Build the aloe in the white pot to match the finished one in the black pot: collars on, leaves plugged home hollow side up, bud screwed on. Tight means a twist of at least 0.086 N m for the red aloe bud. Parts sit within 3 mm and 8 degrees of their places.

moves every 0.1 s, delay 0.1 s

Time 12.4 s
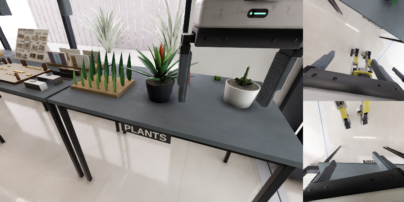C532 R526531298500600500400500510110e591489270 L447502326500600500599500490110e410481273 E506532

hold
R500498500 L500498500
R500492500e500492500 L500492500e500492500
R500484500e500483500 L500484500e499483500
R500478500e500478500 L500478500e500478500
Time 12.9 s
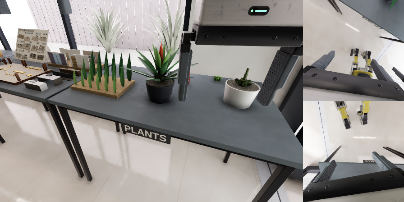C532 R526530298500600500400500510110e591489270 L447502326500600500599500490110e411481273 E506532

R500474500e499477500 L500474500e503477500
R500474500e499478500 L500474500e503477500
R500477500e499478500 L500477500e501478500
R500480500e500479500 L500480500e499479500
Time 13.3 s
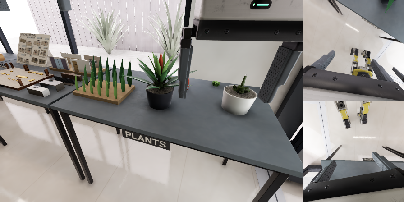C532 R526529298500600500400500510110e590489270 L447500326500600501599500490110e411481273 E506532

R500479500e500479500 L500479500e500479500
R500479500e500479500 L500479500e500479500
R500479500e500479500 L500479500e500479500
R500483500e501480500 L500483500e497480500
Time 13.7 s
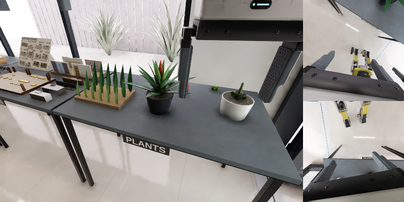C532 R526529298500600500400500510110e590489270 L447500326500600501599500490110e411481273 E506532

R500490500e502485501 L500490500e496485500
hold
hold
hold
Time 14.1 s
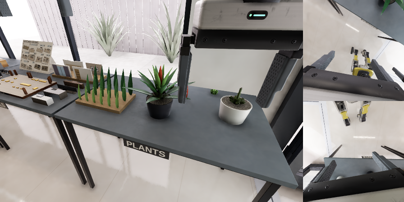C532 R526531298500600500400500510110e591489270 L447502326500600500599500490110e410481273 E506532

hold
hold
B502500501
B508500506
B518500513
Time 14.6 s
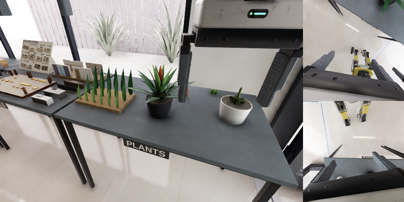C532 R526531298500600500400500510110e591489271 L447502326500600501599500490110e410481274 E506532

B529501521
L499501503 B539501528
R499501502 B548501534
B555502539
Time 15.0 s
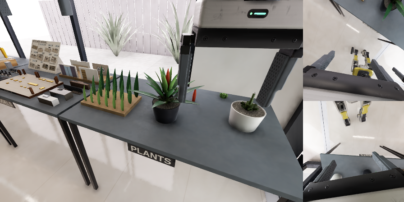C532 R526531298500600500400500510110e590489274 L447502326500600501599500490110e410481275 E506532

B560503543
L499501501 B564503547
B566503549
B568503549
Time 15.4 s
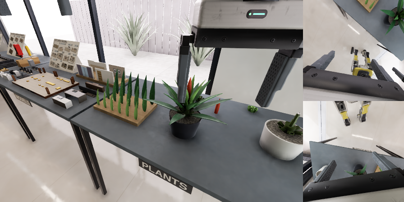C532 R526531298500600500400500510110e590489276 L447502326500600501599500490110e409481275 E506532

B567503549
B565503547
B561502545
B556502541
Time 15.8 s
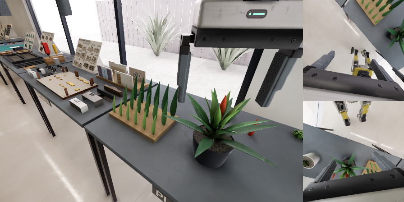C532 R526531298500600500400500510110e590489275 L447502326500600500599500490110e410481274 E506532

B550502536
B542501530
B533501524
B523500517
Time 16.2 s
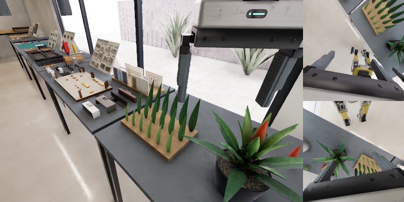C532 R526531298500600500400500510110e590489272 L447502326500600500599500490110e410481273 E506532

R501499498 L501499498 B512500509
B504500506
B501500513
B503500529
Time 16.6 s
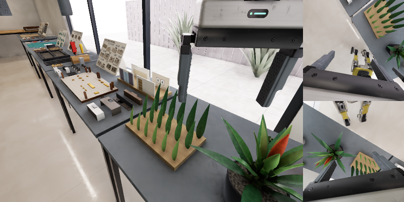C532 R526531298500600500400500510110e590489271 L447502326500600500599500490110e410481272 E506532

R498500501 L498500501 B506500545
L498501501 B509500558
B510501566
L499500499 B510501570
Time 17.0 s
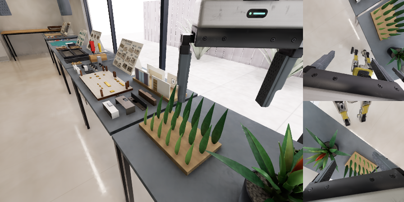C532 R526531298500600500400500510110e589489273 L447502326500600500599500490110e409481271 E506532

B510501569
B509500564
B508500555
B506500543
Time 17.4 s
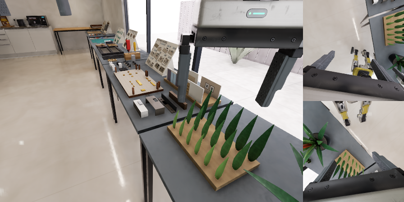C532 R526531298500600500400500510110e590489272 L446502326500600500599500490110e409481271 E506532

L501499500 B503500527
B501500511
R502500499 L502500500
hold
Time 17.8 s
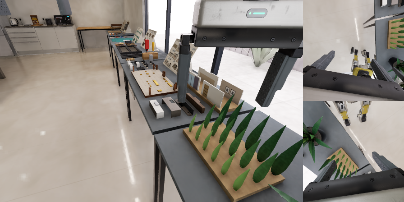C532 R526531298500600500400500510110e591489270 L447502326501600501599500490110e410481273 E506532

hold
R499500500 L500500500
hold
hold
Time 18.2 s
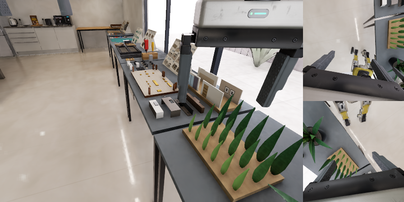C532 R526531298500600500400500510110e591489270 L447502326500600500599500490110e410481273 E506532

hold
E494500
E475499
E447498
E416496
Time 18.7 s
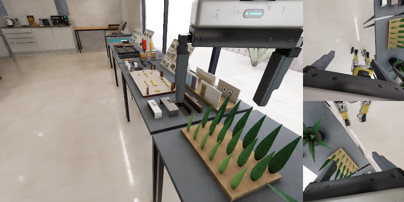C532 R522531300500600500400500504110e588489275 L442502323500600501600500495110e408481268 E503532

E387495
E363494
E347493
E340493
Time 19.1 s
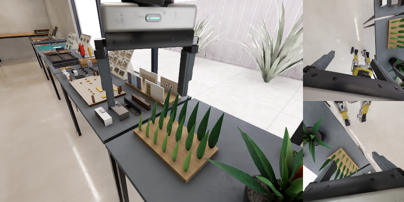C530 R485531302500600500410500457110e556490311 L404503285500600501590500543110e400482221 E475530

E343493
E355494
E375495
E402496
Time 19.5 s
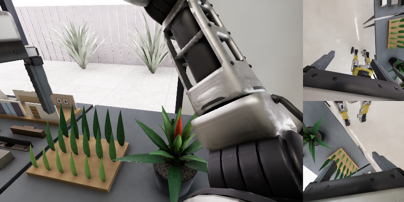C529 R442532277500600500455500411110e492491328 L389503213500600500545500589110e425482161 E437529

E435497
hold
hold
hold
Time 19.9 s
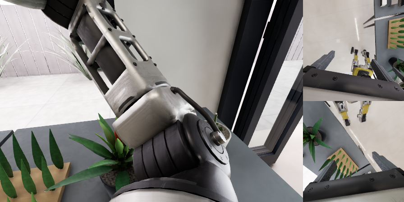C528 R431532259500600500482500402110e464491322 L397504183500600500518500598110e446483142 E421528

hold
hold
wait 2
R500502505500500500476
R500505512
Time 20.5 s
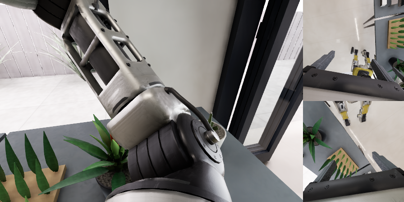C528 R430532259500600500483500401110e463491322 L397504182500600500517500599110e447483142 E420528

R497510523500501500500
R494514534499502501500
R489517544496507503500
R485520551493514505500e528526539
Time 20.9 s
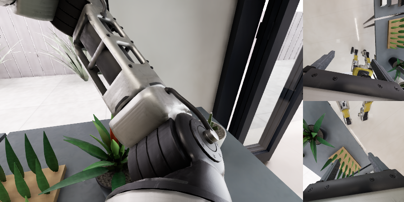C528 R428537271499600498480498402086e468498333 L397504182500600500517500599110e447483142 E420528

R482522555488522507500e536532541
R480521555484528508500e540537539
R479521555481532508500e543540534
R479520555478533507500e544540527
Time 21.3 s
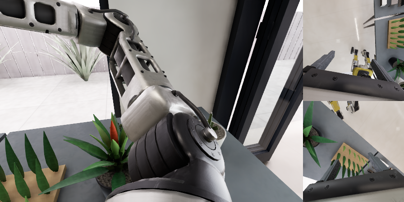C528 R420546294485597481449476417086e485514350 L397504182500600500517500599110e447483142 E420528

R482521555476533505500
R485521556475532503500
R488522557475531500500
R492523558474530498500
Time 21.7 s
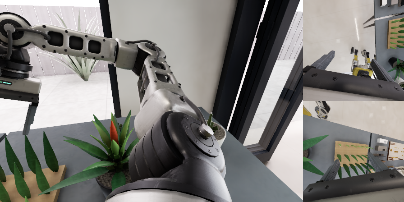C528 R413555318465585460421450464086e501529356 L397504182500600500517500599110e447483142 E420528

R497524559475530495500
R503524559476529493500
R508525558477528491500
R513526557478528489500
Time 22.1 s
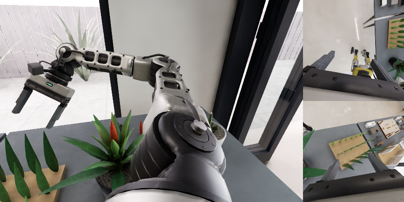C528 R412566343451571449413455520086e510536357 L397504182500600500517500599110e447483142 E420528

R518526556480529486500
R523527555483529484500
R528528553486530483500
R533530552489531482500
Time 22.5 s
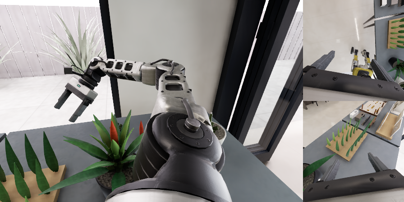C528 R421577368444568452426485565086e514538356 L397504182500600500517500599110e447483142 E420528

R537531550492532481500
R540532549495533480500
R541532546498534480500e516508497 Le500501500
R541533542501534481500
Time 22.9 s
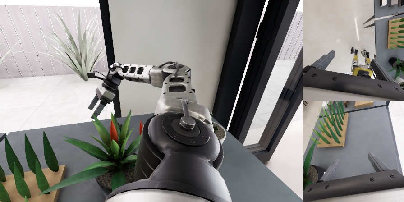C528 R437591389446579471465510593086e520540356 L397504182500600500517500599110e447483142 E420528

R537533536505532483500
R534533531506529485500
R524528522506524489500
R516523515506518492500
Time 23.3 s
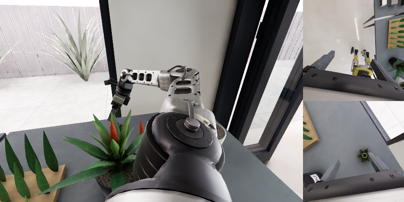C528 R453605404460591499513507599086e525541354 L397504182500600500517500599110e447483142 E420528

R508515508505511494500
R504509504503506496500
R501505502
R500502501
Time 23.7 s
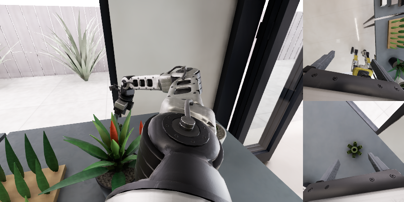C528 R456611408467594510528500596086e525541354 L397504182500600500517500599110e447483142 E420528

hold
hold
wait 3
R498504501500497500500
R495510502500494500500
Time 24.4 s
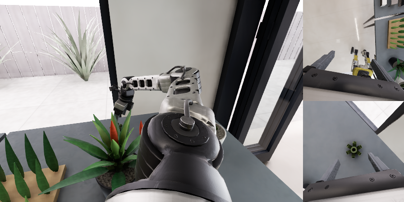C528 R456611408467594509527500596086e524541355 L397504182500600500517500599110e447483142 E420528

R492516504499489500500
R491521505499486500500
R490521506500489500500
R491520504501493500500
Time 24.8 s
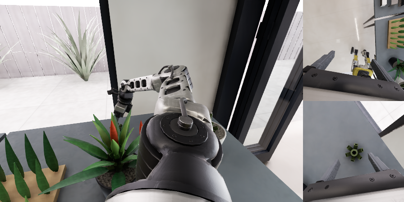C528 R453619409466594503511501599086e512540357 L397504182499600500517500599110e447483142 E420528

R493519502
R494517501
R496512500
R497508500
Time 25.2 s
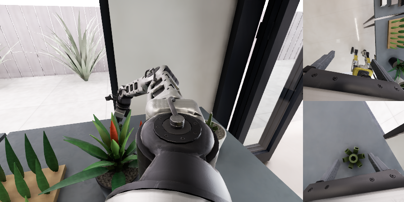C528 R449626410466594502507500600086e505541357 L397504182499600500517500599110e447483142 E420528

hold
hold
R500500500
R500500500500500500460
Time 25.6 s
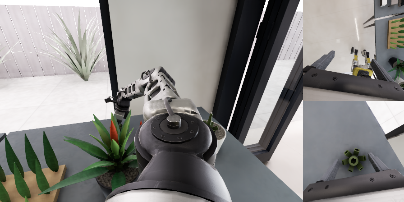C528 R449628410466594502507500600086e504542357 L397504182500600500517500599110e447483142 E420528

R500500500500500500460
R500500500500499500460
R500500500500500500490
R500499500500500500490
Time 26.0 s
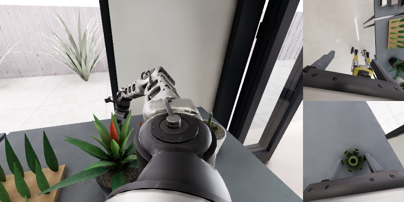C528 R449628410466594502506500600068e504542357 L397504182500600500517500599110e447483142 E420528

R500497500500500500490
R500493500
R500488500
R500483500
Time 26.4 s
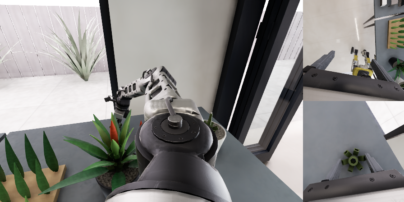C528 R449625410466594502507500600068e506541357 L397504182500600500517500599110e447483142 E420528

R500480500
R501482500
R500486500
R500492500
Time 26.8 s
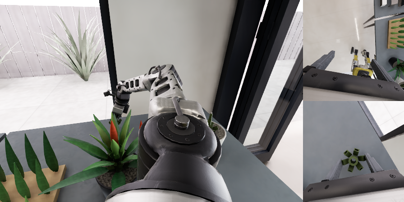C528 R449617410466594502507500600068e510540357 L397504182500600500517500599110e447483142 E420528

hold
R500499500
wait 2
R500496500
R500492500
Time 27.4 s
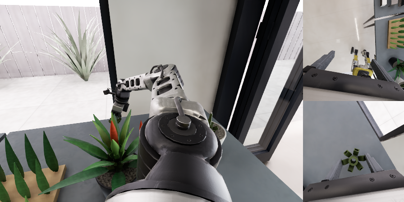C528 R449616410466594502506500600068e511539357 L397504182500600500517500599110e447483142 E420528

R500488500
R500486500
R499487500
R500490500
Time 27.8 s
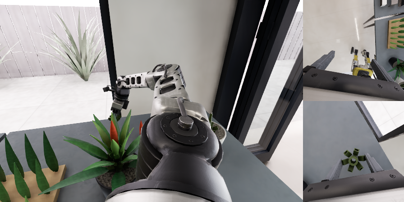C528 R449611410466594502507500600068e513539357 L397504182500600500517500599110e447483142 E420528

R500494500
R500498500
hold
hold
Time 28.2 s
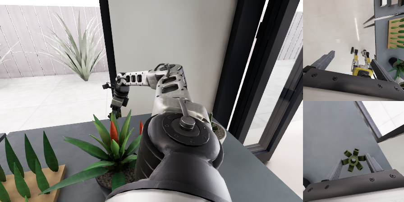C528 R449609410466594502507500600068e513539357 L397504182500600500517500599110e447483142 E420528

B498500495
B492500481
R502500500 B485500466
L502499501 B483501460
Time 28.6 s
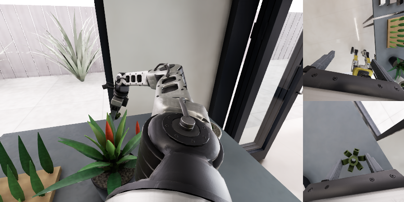C528 R449609410467594502507500600068e514539357 L397504182500600500517500598110e448483142 E420528

B486501468
B494500485
R496500499
hold
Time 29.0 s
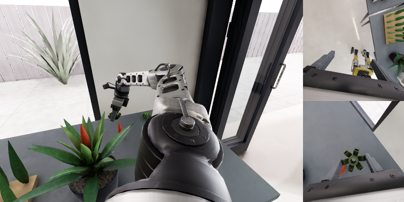C528 R449609410466594502506500600068e514539357 L397504182499600500517500599110e447483142 E420528

L500500500
hold
hold
hold
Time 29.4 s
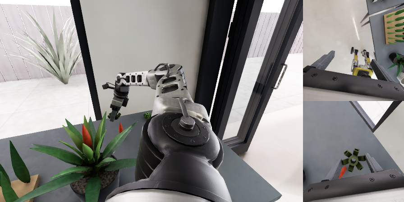C528 R449609410466594502506500600068e513539356 L397504182500600500517500599110e447483142 E420528

hold
R501500500
R504498503502499501500
R509496507504498503500
R519491515509495506500
R530488522514492509500
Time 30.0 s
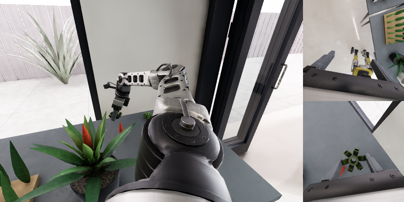C528 R452608413463593506504496600068e519540356 L397504182500600500517500599110e447483142 E420528

R541484526520490511500
R549480526524487513500
R556477519524486511500e554521473
R561477510522486508500
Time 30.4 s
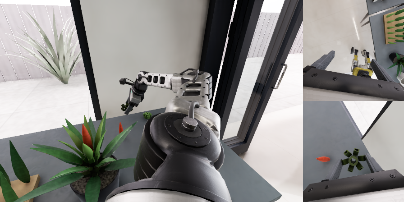C528 R470600423446580525491465593068e541546348 L397504182500600500517500599110e447483142 E420528

R562478499519486505500
R562478491515486501500
R562479483509487496500e529505473
R562480477504487493500e524495478
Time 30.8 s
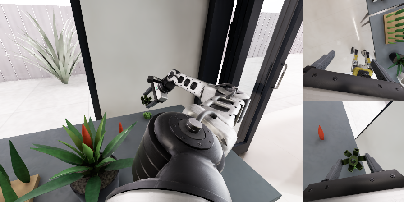C528 R497590422436570532476442578068e557551335 L397504182500600500517500599110e447483142 E420528

R560481470498486489500e520484482
R559481465493486485500
R556482461487486483500
R553483458483486482500
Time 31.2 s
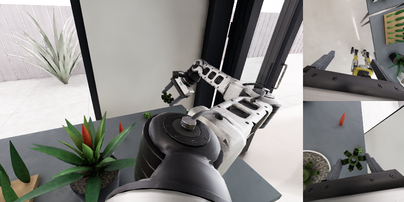C528 R524582409444581517451451573068e565542328 L397504182500600500517500599110e447483142 E420528

R545486457481486482500
R537488458481488483500
R526492464483490485500
R516496472486492489500
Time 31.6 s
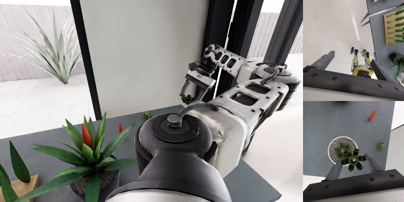C528 R542576391466593487430484570068e566530327 L397504182500600500517500599110e447483142 E420528

R507500482490495493500e496486503
R501502490494497495500e497489501
R499501495e498493502
R499500499499500499500
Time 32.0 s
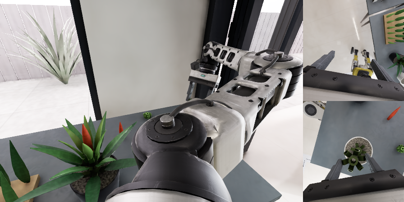C528 R545576384477593473424500565068e565526327 L397504182500600500517500598110e447483142 E420528

R500500500
hold
hold
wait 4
R496501500
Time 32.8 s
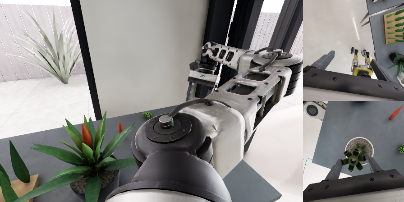C528 R545576384477593473425500566068e564525327 L397503182500600500517500599110e447483142 E420528

R492502500
R487503501499499501500
R484503501
R485503501500499501500
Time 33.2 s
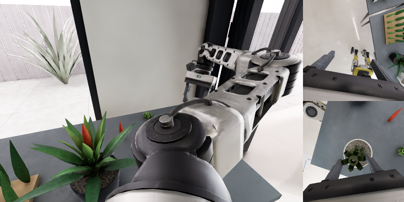C528 R540577384476593472424500565068e563526328 L397503182500600500517500599110e447483142 E420528

R490502500
R495503500
R498504500
R500506500
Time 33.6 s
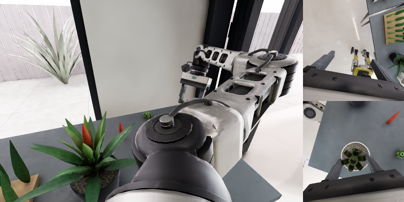C528 R537578384476593472424499565068e563526329 L397503182500600500517500599110e447483142 E420528

R501507500
R501508500
R500510500
R499511500
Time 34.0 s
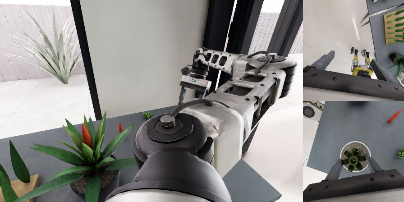C528 R537582384476593472424500565068e564528329 L397503182500600500517500599110e447483142 E420528

R500512500
R500511500
R500510500
R500508500501500499500
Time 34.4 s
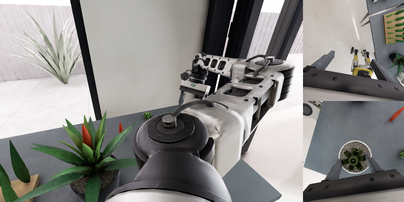C528 R537587384476593472424500565068e564530329 L397503182500600500517500599110e447483142 E420528

R500506500502500499500
R500504500501500500500
R500504500499500501500
R500503500498500501500
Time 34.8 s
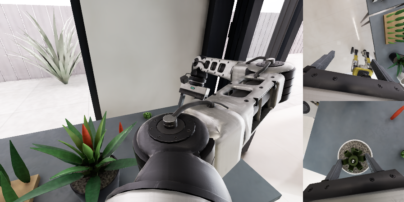C528 R537589384476593473424499564068e564530329 L397503182500600500517500599110e447483142 E420528

hold
hold
R500504500
R500510500
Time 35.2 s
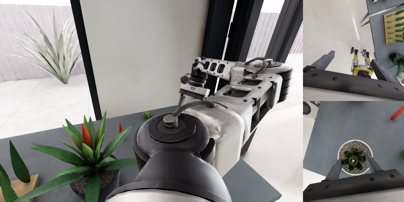C528 R537590384476593472424499565068e564531329 L397503182500600500517500599110e447483142 E420528

R500513500
R500512500
R500509500501500499500
R500507500502500499500
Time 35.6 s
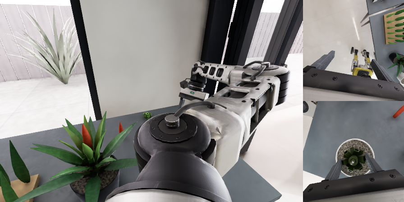C528 R537595384476593473424499564068e564532329 L397503182500600500517500599110e447483142 E420528

R500505500502500500500
R500503500501500500516
hold
hold
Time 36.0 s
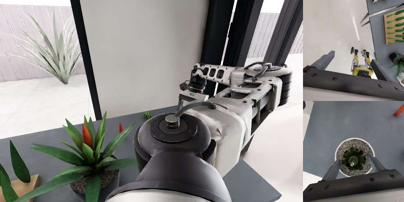C528 R537596384477594474424499564084e564533329 L397504182500600500517500599110e447483142 E420528

hold
hold
R500496500
R500491500
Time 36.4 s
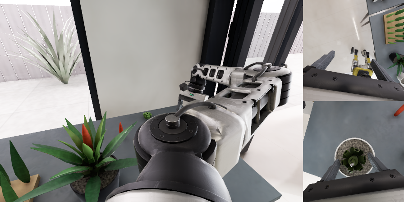C528 R537595384477594474423499564084e564533329 L397503182500600500517500599110e447483142 E420528

R500483500
R500475500e501494498
R500469500
R500467500
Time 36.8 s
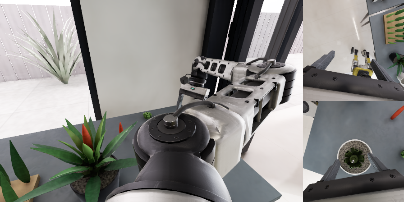C528 R537586384476594474424499564084e565530328 L397504182500600500517500599110e447483142 E420528

R500473500
R500482500
R500492500
R500498500
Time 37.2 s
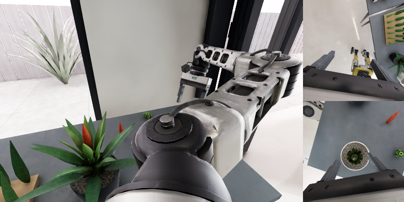C528 R537577384477594474423499564084e564526328 L397504182500600500517500599110e447483142 E420528

hold
hold
R497498501501504499486
R493496503502509498500
R486497506504516497500
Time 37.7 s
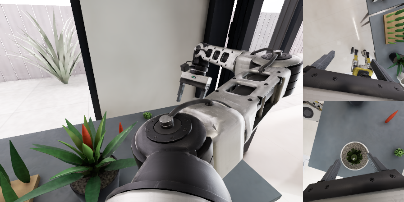C528 R536576385476594477428499569070e564525327 L397504182500600500517500599110e447483142 E420528

R479501509507524496500
R472507514509531496500
R468513519510536497500
R468519524511538500500
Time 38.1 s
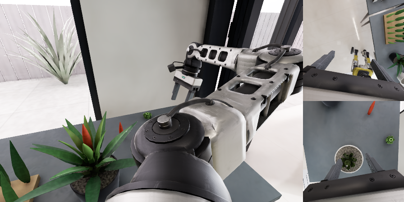C528 R524579391477597499463492593070e565522325 L397504182500600500517500599110e447483142 E420528

R469521527512537502500e497500504
R471522528511537505500e494500508
R472522530511536507500e490500513
R475521530510534508500
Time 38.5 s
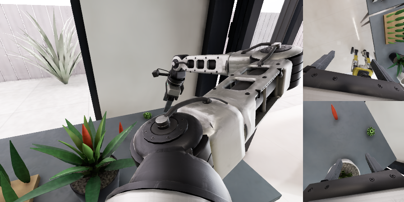C528 R512588403478594527518476596070e562522329 L397504182500600500517500599110e447483142 E420528

R477520530508533510500
R480520529506533511500
R481521529505532512500e479507522
R482522529504533513500e477512523
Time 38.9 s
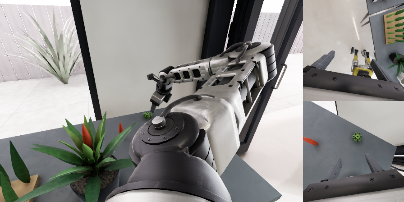C528 R502597415482587545563475573070e554523337 L397504182500600500517500599110e447483142 E420528

R484523529502534513500
R486525527500533513500
R487525525500532513500
R491523520499528510500
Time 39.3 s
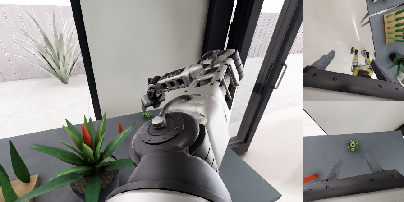C528 R496607426489584553594491534070e542529347 L397504182500600500517500599110e447483142 E420528

R494520515498523508500
R497514510498515505500
R499508505499509503500
R501504502
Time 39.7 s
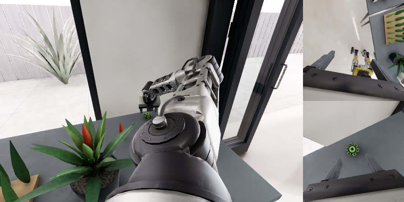C528 R494614430495585553600500510070e535532351 L397504182500600500517500599110e447483142 E420528

hold
hold
hold
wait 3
R499502503500504500500
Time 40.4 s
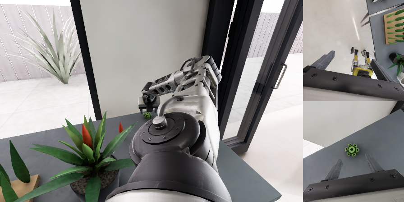C528 R494614431495585553600500509070e534532351 L397504182500600500517500599110e447483142 E420528

R497505506500509500500
R495510511500514500500
R495514515499517500500
R496517515499516500500
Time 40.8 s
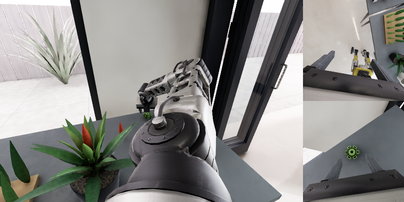C528 R492618435505585552600500490070e525536354 L397504182499600500517500599110e447483142 E420528

R497517514500511500500
R499517512500506500500
R501515510
R502511507
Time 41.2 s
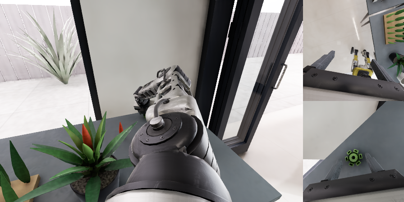C528 R492625440511586551598500479070e513542356 L397504182500600500517500599110e447483142 E420528

R501507505501500500460
R501504503501500500460
R500501501500500500460
R500500500500500500490
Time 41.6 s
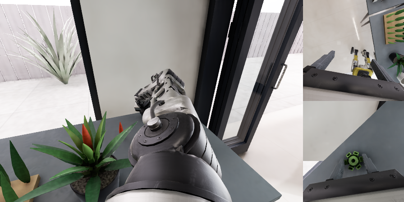C528 R492627442511585551598500479052e511544357 L397504182500600500517500599110e447483142 E420528

R499500500500500500490
R500498500500500500490
R500495500
R500490500
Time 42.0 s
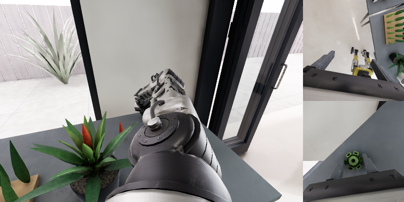C528 R492626442511585551598500479052e512543356 L397504182500600500517500599110e447483142 E420528

R500486500
R501482500
R500480500
R500484500
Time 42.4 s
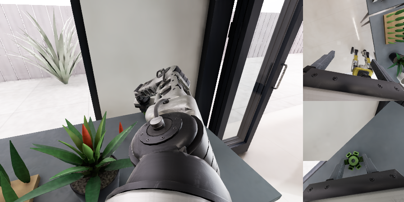C528 R492619442511585551598500479052e516540356 L397504182500600500517500599110e447483142 E420528

R500489500
R500494500
hold
R500500500
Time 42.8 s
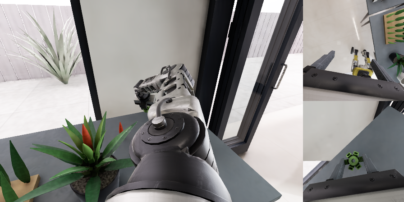C528 R492616442510585551598500479052e518539356 L397504182500600500517500599110e447483142 E420528

hold
R500500500
R502496498500501500500
R505490494499502500500
R510483486498506500500
R516476476497511499500e531492493
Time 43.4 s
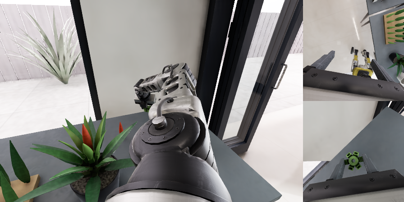C528 R494613440512586550597500477052e523537355 L397504182500600500517500599110e447483142 E420528

R523470465497516499500
R528467456497520499500
R530467450497523498500
R530467447497524498500
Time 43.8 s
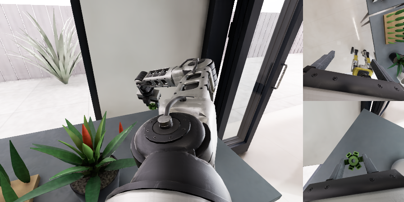C528 R504600424524587543589498454052e539532349 L397504182500600500517500599110e447483142 E420528

R531468445498524498500e533488479
R532469444500523498500e532490477
R532470446501523499500e531492475
R532472448501523499500
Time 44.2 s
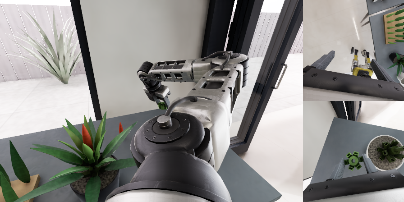C528 R517586401539586532568496427052e554527339 L397504182500600500517500599110e447483142 E420528

R532477453501521499500
R531482460502519499500e520481473
R526488471502515500500e515481476
R521493481501510500500
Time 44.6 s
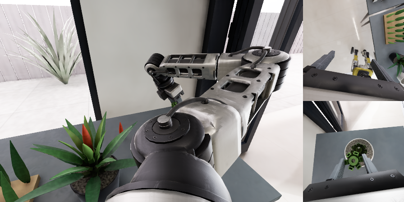C528 R530577382548585522544499410052e563521327 L397504182500600500517500599110e447483142 E420528

R514498490500506500500
R508501496
R504501499
hold
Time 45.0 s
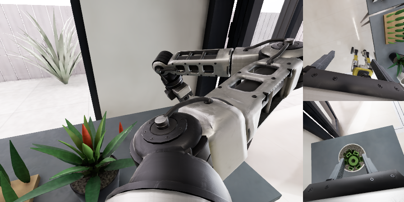C528 R536576379549585519537500407052e565520324 L397504182500600500517500599110e447483142 E420528

hold
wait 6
R501500503500501500500
R503501507
R505502511500502500500
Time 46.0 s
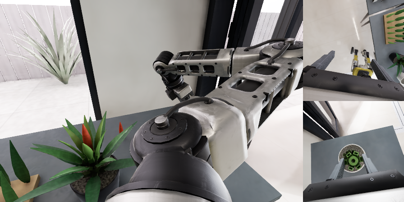C528 R536576379549585519536500407052e565520324 L397504182500600500517500599110e447483142 E420528

R506501514
R505501512500502500500
R504501508
R502503504
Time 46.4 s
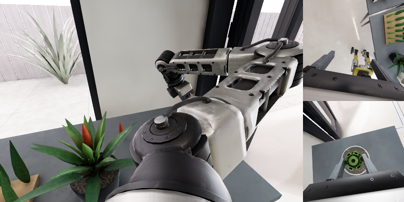C528 R538577384549585517533500406052e564520326 L397504182500600500517500599110e447483142 E420528

R501504502501500500500
R500505501
R500506500
R500506499499500499500
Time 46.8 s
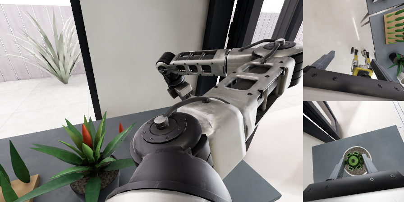C528 R539578385549585518533500406052e564520327 L397504182500600500517500599110e447483142 E420528

R499505500499500498500
R499503500
R500503500
R501503500500500501500
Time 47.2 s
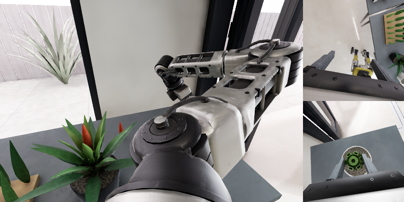C528 R539580385551584517533499406052e563520328 L397504182500600500517500599110e447483142 E420528

R501503500501500502500
R500502500501500502500
hold
hold
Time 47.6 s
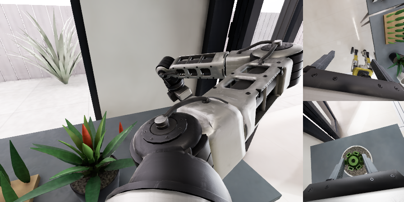C528 R539581385549585518533501406052e563521327 L397504182500600500517500599110e447483142 E420528

R500503500e501506501
R500507500e501506501
R500511500
R500512500
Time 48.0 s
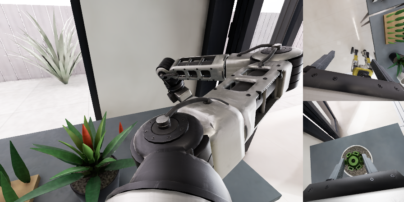C528 R539584385549585518533501406052e564523327 L397504182499600500517500599110e447483142 E420528

R500510500499500499500
R500507500499500498500
R499504500500500498500
R500502500500500499516
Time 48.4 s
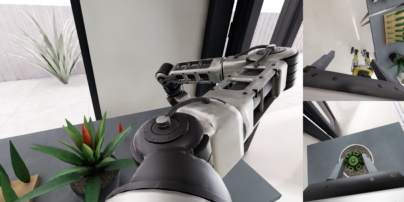C528 R539587385551584517533499406052e562523329 L397504182500600500517500599110e447483142 E420528

hold
R500502500
hold
R500499500
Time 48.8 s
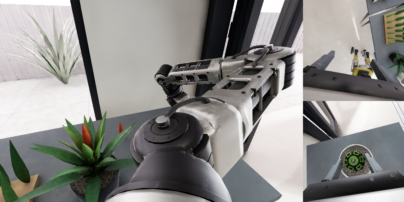C528 R539588385551584517533499406068e562523329 L397504182500600500517500599110e447483142 E420528

R500495500
R500491500
R500483500
R500476500
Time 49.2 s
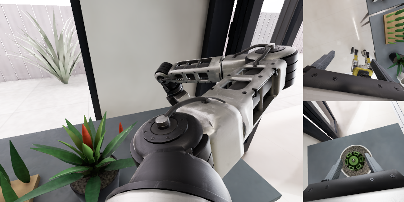C528 R539584385551584517533499406068e563522328 L397504182500600500517500599110e447483142 E420528

R500477500
R500483500
R500491500
hold
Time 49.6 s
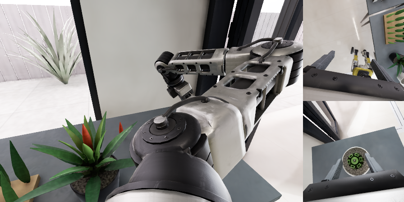C528 R539576385551584517533499406068e563519327 L397504182500600500517500599110e447483142 E420528

hold
hold
R496497500499496503477e503505498
R490493501498491506500
R481490501498484511500
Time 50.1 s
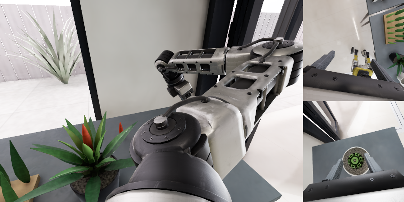C528 R538575385548586518537499407045e564521326 L397504182500600500517500599110e447483142 E420528

R470488501497477516500
R458486500496471521500
R450486499497466523500e506521497
R445488498499464524500e504529501
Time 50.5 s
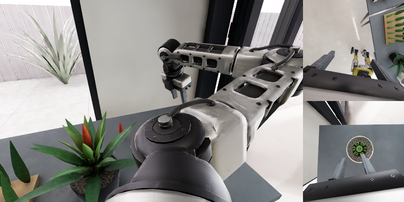C528 R523570385516595526567508427045e567526323 L397504182500600500517500599110e447483142 E420528

R443490497500463525500e500530505
R442491496502463524500e497530508
R441490495504462523500e492529512
R441491493506462522500e488528515
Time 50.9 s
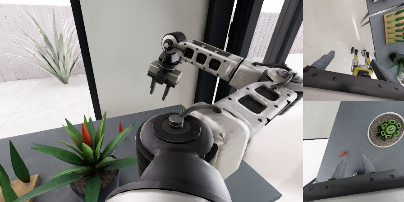C528 R498565384468592522588537472045e566539327 L397504182500600500517500598110e447482142 E420528

R441492491509462520500e484528517
R441492490512462518500e480524520
R441492489514462517500e476518522
R442494488517462514500e472513524
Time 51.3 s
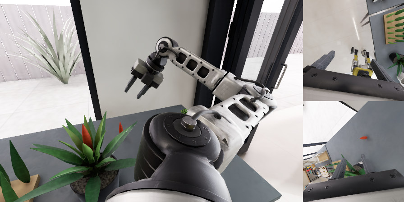C528 R473561380435576505574561527045e558549335 L397503182500600500517500599110e447483142 E420528

R442495486520462511500e468506526
R443497485522463508500e465497527
R444498484524464506500e463491526
R446500483526465503500e459487525
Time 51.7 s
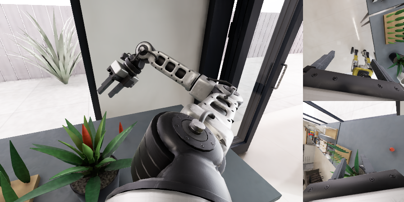C528 R448560374427567486535554577045e543548346 L397504182499600500517500599110e447483142 E420528

R447501483528466500500
R449503481529467497500
R452505479529467494500
R455506478529468492500
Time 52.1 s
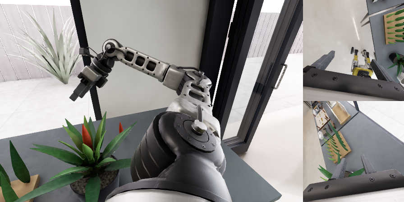C528 R425561365437575480488516598045e522539355 L397504182499600500517500599110e447483142 E420528

R457507477529469491500
R460508474529469490500
R464509471529469488500
R471512468529469487500
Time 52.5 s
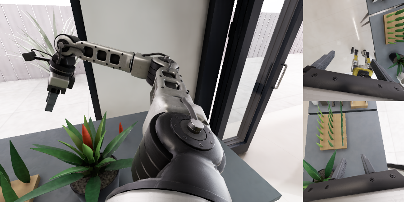C528 R407564355457590490443481580045e497531356 L397504182499600500517500599110e447483142 E420528

R477514465528469487500e452481488
R485516463526468486500e457484486
R492516461524467485500e462488485
R501521461523466485500
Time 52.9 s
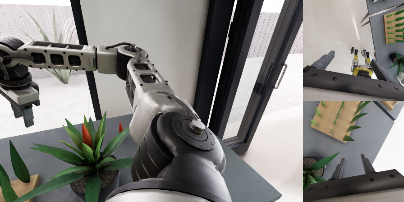C528 R398570339476596513410473534045e478524350 L397503182500600500517500599110e447483142 E420528

R507522463521466485500
R511522468517469486500
R512520474513474488500
R510516483509481491500
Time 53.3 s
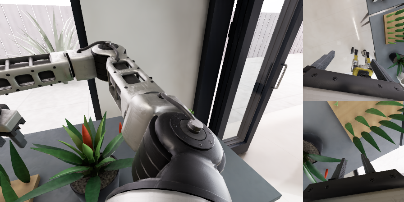C528 R401579324485594532402491481045e469523346 L397504182500600500517500599110e447483142 E420528

R506511490505487495500
R503507496502494497500
hold
R500500500500500500500
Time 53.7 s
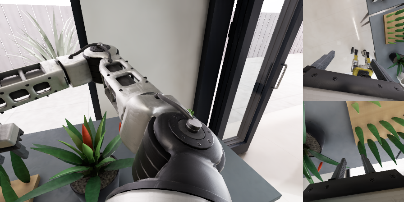C528 R404584321487592537406500465045e467524345 L397504182500600500517500599110e447483142 E420528

hold
hold
B500500501
B500500508
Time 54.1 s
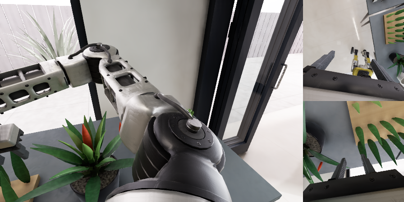C528 R404583320486592537406500465045e467524345 L397504182500600500517500599110e447483142 E420528

B500500521
L500500499 B500500537
B500500550
R499500499 L500500498 B500500560
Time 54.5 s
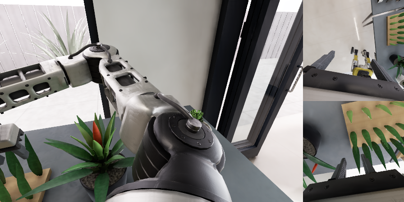C528 R404583320486592537406500465045e467524345 L397504182500600500517500599110e447483142 E420528

R499500499 B500500568
B500500572
B500500572
L501500500 B500500568
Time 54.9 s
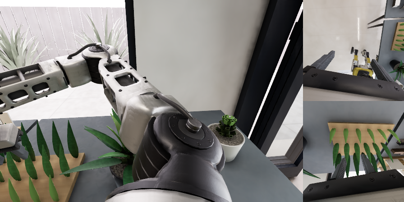C528 R403583320486592537406500465045e467524344 L397504182500600500517500599110e447483142 E420528

B500500561
B500500551
B500500538
L500500501 B500500524
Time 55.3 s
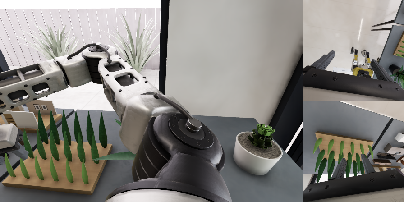C528 R403583320487592537406500465045e467524345 L397504182499600501517500599110e447483142 E420528

R501500501 B501500509
L499500502 B508500501
B519500499
R499501501 B533500499
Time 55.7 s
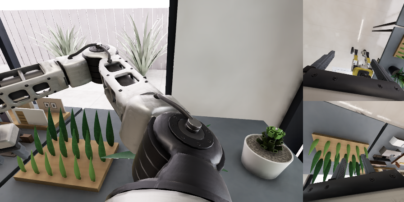C528 R403583320486592537406500465045e466524345 L397503182499600500517500599110e446483142 E420528

B545500499
B554500500
B559500500
B563500499
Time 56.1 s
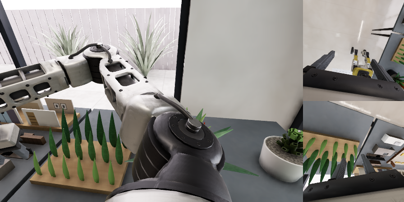C528 R404583321486592537406500465045e467524345 L397504182499600500517500599110e447483142 E420528

B564500499
B561500500
B556500500
B548500499
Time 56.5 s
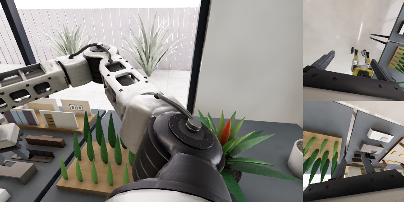C528 R404584321487592537406500465045e468524345 L397504182500600500517500598110e447483142 E420528

B538500499
B526500500
B513500500
B503500496
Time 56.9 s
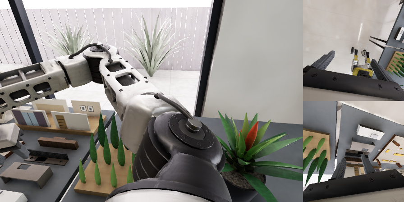C528 R404584321487592537406500465045e468524345 L397504182500600500517500598110e448483142 E420528

B499500485
B499500470
B500500455
R500501502 L499501502 B501500444
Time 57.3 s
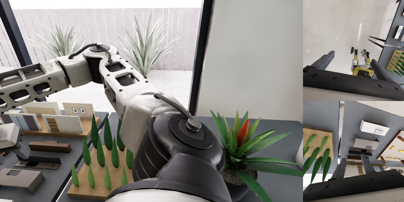C528 R404583321486592537406500465045e468524345 L397504182500600500517500599110e447483142 E420528

B501500435
B501500430
B500500428
B500500430
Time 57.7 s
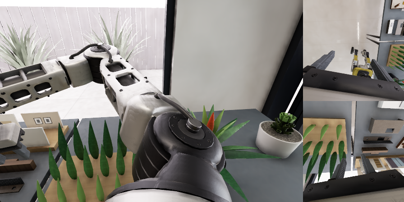C528 R404584321486592537406500465045e468524345 L397504183500600500517500599110e447483142 E420528

B500500434
B500500442
B500500453
B500500466
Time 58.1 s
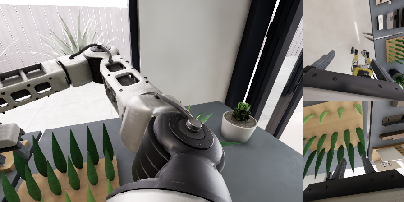C528 R404584321486592536406500465045e468524345 L397504183500600500517500599110e447483142 E420528

R500499499 B500500481
R499499499 L500500499
L500499498
R499500499
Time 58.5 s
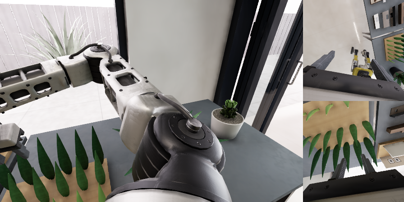C528 R404583321486592537406500465045e468524345 L397504182500600500517500598110e447483142 E420528

L500500500
hold
hold
hold
R496501500
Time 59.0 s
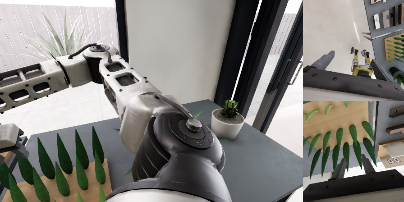C528 R404583321486592537406500465045e467524345 L397504182500600500517500599110e447483142 E420528

R491502500
R484505499
R477507498500499500500
R472510497
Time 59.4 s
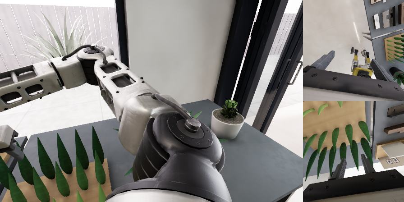C528 R397585320486592537406500465045e463525342 L397504182499600500517500599110e447483142 E420528

R471511497500499500500
R476510496
R482508496500499501500
R488506497
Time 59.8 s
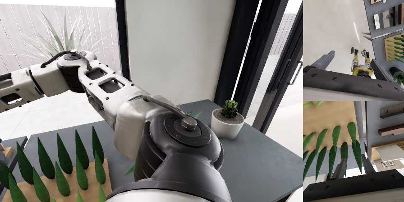C528 R387590319486592536407500464045e455527336 L397504182500600500517500599110e447483142 E420528

R494504499
R498502500
hold
hold
R500500500
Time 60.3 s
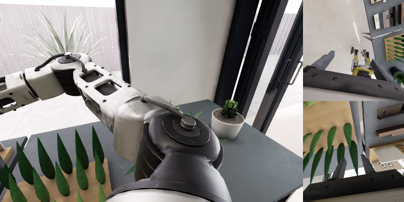C528 R385591318485592536407500463045e454527335 L397504182500600500517500599110e447483142 E420528

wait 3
R499505502
R498512505501500500500
R497520508501499500500
R496524510
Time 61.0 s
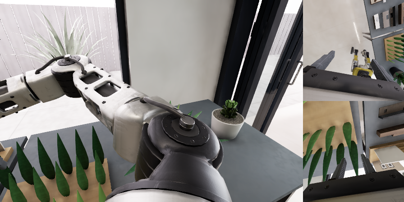C528 R384595320485592537407500463045e454530335 L397504182500600500517500599110e447483142 E420528

R497524510
R497520509
R498514506
R498509503
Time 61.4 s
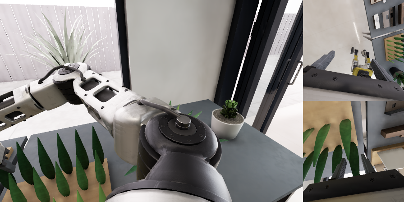C528 R383604324485592537407500463045e453534335 L397504182500600500517500599110e447483142 E420528

R499504502
hold
R500500500
R500500500500500500460
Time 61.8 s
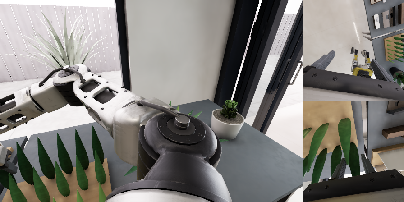C528 R383605324485592537407500463045e453535335 L397504182500600500517500599110e447483142 E420528

R500500500500500500460
R500500500500500500464
hold
R500500500
R500498500
R500495500
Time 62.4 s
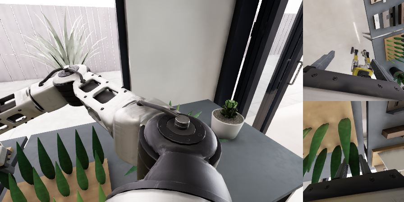C528 R383605324485592537407500463032e453534335 L397504182500600500517500599110e447483142 E420528

R500490500
R500486500
R500483501
R500483501
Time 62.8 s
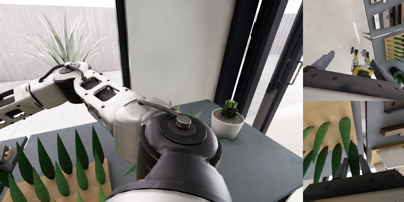C528 R382600325485592537407500463032e454532335 L397504182500600500517500599110e447483142 E420528

R500485500
R500489500
R499494500
hold
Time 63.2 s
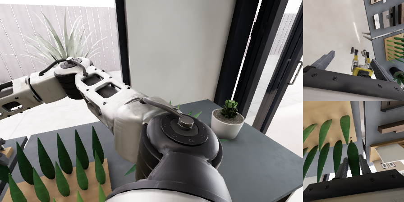C528 R382595325485592537407500463032e454530335 L397504182500600500517500599110e447483142 E420528

hold
hold
R499496502500503500500
R498490505499508501500
R495482512496516504500
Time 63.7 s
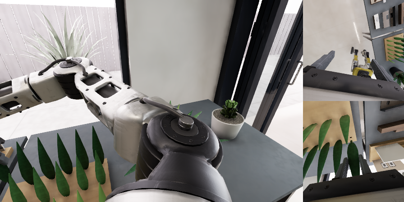C528 R382593325486592537406500466032e454529335 L397504182500600500517500599110e447483142 E420528

R492477522493523506500
R492475535491530507500
R494476544489535509500
R501480550487538511500
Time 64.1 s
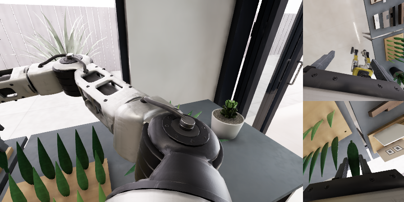C528 R379584337491595531401489504032e455528336 L397504182500600500517500599110e447483142 E420528

R509485553486539512500
R519490553485538512500e525499520
R527493551484537512500
R534494547484537513500
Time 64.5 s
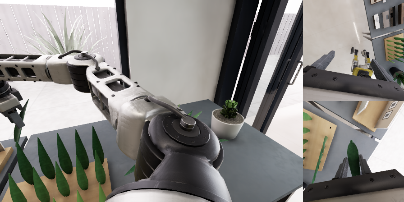C528 R384578359488598515422481560032e465528344 L397503182500600500517500599110e447483142 E420528

R539495543483537513500
R543496539483537513500
R546497536483537512500
R549498533483537512500
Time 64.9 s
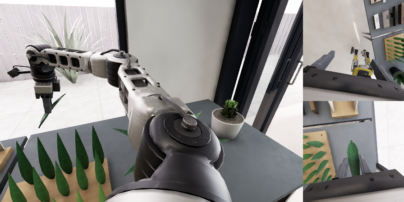C528 R402576377473596501470490595032e487531354 L397503182500600500517500599110e447483142 E420528

R552498531483538511500
R554499529484538510500
R556499527485539509500
R558499525486540508500
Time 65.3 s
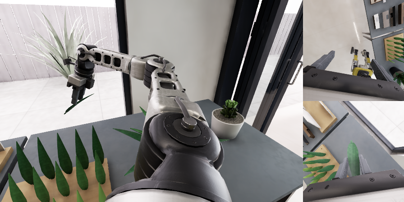C528 R424575391457590499526514595032e514537356 L397503182500600500517500599110e447483142 E420528

R560500524487540506500
R561501522487540505500e547514486
R563502521488541503500
R564503519489541500500
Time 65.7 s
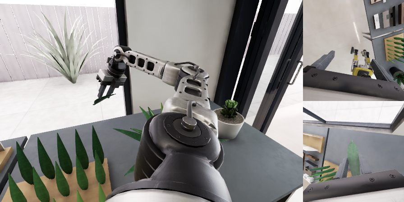C528 R450575401451586510573535559032e535542351 L397504182500600500517500599110e447483142 E420528

R566503517490541498500
R566503515491542496500e529501483
R567503513492542494500e523502485
R568504511493542492500
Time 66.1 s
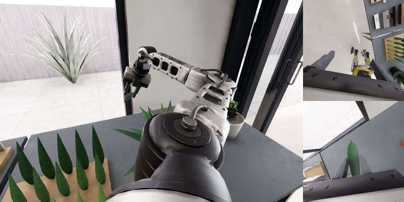C528 R479576408465590525593536500032e548544343 L397504182500600500517500599110e447483142 E420528

R568505509494542490500
R568505506495541488500e512491491
R568505504496541487500e508491494
R569506502496541486500e505488497
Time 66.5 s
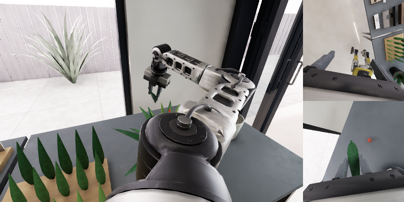C528 R509578411496595529579521443032e554540339 L397504182500600500517500599110e447483142 E420528

R568506500496540484500e501488499
R566507498497539483500e498491501
R563508496498538483500e494491505
R558509495498535484500e491495508
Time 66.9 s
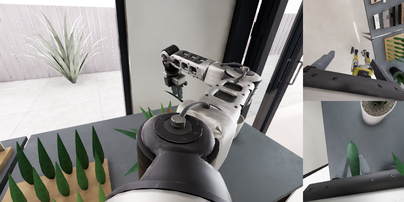C528 R538581411533593516535504407032e554535340 L397504182500600500517500599110e447483142 E420528

R551510494499531486500
R540510494499525488500
R529509495499519491500
R517507496500512494500
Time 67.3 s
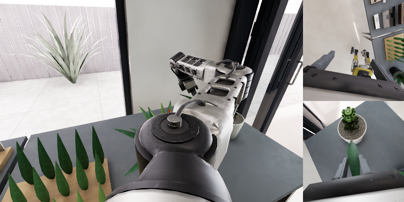C528 R558585409553585495493499400032e550535343 L397503182499600500517500599110e447483142 E420528

R509504498500506497500
R504502499500503499500
R501501500
hold
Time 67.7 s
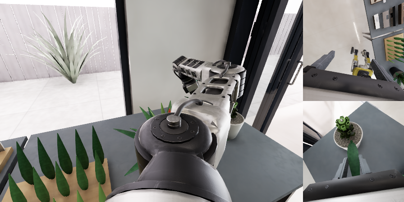C528 R562587408556583490484499401032e549535343 L397503182500600500517500599110e447483142 E420528

hold
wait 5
R500500502
R501500504
R501500505499499499500
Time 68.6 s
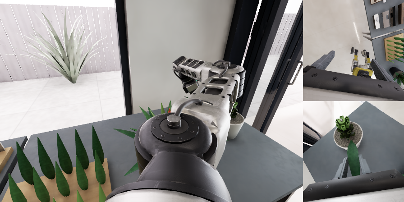C528 R562587409555583490484499401032e548535344 L397504182500600500517500599110e447483142 E420528

R501500506
R501500506
R501500504
R501500502
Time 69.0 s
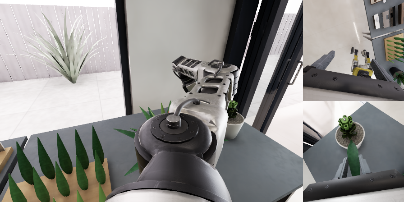C528 R562587411556582490485499401032e545535346 L397504182500600500517500599110e447483142 E420528

hold
hold
hold
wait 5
R504500500500501501500
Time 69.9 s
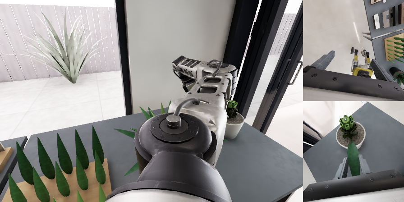C528 R562587411556582490485499401032e545535346 L397503182500600500517500599110e447483142 E420528

R508501499
R508502498501500501500
R505503498502498499500
R503502499
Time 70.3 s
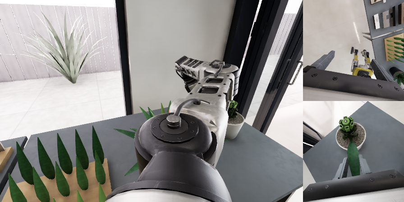C528 R565588411556582491485500401032e547535345 L397503182500600500517500599110e447483142 E420528

R501502500500500499500
R501502500499501499500
R501502501498500499500
R502501501498500500500
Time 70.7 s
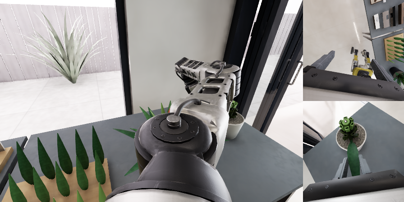C528 R566588411557582490485499401032e546536345 L397503182500600500517500599110e447483142 E420528

R502501500499500501500
hold
R501500500
hold
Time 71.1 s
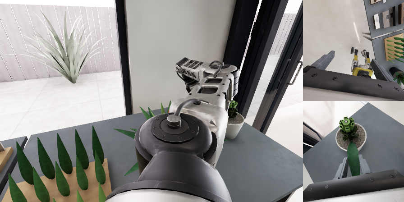C528 R567589411556582490485498401032e546536345 L397503182500600500517500599110e447483142 E420528

hold
R502502500501500499500
R505504499502500499500
R507504499502500501500
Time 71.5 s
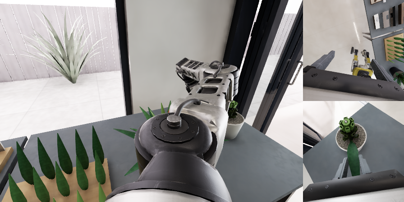C528 R568589410557582490484499401032e547536345 L397504182500600500517500599110e447483142 E420528

R508502499501500502500
R507502499
R505503499499499500500e503505499
hold
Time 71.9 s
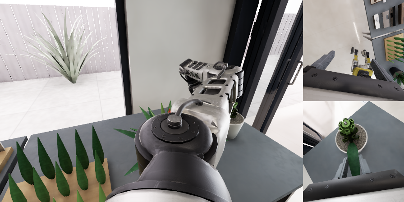C528 R570590410555583491485499401032e548537344 L397504182500600500517500599110e447483142 E420528

R503501500499500500510
R502500500500501500500
R499500501501501499500
R496497502501501498500
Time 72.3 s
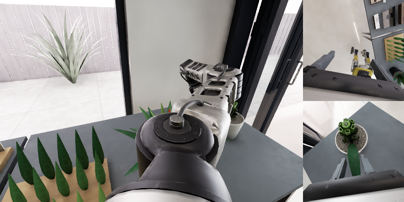C528 R570591410556583490484499401042e548537344 L397504182499600500517500599110e447483142 E420528

R494493502
R491487502500500500500
R488483502
R488483501
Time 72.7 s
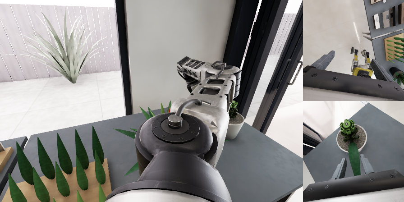C528 R566585411556582491484500401042e546535345 L397504182500600500517500599110e447483142 E420528

R491488501
R496494501
hold
hold
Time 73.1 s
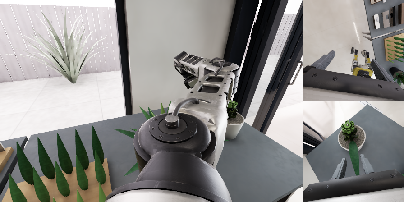C528 R564582411556582491484500401042e546534345 L397504182500600500517500599110e447483142 E420528

R500498496500500501503
R499496490
R498495482500500502500
R496496474e523489482
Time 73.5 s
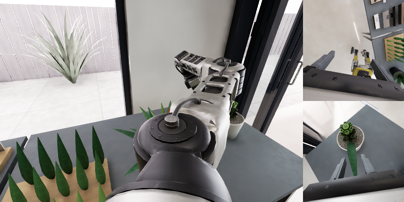C528 R563581407555583491484500401045e550533342 L397504182500600500517500599110e447483142 E420528

R495499471e522484480
R494502471e517480482
R494505478500500499500e510484488
R495505486499501498500e504490493
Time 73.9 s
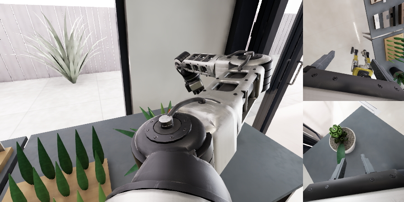C528 R561581396556583491484500401045e558526335 L397504182500600500517500599110e447483142 E420528

R497504494
hold
R500500500500500500500
R500500500
hold
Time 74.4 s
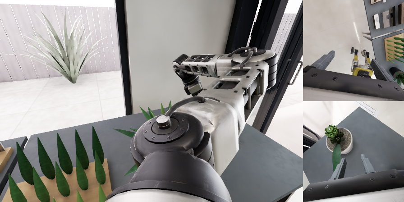C528 R560582394556582490484500401045e558525334 L397504182500600500517500599110e447483142 E420528

hold
B500500493
B501500481
R501500500 B503500467
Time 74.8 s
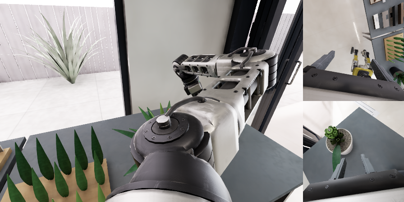C528 R561582394556582490484500401045e558525334 L397504182500600500517500599110e447483142 E420528

R501500500 L500500501 B504500454
R501500499 B504500443
L500500501 B504500435
R502500500 B505499429
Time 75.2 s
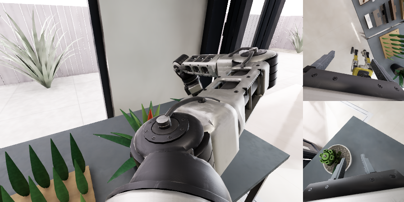C528 R561582394557582490484500401045e558525334 L397504182500600500517500599110e447483142 E420528

L500501501 B505499426
B505500425
B505500427
B505500431
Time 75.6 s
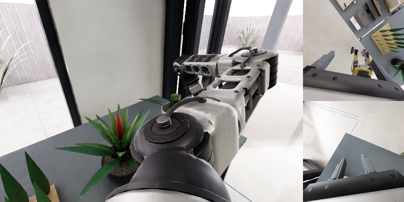C528 R561582394556582490484500401045e558525334 L397504183500600500517500599110e447483142 E420528

B504500438
B504500448
R499500500 B503500459
L500500499 B502500472
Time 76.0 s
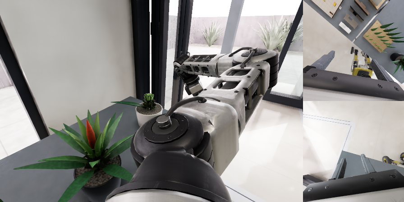C528 R561582394556582490484500401045e558525334 L397504183500600500517500599110e447483142 E420528

B501500485
R498500500 L500499498
L500499499
hold
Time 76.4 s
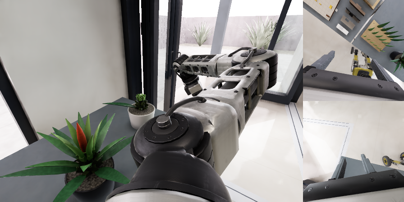C528 R560582394556582490484500401045e558525334 L397504182500600500517500599110e447483142 E420528

R501500500
hold
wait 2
E510501
E534502
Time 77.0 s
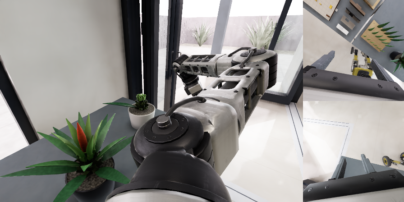C528 R562582394556582490483500401045e559525334 L397504183500600500518500598110e446483143 E420528

E568503
E600504
E621505
E626506
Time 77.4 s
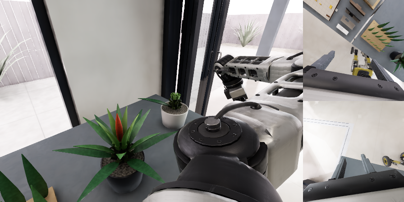C529 R616582361549582471449500414045e593525306 L388503222500600501551500586110e420482166 E441529

E615505
E587504
hold
hold
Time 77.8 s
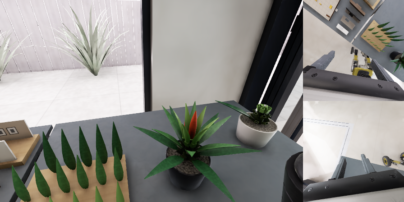C530 R661581302533582453419500442045e617524261 L395503268500600501582500558110e402482204 E465530

hold
hold
hold
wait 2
R494499503501496501500e499493498
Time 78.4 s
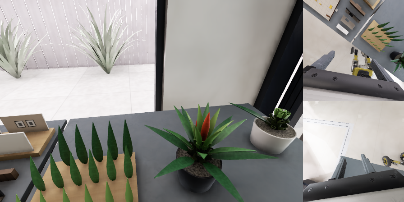C530 R662581298532582452417500444045e617524258 L396503270500600501583500555110e402482206 E466530

R487498507502491503500e497487494
R477495513504484505500
R466492521506476507500
R455487529508467510500
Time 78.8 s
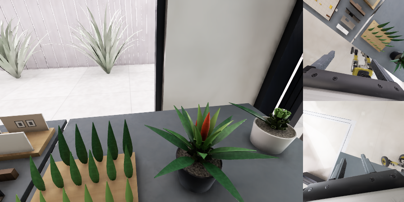C530 R655580302535586462429498430045e616519253 L396503270500600501583500555110e402482206 E466530

R447484534510460512500e498503480
R443481537511457513500e499508483
R441480538511456513500e502518491
R439479537510455513500e504522498
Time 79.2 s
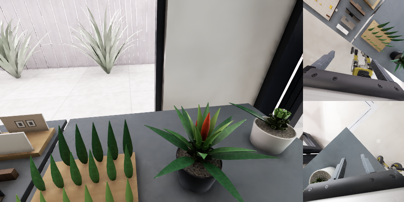C530 R632572317532595496480503402045e616523246 L396503270500600501583500555110e402482207 E466530

R437478535510455512500e504519505
R435478532510455511500e504517513
R432478530510455510500e505517518
R430478527510454509500e504512525
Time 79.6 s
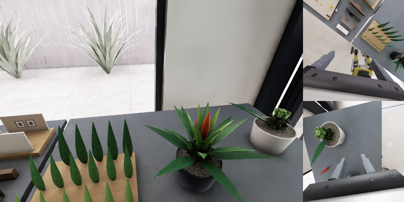C530 R605563331509597524543518412045e618530251 L396503270500600501583500555110e402482206 E466530

R429480523510453507500e503508528
R427482519509453505500e502508535
R426484515509453503500
R426486512509453500500
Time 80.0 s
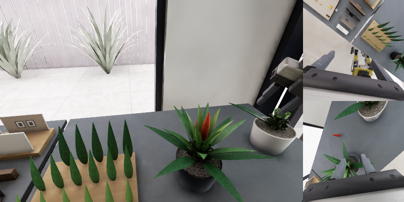C530 R574555340480592533587533462045e618533266 L396503270500600501583500555110e402482207 E466530

R426488509509454498500
R426492506509454495500
R426495503509454493500
R427498501508455491500
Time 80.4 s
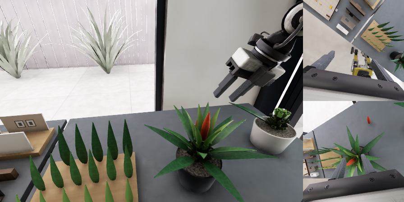C530 R542550343464590525591528531045e611533293 L396502270500600501583500555110e402482207 E466530

R429501499508456490500
R430504498509456488500e444500565 Le499500500
R431506497510457486500e435495557
R432508496511457485500
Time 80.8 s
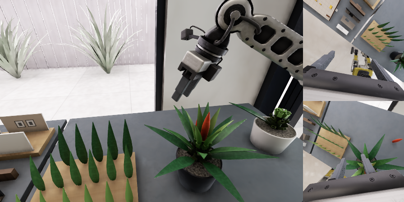C530 R512551342468594513554507584045e587533321 L396503270500600501583500555110e401482206 E466530

R432512495510457484500
R433514495510458483500e422490528
R434515495511458483500e426480516
R435517495511458483500e426481507
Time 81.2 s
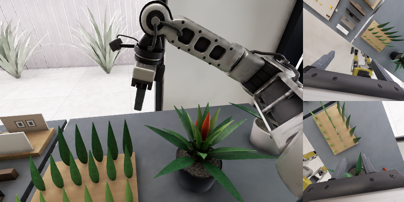C530 R483557340485598512492487599045e554529334 L396503270500600501583500555110e402482206 E466530

R436520495511457483500e428483499
R436524496511457484500e429485491
R437525497511457485500e431493485
R438528497510457486500e437504481
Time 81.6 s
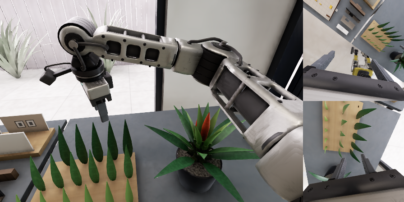C530 R455566338500597523432483571045e523523330 L396503270500600501583500555110e402482207 E466530

R440532497509457487500
R447534498508460490500
R454535499507464492500
R466531501505470494500
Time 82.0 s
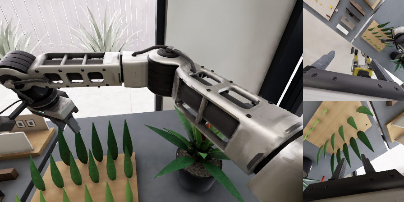C530 R431579336500593535402494516045e501528321 L396503270500600501583500555110e402482207 E466530

R477526502503477496500
R487518503502485498500
R493511502501492500500
R497505501500497500500
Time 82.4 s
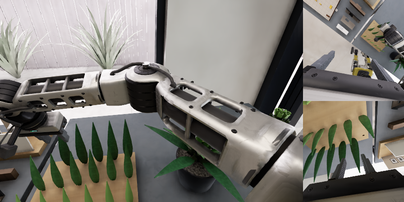C530 R422589337495592539401500486045e497533318 L396503270500600501583500555110e402482207 E466530

R500502500500499500500
hold
hold
hold
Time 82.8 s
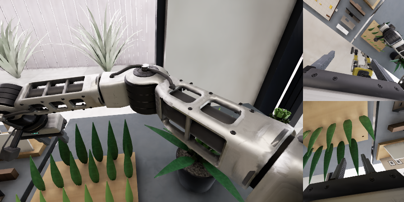C530 R422590337494592539401500484045e497533318 L396503270500600501583500555110e402482207 E466530

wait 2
R499505501
R499512502
R498520503499500500500
R498524505499499501500
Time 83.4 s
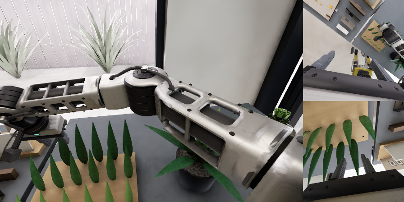C530 R421593338494592539401500484045e496535318 L396503270500600501583500555110e402482207 E466530

R498523506
R499520507
R498514505
R499509503
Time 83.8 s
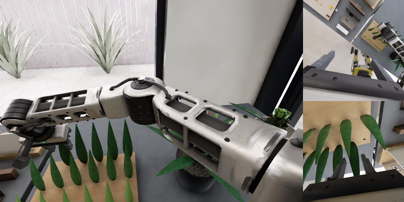C530 R421602340493592538401499484045e495540317 L396503270500600501583500555110e402482207 E466530

hold
R500501501
R500500501500500500460
R500500500500500500460
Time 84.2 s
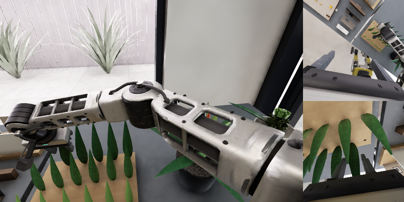C530 R420604341493592538401499484045e495541317 L396503270500600501583500555110e402482207 E466530

R500500499500500500460
R500500500500500500490
R500499500500500500490
R500497500499500500490
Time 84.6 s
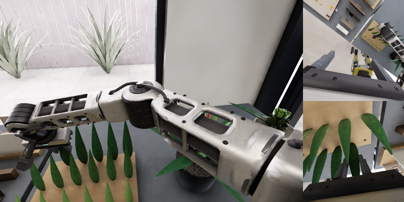C530 R420604341493592538401499483032e495541317 L396503270500600501583500555110e402482207 E466530

R500495500
R500490501
R500487501
R500484500
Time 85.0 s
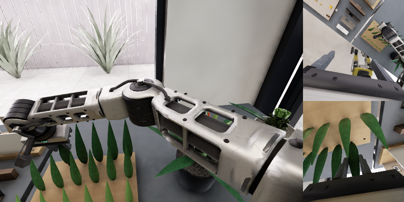C530 R420600341493592538401499483032e496539317 L396503270500600501583500555110e402482207 E466530

R500483500
R500485501
R500489500
R500494500
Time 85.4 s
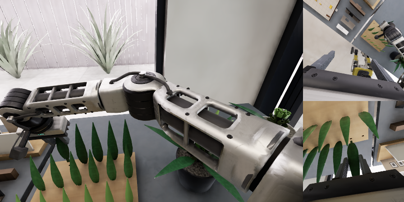C530 R420594341493592537401499483032e496536317 L396503270500600501583500555110e402482207 E466530

hold
hold
R500494500500502501500
R502486499500505503500
R506474499499510506500
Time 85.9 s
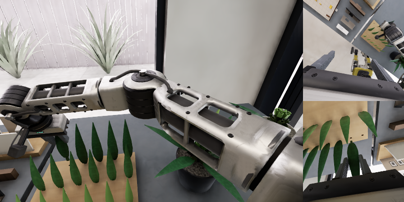C530 R420591341493592538401498486032e497534318 L396503270500600501583500555110e402482207 E466530

R510463499498514509500
R518452500497518512500
R527447499495521515500
R537448500493522517500
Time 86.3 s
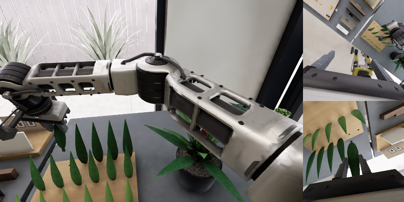C530 R426574341487592537402482508032e508525325 L396503270500600501583500555110e402482207 E466530

R544452501492522517500
R551458502491521518500
R556463503490520519500
R560470504489520519500
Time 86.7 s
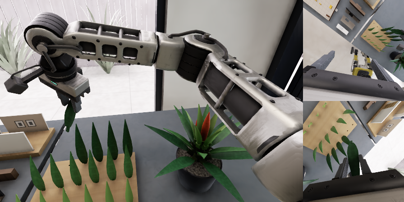C530 R446554341473591532418460541032e535520333 L396503270500600501583500555110e402482207 E466530

R562475505488519519500
R563479505488518519500
R564483505487517519500
R565487505486517518500
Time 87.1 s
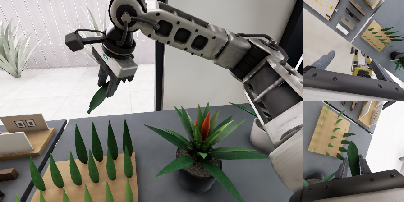C530 R473543343455585528447450568032e568525330 L396503270500600501583500555110e402482207 E466530

R566490505486517518500
R567493505486516517500
R568496504485516516500
R568498504485516515500
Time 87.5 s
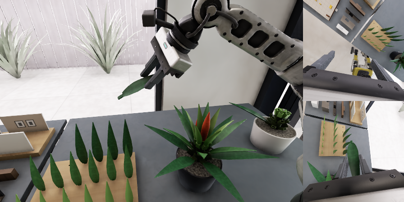C530 R501539345440576524479456587032e598533311 L396503270500600501583500555110e402482207 E466530

R568500504485517514500
R568503503486517513500e535510438
R568506502486517512500e525511442 Le500502501
R568508502486518510500e517512448
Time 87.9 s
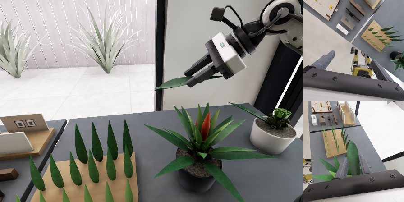C530 R531539346431568525510475596032e614537284 L396502270500600501583500555110e402482207 E466530

R568511501486519508500
R568514500486520506500
R569516499487521505500
R568518498488521503500e502504465
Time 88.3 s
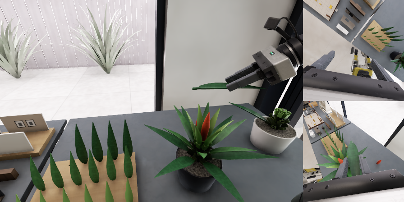C530 R560545347431565531539498592032e618540265 L396503270500600501583500555110e401482207 E466530

R568521496489522502500e500503469
R567524495490523500500e499499471
R567527494491524498500e498498473
R566529493492524496500
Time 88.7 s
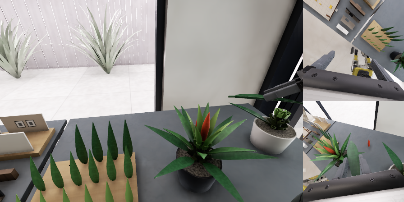C530 R590555345441569543567512573032e618541252 L396503270500600501583500555110e401482207 E466530

R566531492493524494500
R564534491494525492500
R560536490496525491500
R553536491498522491500e496504484
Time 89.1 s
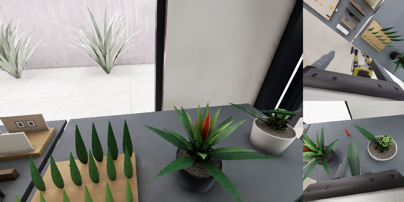C530 R618569341465578553590511542032e616539243 L396503270500600501583500555110e401482206 E466530

R545534494499519491500
R533530498499514493500
R522524500499509495500
R512516502500505497500
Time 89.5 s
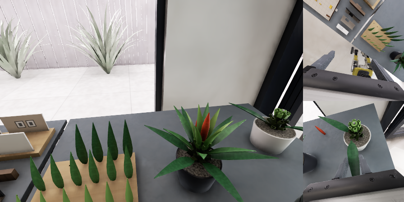C530 R635583339488581557598502519032e616541241 L396503270500600501583500555110e401482206 E466530

R505509502
R501504502
hold
hold
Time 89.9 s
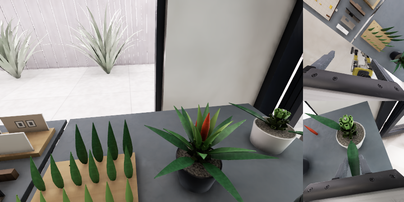C530 R638586340491581558599500516032e616542241 L396503270500600501583500555110e401482206 E466530

hold
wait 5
R499501504501500500500
R499502508
R499502508
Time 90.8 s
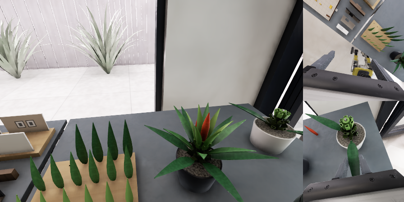C530 R637587342491581558599500516032e616542242 L396503270500600501583500555110e401482207 E466530

R498502506501501499500
R499502503500500500500
R501501502
R500501502
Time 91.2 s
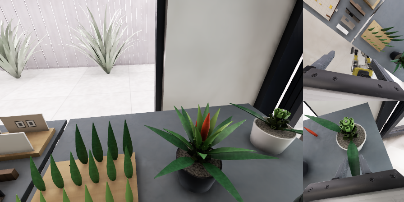C530 R637587343491581558599500516032e616542244 L396503270500600501583500555110e401482207 E466530

R499501502500500499500
R499501502
R500501502499499500500
hold
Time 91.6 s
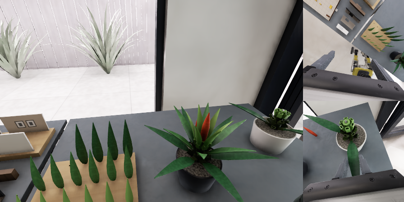C530 R637588344491581558599499517032e617542245 L396503270500600501583500555110e401482207 E466530

hold
hold
R499502502500501500500
R498503505501501500500
R499504507
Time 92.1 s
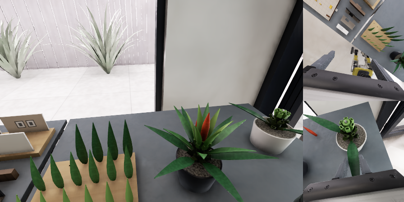C530 R637588345491581558599499516032e617542246 L396503270500600501583500555110e401482207 E466530

R499504507501499500500
R499503506500499499500
R499502505
R499501503499500499500
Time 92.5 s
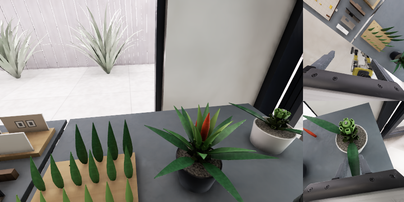C530 R636590348492581558599498517032e617542248 L396503270500600501583500555110e401482207 E466530

R499501502500500499510
R499502501501501500500
R499502499502502502500
R500498496
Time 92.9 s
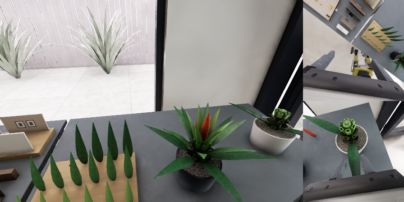C530 R636590348492581558599498516042e617542247 L396503270500600501583500555110e401482206 E466530

R501493493e498504492
R502487490e498499490
R502483487e498495489
R501484488
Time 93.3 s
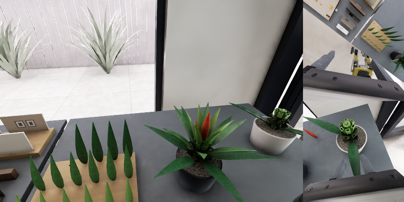C530 R636586344492580559599499515042e616541243 L396503270500600501583500555110e401482207 E466530

R501488491
R501494496
R500498499
hold
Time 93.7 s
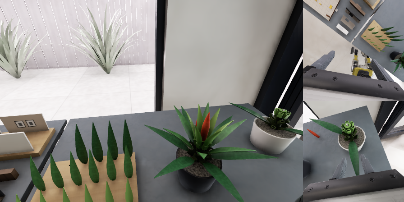C530 R637582341492580559599499515042e616540241 L396503270500600501583500555110e401482207 E466530

hold
R496496500500498501503
R489492502500495502500
R477487506500489504500
R465482510501484506500
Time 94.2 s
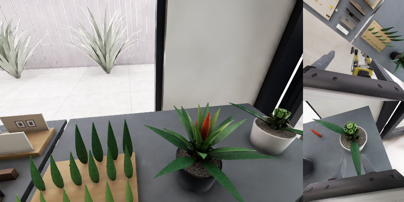C530 R633579342487580559598501520045e616540242 L396503270500600501583500555110e401482207 E466530

R452479515501478508500
R441477518502473508500e505504528
R435478520504471507500e504507531
R433479520505471505500e503506535
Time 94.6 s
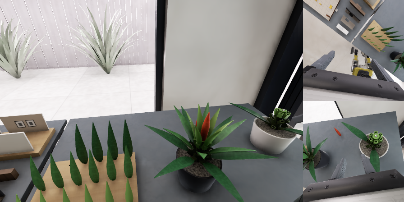C530 R611570348459576551585510552045e618542253 L396503270500600501583500555110e401482207 E466530

R433481519507471503500e501505535
R433482518509471501500e499504537
R433484517510472498500
R433486515511474495500
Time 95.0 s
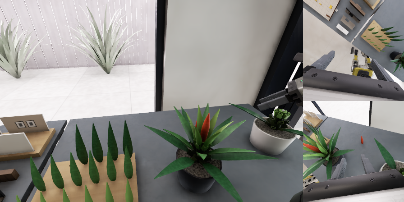C530 R582563356438569537554504584045e618543269 L397504270500600501583500555110e401482206 E466530

R433488513512475493500
R433489512513475492500
R433491509514476490500e487493544
R433493507515477488500e483494544
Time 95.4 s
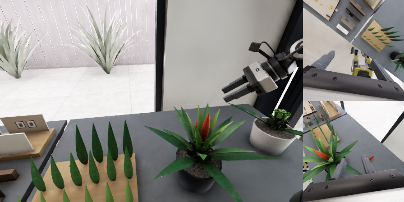C530 R553558362434571524518483597045e614540287 L396504270500600501583500555110e401483206 E466530

R433496504515478485500
R433498501516479484500
R434501498516479483500
R435504496515479482500
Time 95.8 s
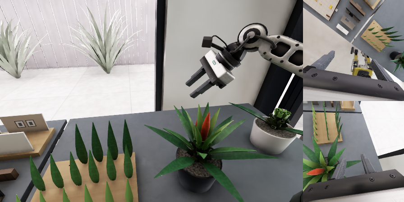C530 R524556363444580522480462590045e602535307 L396503270500600501583500555110e401482207 E466530

R435506493515479481500
R436508490515479480500e446485543
R437511487514479479500e441483538
R438513485514478479500e433485533
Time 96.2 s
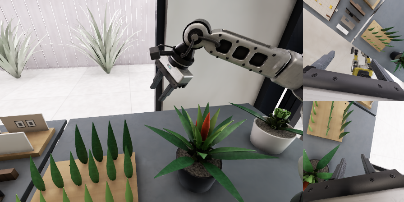C530 R496559359462589525441456568045e579529325 L396503270500600501583500555110e401482207 E466530

R439517482513477479500e429487526
R440520481512476479500e426488518
R441522479511475480500
R442525478509474481500
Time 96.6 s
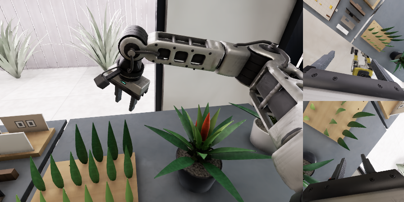C530 R470567352481593533411470534045e548524334 L396503270500600501583500555110e401482206 E466530

R445528477507474482500
R448531478506475484500
R455533480504480488500
R462533484503485492500
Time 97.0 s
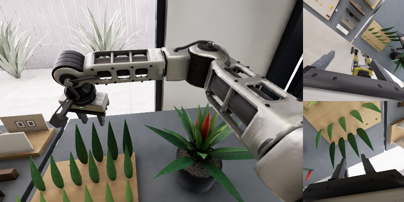C530 R447579342493592538400494496045e520527330 L396503270500600501583500555110e401482207 E466530

R472529489501491496500
R481524494500495498500
R490516497
R495511499
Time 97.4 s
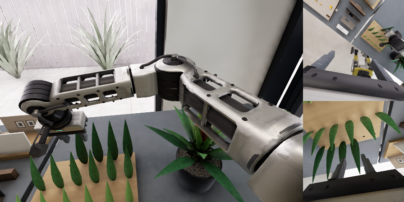C530 R436591338494592538401501484045e510532326 L396503270500600501583500555110e401482207 E466530

hold
hold
hold
hold
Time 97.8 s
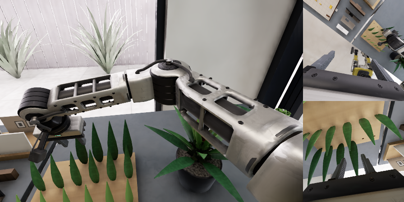C530 R435593338494592538401500484045e509532326 L396503270500600501583500555110e401482207 E466530

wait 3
R500505502
R500510504
R499516507
R498519508499500501500
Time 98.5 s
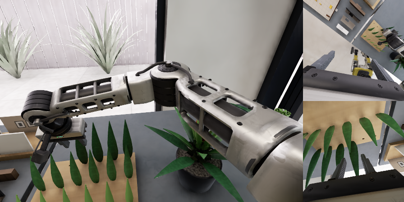C530 R435596340494592538401500484045e509534326 L396503270500600501583500555110e401482207 E466530

R499519508
R500517507500500500500
R499512506
R499508503
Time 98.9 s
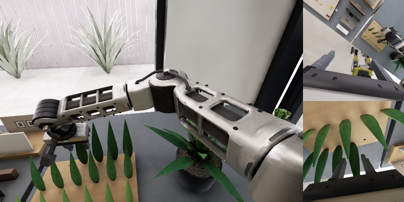C530 R434604343494592538401500484045e509538326 L396503270500600501583500555110e401482206 E466530

hold
hold
R500500500500500500460
R500500500500500500460
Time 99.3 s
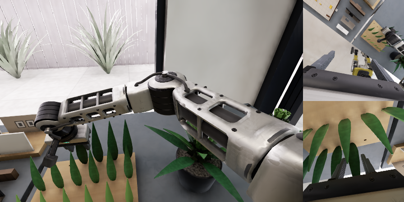C530 R434604343493592538401500484045e508539326 L396503270500600501583500555110e401482207 E466530

R500500500500500500460
R500500500500500500490
R500499500500500500490
R500497500500500500490
R500495500
R500490500
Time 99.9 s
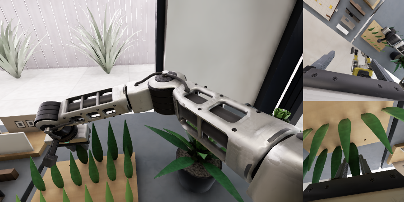C530 R434604343493592538401500484033e509538326 L396503270500600501583500555110e401482206 E466530

R500487500
R500484501
R500483501
R500485501
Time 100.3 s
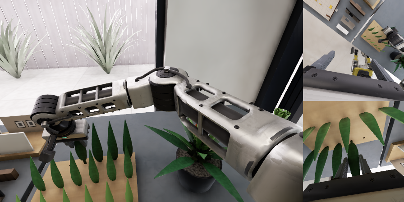C530 R434598343493592538401499484033e509535326 L396503270500600501583500555110e401482207 E466530

R500489500
R500494500
hold
hold
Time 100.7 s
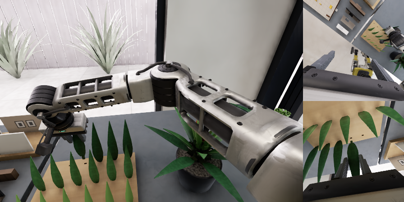C530 R434594343493592538401500484033e509533326 L396503270500600501583500555110e401482207 E466530

R500495501499503501500
R500488501499507503500
R501475502498514505500
R504465503496521508500
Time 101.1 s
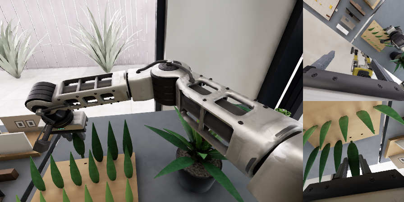C530 R434590344493593537400496491033e510531326 L396503270500600501583500555110e401482206 E466530

R509454506494528511500
R516448509493532514500
R525447511491534516500
R533450512489535518500
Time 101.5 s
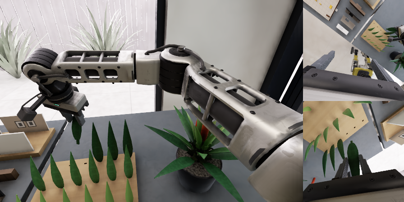C530 R439570347491594532408480534033e518523329 L396503270500600501583500555110e401482207 E466530

R541456513488535519500
R547462513488534520500
R551468512487533521500
R554473512486533521500
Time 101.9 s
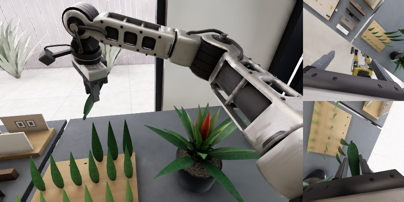C530 R458551352477595523446468578033e543521333 L396503270500600501583500555110e401482207 E466530

R557479511486532521500
R559484510486532521500e570511487
R561489509486532520500e570513479
R562492508486532519500e565515473
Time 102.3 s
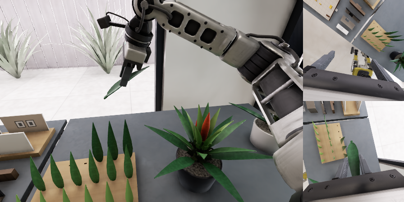C530 R483543357457588520499478598033e573526328 L396503270500600501583500555110e401482207 E466530

R562496507486533518500e561517467
R563499507487533516500e556514461
R564504506488534514500
R565507504488535513500
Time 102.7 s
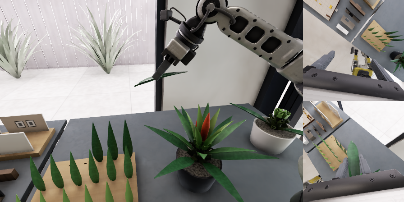C530 R510541360446580528549503587033e598532312 L396503270500600501583500555110e401482207 E466530

R566511502489535510500
R566515501490536508500
R565519500490537505500
R566522499491537502500e518509458
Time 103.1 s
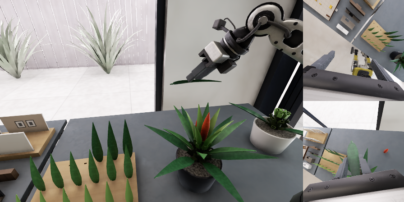C530 R538547361453578543584525548033e612537291 L396503270500600501583500555110e401482207 E466530

R565525497492538499500e514507462
R564528494494539497500e511503463
R564532492495539494500e507498468
R563534490495539491500e506496473
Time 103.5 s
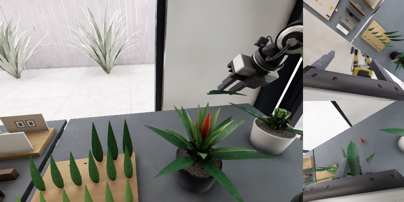C530 R566558359483583553596525492032e617539275 L396503270500600501583500555110e401482207 E466530

R560536489496538489500e504492482
R556538488497537487500e502491490
R549536490498533487500e500491500
R541533491499527488500e500495504
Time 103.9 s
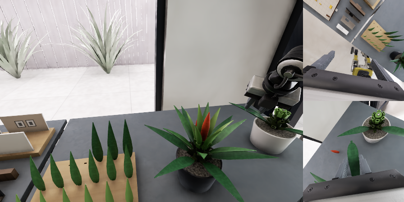C530 R592574354525585547580509440032e618535270 L396503270500600501583500555110e401482207 E466530

R531527494499518491500e499497506
R522521497500511494500
R514514500500506497500
R507508501
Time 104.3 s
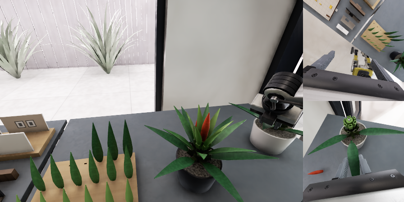C530 R604585352546581537563500422032e618534271 L396503270500600501583500555110e401482206 E466530

R503504501
hold
hold
hold
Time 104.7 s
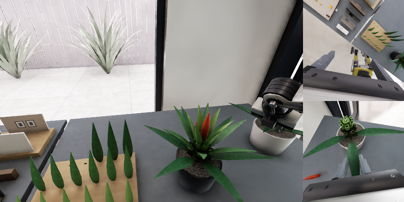C530 R606586353546581537562500422032e618534271 L396503270500600501583500555110e401482206 E466530

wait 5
R503500503500501501500
R505500506500502502500
R506501505501500502500
R505502502501498500500
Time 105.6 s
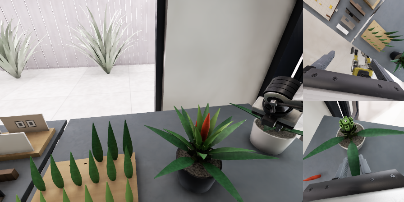C530 R607586354545582536561501421032e618534271 L396503270500600501583500555110e401482206 E466530

R503502501500498499500
R501502502498500498500
R500502502499501498500
R499503501500501498500
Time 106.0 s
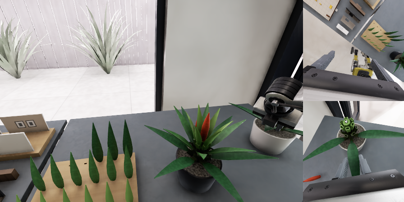C530 R608587355546581536562499422032e617534273 L396503270500600501583500555110e401482206 E466530

R501502501501500500500
R503501501501499501500
hold
R501501501501500501500
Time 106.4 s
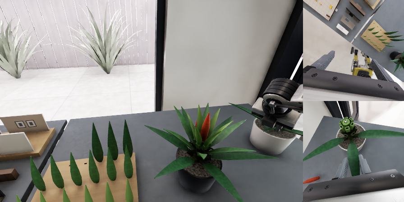C530 R609588355546581537562500422033e617534272 L396503270500600501583500555110e401482207 E466530

R500500500
hold
hold
R501502502500499499500
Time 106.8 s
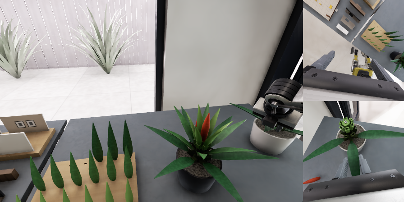C530 R609588355546581537562501422032e618534272 L396503270500600501583500555110e401482206 E466530

R503504503
R506504505
R507503505500499502500
R505502504500500502500
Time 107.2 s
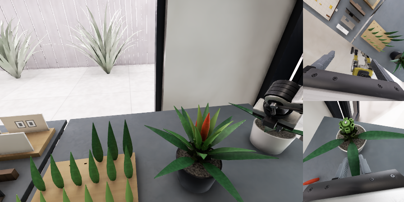C530 R611589357546581537563500422032e617534272 L396503270500600501583500555110e401482206 E466530

R502502504500501501500
hold
R500501501500500500510
R500501501501500499500
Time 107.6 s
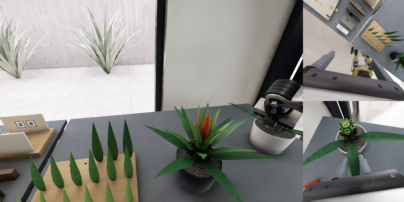C530 R612590358545581536562501421032e617534273 L396503270500600501583500555110e401482207 E466530

R499500500
R497497497
R496493496
R493487494
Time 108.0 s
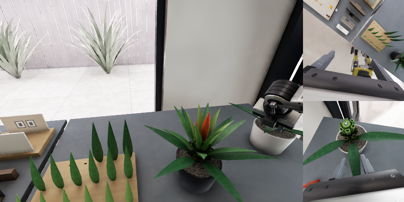C530 R611589357546581537562501421042e617534273 L396503270500600501583500555110e401482206 E466530

R490482492
R491483492
R493488494
R497494497e500503499
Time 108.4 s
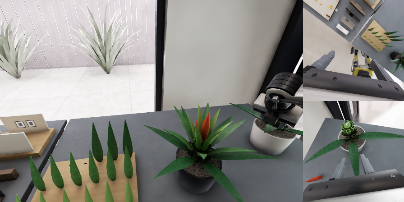C530 R607582354546581537562501421042e618533271 L396503270500600501583500555110e401482207 E466530

hold
hold
hold
R496496500500498500500
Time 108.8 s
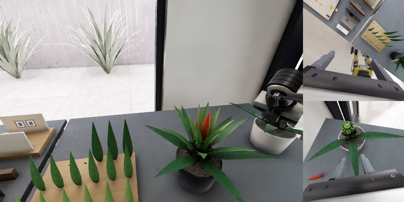C530 R607581353546581537562501421042e618534271 L396503270500600501583500555110e401482207 E466530

R490490500500496501500
R480482499500489504500
R469475500500482506500
R457469501501473507500
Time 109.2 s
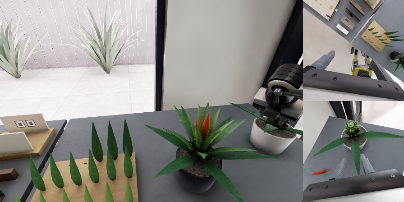C530 R600575353538582542570504429042e618534269 L396503270500600501583500555110e401482207 E466530

R446467501501466508500e500509499
R438468499501462508500e499511507
R433470498501459506500e499508514
R430474495501458503500e496504524
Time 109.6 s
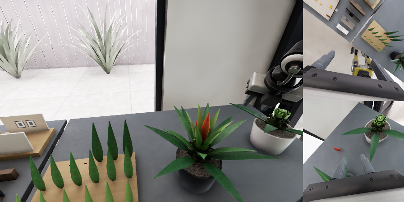C530 R576562353504584554595513472043e618538271 L396503270500600501583500555110e401482207 E466530

R429478492502459501500e494501530
R429483489502459498500e492498535
R430488486502459496500e487496541
R430493484503460493500
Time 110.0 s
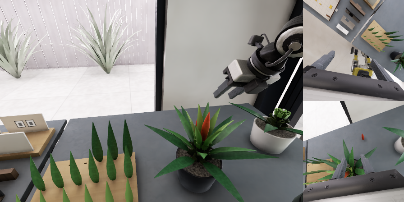C530 R546553349473583549594512533043e614537286 L396503270500600501583500555110e401482207 E466530

R431497482504461491500
R433500480504461489500
R435504479504462487500
R436507479505463485500
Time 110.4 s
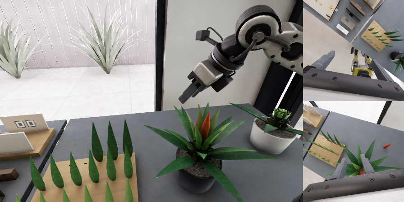C530 R517552341461586533560497580043e600534310 L396503270500600501583500555110e401482207 E466530

R436510479506463483500e438489553
R437514479506463482500
R439515479507463482500
R440518479507464481500
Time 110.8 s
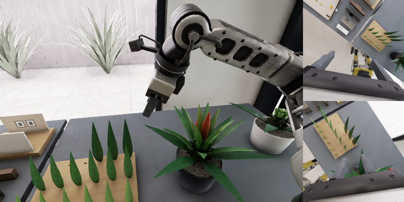C530 R490557332470593521506480598043e570529330 L396503270500600501583500555110e401482207 E466530

R440519481508464481500
R440521482508463481500
R441522482508463482500
R441524484508463483500
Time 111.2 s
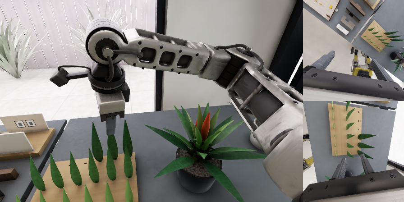C530 R464565323487597520448476582043e534527334 L396503270500600501583500555110e401482207 E466530

R441526485508462484500
R441529487508462485500
R442531488507462487500
R444533490506463489500
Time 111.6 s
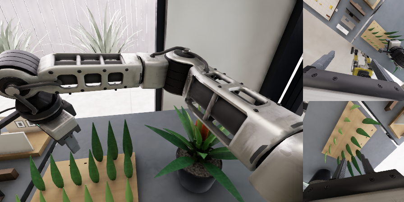C530 R439577317498596527408488538043e505529324 L396503270500600501583500555110e401482207 E466530

R446535492505465491500
R453536494503472494500
R461535496502479497500
R473530499502488499500
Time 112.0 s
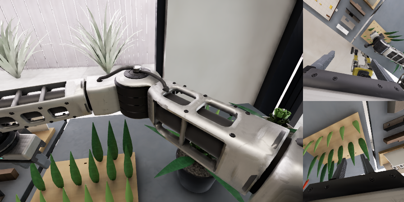C530 R418592313497595532400500492042e488536310 L396503270500600501583500555110e401482207 E466530

R482525501501495500500
R490517502500498501500
R495510502
R499505501
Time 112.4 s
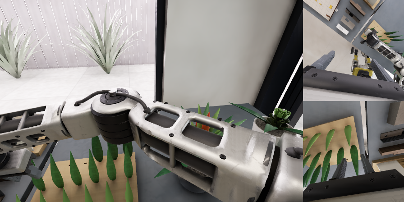C530 R411601313495594533401501484042e484540305 L396503270500600501583500555110e401482207 E466530

hold
R500500501
hold
hold
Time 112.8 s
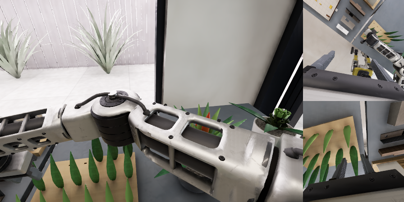C530 R410602314495594533401500484042e484541305 L396503270500600501583500555110e401482207 E466530

hold
hold
R500504501
R499510503499500500500
R499516506498500501500
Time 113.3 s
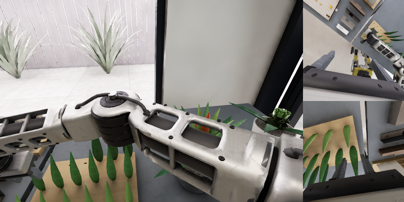C530 R410604314495595532401500484042e484542305 L396503270500600501583500555110e401482207 E466530

R499520507498500501500
R499519508
R499517506
R499512504500500500500
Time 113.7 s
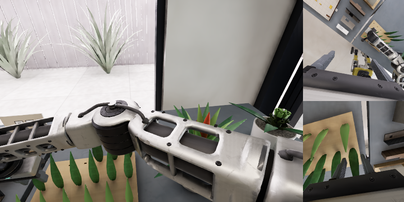C530 R410612317494595530401499484042e484546304 L396503270500600501583500555110e401482207 E466530

R500508502
R500504501
hold
hold
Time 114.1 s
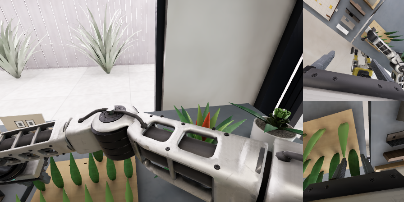C530 R410614318494595530401499484042e484548303 L396503270500600501583500555110e401482207 E466530

R500500500500500500460
R500499500500500500460
R500499500500500500460
R500500500
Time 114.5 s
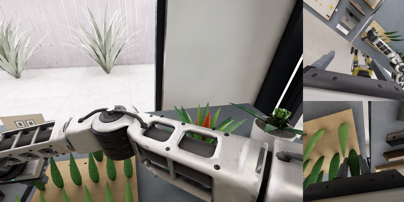C530 R410614318494595530401499484030e484547303 L396503270500600501583500555110e401482207 E466530

R500500500
R500498500
R500495500
R500491500
R500487500
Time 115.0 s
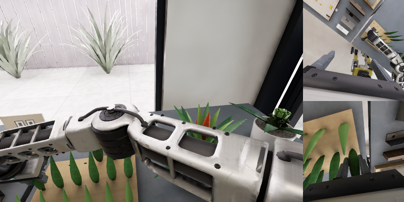C530 R410612318494595530401499484030e484546304 L396503270500600501583500555110e401482207 E466530

R500483500
R500482501
R500485501
R500490500
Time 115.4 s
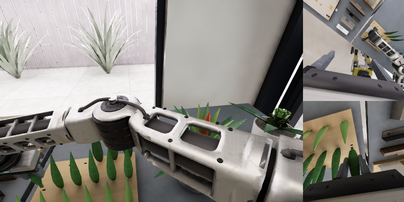C530 R410605318494595530401499484030e484543305 L396503270500600501583500555110e401482207 E466530

R500494500
hold
hold
hold
R500494500500502501500
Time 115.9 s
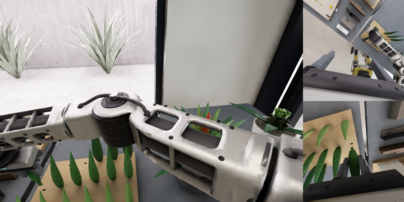C530 R410603318494595530401499484030e484542305 L396503270500600501583500555110e401482207 E466530

R501485500500505502500
R504470500501511505500
R508458500501516508500
R515446500501522512500
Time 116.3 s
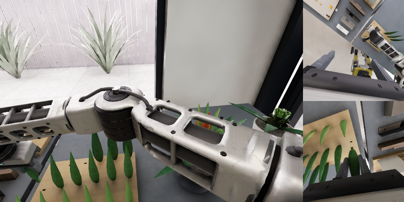C530 R411594318492594532400493496030e488535309 L396503270500600501583500555110e401482207 E466530

R523439500500526515500
R532438500498528517500
R541442501497528518500
R550450504495528519500
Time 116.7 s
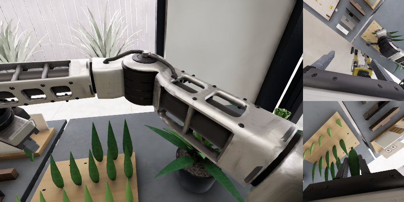C530 R422569318483592536410471533030e503522321 L396503270500600501583500555110e401482207 E466530

R556457506494528519500
R561464508492527520500
R564470510491525520500
R567476512490525520500
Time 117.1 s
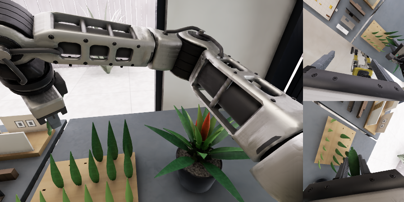C530 R446551321470588536442453567030e531519332 L396503270500600501583500555110e401482207 E466530

R568481514489524519500
R569486515488524519500
R570489515488524518500
R571493516487523518500
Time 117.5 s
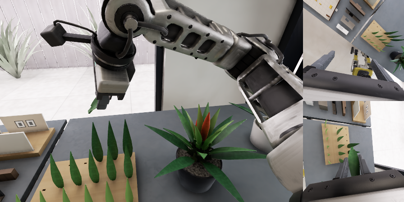C530 R476543327457583536485454588030e566525330 L396503270500600501583500555110e401482207 E466530

R571496517486523517500
R572498517485523515500
R571500517485523514500
R571503517485524513500
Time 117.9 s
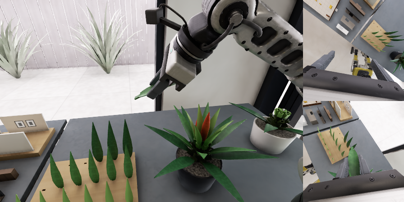C530 R506541334449579535526475593030e601533308 L396503270500600501583500555110e401482207 E466530

R572505518486524511500
R573508518486525510500e531509438
R573510517485526508500e518510448
R573513516485527505500e512506458
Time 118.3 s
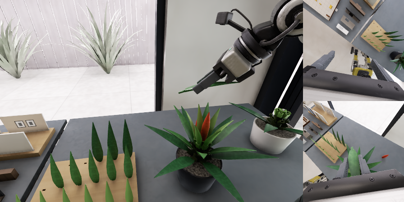C530 R537543342449578537560501580030e616537281 L396503270500600501583500555110e401482207 E466530

R573516516486527503500e507501466
R573518515486528501500e505498473
R573520514486529499500e503496481
R573523513487530497500
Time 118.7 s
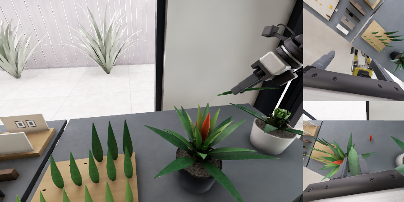C530 R569550348461584538586519547030e618537268 L396503270500600501583500555110e401482207 E466530

R574526512489530494500
R573529510490531492500
R570531508491530490500e500492499
R563532507492528489500
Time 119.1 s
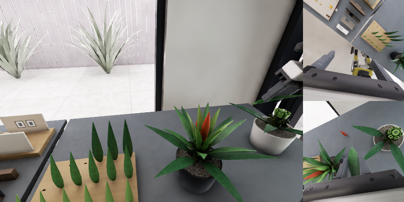C530 R600562353484592536599516501030e618533265 L396503270500600501583500555110e401482206 E466530

R554532506493525489500
R541528505495520491500
R529523505497514493500
R517516504499508495500
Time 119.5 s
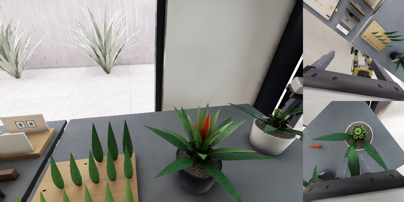C530 R621575355508595529595502468030e618531268 L396504270500600501583500555110e401482206 E466530

R508510503500503497500
R503504502
hold
hold
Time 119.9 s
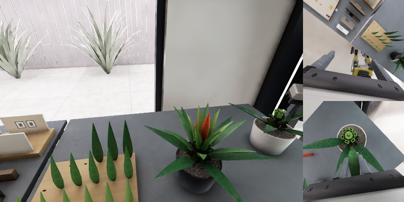C530 R625579356513595528593499463030e618531268 L396504270500600501583500555110e401482206 E466530

hold
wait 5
R501502503499501500500
R501504505
R502505505499500500500
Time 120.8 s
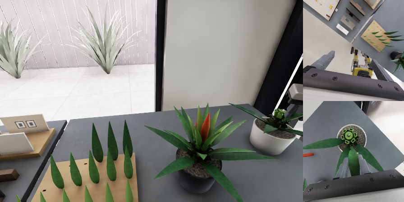C530 R625579357513595527593498462030e618531270 L396504270500600501583500555110e401482206 E466530

R502504504499499500500
R501503502499498500500
R500502501500499499500
R500502501
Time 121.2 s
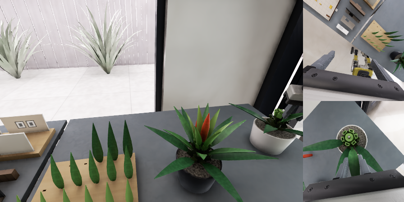C530 R626581358512596526593498464030e617531272 L396504270500600501583500555110e401482206 E466530

R500502501500501499500
R500502501500501500500
R500501501501501500500
hold
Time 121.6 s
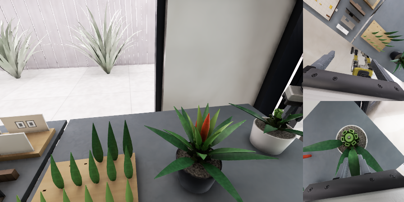C530 R626582359513596526593497463030e617531272 L396504270500600501583500555110e401482206 E466530

hold
R501503502499500501500
R502505504e499504506
R502507505500500501500e499505505
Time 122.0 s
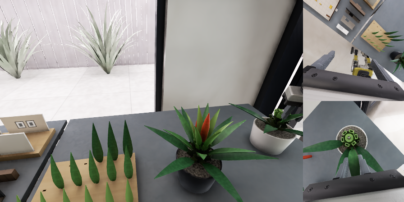C530 R626582359513596526593498463030e617531273 L396503270500600501583500555110e401483207 E466530

R502506504501501502500e500504502 Le502499500
R502505504501500500500
R501504503500499498500
R500502502499500499500
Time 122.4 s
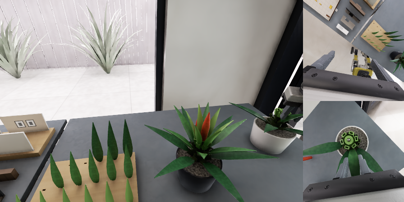C530 R627584361512595527593499463030e617532274 L397503270500600501583500555110e402482207 E466530

R500501501500501501510
R500501501500500501509
R500500500500499500500
R499495499
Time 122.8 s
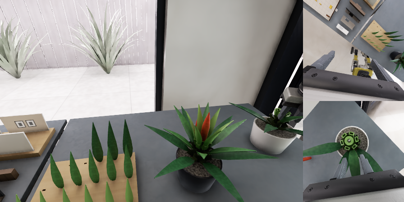C530 R627585361512596526593498462039e617532275 L396503270500600501583500555110e402482206 E466530

R499491497
R498484495
R497479494
R498481494
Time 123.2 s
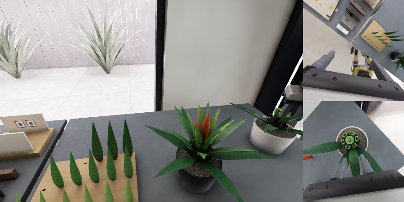C530 R626579360512596527593498463039e617530273 L396503270500600501583500555110e402482206 E466530

R498486496
R499493498
hold
R500500500
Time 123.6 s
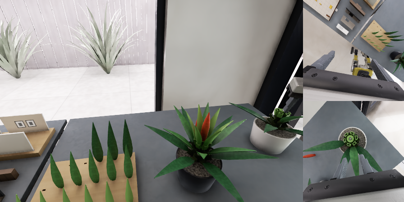C530 R626574358512596527593498463039e617530272 L396503270500600501583500555110e402482206 E466530

hold
R500499500500500500504
R500496500
R500492500
R500488500
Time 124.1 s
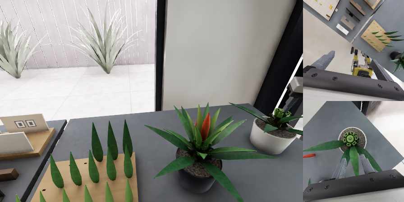C530 R626573358512596527593498463043e617529272 L396503270500600501583500555110e402482206 E466530

R500486500e500503503
R500487500e500503502
R500490501
hold
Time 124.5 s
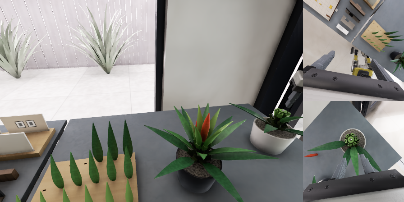C530 R626568358512596527593499463043e617530273 L396503270500600501583500555110e401482206 E466530

R500499500
hold
hold
B500500503
B499500512
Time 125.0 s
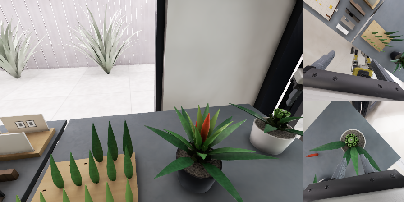C530 R626568358512596527593498463043e617530273 L396503270500600501583500555110e401482206 E466530

B497500526
R499499500 L499500499 B496500539
R499499500 B495500550
R499500501 L499500499 B495500560
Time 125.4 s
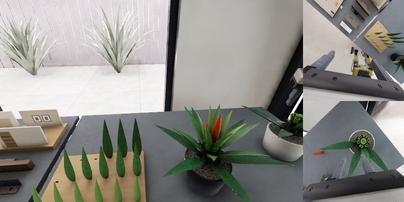C530 R625567358512596527593498463043e617530273 L396503270500600501583500555110e401482206 E466530

R499500501 B494499568
L500500499 B493499573
R500500500 B492500575
R500500500 B493500575
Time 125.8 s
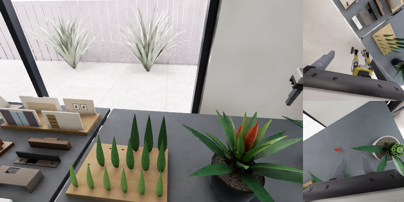C530 R625567359512596526593498463043e617530274 L396503270500600501583500555110e401482206 E466530

B493499573
B494499569
B494500561
B495500551
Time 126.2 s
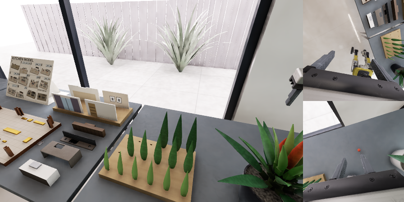C530 R625568359512596526593498463043e617530274 L396503270500600501583500555110e401482206 E466530

B496500540
R501500499 L501500501 B498500528
B499500514
R502500499 L500500502
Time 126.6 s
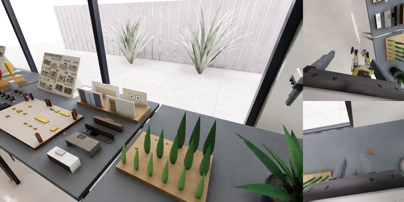C530 R625567358512596526593498463043e617530273 L396503270500600501583500555110e401482206 E466530

hold
L501500500
hold
hold
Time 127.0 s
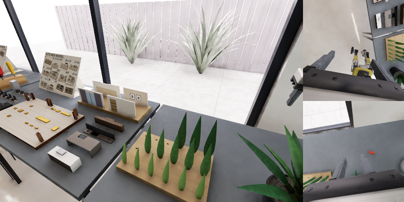C530 R626567358512596527593498463043e617530273 L396503270500600501583500555110e401482206 E466530

hold
hold
E491500
E466499
E433498
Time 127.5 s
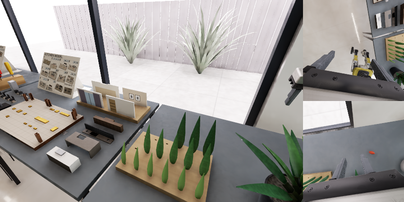C530 R620567363511596527594498467043e615530278 L395503266500600501581500559110e402482202 E464530

E403496
E388496
E392496
E415497
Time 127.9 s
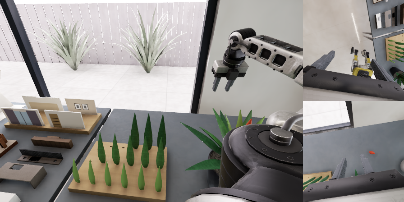C529 R552568401499596529600498509043e583531322 L388504219500600501549500587110e422482164 E439529

hold
hold
hold
hold
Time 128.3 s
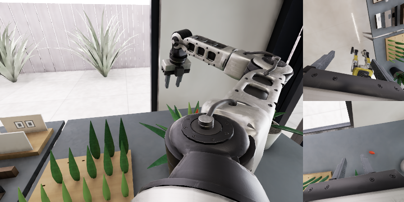C529 R521568408494596529596498526043e566531335 L391504200500600500533500594110e434482151 E429529

hold
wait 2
R496501496499497500500
R490502491498492501500
R480504481496485502500
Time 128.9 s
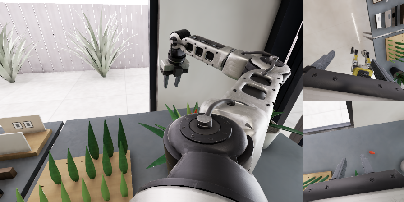C529 R520568407493596527595499530043e565531335 L391504199500600500533500594110e434482151 E429529

R471505472495477502500
R463506463494469501500
R457507455494463501500e497505503
R454507451495460501500e493507507
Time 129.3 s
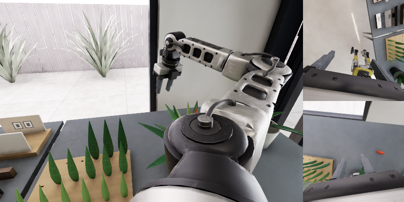C529 R506570394483597515578504563043e565532335 L391504199500600500533500594110e434483151 E429529

R453505449496460500500e488506511
R453504449498459498500e484503514
R454505450500459496500e477501518
R455505452503459495500e470501521
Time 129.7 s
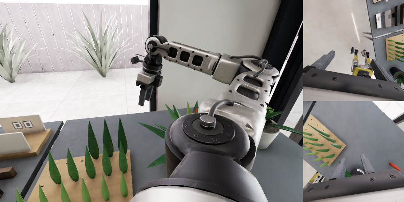C529 R486573372480598500528506596043e558533341 L391504199500600500533500594110e434482151 E429529

R455505453504460495500e463504523
R454506455506460494500
R453507457508460493500
R452509459510460492500
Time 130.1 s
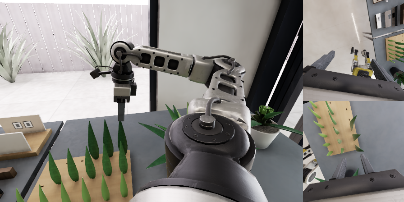C529 R467575352491600498468498595043e539535351 L391504199500600500533500594110e434482151 E429529

R451510461512461492500
R450513464513461492500e424508508
R450516466513461492500
R450520470513462492500
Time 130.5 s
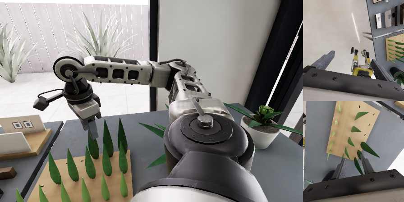C529 R445580335500599514420492559043e507539355 L391504199500600500533500594110e434482151 E429529

R452525474513463492500
R458528480512466494500
R465530486510469495500
R475528492508475496500
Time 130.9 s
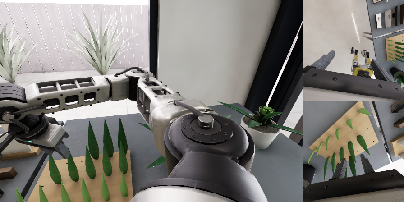C529 R426591325499595532400496508043e484544348 L391504199500600500533500594110e434482151 E429529

R484524497506481497500
R491517500503488499500
R496510501501494500500
R499504501501498500500
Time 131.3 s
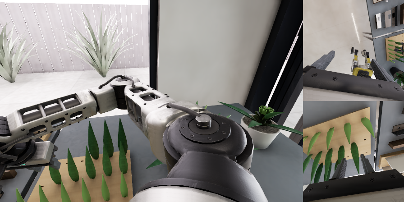C529 R420600323493592538401500483043e481547346 L391504199500600500533500594110e434482151 E429529

hold
R500500500500500500500
hold
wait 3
R500505501
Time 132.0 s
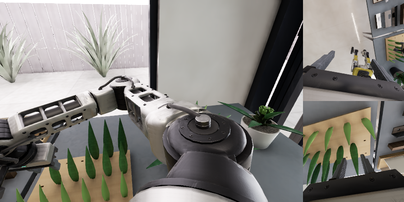C529 R419601324493592539402500482043e481547346 L391504199500600500533500594110e434482151 E429529

R499512503499499501500
R499520505499498501500
R498524506499498501500
R498524507
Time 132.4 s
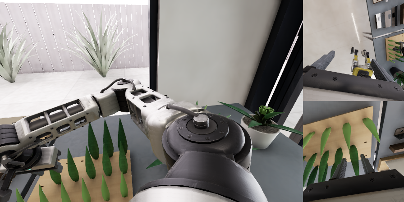C529 R419608325491592538402499480043e482550346 L391504199500600500533500594110e434482151 E429529

R498520507
R499514505
R499509503
R500504502
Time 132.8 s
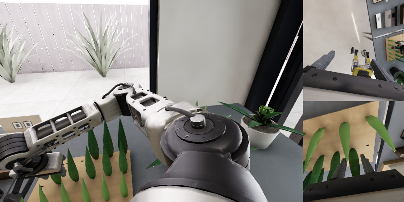C529 R418615328491592538402499480043e483552346 L391504199500600500533500594110e434482151 E429529

hold
R500500500
R500500500500499500460
R500500500500499500460
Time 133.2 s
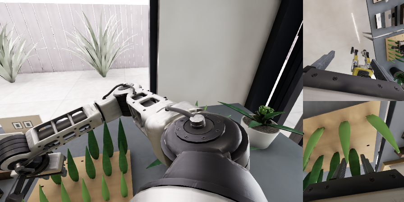C529 R418615328491592537402499479034e483552346 L391504199500600500533500594110e434482151 E429529

R500500500500500500466
hold
hold
R500498500
R500495500
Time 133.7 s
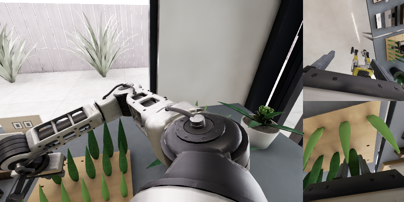C529 R418615328491592537402499479030e483552346 L391504199500600500533500594110e434482151 E429529

R500490500
R500486500
R500483501
R500483501
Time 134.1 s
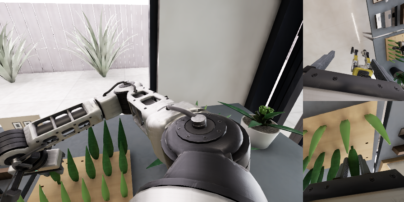C529 R418609328491592537402498479030e483550347 L391504199500600500533500594110e434482151 E429529

R500486500
R499489500
R499494500
hold
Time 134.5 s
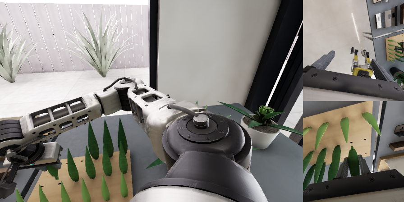C529 R418605328491592537402499479030e483548347 L391504199500600500533500594110e434482151 E429529

hold
R500495502500503501500
R499488505500508502500
R498479513499515503500
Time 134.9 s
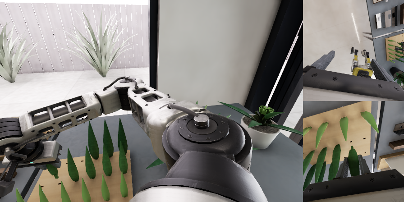C529 R418602329492592538401497485030e483547347 L391504199500600500533500594110e434482151 E429529

R497471522499522504500
R500464534499530506500
R504460542498536509500
R512461547497538511500
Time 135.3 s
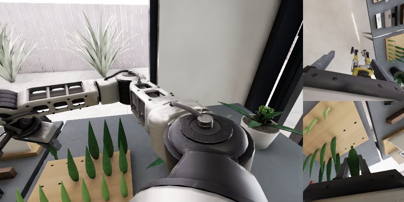C529 R418588343499593537404488527030e485542349 L391504199500600500533500594110e434482151 E429529

R520464549496539512500
R530469547495539513500
R539473543494538514500
R547476538494538515500
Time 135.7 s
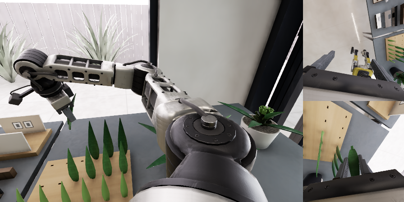C529 R430574363500596530439477576030e500538354 L391504199500600500533500594110e434482151 E429529

R552479533494538515500
R556482528493538515500
R559485524493537515500
R561488520493537516500
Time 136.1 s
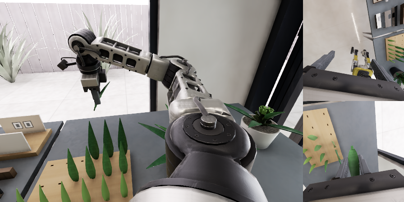C529 R454566375492597522495478597030e526536354 L391504199500600501533500594110e434482151 E429529

R562490517493537515500
R564491515493538514500e562498477
R565493513492538514500e559502471
R565495510492538513500e554504467
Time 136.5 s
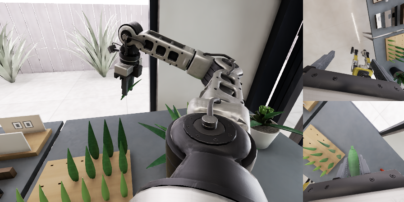C529 R482562382481596519552494585030e553535344 L391504199500600500533500594110e434482151 E429529

R566496509493538512500e547504465
R567498508493538510500e542507464
R568499506493539509500e534507465
R568501505493539507500e529506465
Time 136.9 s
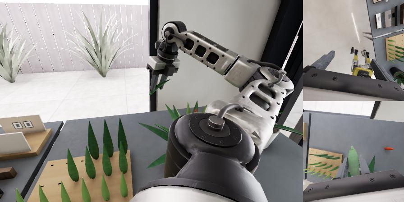C529 R510561386477595521590513542030e572538329 L391504199500600500533500594110e434482151 E429529

R569502504494539505500e525504466
R569504503494540503500e519502471
R570505502494540501500e516499473
R570507500494540499500e512495476
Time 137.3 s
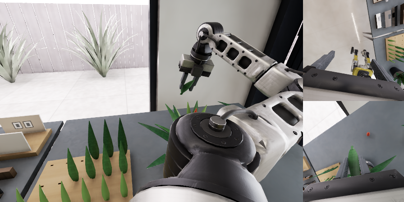C529 R540562387484596524596520483030e581538316 L391503199500600500533500594110e434482152 E429529

R571508499494540498500e510494479
R571510498495541496500e507494485
R570512497495541494500
R568514495495540492500
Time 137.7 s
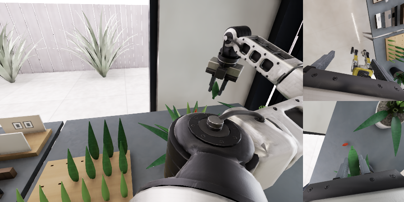C529 R571567386503598520569512429030e584536309 L391504199500600500533500594110e434482151 E429529

R566516495495538491500
R560518496496532492500e499497502
R551519497497526493500e498502506 Le500500500
R538518498498517494500
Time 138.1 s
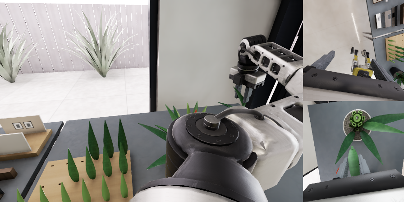C529 R597575384520598508528502404030e584535309 L391505199499600500533500594110e434483151 E429529

R526515499499509496500
R515509500500504498500
R508507500
R503504501
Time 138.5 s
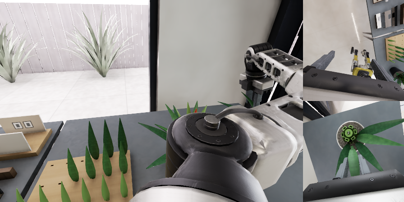C529 R605579384525597505519500402030e583535310 L391504199500600500533500594110e434482151 E429529

hold
hold
hold
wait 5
R503502501499500500500
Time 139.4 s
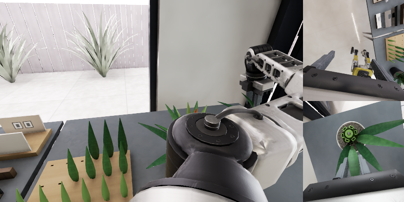C529 R605579384525597505519500402030e583535310 L391504199500600500533500594110e434482151 E429529

R506504501498500500500
R506504501500501500500
R504504501502502499500
R502503500502500499500
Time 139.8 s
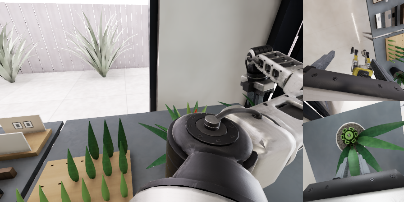C529 R608581384525597504518499402030e583536311 L391504199500600500533500594110e434482151 E429529

R501503500500498499500
R501502500498499500500
R501501501498500501500
R501501501
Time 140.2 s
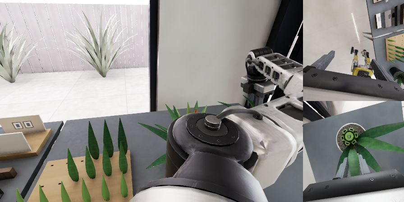C529 R608582384525597503519499402030e583536312 L391504199500600500533500594110e434482151 E429529

R502501500
hold
hold
hold
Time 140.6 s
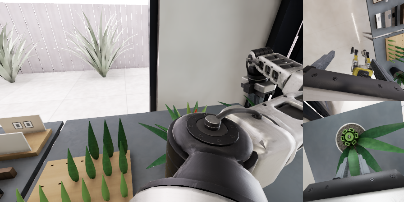C529 R609582384525597503519498402030e582536312 L391504199500600500533500594110e434482151 E429529

R502503500501501499500
R504506501
R505507501501500500500
R505506501501500501500
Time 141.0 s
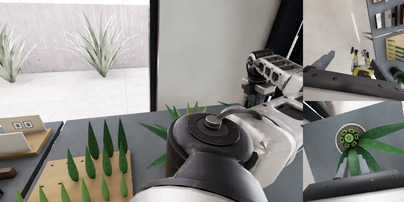C529 R610584385525597504518499402030e583537312 L391504199500600500533500594110e434482151 E429529

R504504500500499500500
R502503500499498499500
R501502501498499499500
R501501501498501500510
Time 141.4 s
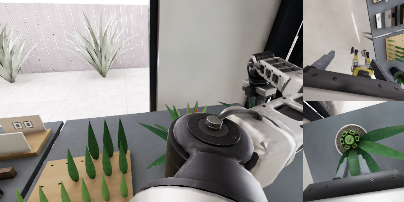C529 R611586385525597503520498402030e582537313 L391504199500600500533500594110e434482151 E429529

R500500500500501501509
R500499500
R499495499
R498491499
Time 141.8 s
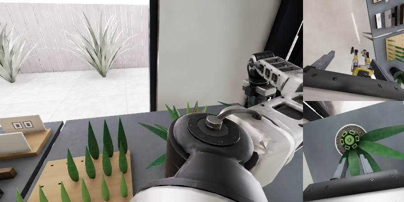C529 R611585385525597503519498402039e582537313 L391504199500600500533500594110e434482151 E429529

R496484499
R495479499
R495481499e500494500
R496486500
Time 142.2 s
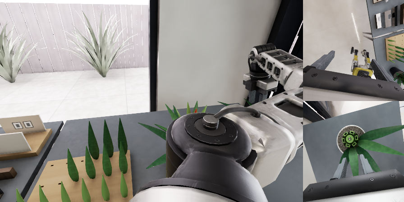C529 R609577384525597503519499402039e582534312 L391504199500600500533500594110e434483151 E429529

R498493501
R499498500
hold
hold
hold
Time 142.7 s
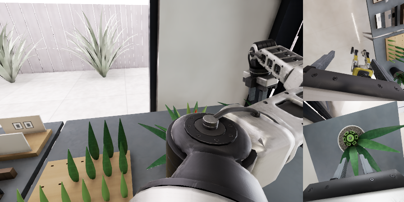C529 R608576384525597503519498402039e582534312 L391504199500600500533500594110e434483151 E429529

hold
R500496500500500500540
R500490500500500500540
R500481500500500500529
R500474500
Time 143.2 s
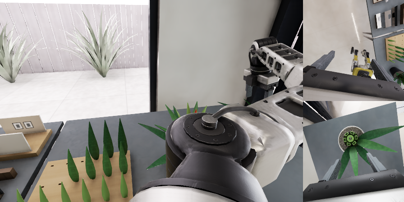C529 R608572384524597503519499402079e582531313 L391504199500600500533500594110e434483151 E429529

R500470500
R500471500
R500478501
R500487501
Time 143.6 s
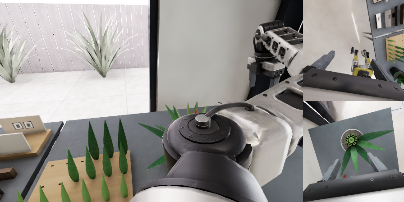C529 R609560384525597503519499402082e580525314 L391505199500600500533500594110e434483151 E429529

R500494500
hold
hold
hold
R500501500
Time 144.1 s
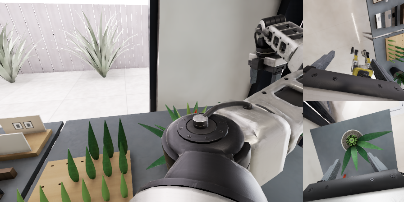C529 R609558384525597503519498402082e580524315 L391504199500600500533500594110e434483151 E429529

R500503500e500506500 L500503500e500504501
R500505500e500509500 L500505500e500507501
R500505500 L500505500e500506501
hold
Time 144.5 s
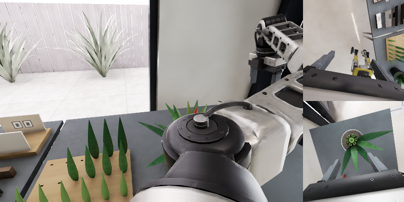C529 R609558384524597503519499402082e580524315 L391504199500600500533500594110e434483151 E429529

R500500500
hold
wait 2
B494500497
B482500492
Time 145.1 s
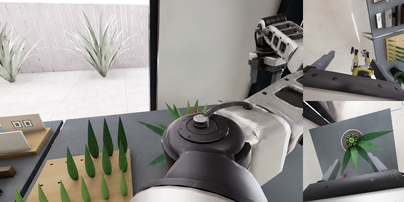C529 R608558384525597503519498402082e581524314 L391504199500600500533500594110e435483151 E429529

B468500486
B456501480
B446501476
R502500499 L501499500 B440502474
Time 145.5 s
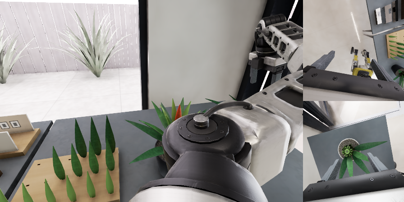C529 R609558384525597503519498402082e584524313 L391504199500600500533500594110e437482151 E429529

B438502473
B439502472
L499501500 B444501474
B451501478
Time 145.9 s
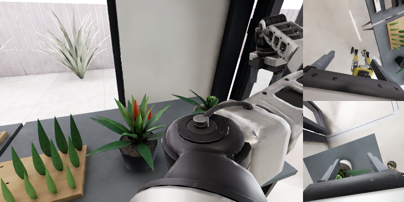C529 R609558384524597503519499402082e583524313 L391504200500600500533500594110e436482151 E429529

B461501483
R497499501 L498501499 B474500488
B488500494
B501500493
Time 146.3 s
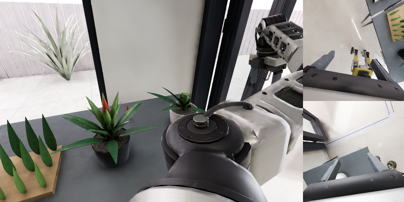C529 R608558385524597503519499402082e579524315 L391504199499600501533500594110e434483151 E429529

B514500483
R500500499 B526499467
L498500502 B536498452
R500500500 L498501503 B544498441
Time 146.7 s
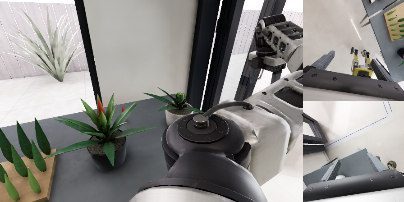C529 R608558384524597503519499402082e579524314 L391504199499600501533500594110e430483154 E429529

R501500500 B549497434
B552497430
L500500501 B552496430
B549497434
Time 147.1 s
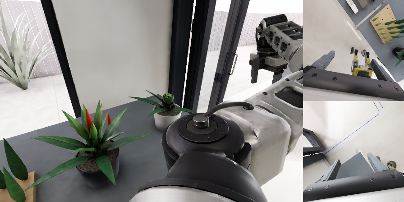C529 R609558384525597503519499402082e580524314 L391504200500600500533500594110e429482155 E429529

B543497442
B534498453
R500500500 L502499499 B524499467
B512500483
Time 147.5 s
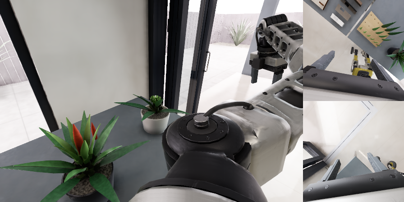C529 R609558384525597503519498402082e580524314 L391504200500600500533500594110e433482153 E429529

R499500501 L502499497
R500500500
hold
hold
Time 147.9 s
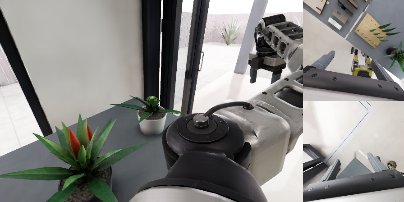C529 R608558384524597503519499402082e580524315 L391504199500600500533500594110e434482151 E429529

hold
hold
hold
E510501
E534502
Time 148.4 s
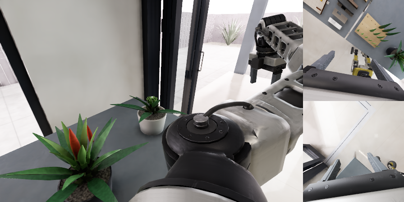C529 R609558384525597503519498402082e580524315 L391504199500600500533500594110e434482151 E429529

E568504
E598506
E615508
E613508
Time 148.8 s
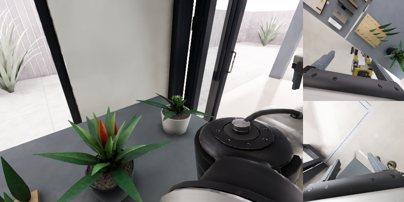C530 R649557346524597496490498401082e602524288 L388503232500600501559500581110e415482173 E446530

E592506
E558504
hold
hold
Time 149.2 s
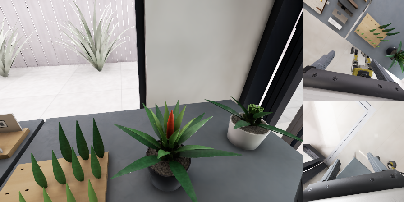C531 R682557283521597487454498411082e617523246 L397503272500600501584500554110e401481208 E467531

hold
hold
hold
hold
R497500505501499500500
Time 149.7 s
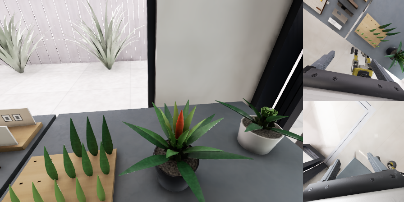C531 R683557279521597487452498412082e617523244 L398503274500600501585500552110e401481210 E469531

R492501511502498501500
R485503521503494503500
R478506531505490505500
R470509543508486506500
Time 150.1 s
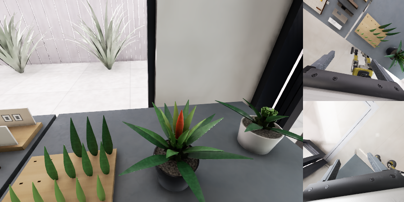C531 R677558288518598493460501408082e617525244 L398503274500600501585500552110e401481210 E469531

R464511550510484507500e503518505
R461512554510482507500
R460513555509480507500
R460513554508480506500
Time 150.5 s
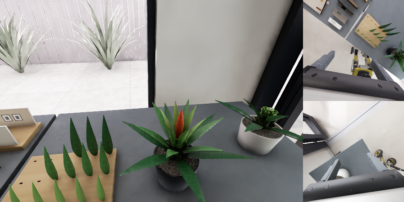C531 R661563310508599510485511402082e619531248 L398503274500600501585500552110e401481210 E469531

R459513553507480504500e504515521
R459511552504480502500e502511525
R459508552502480501500e501505530
R458506550499480500500e500501538
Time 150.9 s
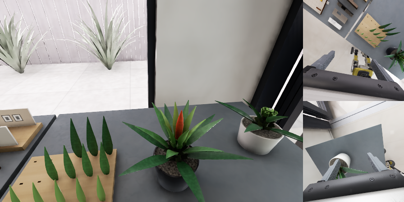C531 R643568333500598518514518403082e620535259 L398503274500600501585500552110e401481210 E469531

R459503550498480499500
R460500549496481498500
R461498547494482498500
R465498542493483497500
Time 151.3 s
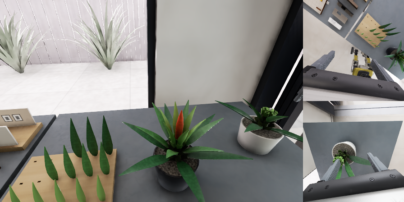C531 R625568354497599511542511410082e617533279 L398503274500600501585500552110e401481210 E469531

R470500537493485497500
R477502528494488498500
R483504520495492499500
R491505512497495499500
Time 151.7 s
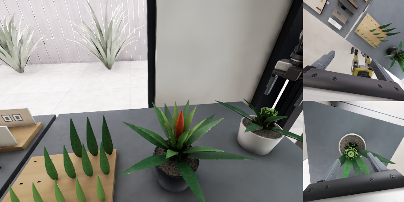C531 R615569367499600501558501418082e609534297 L398503274500600501585500552110e401481210 E469531

R496505506499497499500
R499503502
hold
hold
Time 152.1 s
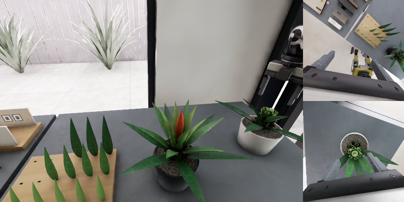C531 R614571368500600500560500420082e608534299 L398503274500600501585500552110e401481210 E469531

hold
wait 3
R500506499
R500513498
R500521497500501500500
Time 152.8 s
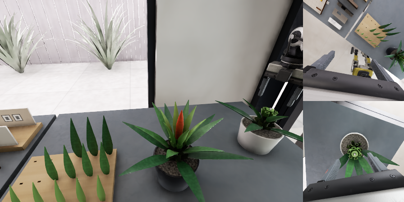C531 R614573368500600500560500420082e609534298 L398503274500600501585500552110e401481210 E469531

R500528497
R500529498500501500500
R499527499
R499524499
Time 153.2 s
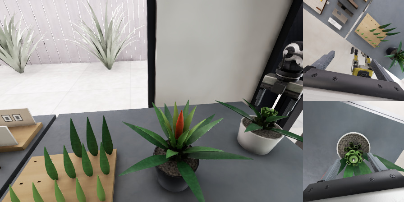C531 R613585367500600500559500419082e610534295 L398503274500600501585500552110e401481210 E469531

R500522499
R501516500
R500510500
R500505500
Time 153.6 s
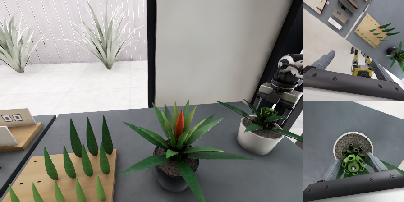C531 R613592367500600500559500419082e610534295 L398503274500600501585500552110e401481210 E469531

hold
hold
R500500500500500500460
R500500500500500500460
R500500500500500500460
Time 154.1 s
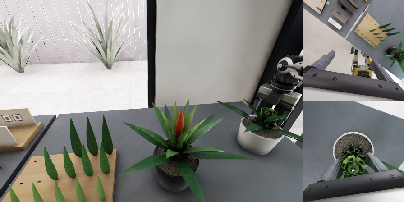C531 R614593367500600500559500419070e610534295 L398503274500600501585500552110e401481210 E469531

R500500500500500500490
R500499500500500500490
R500499500500500500490
hold
R500500500
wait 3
R500500500500489500500
R500500500500476500500
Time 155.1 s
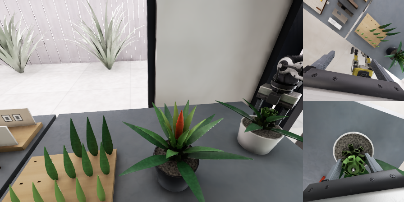C531 R614593367500600500564500423068e610534295 L398503274500600501585500552110e401481210 E469531

R500500500500466500500
R500500500500460500500e501503500
R500500500500456500500
R500499501500455500500
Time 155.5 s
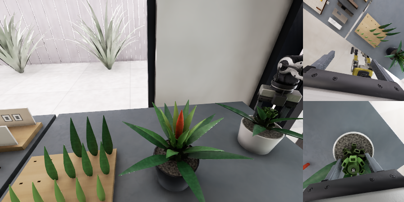C531 R614592367500600500594500466068e610534295 L398503274500600501585500552110e401481210 E469531

R499499501500455500500
R499499500500455500500
R499498500500455500500
R500498499500455500500
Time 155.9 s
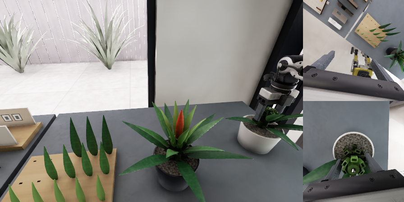C532 R613593367500600500596500529069e610534295 L398502274500600501585500552110e401481210 E469531

R500498500500455501500
R500498500500455501500
R499497500500456500500
R499497499500456500500
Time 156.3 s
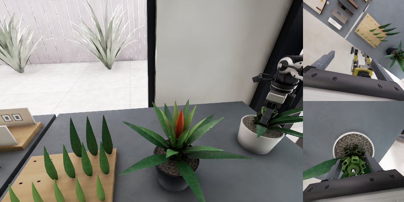C532 R614593367500600499560500580069e610534295 L398502274500600501585500552110e401481210 E469531

R499497500501455500500
R500497500501455500500
R500498500500455500500
R500499500500456500490e501503501
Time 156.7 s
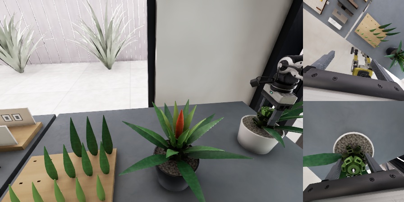C531 R614593367500600500500500600064e610533295 L398503274500600501585500552110e401481210 E469531

R500499500500455500460
R499499500500455501460
R498499500499455501460
R498499500499456500500
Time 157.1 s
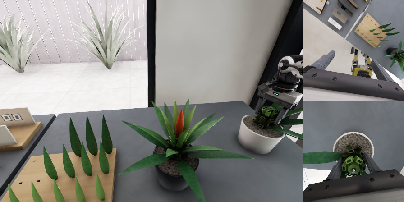C531 R614592367500600501441500580063e610534295 L398502274500600501585500552110e401481210 E469531

R498499499499461500500
R498499498499470501500
hold
R499499499498502500500
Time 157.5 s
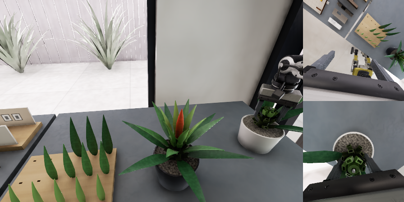C531 R614592367500600501414499551062e610533294 L398502274500600501585500552110e401481210 E469531

R499499499499524500500
R499499499499538501500
R499499499498521501500
R499499499499495500500
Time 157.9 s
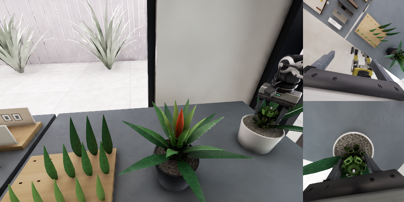C531 R614592367500600500435500576062e610533295 L398502274500600501585500552110e401481210 E469531

R499499499500489500500
R499499499500495500520
hold
hold
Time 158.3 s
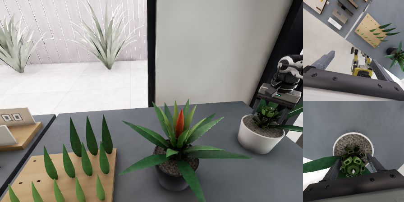C531 R614592367501600501428500570082e611533295 L398502274500600501585500552110e401481210 E469531

R500500500
hold
R500496500
R500490500
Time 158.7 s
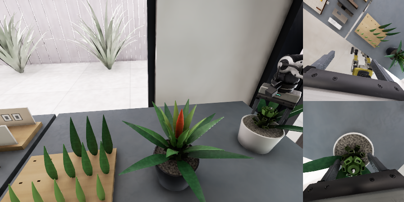C531 R613591367500600500428500570082e610533295 L398502274500600501585500552110e401481210 E469531

R500480500
R500472500
R501466500
R500464500
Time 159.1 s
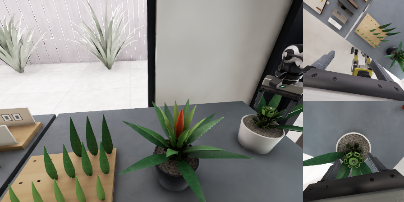C531 R613580367500600500428500570082e610533295 L398502274500600501585500552110e401481210 E469531

R500471500
R500480500
R500490500
hold
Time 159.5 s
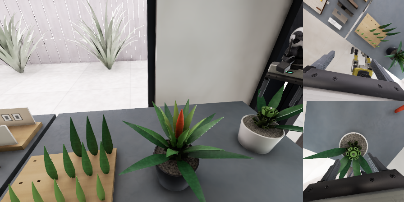C531 R613571367500600500428500570082e609533297 L398502274500600501585500552110e401481210 E469531

hold
hold
R496498502500500500463
R491494505
R481490509499500501500
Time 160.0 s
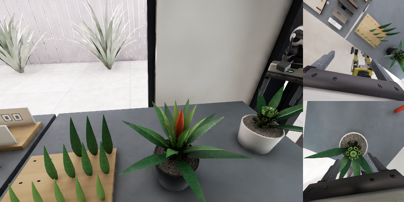C531 R612570367500600500428500570052e608533298 L398502274500600501585500552110e401481210 E469531

R471489513498499502500
R463490515497498502500
R459491514496497503500
R463493511495496504500e480497522 Le500500500
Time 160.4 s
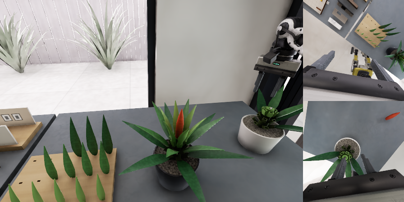C531 R599565373497600497427500568045e601536308 L398502274500600501585500552110e401481210 E469531

R469495508495496505500e483490516
R469495506494496505500e485486514 Le500499499
R461495505493494507500e481484516
R452493505492493509500e476483519
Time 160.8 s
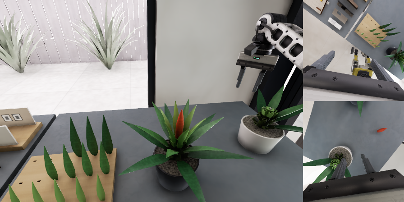C531 R584563376491599488423501563045e593531316 L398502274500600501585500552110e401481210 E469531

R443491504491492510500e471482519
R437489502491491510500e467483519
R434488499493491511500e469487518
R433489496494491511500e472492513
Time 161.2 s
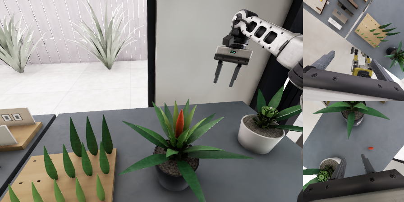C531 R559559377479594473415496553045e580523323 L398502274500600501585500552110e401481210 E469531

R433489493496491510500e475494511
R434490490498491508500
R434491487501491507500
R435492485503492506500
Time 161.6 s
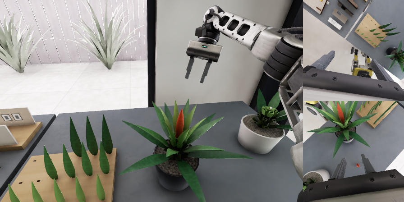C531 R530554374471589465410487542045e570522327 L398502274500600501585500552110e401481210 E469531

R437494482505492504500
R437497480508492503500
R438501478510492501500
R440505476512492499500e482494503
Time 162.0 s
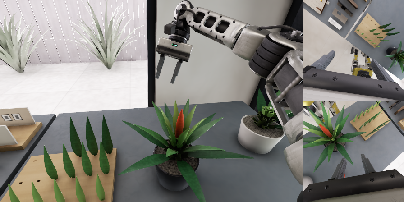C531 R503552366471591470406479528045e563521329 L398502274500600501585500552110e401481210 E469531

R443511475514491498500e479492503
R445517475515491496500e474493503
R448524476516491494500e469495503
R452531477517491493500
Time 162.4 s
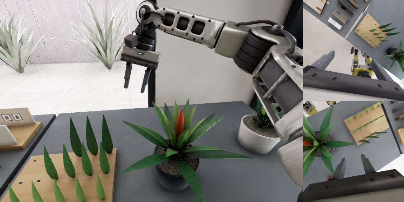C531 R478558355479597486403480511045e551518331 L398502274500600501585500552110e401481210 E469531

R459538479518491492500
R466542483518491492500
R474543489516492492500
R482541493513494493500
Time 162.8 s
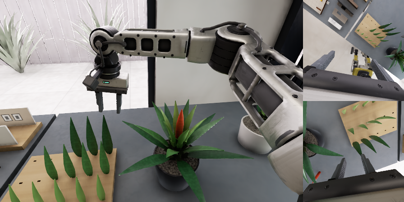C531 R461575346491599510401492494045e536519331 L398502274500600501585500552110e401481210 E469531

R489533496509495495500
R494525499506497497500
R497516500
R499509500
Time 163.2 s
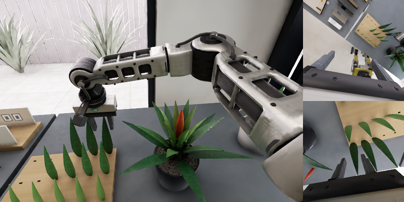C531 R457588345497597522401500488045e530523330 L398502274500600501585500552110e401481210 E469531

R500503501
R500501501500500500500
hold
hold
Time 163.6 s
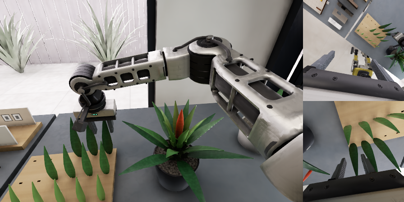C531 R457590345497597522401500488045e529523330 L398502274500600501585500552110e401481210 E469531

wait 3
R500504500501500500500
R500510501
R500517503502500500500
R500520505502500500500
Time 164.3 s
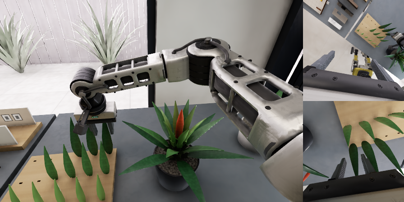C531 R457594346497597524401500488045e529525331 L398502274500600501585500552110e401481210 E469531

R499519504e496507500
R499517504501500500500e496506500
R500512503e497504500
R500508502
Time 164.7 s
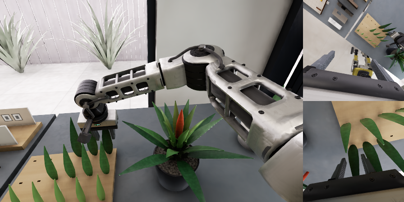C531 R457601347497597525401501488045e527528331 L398502274500600501585500552110e401481210 E469531

hold
hold
R500500500500500500460
R500500500500500500460
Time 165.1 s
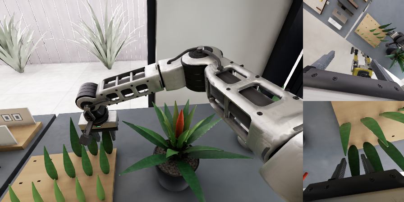C531 R457602348497597525401500488040e527528331 L398502274500600501585500552110e401481210 E469531

R500500500500500500460
hold
hold
R501498500
R501495500
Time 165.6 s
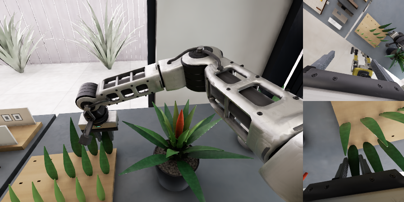C531 R457602348497597525401500488032e528528331 L398502274500600501585500552110e401481210 E469531

R500490500
R500487500
R500483501
R500482501
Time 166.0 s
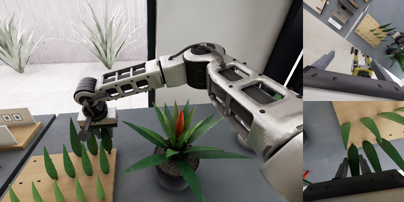C531 R457596348497597525401500488032e528526331 L398502274500600501585500552110e401481210 E469531

R500485500
R500489500
hold
R500498500
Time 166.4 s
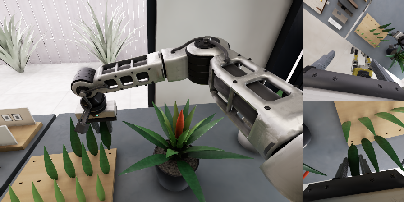C531 R457591348497597525401500488032e529524330 L398502274500600501585500552110e401481210 E469531

hold
R500500500
R500500500
R501496502500505500500
R503490505500511500500
R506483510499519501500
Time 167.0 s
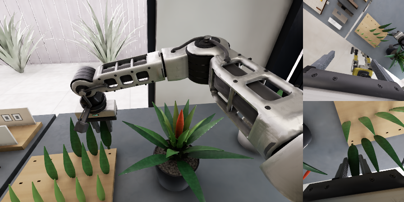C531 R457590348499597525400500493032e528523330 L398502274500600501585500552110e401481210 E469531

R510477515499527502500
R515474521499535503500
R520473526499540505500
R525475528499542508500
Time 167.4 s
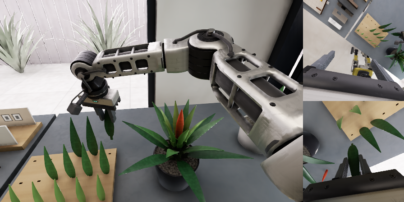C531 R462580356506597523407497536032e530519330 L398502274500600501585500552110e401481210 E469531

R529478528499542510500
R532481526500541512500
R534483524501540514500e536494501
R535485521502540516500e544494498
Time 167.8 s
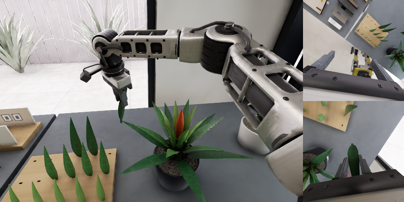C531 R475571368503598519447485584032e543516331 L398502274500600501585500552110e401481210 E469531

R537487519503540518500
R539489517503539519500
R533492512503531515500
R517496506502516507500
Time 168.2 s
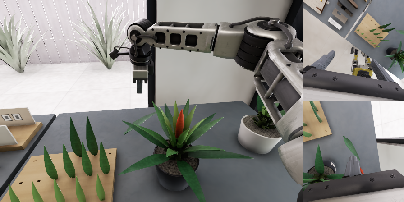C531 R491565376489596525507476597000e563517328 L398502274500600501585500552110e401481210 E469531

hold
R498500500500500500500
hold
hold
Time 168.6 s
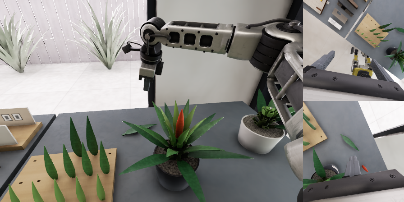C531 R493565376488595527515475596000e564517328 L398502274500600501585500552110e401481210 E469531

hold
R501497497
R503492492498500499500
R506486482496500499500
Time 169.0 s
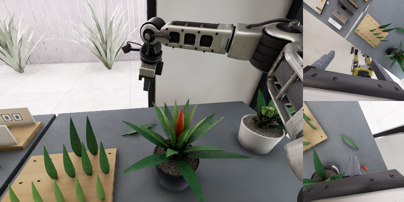C531 R494564375488596527515475596000e565516328 L398502274500600501585500552110e401481210 E469531

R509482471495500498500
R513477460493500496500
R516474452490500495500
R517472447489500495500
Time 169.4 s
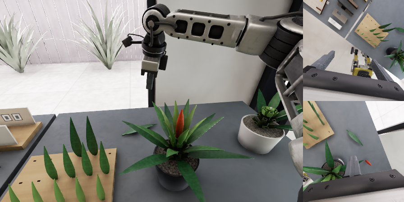C531 R498555362492598518514483597000e570513325 L398502274500600501585500552110e401481210 E469531

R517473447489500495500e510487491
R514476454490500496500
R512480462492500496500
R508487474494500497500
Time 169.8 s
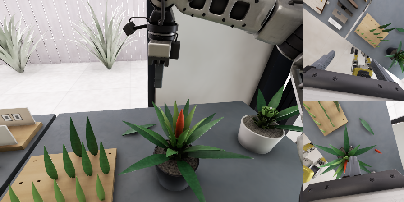C531 R505544341497600505514496599000e574509322 L398502274500600501585500552110e401481210 E469531

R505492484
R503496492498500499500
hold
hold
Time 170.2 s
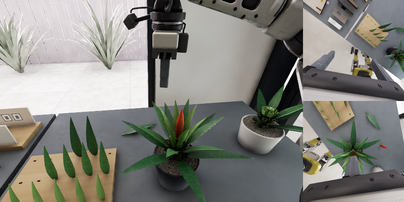C531 R507541335500600500514500599000e574508321 L398502274500600501585500552110e401481210 E469531

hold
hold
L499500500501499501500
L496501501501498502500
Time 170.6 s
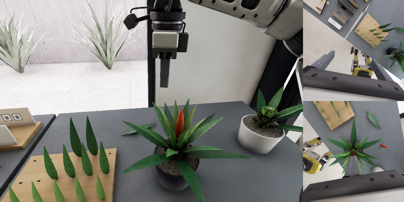C531 R507541335500600500514500599000e574508321 L398502274499600501585500553110e401481210 E469531

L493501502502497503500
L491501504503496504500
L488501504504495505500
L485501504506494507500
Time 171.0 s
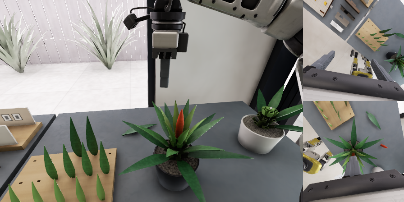C531 R507541335500600500514500599000e574508321 L394503276493600505582503557110e401481209 E469531

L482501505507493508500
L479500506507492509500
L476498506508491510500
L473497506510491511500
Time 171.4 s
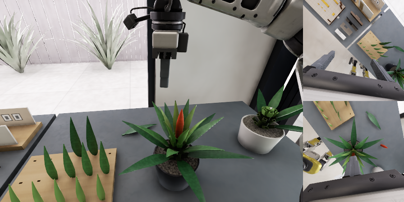C531 R507541335500600500514500599000e574508321 L385503278479597514574506567110e400481205 E469531

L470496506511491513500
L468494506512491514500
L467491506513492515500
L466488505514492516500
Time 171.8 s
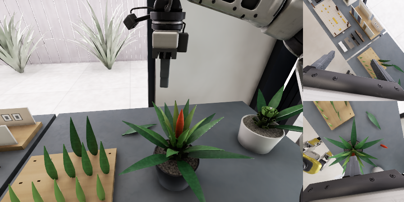C531 R507541335500600500514500599000e574508321 L372500281458587526563507577110e399482200 E469531

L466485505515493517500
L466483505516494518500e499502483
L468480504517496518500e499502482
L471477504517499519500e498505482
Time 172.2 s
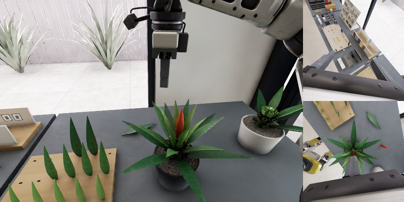C531 R507541335500600500514500599000e574508321 L357493283435565539554503584110e399483194 E469531

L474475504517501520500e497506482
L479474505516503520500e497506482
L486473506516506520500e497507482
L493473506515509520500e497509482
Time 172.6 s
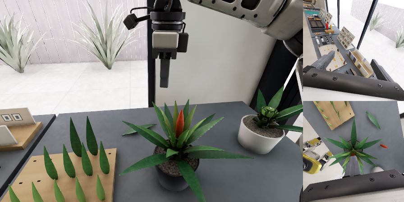C531 R507541335500600500514500599000e574508321 L348482285423532555558499582110e397486186 E469531

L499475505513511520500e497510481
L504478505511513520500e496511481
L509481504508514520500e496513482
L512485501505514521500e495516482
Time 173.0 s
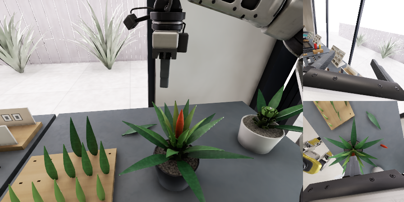C531 R507541335500600500514500599000e574508321 L349472287430499571571506570110e396490178 E469531

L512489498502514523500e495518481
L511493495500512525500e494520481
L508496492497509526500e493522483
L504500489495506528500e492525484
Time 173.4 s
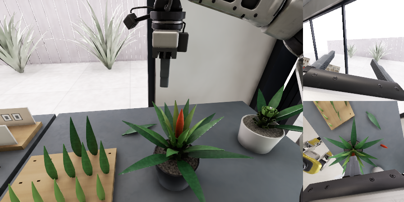C531 R507541335500600500514500599000e574508321 L354468285448477583575534556110e394499170 E469531

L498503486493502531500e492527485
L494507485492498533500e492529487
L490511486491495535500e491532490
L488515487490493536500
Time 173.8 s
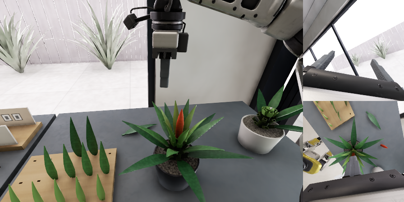C531 R507541335500600500514500599000e574508321 L352471279462466586549571550110e390511165 E469531

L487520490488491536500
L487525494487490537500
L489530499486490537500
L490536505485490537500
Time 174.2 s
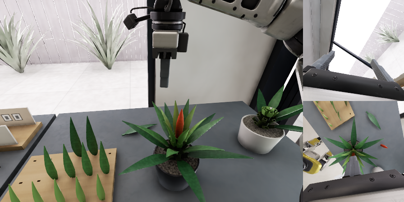C531 R507541335500600500514500599000e574508321 L347482276469464588496593537110e386526164 E469531

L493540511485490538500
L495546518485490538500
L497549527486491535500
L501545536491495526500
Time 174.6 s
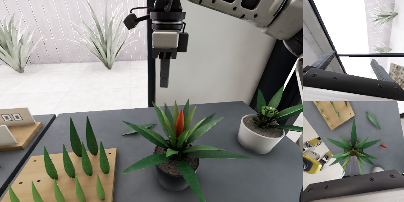C531 R507541335500600500514500599000e574508321 L344501284475469592442581512110e383543170 E469531

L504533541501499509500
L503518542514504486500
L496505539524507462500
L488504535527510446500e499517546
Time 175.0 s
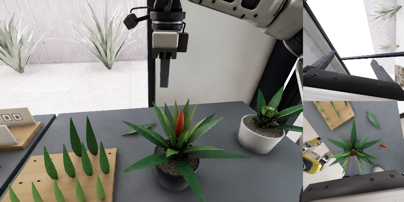C531 R507541335500600500514500599000e574508321 L344510301473458587457586528110e381560190 E469531

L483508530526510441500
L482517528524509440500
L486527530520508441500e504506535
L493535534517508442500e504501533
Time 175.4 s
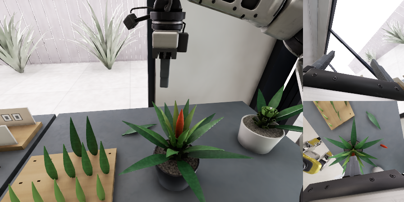C531 R507541335500600500514500599000e574508321 L338517315448464577537572559110e382564207 E469531

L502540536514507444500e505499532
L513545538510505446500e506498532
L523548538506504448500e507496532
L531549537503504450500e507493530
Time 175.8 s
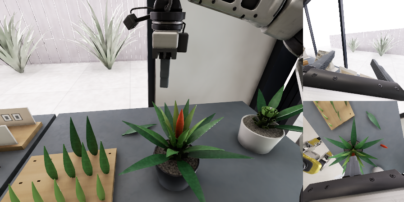C531 R507541335500600500514500599000e574508321 L343536331438498579578511562110e384563221 E469531

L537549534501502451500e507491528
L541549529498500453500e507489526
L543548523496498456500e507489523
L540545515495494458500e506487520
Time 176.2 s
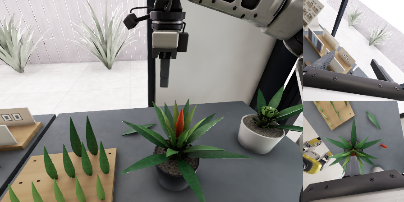C531 R507541335500600500514500599000e574508321 L360557344452539578566458562110e387559233 E469531

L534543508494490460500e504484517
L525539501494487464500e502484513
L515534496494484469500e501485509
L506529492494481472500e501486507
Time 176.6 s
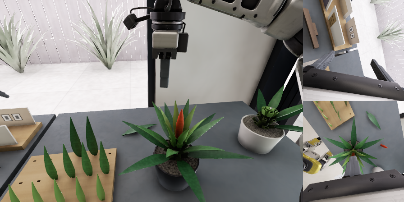C531 R507541335500600500514500599000e574508321 L371574345467567566523438575110e389553239 E469531

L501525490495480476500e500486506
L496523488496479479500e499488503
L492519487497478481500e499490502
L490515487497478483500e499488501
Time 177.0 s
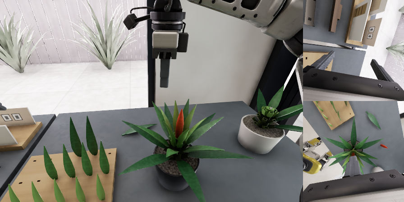C531 R507541335500600500514500599000e574508321 L370584341473581552478442578110e388548240 E469531

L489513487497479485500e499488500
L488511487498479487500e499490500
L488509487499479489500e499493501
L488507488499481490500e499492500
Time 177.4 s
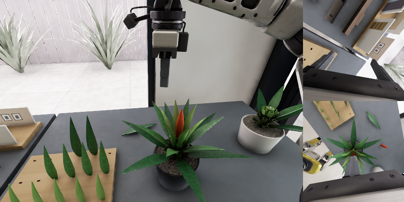C531 R507541335500600500514500599000e574508321 L365589335475587542444452567110e388544241 E469531

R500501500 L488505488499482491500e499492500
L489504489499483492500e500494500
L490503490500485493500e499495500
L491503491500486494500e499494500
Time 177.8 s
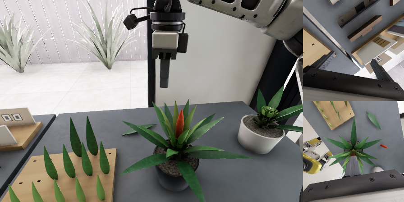C531 R507542335500600500513500599000e574508321 L360591330477591535423461550110e388541241 E469531

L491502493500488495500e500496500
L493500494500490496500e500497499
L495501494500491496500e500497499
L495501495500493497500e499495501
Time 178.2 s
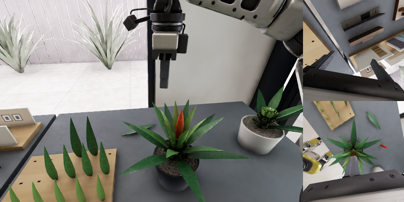C531 R507542335500600500513500599000e574508321 L357592327477592531413466537110e388540240 E469531

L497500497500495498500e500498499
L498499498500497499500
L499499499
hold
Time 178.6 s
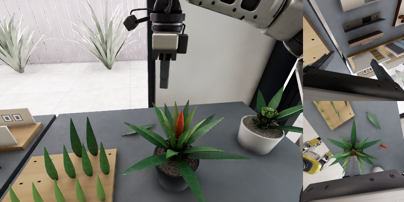C531 R507542335500600500514500599000e574508321 L356592326478593530411468532110e387539240 E469531

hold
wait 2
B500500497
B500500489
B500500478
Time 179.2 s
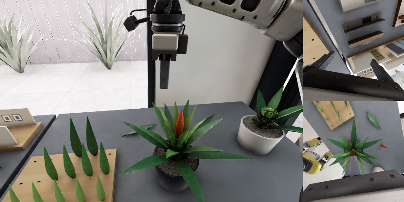C531 R507542335500600500514500599000e575508321 L356592326478593530411468532110e388539241 E469531

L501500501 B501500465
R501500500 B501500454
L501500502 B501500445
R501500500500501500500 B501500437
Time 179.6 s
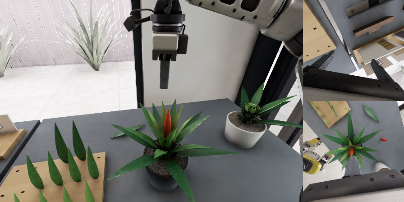C531 R507542335500600500514500599000e577508320 L356592327478593530411468532110e388539243 E469531

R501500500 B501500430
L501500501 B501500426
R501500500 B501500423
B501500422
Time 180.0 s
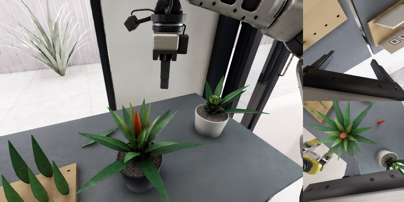C531 R507542335500600500514500599000e578508319 L356592327478593530411468532110e389539245 E469531

B501500423
B501500426
B501500432
B501500439
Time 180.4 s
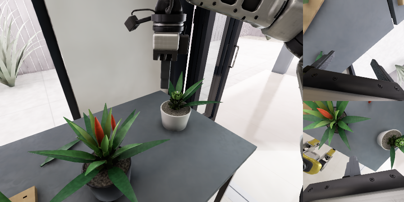C531 R507542335500600500514500599000e577508319 L356592327478593530411468532110e389539244 E469531

B501500447
R499500500 L500500499 B501500456
L499500499 B500500467
B500500479
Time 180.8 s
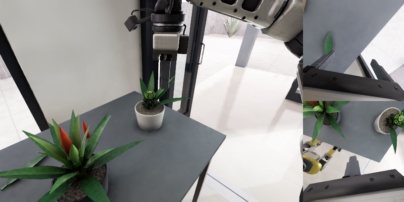C531 R507542335500600500514500599000e576508320 L356592327478593530411468532110e388539242 E469531

L499500499 B500500491
R498500500500499500500 L499500498
L499500499500499500500
hold
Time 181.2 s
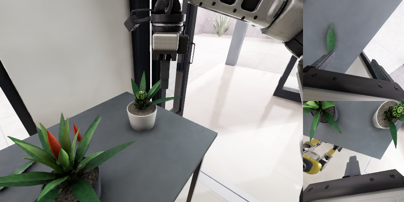C531 R507542335500600500514500599000e574508321 L356592326478593530411468532110e388539240 E469531

L500500500
hold
hold
hold
hold
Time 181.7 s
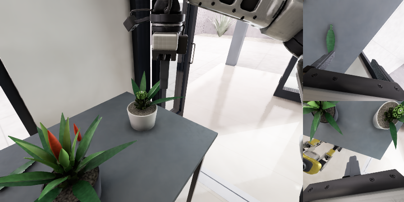C531 R506542335500600500514500599000e574508321 L356592326477593530411468532110e388539241 E469531

E514500
E541501
E575502
E606503
E629504
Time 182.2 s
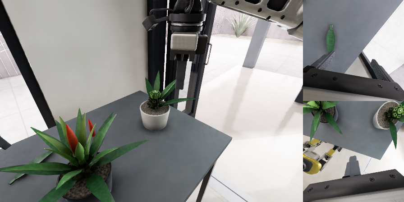C532 R527542331500600500532500595000e591508305 L378592352484593534418468548110e392539262 E480532

E639505
E635505
E617504
E588503
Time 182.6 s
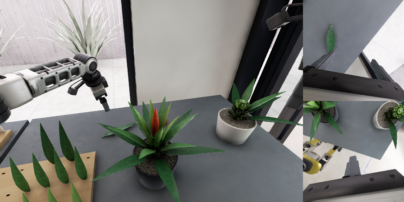C533 R579542299500600500579500561000e619508242 L466591398505593537458468585110e428539315 E513533

E552501
hold
hold
hold
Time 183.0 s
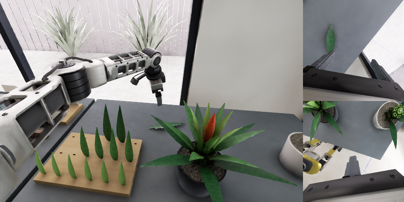C533 R594541278500600500591500541000e619508214 L507591402513593535479468593110e451539329 E527533

hold
hold
hold
L499504496498500501460
L497509492496500502460
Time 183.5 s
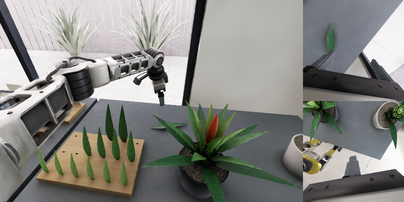C533 R594541278500600500591500541000e619508213 L507592401513593534480469593092e451539329 E527533

L495517485492500503460
L492525479489500504460
L490531474486501506500
L489533473484501507500
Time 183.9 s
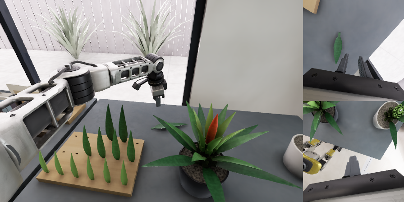C533 R594541278500600500591500541000e619508213 L504602392507598519482483597030e452543329 E527533

L491528477485500506500
L494522483488500504500
L496514489493500502500
L498508494496500502500
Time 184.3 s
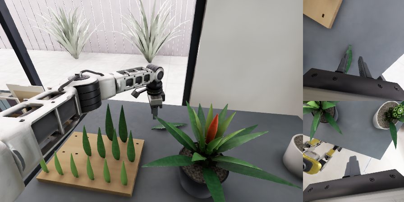C533 R594541278500600500591500541000e619508213 L501612385501600502483499598030e456547328 E527533

L499504498
hold
hold
hold
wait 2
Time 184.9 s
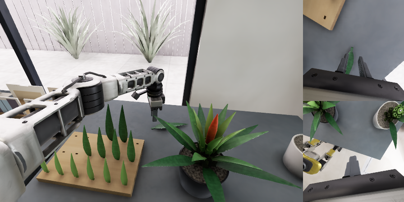C533 R594541278500600500591500541000e619508213 L501613384500600500483500598030e457548328 E527533

hold
L499504499
L498509498
L496515497
L496520496
L497521496500500499500
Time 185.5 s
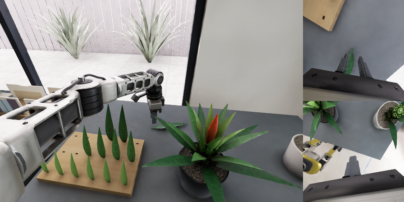C533 R594541278500600500591500541000e619508213 L500617383500600500483500598030e456551328 E527533

L498520497
L498516498
L499513499
L500509500
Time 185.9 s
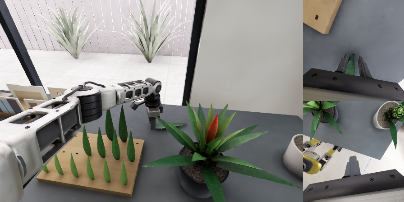C533 R594541278500600500591500541000e619508213 L499625382500600500483500598030e456554327 E527533

L501507500
hold
hold
L500500500500500500470
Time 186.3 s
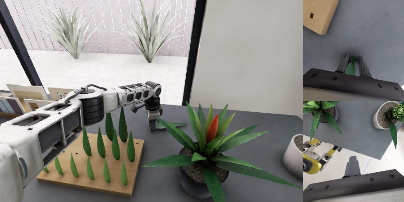C533 R594541278500600500591500541000e619508213 L499628382500600500483500598030e457555327 E527533

hold
hold
hold
Le500496501
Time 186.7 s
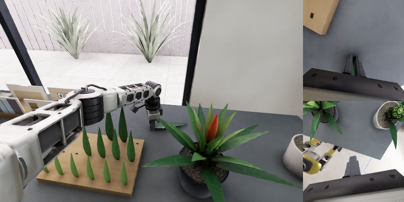C533 R594541278500600500591500541000e619508213 L499628382500600500483500598008e456555326 E527533

L500498500
L500496500
L500491500
L500485500
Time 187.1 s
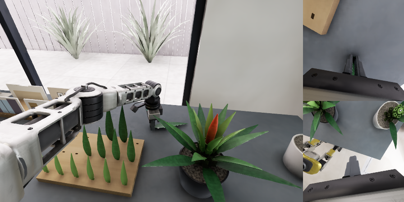C533 R594541278500600500591500541000e619508213 L499626382500600500483500598008e456553327 E527533

L500480500
L500477500
L500475500
L500475500
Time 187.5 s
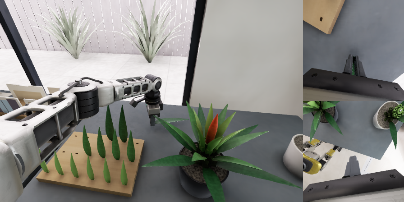C533 R594541278500600500591500541000e619508213 L499617382500600500483500598008e452549328 E527533

L500481500
L500488500
L500495500
hold
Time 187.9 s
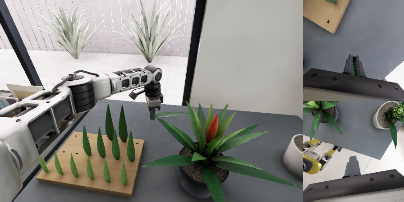C533 R594541278500600500591500541000e619508213 L499610382500600500483500598008e451546329 E527533

hold
L500500500
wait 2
L500495500501501500500
L501488501502502499500
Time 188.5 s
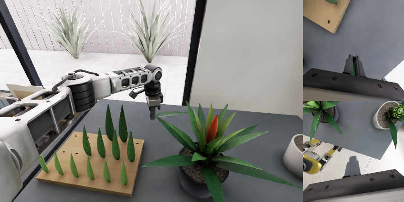C533 R594541278500600500591500541000e619508213 L499609382500600500483500599008e451546329 E527533

L502476501505505497500
L504466501507509496500e481484501
L506454501511514495500e476478500
L508446499513518494500e473478498
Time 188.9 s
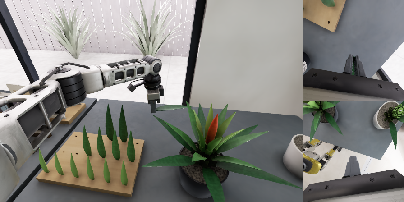C533 R594542278500600500591500541000e619508213 L501595383507599511496489599008e443540329 E527533

L509442494514520493500e473480497
L510441490513521493500e475479495
L509441485512521494500
L509442481510521496500
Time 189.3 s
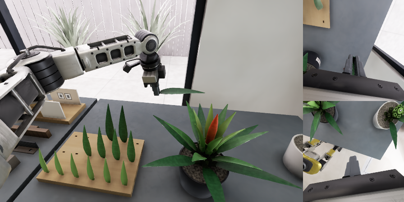C533 R594541278500600500591500541000e619508213 L505570378522594527524468592008e432530327 E527533

L508443477508521497500
L507445474505521498500
L506446471503521498500
L506449470502520499500
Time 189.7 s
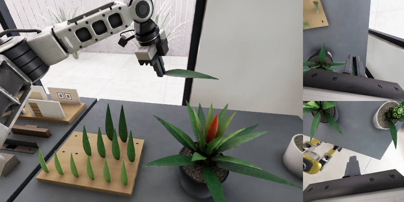C533 R594541278500600500591500541000e619508213 L508545367534590526549459577008e429524325 E527533

L505456472501516499500e502481497
L504465476499512499500
L502476484499507500500
L502486491499504500500
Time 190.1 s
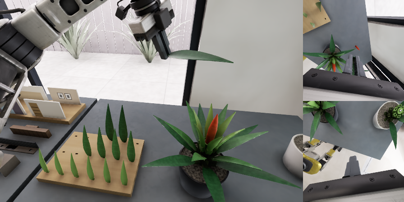C533 R594541278500600500591500541000e619508213 L510530357539590520562458566008e430517324 E527533

L502494496
L500498499500500500500
L499500500
hold
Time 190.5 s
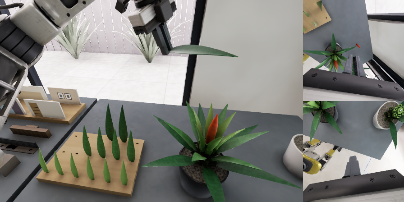C533 R594541278500600500591500541000e619508213 L510528356540590519563458565008e430516324 E527533

R499500501500500500540
R497498503501499499540
R492495507503498499540
R483491514507496497524
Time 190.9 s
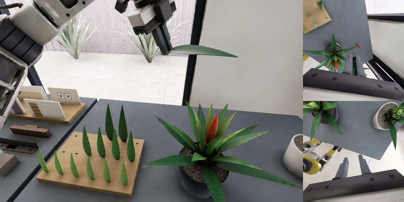C533 R593541279501600502591498542040e618507214 L510528356540590519563458565008e430517324 E527533

R474487522510493495500
R465484530515489494500 L500500500
R458481536518487494500
R453479538520486496500e485483520
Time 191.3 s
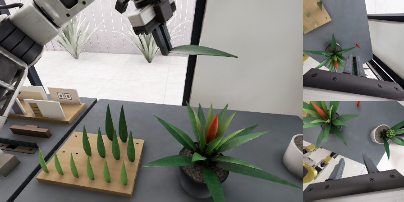C533 R578534292507597523583481553055e614501222 L510528356540590519563458565008e430517324 E527533

R450478539521485499500e485485519
R449475539521484502500e487490519
R448474538521484505500e489494519
R449473536521484509500e491498518
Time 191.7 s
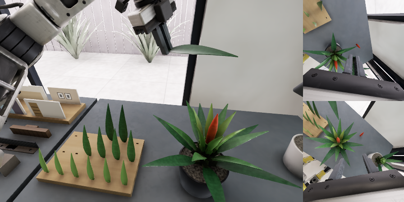C533 R556523308497585552570465562055e608496231 L510528356540590519563458565008e431516324 E527533

R450473533520485511500
R454476531518487512500
R460481528516489512500
R469488523512492510500
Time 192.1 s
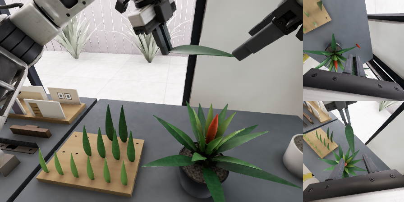C533 R536513321473567569564459565055e604497239 L510528356540590519563458565008e431517324 E527533

R478493518509494507500
R487497512505497504500
R493501507502499502500
hold
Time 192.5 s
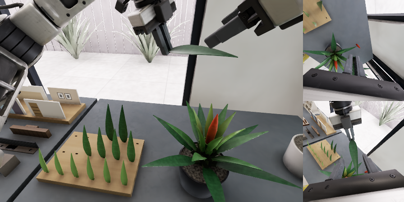C533 R529512327464559573563458565055e603499243 L510528356540590519563458565008e431517324 E527533

R500500501501500501500
hold
hold
hold
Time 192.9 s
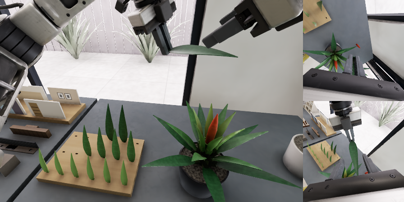C533 R529512327464558573564458565055e603500243 L510528356540590519563458565008e431517324 E527533

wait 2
R499503503
R498507507
R496512512499499501500
R494515515499499502500
R493515516
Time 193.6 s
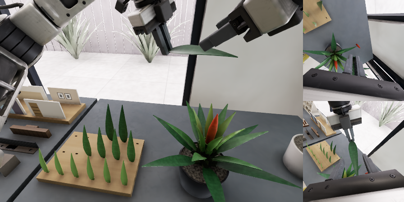C533 R528515331463558572563459566055e602502247 L510528356540590519563458565008e431517324 E527533

R493514515
R493511513
R494510512
R496507509
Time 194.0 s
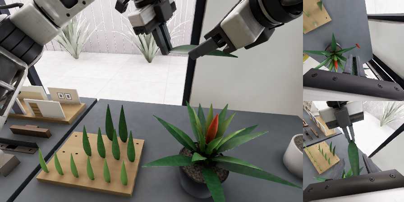C533 R525521337462558572564460566055e599504252 L510528356540590519563458565008e431517324 E527533

R497504505e497499502
R499502502e499498500
hold
hold
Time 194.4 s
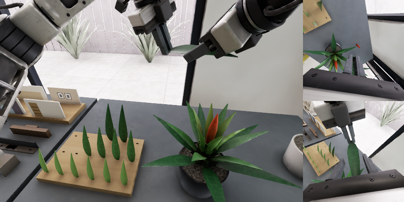C533 R524523339462558572564460566055e598504252 L510528356540590519563458565008e431516324 E527533

R500500500500500501460
R499500500500500501460
R500500500500499500463
hold
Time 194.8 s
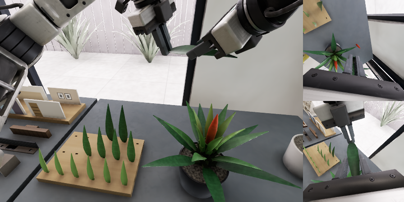C533 R524523339462558572564460566033e598504252 L510528356540590519563458565008e430517324 E527533

R499500500
R499500500500500500500
hold
hold
L501500500500500500522
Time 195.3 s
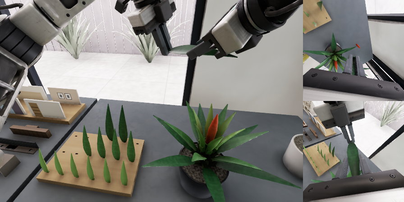C533 R524523339462558572564460566033e598504252 L510528356540590519563458565008e430517324 E527533

hold
L500500500
hold
L498498499
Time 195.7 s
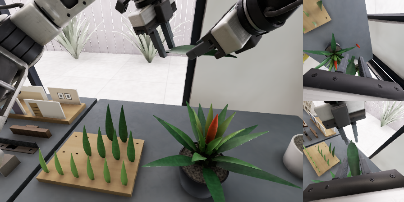C533 R524523339462558572564460566033e598504252 L510528356540590519563458565030e431517324 E527533

L496493499
L494487497
L492480496
L491479496
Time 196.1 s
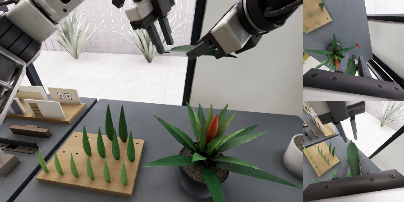C533 R524523339462558572564460566033e598504252 L508523355540590519563458565030e430514323 E527533

L493484496
L496491498
L498496499
hold
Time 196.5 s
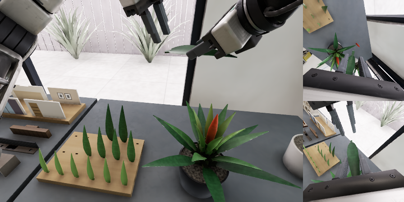C533 R524523339462558572564460566033e598504252 L506518354540590519563458565030e430512323 E527533

L500500500
hold
L498501500
L495503498500500501500
L488509493499500504500
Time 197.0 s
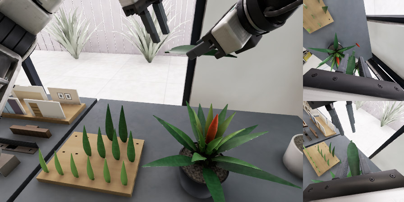C533 R524523339462558572564460566033e598504252 L504519353539590519563458565030e429513323 E527533

L479516486498500507500
L471525479496500512500
L465534472492500517500e479499491
L465536470490500520500e479492488
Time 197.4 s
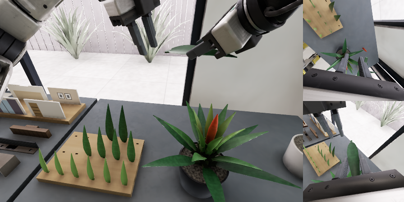C533 R524523339462558572564460566033e598504252 L493529345523596513569474568030e422514320 E527533

L469532471489500519500e486490490
L478525477491500515500e492493494
L486518485494500510500e495496496
L493510492497500505500e498498498
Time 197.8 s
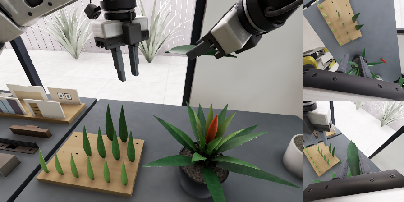C533 R524523339462558572564460566033e598504252 L483541335502600501572498569030e417512317 E527533

hold
L500500499
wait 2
E493500
E471498
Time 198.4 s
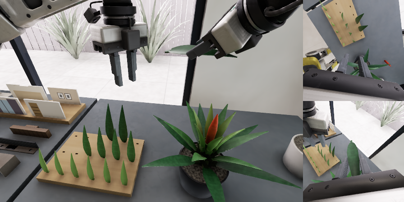C533 R524523339462558572564460566033e598504252 L482541334500600500572500570030e417511317 E527533

E439495
E406492
E379489
E362488
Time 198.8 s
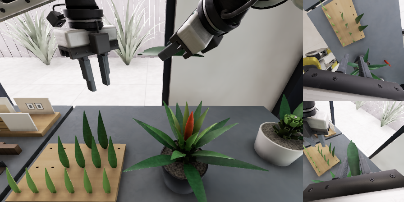C532 R493523341444558559544460581033e588505278 L455542326500600500551500586030e396512291 E511532

E359487
E370488
E393491
E427494
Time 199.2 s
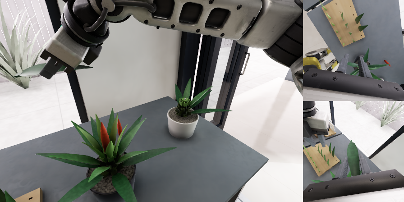C529 R431524319420558518492460591033e545506318 L408543284500600500495500600030e378513223 E478529

hold
hold
hold
hold
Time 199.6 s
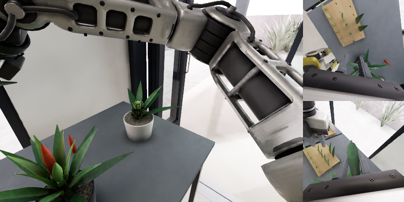C528 R415525304418558503475460588033e527506325 L399543266500600500476500597030e381513201 E467528

hold
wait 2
R504502503500501500500
R509504508499503500500
R517509516498507501500
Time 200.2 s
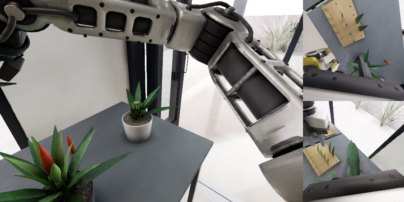C528 R417526306418558504476460589033e529507326 L399543266500600500476500597030e381513200 E467528

R525515524497512502500
R534522531495518503500
R540528537493522503500
R542532540491524503500e540516506
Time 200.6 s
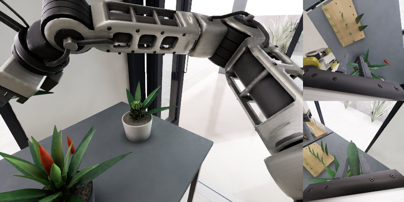C528 R430535318419555520501466594033e543511330 L399543266500600500476500597030e381513200 E467528

R543534541489525503500e538518504
R544535541488525502500e535520502
R545536540488525500500e532520500
R545537539487525499500e529518498
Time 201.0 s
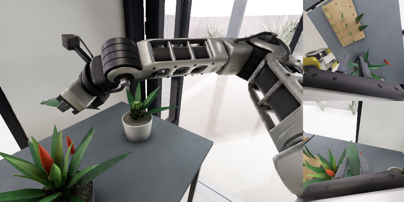C528 R449549336428558539536483592033e559519331 L399543266500600500476500597030e381513200 E467528

R546537538487525498500e527515496
R547537538487525496500
R548536536487525495500
R550535534488525495500
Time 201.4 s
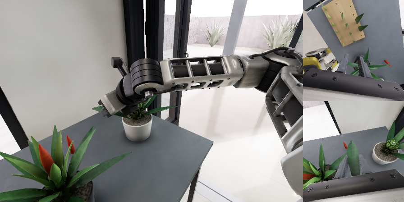C528 R470565352448569550567497574033e570526329 L399543266500600500476500597030e381513200 E467528

R550534531490525494500
R545531528491522494500e511507496
R538528525493519495500e507505497
R528524520495514496500e506505498
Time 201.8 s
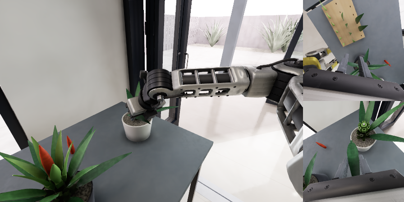C528 R489579365471580553588500548033e576530327 L399544266500600500476500597030e381514200 E467528

R519519515497509497500e503503499
R510512510499505498500e501501500
R503506506
R500503503
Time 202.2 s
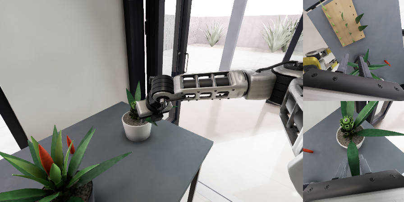C528 R494585370479582553592498540033e576531327 L399543266500600500476500597030e381513200 E467528

hold
hold
hold
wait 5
R497502502
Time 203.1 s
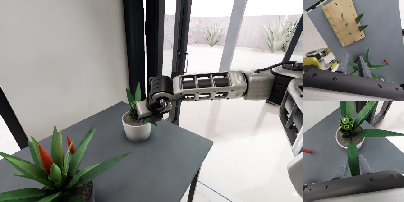C528 R494585370479582553592498540033e576531327 L399543266500600500476500597030e381513200 E467528

R495504504
R496504505500499500500
R499503505500498500500
R500502504500499501500
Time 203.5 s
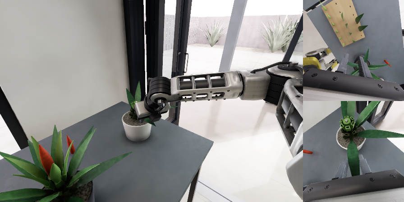C528 R493587372478582553591498541033e575531328 L399543266500600500476500597030e381513200 E467528

R500501503
R499501502500500500500
R498501501500501498500
R498502501501501499500
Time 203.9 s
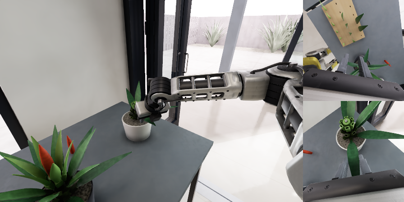C528 R493587373479582553591498541033e574532328 L399543266500600500476500597030e381513200 E467528

R499502501501500501500
hold
hold
hold
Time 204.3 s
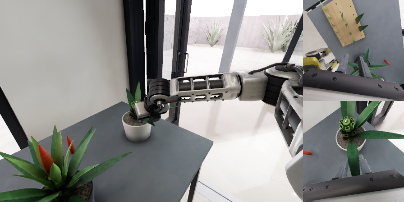C528 R492588373478581554591498541033e574532328 L399543266500600500476500597030e381513200 E467528

R499502502500499501500
R499504505500499502500
R497504507
R496504506500500499500
R496502505
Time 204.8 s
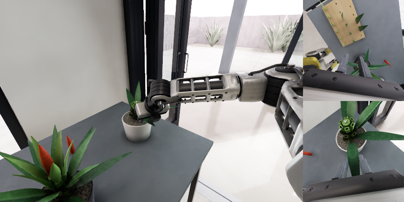C528 R492589375476581553591499541033e573533328 L399543266500600500476500597030e381513200 E467528

R498502505499499500500
hold
R499501502500500501510
R499501501
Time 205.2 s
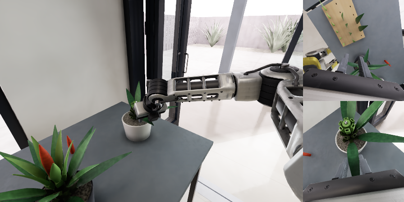C528 R491590377477582553591499541033e572533329 L398543266500600500476500597030e381513201 E467528

R499501499501501501500
R501497496
R502493494
R503486491
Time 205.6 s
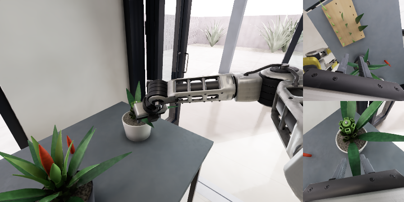C528 R491589376477581554592499540043e573533328 L399543266500600500476500597030e381513200 E467528

R505482489
R505484489
R504488492
R502494496
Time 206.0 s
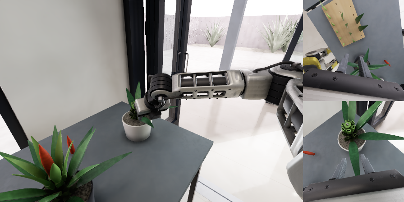C528 R493582371477581554592499540043e576531327 L399543266500600500476500597030e381513200 E467528

hold
hold
R503497498500502501539
R508493496500503503500
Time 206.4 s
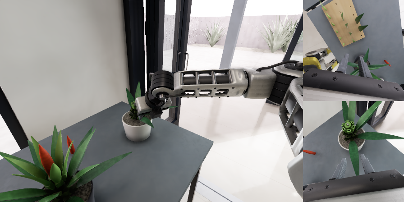C528 R493581370477581554592500540045e577531326 L399543266500600500476500597030e381513200 E467528

R518489492500507507500
R530488489500512511500
R543488486499517515500
R552490483497520519500
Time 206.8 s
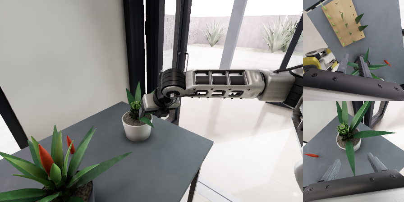C528 R503577367474578557596511527082e591533318 L399543266500600500476500597030e381513200 E467528

R558493481494521522500
R560496480492521523500
R561498480490521522500e542524426
R561498479488520521500e529527426
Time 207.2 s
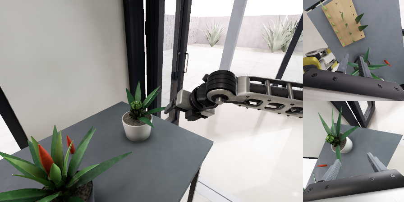C528 R528574358468574559590543494082e612542290 L398543266500600500476500597030e381513200 E467528

R560498477486518520500e518526428
R560498476485517518500e509522434
R560497475483516515500e503517444
R560496475482515513500e498512458
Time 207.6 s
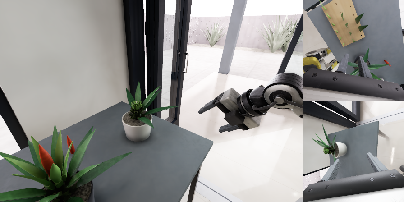C528 R555573349462576553569562461082e617552261 L399543266500600500476500597030e381513200 E467528

R561495474481515511500e497505468
R561495473480516508500e498497476
R561494472479516505500e500489483
R561493472478517502500e502482488
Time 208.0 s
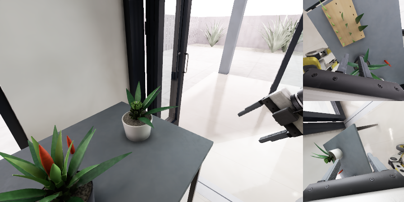C528 R581571337461583540547555431082e616552249 L399544266500600500476500597030e381514200 E467528

R562492472478518499500e502479491
R562492471479519497500e502475495
R563492471480520494500e502472496
R563491472481522491500e501473497
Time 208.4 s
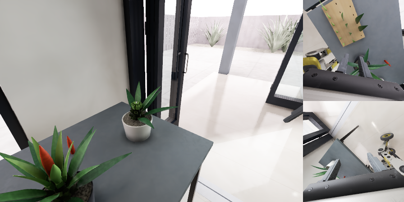C528 R607567325471593522524530408082e617542245 L398543266500600500476500597030e381514200 E467528

R563491473483523489500
R561494473485522488500e498464497
R554496477488519489500e497467498
R544497482491516490500
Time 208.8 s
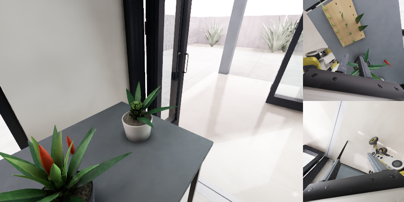C528 R633564313490599506495506400082e616529244 L399543266500600500476500597030e381513200 E467528

R531501488494511493500
R519503493497506495500
R509502497
hold
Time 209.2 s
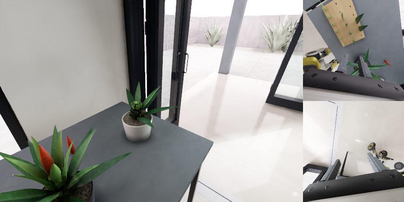C528 R645564308500600500481500402082e616526244 L399544266500600500476500597030e381513200 E467528

hold
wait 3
R499500501
hold
R500500501
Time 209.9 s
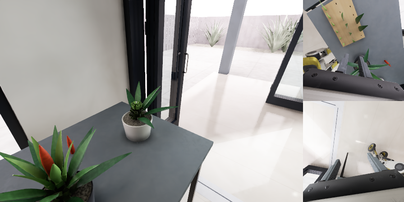C528 R645564308500600500481500402082e616526244 L399544266500600500476500597030e381513200 E467528

hold
hold
B500500501
B501500509
B504500525
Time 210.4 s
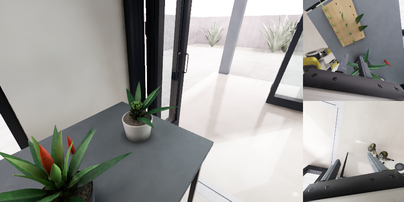C528 R645564308500600500481500402082e616526244 L399543266500600500476500597030e381513200 E467528

R499500501 L499500499 B506500542
R498500502 B508500556
B509501564
B509501567
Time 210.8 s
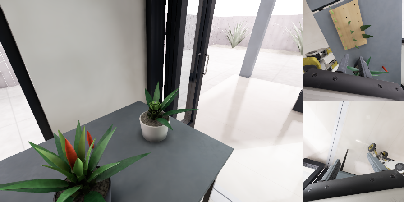C528 R645564309500600500481500402082e616526245 L398543265500600500476500597030e381514200 E467528

B509501564
R500500500 B508500556
B506500544
B504500528
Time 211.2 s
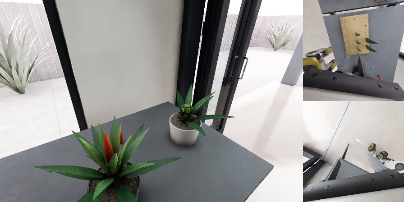C528 R645564309500600500481500402082e616526244 L398544265500600500476500597030e381514200 E467528

R501500498 B501500512
R501500498 L501500501 B499500507
B498500515
B497500527
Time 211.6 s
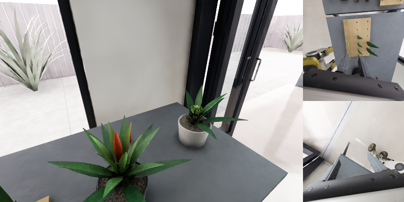C528 R645565308500600500481500402082e616526244 L399543266500600500476500597030e381513200 E467528

R499499501 L499501499 B495500538
B493500547
R500500500 B492500556
B492499563
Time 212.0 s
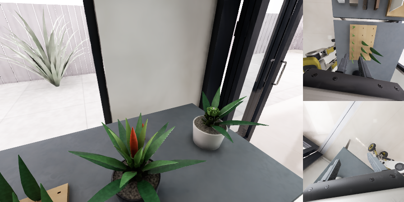C528 R645564308500600500481500402082e616526244 L399544265500600500476500597030e381514200 E467528

R499500501 L499500500 B491499570
B491499574
B490499578
R500500500 B490499579
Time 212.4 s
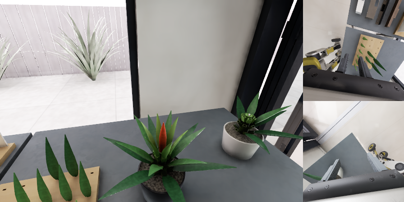C528 R645564309500600500481500402082e616526245 L398544265500600500476500597030e381514200 E467528

B489500580
B490500579
L500500499 B490499576
B491499571
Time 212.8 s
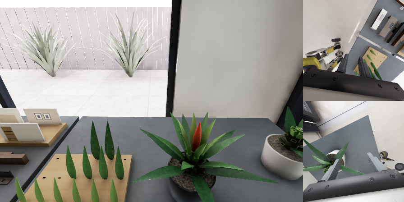C528 R645564309500600500481500402082e616526245 L398544265500600500476500597030e381514200 E467528

B491499565
B492500559
B493500551
L500500501 B495500542
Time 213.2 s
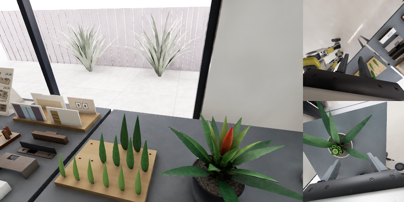C528 R645564309500600500481500402082e616526245 L398544265500600500476500597030e381514200 E467528

R501500499 B496500532
B497500521
B499500510
R501500499 L501500501
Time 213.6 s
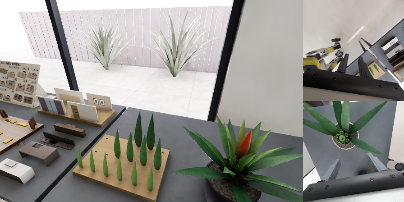C528 R645564308500600500481500402082e616526245 L398544265500600500476499597030e381514200 E467528

hold
hold
hold
E496500
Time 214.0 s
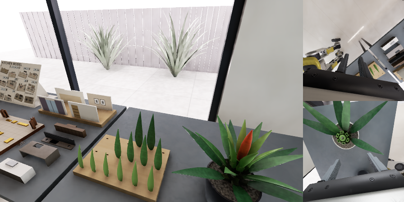C528 R645564308500600500481500402082e616526244 L399544266500600500476500597030e381514200 E467528

E476501
E447503
E422505
E413506
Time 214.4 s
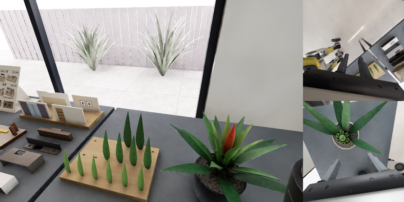C529 R629564332500600500498500400082e611525264 L393543248500600500459500591030e387513180 E457529

E427505
hold
hold
hold
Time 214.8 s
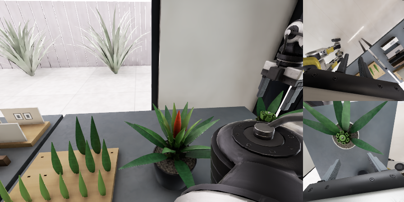C530 R599564361500600500523500403082e599525291 L392543221500600500438500578030e402513154 E443530

hold
hold
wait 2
R503501502
R506503505
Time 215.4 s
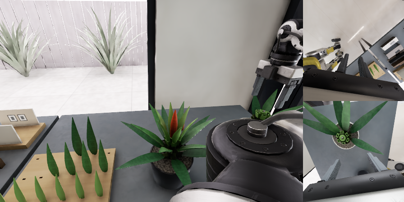C530 R599564362500600500524500403082e598525292 L392543221500600500437500578030e403513154 E442530

R512506510499500500500
R516508514
R520510517
R521511518500501500500
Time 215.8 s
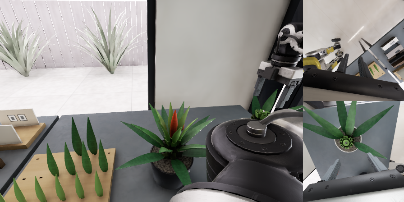C530 R605567368500600499524499403082e597525298 L392543221500600500437500578030e403513154 E442530

R518510516501501500500
R514508512
R510506507
R505504504501500499500
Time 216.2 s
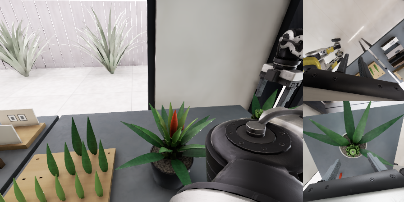C530 R611571373499600499523500403082e595526304 L392543221500600500437500578030e403513154 E442530

hold
hold
R501500500
hold
R500500500
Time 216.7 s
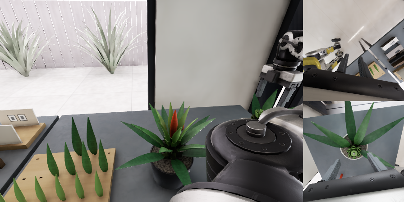C530 R612571373500600500523500403082e595526304 L392543221500600500437500578030e403513154 E442530

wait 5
R501500500
hold
hold
hold
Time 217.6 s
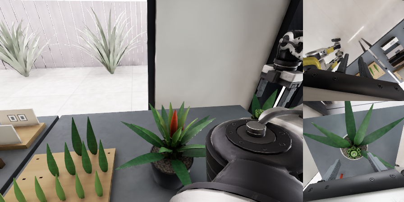C530 R612571373500600500523500403082e595526304 L392543221500600500437500578030e403513154 E442530

R499506499
R499513499
R499522499
R499528499e503515498
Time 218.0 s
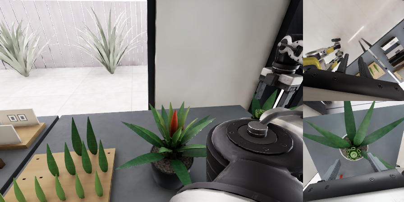C530 R612577373500600500523500403082e595528303 L392543221500600500437500578030e403513154 E442530

R499530499499501500500
R499528500
R499524500500500500500
R500521500
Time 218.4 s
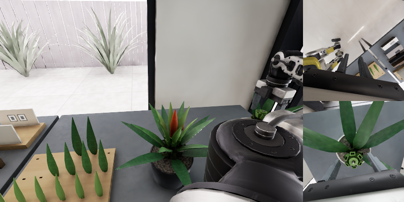C530 R611589373500600499522499402082e596534303 L392543221500600500437500578030e403513154 E442530

R500516500
R500511500
hold
hold
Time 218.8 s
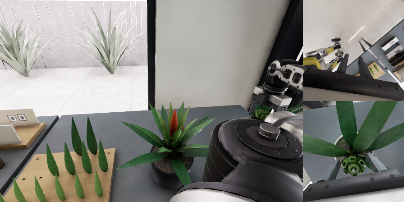C530 R611594373500600500522500402082e596536302 L392543221500600500437500578030e403513154 E442530

R500500500500500500460
R500500500500500500460
R500500500500500500460
R500500500500500500490
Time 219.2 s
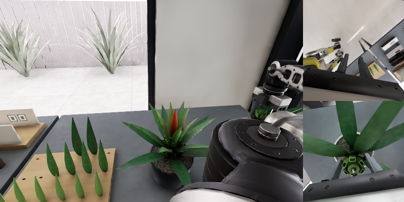C530 R611594373500600500522500402068e596536303 L392543221500600500437500578030e403513154 E442530

R500500500500500500490
R500500500500500500490
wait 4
R500500500500496500500
R500500499500490500500
R499500499500483500500
R498500499500476500500e501504499
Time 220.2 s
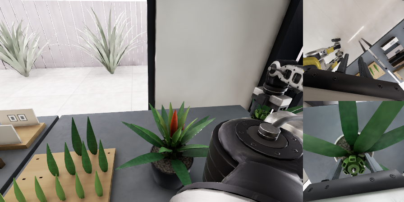C530 R611594373500600500531500405068e596535302 L392543221500600500437500578030e403513154 E442530

R498500499500472500500
R498500499500471500500
R498500499500477500500
R498499500500484500500
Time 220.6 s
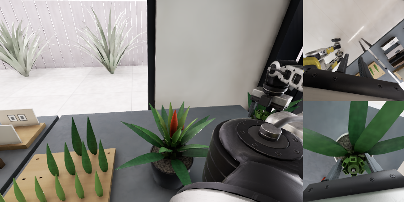C530 R611594372500600500562500422068e596536302 L392543221500600500437500578030e403513154 E442530

R499499500500494500500
R499499500500506500500
R499499500500525500500
R499499500500538500500e500500499
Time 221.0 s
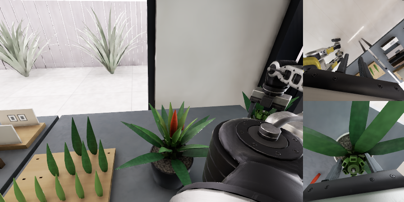C530 R611594372500600500561500421068e596536302 L392543221500600500437500578030e403513154 E442530

R499499500500520500500
R499500500500494500500
R499500500500489500500
R499500500500495500514
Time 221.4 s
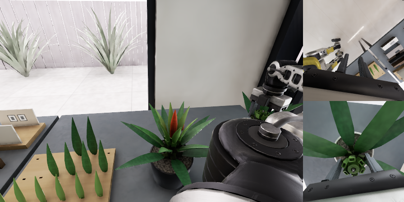C530 R611594372500600500546500411068e596536302 L392543221500600500437500578030e403513154 E442530

hold
hold
hold
R501499500
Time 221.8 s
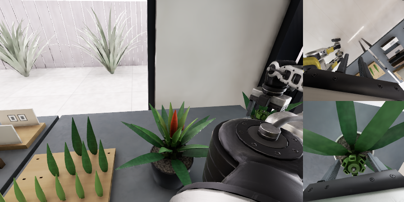C530 R610594372500600500547500412082e596536302 L392543221500600500437500578030e403513154 E442530

R501495500
R500490500
R500481500
R500472500
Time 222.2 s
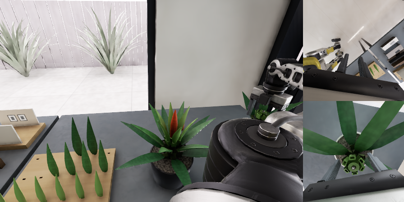C530 R610591372500600500547500412082e596534302 L392543221500600500437500578030e403513154 E442530

R500466500e499490502
R500464500
R500471500
R500480500
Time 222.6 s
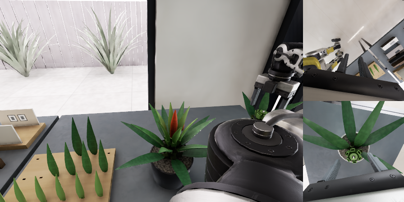C530 R610576372500600500547500412082e596529302 L392543221500600500437500578030e403513154 E442530

R500490500
hold
hold
R495497499500500501463
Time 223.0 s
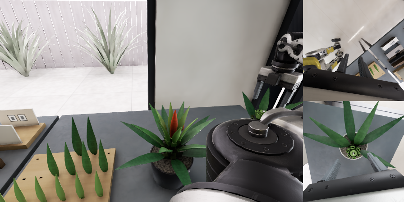C530 R610573372500600500547500412082e595528303 L392543221500600500437500578030e403513154 E442530

R489494498500498502500
R478490497500493504500
R467488495500487508500
R455485494501479514500
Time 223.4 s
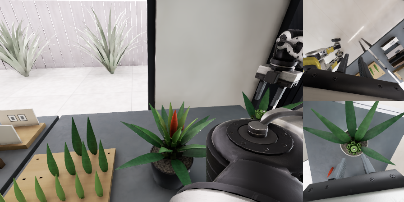C530 R603569371496600500553502415045e596527301 L392543221500600500437500578030e403513154 E442530

R446485492502473518500e501501496
R440486491504468521500e501498496
R438487491506465522500e501503499
R437487491509463522500
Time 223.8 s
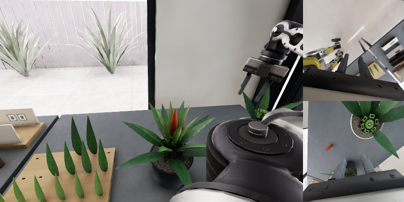C530 R580563368470595497580523445045e596527299 L392543221500600500437500578030e403513154 E442530

R436489491511463521500e500512503
R435489491514464520500e499513506
R435490490516464518500
R434491490519464516500
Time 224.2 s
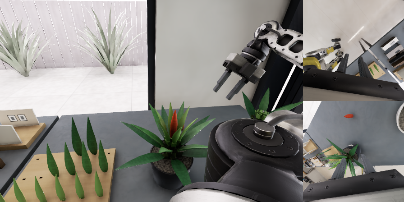C530 R553558364447584490585553498045e596534302 L392543221500600500437500578030e403513154 E442530

R433491491521465514500
R433492491524466511500
R433494491526466508500e486512527
R433495491527467505500e482508532
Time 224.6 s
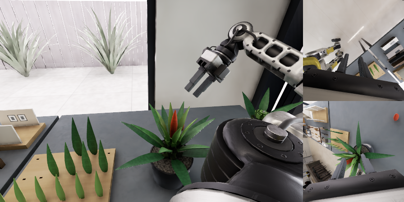C530 R524555359439578486560557556045e592540311 L392543221500600500437500578030e403513154 E442530

R433496492527468502500
R434498492528469499500
R435499493529469496500
R436501493529469493500
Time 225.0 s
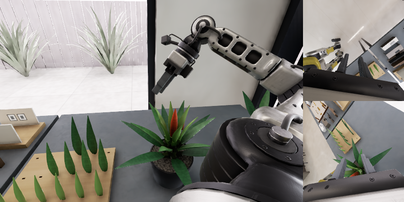C530 R496553355445583491522525594045e579537328 L392542221500600500437500578030e403513154 E442530

R437503494528470491500
R439504494527470488500e438491540
R440505494527470486500e430489534
R441509494525469485500e427488526
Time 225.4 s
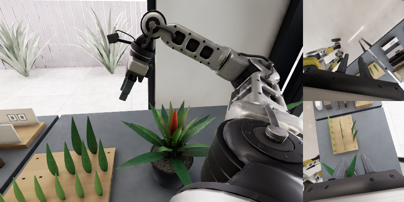C530 R469555353460591505476485596045e553534345 L392543221500600500438500578030e403513154 E442530

R444512494524469483500e427488517
R450519495522468482500
R456526495520468481500
R468536497518467480500
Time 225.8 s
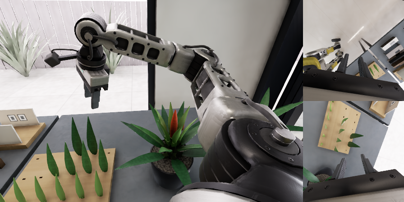C530 R446561350478595522430468564045e523530350 L392543221500600500437500578030e403513154 E442530

R479543499515467480500
R492547501512468481500
R500546503510470482500
R504539504507475485500
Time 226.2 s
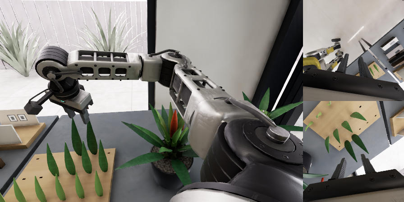C530 R438580349491593535403485517045e512534349 L392543221500600500437500578030e403513154 E442530

R504530504504481489500
R503520503502488493500
R502511502501494496500
R501504501
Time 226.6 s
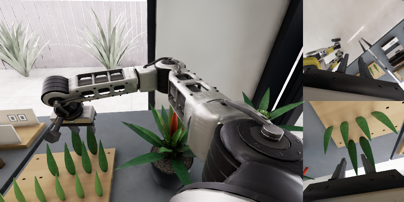C530 R440591351496592539400499492045e511537349 L392543221500600500437500578030e403513154 E442530

R500501500500499500500
hold
hold
hold
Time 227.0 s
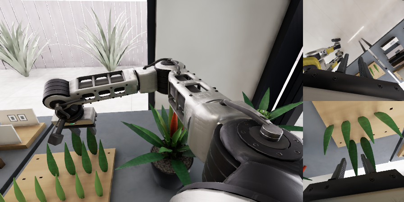C530 R440592351496592539401500490045e511537349 L392543221500600500437500578030e403513154 E442530

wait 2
Re499493500 Le500500500
Re498486499
Re498484499
Re499485499
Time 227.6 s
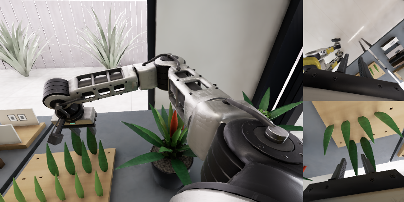C530 R440591351496592540400500490045e511532349 L392543221500600500437500578030e403513154 E442530

hold
hold
hold
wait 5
R500505501
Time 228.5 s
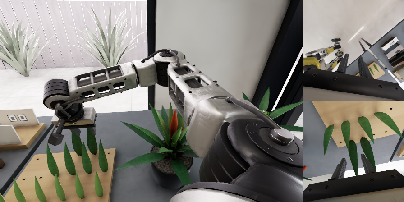C530 R440592351496592539400500490045e511531348 L392543221500600500437500578030e403513154 E442530

R501510503500499500500
R501516505499498499500
R501519506499498499500
R500519506e499505500
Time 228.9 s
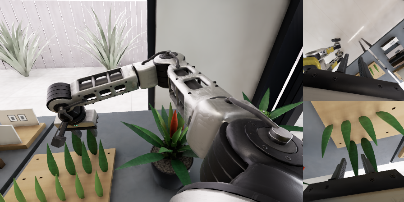C530 R440597353496592539401500488045e511533349 L392543221500600500437500578030e403513154 E442530

R500517506e499504500
R499511504e499504500
R500507502e500501500
R500503502
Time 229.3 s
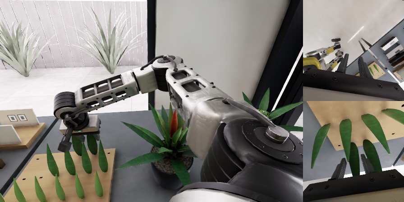C530 R440603355496592538401500488045e510534349 L392543221500600500438500578030e403513154 E442530

R500501501
hold
R500500500500500500460
R500500500500500500460
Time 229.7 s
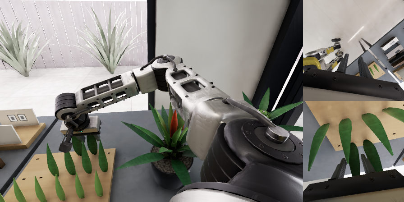C530 R440604355496592539401500488045e510534349 L392543221500600500437500578030e403513154 E442530

R500500500500500500460
R500500500500500500490
R500500500500500500490
R500498500500500500490
R500495500
R500490500
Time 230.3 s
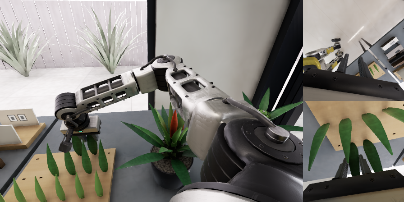C530 R440603355496592539401500488032e511534349 L392543221500600500437500578030e403513154 E442530

R500487500
R500484501
R500482501
R500484500
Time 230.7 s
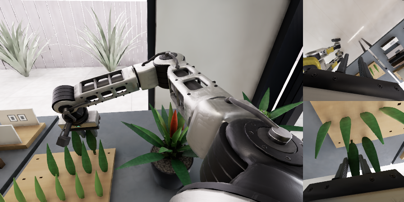C530 R440596355495592539401500488032e512531349 L392543221500600500437500578030e403513154 E442530

R500489500
hold
hold
R500500500
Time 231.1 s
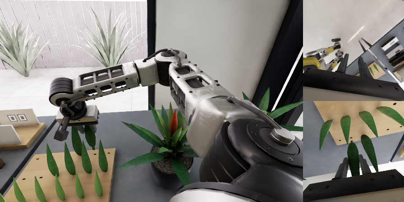C530 R440593355496592539401500488032e512530349 L392543221500600500437500578030e403513154 E442530

hold
R500499500
R501496502499504501500
R503493505498510503500
R508490510497519505500
R513489516496527507500
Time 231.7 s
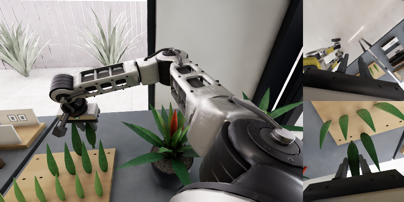C530 R441590358497593537400496503032e514530349 L392543221500600500437500578030e403513154 E442530

R518490523494533510500
R522493528493537512500
R525498529491539514500
R527501528490539515500
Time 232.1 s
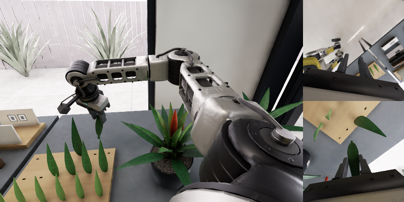C530 R450587369498596527418483554032e523531350 L392543221500600500437500578030e403513154 E442530

R528503527490538516500
R528504526490538516500
R529504525489538517500
R529503524489537518500
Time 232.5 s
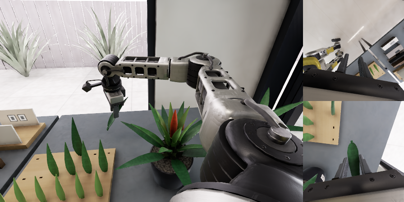C530 R463589380486598515466481592032e539535349 L392543221500600500437500578030e403513154 E442530

R531502523489537517500
R532501522489537517500
R533501521490537517500
R534500520490538517500
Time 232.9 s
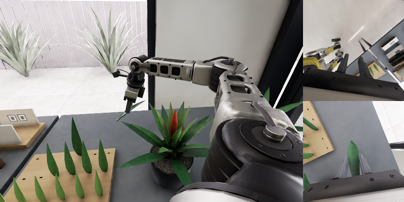C530 R476589390468594512524496597032e555537345 L392543221500600500437500578030e403513154 E442530

R536500518490538516500
R538499517490539514500
R539499516490539513500e529502482
R540498515490539512500e526504482 Le499501501
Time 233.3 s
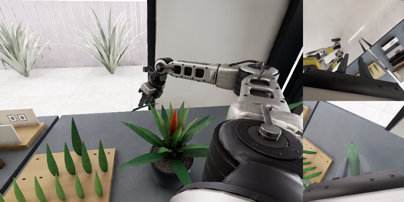C530 R492589398457588521572519566032e569537337 L392543221500600500437500578030e403513154 E442530

R541498513490540510500e523504482
R542497512490541508500e520503483
R544498510491541505500
R545496509491542503500
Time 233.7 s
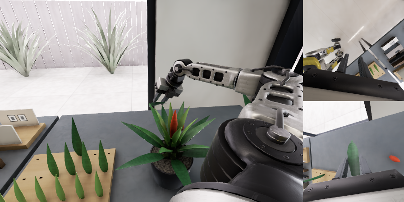C530 R511588403463587533593536511032e578539330 L392543221500600500437500578030e402513154 E442530

R546496506491542501500
R547496504491542499500
R547496503491542497500e503498496
R547496501491542495500e500499500
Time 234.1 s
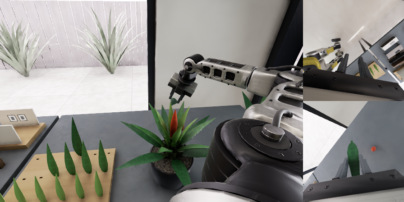C530 R531586405486592537580533450032e581537326 L392543221500600500437500578030e402513154 E442530

R547496498491542493500e497498504
R546495496491541492500e494497507
R546496494491541490500
R545496492491541488500
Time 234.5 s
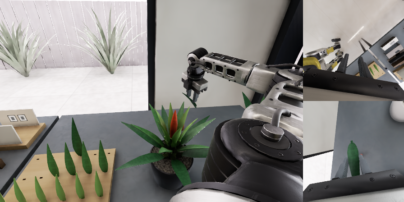C530 R551585404517596524538516409032e579536328 L392543221500600500438500578030e402514154 E442530

R545497489491540487500
R544497487491540486500
R541499486491539486500
R537501485492537486500
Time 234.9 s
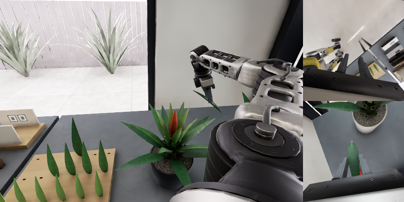C530 R570584398541591494481502402032e573535334 L392543221500600500437500578030e402514154 E442530

R531503485493532488500
R524504487494526490500
R516504491496517493500
R509503495498510495500
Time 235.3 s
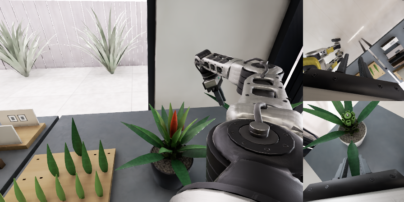C530 R581585393547583468444500417032e566536339 L392543221500600500437500578030e402514154 E442530

R504501497499505498500
hold
hold
hold
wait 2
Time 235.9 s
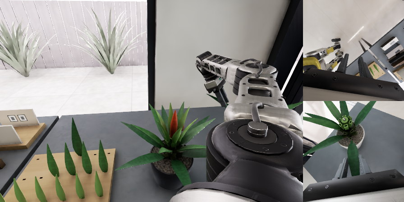C530 R582585392547582466441500419032e565537340 L392543221500600500437500578030e402514154 E442530

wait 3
R504501500
R508501500499500500500
R507502498
R504503497500499499500
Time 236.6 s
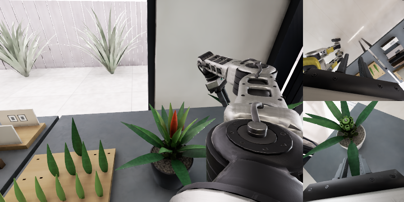C530 R584586392546581465441499419032e565537339 L392543221500600500437500578030e402514154 E442530

R503502496
R503502497501499501500
R504501497
R503501498502500501500
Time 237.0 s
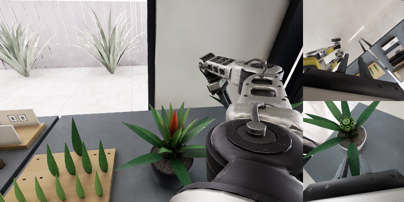C530 R586587391547582466442500419032e568536337 L392543221500600500437500578030e402514154 E442530

R502501499
R501501499500500500500
R500502500499500499500
R500502500499499498500
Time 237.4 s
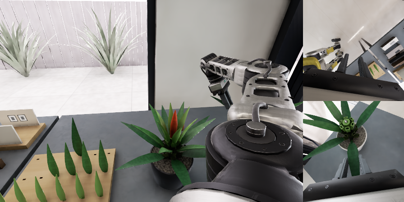C530 R587587390547582467442501419032e569536337 L392543221500600500437500578030e402514154 E442530

hold
hold
hold
R503501498500500501500
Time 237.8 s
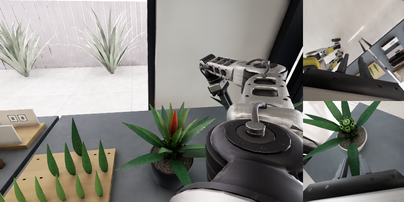C530 R587588390548581467442501418032e569536337 L392543221500600500437500578030e402514154 E442530

R505503497499500502500
R506504497500501501500
R506505497501502498500e504502498
R504504496500500498500e505503497
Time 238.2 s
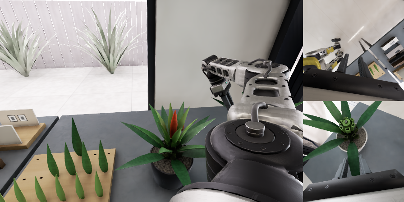C530 R589589389547581466441501419032e570536336 L392543221500600500437500578030e402513154 E442530

R503503497
R504501498500500502500
R504500499500501503510
R503499499
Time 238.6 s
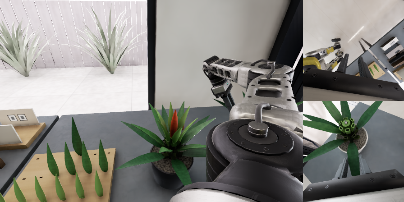C530 R590589388546582466441499419041e571536335 L392543221500600500437500578030e403513154 E442530

R500500499501499499500
R496497501
R495492502
R492486505
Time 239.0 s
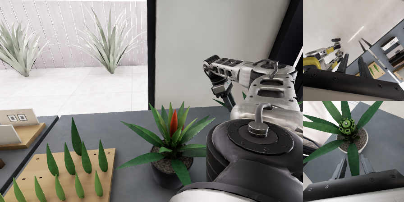C530 R589587388547582467442501418042e572535335 L392543221500600500437500578030e402513154 E442530

R490483507
R490484507
R493488505
R496494502
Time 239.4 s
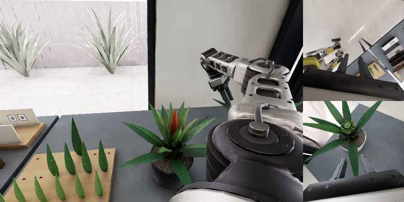C530 R585581391547582467442501418042e569536337 L392543221500600500437500578030e402513154 E442530

hold
R500500500
hold
R500499501500499500503
R497496502501496502500
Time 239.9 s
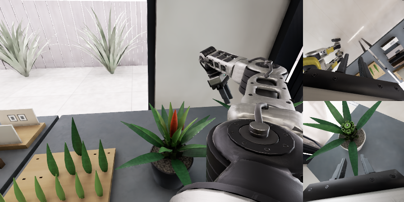C530 R585580391547582468443501418045e568536337 L392543221500600500437500578030e402513154 E442530

R492493503502491505500
R485488503503484509500
R478485503504477513500
R469482503506470517500
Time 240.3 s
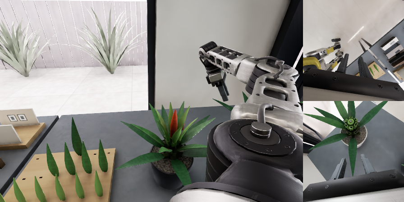C530 R579576392542589482463498407045e574534333 L392543221500600500437500578030e402513154 E442530

R462481503507465520500e521489479
R458481501508464520500e520481478
R455482499509464520500e519486477
R453483497511464520500e516497481
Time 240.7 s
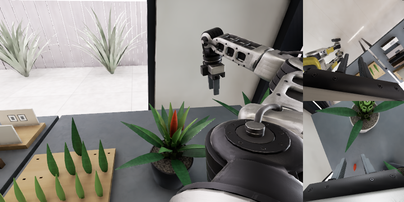C530 R561568393517598509515507401045e583529324 L392543221500600500438500578030e402513154 E442530

R452484496511463520500e514506483
R451485495512463518500e511512487
R450485493513463517500
R450486492514463516500
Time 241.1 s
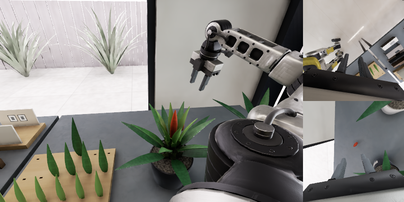C530 R540561390480594526559533426045e587533318 L392543221500600500438500578030e402514154 E442530

R450486491515463514500
R450487489516462512500
R450488488517462509500e497512504
R450489487518462507500e492512511
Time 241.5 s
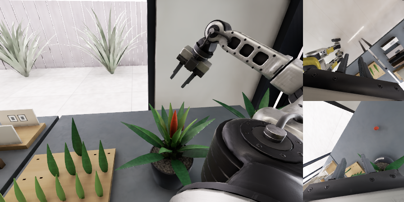C530 R519555386449582527579557478045e588538318 L392543221500600500437500578030e402514154 E442530

R450490485518462505500
R451492484519463502500
R451493483520463500500
R452496483521463497500
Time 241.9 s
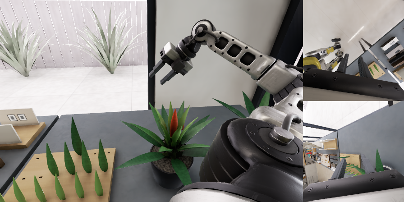C530 R497551379434573515572557538045e582539325 L392542221500600500437500578030e402513154 E442530

R454498483521464494500
R455501482521464491500
R456503482521465490500
R458506482521466488500
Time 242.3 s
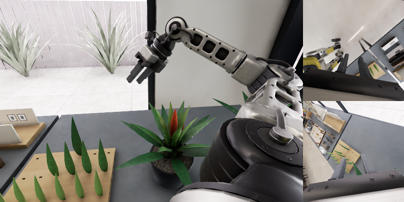C530 R477551371438578504543530585045e570536336 L392542221500600500437500578030e402513154 E442530

R459508482521466486500
R460510482521466485500e455491522
R462513483521467484500e452489519
R464515483520467483500e452489515
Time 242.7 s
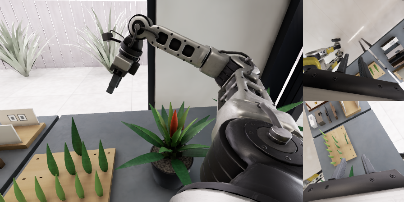C530 R460556363455589503497495600045e550533346 L392543221500600500438500578030e402513154 E442530

R465517483519467482500
R466518484519467482500
R468521485519467482500
R470524485518467482500e451493500
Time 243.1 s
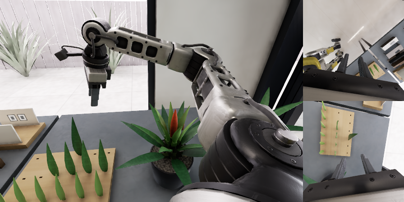C530 R446563356477597513446476581045e528529350 L392543221500600500437500578030e402513154 E442530

R471526486517466482500e454495497
R472528487516465482500e455497494
R475532489514465482500
R478533491512465484500
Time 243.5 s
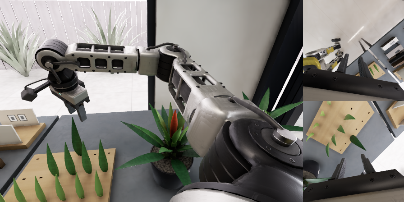C530 R434576350493595529409482537045e508528348 L392543221500600500437500578030e403513154 E442530

R481533493510467486500
R486529496507473489500
R491524498505480492500
R495517500503487495500
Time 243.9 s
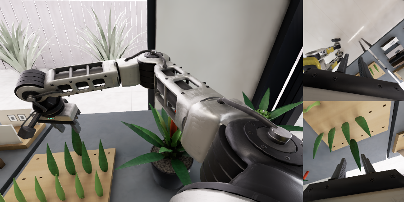C530 R427589348496592538400498495045e499532345 L392543221500600500437500578030e403513154 E442530

R498510501501494498500
R499505501500498500500
hold
R500500500500500500500
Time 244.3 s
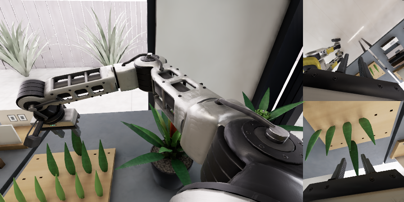C530 R427592349496592539401500489045e498533345 L392543221500600500437500578030e402513154 E442530

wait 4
R500504502
R500509504500499500500
R500516506500499501500
R499519508500499501500
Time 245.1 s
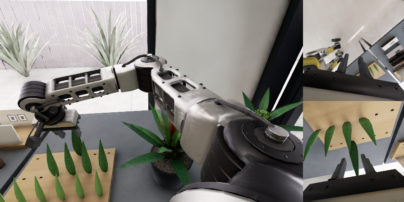C530 R426594350495592539401500489045e499534345 L392543221500600500437500578030e402513154 E442530

R499519508
R499517507
R500512505
R500507504
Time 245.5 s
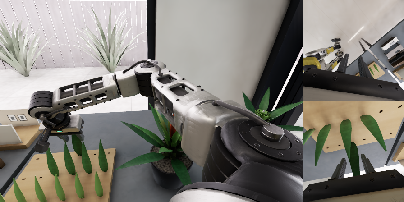C530 R426602353494592539401499488045e499538345 L392543221500600500437500578030e402513154 E442530

R500504502
hold
hold
R500499499500500500460
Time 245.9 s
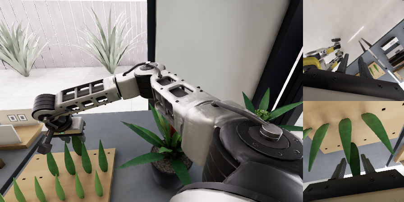C530 R426603354494592539401499488045e499538345 L392543221500600500437500578030e402513154 E442530

R500499499500500500460
R499500500500500500460
R499500500500500500490
R500500500500500501490
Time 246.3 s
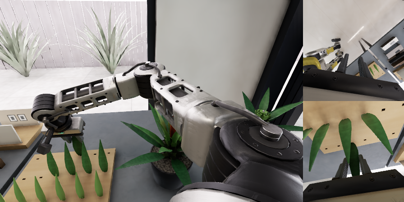C530 R426603354495592539401499488032e498538345 L392543221500600500437500578030e402513154 E442530

R500498500500500501490
R500495500
R499490501
R499486501
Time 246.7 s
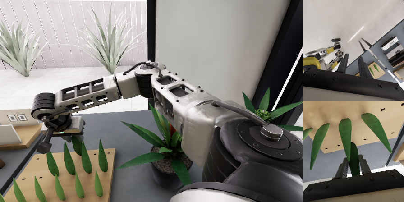C530 R426601354494592539401499488032e499537345 L392543221500600500437500578030e402513154 E442530

R500483501
R500482500
R500485500
R500489500
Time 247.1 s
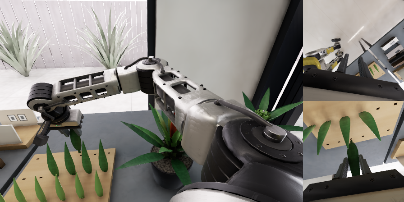C530 R426594354494592539401498488032e500534345 L392543221500600500437500578030e402513154 E442530

hold
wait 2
R500500500
R500499501
R502495502499503501500
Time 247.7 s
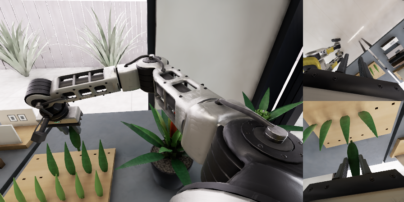C530 R426593354494592539401498488032e500534345 L392543221500600500437500578030e402513154 E442530

R505490505499509502500
R511484511498517504500
R517480518496525507500
R526478526494532511500
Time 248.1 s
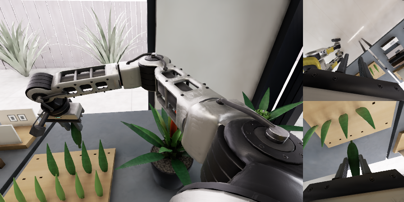C530 R429588357496593537400494506032e504532347 L392543221500600500437500578030e403513154 E442530

R534480531493537513500
R539484533492539515500
R541488533491539517500
R544491532490538518500
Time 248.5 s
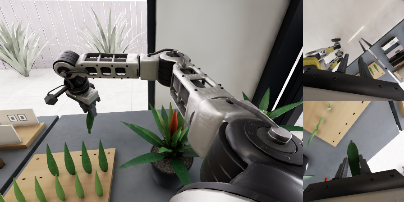C530 R444580371495596528422478559032e521532350 L392543221500600500437500578030e402513154 E442530

R546492530490537519500
R547493527490537520500
R548493524490537520500
R549494522490537520500
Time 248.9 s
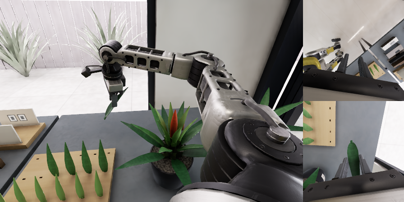C530 R464576383480596520474475593032e545535348 L392543221500600500437500578030e402513154 E442530

R551494520490537520500
R553494517490537519500
R555494514491538518500
R556494510491539517500e546507468 Le500500500
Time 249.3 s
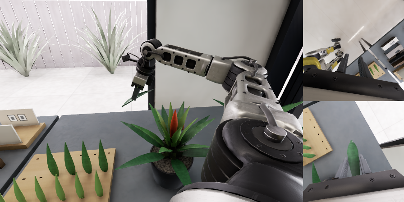C530 R486574391464591522533490594032e568536338 L392543221500600500437500578030e402513154 E442530

R558495506492539516500e542510465
R559497501493540514500e538511463
R560498497493541511500
R560498492493542508500
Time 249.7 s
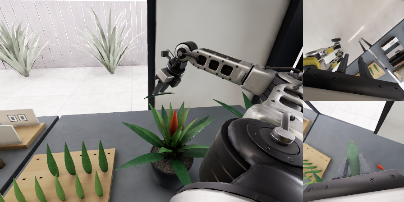C530 R512572393461585535580513558032e585541322 L392543221500600500438500578030e402513154 E442530

R560500487494543506500
R560502481495543503500e521501463
R559503476495543500500e518500464
R556505471496543497500e514496468
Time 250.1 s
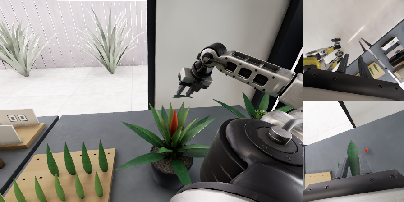C530 R538572387481586548597522498032e595541305 L392543221500600500437500578030e402513154 E442530

R554507467496543494500e509491475
R551510464496543491500e506491480
R549513463497542489500
R545516465498538488500
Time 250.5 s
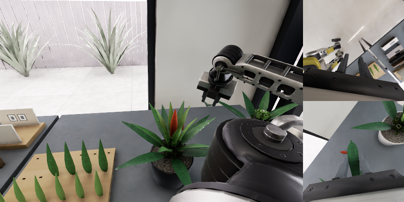C530 R561575372520588544578513439032e598537295 L392543221500600500438500578030e402513154 E442530

R540518468498533488500
R532517476498526490500
R524515485498518493500
R515511493499509496500e499490501
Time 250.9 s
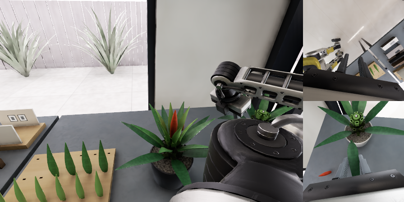C530 R577583360549583526545501411032e599533293 L392543221500600500437500578030e402513154 E442530

R508507498499504498500e500489500
R503503499
hold
hold
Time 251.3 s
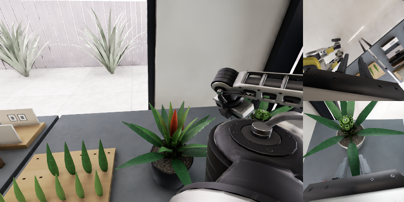C530 R580585359553582522539499408032e598530294 L392543221500600500437500578030e402513154 E442530

hold
hold
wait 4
R504501502500500501500
R507502503
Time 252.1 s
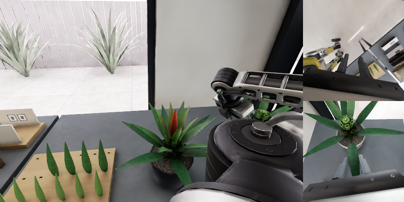C530 R580585359552582522540499408032e599530293 L392543221500600500437500578030e402513154 E442530

R506503502500499500500
R504504501501499498500
R503503501
R503502501501500500500
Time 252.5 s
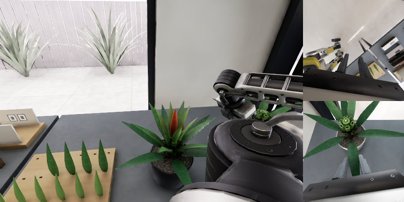C530 R582586360553582523540499409032e599530293 L392543221500600500437500578030e403513154 E442530

R504502503500501501500
R504502504499502501500
R505502504
R506502503500501501500
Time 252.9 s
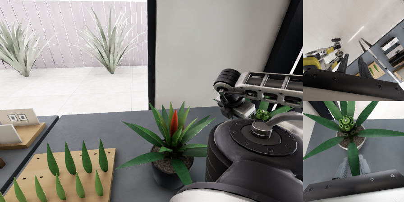C530 R582586361552583521539499408032e599530294 L392543221500600500437500578030e403513154 E442530

R506502503
hold
hold
R505503502501500499500
R504502501
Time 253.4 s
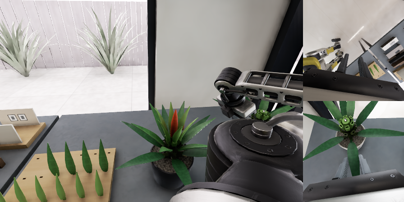C530 R582586361551584521538499408032e599530293 L392543221500600500437500578030e403513154 E442530

R502501500
R499500499501500499500
R497499498
R495498497500499499500
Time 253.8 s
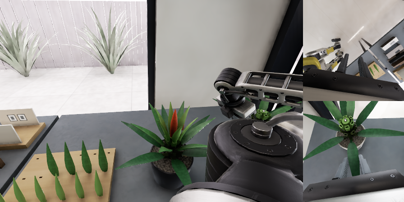C530 R582586360552583522539500408032e599530293 L392543221500600500437500578030e402513154 E442530

R495498498
R497499499
hold
hold
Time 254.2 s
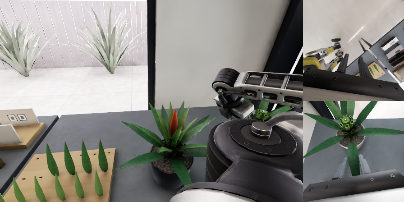C530 R580585359552582522539500408032e598530293 L392543221500600500437500578030e402513154 E442530

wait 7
R502499501
R505499502499501501500
R506500502499500501500
R505501500500499501500
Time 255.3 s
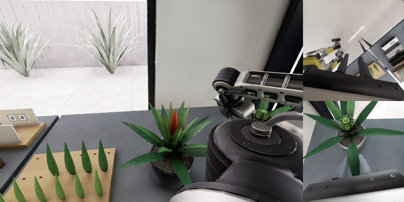C530 R581585360551583521539499408032e599530293 L392543221500600500437500578030e402513154 E442530

R503501499
R501501500500500500500
R500500501500500499500
R500500501501500499500
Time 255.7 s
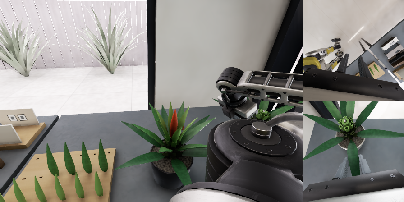C530 R582585360551583522540500408032e599530292 L392543221500600500437500578030e402513154 E442530

R500500501
R499501501500500500500
R499501501499500500500
R500502500
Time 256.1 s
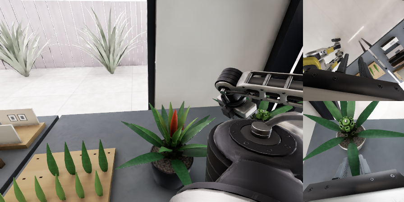C530 R582586360552583522539500408032e599530293 L392543221500600500437500578030e402513154 E442530

R502501500501500500500
R503500500502501501500
R502500501502501501500
hold
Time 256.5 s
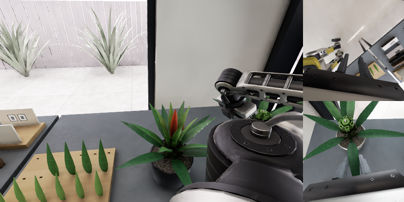C530 R583586360551583522539501408032e599530292 L392543221500600500437500578030e403513154 E442530

hold
hold
R499500500
R497499499
R495498498499499500500
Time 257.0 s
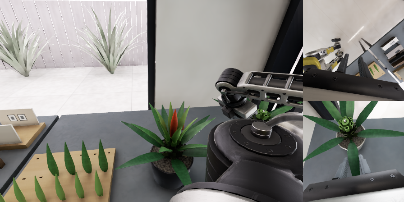C530 R582586360551583523538502408032e599530292 L392543221500600500437500578030e402513154 E442530

R493496497
R492496496
R495498498499500500500
R498499499
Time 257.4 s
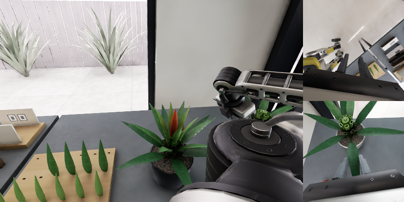C530 R580584359551583522539500408032e599529293 L392543221500600500437500578030e402513154 E442530

hold
hold
hold
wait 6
R504502502501500499500e500504500
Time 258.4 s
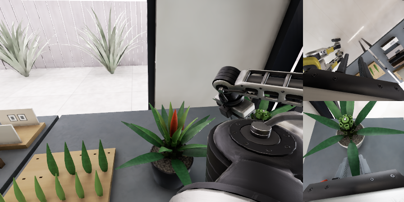C530 R580584359551583522539500408032e599529293 L392543221500600500437500578030e402513154 E442530

R507503503
R507503503500499499500
R504502502499499499500
R502501501
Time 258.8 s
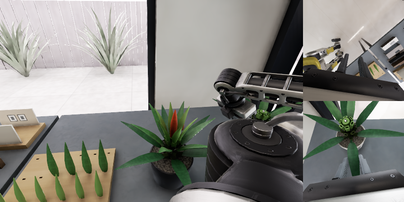C530 R582586360552582522540499408032e599530292 L392543221500600500437500578030e402513154 E442530

R501501500501501500500
R501500500
R500499501499500499500
R499499502
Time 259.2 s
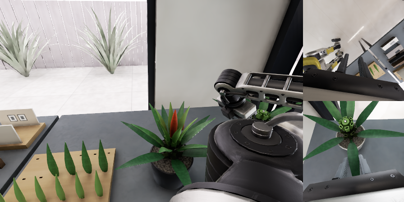C530 R582586360553582522539499408032e599530293 L392543221500600500437500578030e402513154 E442530

R499501502499500499500
R500501500500500500500
R501501499501499501500
R502501500501500501500
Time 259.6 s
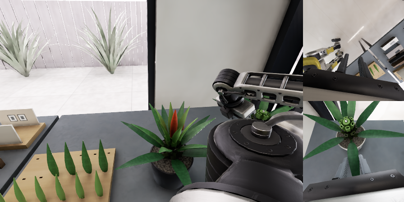C530 R582586360553582522540499408032e599530293 L392543221500600500437500578030e402513154 E442530

R502501501501501501500
hold
R500500501
hold
hold
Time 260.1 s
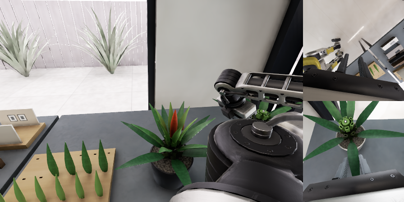C530 R583586361552582522539500408032e599530293 L392543221500600500437500578030e402513154 E442530

R503501501
R506503502
R508505503500499499500
R508506503499498498500
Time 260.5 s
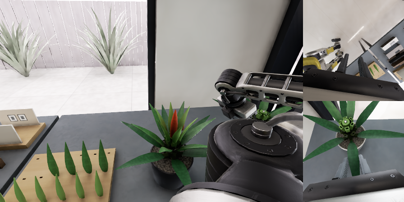C530 R584587361552583522539500408032e599530293 L392543221500600500437500578030e403513154 E442530

R507505503499498500500
R504501502
R502501500501500500500
R501502500501500498510
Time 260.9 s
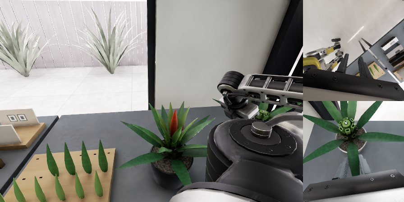C530 R586588362552583522540499409032e599530292 L392543221500600500437500578030e403513154 E442530

R500502500500500499500
R500500500
R497496500500500501500
R495492498
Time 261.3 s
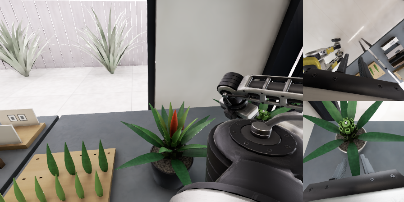C530 R586588362553582522540499409042e599530292 L392543221500600500437500578030e402513154 E442530

R492486496
R489482495
R489484495e500501501
R492488497
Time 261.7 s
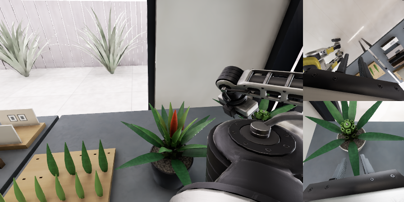C530 R582582360552582522541499409042e599529292 L392543221500600500437500578030e402513154 E442530

R496494499
hold
R500500500
hold
R499499500
R496496500500499501500
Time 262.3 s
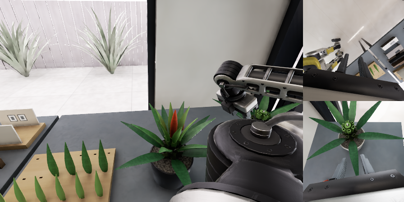C530 R581580360553582522540499409042e599529293 L392543221500600500437500578030e402513154 E442530

R492491501500496503500
R483484504500490506500
R472479507501483510500
R459475510501475515500e501511498
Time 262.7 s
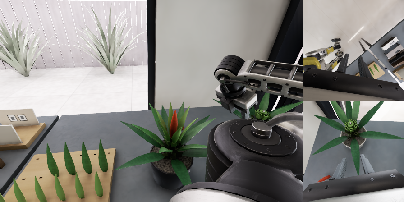C530 R575575361544585527550502413042e599530291 L392543221500600500437500578030e402513154 E442530

R450473513502469519500e500517502
R444474514503465520500e499521509
R440476513504462519500
R436478511506461517500
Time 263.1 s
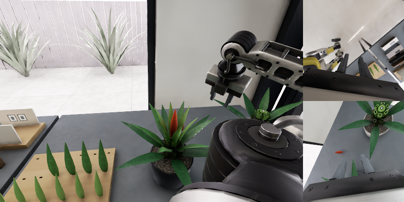C530 R553564366503591542581522445042e598538295 L392543221500600500438500578030e402513154 E442530

R434480508508461516500e493517521
R432482504510460513500e490518526
R432483500511459510500e487514530
R431485496513459507500e485508532
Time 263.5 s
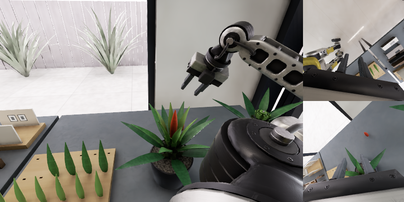C530 R524555368459582541590544503042e594544306 L392543221500600500437500578030e402513154 E442530

R431488492514460505500e482501534
R432492487516461501500e479497536
R433495484518461497500e473492540
R434498481519462494500
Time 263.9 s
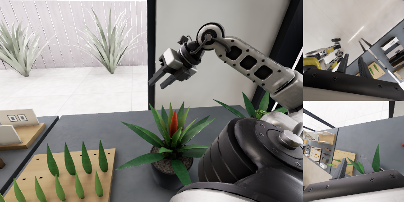C530 R495550364436572525569540561042e585543322 L392543221500600500437500578030e402513154 E442530

R436501479519463491500
R439506476520464488500
R442509475521465486500
R445512474521467484500
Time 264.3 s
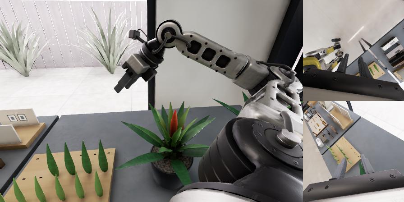C530 R468551354437577511527508596042e565536340 L392543221500600500437500578030e402513154 E442530

R447514473521468482500e430484530
R450518472521468480500e426482522
R453521472521468480500
R456525473520469479500
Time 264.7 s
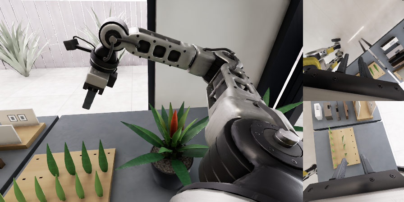C530 R445558343456589511476477594042e534528349 L392543221500600500437500578030e402513154 E442530

R458529474519469478500
R461533476518468478500
R464537477517467479500
R469541481516467480500
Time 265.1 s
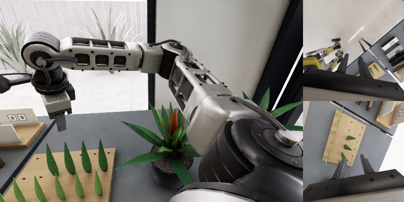C530 R428571332480595522428470563042e502526346 L392543221500600500437500578030e403513154 E442530

R473544485514467480500
R479545490512468482500
R484543494509470484500
R490536498507475488500
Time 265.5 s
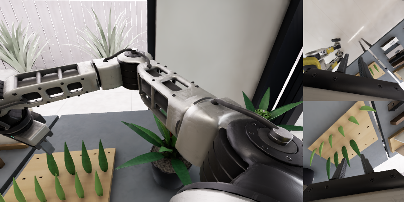C530 R417590326494594535402488516042e484531337 L392543221500600500437500578030e403513154 E442530

R494528501505481492500
R497518502502488495500
R499511501501494497500
R500504500500497499500
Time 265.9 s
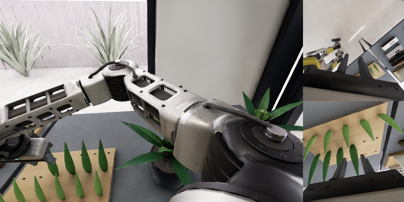C530 R415600326496592539400499491042e481535335 L392543221500600500437500578030e402513154 E442530

R500501500500499500500
hold
hold
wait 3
R500504502
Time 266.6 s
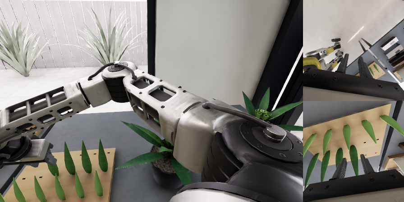C530 R415601326496592539401500489042e481535335 L392543221500600500437500578030e402513154 E442530

R500510505499500500500
R500516508
R500519509499499500500
R499519508
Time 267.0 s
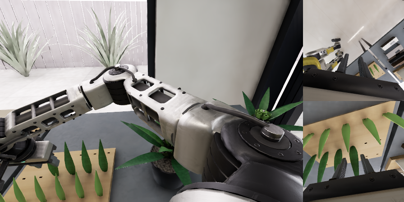C530 R415607329495592538401500489042e481538335 L392543221500600500437500578030e402513154 E442530

R499517507
R499512504
R499508503
hold
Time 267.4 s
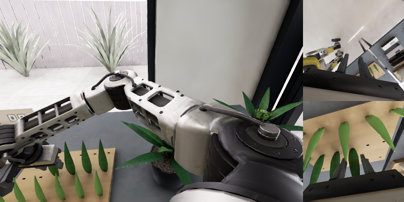C530 R414613331495593538401500489042e481541335 L392543221500600500437500578030e402513154 E442530

hold
R500500500499500500460
R500500500499500500460
R500500500500500500470
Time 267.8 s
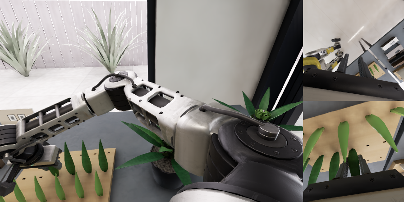C530 R414613332495593537401499488030e482541335 L392543221500600500437500578030e402513154 E442530

hold
R500499500
R500497500
R500495500
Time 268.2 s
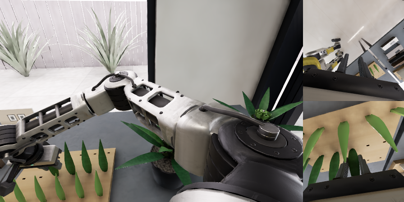C530 R414613331495593537401500488030e482541335 L392543221500600500437500578030e402513154 E442530

R500491500
R500487501
R500484501
R500483501
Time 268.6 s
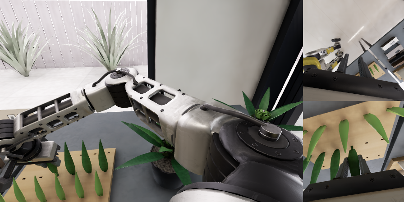C530 R414607332495593537401499488030e482538336 L392543221500600500437500578030e402513154 E442530

R500485501
R500489500
R500494500
hold
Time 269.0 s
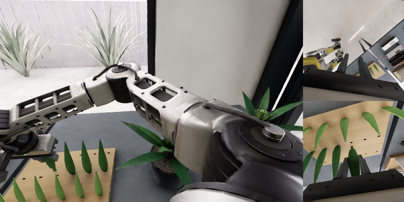C530 R414602332495593537401499488030e483536336 L392543221500600500437500578030e402513154 E442530

hold
R499495502500504501500
R498489505500508503500
R496482513500515506500
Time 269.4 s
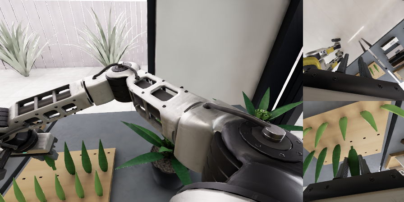C530 R414600333495593537400497494030e483535336 L392543221500600500437500578030e402513154 E442530

R496476523500523509500
R498471534499530513500e508486505
R503470542498534515500e515488509
R512473546496536517500e524492514
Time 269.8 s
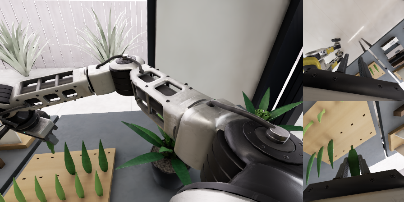C530 R413589346495592538408481535030e487531339 L392543221500600500438500578030e402513154 E442530

R521477547495537519500
R531480543493536521500
R538481538492535521500
R545483533490535521500
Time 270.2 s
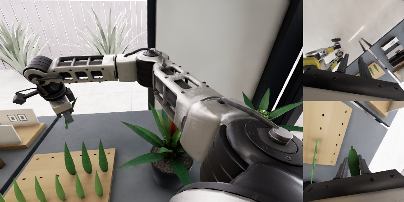C530 R425580365486593533449465578030e505530347 L392543221500600500437500578030e402513154 E442530

R549485529489535521500
R552486524488534521500
R554487521487534521500
R556488517486534521500
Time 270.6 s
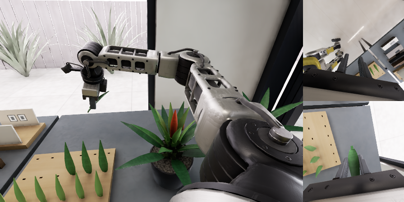C530 R448573376471592527506474596030e534533350 L392543221500600500437500578030e402513154 E442530

R558489515485534521500
R559490512484534520500
R561491510484534518500
R562492509483534516500
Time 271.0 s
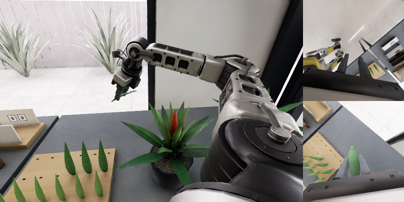C530 R473569382457587525557504582030e562536341 L392543221500600500437500578030e402513154 E442530

R563493507483535515500e549508466
R564495505483536513500e543511464
R565495503483537511500e536512465
R566497501482537508500e530508467
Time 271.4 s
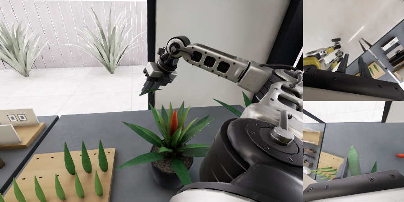C530 R501566384454584527586535537030e581540326 L392543221500600500438500578030e402513154 E442530

R567499500482538506500e525506468
R567500499483538503500e519503473
R566501498484539500500e516500475
R566503496484539498500e513497478
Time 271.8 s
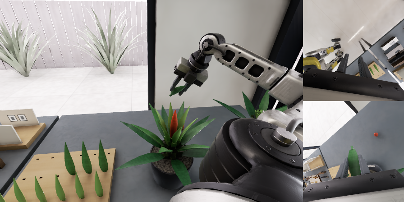C530 R530566383465589529587543475030e590542314 L392543221500600500437500578030e402513154 E442530

R566503495485539496500e510493482
R566505493485539493500e508491485
R565506491486539491500
R564509490487539489500
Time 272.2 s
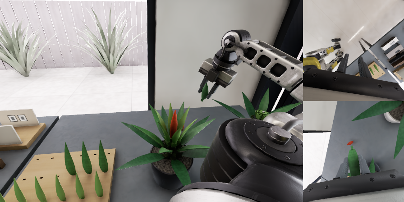C530 R558569380488597523559525423030e594539306 L392544221500600500437500578030e402514154 E442530

R562510490488538488500e502486495
R556512490490535487500e501490497
R549514490492531487500e500483497
R538514491493525489500e499480498
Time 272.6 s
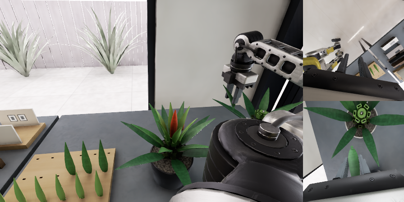C530 R583573376514599507513505401030e595532304 L392543221500600500437500578030e402513154 E442530

R527512493495519492500e498487501
R516508497497512494500
R509506499498506496500
R504503499
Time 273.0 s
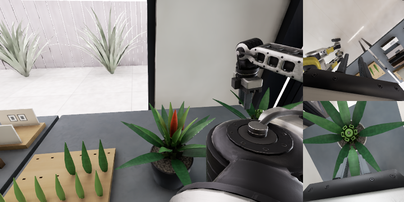C530 R591577374524597498493499400030e594528305 L392543221500600500437500578030e402513154 E442530

R501501500500501500500
R500500500
hold
hold
hold
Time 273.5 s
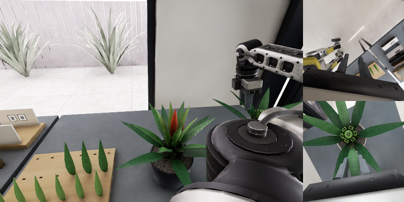C530 R591577374524597497492499400030e594528305 L392543221500600500437500578030e402513154 E442530

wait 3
R503503500500499500500
R505505499500498499500
R505505499
R503503499
R503503500500501501500
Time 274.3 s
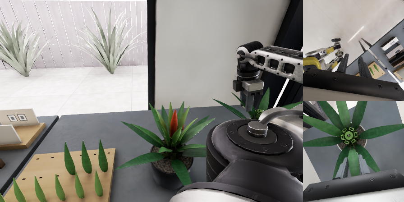C530 R593579374525597498494499400030e595528304 L392543221500600500437500578030e402513154 E442530

R502503501
R501502500501500500500
R500502499502500499500
R501502499501501499500
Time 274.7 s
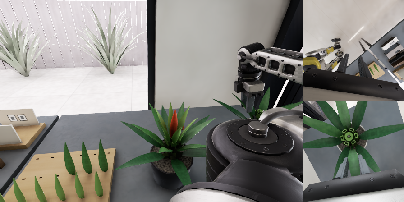C530 R594580374524597499494500400030e595528303 L392543221500600500437500578030e402513154 E442530

R502501500500502500500
hold
hold
hold
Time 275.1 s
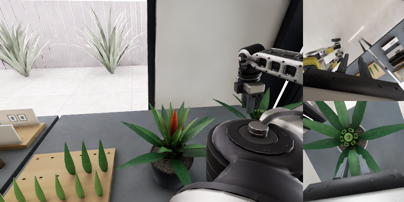C530 R594581374524597499492501400030e595528304 L392543221500600500437500578030e402513154 E442530

hold
R502503500499499501500
R504505500
R505506501498500501500
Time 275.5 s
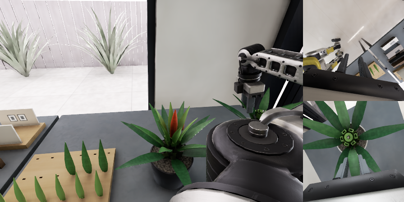C530 R595581374524597498492500400030e595529304 L392543221500600500437500578030e402513154 E442530

R505506502498502500500
R504505501500503500500
R503504500502503499500
R502503499502501499500
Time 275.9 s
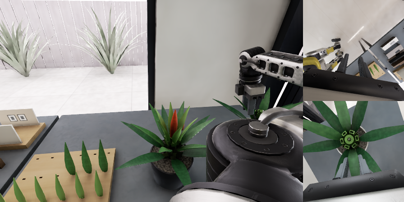C530 R597584374523597496490499401030e595529304 L392543221500600500437500578030e402513154 E442530

R501502500501500499510
R500501500501500500509
R500499500
R499495499
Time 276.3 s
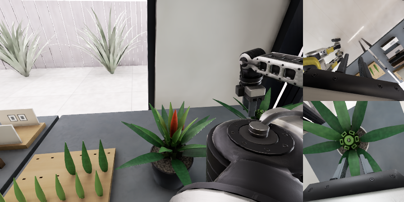C530 R597584374524597498489501401039e595529303 L392543221500600500437500578030e402513154 E442530

R498491500
R496484500e500500500
R494479500e499498502
R495481500
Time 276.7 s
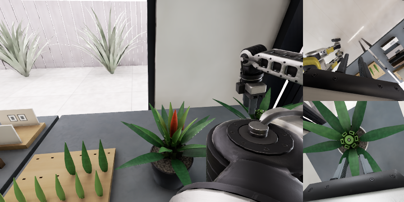C530 R596579374524597498489501401039e595528304 L392543221500600500438500578030e402513154 E442530

R496486500
R498492501
hold
hold
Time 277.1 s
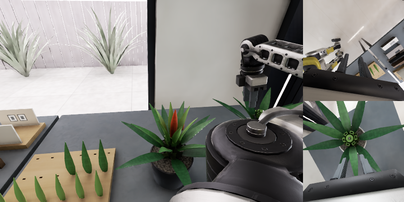C530 R594574374524597498489501401039e594527304 L392543221500600500437500578030e402513154 E442530

hold
R498495500500500501504
R495489499501498502500
R488481498501493504500e501490493
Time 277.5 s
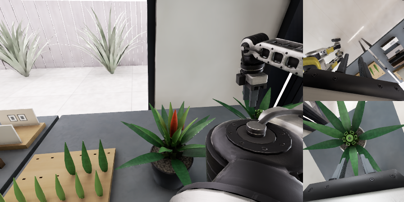C530 R593571374523597499490501400043e594526304 L392543221500600500437500578030e402513154 E442530

R480475496502487508500e501487492
R470471494504479513500e504496487
R462470492506473518500e506508487
R456472489507468520500e506516490
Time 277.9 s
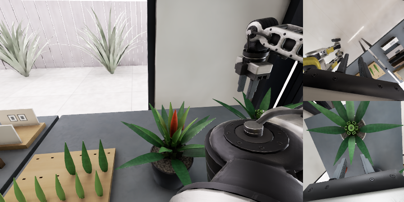C530 R581560371504600509518508402043e596525299 L392543221500600500437500578030e402513154 E442530

R452476487509465520500
R449480485511464520500
R447483484512463520500
R446486483514463518500
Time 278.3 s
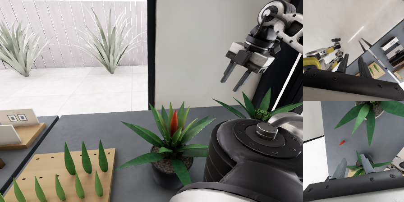C530 R560550365468593516560533427043e598534296 L392543221500600500437500578030e402513154 E442530

R445488481516463516500e498531505
R444490479518463514500e496531508
R444493479519463512500e494527511
R443495479520463509500e492523515
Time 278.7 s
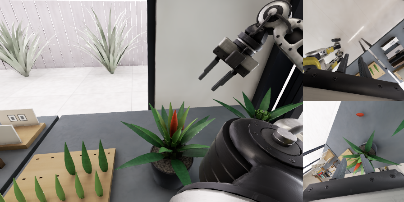C530 R536546356442580514577560478043e597546299 L392543221500600500437500578030e402513154 E442530

R443497478522464507500e491519516
R443500477524465504500e490513518
R444503477525465501500e488507524
R445505477525466497500e485498530
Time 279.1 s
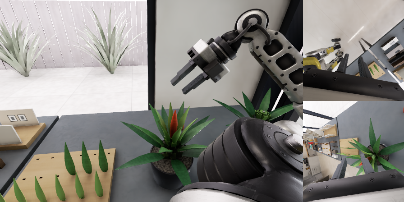C530 R512546346432573506569561540043e592552308 L392543221500600500437500578030e402513154 E442530

R445508478526467494500e482491535
R446510478526467492500e478483539
R447513479526468489500e470478545
R449515481526469486500
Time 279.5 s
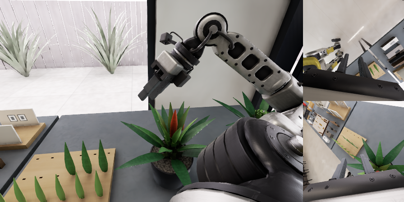C530 R489550337439580504542528586043e582545325 L392543221500600500437500578030e402513154 E442530

R450517482525470484500
R451519483524470483500
R453520484524470481500
R455522487523470480500
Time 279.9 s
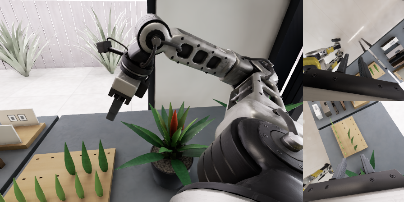C530 R468558329459590512500487599043e555532344 L392543221500600500437500578030e402513154 E442530

R456524488522470480500e420479520
R458526490521470479500e421481509
R460527492520470478500e423486500
R461531494518469478500
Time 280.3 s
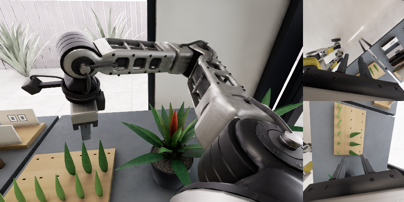C530 R450569325480594527450466580043e521525349 L392543221500600500437500578030e402513154 E442530

R463534496517468478500
R467537499515467478500
R471539502513466479500
R476540505510467481500
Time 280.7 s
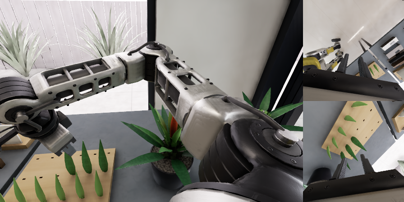C530 R435585324494590542410476537043e496527343 L392543221500600500437500578030e403513154 E442530

R482540507508469482500
R488535508505474486500
R492527507503479489500
R496518505502486493500
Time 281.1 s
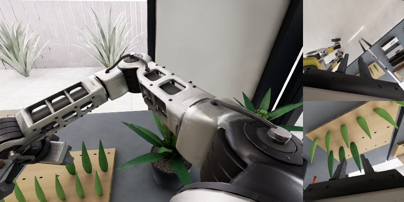C530 R429599327496587548400497497043e489532340 L392543221500600500437500578030e402513154 E442530

R499511503501492496500
R500505502
hold
hold
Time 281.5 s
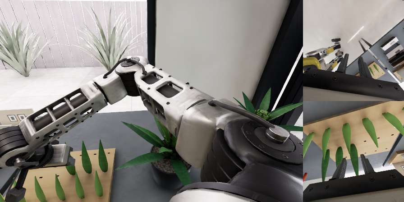C530 R429602328495587549401500490043e488533340 L392543221500600500437500578030e402513154 E442530

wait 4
R500504502
R499509505
R499514509
R499518510499500501500
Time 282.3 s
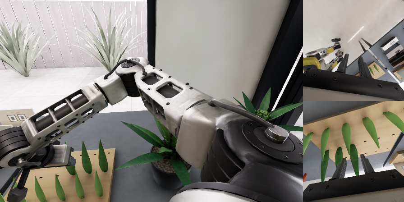C530 R428605329495587549401500490043e488535340 L392543221500600500437500578030e402513154 E442530

R499518510
R499516509
R499511506
R499507504
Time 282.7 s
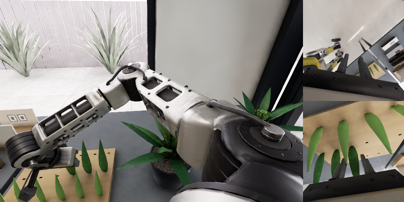C530 R428612333495588548400499490043e489538340 L392543221500600500437500578030e402513154 E442530

hold
hold
R500500500500499500460
R500500500500500500460
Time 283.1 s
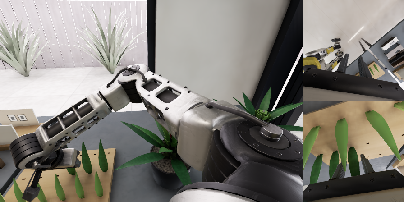C530 R428613334494587548401499490040e489539341 L392543221500600500437500578030e402513154 E442530

R500500500500500500470
hold
hold
R500498500
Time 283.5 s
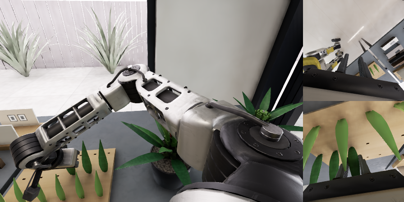C530 R428613334494587548401499490030e489539341 L392543221500600500437500578030e402513154 E442530

R500495500
R500490500
R500487501
R500484501
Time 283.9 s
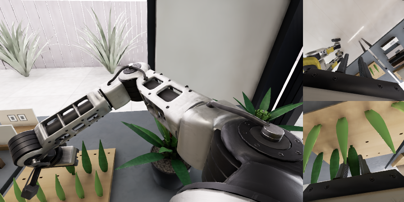C530 R428610334494588548401499489030e490537341 L392543221500600500437500578030e402513154 E442530

R500482501e501488500
R500485500 Le501498499
R500489500
R500494501
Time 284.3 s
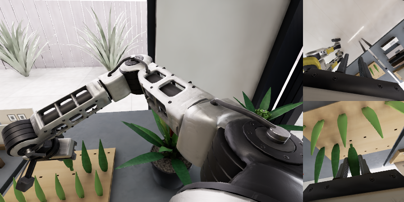C530 R428603334494587548401499489030e491532341 L392543221500600500437500578030e403513154 E442530

hold
R500500500
hold
R500499500500501500500
R498495502500505502500
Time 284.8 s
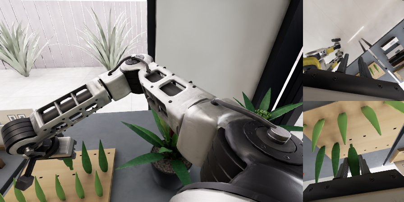C530 R428603334494587548401499490030e491532341 L392543221500600500437500578030e403513154 E442530

R496488506500511504500
R495478513499520508500
R494470520498529512500
R496463528495537516500
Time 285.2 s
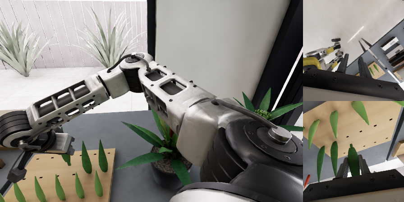C530 R426596338497588548401490512030e491530341 L392543221500600500437500578030e403513154 E442530

R501460533493542519500
R512461535491543521500
R523465533490543522500
R534469529487543523500
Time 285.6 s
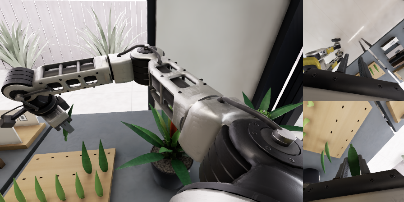C530 R429579352499592538433471568030e503526346 L392543221500600500437500578030e403513154 E442530

R541472525485542523500
R547476522483541523500
R550480519482541524500
R552483516480540523500
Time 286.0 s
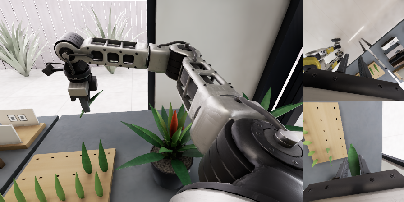C530 R447568363483596521497479598030e531529350 L392543221500600500437500578030e403513154 E442530

R554484515479539522500
R555486514478540521500
R557488514476540520500
R558489514475540519500
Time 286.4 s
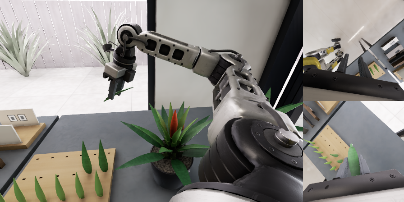C530 R471561369460591507555518582030e561535342 L392543221500600500437500578030e403513154 E442530

R559490515475540517500e550516465
R560492515475540514500e543518465
R561494514474541512500e534517467
R562496514473541509500e528513469
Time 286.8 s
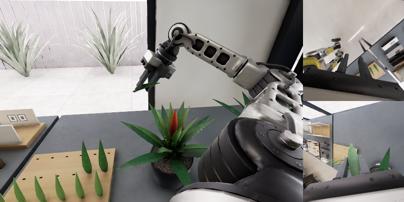C530 R496557375441581505579556524030e580542327 L392543221500600500437500578030e403513154 E442530

R563498515472541507500e522507473
R563500515473542504500e516503479
R564502514473543501500e513499482
R564504513473543498500e510493486
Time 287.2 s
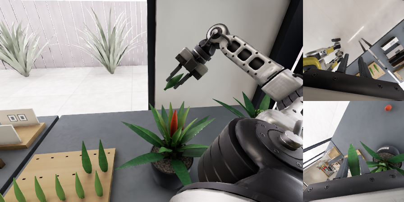C530 R524556382439578511565558452030e588544317 L392543221500600500437500578030e403513154 E442530

R564506513474543495500e507489490
R564508513475543493500e504484496
R563509513476543491500e501483500
R563511512477543489500e497482505 Le500500501
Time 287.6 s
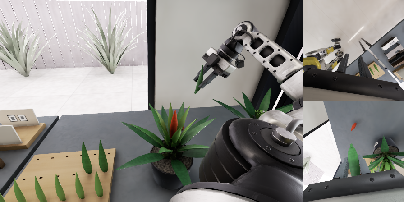C530 R552559387453587514520526406030e590538314 L392543221500600500437500578030e403513154 E442530

R562513511478544487500e494481509
R562516509479544486500e491481514
R561518508480544485500e486484517
R557522505483543484500e485490519
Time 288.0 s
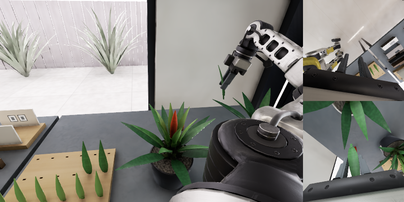C530 R579566391477597507458497409030e586531320 L392544221500600500438500578030e403513153 E442530

R550524502485540484500e482495523
R540523500488534485500
R530521498491527488500
R518515498495518491500
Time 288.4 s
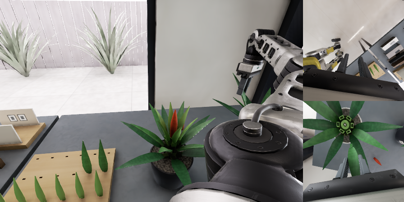C530 R599574392498600493415495447030e579529328 L392543221500600500437500578030e403513154 E442530

R509510498497510495500
R503505499499504498500
R501502500500501499500
R500500500
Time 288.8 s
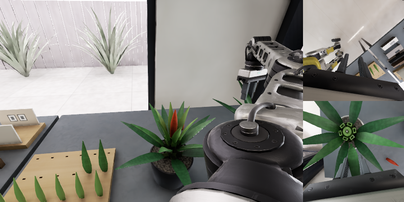C530 R602578391503599489408499460030e579530328 L392543221500600500437500578030e403513154 E442530

hold
hold
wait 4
R502502498500502500500
R504505495500504500500
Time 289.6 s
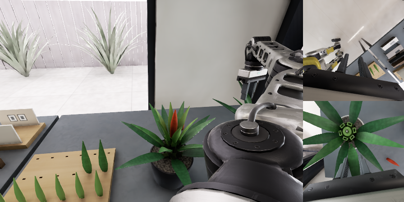C530 R602578391504599489408499460030e579530328 L392543221500600500437500578030e403513154 E442530

R504505495
R502504496
R500503498499499500500
R500503499498498501500
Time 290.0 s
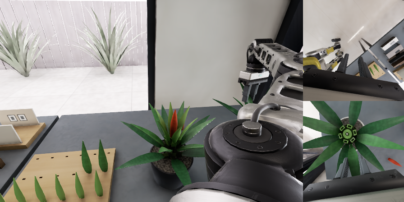C530 R604580389503599489407499463030e581530326 L392543221500600500437500578030e403513154 E442530

R500503499
R501502499500501500500
R501501499501501500500
R501501499501500501500
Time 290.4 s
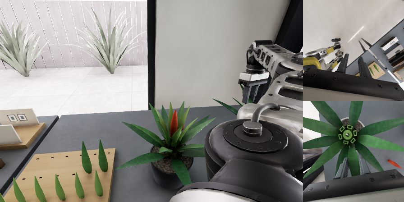C530 R604581389503599488407498462030e581531327 L392543221500600500437500578030e403513154 E442530

hold
hold
hold
R501502498
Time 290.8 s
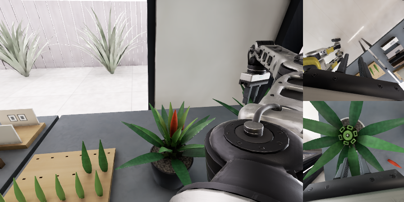C530 R604581388502599488408497462030e581531326 L392543221500600500437500578030e403513154 E442530

R501505496
R502506495
R502506496
R501505497500500499500
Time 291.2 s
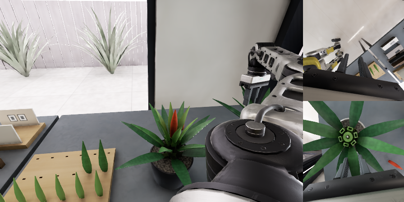C530 R605583387502599488408497462030e583531324 L392543221500600500437500578030e403513154 E442530

R501504497
hold
R500502499500500500510
R500501499500500501509
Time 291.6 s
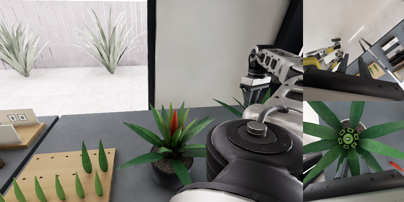C530 R605584386503599489408499462030e584531323 L392543221500600500437500578030e403513154 E442530

R500500499
R500495501
R500491501
R500484502
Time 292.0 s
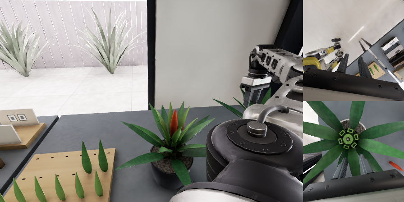C530 R605583386502599489408498462039e584531323 L392543221500600500437500578030e403513154 E442530

R500479502
R499480502
R500485502
hold
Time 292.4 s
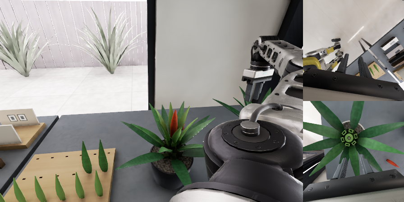C530 R605575387502599489408498462039e582528325 L392543221500600500437500578030e403513154 E442530

R500498500
hold
hold
R499495497501500501504
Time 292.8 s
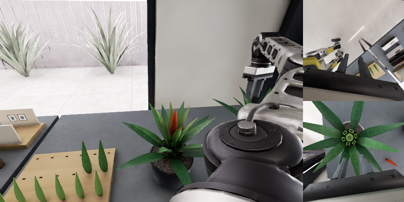C530 R605574387502599489408498462039e582528325 L392543221500600500437500578030e403513154 E442530

R498489493502500501500e511500489
R494479486502500501500e515494479
R489472480e516485472
R484470475e514475470
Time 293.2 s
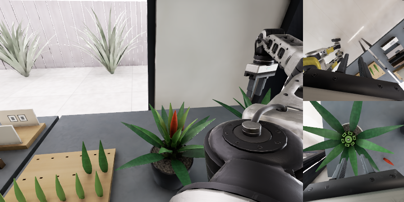C530 R603567383501600491408498462043e587525317 L392543221500600500437500578030e403513154 E442530

R481472475499500500500e508467472
R484480480498500500500e502471480
R488488487498500500500e499480489
R494496494498500500500e498489496
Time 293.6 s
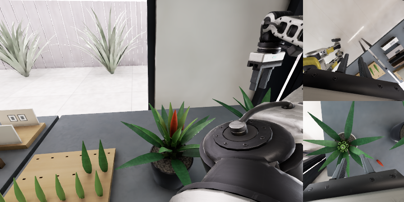C530 R596557374502599490408498462043e589513308 L392543221500600500437500578030e403513154 E442530

R498499498e499497500
hold
hold
B500500501
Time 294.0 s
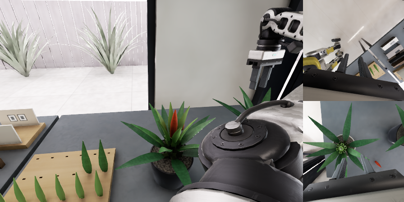C530 R595556372502599489408498462043e589512307 L392543221500600500437500578030e403513154 E442530

B501500509
B501500524
R499500501 B502500540
R498500501 B503500554
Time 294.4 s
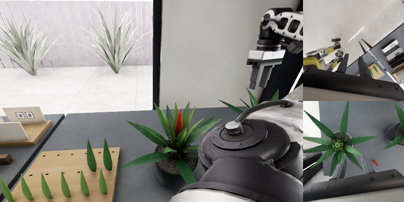C530 R595556373502599489408497462043e589512308 L392543221500600500437500578030e403513154 E442530

L500500499 B503500563
B503500568
L500500499 B504500567
R500500500 L500500499 B504500562
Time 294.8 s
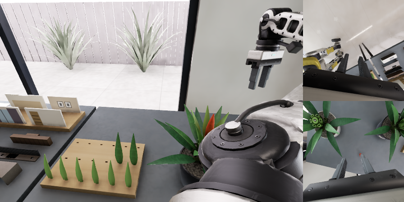C530 R595556373502599489408497462043e589512308 L392543220500600500437500578030e403513154 E442530

B503500552
B502501538
R502500499 B501501521
L500500501 B497500511
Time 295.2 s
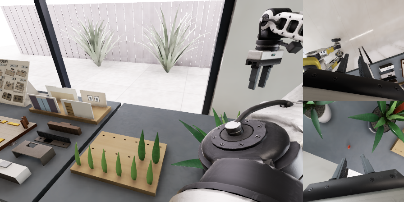C530 R595556373502599489408498462043e589512308 L392543220500600500438500578030e403513153 E442530

R502500499 L500500502 B487499517
R501500500 B475499532
L502499498 B468499543
L501499497 B470499540
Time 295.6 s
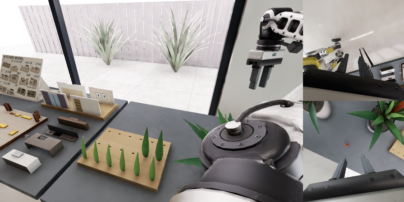C530 R595556373502599489408497462043e589512308 L392543221500600500437500578030e403513154 E442530

B481500525
hold
R499501501 L498501503
hold
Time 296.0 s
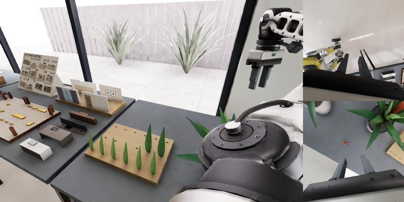C530 R595556373502599489408498462043e589512308 L392543220500600500438500578030e403513153 E442530

hold
hold
hold
hold
R496501499500495501500e499495497
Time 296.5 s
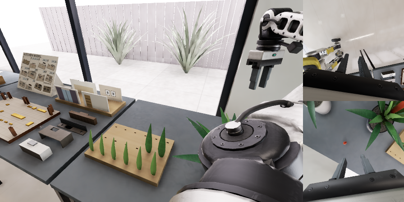C530 R595556373502599489408497462043e589512308 L392543221500600500437500578030e403513154 E442530

R492502497501489502500e500492494
R485502495502480504500
R479501493503472507500
R473501490504465509500
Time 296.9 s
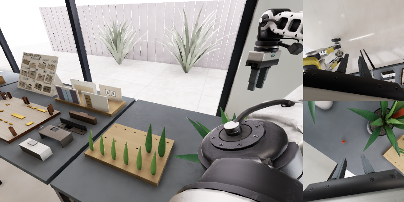C530 R590557371500600491419495442043e590511304 L392543221500600500437500578030e403513154 E442530

R469501488505460509500
R467500487506458510500e510514486
R467499487506458511500e509517490
R467500486506458511500e508519492
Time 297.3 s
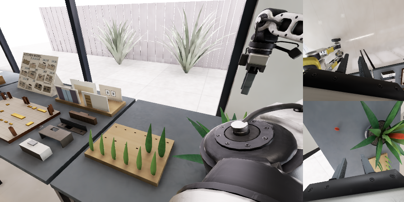C530 R577557366490599496466493406043e595516298 L392543221500600500437500578030e403513154 E442530

R467500486507458510500e507520494
R467501487508458510500
R467501488508458510500
R466502488508458509500
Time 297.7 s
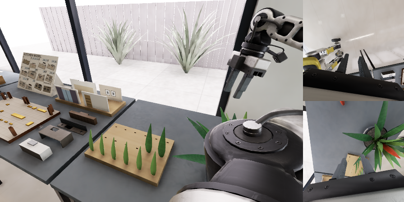C530 R563557360477597496529503404043e597524296 L392543221500600500437500578030e403513154 E442530

R466503488508458508500e500519509
R467504488509458507500e499520511
R467505489509457507500e498510510
R467506490509457506500e497499509
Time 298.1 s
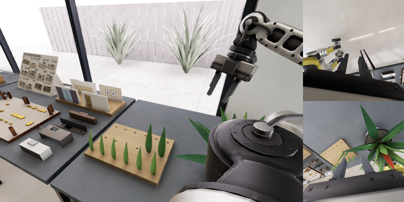C530 R548559355470595492579520441043e597531300 L392543221500600500438500578030e403513154 E442530

R468506490509458504500e495502514
R469507491510458503500e494499515
R469508492510457502500e492496518
R469510492509457501500e489502524
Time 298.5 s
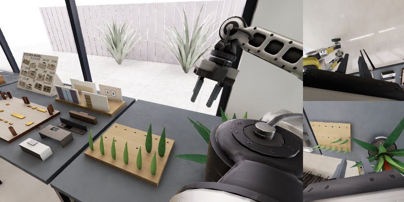C530 R534562350472595486596529503043e594530306 L392543221500600500437500578030e403513154 E442530

R469511493509457499500
R471512495509458498500
R472513495509458497500
R472514496510457496500
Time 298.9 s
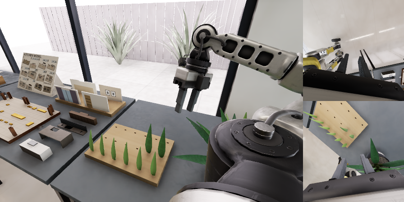C530 R521567348484597484574522563043e587532319 L392543221500600500438500578030e403513154 E442530

R472516498510457495500
R473517500509458494500e474506530
R475518501508458493500
R476519502509458492500
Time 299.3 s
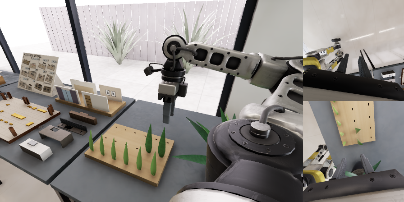C530 R510574347500600493522507597043e576533331 L392543221500600500437500578030e403513154 E442530

R477521503509458492500
R479524505508458491500
R481526506507458491500
R484527507506458491500
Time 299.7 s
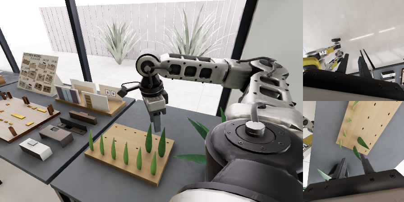C530 R500584349513599510459496591043e564536340 L392543221500600500437500578030e403513154 E442530

R487527508506459491500
R492525507505464492500
R495521506504470494500
R497515504503479496500
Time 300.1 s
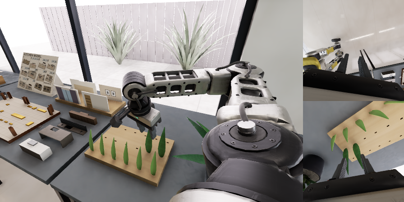C530 R495595352515595526416498554043e559538343 L392543221500600500437500578030e403513154 E442530

R498510502502487498500
R500505501501494499500
hold
R500500500500500500500
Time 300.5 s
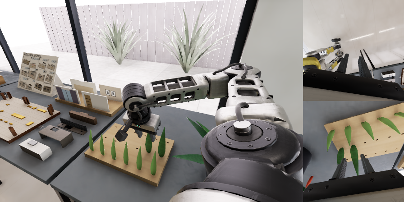C530 R495598353513594531408500539043e559539343 L392543221500600500437500578030e403513154 E442530

hold
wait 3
R501505502
R501512504
R501519506500500499500
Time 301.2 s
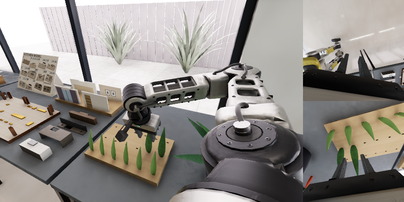C530 R495600353513594531408500539043e559539343 L392543221500600500437500578030e403513154 E442530

R501524508
R502525508
R503522506
R502515504
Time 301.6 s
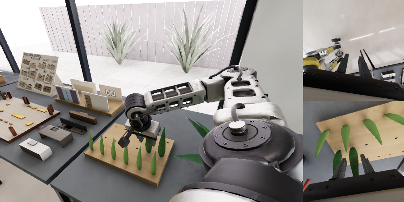C530 R495610356514594530408501539043e558541343 L392543221500600500437500578030e403513154 E442530

R501509503
hold
R500501501
hold
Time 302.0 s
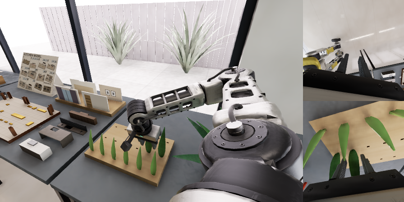C530 R496613357514594531408501539043e557541343 L392543221500600500437500578030e403513154 E442530

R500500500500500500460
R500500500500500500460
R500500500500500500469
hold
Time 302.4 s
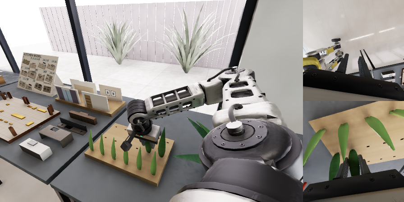C530 R496613357514594531408501539030e557541343 L392543221500600500437500578030e403513154 E442530

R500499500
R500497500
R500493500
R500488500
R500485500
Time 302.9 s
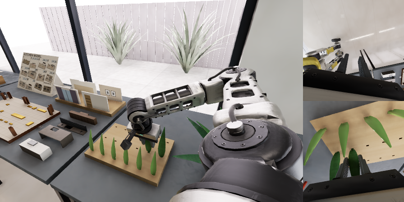C530 R496610357514594531408501539030e558541343 L392543221500600500437500578030e403513154 E442530

R500482500
R501484501
R501487501
R500492500
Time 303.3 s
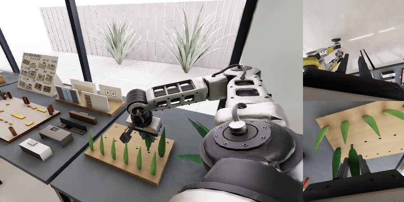C530 R496604358514594531408501539030e560539343 L392543221500600500437500578030e403513154 E442530

hold
hold
hold
hold
R500496500499504500500
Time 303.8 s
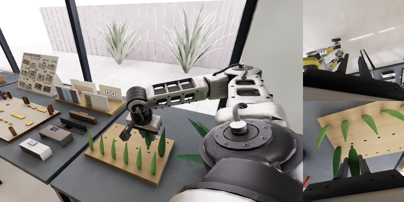C530 R496603358514594531408501539030e559539343 L392543221500600500437500578030e403513154 E442530

R500491500498510500500
R499485500496518501500
R498479501495526502500
R497474502494533504500
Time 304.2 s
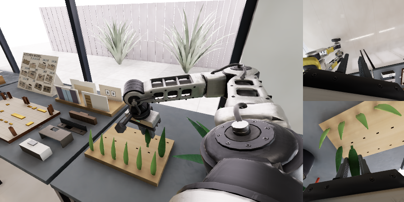C530 R496597358519596521421502561030e557539344 L392543221500600500437500578030e403513154 E442530

R495471502494537507500
R493470503494539510500
R491470504494539513500
R491470506496538516500
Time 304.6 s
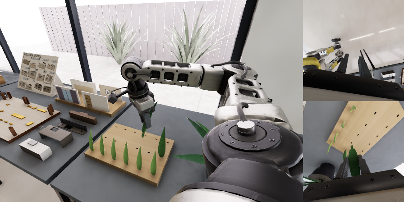C530 R493584359511599503466501594030e557538344 L392543221500600500437500578030e403513154 E442530

R491470507497537518500
R490470509498536519500
R490471511499535520500
R491471512501535521500e522495488
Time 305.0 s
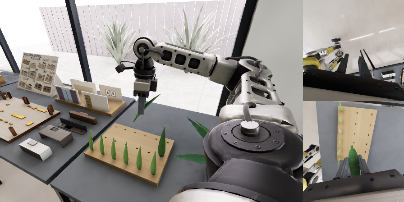C530 R488571363484599500520503598030e564535340 L392543221500600500437500578030e403513154 E442530

R493470514502535522500e523497486
R495470516503535522500e523499485
R497470518504535522500
R499471519505535521500
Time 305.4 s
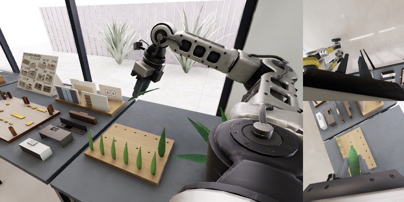C530 R486558370457588521564513576030e573534334 L392543221500600500438500578030e403513154 E442530

R502471521506535520500
R506471522507536519500
R509472523508537517500
R512475524508538514500
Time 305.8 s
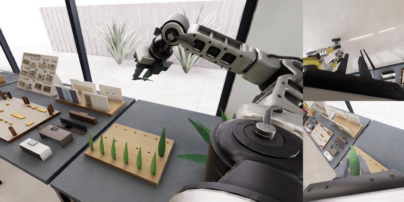C530 R488546379455571553589530536030e577533330 L392543221500600500437500578030e403513154 E442530

R515477524508538512500
R516481522508534509500
R515486519507530507500
R512492513505522504500
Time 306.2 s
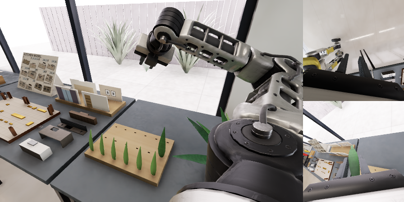C530 R495537388479559578591541493030e572533335 L392543221500600500437500578030e403513154 E442530

R508496508504514502500
R504498504502507501500
R501500501500503500500
hold
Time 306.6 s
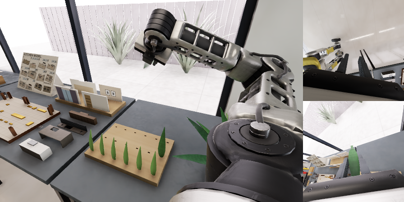C530 R497536390489556582588544482030e569533337 L392543221500600500437500578030e403513154 E442530

hold
B500500499
B494500495
B484500486
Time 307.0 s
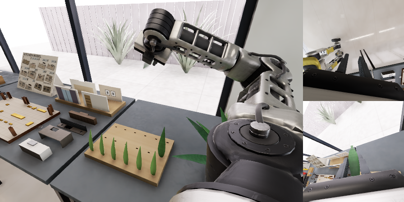C530 R497536390489556582588543482030e569533337 L392543221500600500438500578030e403513154 E442530

B471501476
R504499499 B460501466
L502499500 B451502458
B444502452
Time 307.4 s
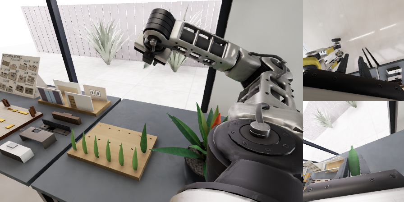C530 R497536390489556582588543482030e569533337 L392543221500600500437500578030e403513154 E442530

R501499500 B438503448
B435503445
R501499499 B435503445
B436503446
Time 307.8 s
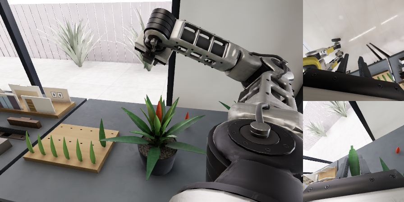C530 R497536391489556582588543482030e569533337 L392543221500600500437500578030e402513154 E442530

B440503449
B446503454
B455502461
B464501469
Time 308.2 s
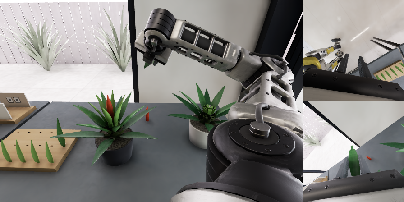C530 R497536391489556582588544482030e569533337 L392543221500600500437500578030e402513154 E442530

R498501501 B475501478
R498501501 B487500488
R497501500 L498501499 B500500492
R497501501 B513500485
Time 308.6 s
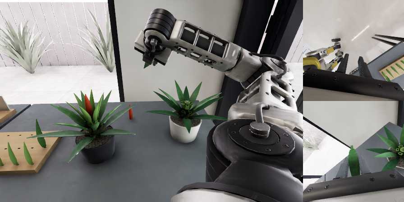C530 R497536391489556582588544482030e569533337 L392543221499600500437499578030e402513154 E442530

L498501501 B527499468
B538498452
R500502502 L499500504 B547497440
R501501501 B552497434
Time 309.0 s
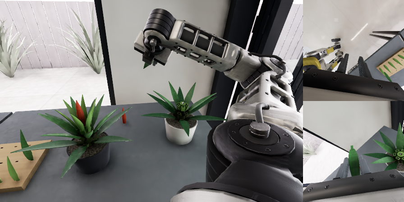C530 R497536391489556582588543482030e569533337 L392543221500600500437500578030e403513154 E442530

B554497432
B551497436
B544497444
B533498457
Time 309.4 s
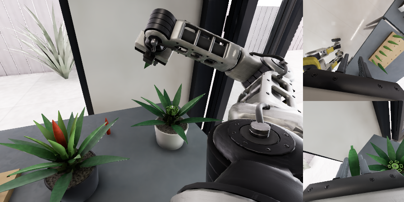C530 R498536390489556582588543482030e570533336 L392543221500600500437500578030e403513154 E442530

B520499473
R500499499 L501500497 B508500489
hold
R500499499 L501500498
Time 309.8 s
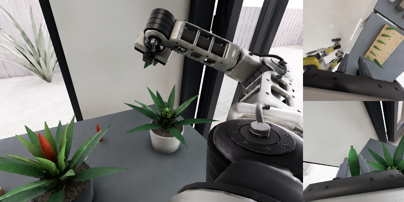C530 R497536391489556582588543482030e569533337 L391543221500600500437500578030e403513154 E442530

hold
hold
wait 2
E503500
E521501
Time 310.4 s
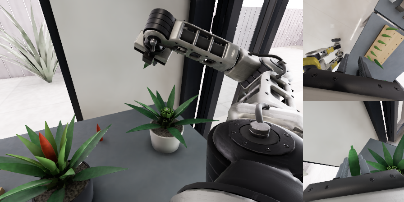C530 R497536391489556582588543482030e569533337 L392543221500600500438500578030e403513154 E442530

E550503
E579506
E592507
E583506
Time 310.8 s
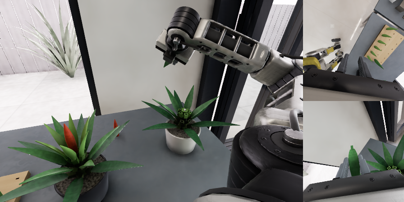C530 R532536387507556583582543463030e591533319 L393543244500600500456500590030e389513176 E455530

E555503
hold
hold
hold
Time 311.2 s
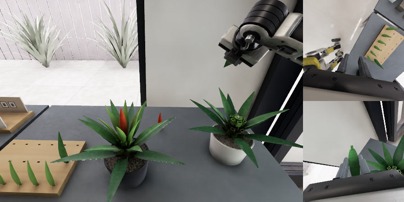C531 R569536375527556578571543445030e610533295 L400542269500600500478500598030e380512204 E468531

hold
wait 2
R499504496498500500500
R498509491496500501500
R497517482491500501500
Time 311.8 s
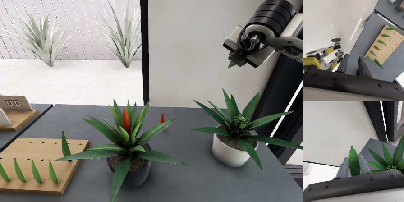C531 R570537373527558577571542444030e611532293 L400542269500600500479500598030e380512205 E469531

R496526473486500502500
R494534464480500503500
R493540457475500504500
R491542454472500504500
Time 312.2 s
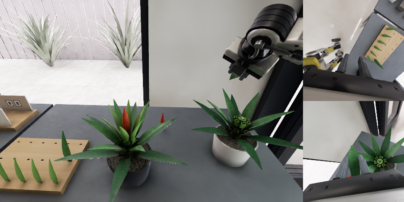C531 R568549361525575562570531435030e612532290 L400542270500600500479500598030e380512205 E469531

R492542455471500504500
R493540463474500504500
R495536472478500503500
R498530482484500502500
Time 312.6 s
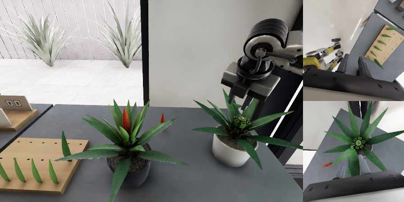C531 R565566343520594529569507428030e613531289 L400542270500600500479500598030e380512205 E469531

R500523491490500502500
R501515497495500501500
R501509500
R501504501
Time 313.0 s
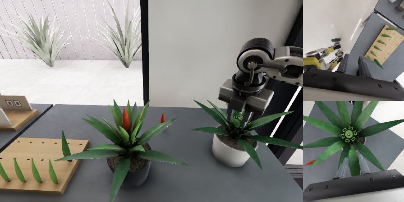C531 R565575340518597516569499427030e613531289 L400542270500600500479500598030e380512205 E469531

R501501500500500500500
hold
hold
hold
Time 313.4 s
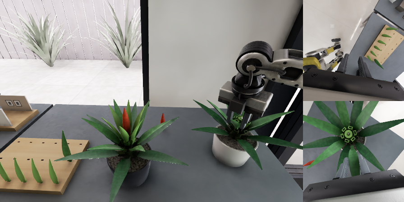C531 R565576340518597516569499427030e613531289 L400542270500600500479500598030e380512205 E469531

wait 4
R502501502498499503500
R503503503497499504500
R504504503497499503500
R503505502499499500500
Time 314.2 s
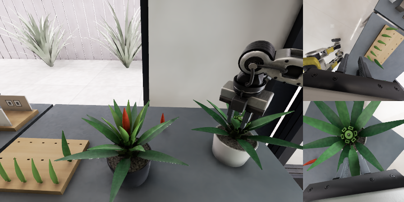C531 R566577341514598512570499428030e613530288 L400542270500600500479500598030e380512205 E469531

R502504502
R502503502500500500500
R502503501501500501500
R502504501501501500500
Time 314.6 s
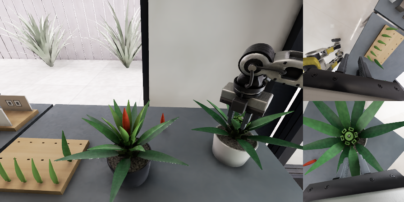C531 R567578341514598513570499429030e614530287 L400542269500600500479500598030e380512205 E469531

hold
R500502501499499499500
R500502501500499499500
R501502500501500500500
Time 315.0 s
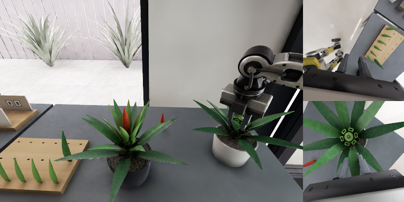C531 R567580342515598513570498429030e614530288 L400542269500600500479500598030e380512205 E469531

hold
hold
hold
R502502502499499501500
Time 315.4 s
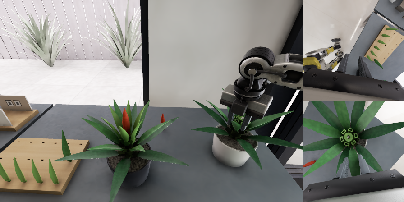C531 R568580342515598514570499429030e614530287 L400542270500600500479500598030e380512205 E469531

R504504504498499501500
R504506504499501501500
R502506503501502501500
R502505503501500499500
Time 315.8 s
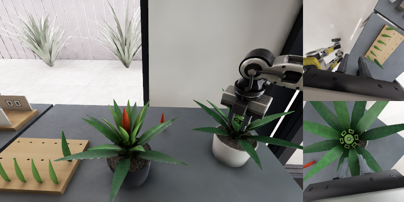C531 R569582343514598513569500428030e614530286 L400542269500600500479500598030e380512205 E469531

R502504502499498498500
hold
R501501501499499500510
R501501500500500501509
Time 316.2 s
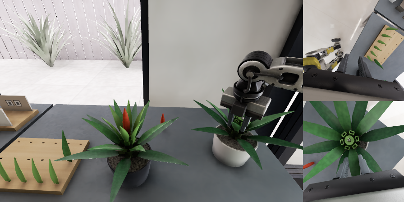C531 R570583344515598512571498430032e614530288 L400542270500600500479500598030e380512205 E469531

R500500500501501501500
R499496499e501504499
R499490499
R498484498
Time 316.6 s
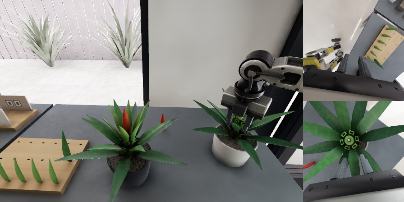C531 R569581343514598513570499429039e614531287 L400542270500600500479500598030e380512205 E469531

R497479497
R497480498
R498485498
R499493499
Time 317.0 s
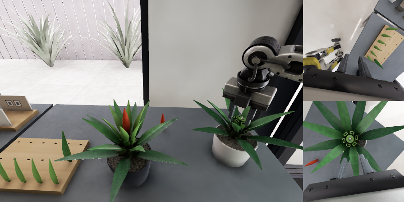C531 R568573342514598513570499429039e614531288 L400542270500600500479500598030e380512205 E469531

hold
hold
hold
R497495499500497504504
R493489498501493508500
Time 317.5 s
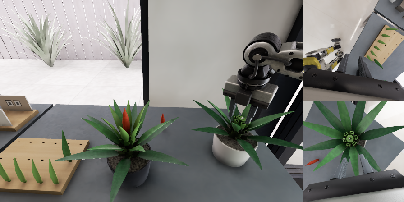C531 R568572342512598513572500430043e614531287 L400542269500600500479500598030e380512205 E469531

R487481496502487515500
R480475493503480521500
R472469490506475526500
R464467487508471528500
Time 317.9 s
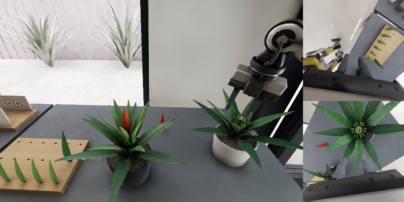C531 R559562339479596517584526453043e617531279 L400542270500600500479500598030e380512205 E469531

R457468485511469529500e505513485
R452470484515469529500
R448473484519470527500
R445477484522471524500
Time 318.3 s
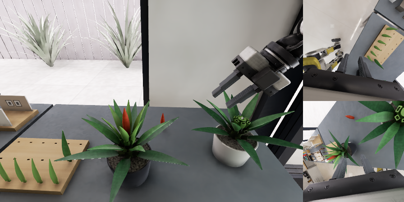C531 R539549333435575515576565501043e618537274 L400542270500600500479500598030e380512205 E469531

R442481485525472522500
R439485485528473519500e496508515
R436490486532474515500e492505527
R434495487535476511500e488498537
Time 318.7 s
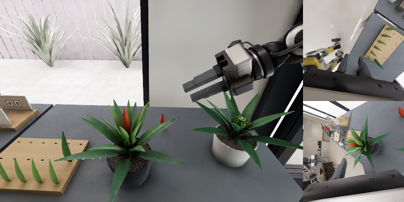C531 R514542326413548509545570556043e616540281 L400542270500600500479500598030e380512205 E469531

R433501490537478505500
R433506492538480499500
R433511493538481494500
R435516495537482489500e446481564
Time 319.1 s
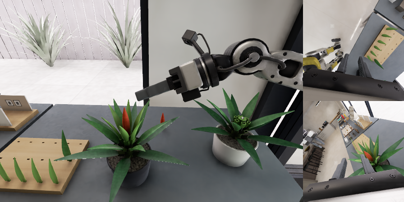C531 R485543323410544506520528594043e604534305 L400542270500600500479500598030e380512205 E469531

R438520498536483484500e435479560
R441522500536484480500
R445525502534484476500
R449527504532484474500
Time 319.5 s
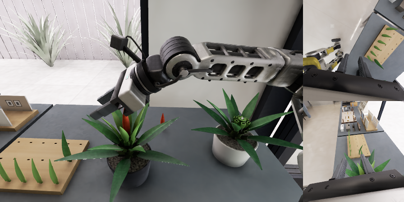C531 R460553323423563512494474597043e573525327 L400542269500600500479500598030e380512205 E469531

R452528506529482472500e416473516
R456530507527481470500
R460530508525480468500
R463532508523478468500
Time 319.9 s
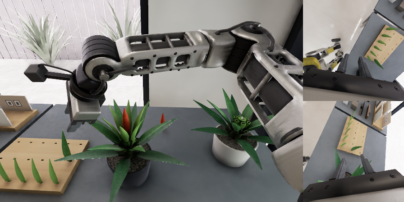C531 R441565325450584524452451573043e538516330 L400542270500600500479500598030e380512205 E469531

R466533509520476468500
R469535511517475467500
R473537511514474468500
R476539511511473470500
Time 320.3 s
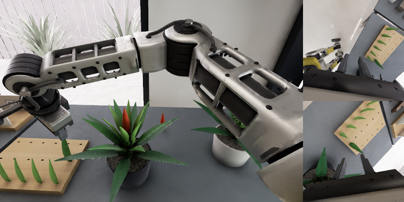C531 R428579330482593533412470536043e508518321 L400542270500600500479500598030e380512205 E469531

R481540511508476474500
R486539511506481480500
R491535510504488487500
R494529507502494493500
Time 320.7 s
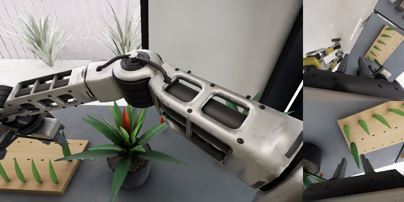C531 R421595334500592539400497508043e492529310 L400542270500600500479500598030e380512205 E469531

R497520504501497497500
R499512503
hold
R500502500
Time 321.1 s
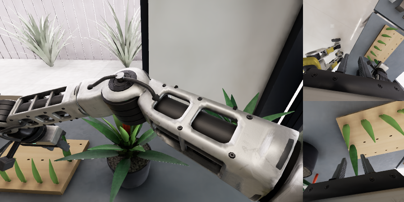C531 R420601336502592539400500505043e489534308 L400542270500600500479500598030e380512205 E469531

hold
hold
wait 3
R501505502
R501510504
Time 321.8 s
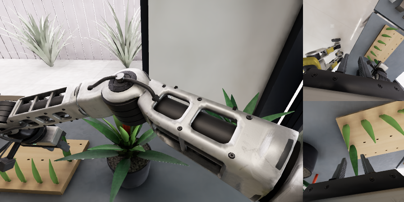C531 R420602336502592539400500505043e489534308 L400542270500600500479500598030e380512205 E469531

R501516506
R501519507501499500500
R501520508
R500517508
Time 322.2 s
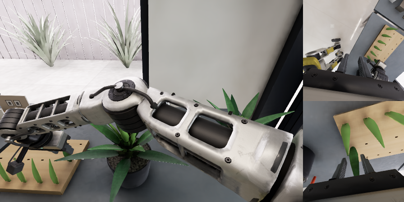C531 R421609339502592540400500504043e489539308 L400542270500600500479500598030e380512205 E469531

R500512505
R500507503
R500503502
hold
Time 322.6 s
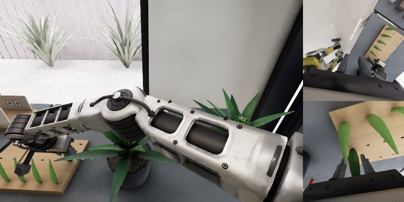C531 R421613341501592540400500504043e488542307 L400542270500600500479500598030e380512205 E469531

hold
R500500500500500500460
R500500500500500500460
R500500500500500500470
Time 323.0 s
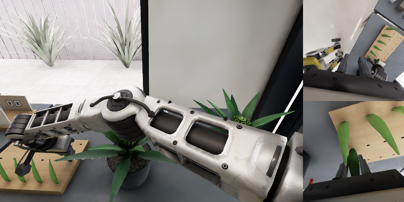C531 R421613341501592540400500504030e488542307 L400542270500600500479500598030e380512205 E469531

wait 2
R500498500
R500495500
R500490500
R500486500
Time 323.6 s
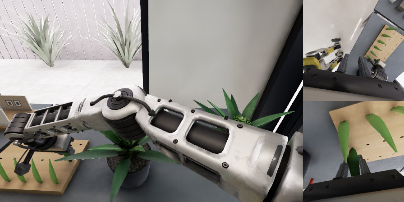C531 R421611341501591540400500504030e489541307 L400542270500600500479500598030e380512205 E469531

R500483500
R500483500
R500485501
R500490501
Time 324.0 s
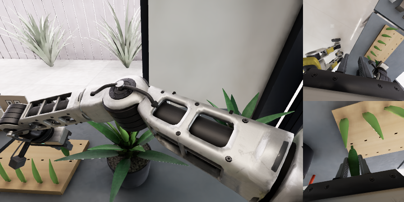C531 R421604341501592540400500504030e490536308 L400542270500600500479500598030e380512205 E469531

R500494501
R500498500
hold
hold
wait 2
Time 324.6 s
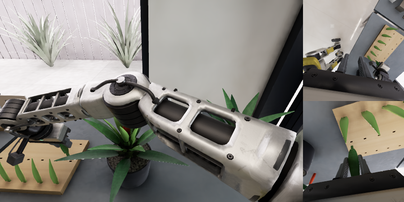C531 R421602341501592540400500504030e490536308 L400542270500600500479500598030e380512205 E469531

hold
R500501499
hold
R500500500
hold
R500499500
R500494500
R501487500
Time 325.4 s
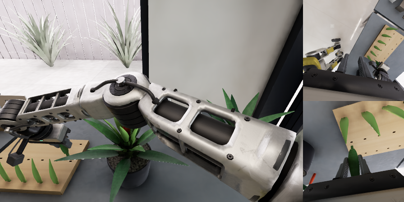C531 R421602341501592540400500504030e490535309 L400542270500600500479500598030e380512205 E469531

R502474501500502502500
R504461502500505503500
R510449503501511506500
R516443504501517509500
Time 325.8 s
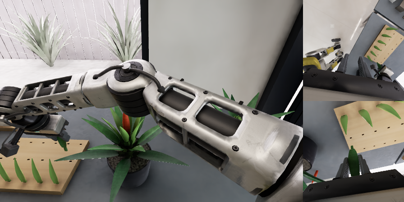C531 R422589341500591541401496509030e494525312 L400542270500600500479500598030e380512205 E469531

R525442506501523514500
R533444507500527517500
R541449507498529519500
R547455506497529521500e560470517
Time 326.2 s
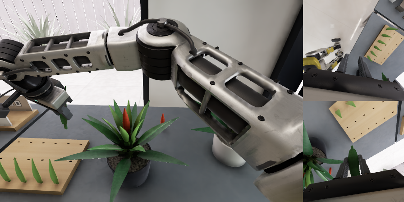C531 R434564344495590542413475542030e512510320 L400542270500600500479500598030e380512205 E469531

R553462506495529521500
R556467506493528522500
R559472505492527522500
R562476504491526521500
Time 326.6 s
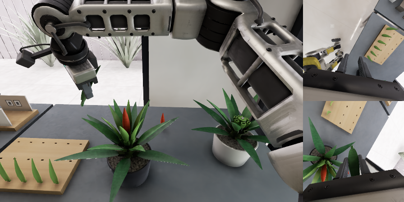C531 R457548346482590540450456575030e543503325 L400542270500600500479500598030e380512205 E469531

R563481503489526520500
R564485502488526519500
R566489500487525517500e570518483
R567491498486525515500
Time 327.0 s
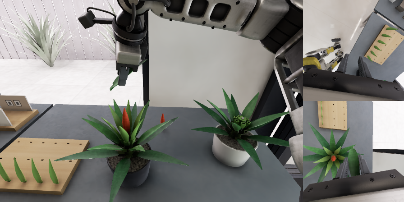C531 R484540347470588536495461592030e574509322 L400542269500600500479500598030e380512205 E469531

R567496497486526513500
R568499496486527511500
R568503494485528509500
R569506493485529507500
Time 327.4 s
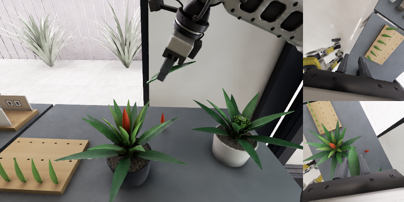C531 R513538346465589531537483591030e597522310 L400542270500600500479500598030e380512205 E469531

R569510492486530503500
R569513490487530500500
R567517488488530498500
R563520488489530496500
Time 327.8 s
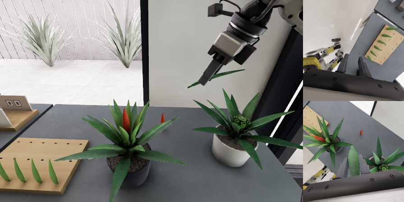C531 R542542342473592527573502568030e609536298 L400542270500600500479500598030e380512205 E469531

R555521489491526495500
R547522490493521495500
R544525489495517495500e513512466
R545531489496513495500e517506452
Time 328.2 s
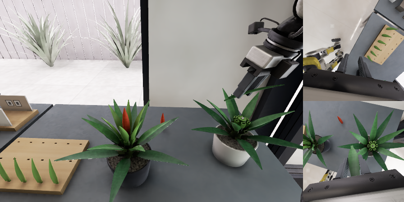C531 R565551337487596523593503538030e614545285 L400542269500600500479500598030e380512205 E469531

R542536490498509496500e514499448
R535539493499505498500e511494448
R526537497500502499500e506492459
R516531500e502495475
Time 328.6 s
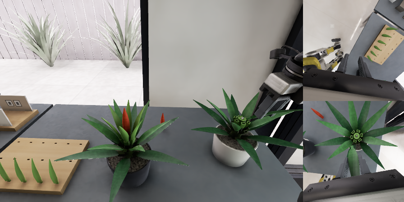C531 R581567333494598521596500526030e619543264 L400542270500600500479500598030e380512205 E469531

R508523502
R503515503
R501508502
R500503501
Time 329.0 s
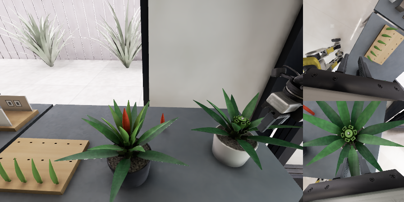C531 R585576334494598521596500526030e619543261 L400542270500600500479500598030e380512205 E469531

hold
hold
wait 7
R499503503
R498506506501499500500
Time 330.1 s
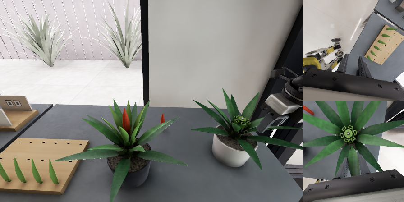C531 R584577334494597522596500526030e619543261 L400542270500600500479500598030e380512205 E469531

R499506506500498500500
R500504504500498499500
R499503502500501500500
R499502501500503501500
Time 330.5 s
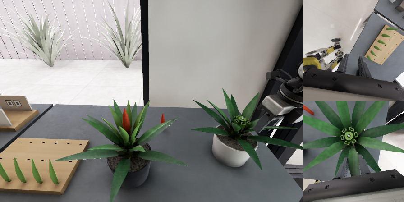C531 R584579337495597522596499528030e619543262 L400542270500600500479500598030e380512205 E469531

R499502501500501501500
R500502501501498500500
R500501501500499500500
R500500501498502501500
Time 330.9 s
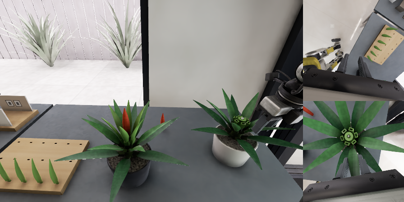C531 R584580337494597522596500528030e619543262 L400542270500600500479500598030e380512205 E469531

R499500501
hold
hold
hold
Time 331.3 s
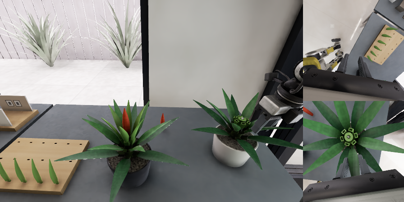C531 R584580337494598520597501526030e619542263 L400542270500600500479500598030e380512205 E469531

R500503502501499500500
R500506504502498499500
R499506505500500499500
R498506505
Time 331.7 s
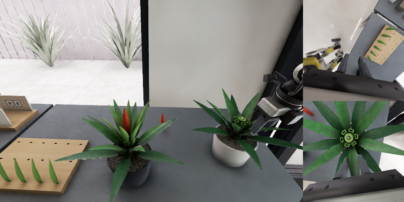C531 R583582339494598521596500527030e619542264 L400542270500600500479500598030e380512205 E469531

R499506505
R500504503501500501500
R500502501
R500501501501500500510
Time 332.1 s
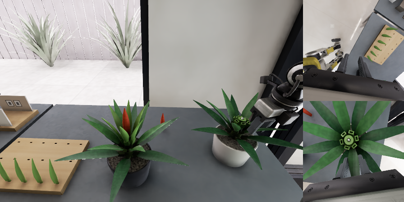C531 R583583340493597521596501526030e619542265 L400542270500600500479500598030e380512205 E469531

R499501501500500499509
R499500500500499498500
R500496498e500504500
R501491498
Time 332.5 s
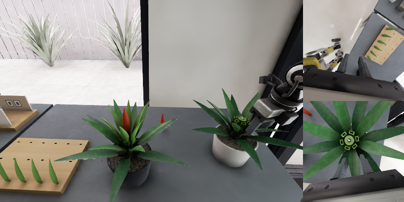C531 R583583340495598522596499527039e619542265 L400542269500600500479500598030e380512205 E469531

R501484497
R501479495
R501480495
R501485497
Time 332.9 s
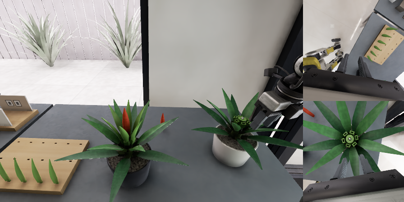C531 R583575338495597522596499527039e619542265 L400542270500600500479500598030e380512205 E469531

R500493499
R500498499
hold
R500500500
hold
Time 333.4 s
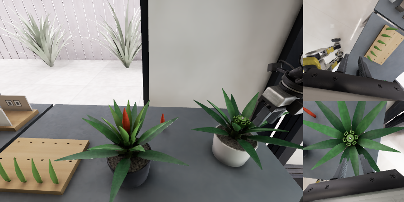C531 R583573337495598522596499527039e619542265 L400542270500600500479500598030e380512205 E469531

hold
R500500501
hold
R500500501
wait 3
R497495498500498502496
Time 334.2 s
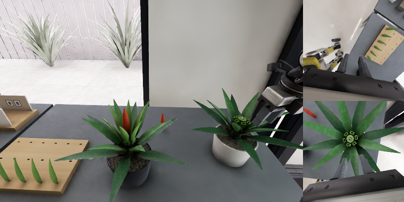C531 R583573338495598522596499527039e619542266 L400542270500600500479500598030e380512205 E469531

R493489496499496504500
R483482494498491508500
R471477491498486512500e498506512
R457473488499480517500
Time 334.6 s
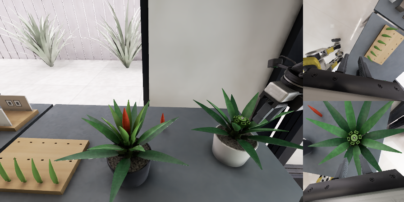C531 R578567336484597519593508537035e619543268 L400542270500600500479500598030e380512205 E469531

R446471486499475520500
R437474486501473521500
R432478487503473521500
R430482488506473520500e494499524
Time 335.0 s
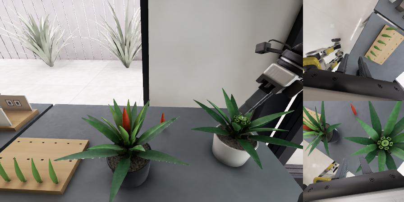C531 R554556330453588508568531567035e617542276 L400542270500600500479500598030e380512205 E469531

R430485489509474518500e493498526
R431488490511475516500e491492529
R431490491513476514500e487488534
R431492492515478512500
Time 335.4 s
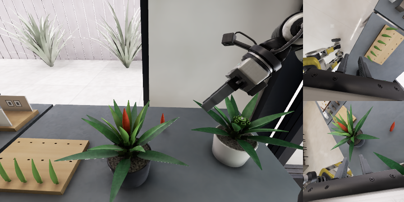C531 R525550325432573496529532590035e613540290 L400542269500600500479500598030e380512205 E469531

R431494494517479509500
R432497495518479506500
R432500495519480503500
R433502496520481500500e449474548
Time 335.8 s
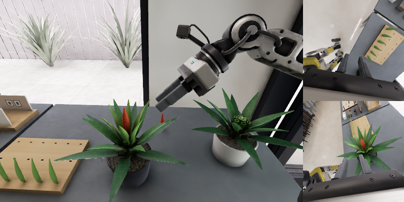C531 R495547322427567490496510599035e599530310 L400542270500600500479500598030e380512205 E469531

R433505496521481497500e440473545
R434508497522481494500e433473539
R435512498523481492500e426475531
R436516498523481489500e420476522
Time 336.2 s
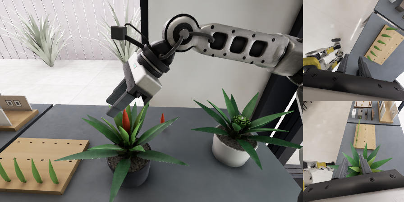C531 R467550320434575492467481593035e570519327 L400542270500600500479500598030e380512205 E469531

R438521498522480486500e416480513
R441526498522479484500e414485503
R444532498522479482500e414491493
R449539498521478480500e415499484
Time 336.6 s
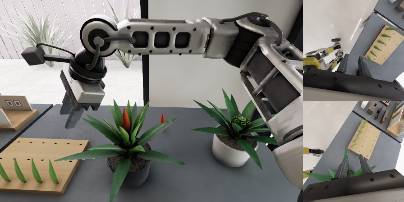C531 R441559319453588501436466568035e534512328 L400542270500600500479500598030e380512205 E469531

R456545498519476478500e419508477
R465552497517475477500e426517472
R473555497516476477500
R482554498513478480500
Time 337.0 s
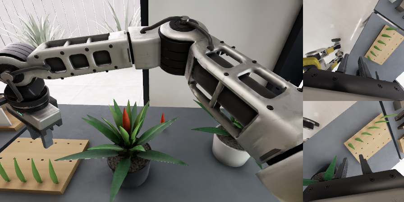C531 R424579318482597513408478532035e502519317 L400542270500600500479500598030e380512205 E469531

R489550498510481483500
R495541500507487488500
R498531501504492492500
R500520501502496496500
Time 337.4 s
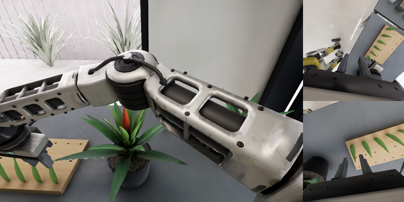C531 R420598317500597524400498507035e490529308 L400542270500600500479500598030e380512205 E469531

R500512500
R500505501
hold
hold
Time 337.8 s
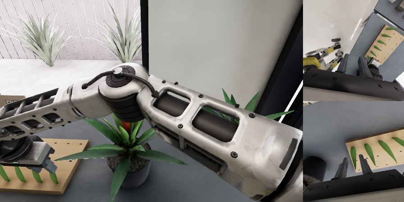C531 R420603317501597525400500505035e489531307 L400542270500600500479500598030e380512205 E469531

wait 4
R500505501
R500510503
R500517504
R499520505
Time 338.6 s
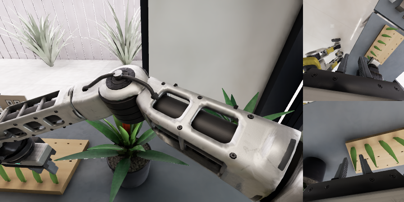C531 R420606318501597525400500505035e489534307 L400542270500600500479500598030e380512205 E469531

R500520505500499499500
R500517505
R500513504
R500508502
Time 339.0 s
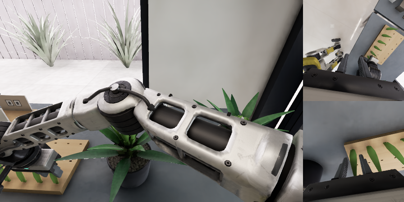C531 R420614320502597525400501504035e487539306 L400542270500600500479500598030e380512205 E469531

R500504501
R500501500
hold
R500500500500501500466
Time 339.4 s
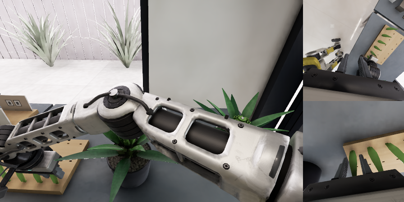C531 R420615320502597525400501504035e487540306 L400542270500600500479500598030e380512205 E469531

hold
R500500500500500500500
hold
hold
R500498500
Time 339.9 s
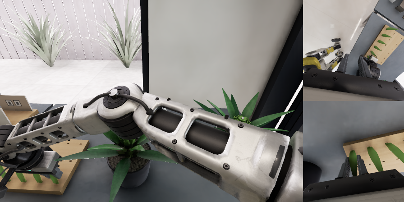C531 R420615320502597525400501505022e487540306 L400542270500600500479500598030e380512205 E469531

R500495500
R500490500
R500486500
R500483501
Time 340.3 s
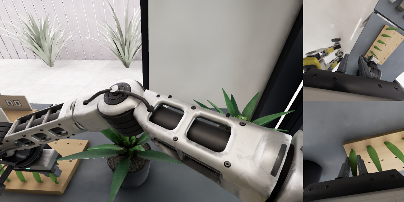C531 R420611320502597525400501505022e488537306 L400542270500600500479500598030e380512205 E469531

R500483501
R500485501
R500490500
R500494500
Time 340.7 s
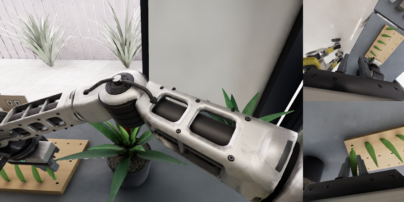C531 R420605321502597525400501505022e489534307 L400542270500600500479500598030e380512205 E469531

hold
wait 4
R500501499
hold
R500500499
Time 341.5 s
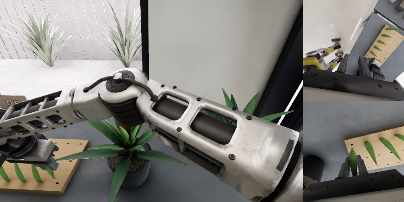C531 R420605321502597525400501505022e489533307 L400542270500600500479500598030e380512205 E469531

hold
hold
R500494502
R500487504
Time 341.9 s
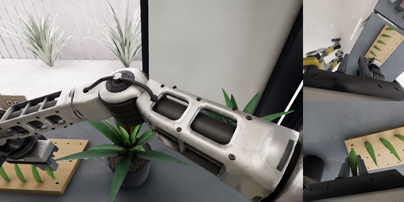C531 R420604321502597525400501505022e489533307 L400542270500600500479500598030e380512205 E469531

R501476509500500502500
R502466514500500504500
R506456521499501507500
R510450526499502509500
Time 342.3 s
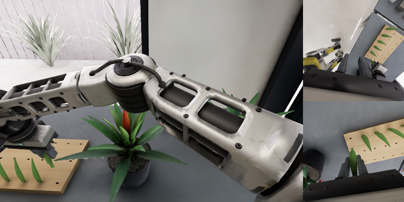C531 R421590327496597524400495505022e494525312 L400542270500600500479500598030e380512205 E469531

R516448530499502511500
R523449532498501512500
R530452533498501513500
R536457532498502512500e556480520
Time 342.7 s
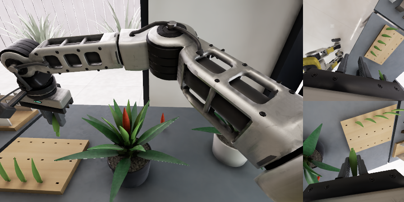C531 R430568340479595523403477508022e514514323 L400542270500600500479500598030e380512205 E469531

R541461530498501511500
R545465528498501510500
R550469526497501509500
R553473525497501508500
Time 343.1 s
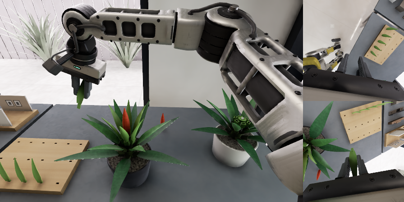C531 R450553352465591520408462510022e540510328 L400542269500600500479500598030e380512205 E469531

R556477523497501506500
R559481521497501505500
R561484519497501504500e551506492
R562487517497501502500
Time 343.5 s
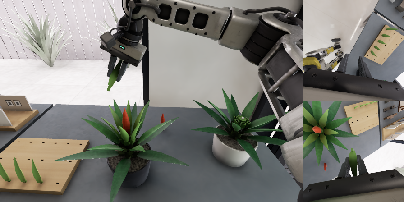C531 R475544362457589517412455513022e564513327 L400542269500600500479500598030e380512205 E469531

R563491515497501500500
R564494513497501499500
R566498511497501498500
R567500509496501497500
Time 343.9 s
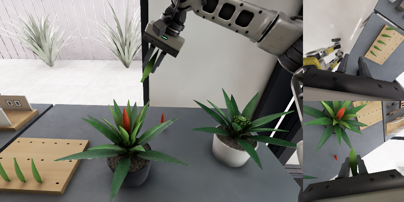C531 R503541368457589514412455516022e581518321 L400542270500600500479500598030e380512205 E469531

R567504508496501495500
R567507506496501493500e524509485
R568510504497501491500e522508485
R568513502497501490500e520509485
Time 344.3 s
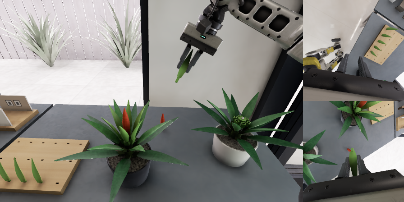C531 R532544370465593509409464520022e593523315 L400542270500600500479500598030e380512205 E469531

R567517500496502490500
R566520498496502489500
R564524496496502488500
R561527494496502488500
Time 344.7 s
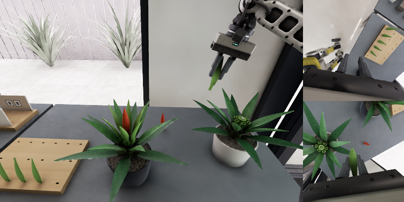C531 R560552369480598505405479523022e600529308 L400542270500600500479500598030e380512205 E469531

R553529492497501488500
R543529491497501489500
R531526492498501491500
R520521494498501493500
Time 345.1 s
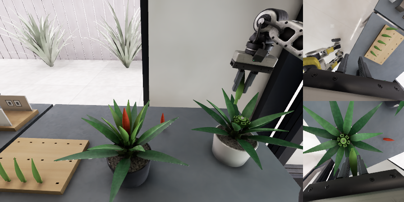C531 R579564366494600501403494525022e606534302 L400542270500600500479500598030e380512205 E469531

R511515496
R505509498500500498500
R502505499
hold
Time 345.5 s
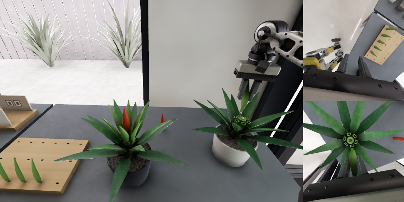C531 R583568365499600500403499526022e607536300 L400542270500600500479500598030e380512205 E469531

hold
hold
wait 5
R499502498503500498500
R499505497507500497500
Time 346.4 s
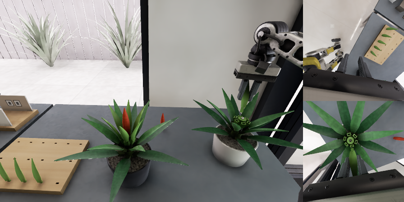C531 R582569364500600502403499526022e608536299 L400542269500600500479500598030e380512205 E469531

R499506497505499498500
R499505498501499499500
R500505499499500499500
R500504499
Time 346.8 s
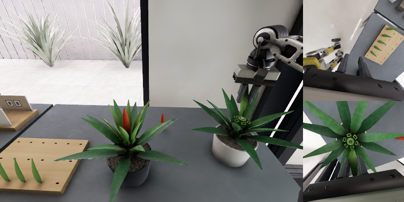C531 R582571363502600506403501525022e609537297 L400542269500600500479500598030e380512205 E469531

hold
R501502500501500501500
hold
R500503500499500501500
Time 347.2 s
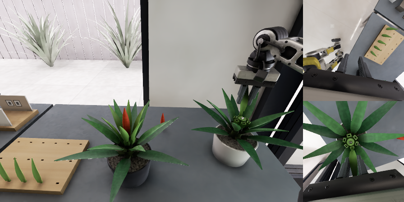C531 R582572363501600507403500525022e609538297 L400542270500600500479500598030e380512205 E469531

hold
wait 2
R500502500
R500501500
R500498501
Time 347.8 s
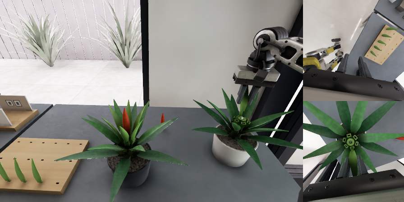C531 R582572363501600506403500525022e609537297 L400542270500600500479500598030e380512205 E469531

R501496502
R501494503500500499500
R500493503
R500495503
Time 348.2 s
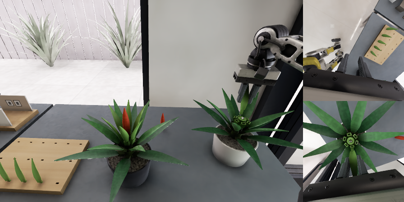C531 R582570364502600505403500525022e608537298 L400542269500600500479500598030e380512205 E469531

R500497502
hold
hold
hold
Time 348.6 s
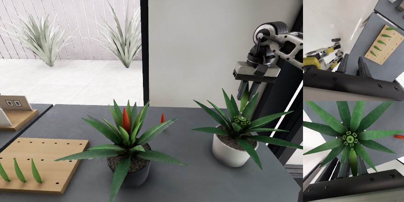C531 R582569365502600505403500525022e608536299 L400542270500600500479500598030e380512205 E469531

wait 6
R500500498497501500500
R500500496495501499500
R499504496497501500500
R500507496500502501500
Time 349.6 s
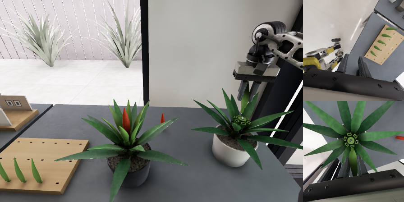C531 R582569364502600501404502526022e608536299 L400542269500600500479500598030e380512205 E469531

R500507497
R500505499500501500500
R498503500500500499500
R498501500500498499500
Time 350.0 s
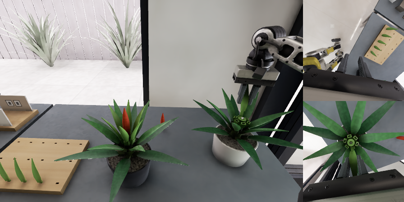C531 R582571363502600502404502528022e608537298 L400542270500600500479500598030e380512205 E469531

R499500499500499501500
R501501499499500502500
R502501500498500500500
R501501501
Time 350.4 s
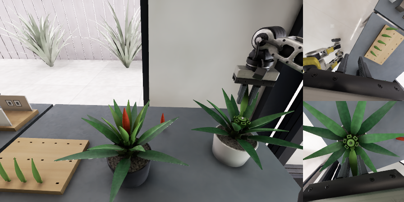C531 R582572363501600501404501527022e608537299 L400542270500600500479500598030e380512205 E469531

hold
R500501500502501501500
R500501500502501500500
R500501499500500499500
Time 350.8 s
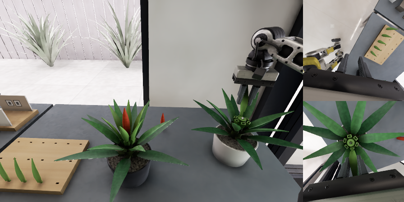C531 R582572363502600502404501528022e608537298 L400542270500600500479500598030e380512205 E469531

R499501499
hold
hold
hold
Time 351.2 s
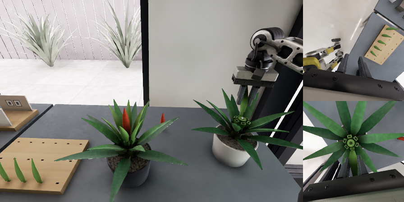C531 R582572363503600501404502527022e608537298 L400542270500600500479500598030e380512205 E469531

R500504499
R500507498500499501500
R500508497500500501500
R500507497500501501500
R500506498
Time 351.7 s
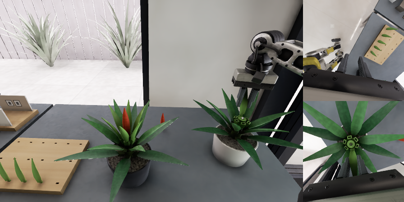C531 R582575362501600502404501527022e609537297 L400542270500600500479500598030e380512205 E469531

R500505499499499500500
R500503499
R500501499500499499510
R500500499501501499506
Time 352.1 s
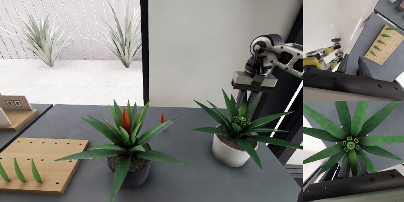C531 R582576362501600501404501527023e609538296 L400542270500600500479500598030e380512205 E469531

R500499500501502498500
R499495501
R499491503
R501484505
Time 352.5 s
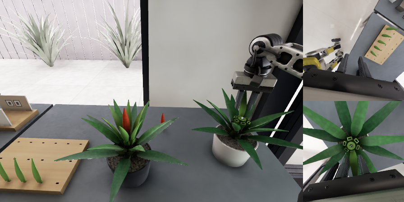C531 R582575362503600502404503528028e609537297 L400542270500600500479500598030e380512205 E469531

R502479506
R501481505
R500486504
R500492502
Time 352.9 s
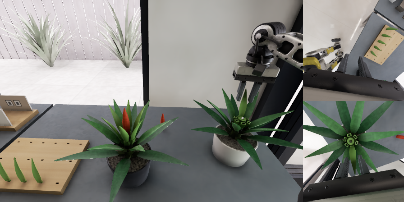C531 R582567364503600502404503528028e607535300 L400542270500600500479500598030e380512205 E469531

hold
hold
hold
R501497501501500500507
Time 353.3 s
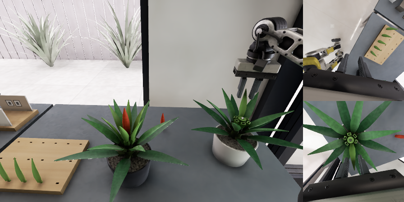C531 R582566364503600502404503528028e607535300 L400542270500600500479500598030e380512205 E469531

R502492502502500501500
R501488501
R500486500
R499487500499500499500
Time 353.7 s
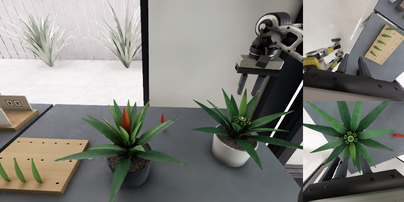C531 R582561365502600504404501528035e606535301 L400542270500600500479500598030e380512205 E469531

R499490499498500499500
R499494499
R500498499
hold
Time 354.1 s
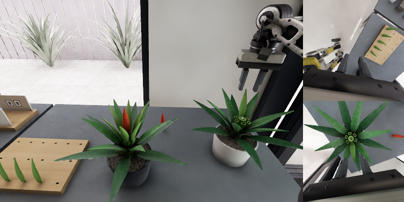C531 R582559364503600502404502528035e605534302 L400542270500600500479500598030e380512205 E469531

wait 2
B499500504
B497500511
B495500520
L500500499 B493500528
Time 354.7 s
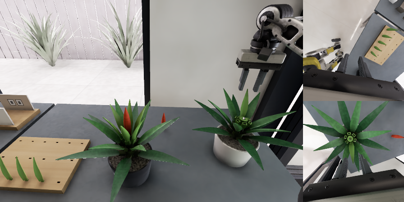C531 R582559364503600502404502528035e605534303 L400542269500600500479500598030e380512203 E469531

R499500500 B492500536
B491499543
B489499550
R499500501 L500500499 B487499556
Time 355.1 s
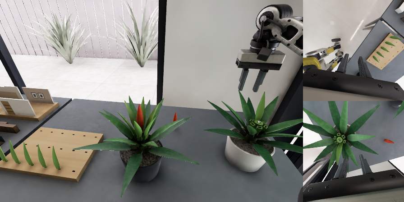C531 R582559364503600502404502528035e604534304 L400542269500600500479500598030e381512201 E469531

B486500562
L499500499 B485499567
B484499571
B483499575
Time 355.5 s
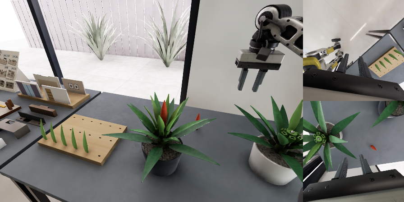C531 R582559365503600502404503528035e604533305 L400542269500600500479500598030e381512200 E469531

B482499579
R499499500 B482499582
B481498583
R500500500 B481498583
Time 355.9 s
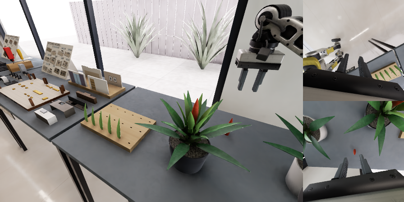C531 R582559365503600502404503528035e603533305 L400542269500600500479500598030e381512200 E469531

B481498583
B482499582
B482499580
B483499578
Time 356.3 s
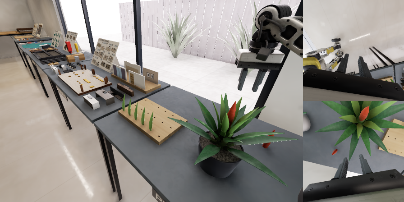C531 R582559365503600502404503528035e603533305 L400542269500600500479500598030e381512200 E469531

B483499575
B484499571
B485499566
B487499560
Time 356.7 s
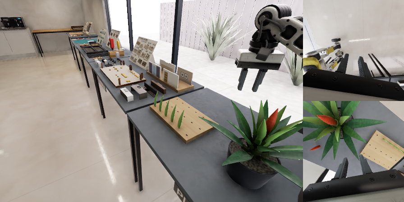C531 R582559365503600502404503528035e604533305 L400542269500600500479500598030e381512201 E469531

R501500500 B488499554
B489499547
B491500541
R501500500 B493500533
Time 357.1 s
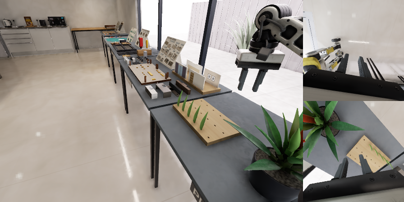C531 R582559365503600502404503528035e604533304 L400542269500600500479500598030e380512202 E469531

L500500501 B494500526
R501501500 B496500517
R502500499 L501500501 B498500509
B502500500
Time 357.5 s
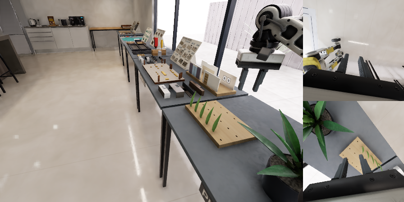C531 R582559364503600502404502528035e605534303 L400542269500600500479500598030e380512205 E469531

B508500490
L500500501 B517500479
R500501501 B526499468
L500500502 B534499458
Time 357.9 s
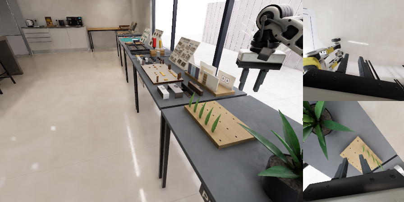C531 R582558364503600502404502528035e606534303 L400542270500600501479499598030e379512208 E469531

R501501501 B541498448
R501501500 B547497440
L500501502 B553497434
B558497428
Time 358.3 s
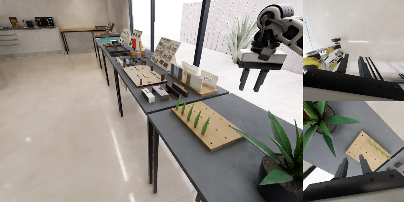C531 R583559364503600502404502528035e606534302 L400542270500600500479500598030e378512211 E469531

R500500500 B561496424
B562495421
B562495421
B562495422
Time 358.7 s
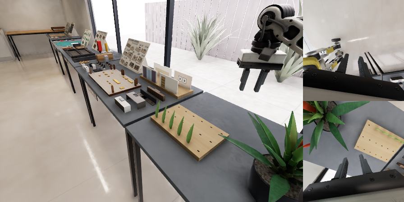C531 R583559364503600502404502528035e607534302 L400542270500600500479500598030e378512212 E469531

B560496424
B557496428
B552497434
L501499499 B547497441
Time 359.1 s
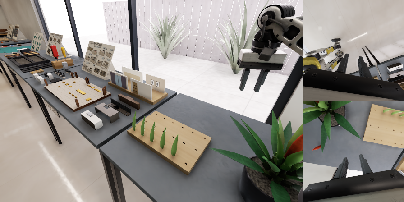C531 R583559364503600502404502528035e607534302 L400542270500600500479500598030e378512210 E469531

R500500500 B540498449
B533499459
B524499469
B516500480
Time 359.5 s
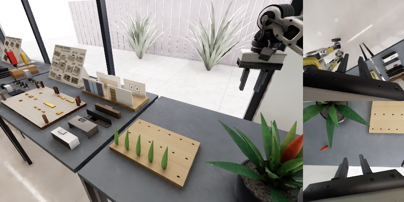C531 R583559364503600502404502528035e606534302 L400542270500600500479500598030e379512207 E469531

R500500499 L501499498 B507500491
R499499500 L500500498
hold
R500500500
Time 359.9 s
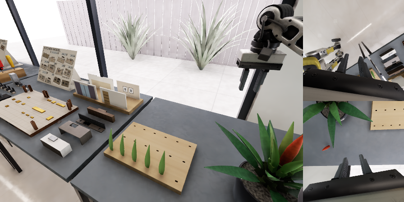C531 R582559364503600502404502528035e605534302 L400542270500600500479500598030e380512205 E469531

hold
L500500500
hold
hold
E499500
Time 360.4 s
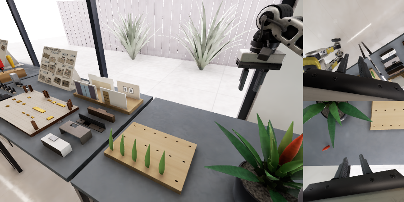C531 R582559364503600502404502528035e606534302 L400542269500600500479500598030e380512205 E469531

E486500
E459500
E427500
E404500
E401500
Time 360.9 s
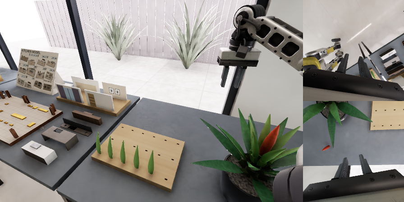C531 R555559378503600503400502509035e589534321 L394542250500600500461500592030e386512183 E458531

E419499
E450499
hold
hold
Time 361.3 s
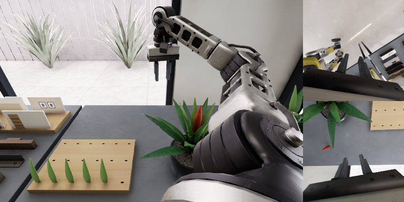C531 R504559388502600503403502477035e554534345 L392542215500600500433500575030e407512149 E439531

hold
hold
hold
hold
R497502495499500501500
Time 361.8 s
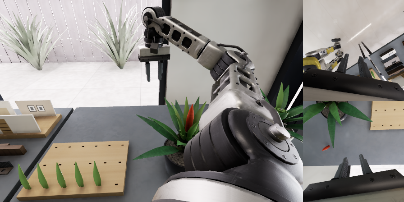C531 R501559388502600503403502475035e552534346 L392542213500600500432500573030e408512147 E438531

R493505489498501502500
R486511479497502504500
R478515469495502505500
R470519459494503507500
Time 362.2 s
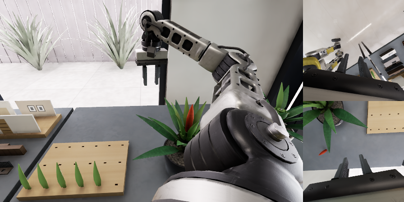C531 R495563379497600499403497477035e554535345 L392542213500600500432500573030e408512147 E438531

R464522453493504509500
R461523449494505508500
R459521448497505507500
R459520448500505505500
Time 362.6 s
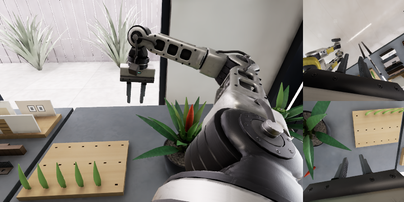C531 R479572358486599493402485485035e555536345 L392542213500600500432500573030e408512147 E438531

R460519448503505503500
R463519448508505501500
R466520448512505499500e457488513
R472523450515504497500e442485512
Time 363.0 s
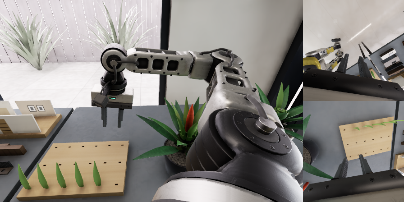C531 R463581335485599505402485490035e542533350 L392542213500600500432500573030e408512147 E438531

R477526453518504495500
R485529460518504495500
R491530468517504495500
R497528479515503496500
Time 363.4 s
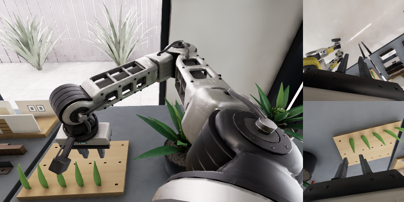C531 R456593318493595531400495493035e511529351 L392542213500600500432500573030e408512147 E438531

R499523488512502497500
R501516495508501498500
R501510499504501498500
hold
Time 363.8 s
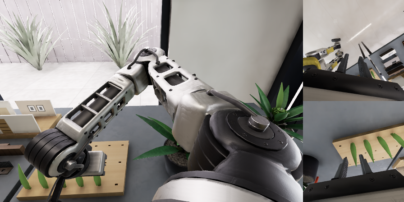C531 R456601315498590544400500495035e497532348 L392542213500600500432500573030e408512147 E438531

R500501500
hold
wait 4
R499506502
R499512504
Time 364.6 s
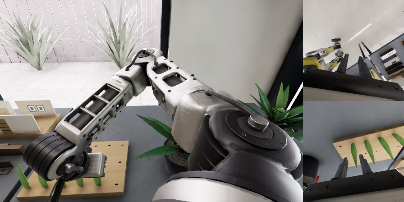C531 R456601315498590544400500495035e497533348 L392542213500600500432500573030e408512147 E438531

R499519506
R498523507
R498524508
R499520507
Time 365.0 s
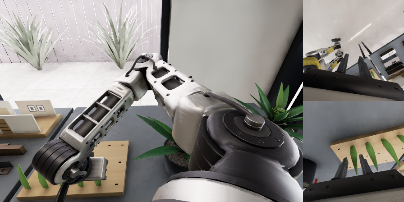C531 R455610317498590544400500495035e498537348 L392542213500600500432500573030e408512147 E438531

R500514506
R500508504499500501500e502501500
R499504502e501499500
Re500499500
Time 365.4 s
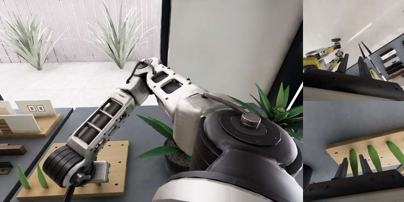C531 R455615320498590543400500495035e499539348 L392542213500600500432500573030e408512147 E438531

hold
R500500500500500500466
hold
hold
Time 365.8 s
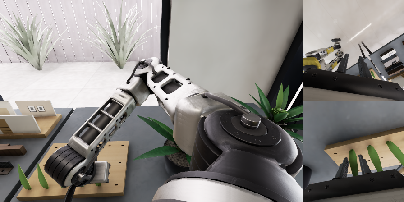C531 R455616320497590543400499495022e498539348 L392543213500600500432500573030e408512147 E438531

hold
R500499500
R500497500
R500495500
R500491500
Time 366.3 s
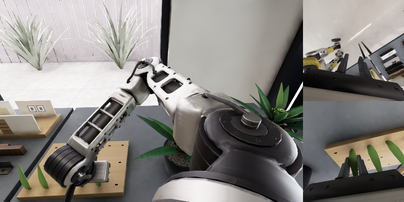C531 R455615320497590543400499495022e499538348 L392543213500600500432500573030e408512147 E438531

R500487500
R500484501
R500482501
R500485500
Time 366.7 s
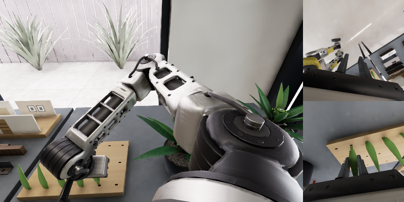C531 R455608320497590543400499495022e500535349 L392543213500600500432500573030e408512147 E438531

R500489500
hold
hold
hold
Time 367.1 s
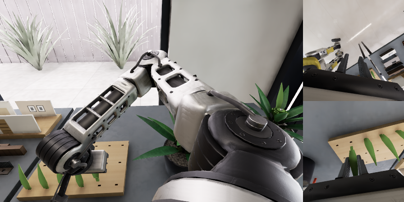C531 R455605320498590543400499495022e501534349 L392543213500600500432500573030e408512147 E438531

R500494501
R501487503
R502476507
R505467513500501500500
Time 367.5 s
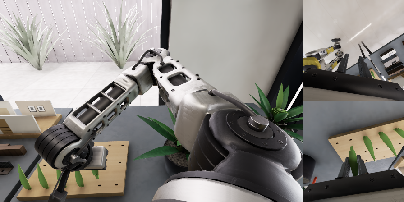C531 R456600322497590543400499495022e504531350 L392543213500600500432500573030e408512147 E438531

R509459522499505503500
R514455530498511506500
R520455536496518510500
R526458538493524514500
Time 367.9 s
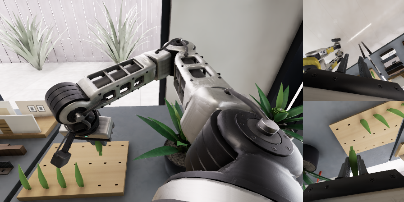C531 R461581334495591540401490511022e524527352 L392543213500600500432500573030e408512147 E438531

R533462538491529517500
R538466536489531518500
R544470532486532517500
R548473528484531516500
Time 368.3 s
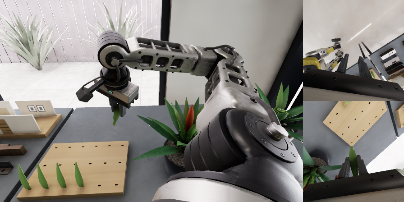C531 R477566349486595527421473555022e553534346 L392543213500600500432500573030e408512147 E438531

R552475524483530515500e544530474
R555478520482529513500
R557482516481528511500e531521474
R559484513480528508500e529507474
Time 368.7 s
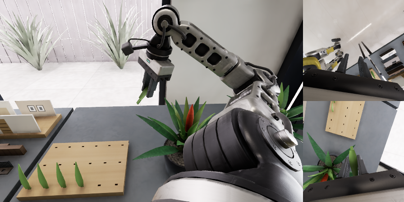C531 R501556358474596510459480589022e570546334 L392542213500600500432500573030e408512147 E438531

R560486509480527506500e529496472
R561489507480527504500e530487469
R563491505480527502500e529478467
R564493502481527500500e528470464
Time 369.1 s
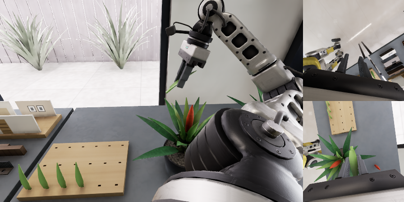C531 R528551361467594492499508600022e583542321 L392543213500600500432500573030e408512147 E438531

R564495500482527497500e523459461
R565497499482528495500e516453464
R566499498483529493500e508451467
R567502497484529491500e499446473
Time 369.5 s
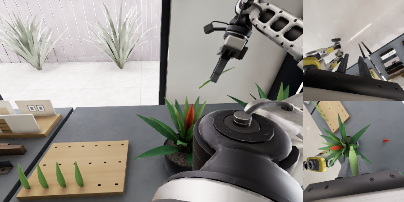C531 R556549361467592481540532586022e591523306 L392542213500600500432500573030e408512147 E438531

R567504495486530489500e495458482
R567506494488530486500e495476491
R567511494490531484500e496487496
R567514494491532483500e494487500
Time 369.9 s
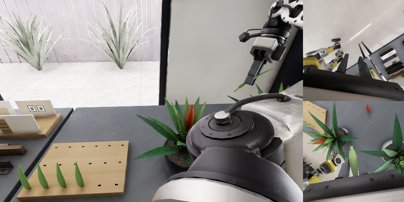C531 R585551359474594477579534551022e589510300 L392542213500600500432500573030e408512147 E438531

R565517493494532482500e495489502
R562520493496531481500
R555523495498528482500
R547525497499525484500
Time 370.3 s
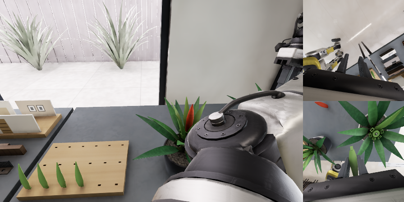C531 R611559356489597480599513507022e587507302 L392542213500600500432500573030e408512147 E438531

R535524499500519487500
R523521500501513491500
R512516501501507495500
R505511501500504497500
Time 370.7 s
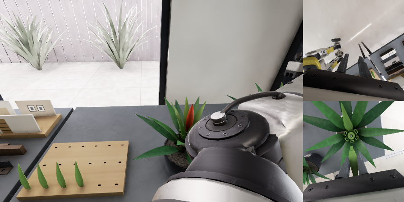C531 R623567355498598482599499485022e588511303 L392542213500600500432500573030e408512147 E438531

hold
R500502500
hold
hold
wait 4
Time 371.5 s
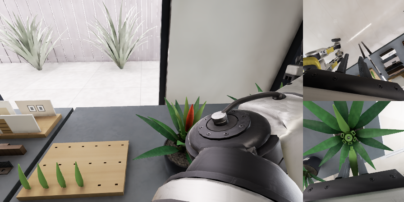C531 R623568356499598482599498484022e588511303 L392542213500600500432500573030e408512147 E438531

hold
R499501503500501501500
R498502505500502502500
R498504505500502501500
R500505502501502500500
R500505501
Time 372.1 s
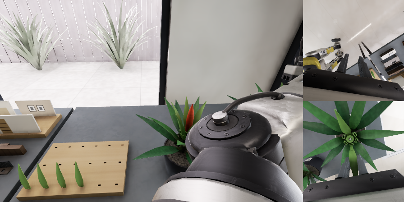C531 R623570357497598482598500481022e588513304 L392542213500600500432500573030e408512147 E438531

R500505501
R500505502500499499500
R501504502500498499500
R501502500499499500500
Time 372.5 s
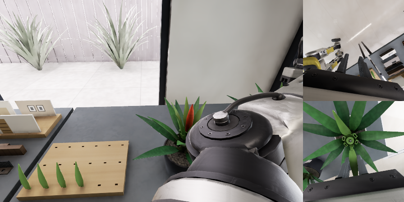C531 R623572358498598483598499482022e588513305 L392542213500600500432500573030e408512147 E438531

R500502500
R499503500500501499500
R499503501502501498500
hold
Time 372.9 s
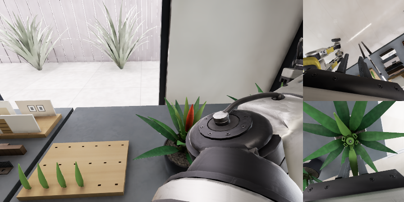C531 R623572358499598483598498481022e589513304 L392542213500600500432500573030e408512147 E438531

R500503501
R500503501
hold
hold
R500502501
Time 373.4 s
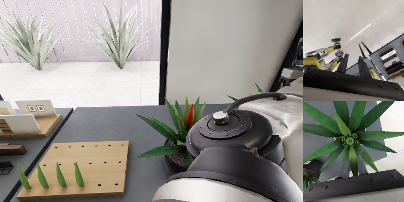C531 R623572358499599484598498481022e589513304 L392542213500600500432500573030e408512147 E438531

R500501500
R500498499
R500496498499500501500
R500494498
R499493498
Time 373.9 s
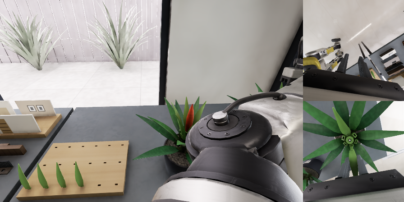C531 R622570357498599483598499481022e588512303 L392542213500600500432500573030e408512147 E438531

R500495498
R500497498
hold
R500499500
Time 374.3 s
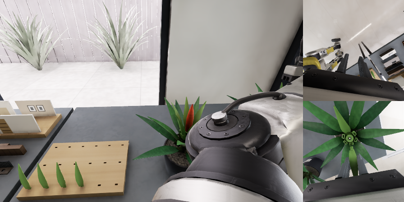C531 R622569356498599483598498481022e588511303 L392542213500600500432500573030e408512147 E438531

hold
hold
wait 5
R501504502499501501500
R502507504498501501500
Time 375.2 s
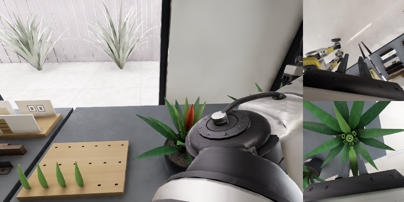C531 R623569357498598483598499481022e588512304 L392542213500600500432500573030e408512147 E438531

R501507503
R501505501499499500500
R501503500500498499500
R501502501500499498500
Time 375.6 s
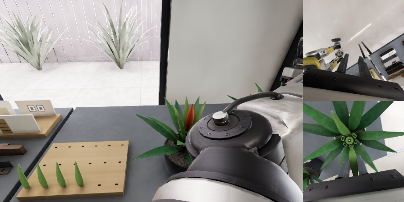C531 R623572358498598481598499482022e588513306 L392542213500600500432500573030e408512147 E438531

hold
R500500501501499500500
R499500501500499501500
R498501500500501501500
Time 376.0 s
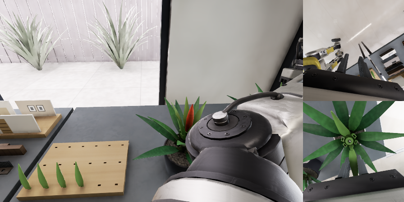C531 R623572358499598481598498483022e588513306 L392542213500600500432500573030e408512147 E438531

R499501499500502501500
R501501499500502501500
R501501500
R500502501500499500500
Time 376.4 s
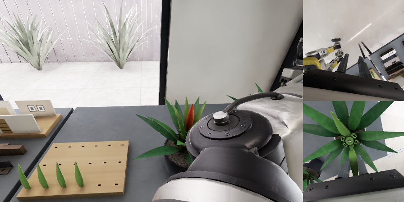C531 R623572358497598481598499480022e588514306 L392542213500600500432500573030e408512147 E438531

R500501501500498499500
hold
hold
hold
R500504501
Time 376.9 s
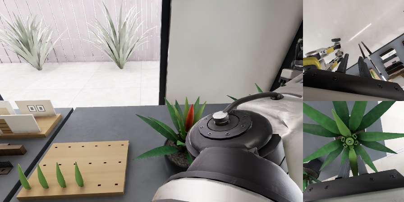C531 R623572358498598481598498482022e588514306 L392542213500600500432500573030e408512147 E438531

R500507501501501501500
R501508502500501501500
R501506502499500500500
R500506503499500500500
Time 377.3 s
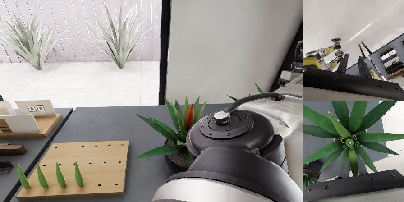C531 R623575358497598481598499481022e588516307 L392542213500600500432500573030e408512147 E438531

R500505502500501500500
R500503500
R500502500501500500510
R500501500500499499506
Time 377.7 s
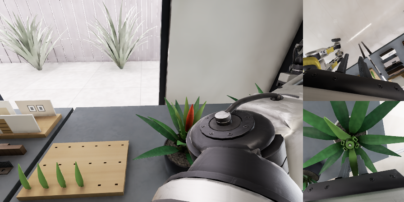C531 R623577359497598481598499480022e588516308 L392542213500600500432500573030e408512147 E438531

R500499501498499499500
R500494500
R499491499
R499484497
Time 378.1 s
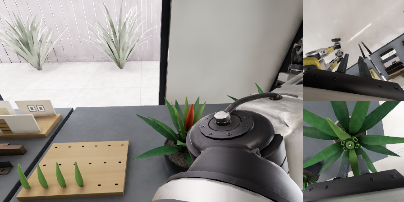C531 R623575359498598480598498481028e588515308 L392542213500600500432500573030e408512147 E438531

R499479496
R499480496
R499485497
R499492498
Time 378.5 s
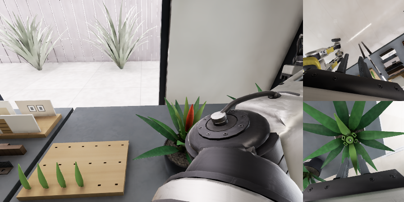C531 R623567358498598480598498481028e587511307 L392542213500600500432500573030e408512147 E438531

hold
R500500500
hold
R500500501500499500507
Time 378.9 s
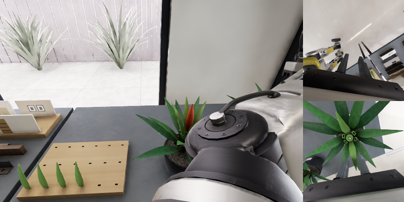C531 R623566357498598480598498481028e587511306 L392542213500600500432500573030e408512147 E438531

R498495501
R494488504501501501500
R484478510503504504500
R472471517505507509500
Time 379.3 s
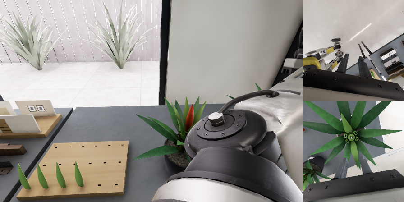C531 R619561359495598482598501479035e586509307 L392542213500600500432500573030e408512147 E438531

R458466526508511516500
R447464533511515523500
R438466538512519529500
R433469540512521533500
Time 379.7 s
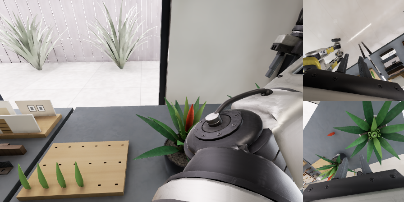C531 R598546373463593500586534462035e584508310 L392542213500600500432500573030e408512147 E438531

R430472539510520535500
R429474538507519536500e513523490
R427477536505517536500e514527491
R426479533503516536500
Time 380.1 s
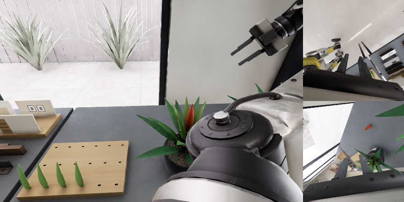C531 R567535389426562525545574449035e588516307 L392542213500600500432500573030e408512147 E438531

R426483529499514535500
R426486525497512533500
R425489522495510531500
R425492517493508529500
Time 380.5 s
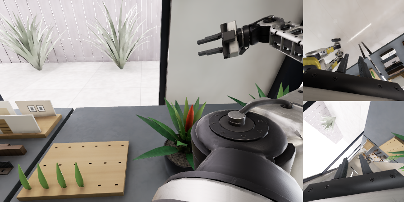C531 R535529400411524538497581442035e590527308 L392543213500600500432500573030e408512147 E438531

R424497512491507526500
R424501507489506524500
R425505501486505521500
R426509495484504519500
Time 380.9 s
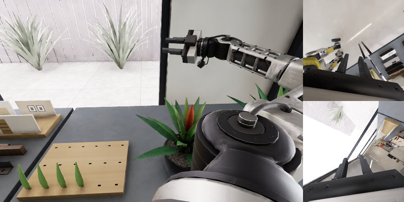C531 R503529403410498544465563431035e587535315 L392543213500600500432500573030e408512147 E438531

R428514487482504515500
R430518480480504512500
R434522473478505509500
R438526467476505507500
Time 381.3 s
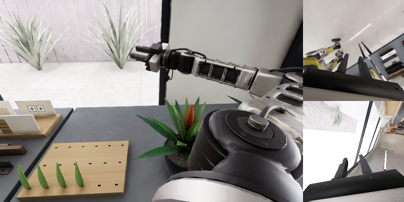C531 R473536395414495551450533420035e580541326 L392543213500600500432500573030e408512147 E438531

R444529460474505504500
R449531454473506501500
R456535449472509497500
R462538446471510495500
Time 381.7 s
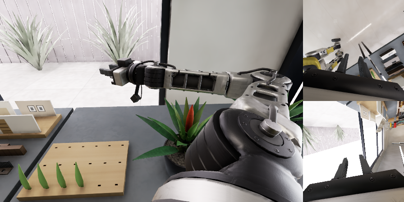C531 R451549376420515558442499419035e567541337 L392543213500600500432500573030e408512147 E438531

R470541443469512492500
R476542440469514489500
R482543438469516486500
R488545437469517484500
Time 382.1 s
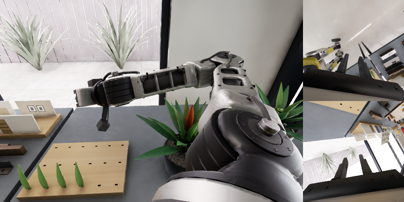C531 R440567350437553556425475439035e540533350 L392543213500600500432500573030e408512147 E438531

R495548438470519482500
R499550441472520480500e423494498
R503550449475519479500e435499492
R505547458478518480500
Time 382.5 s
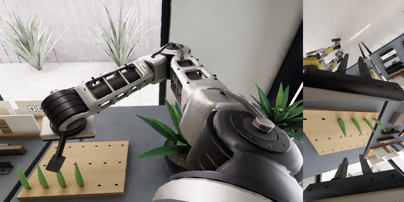C531 R439588325472587541405481473035e508530351 L392543213500600500432500573030e408512147 E438531

R506540471483515483500
R505531482488511487500
R503521491492507492500
R501512496496504495500
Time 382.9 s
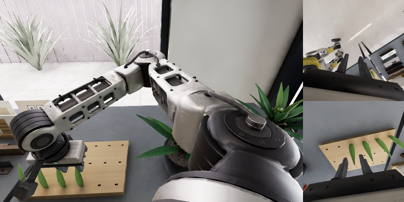C531 R441602316496596526400498493035e497535348 L392542213500600500432500573030e408512147 E438531

R501505499498501498500
R500502500
hold
hold
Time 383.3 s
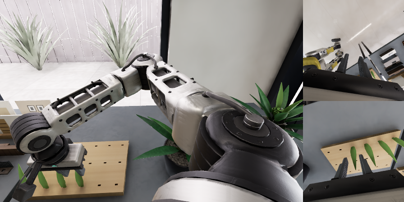C531 R441603315498597524400500494035e497536348 L392542213500600500432500573030e408512147 E438531

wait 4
R500505501
R500510502501501500500
R500516504
R500520505501501500500
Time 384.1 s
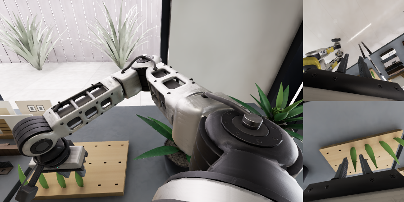C531 R441607316499597525400500495035e496537347 L392542213500600500432500573030e408512147 E438531

R500521505501500500500
R500517504501500500500
R500512503
R500508502
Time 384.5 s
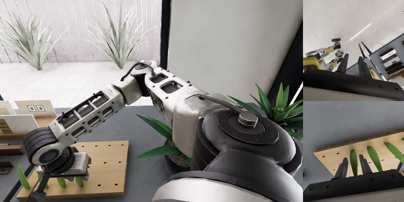C531 R441614318499596527400500495035e496541347 L392542213500600500432500573030e408512147 E438531

R500504501
hold
hold
R500500500500500500466
hold
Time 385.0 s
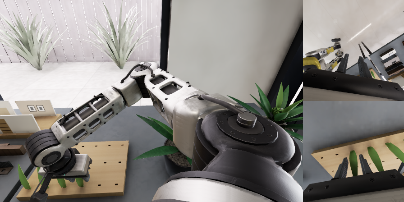C531 R441615319499596526400500495035e496542347 L392542213500600500432500573030e408512147 E438531

hold
hold
R500499500
R500498500
R500495500
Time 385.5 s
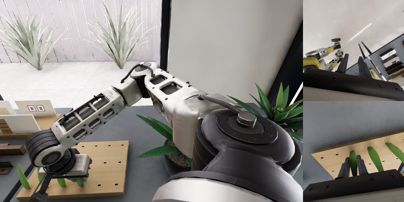C531 R441615319499596526400500495022e496541347 L392542213500600500432500573030e408512147 E438531

R500490500e501492501
R500487500
R500484500
R500483501
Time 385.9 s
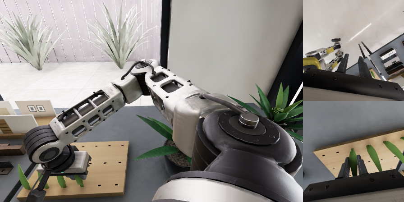C531 R441611319499596526400500495022e497539348 L392543213500600500432500573030e408512147 E438531

R500485501
R500489501
R500494500
hold
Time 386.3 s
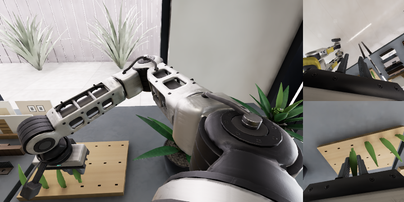C531 R441605319499596526400500495022e498537348 L392543213500600500432500573030e408512147 E438531

hold
hold
R501496502
R503490506
R508481514
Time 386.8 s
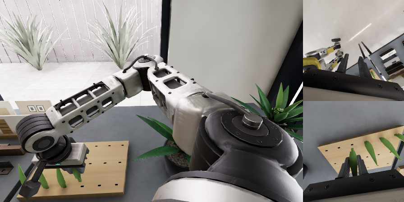C531 R442604319499596526400500495022e499536348 L392543213500600500432500573030e408512147 E438531

R513475522500499501500
R519469531499498503500
R525466538499497506500
R530465541498495509500
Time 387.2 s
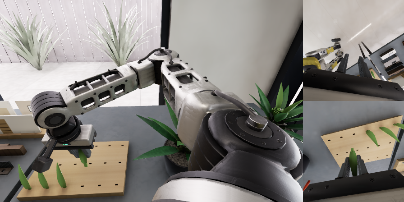C531 R448592330495597525400496493022e518532352 L392543213500600500432500573030e408512147 E438531

R533466542498493511500
R536467541498492513500
R538467539498492513500
R541468536499492513500
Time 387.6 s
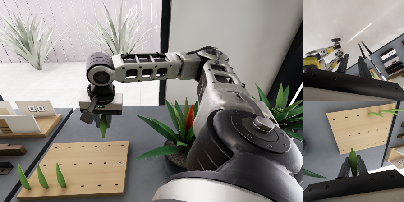C531 R463578348475595521404478483022e551535347 L392543213500600500432500573030e408512147 E438531

R543468534500492512500e555520469
R547469531500492510500e543523470
R549470528500491508500
R551471525500491507500
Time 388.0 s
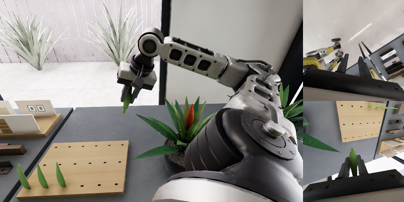C531 R482563362457589516412462472022e571544334 L392542213500600500432500573030e408512147 E438531

R553472523501491505500
R556474520502492503500
R558476518501492502500
R560479515501492500500e510495490
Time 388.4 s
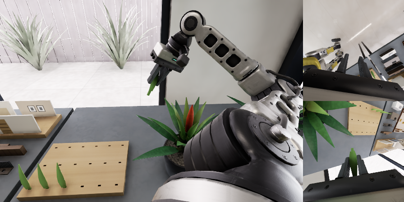C531 R506552372448585511419456461022e578548327 L392543213500600500432500573030e408513147 E438531

R560481513502492498500e513483488
R560484511502492496500e516473484
R560487509502492494500e515467484
R559490507502492492500e513463482 Le500500500
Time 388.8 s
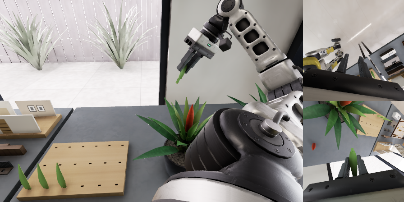C531 R532544377449586506424458450022e584538320 L392542213500600500432500573030e408512147 E438531

R559493505502492491500e510458481
R562497504502492490500e507456479
R565500503502492489500e502457481
R567504501502492487500e498462487
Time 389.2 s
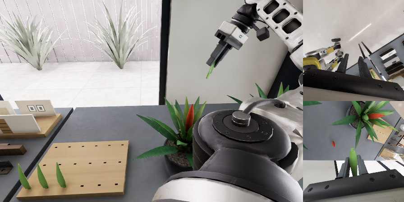C531 R558541379459591504426469440022e587520312 L392542213500600500432500573030e408512147 E438531

R568509500502492485500e496476494
R568515499501491484500e496489499
R567521497501491484500
R563527496500492484500
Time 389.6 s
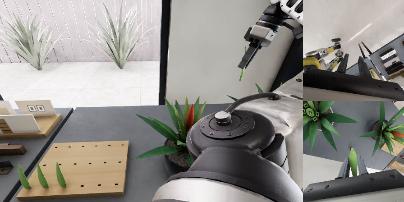C531 R588545379478598502430486430022e586514310 L392542213500600500432500573030e408512147 E438531

R556532496500494486500
R546535496500495489500
R536536496500497492500
R524531496
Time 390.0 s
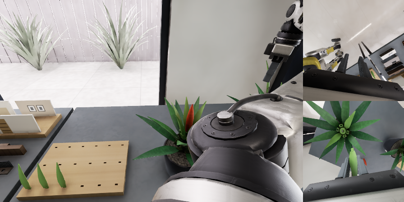C531 R610558377496600502434498425022e588519310 L392542213500600500432500573030e408512147 E438531

R514525497
R507517498
R503510499
hold
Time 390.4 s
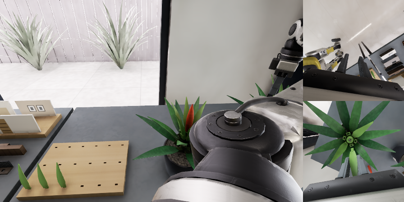C531 R616568376498600502435500424022e589523309 L392542213500600500432500573030e408512147 E438531

R500501500
hold
hold
hold
R500500500
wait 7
R501503499499498499500
R502506499
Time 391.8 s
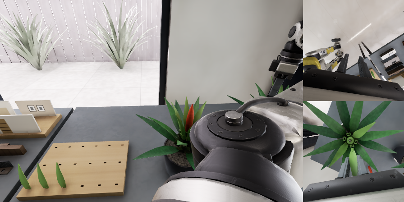C531 R616569375498600501435500424022e589523309 L392542213500600500432500573030e408512147 E438531

R502506498500498500500
R502504498501499501500
R502503498
R501503499
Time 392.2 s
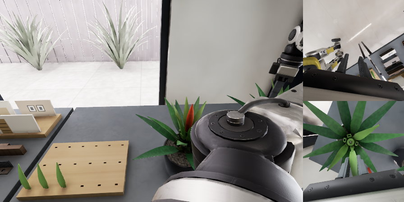C531 R617571375498600501437500423022e590525308 L392542213500600500432500573030e408512147 E438531

R500503500
hold
R501502500501499500500
R501502500
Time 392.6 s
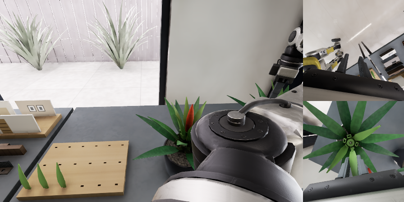C531 R617572375498600502437500422022e590525308 L392542213500600500432500573030e408512147 E438531

R500502500
hold
hold
R500500500
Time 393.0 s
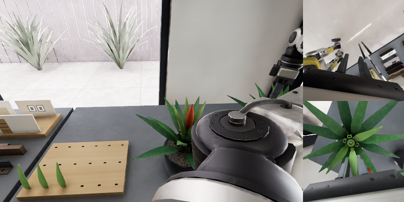C531 R617572375498600502437500422022e590525307 L392542213500600500432500573030e408512147 E438531

hold
R500503500
R501506499500501499500
R502507499
R502508499499500501500
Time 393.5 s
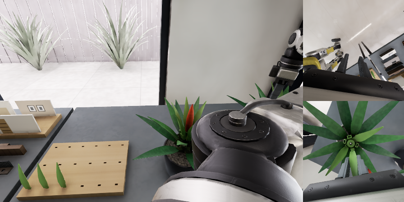C531 R617574374499600502437501422022e591526307 L392542213500600500432500573030e408512147 E438531

R501507499499500501500
R501505500
hold
R500501500500501500510
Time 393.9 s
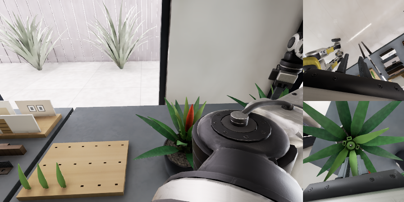C531 R618576374498600501437499423022e591527308 L392542213500600500432500573030e408512147 E438531

R500500500500501499506
R499499500
R499496501
R498491502
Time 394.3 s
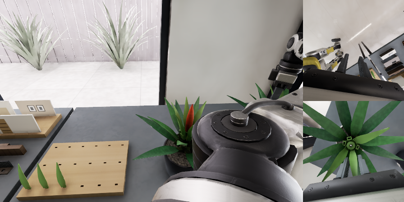C531 R618576374499600501436500423028e591527307 L392542213500600500432500573030e408512147 E438531

R496484503
R495480504
R496481503
R497486503
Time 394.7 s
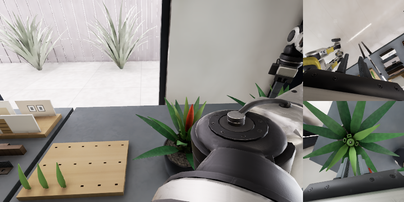C531 R616569376499600501436500423028e589523309 L392542213500600500432500573030e408512147 E438531

R498493501
R499498501
hold
R500500500
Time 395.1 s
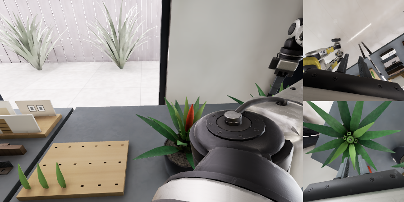C531 R616566376499600501436500423028e589522310 L392542213500600500432500573030e408512147 E438531

R499500500500500500507
R496499503
R491498506e498495505
R480500513
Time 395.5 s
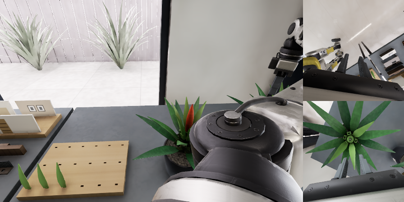C531 R614566377499600501436500423035e588522310 L392542213500600500432500573030e408512147 E438531

R469503518
R456507524499500501500
R447511526499501502500
R440515526498502505500
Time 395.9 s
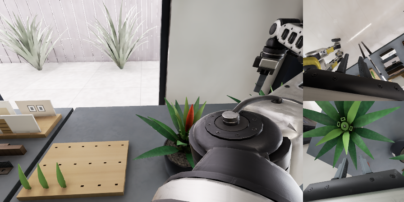C531 R599568385498600500436499423035e585523316 L392542213500600500432500573030e408512147 E438531

R438517524497504509500
R435517521495505513500
R434517517494507515500
R433517515494507515500
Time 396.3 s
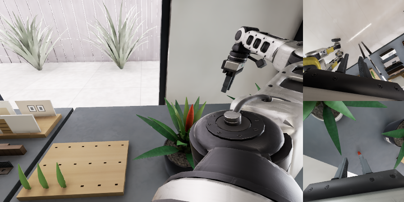C531 R572575395483598495432485428035e578528327 L392542213500600500432500573030e408512147 E438531

R432516513493507515500
R431515510493508514500
R431515507494508513500
R432514504494508512500
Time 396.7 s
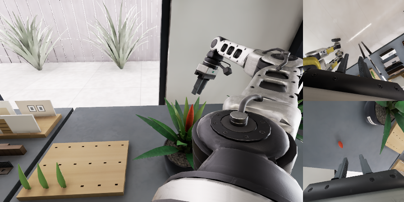C531 R542582400462592488430463439035e570533335 L392542213500600500432500573030e408512147 E438531

R432514502494507510500
R432513498494507508500
R432513495495508507500
R433512492495508506500
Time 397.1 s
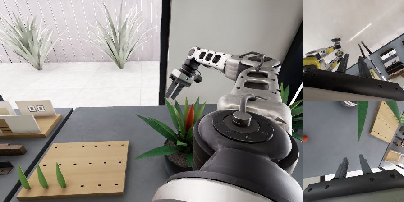C531 R512588400448584485430448451035e563535340 L392542213500600500432500573030e408512147 E438531

R434511489496507505500
R434510484497507502500
R436509480497507500500
R438508476498507499500
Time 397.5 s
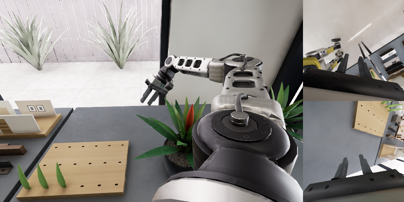C531 R483593394443581486428442462035e556537345 L392542213500600500432500573030e408512147 E438531

R440507473499508498500
R443505468500508496500
R446504463501507494500
R450502459502507492500
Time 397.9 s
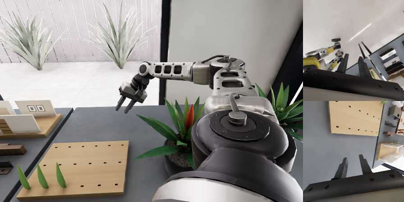C531 R458596381446584491421446471035e546539348 L392542213500600500432500573030e408512147 E438531

R454501455502508491500
R459500451503508490500e462499509
R463500448504508489500e458497507
R469499444505508488500e453495505
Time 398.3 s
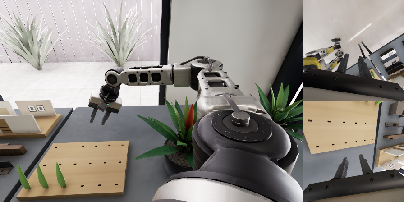C531 R439596361458591500412459478035e531539352 L392542213500600500432500573030e408512147 E438531

R475500441505509486500
R480500441506508486500
R486502441507508486500
R492505446507507487500
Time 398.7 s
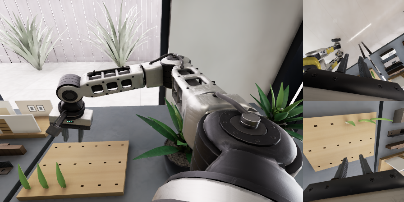C531 R429596336477597512403479486035e506537350 L392542213500600500432500573030e408512147 E438531

R496508453506506488500
R499511464505505490500
R501512476504504493500
R502511487502502495500e484500492
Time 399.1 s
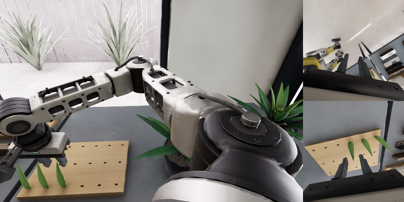C531 R427600317495597523400496493035e489538344 L392542213500600500432500573030e408512147 E438531

R501508494501501497500
R500504498
hold
hold
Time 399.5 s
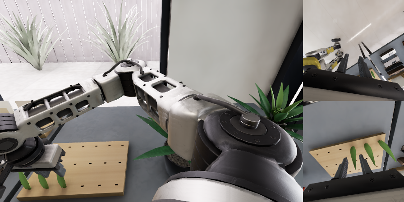C531 R428603315499597524400500495035e486538343 L392543213500600500432500573030e408512147 E438531

hold
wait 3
R500505501
R500510502
R500516504
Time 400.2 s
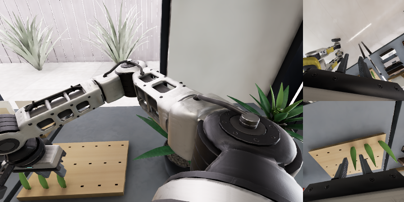C531 R428605315499597524400500495035e486539343 L392542213500600500432500573030e408512147 E438531

R500520506500499501500
R500521506
R500518505
R500512503
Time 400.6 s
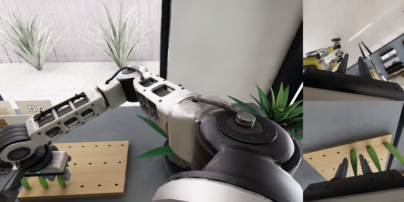C531 R427613318498597524400499494035e487543343 L392542213500600500432500573030e408512147 E438531

R500508501
hold
R500501500
R500500500501500500466
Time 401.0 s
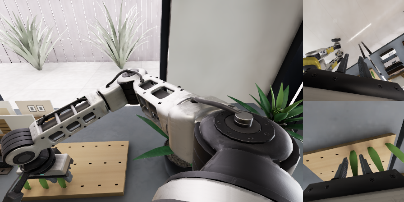C531 R427616318498597524400499494035e487545343 L392542213500600500432500573030e408512147 E438531

hold
R500500500500500500500
hold
hold
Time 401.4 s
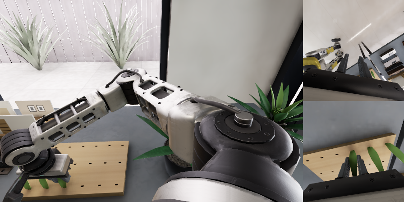C531 R427616318498597525400499494022e487545343 L392542213500600500432500573030e408512147 E438531

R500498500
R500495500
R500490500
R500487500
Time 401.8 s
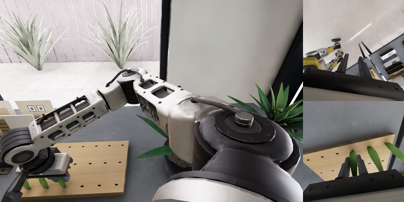C531 R428613318498597525400499494022e487544343 L392542213500600500432500573030e408512147 E438531

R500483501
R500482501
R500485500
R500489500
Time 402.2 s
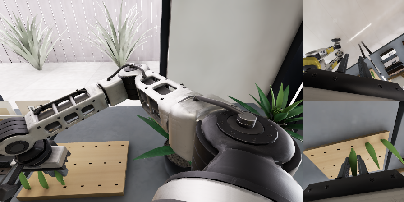C531 R428606318498597525400499494023e488541344 L392542213500600500432500573030e408512147 E438531

hold
hold
R500500500
Re498496499
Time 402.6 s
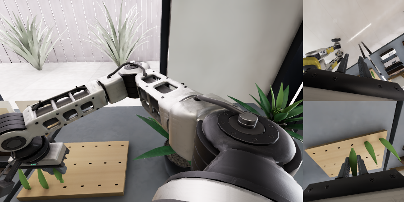C531 R428605318498597525400499494022e488540344 L392542213500600500432500573030e408512147 E438531

hold
hold
R501496502
R504489505
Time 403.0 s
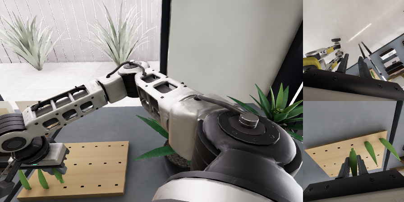C531 R428605318498597525400499494022e488539344 L392543213500600500432500573030e408513147 E438531

R510479511500498501500
R517471517500496503500
R525464525500493506500
R532461530500489508500
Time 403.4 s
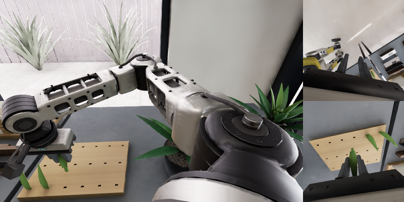C531 R435593326491597524401494488022e501535349 L392543213500600500432500573030e408513147 E438531

R538460533500485510500
R542461533500483511500
R546463531501482512500
R548465530503482511500
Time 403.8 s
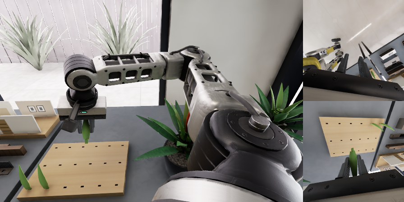C531 R452576339469593520409478464022e537533351 L392543213500600500432500573030e408513147 E438531

R551466528504483510500
R553467526504483508500e570517465
R555469524505482507500e559523462
R557471522505482505500e546523463
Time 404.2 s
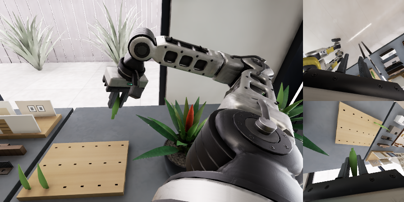C531 R475561351452587515426470440022e568539337 L392542213500600500432500573030e408512147 E438531

R559474520506483504500e535522465
R561476518506483502500e526520470
R563478516507483500500e518517476
R564480514507483498500
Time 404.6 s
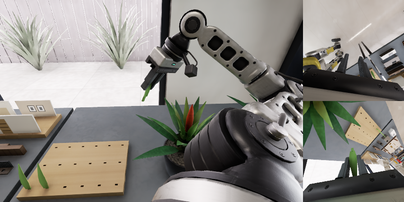C531 R501550358445583510445473421022e581548323 L392542213500600500432500573030e408512147 E438531

R566484512506483497500e514499481
R568486510506483495500e518482477
R569489508507483493500e520470473
R570492506507483492500e519465470
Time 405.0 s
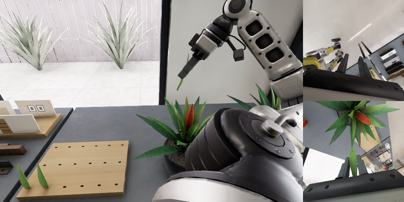C531 R530544363448585505466484407022e588543313 L392542213500600500432500573030e408512147 E438531

R570496505506483490500e515460470 Le500500500
R571500504506483488500e510457473
R572503503506483487500e505465480
R573507502505483486500e502475484
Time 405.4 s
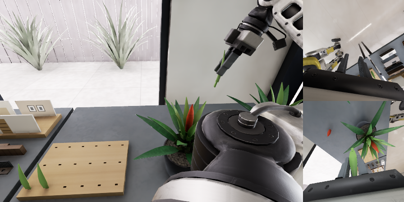C531 R560543364460592502490497401022e593528301 L392542213500600500432500573030e408512147 E438531

R573514501504483485500e500479489
R572519500504483484500
R569523499503483483500
R564528499502483483500
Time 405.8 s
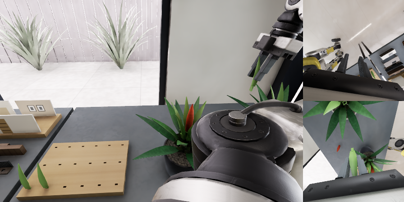C531 R591550364480598500515503401022e593523298 L392542213500600500432500573030e408512147 E438531

R556533499501485485500
R546534499501488487500
R534530500500492491500
R522525501500495494500
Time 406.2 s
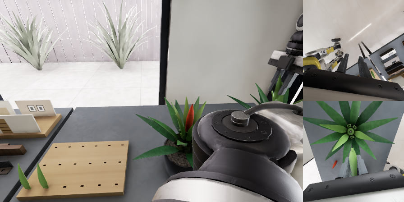C531 R610563364497600500533501406022e594526296 L392542213500600500432500573030e408512147 E438531

R511517502
R506510501
R502505500
hold
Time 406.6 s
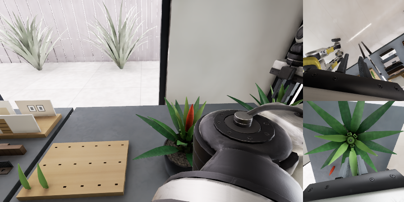C531 R614568364500600500535500406022e595528296 L392542213500600500432500573030e408512147 E438531

R500500500
hold
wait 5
R502503501499501501500
R504506502
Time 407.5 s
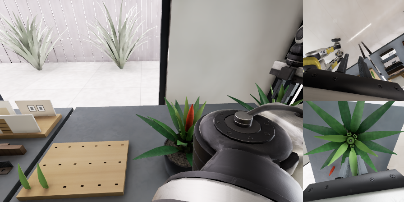C531 R614569364499600500535500406022e594528297 L392542213500600500432500573030e408512147 E438531

R503506502499501500500
R502505501
R501504501500500499500
R500504500501500498500
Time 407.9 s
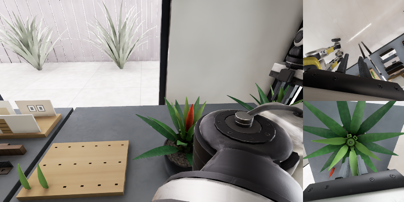C531 R615571365500600499534499406022e594529298 L392542213500600500432500573030e408512147 E438531

hold
R500501499501500500500
R501502500
R501502501499500502500
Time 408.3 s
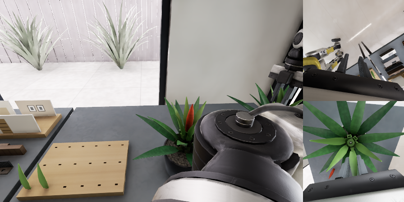C531 R615572365501600500534500406022e595530297 L392542213500600500432500573030e408512147 E438531

hold
R500500500
hold
hold
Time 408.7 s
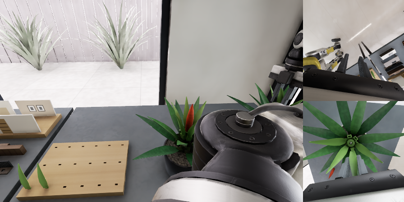C531 R615572365499600499534499406022e594530298 L392542213500600500432500573030e408512147 E438531

R501504500501500499500
R501507500
R502508501500499500500
R502507501498499500500
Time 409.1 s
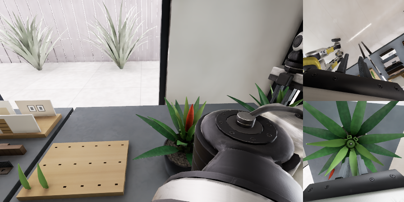C531 R616574365500600500535500406022e595531297 L392542213500600500432500573030e408512147 E438531

R502506501499500501500
R502505501
hold
R501502500500500500510
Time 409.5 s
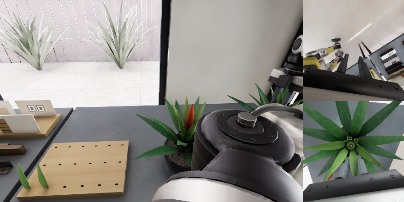C531 R617576365499600499535499406022e594532299 L392542213500600500432500573030e408512147 E438531

R500501500500500500506
R499500500
R498495499
R497491499500500499500
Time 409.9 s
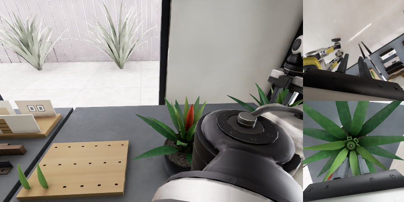C531 R616576365499600499535499406028e594532298 L392542213500600500432500573030e408512147 E438531

R496484499
R494479498
R494481498
R496486498
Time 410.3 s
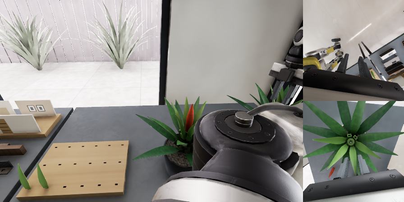C531 R614568365500600499535499406028e594528297 L392542213500600500432500573030e408512147 E438531

R498492499
hold
hold
hold
R496498500500501502507
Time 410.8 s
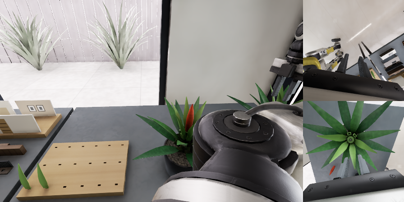C531 R613566364500600499535499406028e594527297 L392542213500600500432500573030e408512147 E438531

R489495500499503504500
R476492500497506506500
R463491500496508509500e499498504
R449493500494511512500e498491502
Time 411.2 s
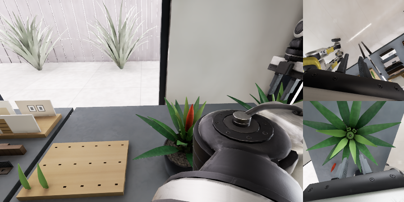C531 R606564364493600496529499404035e594527298 L392542213500600500432500573030e408512147 E438531

R439495501493513515500e498493504
R432497502492514516500e498501507
R429499503491514516500e498508511
R429501504490514515500
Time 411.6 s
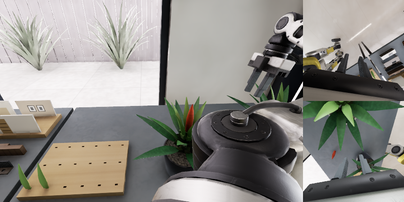C531 R579562365471595490511492401035e593526301 L392542213500600500432500573030e408512147 E438531

R430502504490514514500
R430502504490514512500
R430501505490514511500
R430502505490514510500
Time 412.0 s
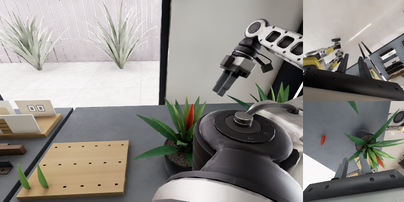C531 R549562366452586484493478403035e591530307 L392542213500600500432500573030e408512147 E438531

R430502505490514510500
R431501505491513508500
R431501505491513506500
R431502504491513505500
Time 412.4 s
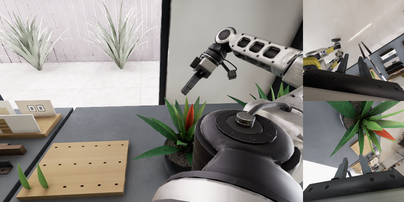C531 R520563368439577483478463410035e587531316 L392542213500600500432500573030e408512147 E438531

R432502504491513503500
R432502503492513501500
R432503501493513500500
R433504499493513499500
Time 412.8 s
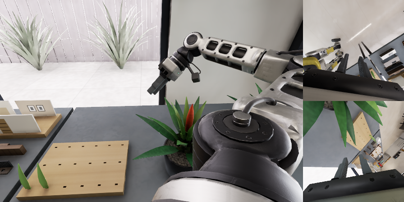C531 R491564369434573485463451421035e577530328 L392542213500600500432500573030e408512147 E438531

R433503498493513497500
R433504496494513496500
R434506493496514494500
R436507487497514493500
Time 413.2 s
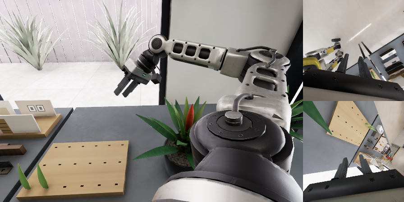C531 R462566367436576490446446435035e559533343 L392542213500600500432500573030e408512147 E438531

R438508483497514492500
R442511478498514490500e439513521
R445513472498514489500
R451516465500514488500
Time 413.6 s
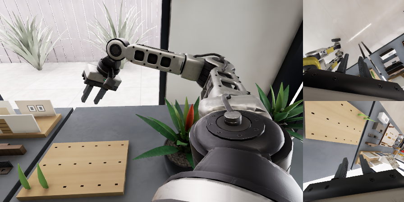C531 R437570358446584499427453450035e533540351 L392542213500600500432500573030e408512147 E438531

R458521460501515488500
R465524456501515487500
R472527452502515486500e438504490
R479530451503514486500e442505485
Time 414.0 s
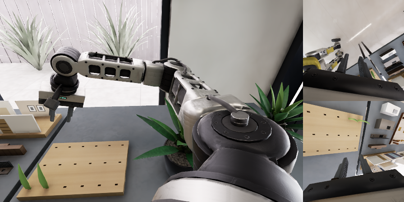C531 R419580341464593509411469468035e505542350 L392542213500600500432500573030e408512147 E438531

R486532452504514486500e445506480
R492534457504513487500e451504478
R495532464504512488500e460506478
R498527474503509490500e469508480
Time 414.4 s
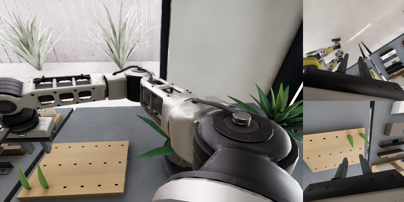C531 R414594321487597520402490485035e484545341 L392542213500600500432500573030e408512147 E438531

R499522482503507493500
R500516490502504496500
R501510495501502498500
R501504499500501499500
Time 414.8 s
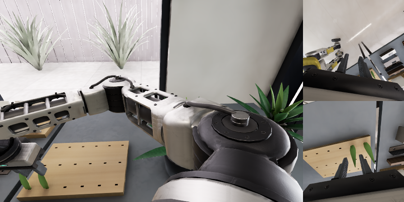C531 R414603314498597525400500494035e478548336 L392543213500600500432500573030e408512147 E438531

R500501500
hold
hold
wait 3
R500505501
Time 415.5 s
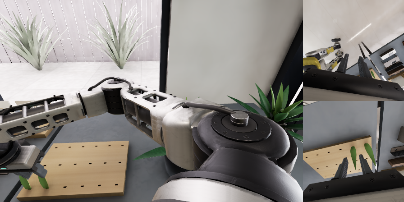C531 R414603314499597525400500495035e477548336 L392543213500600500432500573030e408512147 E438531

R500511502
R500517504500500499500
R499520505
R499520505
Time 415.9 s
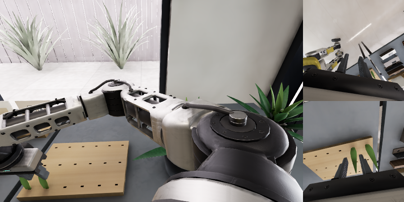C531 R414609315500597524400501495035e478551335 L392543213500600500432500573030e408512147 E438531

R500518504
R500513503
R500508502
hold
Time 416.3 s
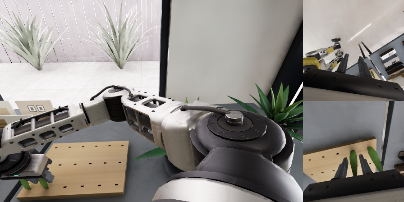C531 R413615317500597525400501495035e478554335 L392543213500600500432500573030e408512147 E438531

hold
R500500500500500500466
hold
hold
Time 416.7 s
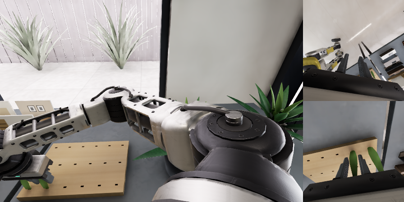C531 R413616317500597525400501495022e478554335 L392543213500600500432500573030e408512147 E438531

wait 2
R500498500
R500495500
R500490500
R500487501
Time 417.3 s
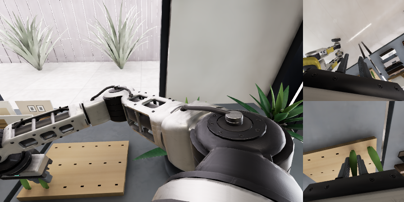C531 R413614317500597525400501495022e478553335 L392543213500600500432500573030e408512147 E438531

R500484501
R500483501e500489503
R500485500
R500489500
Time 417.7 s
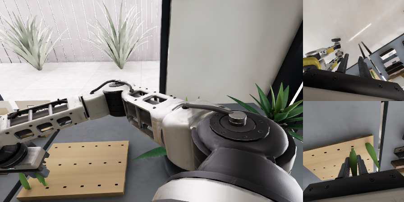C531 R413607317500597525400501495022e478549336 L392542213500600500432500573030e408512147 E438531

R500494500
hold
R500500500
hold
R500499500
R502495502
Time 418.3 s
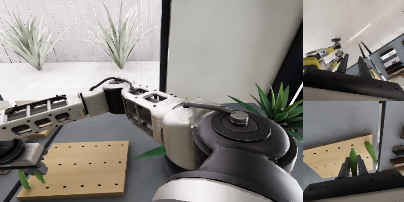C531 R413605317500597525400501495022e478548336 L392542213500600500432500573030e408512147 E438531

R506489505
R514481512
R523473519500502501500
R534467527500505502500
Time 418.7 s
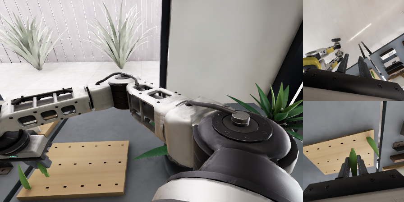C531 R419597322499597525400500496022e484545341 L392542213500600500432500573030e408512147 E438531

R543466533501508504500
R549467537501513507500e560485524
R553469538501517509500e565484519
R555471538501520511500
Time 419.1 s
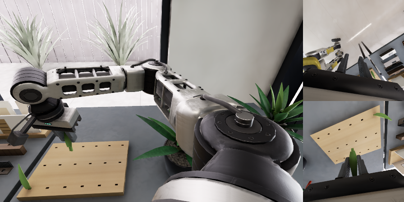C531 R439583337493596527401489513022e509539351 L392542213500600500432500573030e408512147 E438531

R557474537500521512500
R558474535499521512500
R559474533498521512500
R560475531497521512500
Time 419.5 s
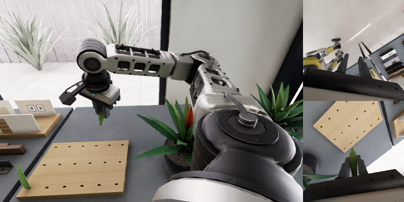C531 R464571353484594529414473542022e542536350 L392542213500600500432500573030e408512147 E438531

R561476530497521512500
R562476528496520511500
R563476526494519510500
R564477523493519510500
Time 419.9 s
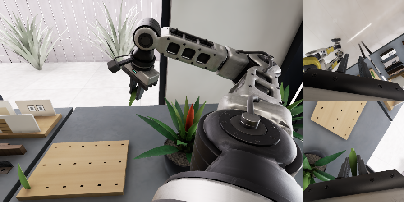C531 R491560365476593528436463567022e570534335 L392542213500600500432500573030e408512147 E438531

R565477521493519509500e537508465
R566478519493519508500e527510469
R567480516491519507500e522505472
R569481513490519505500e520491471 Le501498499
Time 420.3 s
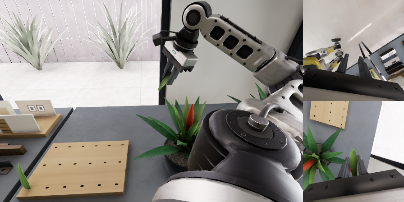C531 R519552373472593525463465586022e584538321 L392543213500600500432500573030e408512147 E438531

R570481510490519504500e518479470
R570481507491520503500e515472470
R570482505491520501500e509475478
R571485502490520500500e505479483
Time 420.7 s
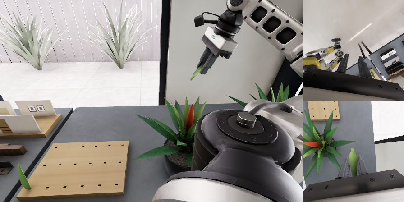C531 R550543377473594519492478597022e590528309 L392542213500600500432500573030e408512147 E438531

R572489499490520499500e503474483
R573491495490520498500e500473488
R574493492490520496500
R574498489491521495500
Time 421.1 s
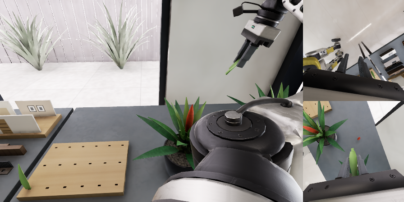C531 R581538375479597512521492598022e590518304 L392542213500600500432500573030e408512147 E438531

R574503486491521494500
R572509483492521493500
R569517481492521492500
R564527481493518492500
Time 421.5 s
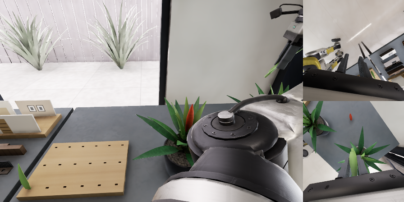C531 R612541368490599505550501587022e589514305 L392542213500600500432500573030e408512147 E438531

R556536482495514493500
R543543486497510494500
R531545490498506496500
R518540495
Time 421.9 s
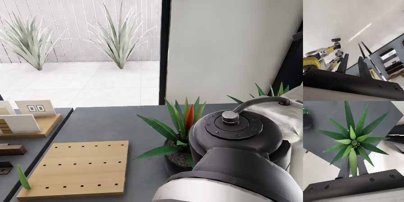C531 R632558361498600501563500577022e591521305 L392542213500600500432500573030e408512147 E438531

R508532499
R502522500
R500512501e501503496
R499505501
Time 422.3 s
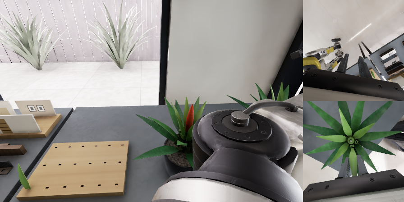C531 R634568361498600501563500577022e592526303 L392542213500600500432500573030e408512147 E438531

hold
hold
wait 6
R499503500499502500500
R498507501499503500500
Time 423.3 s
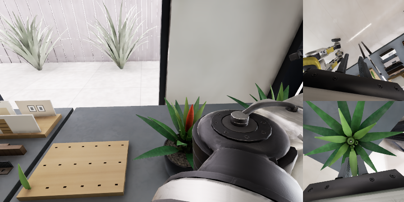C531 R633569361499600500564501577022e592526304 L392542213500600500432500573030e408512147 E438531

R497507501500501500500
R498505500501500500500
R499504500501499500500
R500504501
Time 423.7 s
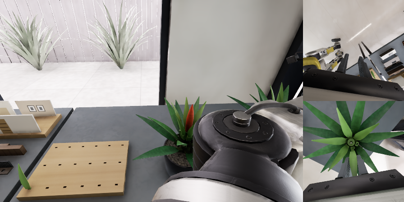C531 R633572361499600501565500576022e593528302 L392542213500600500432500573030e408512147 E438531

hold
R499501500500501499500
R499501500499501498500
R499501501498500498500
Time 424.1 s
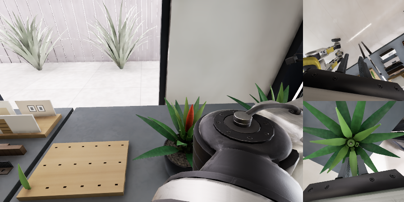C531 R632572361500600500565500576022e593528302 L392542213500600500432500573030e408512147 E438531

hold
hold
hold
R500504500501501501500
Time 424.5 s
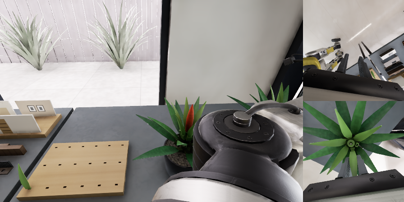C531 R632572362501600499565500576022e593528302 L392542213500600500432500573030e408512147 E438531

R499507501501501502500
R499508501501499502500
R500508502500497502500
R499506502499498500500
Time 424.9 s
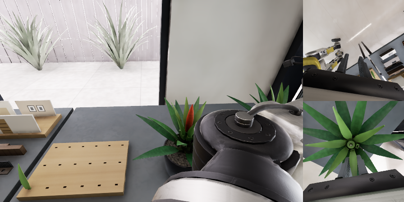C531 R632576362498600500564501577022e593530303 L392542213500600500432500573030e408512147 E438531

R498504502499500498500
R499502500499501498500
R500501500500501500510
R500501500500500501506
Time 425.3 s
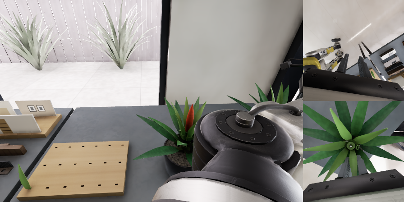C531 R632577362500600499565501576024e593531303 L392542213500600500432500573030e408512147 E438531

R500500500
R501495499
R502491498
R504484497
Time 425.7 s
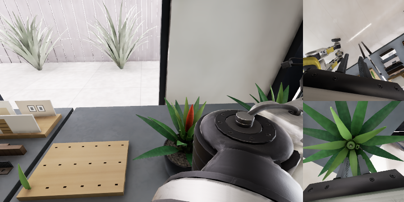C531 R632575362499600499564501577028e593530303 L392542213500600500432500573030e408512147 E438531

R505479496
R505481496
R503486497
R502493499
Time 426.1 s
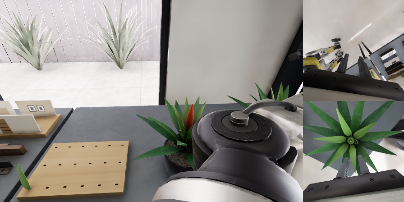C531 R634567361499600499564501577028e592526304 L392542213500600500432500573030e408512147 E438531

hold
R500500500
hold
R500499500500500500507
R499494500
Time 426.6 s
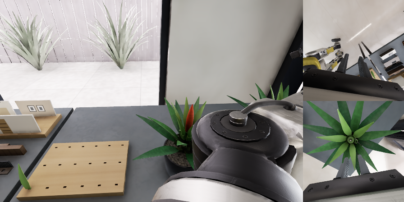C531 R634566360499600499564501577035e591525305 L392542213500600500432500573030e408512147 E438531

R495488501
R486480504
R475474507
R460474511
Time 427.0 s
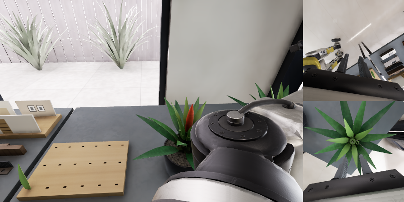C531 R628558362499600499564501577035e591521303 L392542213500600500432500573030e408512147 E438531

R447476513e501489491
R436483513500498502500e501493494
R429490511499495504500e500498499
R425495509498491507500e498497503
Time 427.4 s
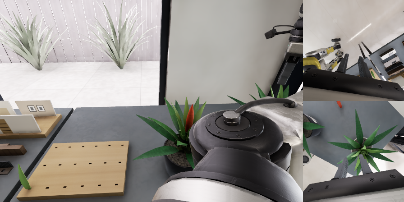C531 R602551367497600499562503579035e592519301 L392542213500600500432500573030e408512147 E438531

R423498506498487511500e497496506
R422500502498483514500e497502509
R421501499499480516500e497502510
R421502496501479516500e497503511
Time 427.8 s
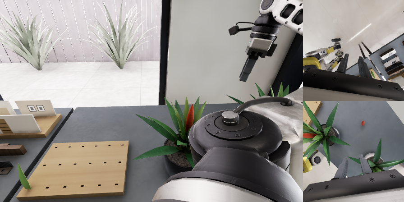C531 R569550368481598494540513591035e590518304 L392542213500600500432500573030e408512147 E438531

R422503494502479516500
R423504491504479515500
R423504490506479514500
R424504487508480513500
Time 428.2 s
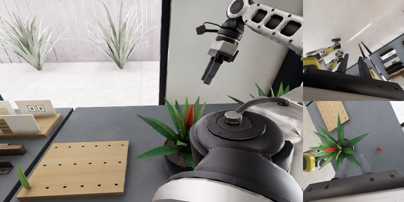C531 R536552364464593490507513599035e589522310 L392542213500600500432500573030e408512147 E438531

R424505485509480511500
R425506484511481509500e488513525
R426507483512482507500e484512529
R428508481513482505500
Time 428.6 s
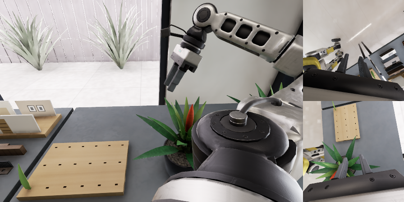C531 R504555357456589493478497598035e584527320 L392542213500600500432500573030e408512147 E438531

R429509479514483503500
R429511477515483501500
R430512476515483499500
R431513474516484497500
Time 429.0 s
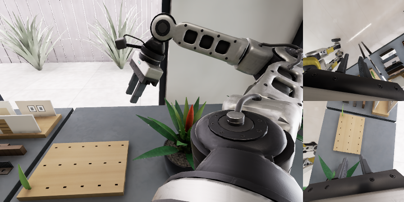C531 R475559347457590500455478586035e567530337 L392543213500600500432500573030e408512147 E438531

R432515473516484496500
R434516472516483493500e410525534 Le500501500
R436518472517483491500
R438519471517483489500
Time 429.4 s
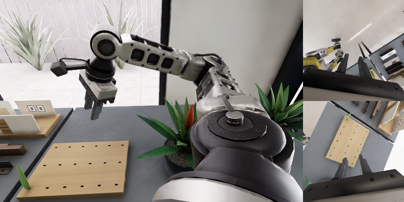C531 R447566335465593513432465565035e529540352 L392542213500600500432500573030e408512147 E438531

R440523469516483487500
R441526469516482486500
R443529469516481485500e419502472
R447534471515480484500e428501465
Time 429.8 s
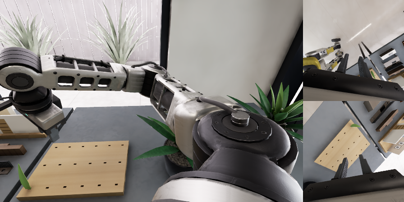C531 R421577322479594527412470536035e491543345 L392542213500600500432500573030e408512147 E438531

R452538474513480483500e438502461
R460542479511482483500
R468541484509483485500
R478537491507486488500
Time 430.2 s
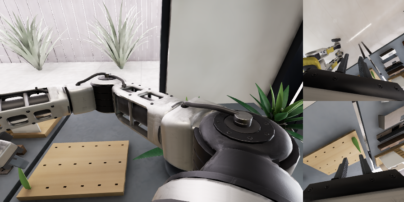C531 R404594312494591540401490507035e469546328 L392542213500600500432500573030e408512147 E438531

R486530497505489491500
R493522500502493494500
R497513501501496497500
R500505501
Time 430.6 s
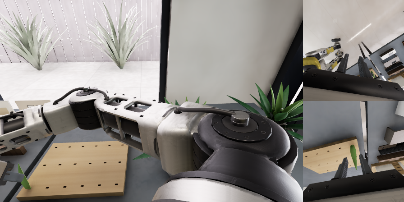C531 R400603311498590544400500495035e464549321 L392542213500600500432500573030e408512147 E438531

R500502501
hold
hold
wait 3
R500505502
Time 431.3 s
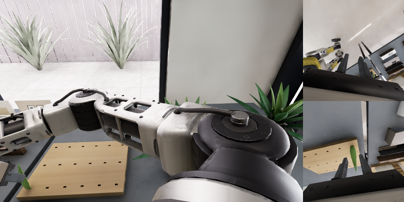C531 R399604311498590544400500495035e464549321 L392542213500600500432500573030e408512147 E438531

R500510504
R501515508501500500500
R500519510
R500519509
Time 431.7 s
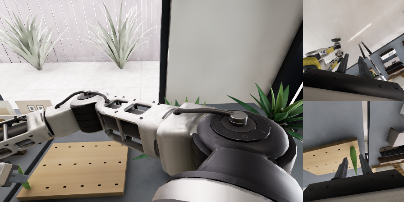C531 R400609313498589545400500495035e465552322 L392542213500600500432500573030e408512147 E438531

R500516508
R499511506
R500508504
hold
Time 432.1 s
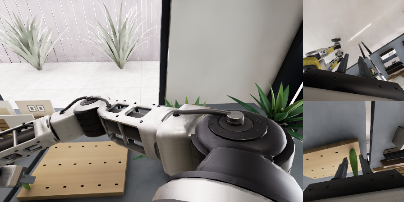C531 R399615316498589545400500495035e465555322 L392542213500600500432500573030e408512147 E438531

R500501501
R500500500500500500466
hold
hold
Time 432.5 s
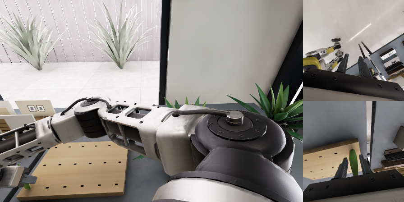C531 R399616317498589545400500495022e466555322 L392542213500600500432500573030e408512147 E438531

hold
R500499500
R500497500e499495501
R500495500
R500491500
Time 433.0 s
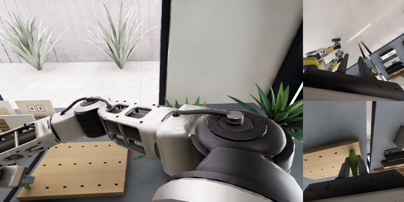C531 R399615317498589545400500495022e465553322 L392542213500600500432500573030e408512147 E438531

R500487500
R500483501
R500482501
R500485500
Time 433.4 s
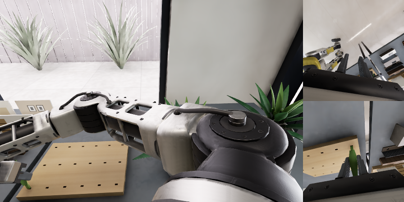C531 R399609317498589545400500495022e465551323 L392542213500600500432500573030e408512147 E438531

R500489500
R500494501
hold
hold
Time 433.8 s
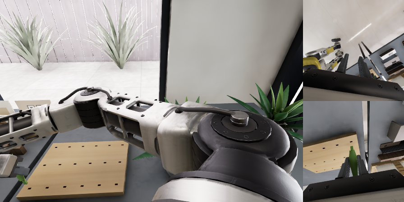C531 R399605317498589545400500495022e465549324 L392542213500600500432500573030e408512147 E438531

hold
R503495501
R507487504
R516476510500500501500
R527468516500502502500e525485528
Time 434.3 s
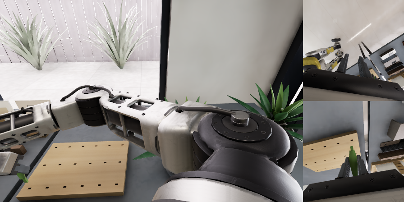C531 R402601318497589545400500495022e469547328 L392542213500600500432500573030e408512147 E438531

R540463524499504504500e537482536
R551461529498506506500e550482540
R559462532497508509500e564477541
R563465533497510512500e573479535
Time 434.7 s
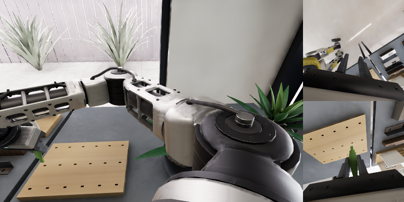C531 R420585329492590544400491501022e490539344 L392543213500600500432500573030e408512147 E438531

R565469532496511512500e582487527
R567470532495511512500
R568472530494511512500
R569473529494511511500
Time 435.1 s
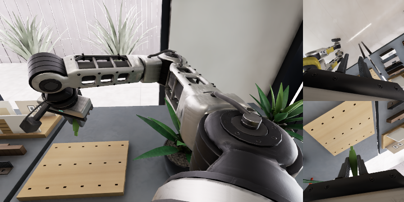C531 R448572343482590540405473517022e527535352 L392542213500600500432500573030e408512147 E438531

R570474528494511510500
R571474527494510509500
R572475525493510508500
R573476523493510508500
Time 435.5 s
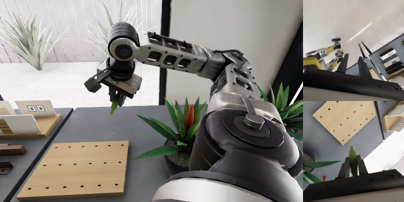C531 R478560355474590535414462534022e564535340 L392542213500600500432500573030e408512147 E438531

R573477522493510506500e554513454
R574477521493510505500e539515459
R575479520492509503500e531507462
R577481518492509502500e529488459
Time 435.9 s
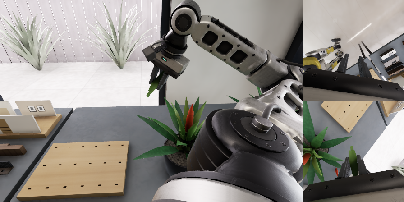C531 R510550364470590530424458550022e583539321 L392542213500600500432500573030e408512147 E438531

R578481516493510500500e525474458 Le500500500
R578481515494510498500e517472465
R578483513494509497500e509480477
R580486512493510496500e504482486
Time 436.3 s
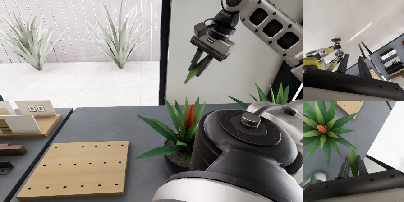C531 R543542371473593524432464564022e591530306 L392542213500600500432500573030e408512147 E438531

R581489510493510495500e502475485
R582491508494510493500e499473490
R583495506495511492500e497479498
R583500504495511491500e495482505
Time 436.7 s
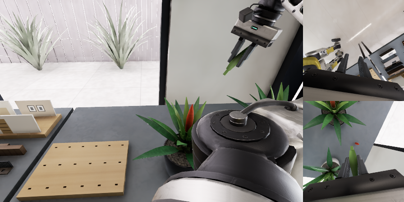C531 R578537374483597518440475576022e591520303 L392542213500600500432500573030e408512147 E438531

R583508502494511490500e492485508
R581515500495511489500e491489512
R576526499496511488500
R569535497496511487500
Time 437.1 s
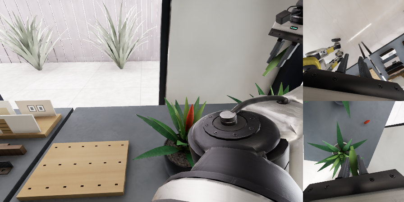C531 R613541375498599513451488586022e588516307 L392542213500600500432500573030e408512147 E438531

R556544496497510488500
R542548496498509490500
R526544497498506492500
R512537498499504495500
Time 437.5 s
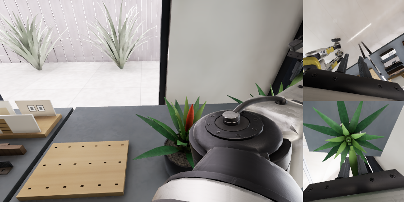C531 R635559373514599509463497593022e589524309 L392542213500600500432500573030e408512147 E438531

R503525499500502497500
R500514500
R499506500
hold
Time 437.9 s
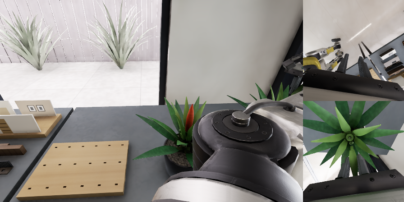C531 R636568372518598508465499594022e591528306 L392542213500600500432500573030e408512147 E438531

hold
hold
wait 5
R498504500499500500500
R497507500
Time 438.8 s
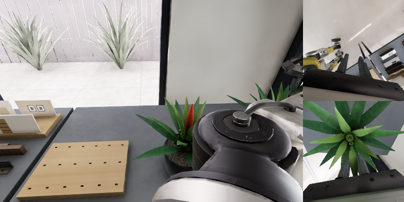C531 R636569372518598508465499594022e591528306 L392542213500600500432500573030e408512147 E438531

R497506500499501500500
R499504499499502500500
R499504499500501500500
R499504499501499500500
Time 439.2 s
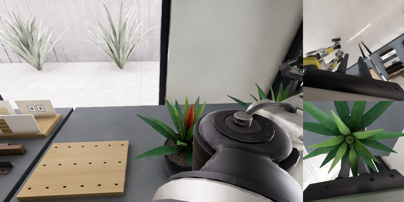C531 R635571372518598506466501594022e592529306 L392542213500600500432500573030e408512147 E438531

hold
R500501500500501500500
R499502501500501499500
R498502500501499499500
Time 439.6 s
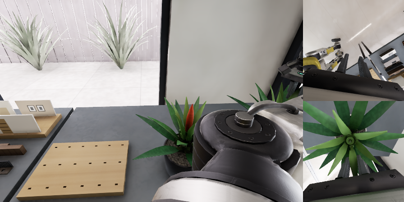C531 R635572372519598506466500594022e592530305 L392542213500600500432500573030e408512147 E438531

R499501499
hold
hold
R499503500499500500500
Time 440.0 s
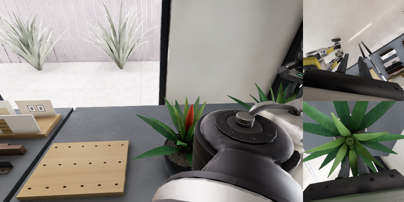C531 R635573372519598508465499594022e593530303 L392542213500600500432500573030e408512147 E438531

R499507500498501501500
R498508500499500500500
R498507500
R498506499
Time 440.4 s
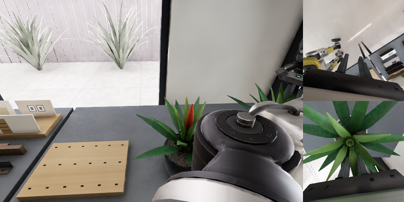C531 R634575372519598506465501594022e593532303 L392542213500600500432500573030e408512147 E438531

R499505499
R500503499500501500500
R500501500500501500510
R500501500500500501506
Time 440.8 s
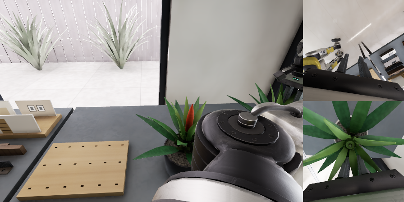C531 R634577371520598507466501594024e593532303 L392542213500600500432500573030e408512147 E438531

R500499501499499501500
R501496501
R502491501
R503484500
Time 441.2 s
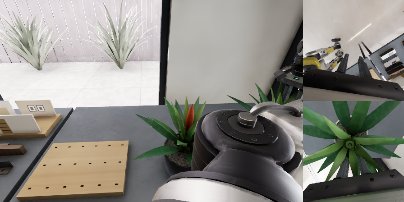C531 R634576372519598506465501594028e592531304 L392542213500600500432500573030e408512147 E438531

R503478501
R503480502
R503486501
R502493500
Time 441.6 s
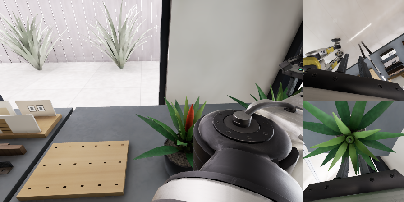C531 R635567372519598506465501594028e591527307 L392542213500600500432500573030e408512147 E438531

hold
hold
R500500501
hold
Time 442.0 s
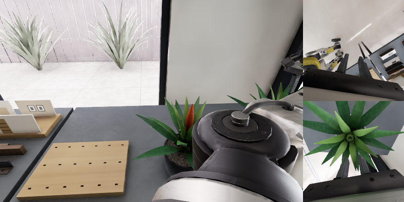C531 R636566372519598506465501594028e591527307 L392542213500600500432500573030e408512147 E438531

hold
R498495500501500500513
R495489500501499501500
R487481501501498501500
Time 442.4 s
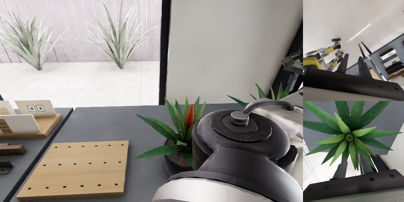C531 R634564372518598507465500593041e591526307 L392542213500600500432500573030e408512147 E438531

R476475504502498502500
R463474508502497503500
R453478512502496504500
R445490517503496504500
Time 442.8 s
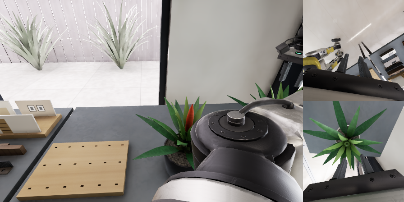C531 R620554376514598511460496592041e591522305 L392542213500600500432500573030e408512147 E438531

R441502521502496505500
R442514523501495504500
R444524525500495504500
R446531524499496504500
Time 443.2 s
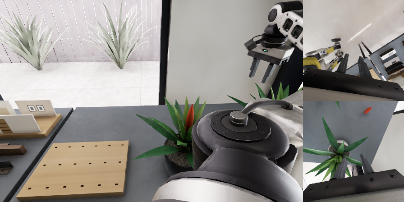C531 R595558385508599513455492589041e590527309 L392542213500600500432500573030e408512147 E438531

R448536522498496503500
R450540519497495503500
R452542517497495503500
R455543514496495502500
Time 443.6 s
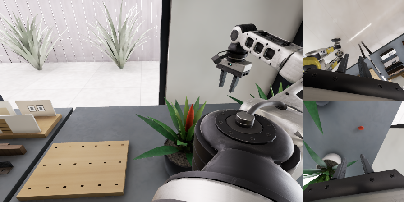C531 R573575393503600509449493586041e585532318 L392542213500600500432500573030e408512147 E438531

R458543511495496502500
R464541508495496502500
R471538505496497501500
R479531503497498501500
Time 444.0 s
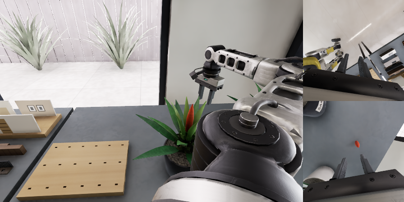C531 R557593397501600502445499583041e579535327 L392542213500600500432500573030e408512147 E438531

R486523502498498501500
R492515501
R496509500
R499504500
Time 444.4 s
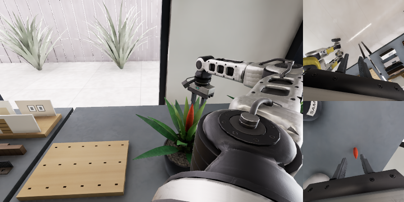C531 R553601398500600500443500582041e576536330 L392542213500600500432500573030e408512147 E438531

hold
hold
R500500500
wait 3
R501502503500500500497
R503504506499500500500
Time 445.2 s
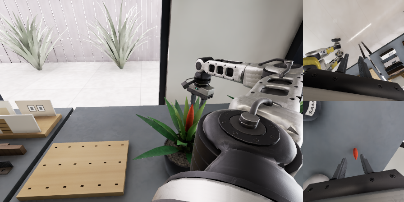C531 R553601398500600501443500582038e576536330 L392542213500600500432500573030e408512147 E438531

R503508507499500501500
R503513506499500501500
R502517504
R500520502
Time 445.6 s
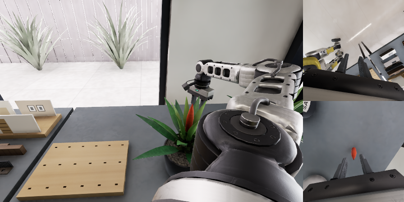C531 R554607401499600499443500582038e573537333 L392542213500600500432500573030e408512147 E438531

R500521500
R500521499
R500520500
R500518500
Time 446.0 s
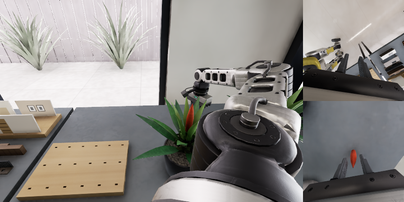C531 R554616401499600499443500582038e571538335 L392542213500600500432500573030e408512147 E438531

R500514500
R500509500
R500504500
hold
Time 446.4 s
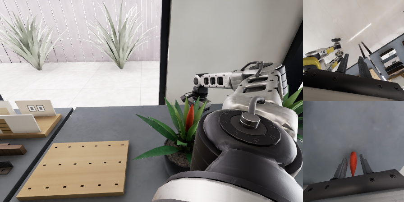C531 R554620401499600499443500582038e569538336 L392542213500600500432500573030e408512147 E438531

hold
R500500500500500500494
hold
R500500500500500500494
hold
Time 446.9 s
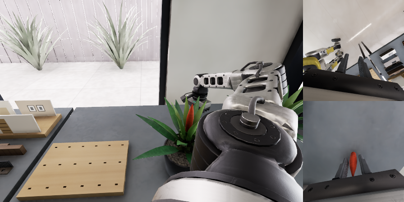C531 R554620401499600499443500582027e569538336 L392542213500600500432500573030e408512147 E438531

R500500500500500500494
hold
R500500500500500500494
hold
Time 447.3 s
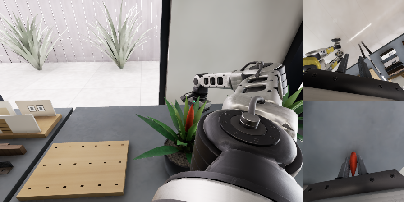C531 R554620401499600499443500582020e570538336 L392542213500600500432500573030e408512147 E438531

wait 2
R500499500500500500494
R500497500
R500492500
R500486500
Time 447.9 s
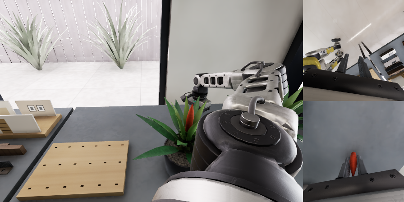C531 R554619401499600499443500582020e570538335 L392542213500600500432500573030e408512147 E438531

R501482499
R501479499
R500480500
R500484500
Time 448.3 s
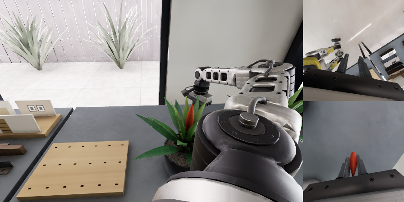C531 R554610401499600499443500582020e572537333 L392542213500600500432500573030e408512147 E438531

R499491500
hold
R500499500
hold
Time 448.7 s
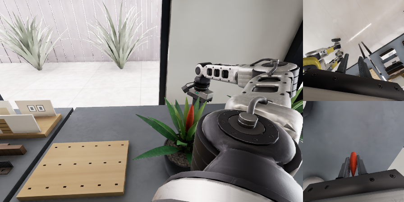C531 R554608400499600499443500582020e573536333 L392542213500600500432500573030e408512147 E438531

hold
R501495500501497500500
R504488499502492500500
R509478496504484499500e515499486
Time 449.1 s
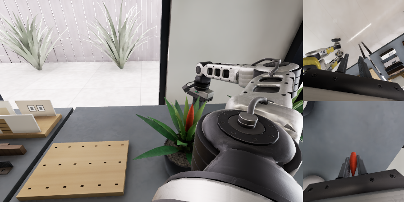C531 R555605400499600500439499579020e574536332 L392542213500600500432500573030e408512147 E438531

R514468494506477498500e520500480
R520458491508469497500
R526452489509464496500
R531449487509461495500
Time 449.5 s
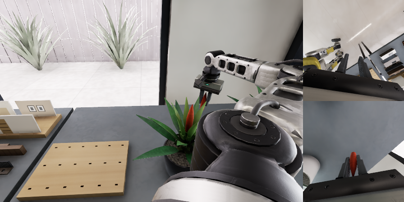C531 R563588397501599512411495545020e584535321 L392542213500600500432500573030e408512147 E438531

R534449486508460494500
R536451486506460492500
R538453485505460491500
R539456485503461491500
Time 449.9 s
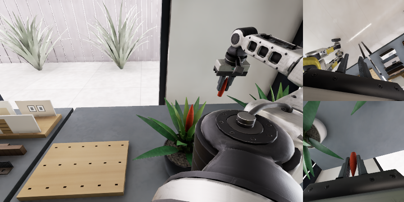C531 R579567391500597523401504487020e590530309 L392542213500600500432500573030e408512147 E438531

R540459484502462491500
R541463484500463491500
R542467483499464491500
R542472483498465491500
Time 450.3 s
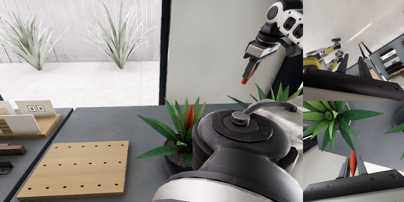C531 R597550383499597524424515437020e592524304 L392542213500600500432500573030e408512147 E438531

R542478482497466491500
R542489481495467492500
R541501481494467493500
R535516482493466494500
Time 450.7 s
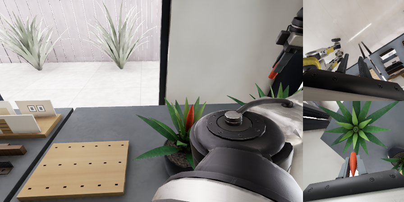C531 R615545375499598518465516408020e591519304 L392542213500600500432500573030e408512147 E438531

R529529483492465495500
R521538487492466496500
R513541490492469497500
R506536494493475498500
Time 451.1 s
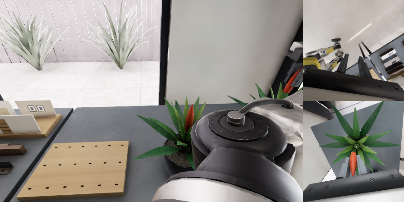C531 R624560369499600506514506401020e591525306 L392542213500600500432500573030e408512147 E438531

R503528496495482499500
R501518498497489499500
R500509499499494499500
R500504500500497500500
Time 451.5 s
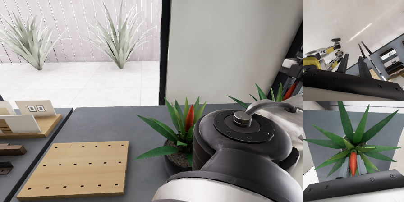C531 R625569368500600500532500405020e591529306 L392542213500600500432500573030e408512147 E438531

R500501500
hold
hold
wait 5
R499503499500500499500
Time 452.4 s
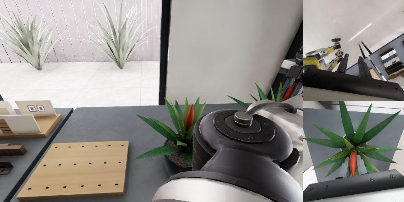C531 R625569368500600500533500406020e591529306 L392542213500600500432500573030e408512147 E438531

R499507499
R499507499500500499500
R499504500
R500503500
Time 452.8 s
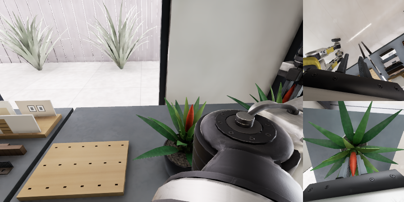C531 R624571368501600500533500406020e592530304 L392542213500600500432500573030e408512147 E438531

R500503500
R500504500
R500503500
R500502500
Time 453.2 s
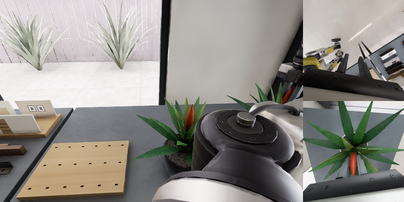C531 R625572368501600500533500406020e592531304 L392542213500600500432500573030e408512147 E438531

hold
hold
R500501500500514500506
R500501500500529500500
R500501500500541500500
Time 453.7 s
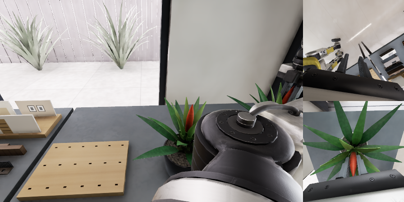C531 R625572368501600500514500401020e592531305 L392542213500600500432500573030e408512147 E438531

R500501499500548500500
R500501499500551500500e500499501
R500501499500552500500
R500501499500553500500
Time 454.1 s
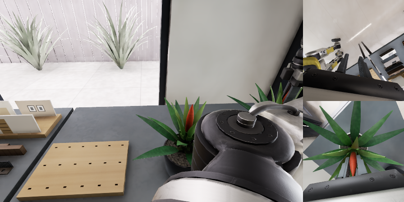C531 R625572368501600500444500417020e592531305 L392542213500600500432500573030e408512147 E438531

R500501498500553500500
R499501498500552500500
R499501498500552501500
R499501498500553501500
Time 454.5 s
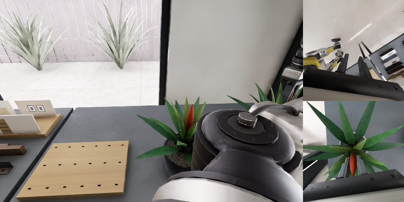C531 R625572368501600499402501479020e592532306 L392542213500600500432500573030e408512147 E438531

R499501498500553501500
R498501498499552501500e500498501
R498501498499552501500
R498501498500552501500
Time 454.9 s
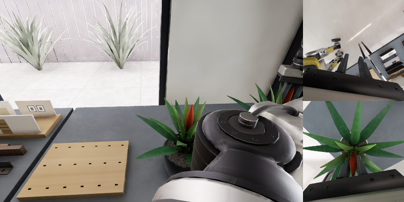C531 R625573368500600499415500553020e591533306 L392543213500600500432500573030e408512147 E438531

R498501498500552501500
R498501498500552501500
R498501499499552501500
R497501499499552501500
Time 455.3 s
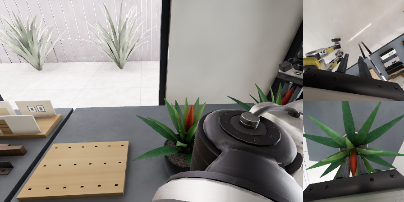C531 R625573368499600500476500597020e592534306 L392543213500600500432500573030e408512147 E438531

R497501499500553501500
R497501499500553501500
R497500500500552501500
R498500500500552501500e501501499 Le501500500
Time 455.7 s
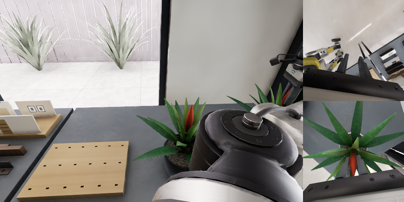C531 R625573368500600501551500586020e592536306 L392543213500600500432500573030e408512147 E438531

R498500500500552501500
R498500500500552501500
R498500500500550501500
R498500500500544501500
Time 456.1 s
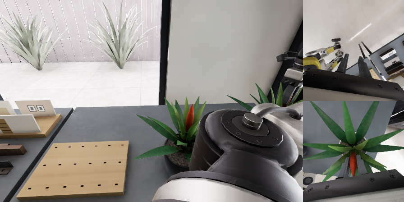C531 R625573368500600501596500528020e592536306 L392542213500600500432500573030e408512147 E438531

R498500501500536500510
R498500501500521500508
hold
hold
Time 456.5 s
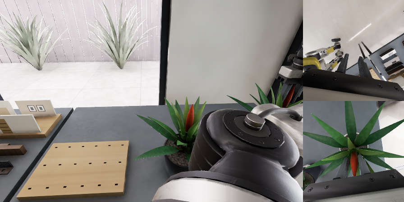C531 R624573368500600501600500494028e592537306 L392542213500600500432500573030e409512147 E438531

hold
hold
R500500500500486500500
R500500500500471500500
R500500499500459500500
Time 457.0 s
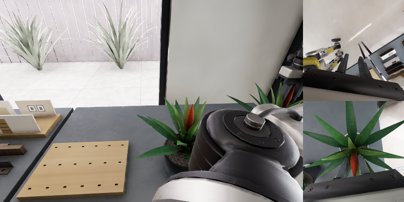C531 R624573368500600501600500508028e592537306 L392542213500600500432500573030e408512147 E438531

R500500499500451500500
R500500500500448500500
R500500500500447500500
R500500500500447501500e499493499
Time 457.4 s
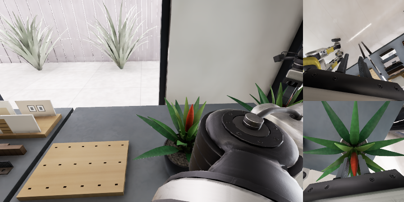C531 R624573368499600501570500572028e592536306 L392542213500600500432500573030e408512147 E438531

R500500500500447501500
R500500500500447500500
R500500500500447500500
R500500500500447500500
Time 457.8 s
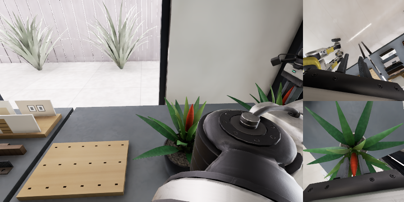C531 R624573368499600500498500600028e592533306 L392542213500600500432500573030e408511147 E438531

R500500500500447500500
R500500500500447500500
R500500499500447500500
R500500500500447500500
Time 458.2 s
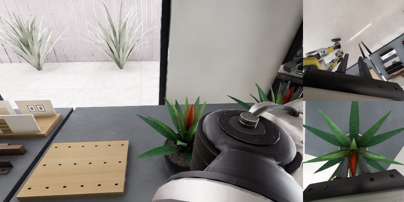C531 R624572368499600499427500569028e592533306 L392542213500600500432500573030e409512147 E438531

R501500500500448500500
R500500500500448500500
R500500500500447500500
R500500500500447500500
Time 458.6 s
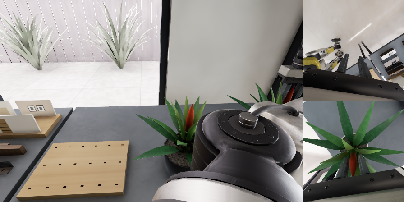C531 R624572368500600499400500498028e592532306 L392542213500600500432500573030e408511147 E438531

R500500500500447500500e501494498
R500500500500447500500
R501500500500447500500
R500500500500447500500
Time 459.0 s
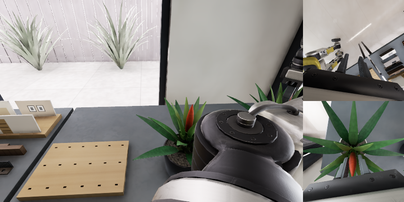C531 R624573368501600499431500427028e592531305 L392543213500600500432500573030e408512147 E438531

R500500500500447500500
R500500500500447500500
R500500501500447500500
R500500501500447500500
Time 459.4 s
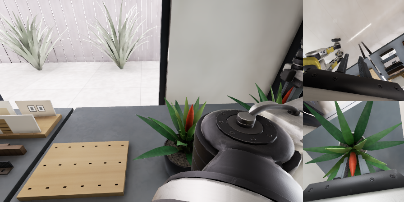C531 R625573368501600500503500400028e592531305 L392543213500600500432500573030e408512147 E438531

R500500500500449500500
R500500500500455500500
R500500500500464500497
R500500500500479500500
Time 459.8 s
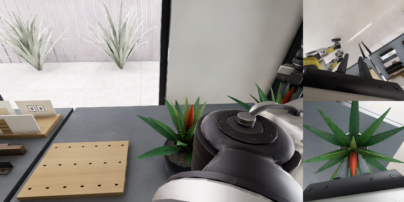C531 R625573368501600501568500426028e592531304 L392542213500600500432500573030e408512147 E438531

R500500500500493500497
hold
R500500500500500501497
hold
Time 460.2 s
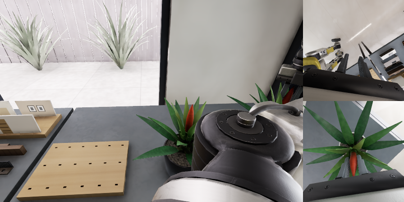C531 R625573368501600501576500435021e592531304 L392542213500600500432500573030e408512147 E438531

R499500500500500500497
hold
R500500500500500500497
R500500500500500500497
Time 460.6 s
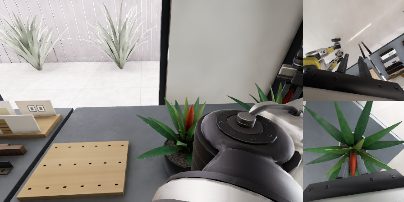C531 R625573368501600501576500435020e592531304 L392542213500600500432500573030e408512147 E438531

hold
R499500500500500500497
hold
R499500500500503500500
R500500500500514500500
R500500500500528500500
R500500500500541500500
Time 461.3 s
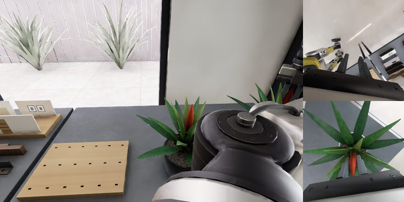C531 R625573368501600501566500425020e592531304 L392542213500600500432500573030e408512147 E438531

R500500500500549500500
R500500500500552500500e499498499
R500500500500553500500
R500500499500553500500
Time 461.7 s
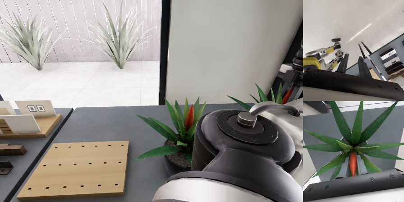C531 R625573368501600500500500400020e592531305 L392542213500600500432500573030e408512147 E438531

R500500499500553500500
R500500499500553500500
R500500499500553500500
R499500498500553500500
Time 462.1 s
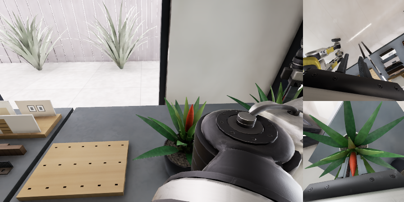C531 R625573368501600499429500429020e592532305 L392542213500600500432500573030e408512147 E438531

R499500498500553500500
R499500498499553500500
R499500498499553501500
R499500498500553501500e500498499
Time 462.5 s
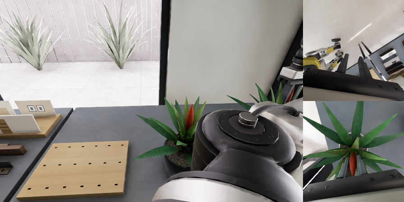C531 R625573368501600499400501501020e591533306 L392542213500600500432500573030e408512147 E438531

R498500498500553501500
R498500498500553501500
R498500498499553501500
R498500498499553501500
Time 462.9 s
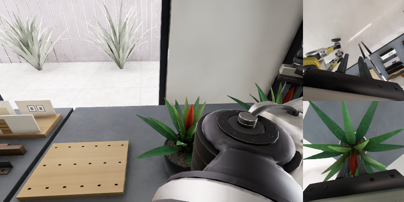C531 R625573368500600500430500571020e591532306 L392542213500600500432500573030e408512147 E438531

R497500499500553501500
R497500499500553500500
R497500499500553501500
R497499499500553501500
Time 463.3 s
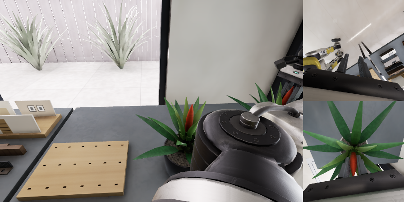C531 R625573368500600500502500600020e592534306 L392542213500600500432500573030e408512147 E438531

R497499500500553501500
R498499500500552501500
R498499500500552501500
R498499500500553500500e500502498
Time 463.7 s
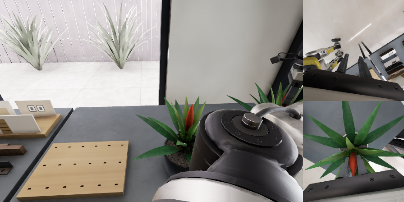C531 R625573368499600501572500569020e592536306 L392542213500600500432500573030e408512147 E438531

R498499500500552500500
R498499500500545501500
R498499500500536500507
R498499500500521500500
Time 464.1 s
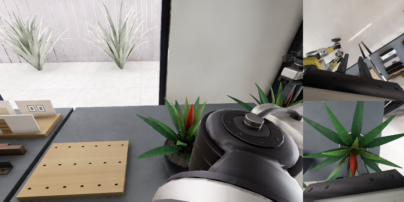C531 R625573368500600501600500506025e592537306 L392542213500600500432500573030e408512147 E438531

R500500500
hold
hold
hold
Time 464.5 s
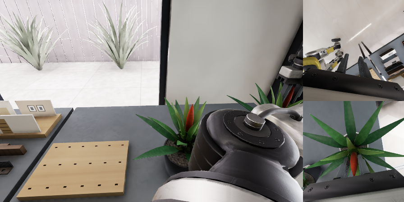C531 R625573368500600501600500494027e592537306 L392542213500600500432500573030e408512147 E438531

R500500500500486500500
R500500500500470500500
R500500500500458500500
R500500500500451500500
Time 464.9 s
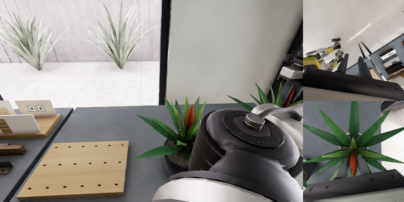C531 R624573368500600501597500523027e592536306 L392542213500600500432500573030e408512147 E438531

R500500500500448500500e500494499
R500500500500447500500
R500500500500447501500
R500500500500447501500
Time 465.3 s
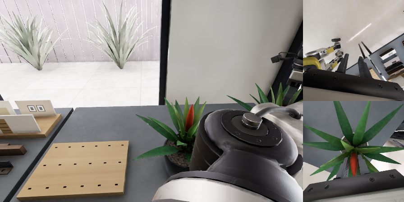C531 R624573368499600501554500584027e592535306 L392542213500600500432500573030e408512147 E438531

R499500500500447500500
R499500500500447500500
R500500499500447500500
R500500500500447500500
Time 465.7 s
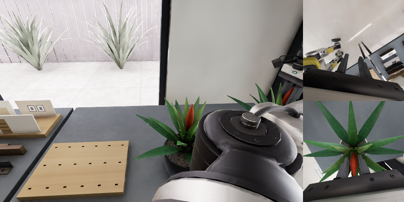C531 R624573368499600499478500598027e592534306 L392542213500600500432500573030e408512147 E438531

R500500500500447500500
R500500500500447500500
R500500500500447500500
R501500500500447500500e500495499
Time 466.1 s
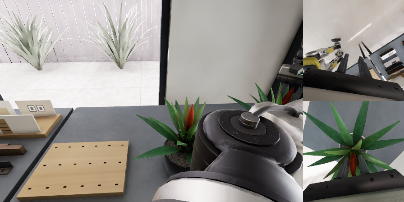C531 R624573368499600499415500553027e592533306 L392542213500600500432500573030e408512147 E438531

R501500500500448500500
R500499500500448500500
R500500500500447500500
R500500500500447500500
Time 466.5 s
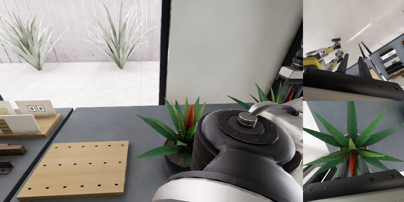C531 R624573368500600499402500478027e592532306 L392542213500600500432500573030e408512147 E438531

R500500500500447500500
R500500500500447500500
R500500500500447500500
R500500500500447500500
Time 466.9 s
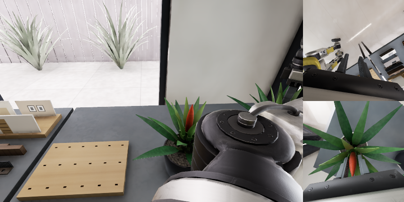C531 R624573368501600499447500415027e592532305 L392542213500600500432500573030e408512147 E438531

R500500500500447500500
R500500500500447500500
R500500500500447500500
R500500500500449500500
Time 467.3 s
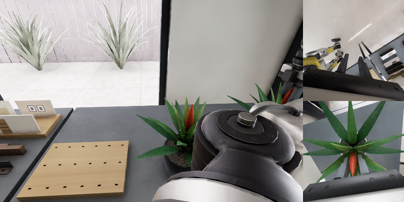C531 R624573368501600500523500403027e592532304 L392542213500600500432500573030e408512147 E438531

R500500501500455500500
R500500501500464500497
R500500500501479500500
R500500500501493500497
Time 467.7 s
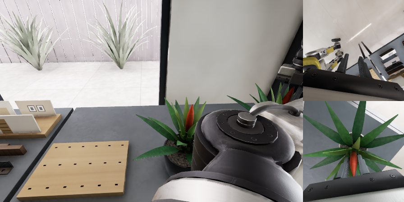C531 R624573368501600501574500433024e592532304 L392542213500600500432500573030e408512147 E438531

R500500500500499500500
R500500500500500500497
hold
R500500500500500500497
R500500501500500500497
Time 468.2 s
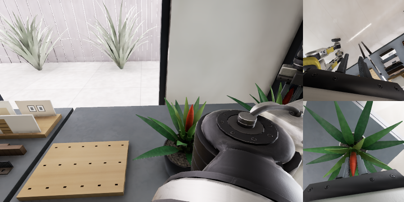C531 R625573368501600501576500435020e593532304 L392542213500600500432500573030e409512147 E438531

R500500501500500500497
hold
R500500500500500500497
hold
R500500501500503500500e500495501
R500500501500515500500 Le498504501
R500500500500528500500
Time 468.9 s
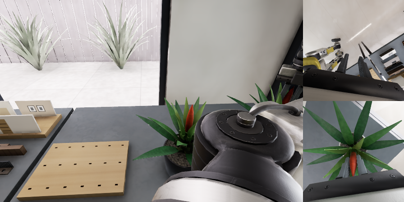C531 R625573368501600501570500429020e592531304 L392543213500600500432499573030e408512147 E438531

R500500500500541500500
R500500500500549500500
R500500500500552500500
R500500500500553500500
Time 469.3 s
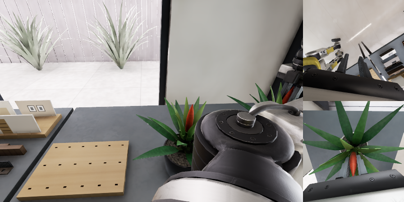C531 R625573368501600500510500400020e592531304 L392542213500600500432500573030e408513147 E438531

R500500499500553500500
R500500499500553500500
R500500499500553500500
R500499498500553500500
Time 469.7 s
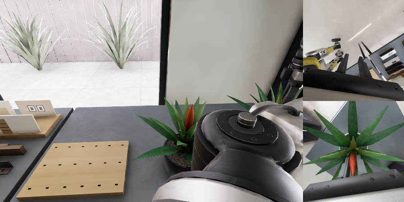C531 R625573368501600499436500423020e592532305 L392542213500600500432500573030e408513147 E438531

R500499498500553500500e500498500
R499499498500553500500
R499499498500553500500
R499499498500553501500
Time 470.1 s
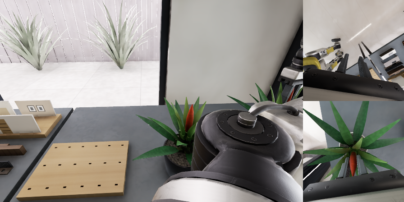C531 R625573368501600499400501491020e592532306 L392542213500600500432500573030e408513147 E438531

R499499498500553501500
R498499498499553501500
R498499498499553501500
R498499498500553500500
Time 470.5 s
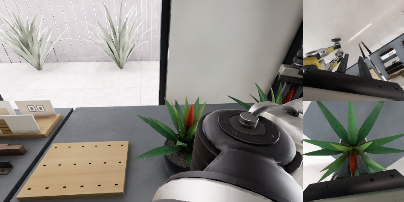C531 R625573368499600499423500564020e591533306 L392542213500600500432500573030e408513147 E438531

R497499498500553500500e502500499
R497499498500553501500
R497499499500553501500
R497499499500553501500
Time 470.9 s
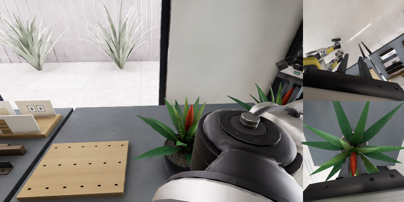C531 R625573368500600500492500600020e592534306 L392542213500600500432500573030e408513147 E438531

R497499499500552501500
R497499500500552501500
R497499500500553501500e500501499
R497499500500553501500
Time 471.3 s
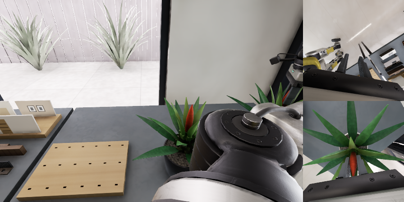C531 R625573368500600501565500576020e592535306 L392542213500600500432500573030e408513147 E438531

R498499500501552501500
R498499500501551500500
R498499501500545500500
R498499501500536500510
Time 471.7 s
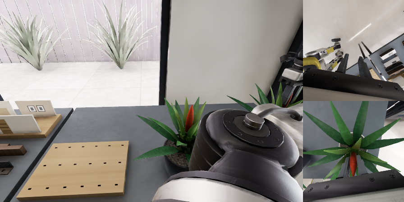C531 R625573368500600501599500512020e592537306 L392543213500600500432500573030e408513147 E438531

R498499501500521500508
hold
hold
hold
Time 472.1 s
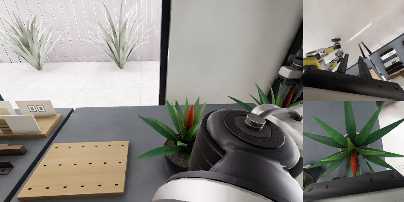C531 R624573368500600501600500494030e592537306 L392543213500600500432500573030e408513147 E438531

hold
hold
hold
hold
R500500500500486500500
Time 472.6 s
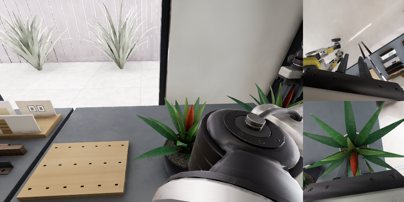C531 R624573368500600501600500494028e592537306 L392543213500600500432500573030e408513147 E438531

R500500500500471500500
R500500499500458500500
R500500499500451501500
R500500500500448501500
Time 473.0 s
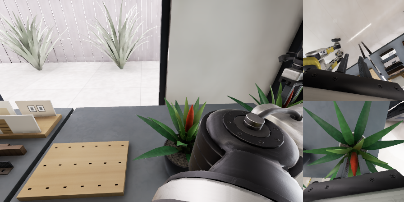C531 R624573368499600501587500549028e592536306 L392543213500600500432500573030e408513147 E438531

R500500500500447500500e500494500
R500500500500447500500
R500500500500447500500
R500500500500447500500
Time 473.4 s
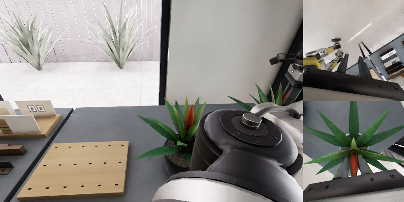C531 R624573368499600500527500596028e592534306 L392543213500600500432500573030e408513147 E438531

R500500500500447500500
R500499500500447500500
R500500500500447500500
R500500500500447500500
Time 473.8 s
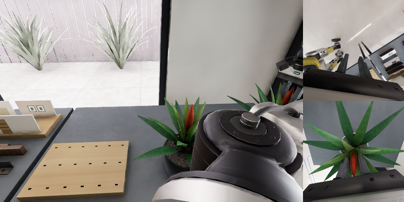C531 R624573368499600499451500587028e592534306 L392543213500600500432500573030e408513147 E438531

R500500500500447500500
R500500500500447500500
R500500500500448500500
R500500500500448500500
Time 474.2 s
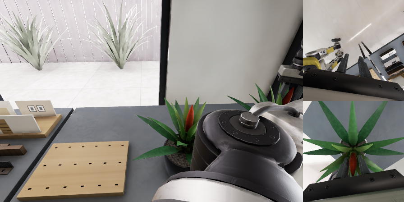C531 R624573368500600499404500527028e592533306 L392543213500600500432500573030e408513147 E438531

R501500500500447500500
R501500500500447500500e500495498
R500500500500447500500
R500500499500447500500
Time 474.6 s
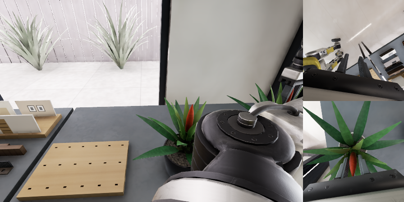C531 R625572368501600499413500450028e592531305 L392542213500600500432500573030e408512147 E438531

R500500500500447500500
R500500500500447500500
R500500500500447500500
R500500500500447499500
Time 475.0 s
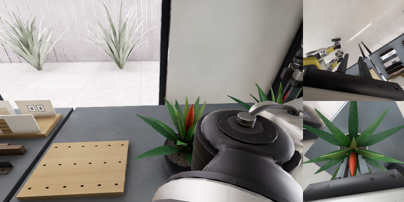C531 R625573368501600500474500403028e592531305 L392542213500600500432500573030e408512147 E438531

R500500501500447499500
R500500501500447500500
R500500500500449500500
R500500500500455500500
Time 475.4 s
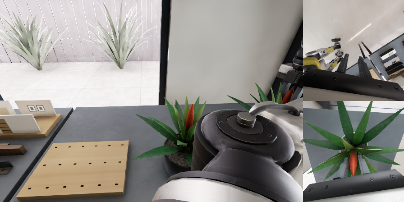C531 R625573368501600501550500413028e592531304 L392542213500600500432500573030e408512147 E438531

R500500500500464500497
R500500500500479500500
R500500500500493500497
hold
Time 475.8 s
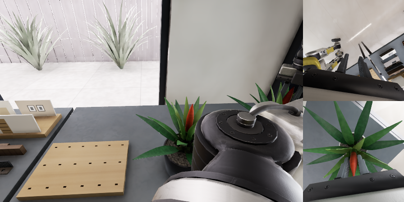C531 R625573368501600501576500435022e592531304 L392542213500600500432500573030e408512147 E438531

R500500500500500500497
hold
R499500500500500500497
hold
R500500500500500501497
hold
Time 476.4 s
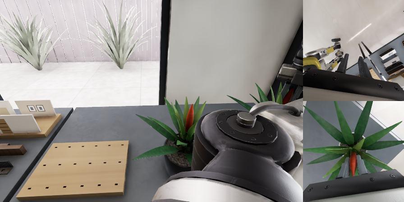C531 R625573368501600501576500435020e592531304 L392542213500600500432500573030e408512147 E438531

R500500501500500500500
R499500501500500500497
hold
R500500500500503500500
R500500500500514500500
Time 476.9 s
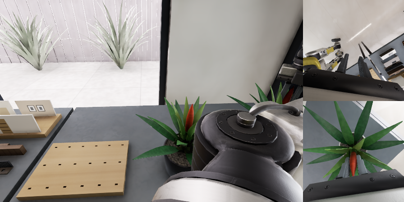C531 R625573368501600501575500434020e592531304 L392542213500600500432500573030e408512147 E438531

R500500500500528500500e500497499
R500500500500541500500
R500500500500549500500
R500500500500552500500
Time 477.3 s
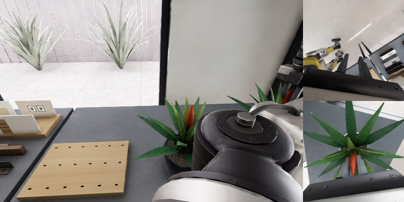C531 R625573368501600501529500404020e592531304 L392543213500600500432500573030e408513147 E438531

R500500500500553500500
R500500499500553500500
R500500499500553500500
R500500499500553500500
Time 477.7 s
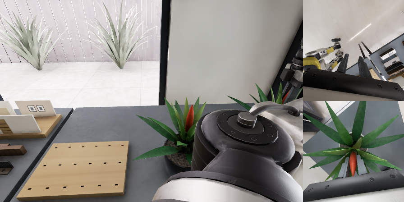C531 R625573368501600500453500412020e592532305 L392543213500600500432500573030e408513147 E438531

R500499499500553500500
R500499498500553500500e500498500
R499499498500553500500
R499499498499553500500
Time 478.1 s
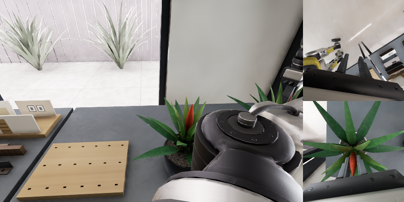C531 R625573368501600499404501471020e592531305 L392542213500600500432500573030e408513147 E438531

R499499498500553501500
R499499498500553501500
R498499498500553501500
R498499498499553500500
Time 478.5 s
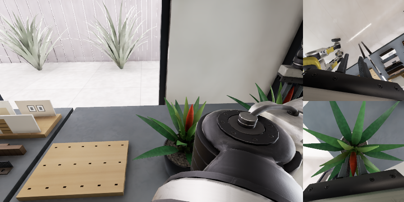C531 R625573368500600499412500548020e591533306 L392542213500600500432500573030e408513147 E438531

R498499498499553501500
R498499498500553501500
R497499499500553501500e501499499
R497499499500553501500
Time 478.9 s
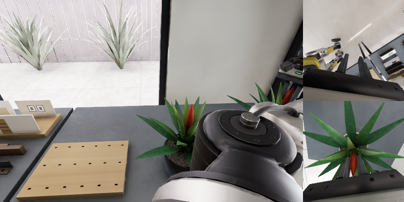C531 R625573368499600500472500596020e591534306 L392542213500600500432500573030e408513147 E438531

R497499499500553501500
R497499499500553501500
R497499500500553501500
R497499500500552500500
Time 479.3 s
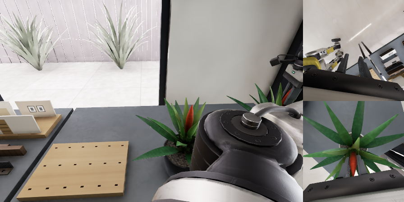C531 R625574368499600501549500587020e592535306 L392543213500600500432500573030e408513147 E438531

R497499500500552500500
R498499500500553501500
R498499500501552501500e500501499 Le501500500
R498499501501545500500
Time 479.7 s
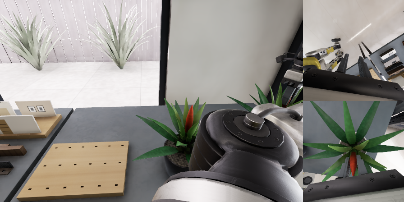C531 R625573368500600501596500527020e592536305 L392543213500600500432500573030e408512147 E438531

R498499501500536500510
R498499501500521500507
hold
R501500499
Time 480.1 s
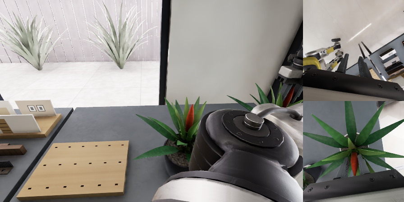C531 R624573368500600501600500493027e592536306 L392542213500600500432500573030e408512147 E438531

hold
hold
hold
R500500500500485500500
R500500500500470500500
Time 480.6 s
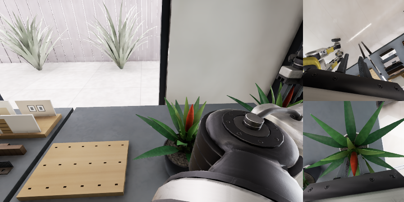C531 R624573368500600501600500496027e592536306 L392542213500600500432500573030e408512147 E438531

R500500500500458500500
R500500500500451500500
R500500500500447500500
R500500500500446500500
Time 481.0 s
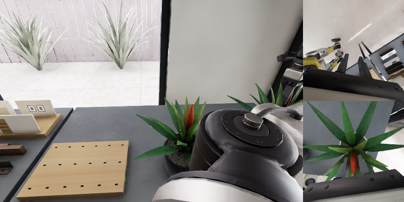C531 R624573368499600501582500558027e592535306 L392542213500600500432500573030e408512147 E438531

R500500500500446500500
R500500500500446500500
R500500500500446500500
R500500500500446500500e500493500
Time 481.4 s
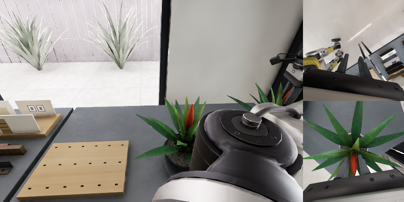C531 R624573368499600500515500599027e592534306 L392542213500600500432500573030e408512147 E438531

R500500500500446500500
R500500499500447500500
R500500500500447500500
R500500500500446500500
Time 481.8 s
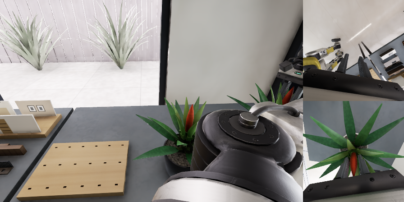C531 R624573368499600500440500580027e592533306 L392542213500600500432500573030e408512147 E438531

R500500500500446500500
R500500500500446500500
R500500500500446500500
R500500500500447499500
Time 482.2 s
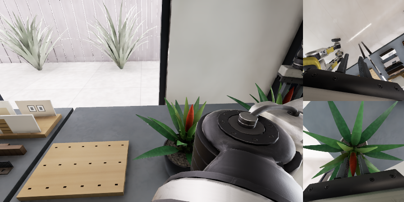C531 R624573368499600499401500512027e592532306 L392542213500600500432500573030e408512147 E438531

R500500500500447499500
R501500500500446500500
R501500500499446500500
R500500500500446500500
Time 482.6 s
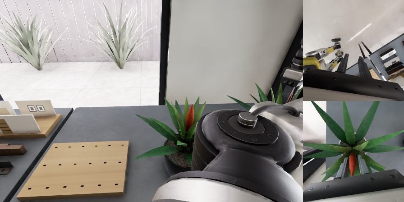C531 R625573368501600499422500437027e592532305 L392542213500600500432500573030e408512147 E438531

R499500500500446500500
R500500500500447500500
R500500500500447500500
R500500500500447500500e501497499
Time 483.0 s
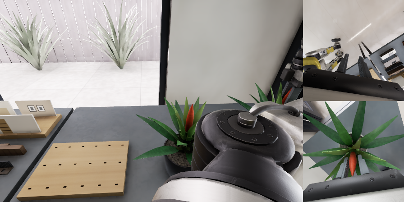C531 R625573368501600500490500400027e592532305 L392542213500600500432500573030e408512147 E438531

R500500500500454500500
R500500501500463500497
R500500501500479500500
R500500500500493500497
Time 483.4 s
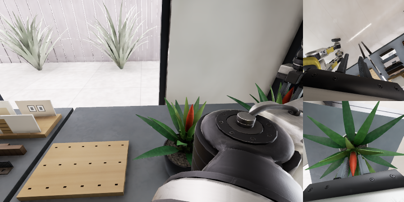C531 R625573368501600500550500414024e592531304 L392542213500600500432500573030e408512147 E438531

hold
R500500500500500500497
hold
R500500500500500500497
R500500500500500500497
R500500500500500500497
hold
R500500500500500500497
R500500500500502500500
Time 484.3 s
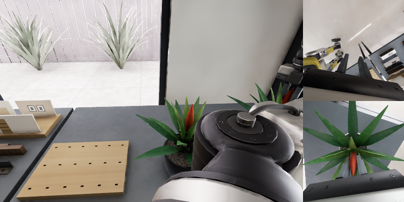C531 R625573368501600500552500415020e592531304 L392542213500600500432500573030e408512147 E438531

R500500500500512500500
R500500500500524500500
R500500500500534500500
R500500500500541500500
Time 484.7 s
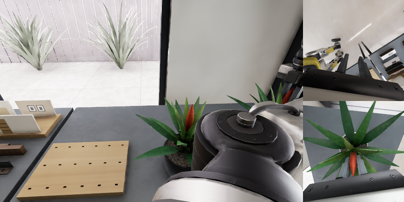C531 R625573368501600500523500403020e592531304 L392542213500600500432500573030e408512147 E438531

R500500500500544500500
R500500499500544500500e500497500
R500500499500544500500
R500500499500544500500
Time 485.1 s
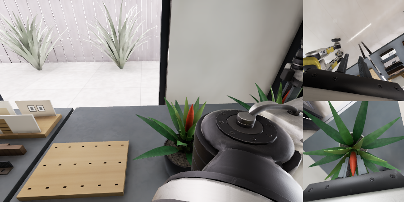C531 R625573368501600500459500409020e592531305 L392542213500600500432500573030e408512147 E438531

R500500499500544500500
R500500498500545500500
R500499498500545500500
R499499498500544500500
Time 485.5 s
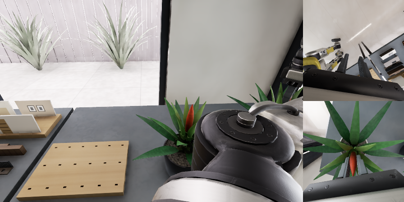C531 R625573368501600499412500453020e592531305 L392542213500600500432500573030e408512147 E438531

R499499498500544500500
R499499498499544500500
R499499498499544501500
R498499498500544501500
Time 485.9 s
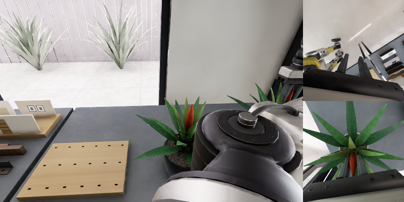C531 R625573368500600499401500517020e591532306 L392542213500600500432500573030e408512147 E438531

R498499498500545500500
R498499498500545501500e501499500
R498499498499544501500
R498499498499544501500
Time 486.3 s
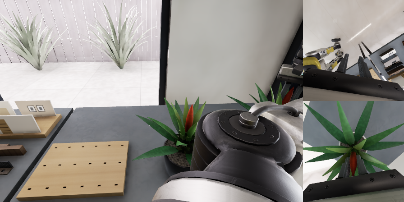C531 R625573368500600499433500574020e591533306 L392543213500600500432500573030e408512147 E438531

R497499498500544501500
R497499499500544500500
R497499499500544501500
R497499499500544501500
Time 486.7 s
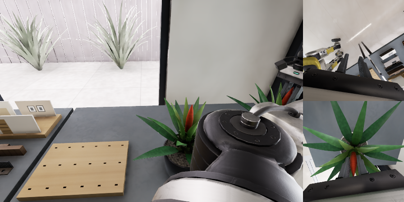C531 R625573368499600500492500600021e592534306 L392543213500600500432500573030e408512147 E438531

R498499500500544501500
R499499500500544500500e500500498
R500499499500545500500
R500499499500545500500
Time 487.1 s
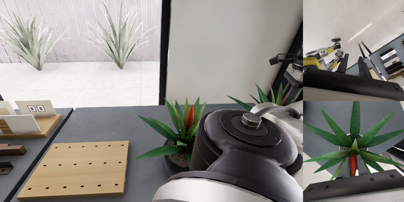C531 R624573368499600501554500584021e592534306 L392543213500600500432500573030e408512147 E438531

R500499498500545500500
R501499498500545500500
R501500497500545500500
R500500497499544500500
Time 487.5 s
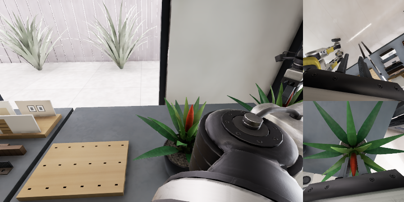C531 R625573368500600502594499533021e592536306 L392542213500600500432500573030e408512147 E438531

R499500498500538501500
R499500499500531501510e501500498
R498499499500518500507
R499499499
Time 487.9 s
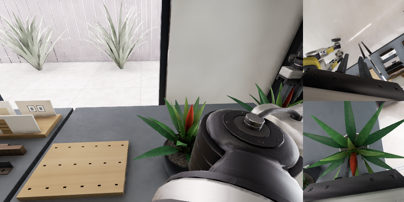C531 R624573368500600502599500489028e592536305 L392543213500600500432500573030e408512147 E438531

hold
hold
R500500500
hold
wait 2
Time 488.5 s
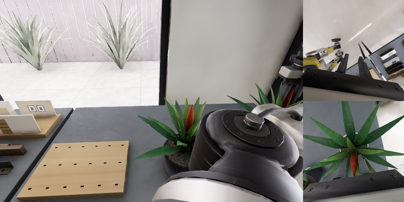C531 R624573368500600502599500489028e592536305 L392543213500600500432500573030e408512147 E438531

R500497500
R500493500
R500486500
R500479500
R499471500
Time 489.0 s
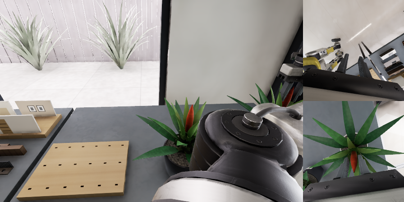C531 R625568368500600502599500489028e592533306 L392543213500600500432500573030e408512147 E438531

R499465500
R500464500
R500467500
R500476501
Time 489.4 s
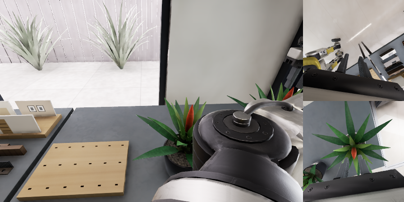C531 R624554368500600502599500489028e589523310 L392543213500600500432500573030e408512147 E438531

R500485500
R500493500
hold
R500500500
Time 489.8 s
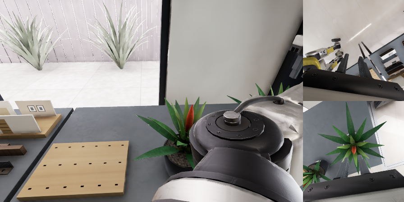C531 R624548368500600502599500489028e587520311 L392543213500600500432500573030e408512147 E438531

hold
hold
hold
hold
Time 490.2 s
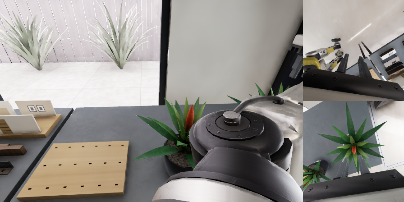C531 R624548368500600502599500489028e587520311 L392543213500600500432500573030e408512147 E438531

hold
hold
hold
hold
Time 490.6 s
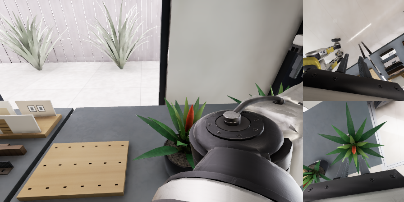C531 R624548368500600502599500489028e587520311 L392543213500600500432500573030e408512147 E438531

done
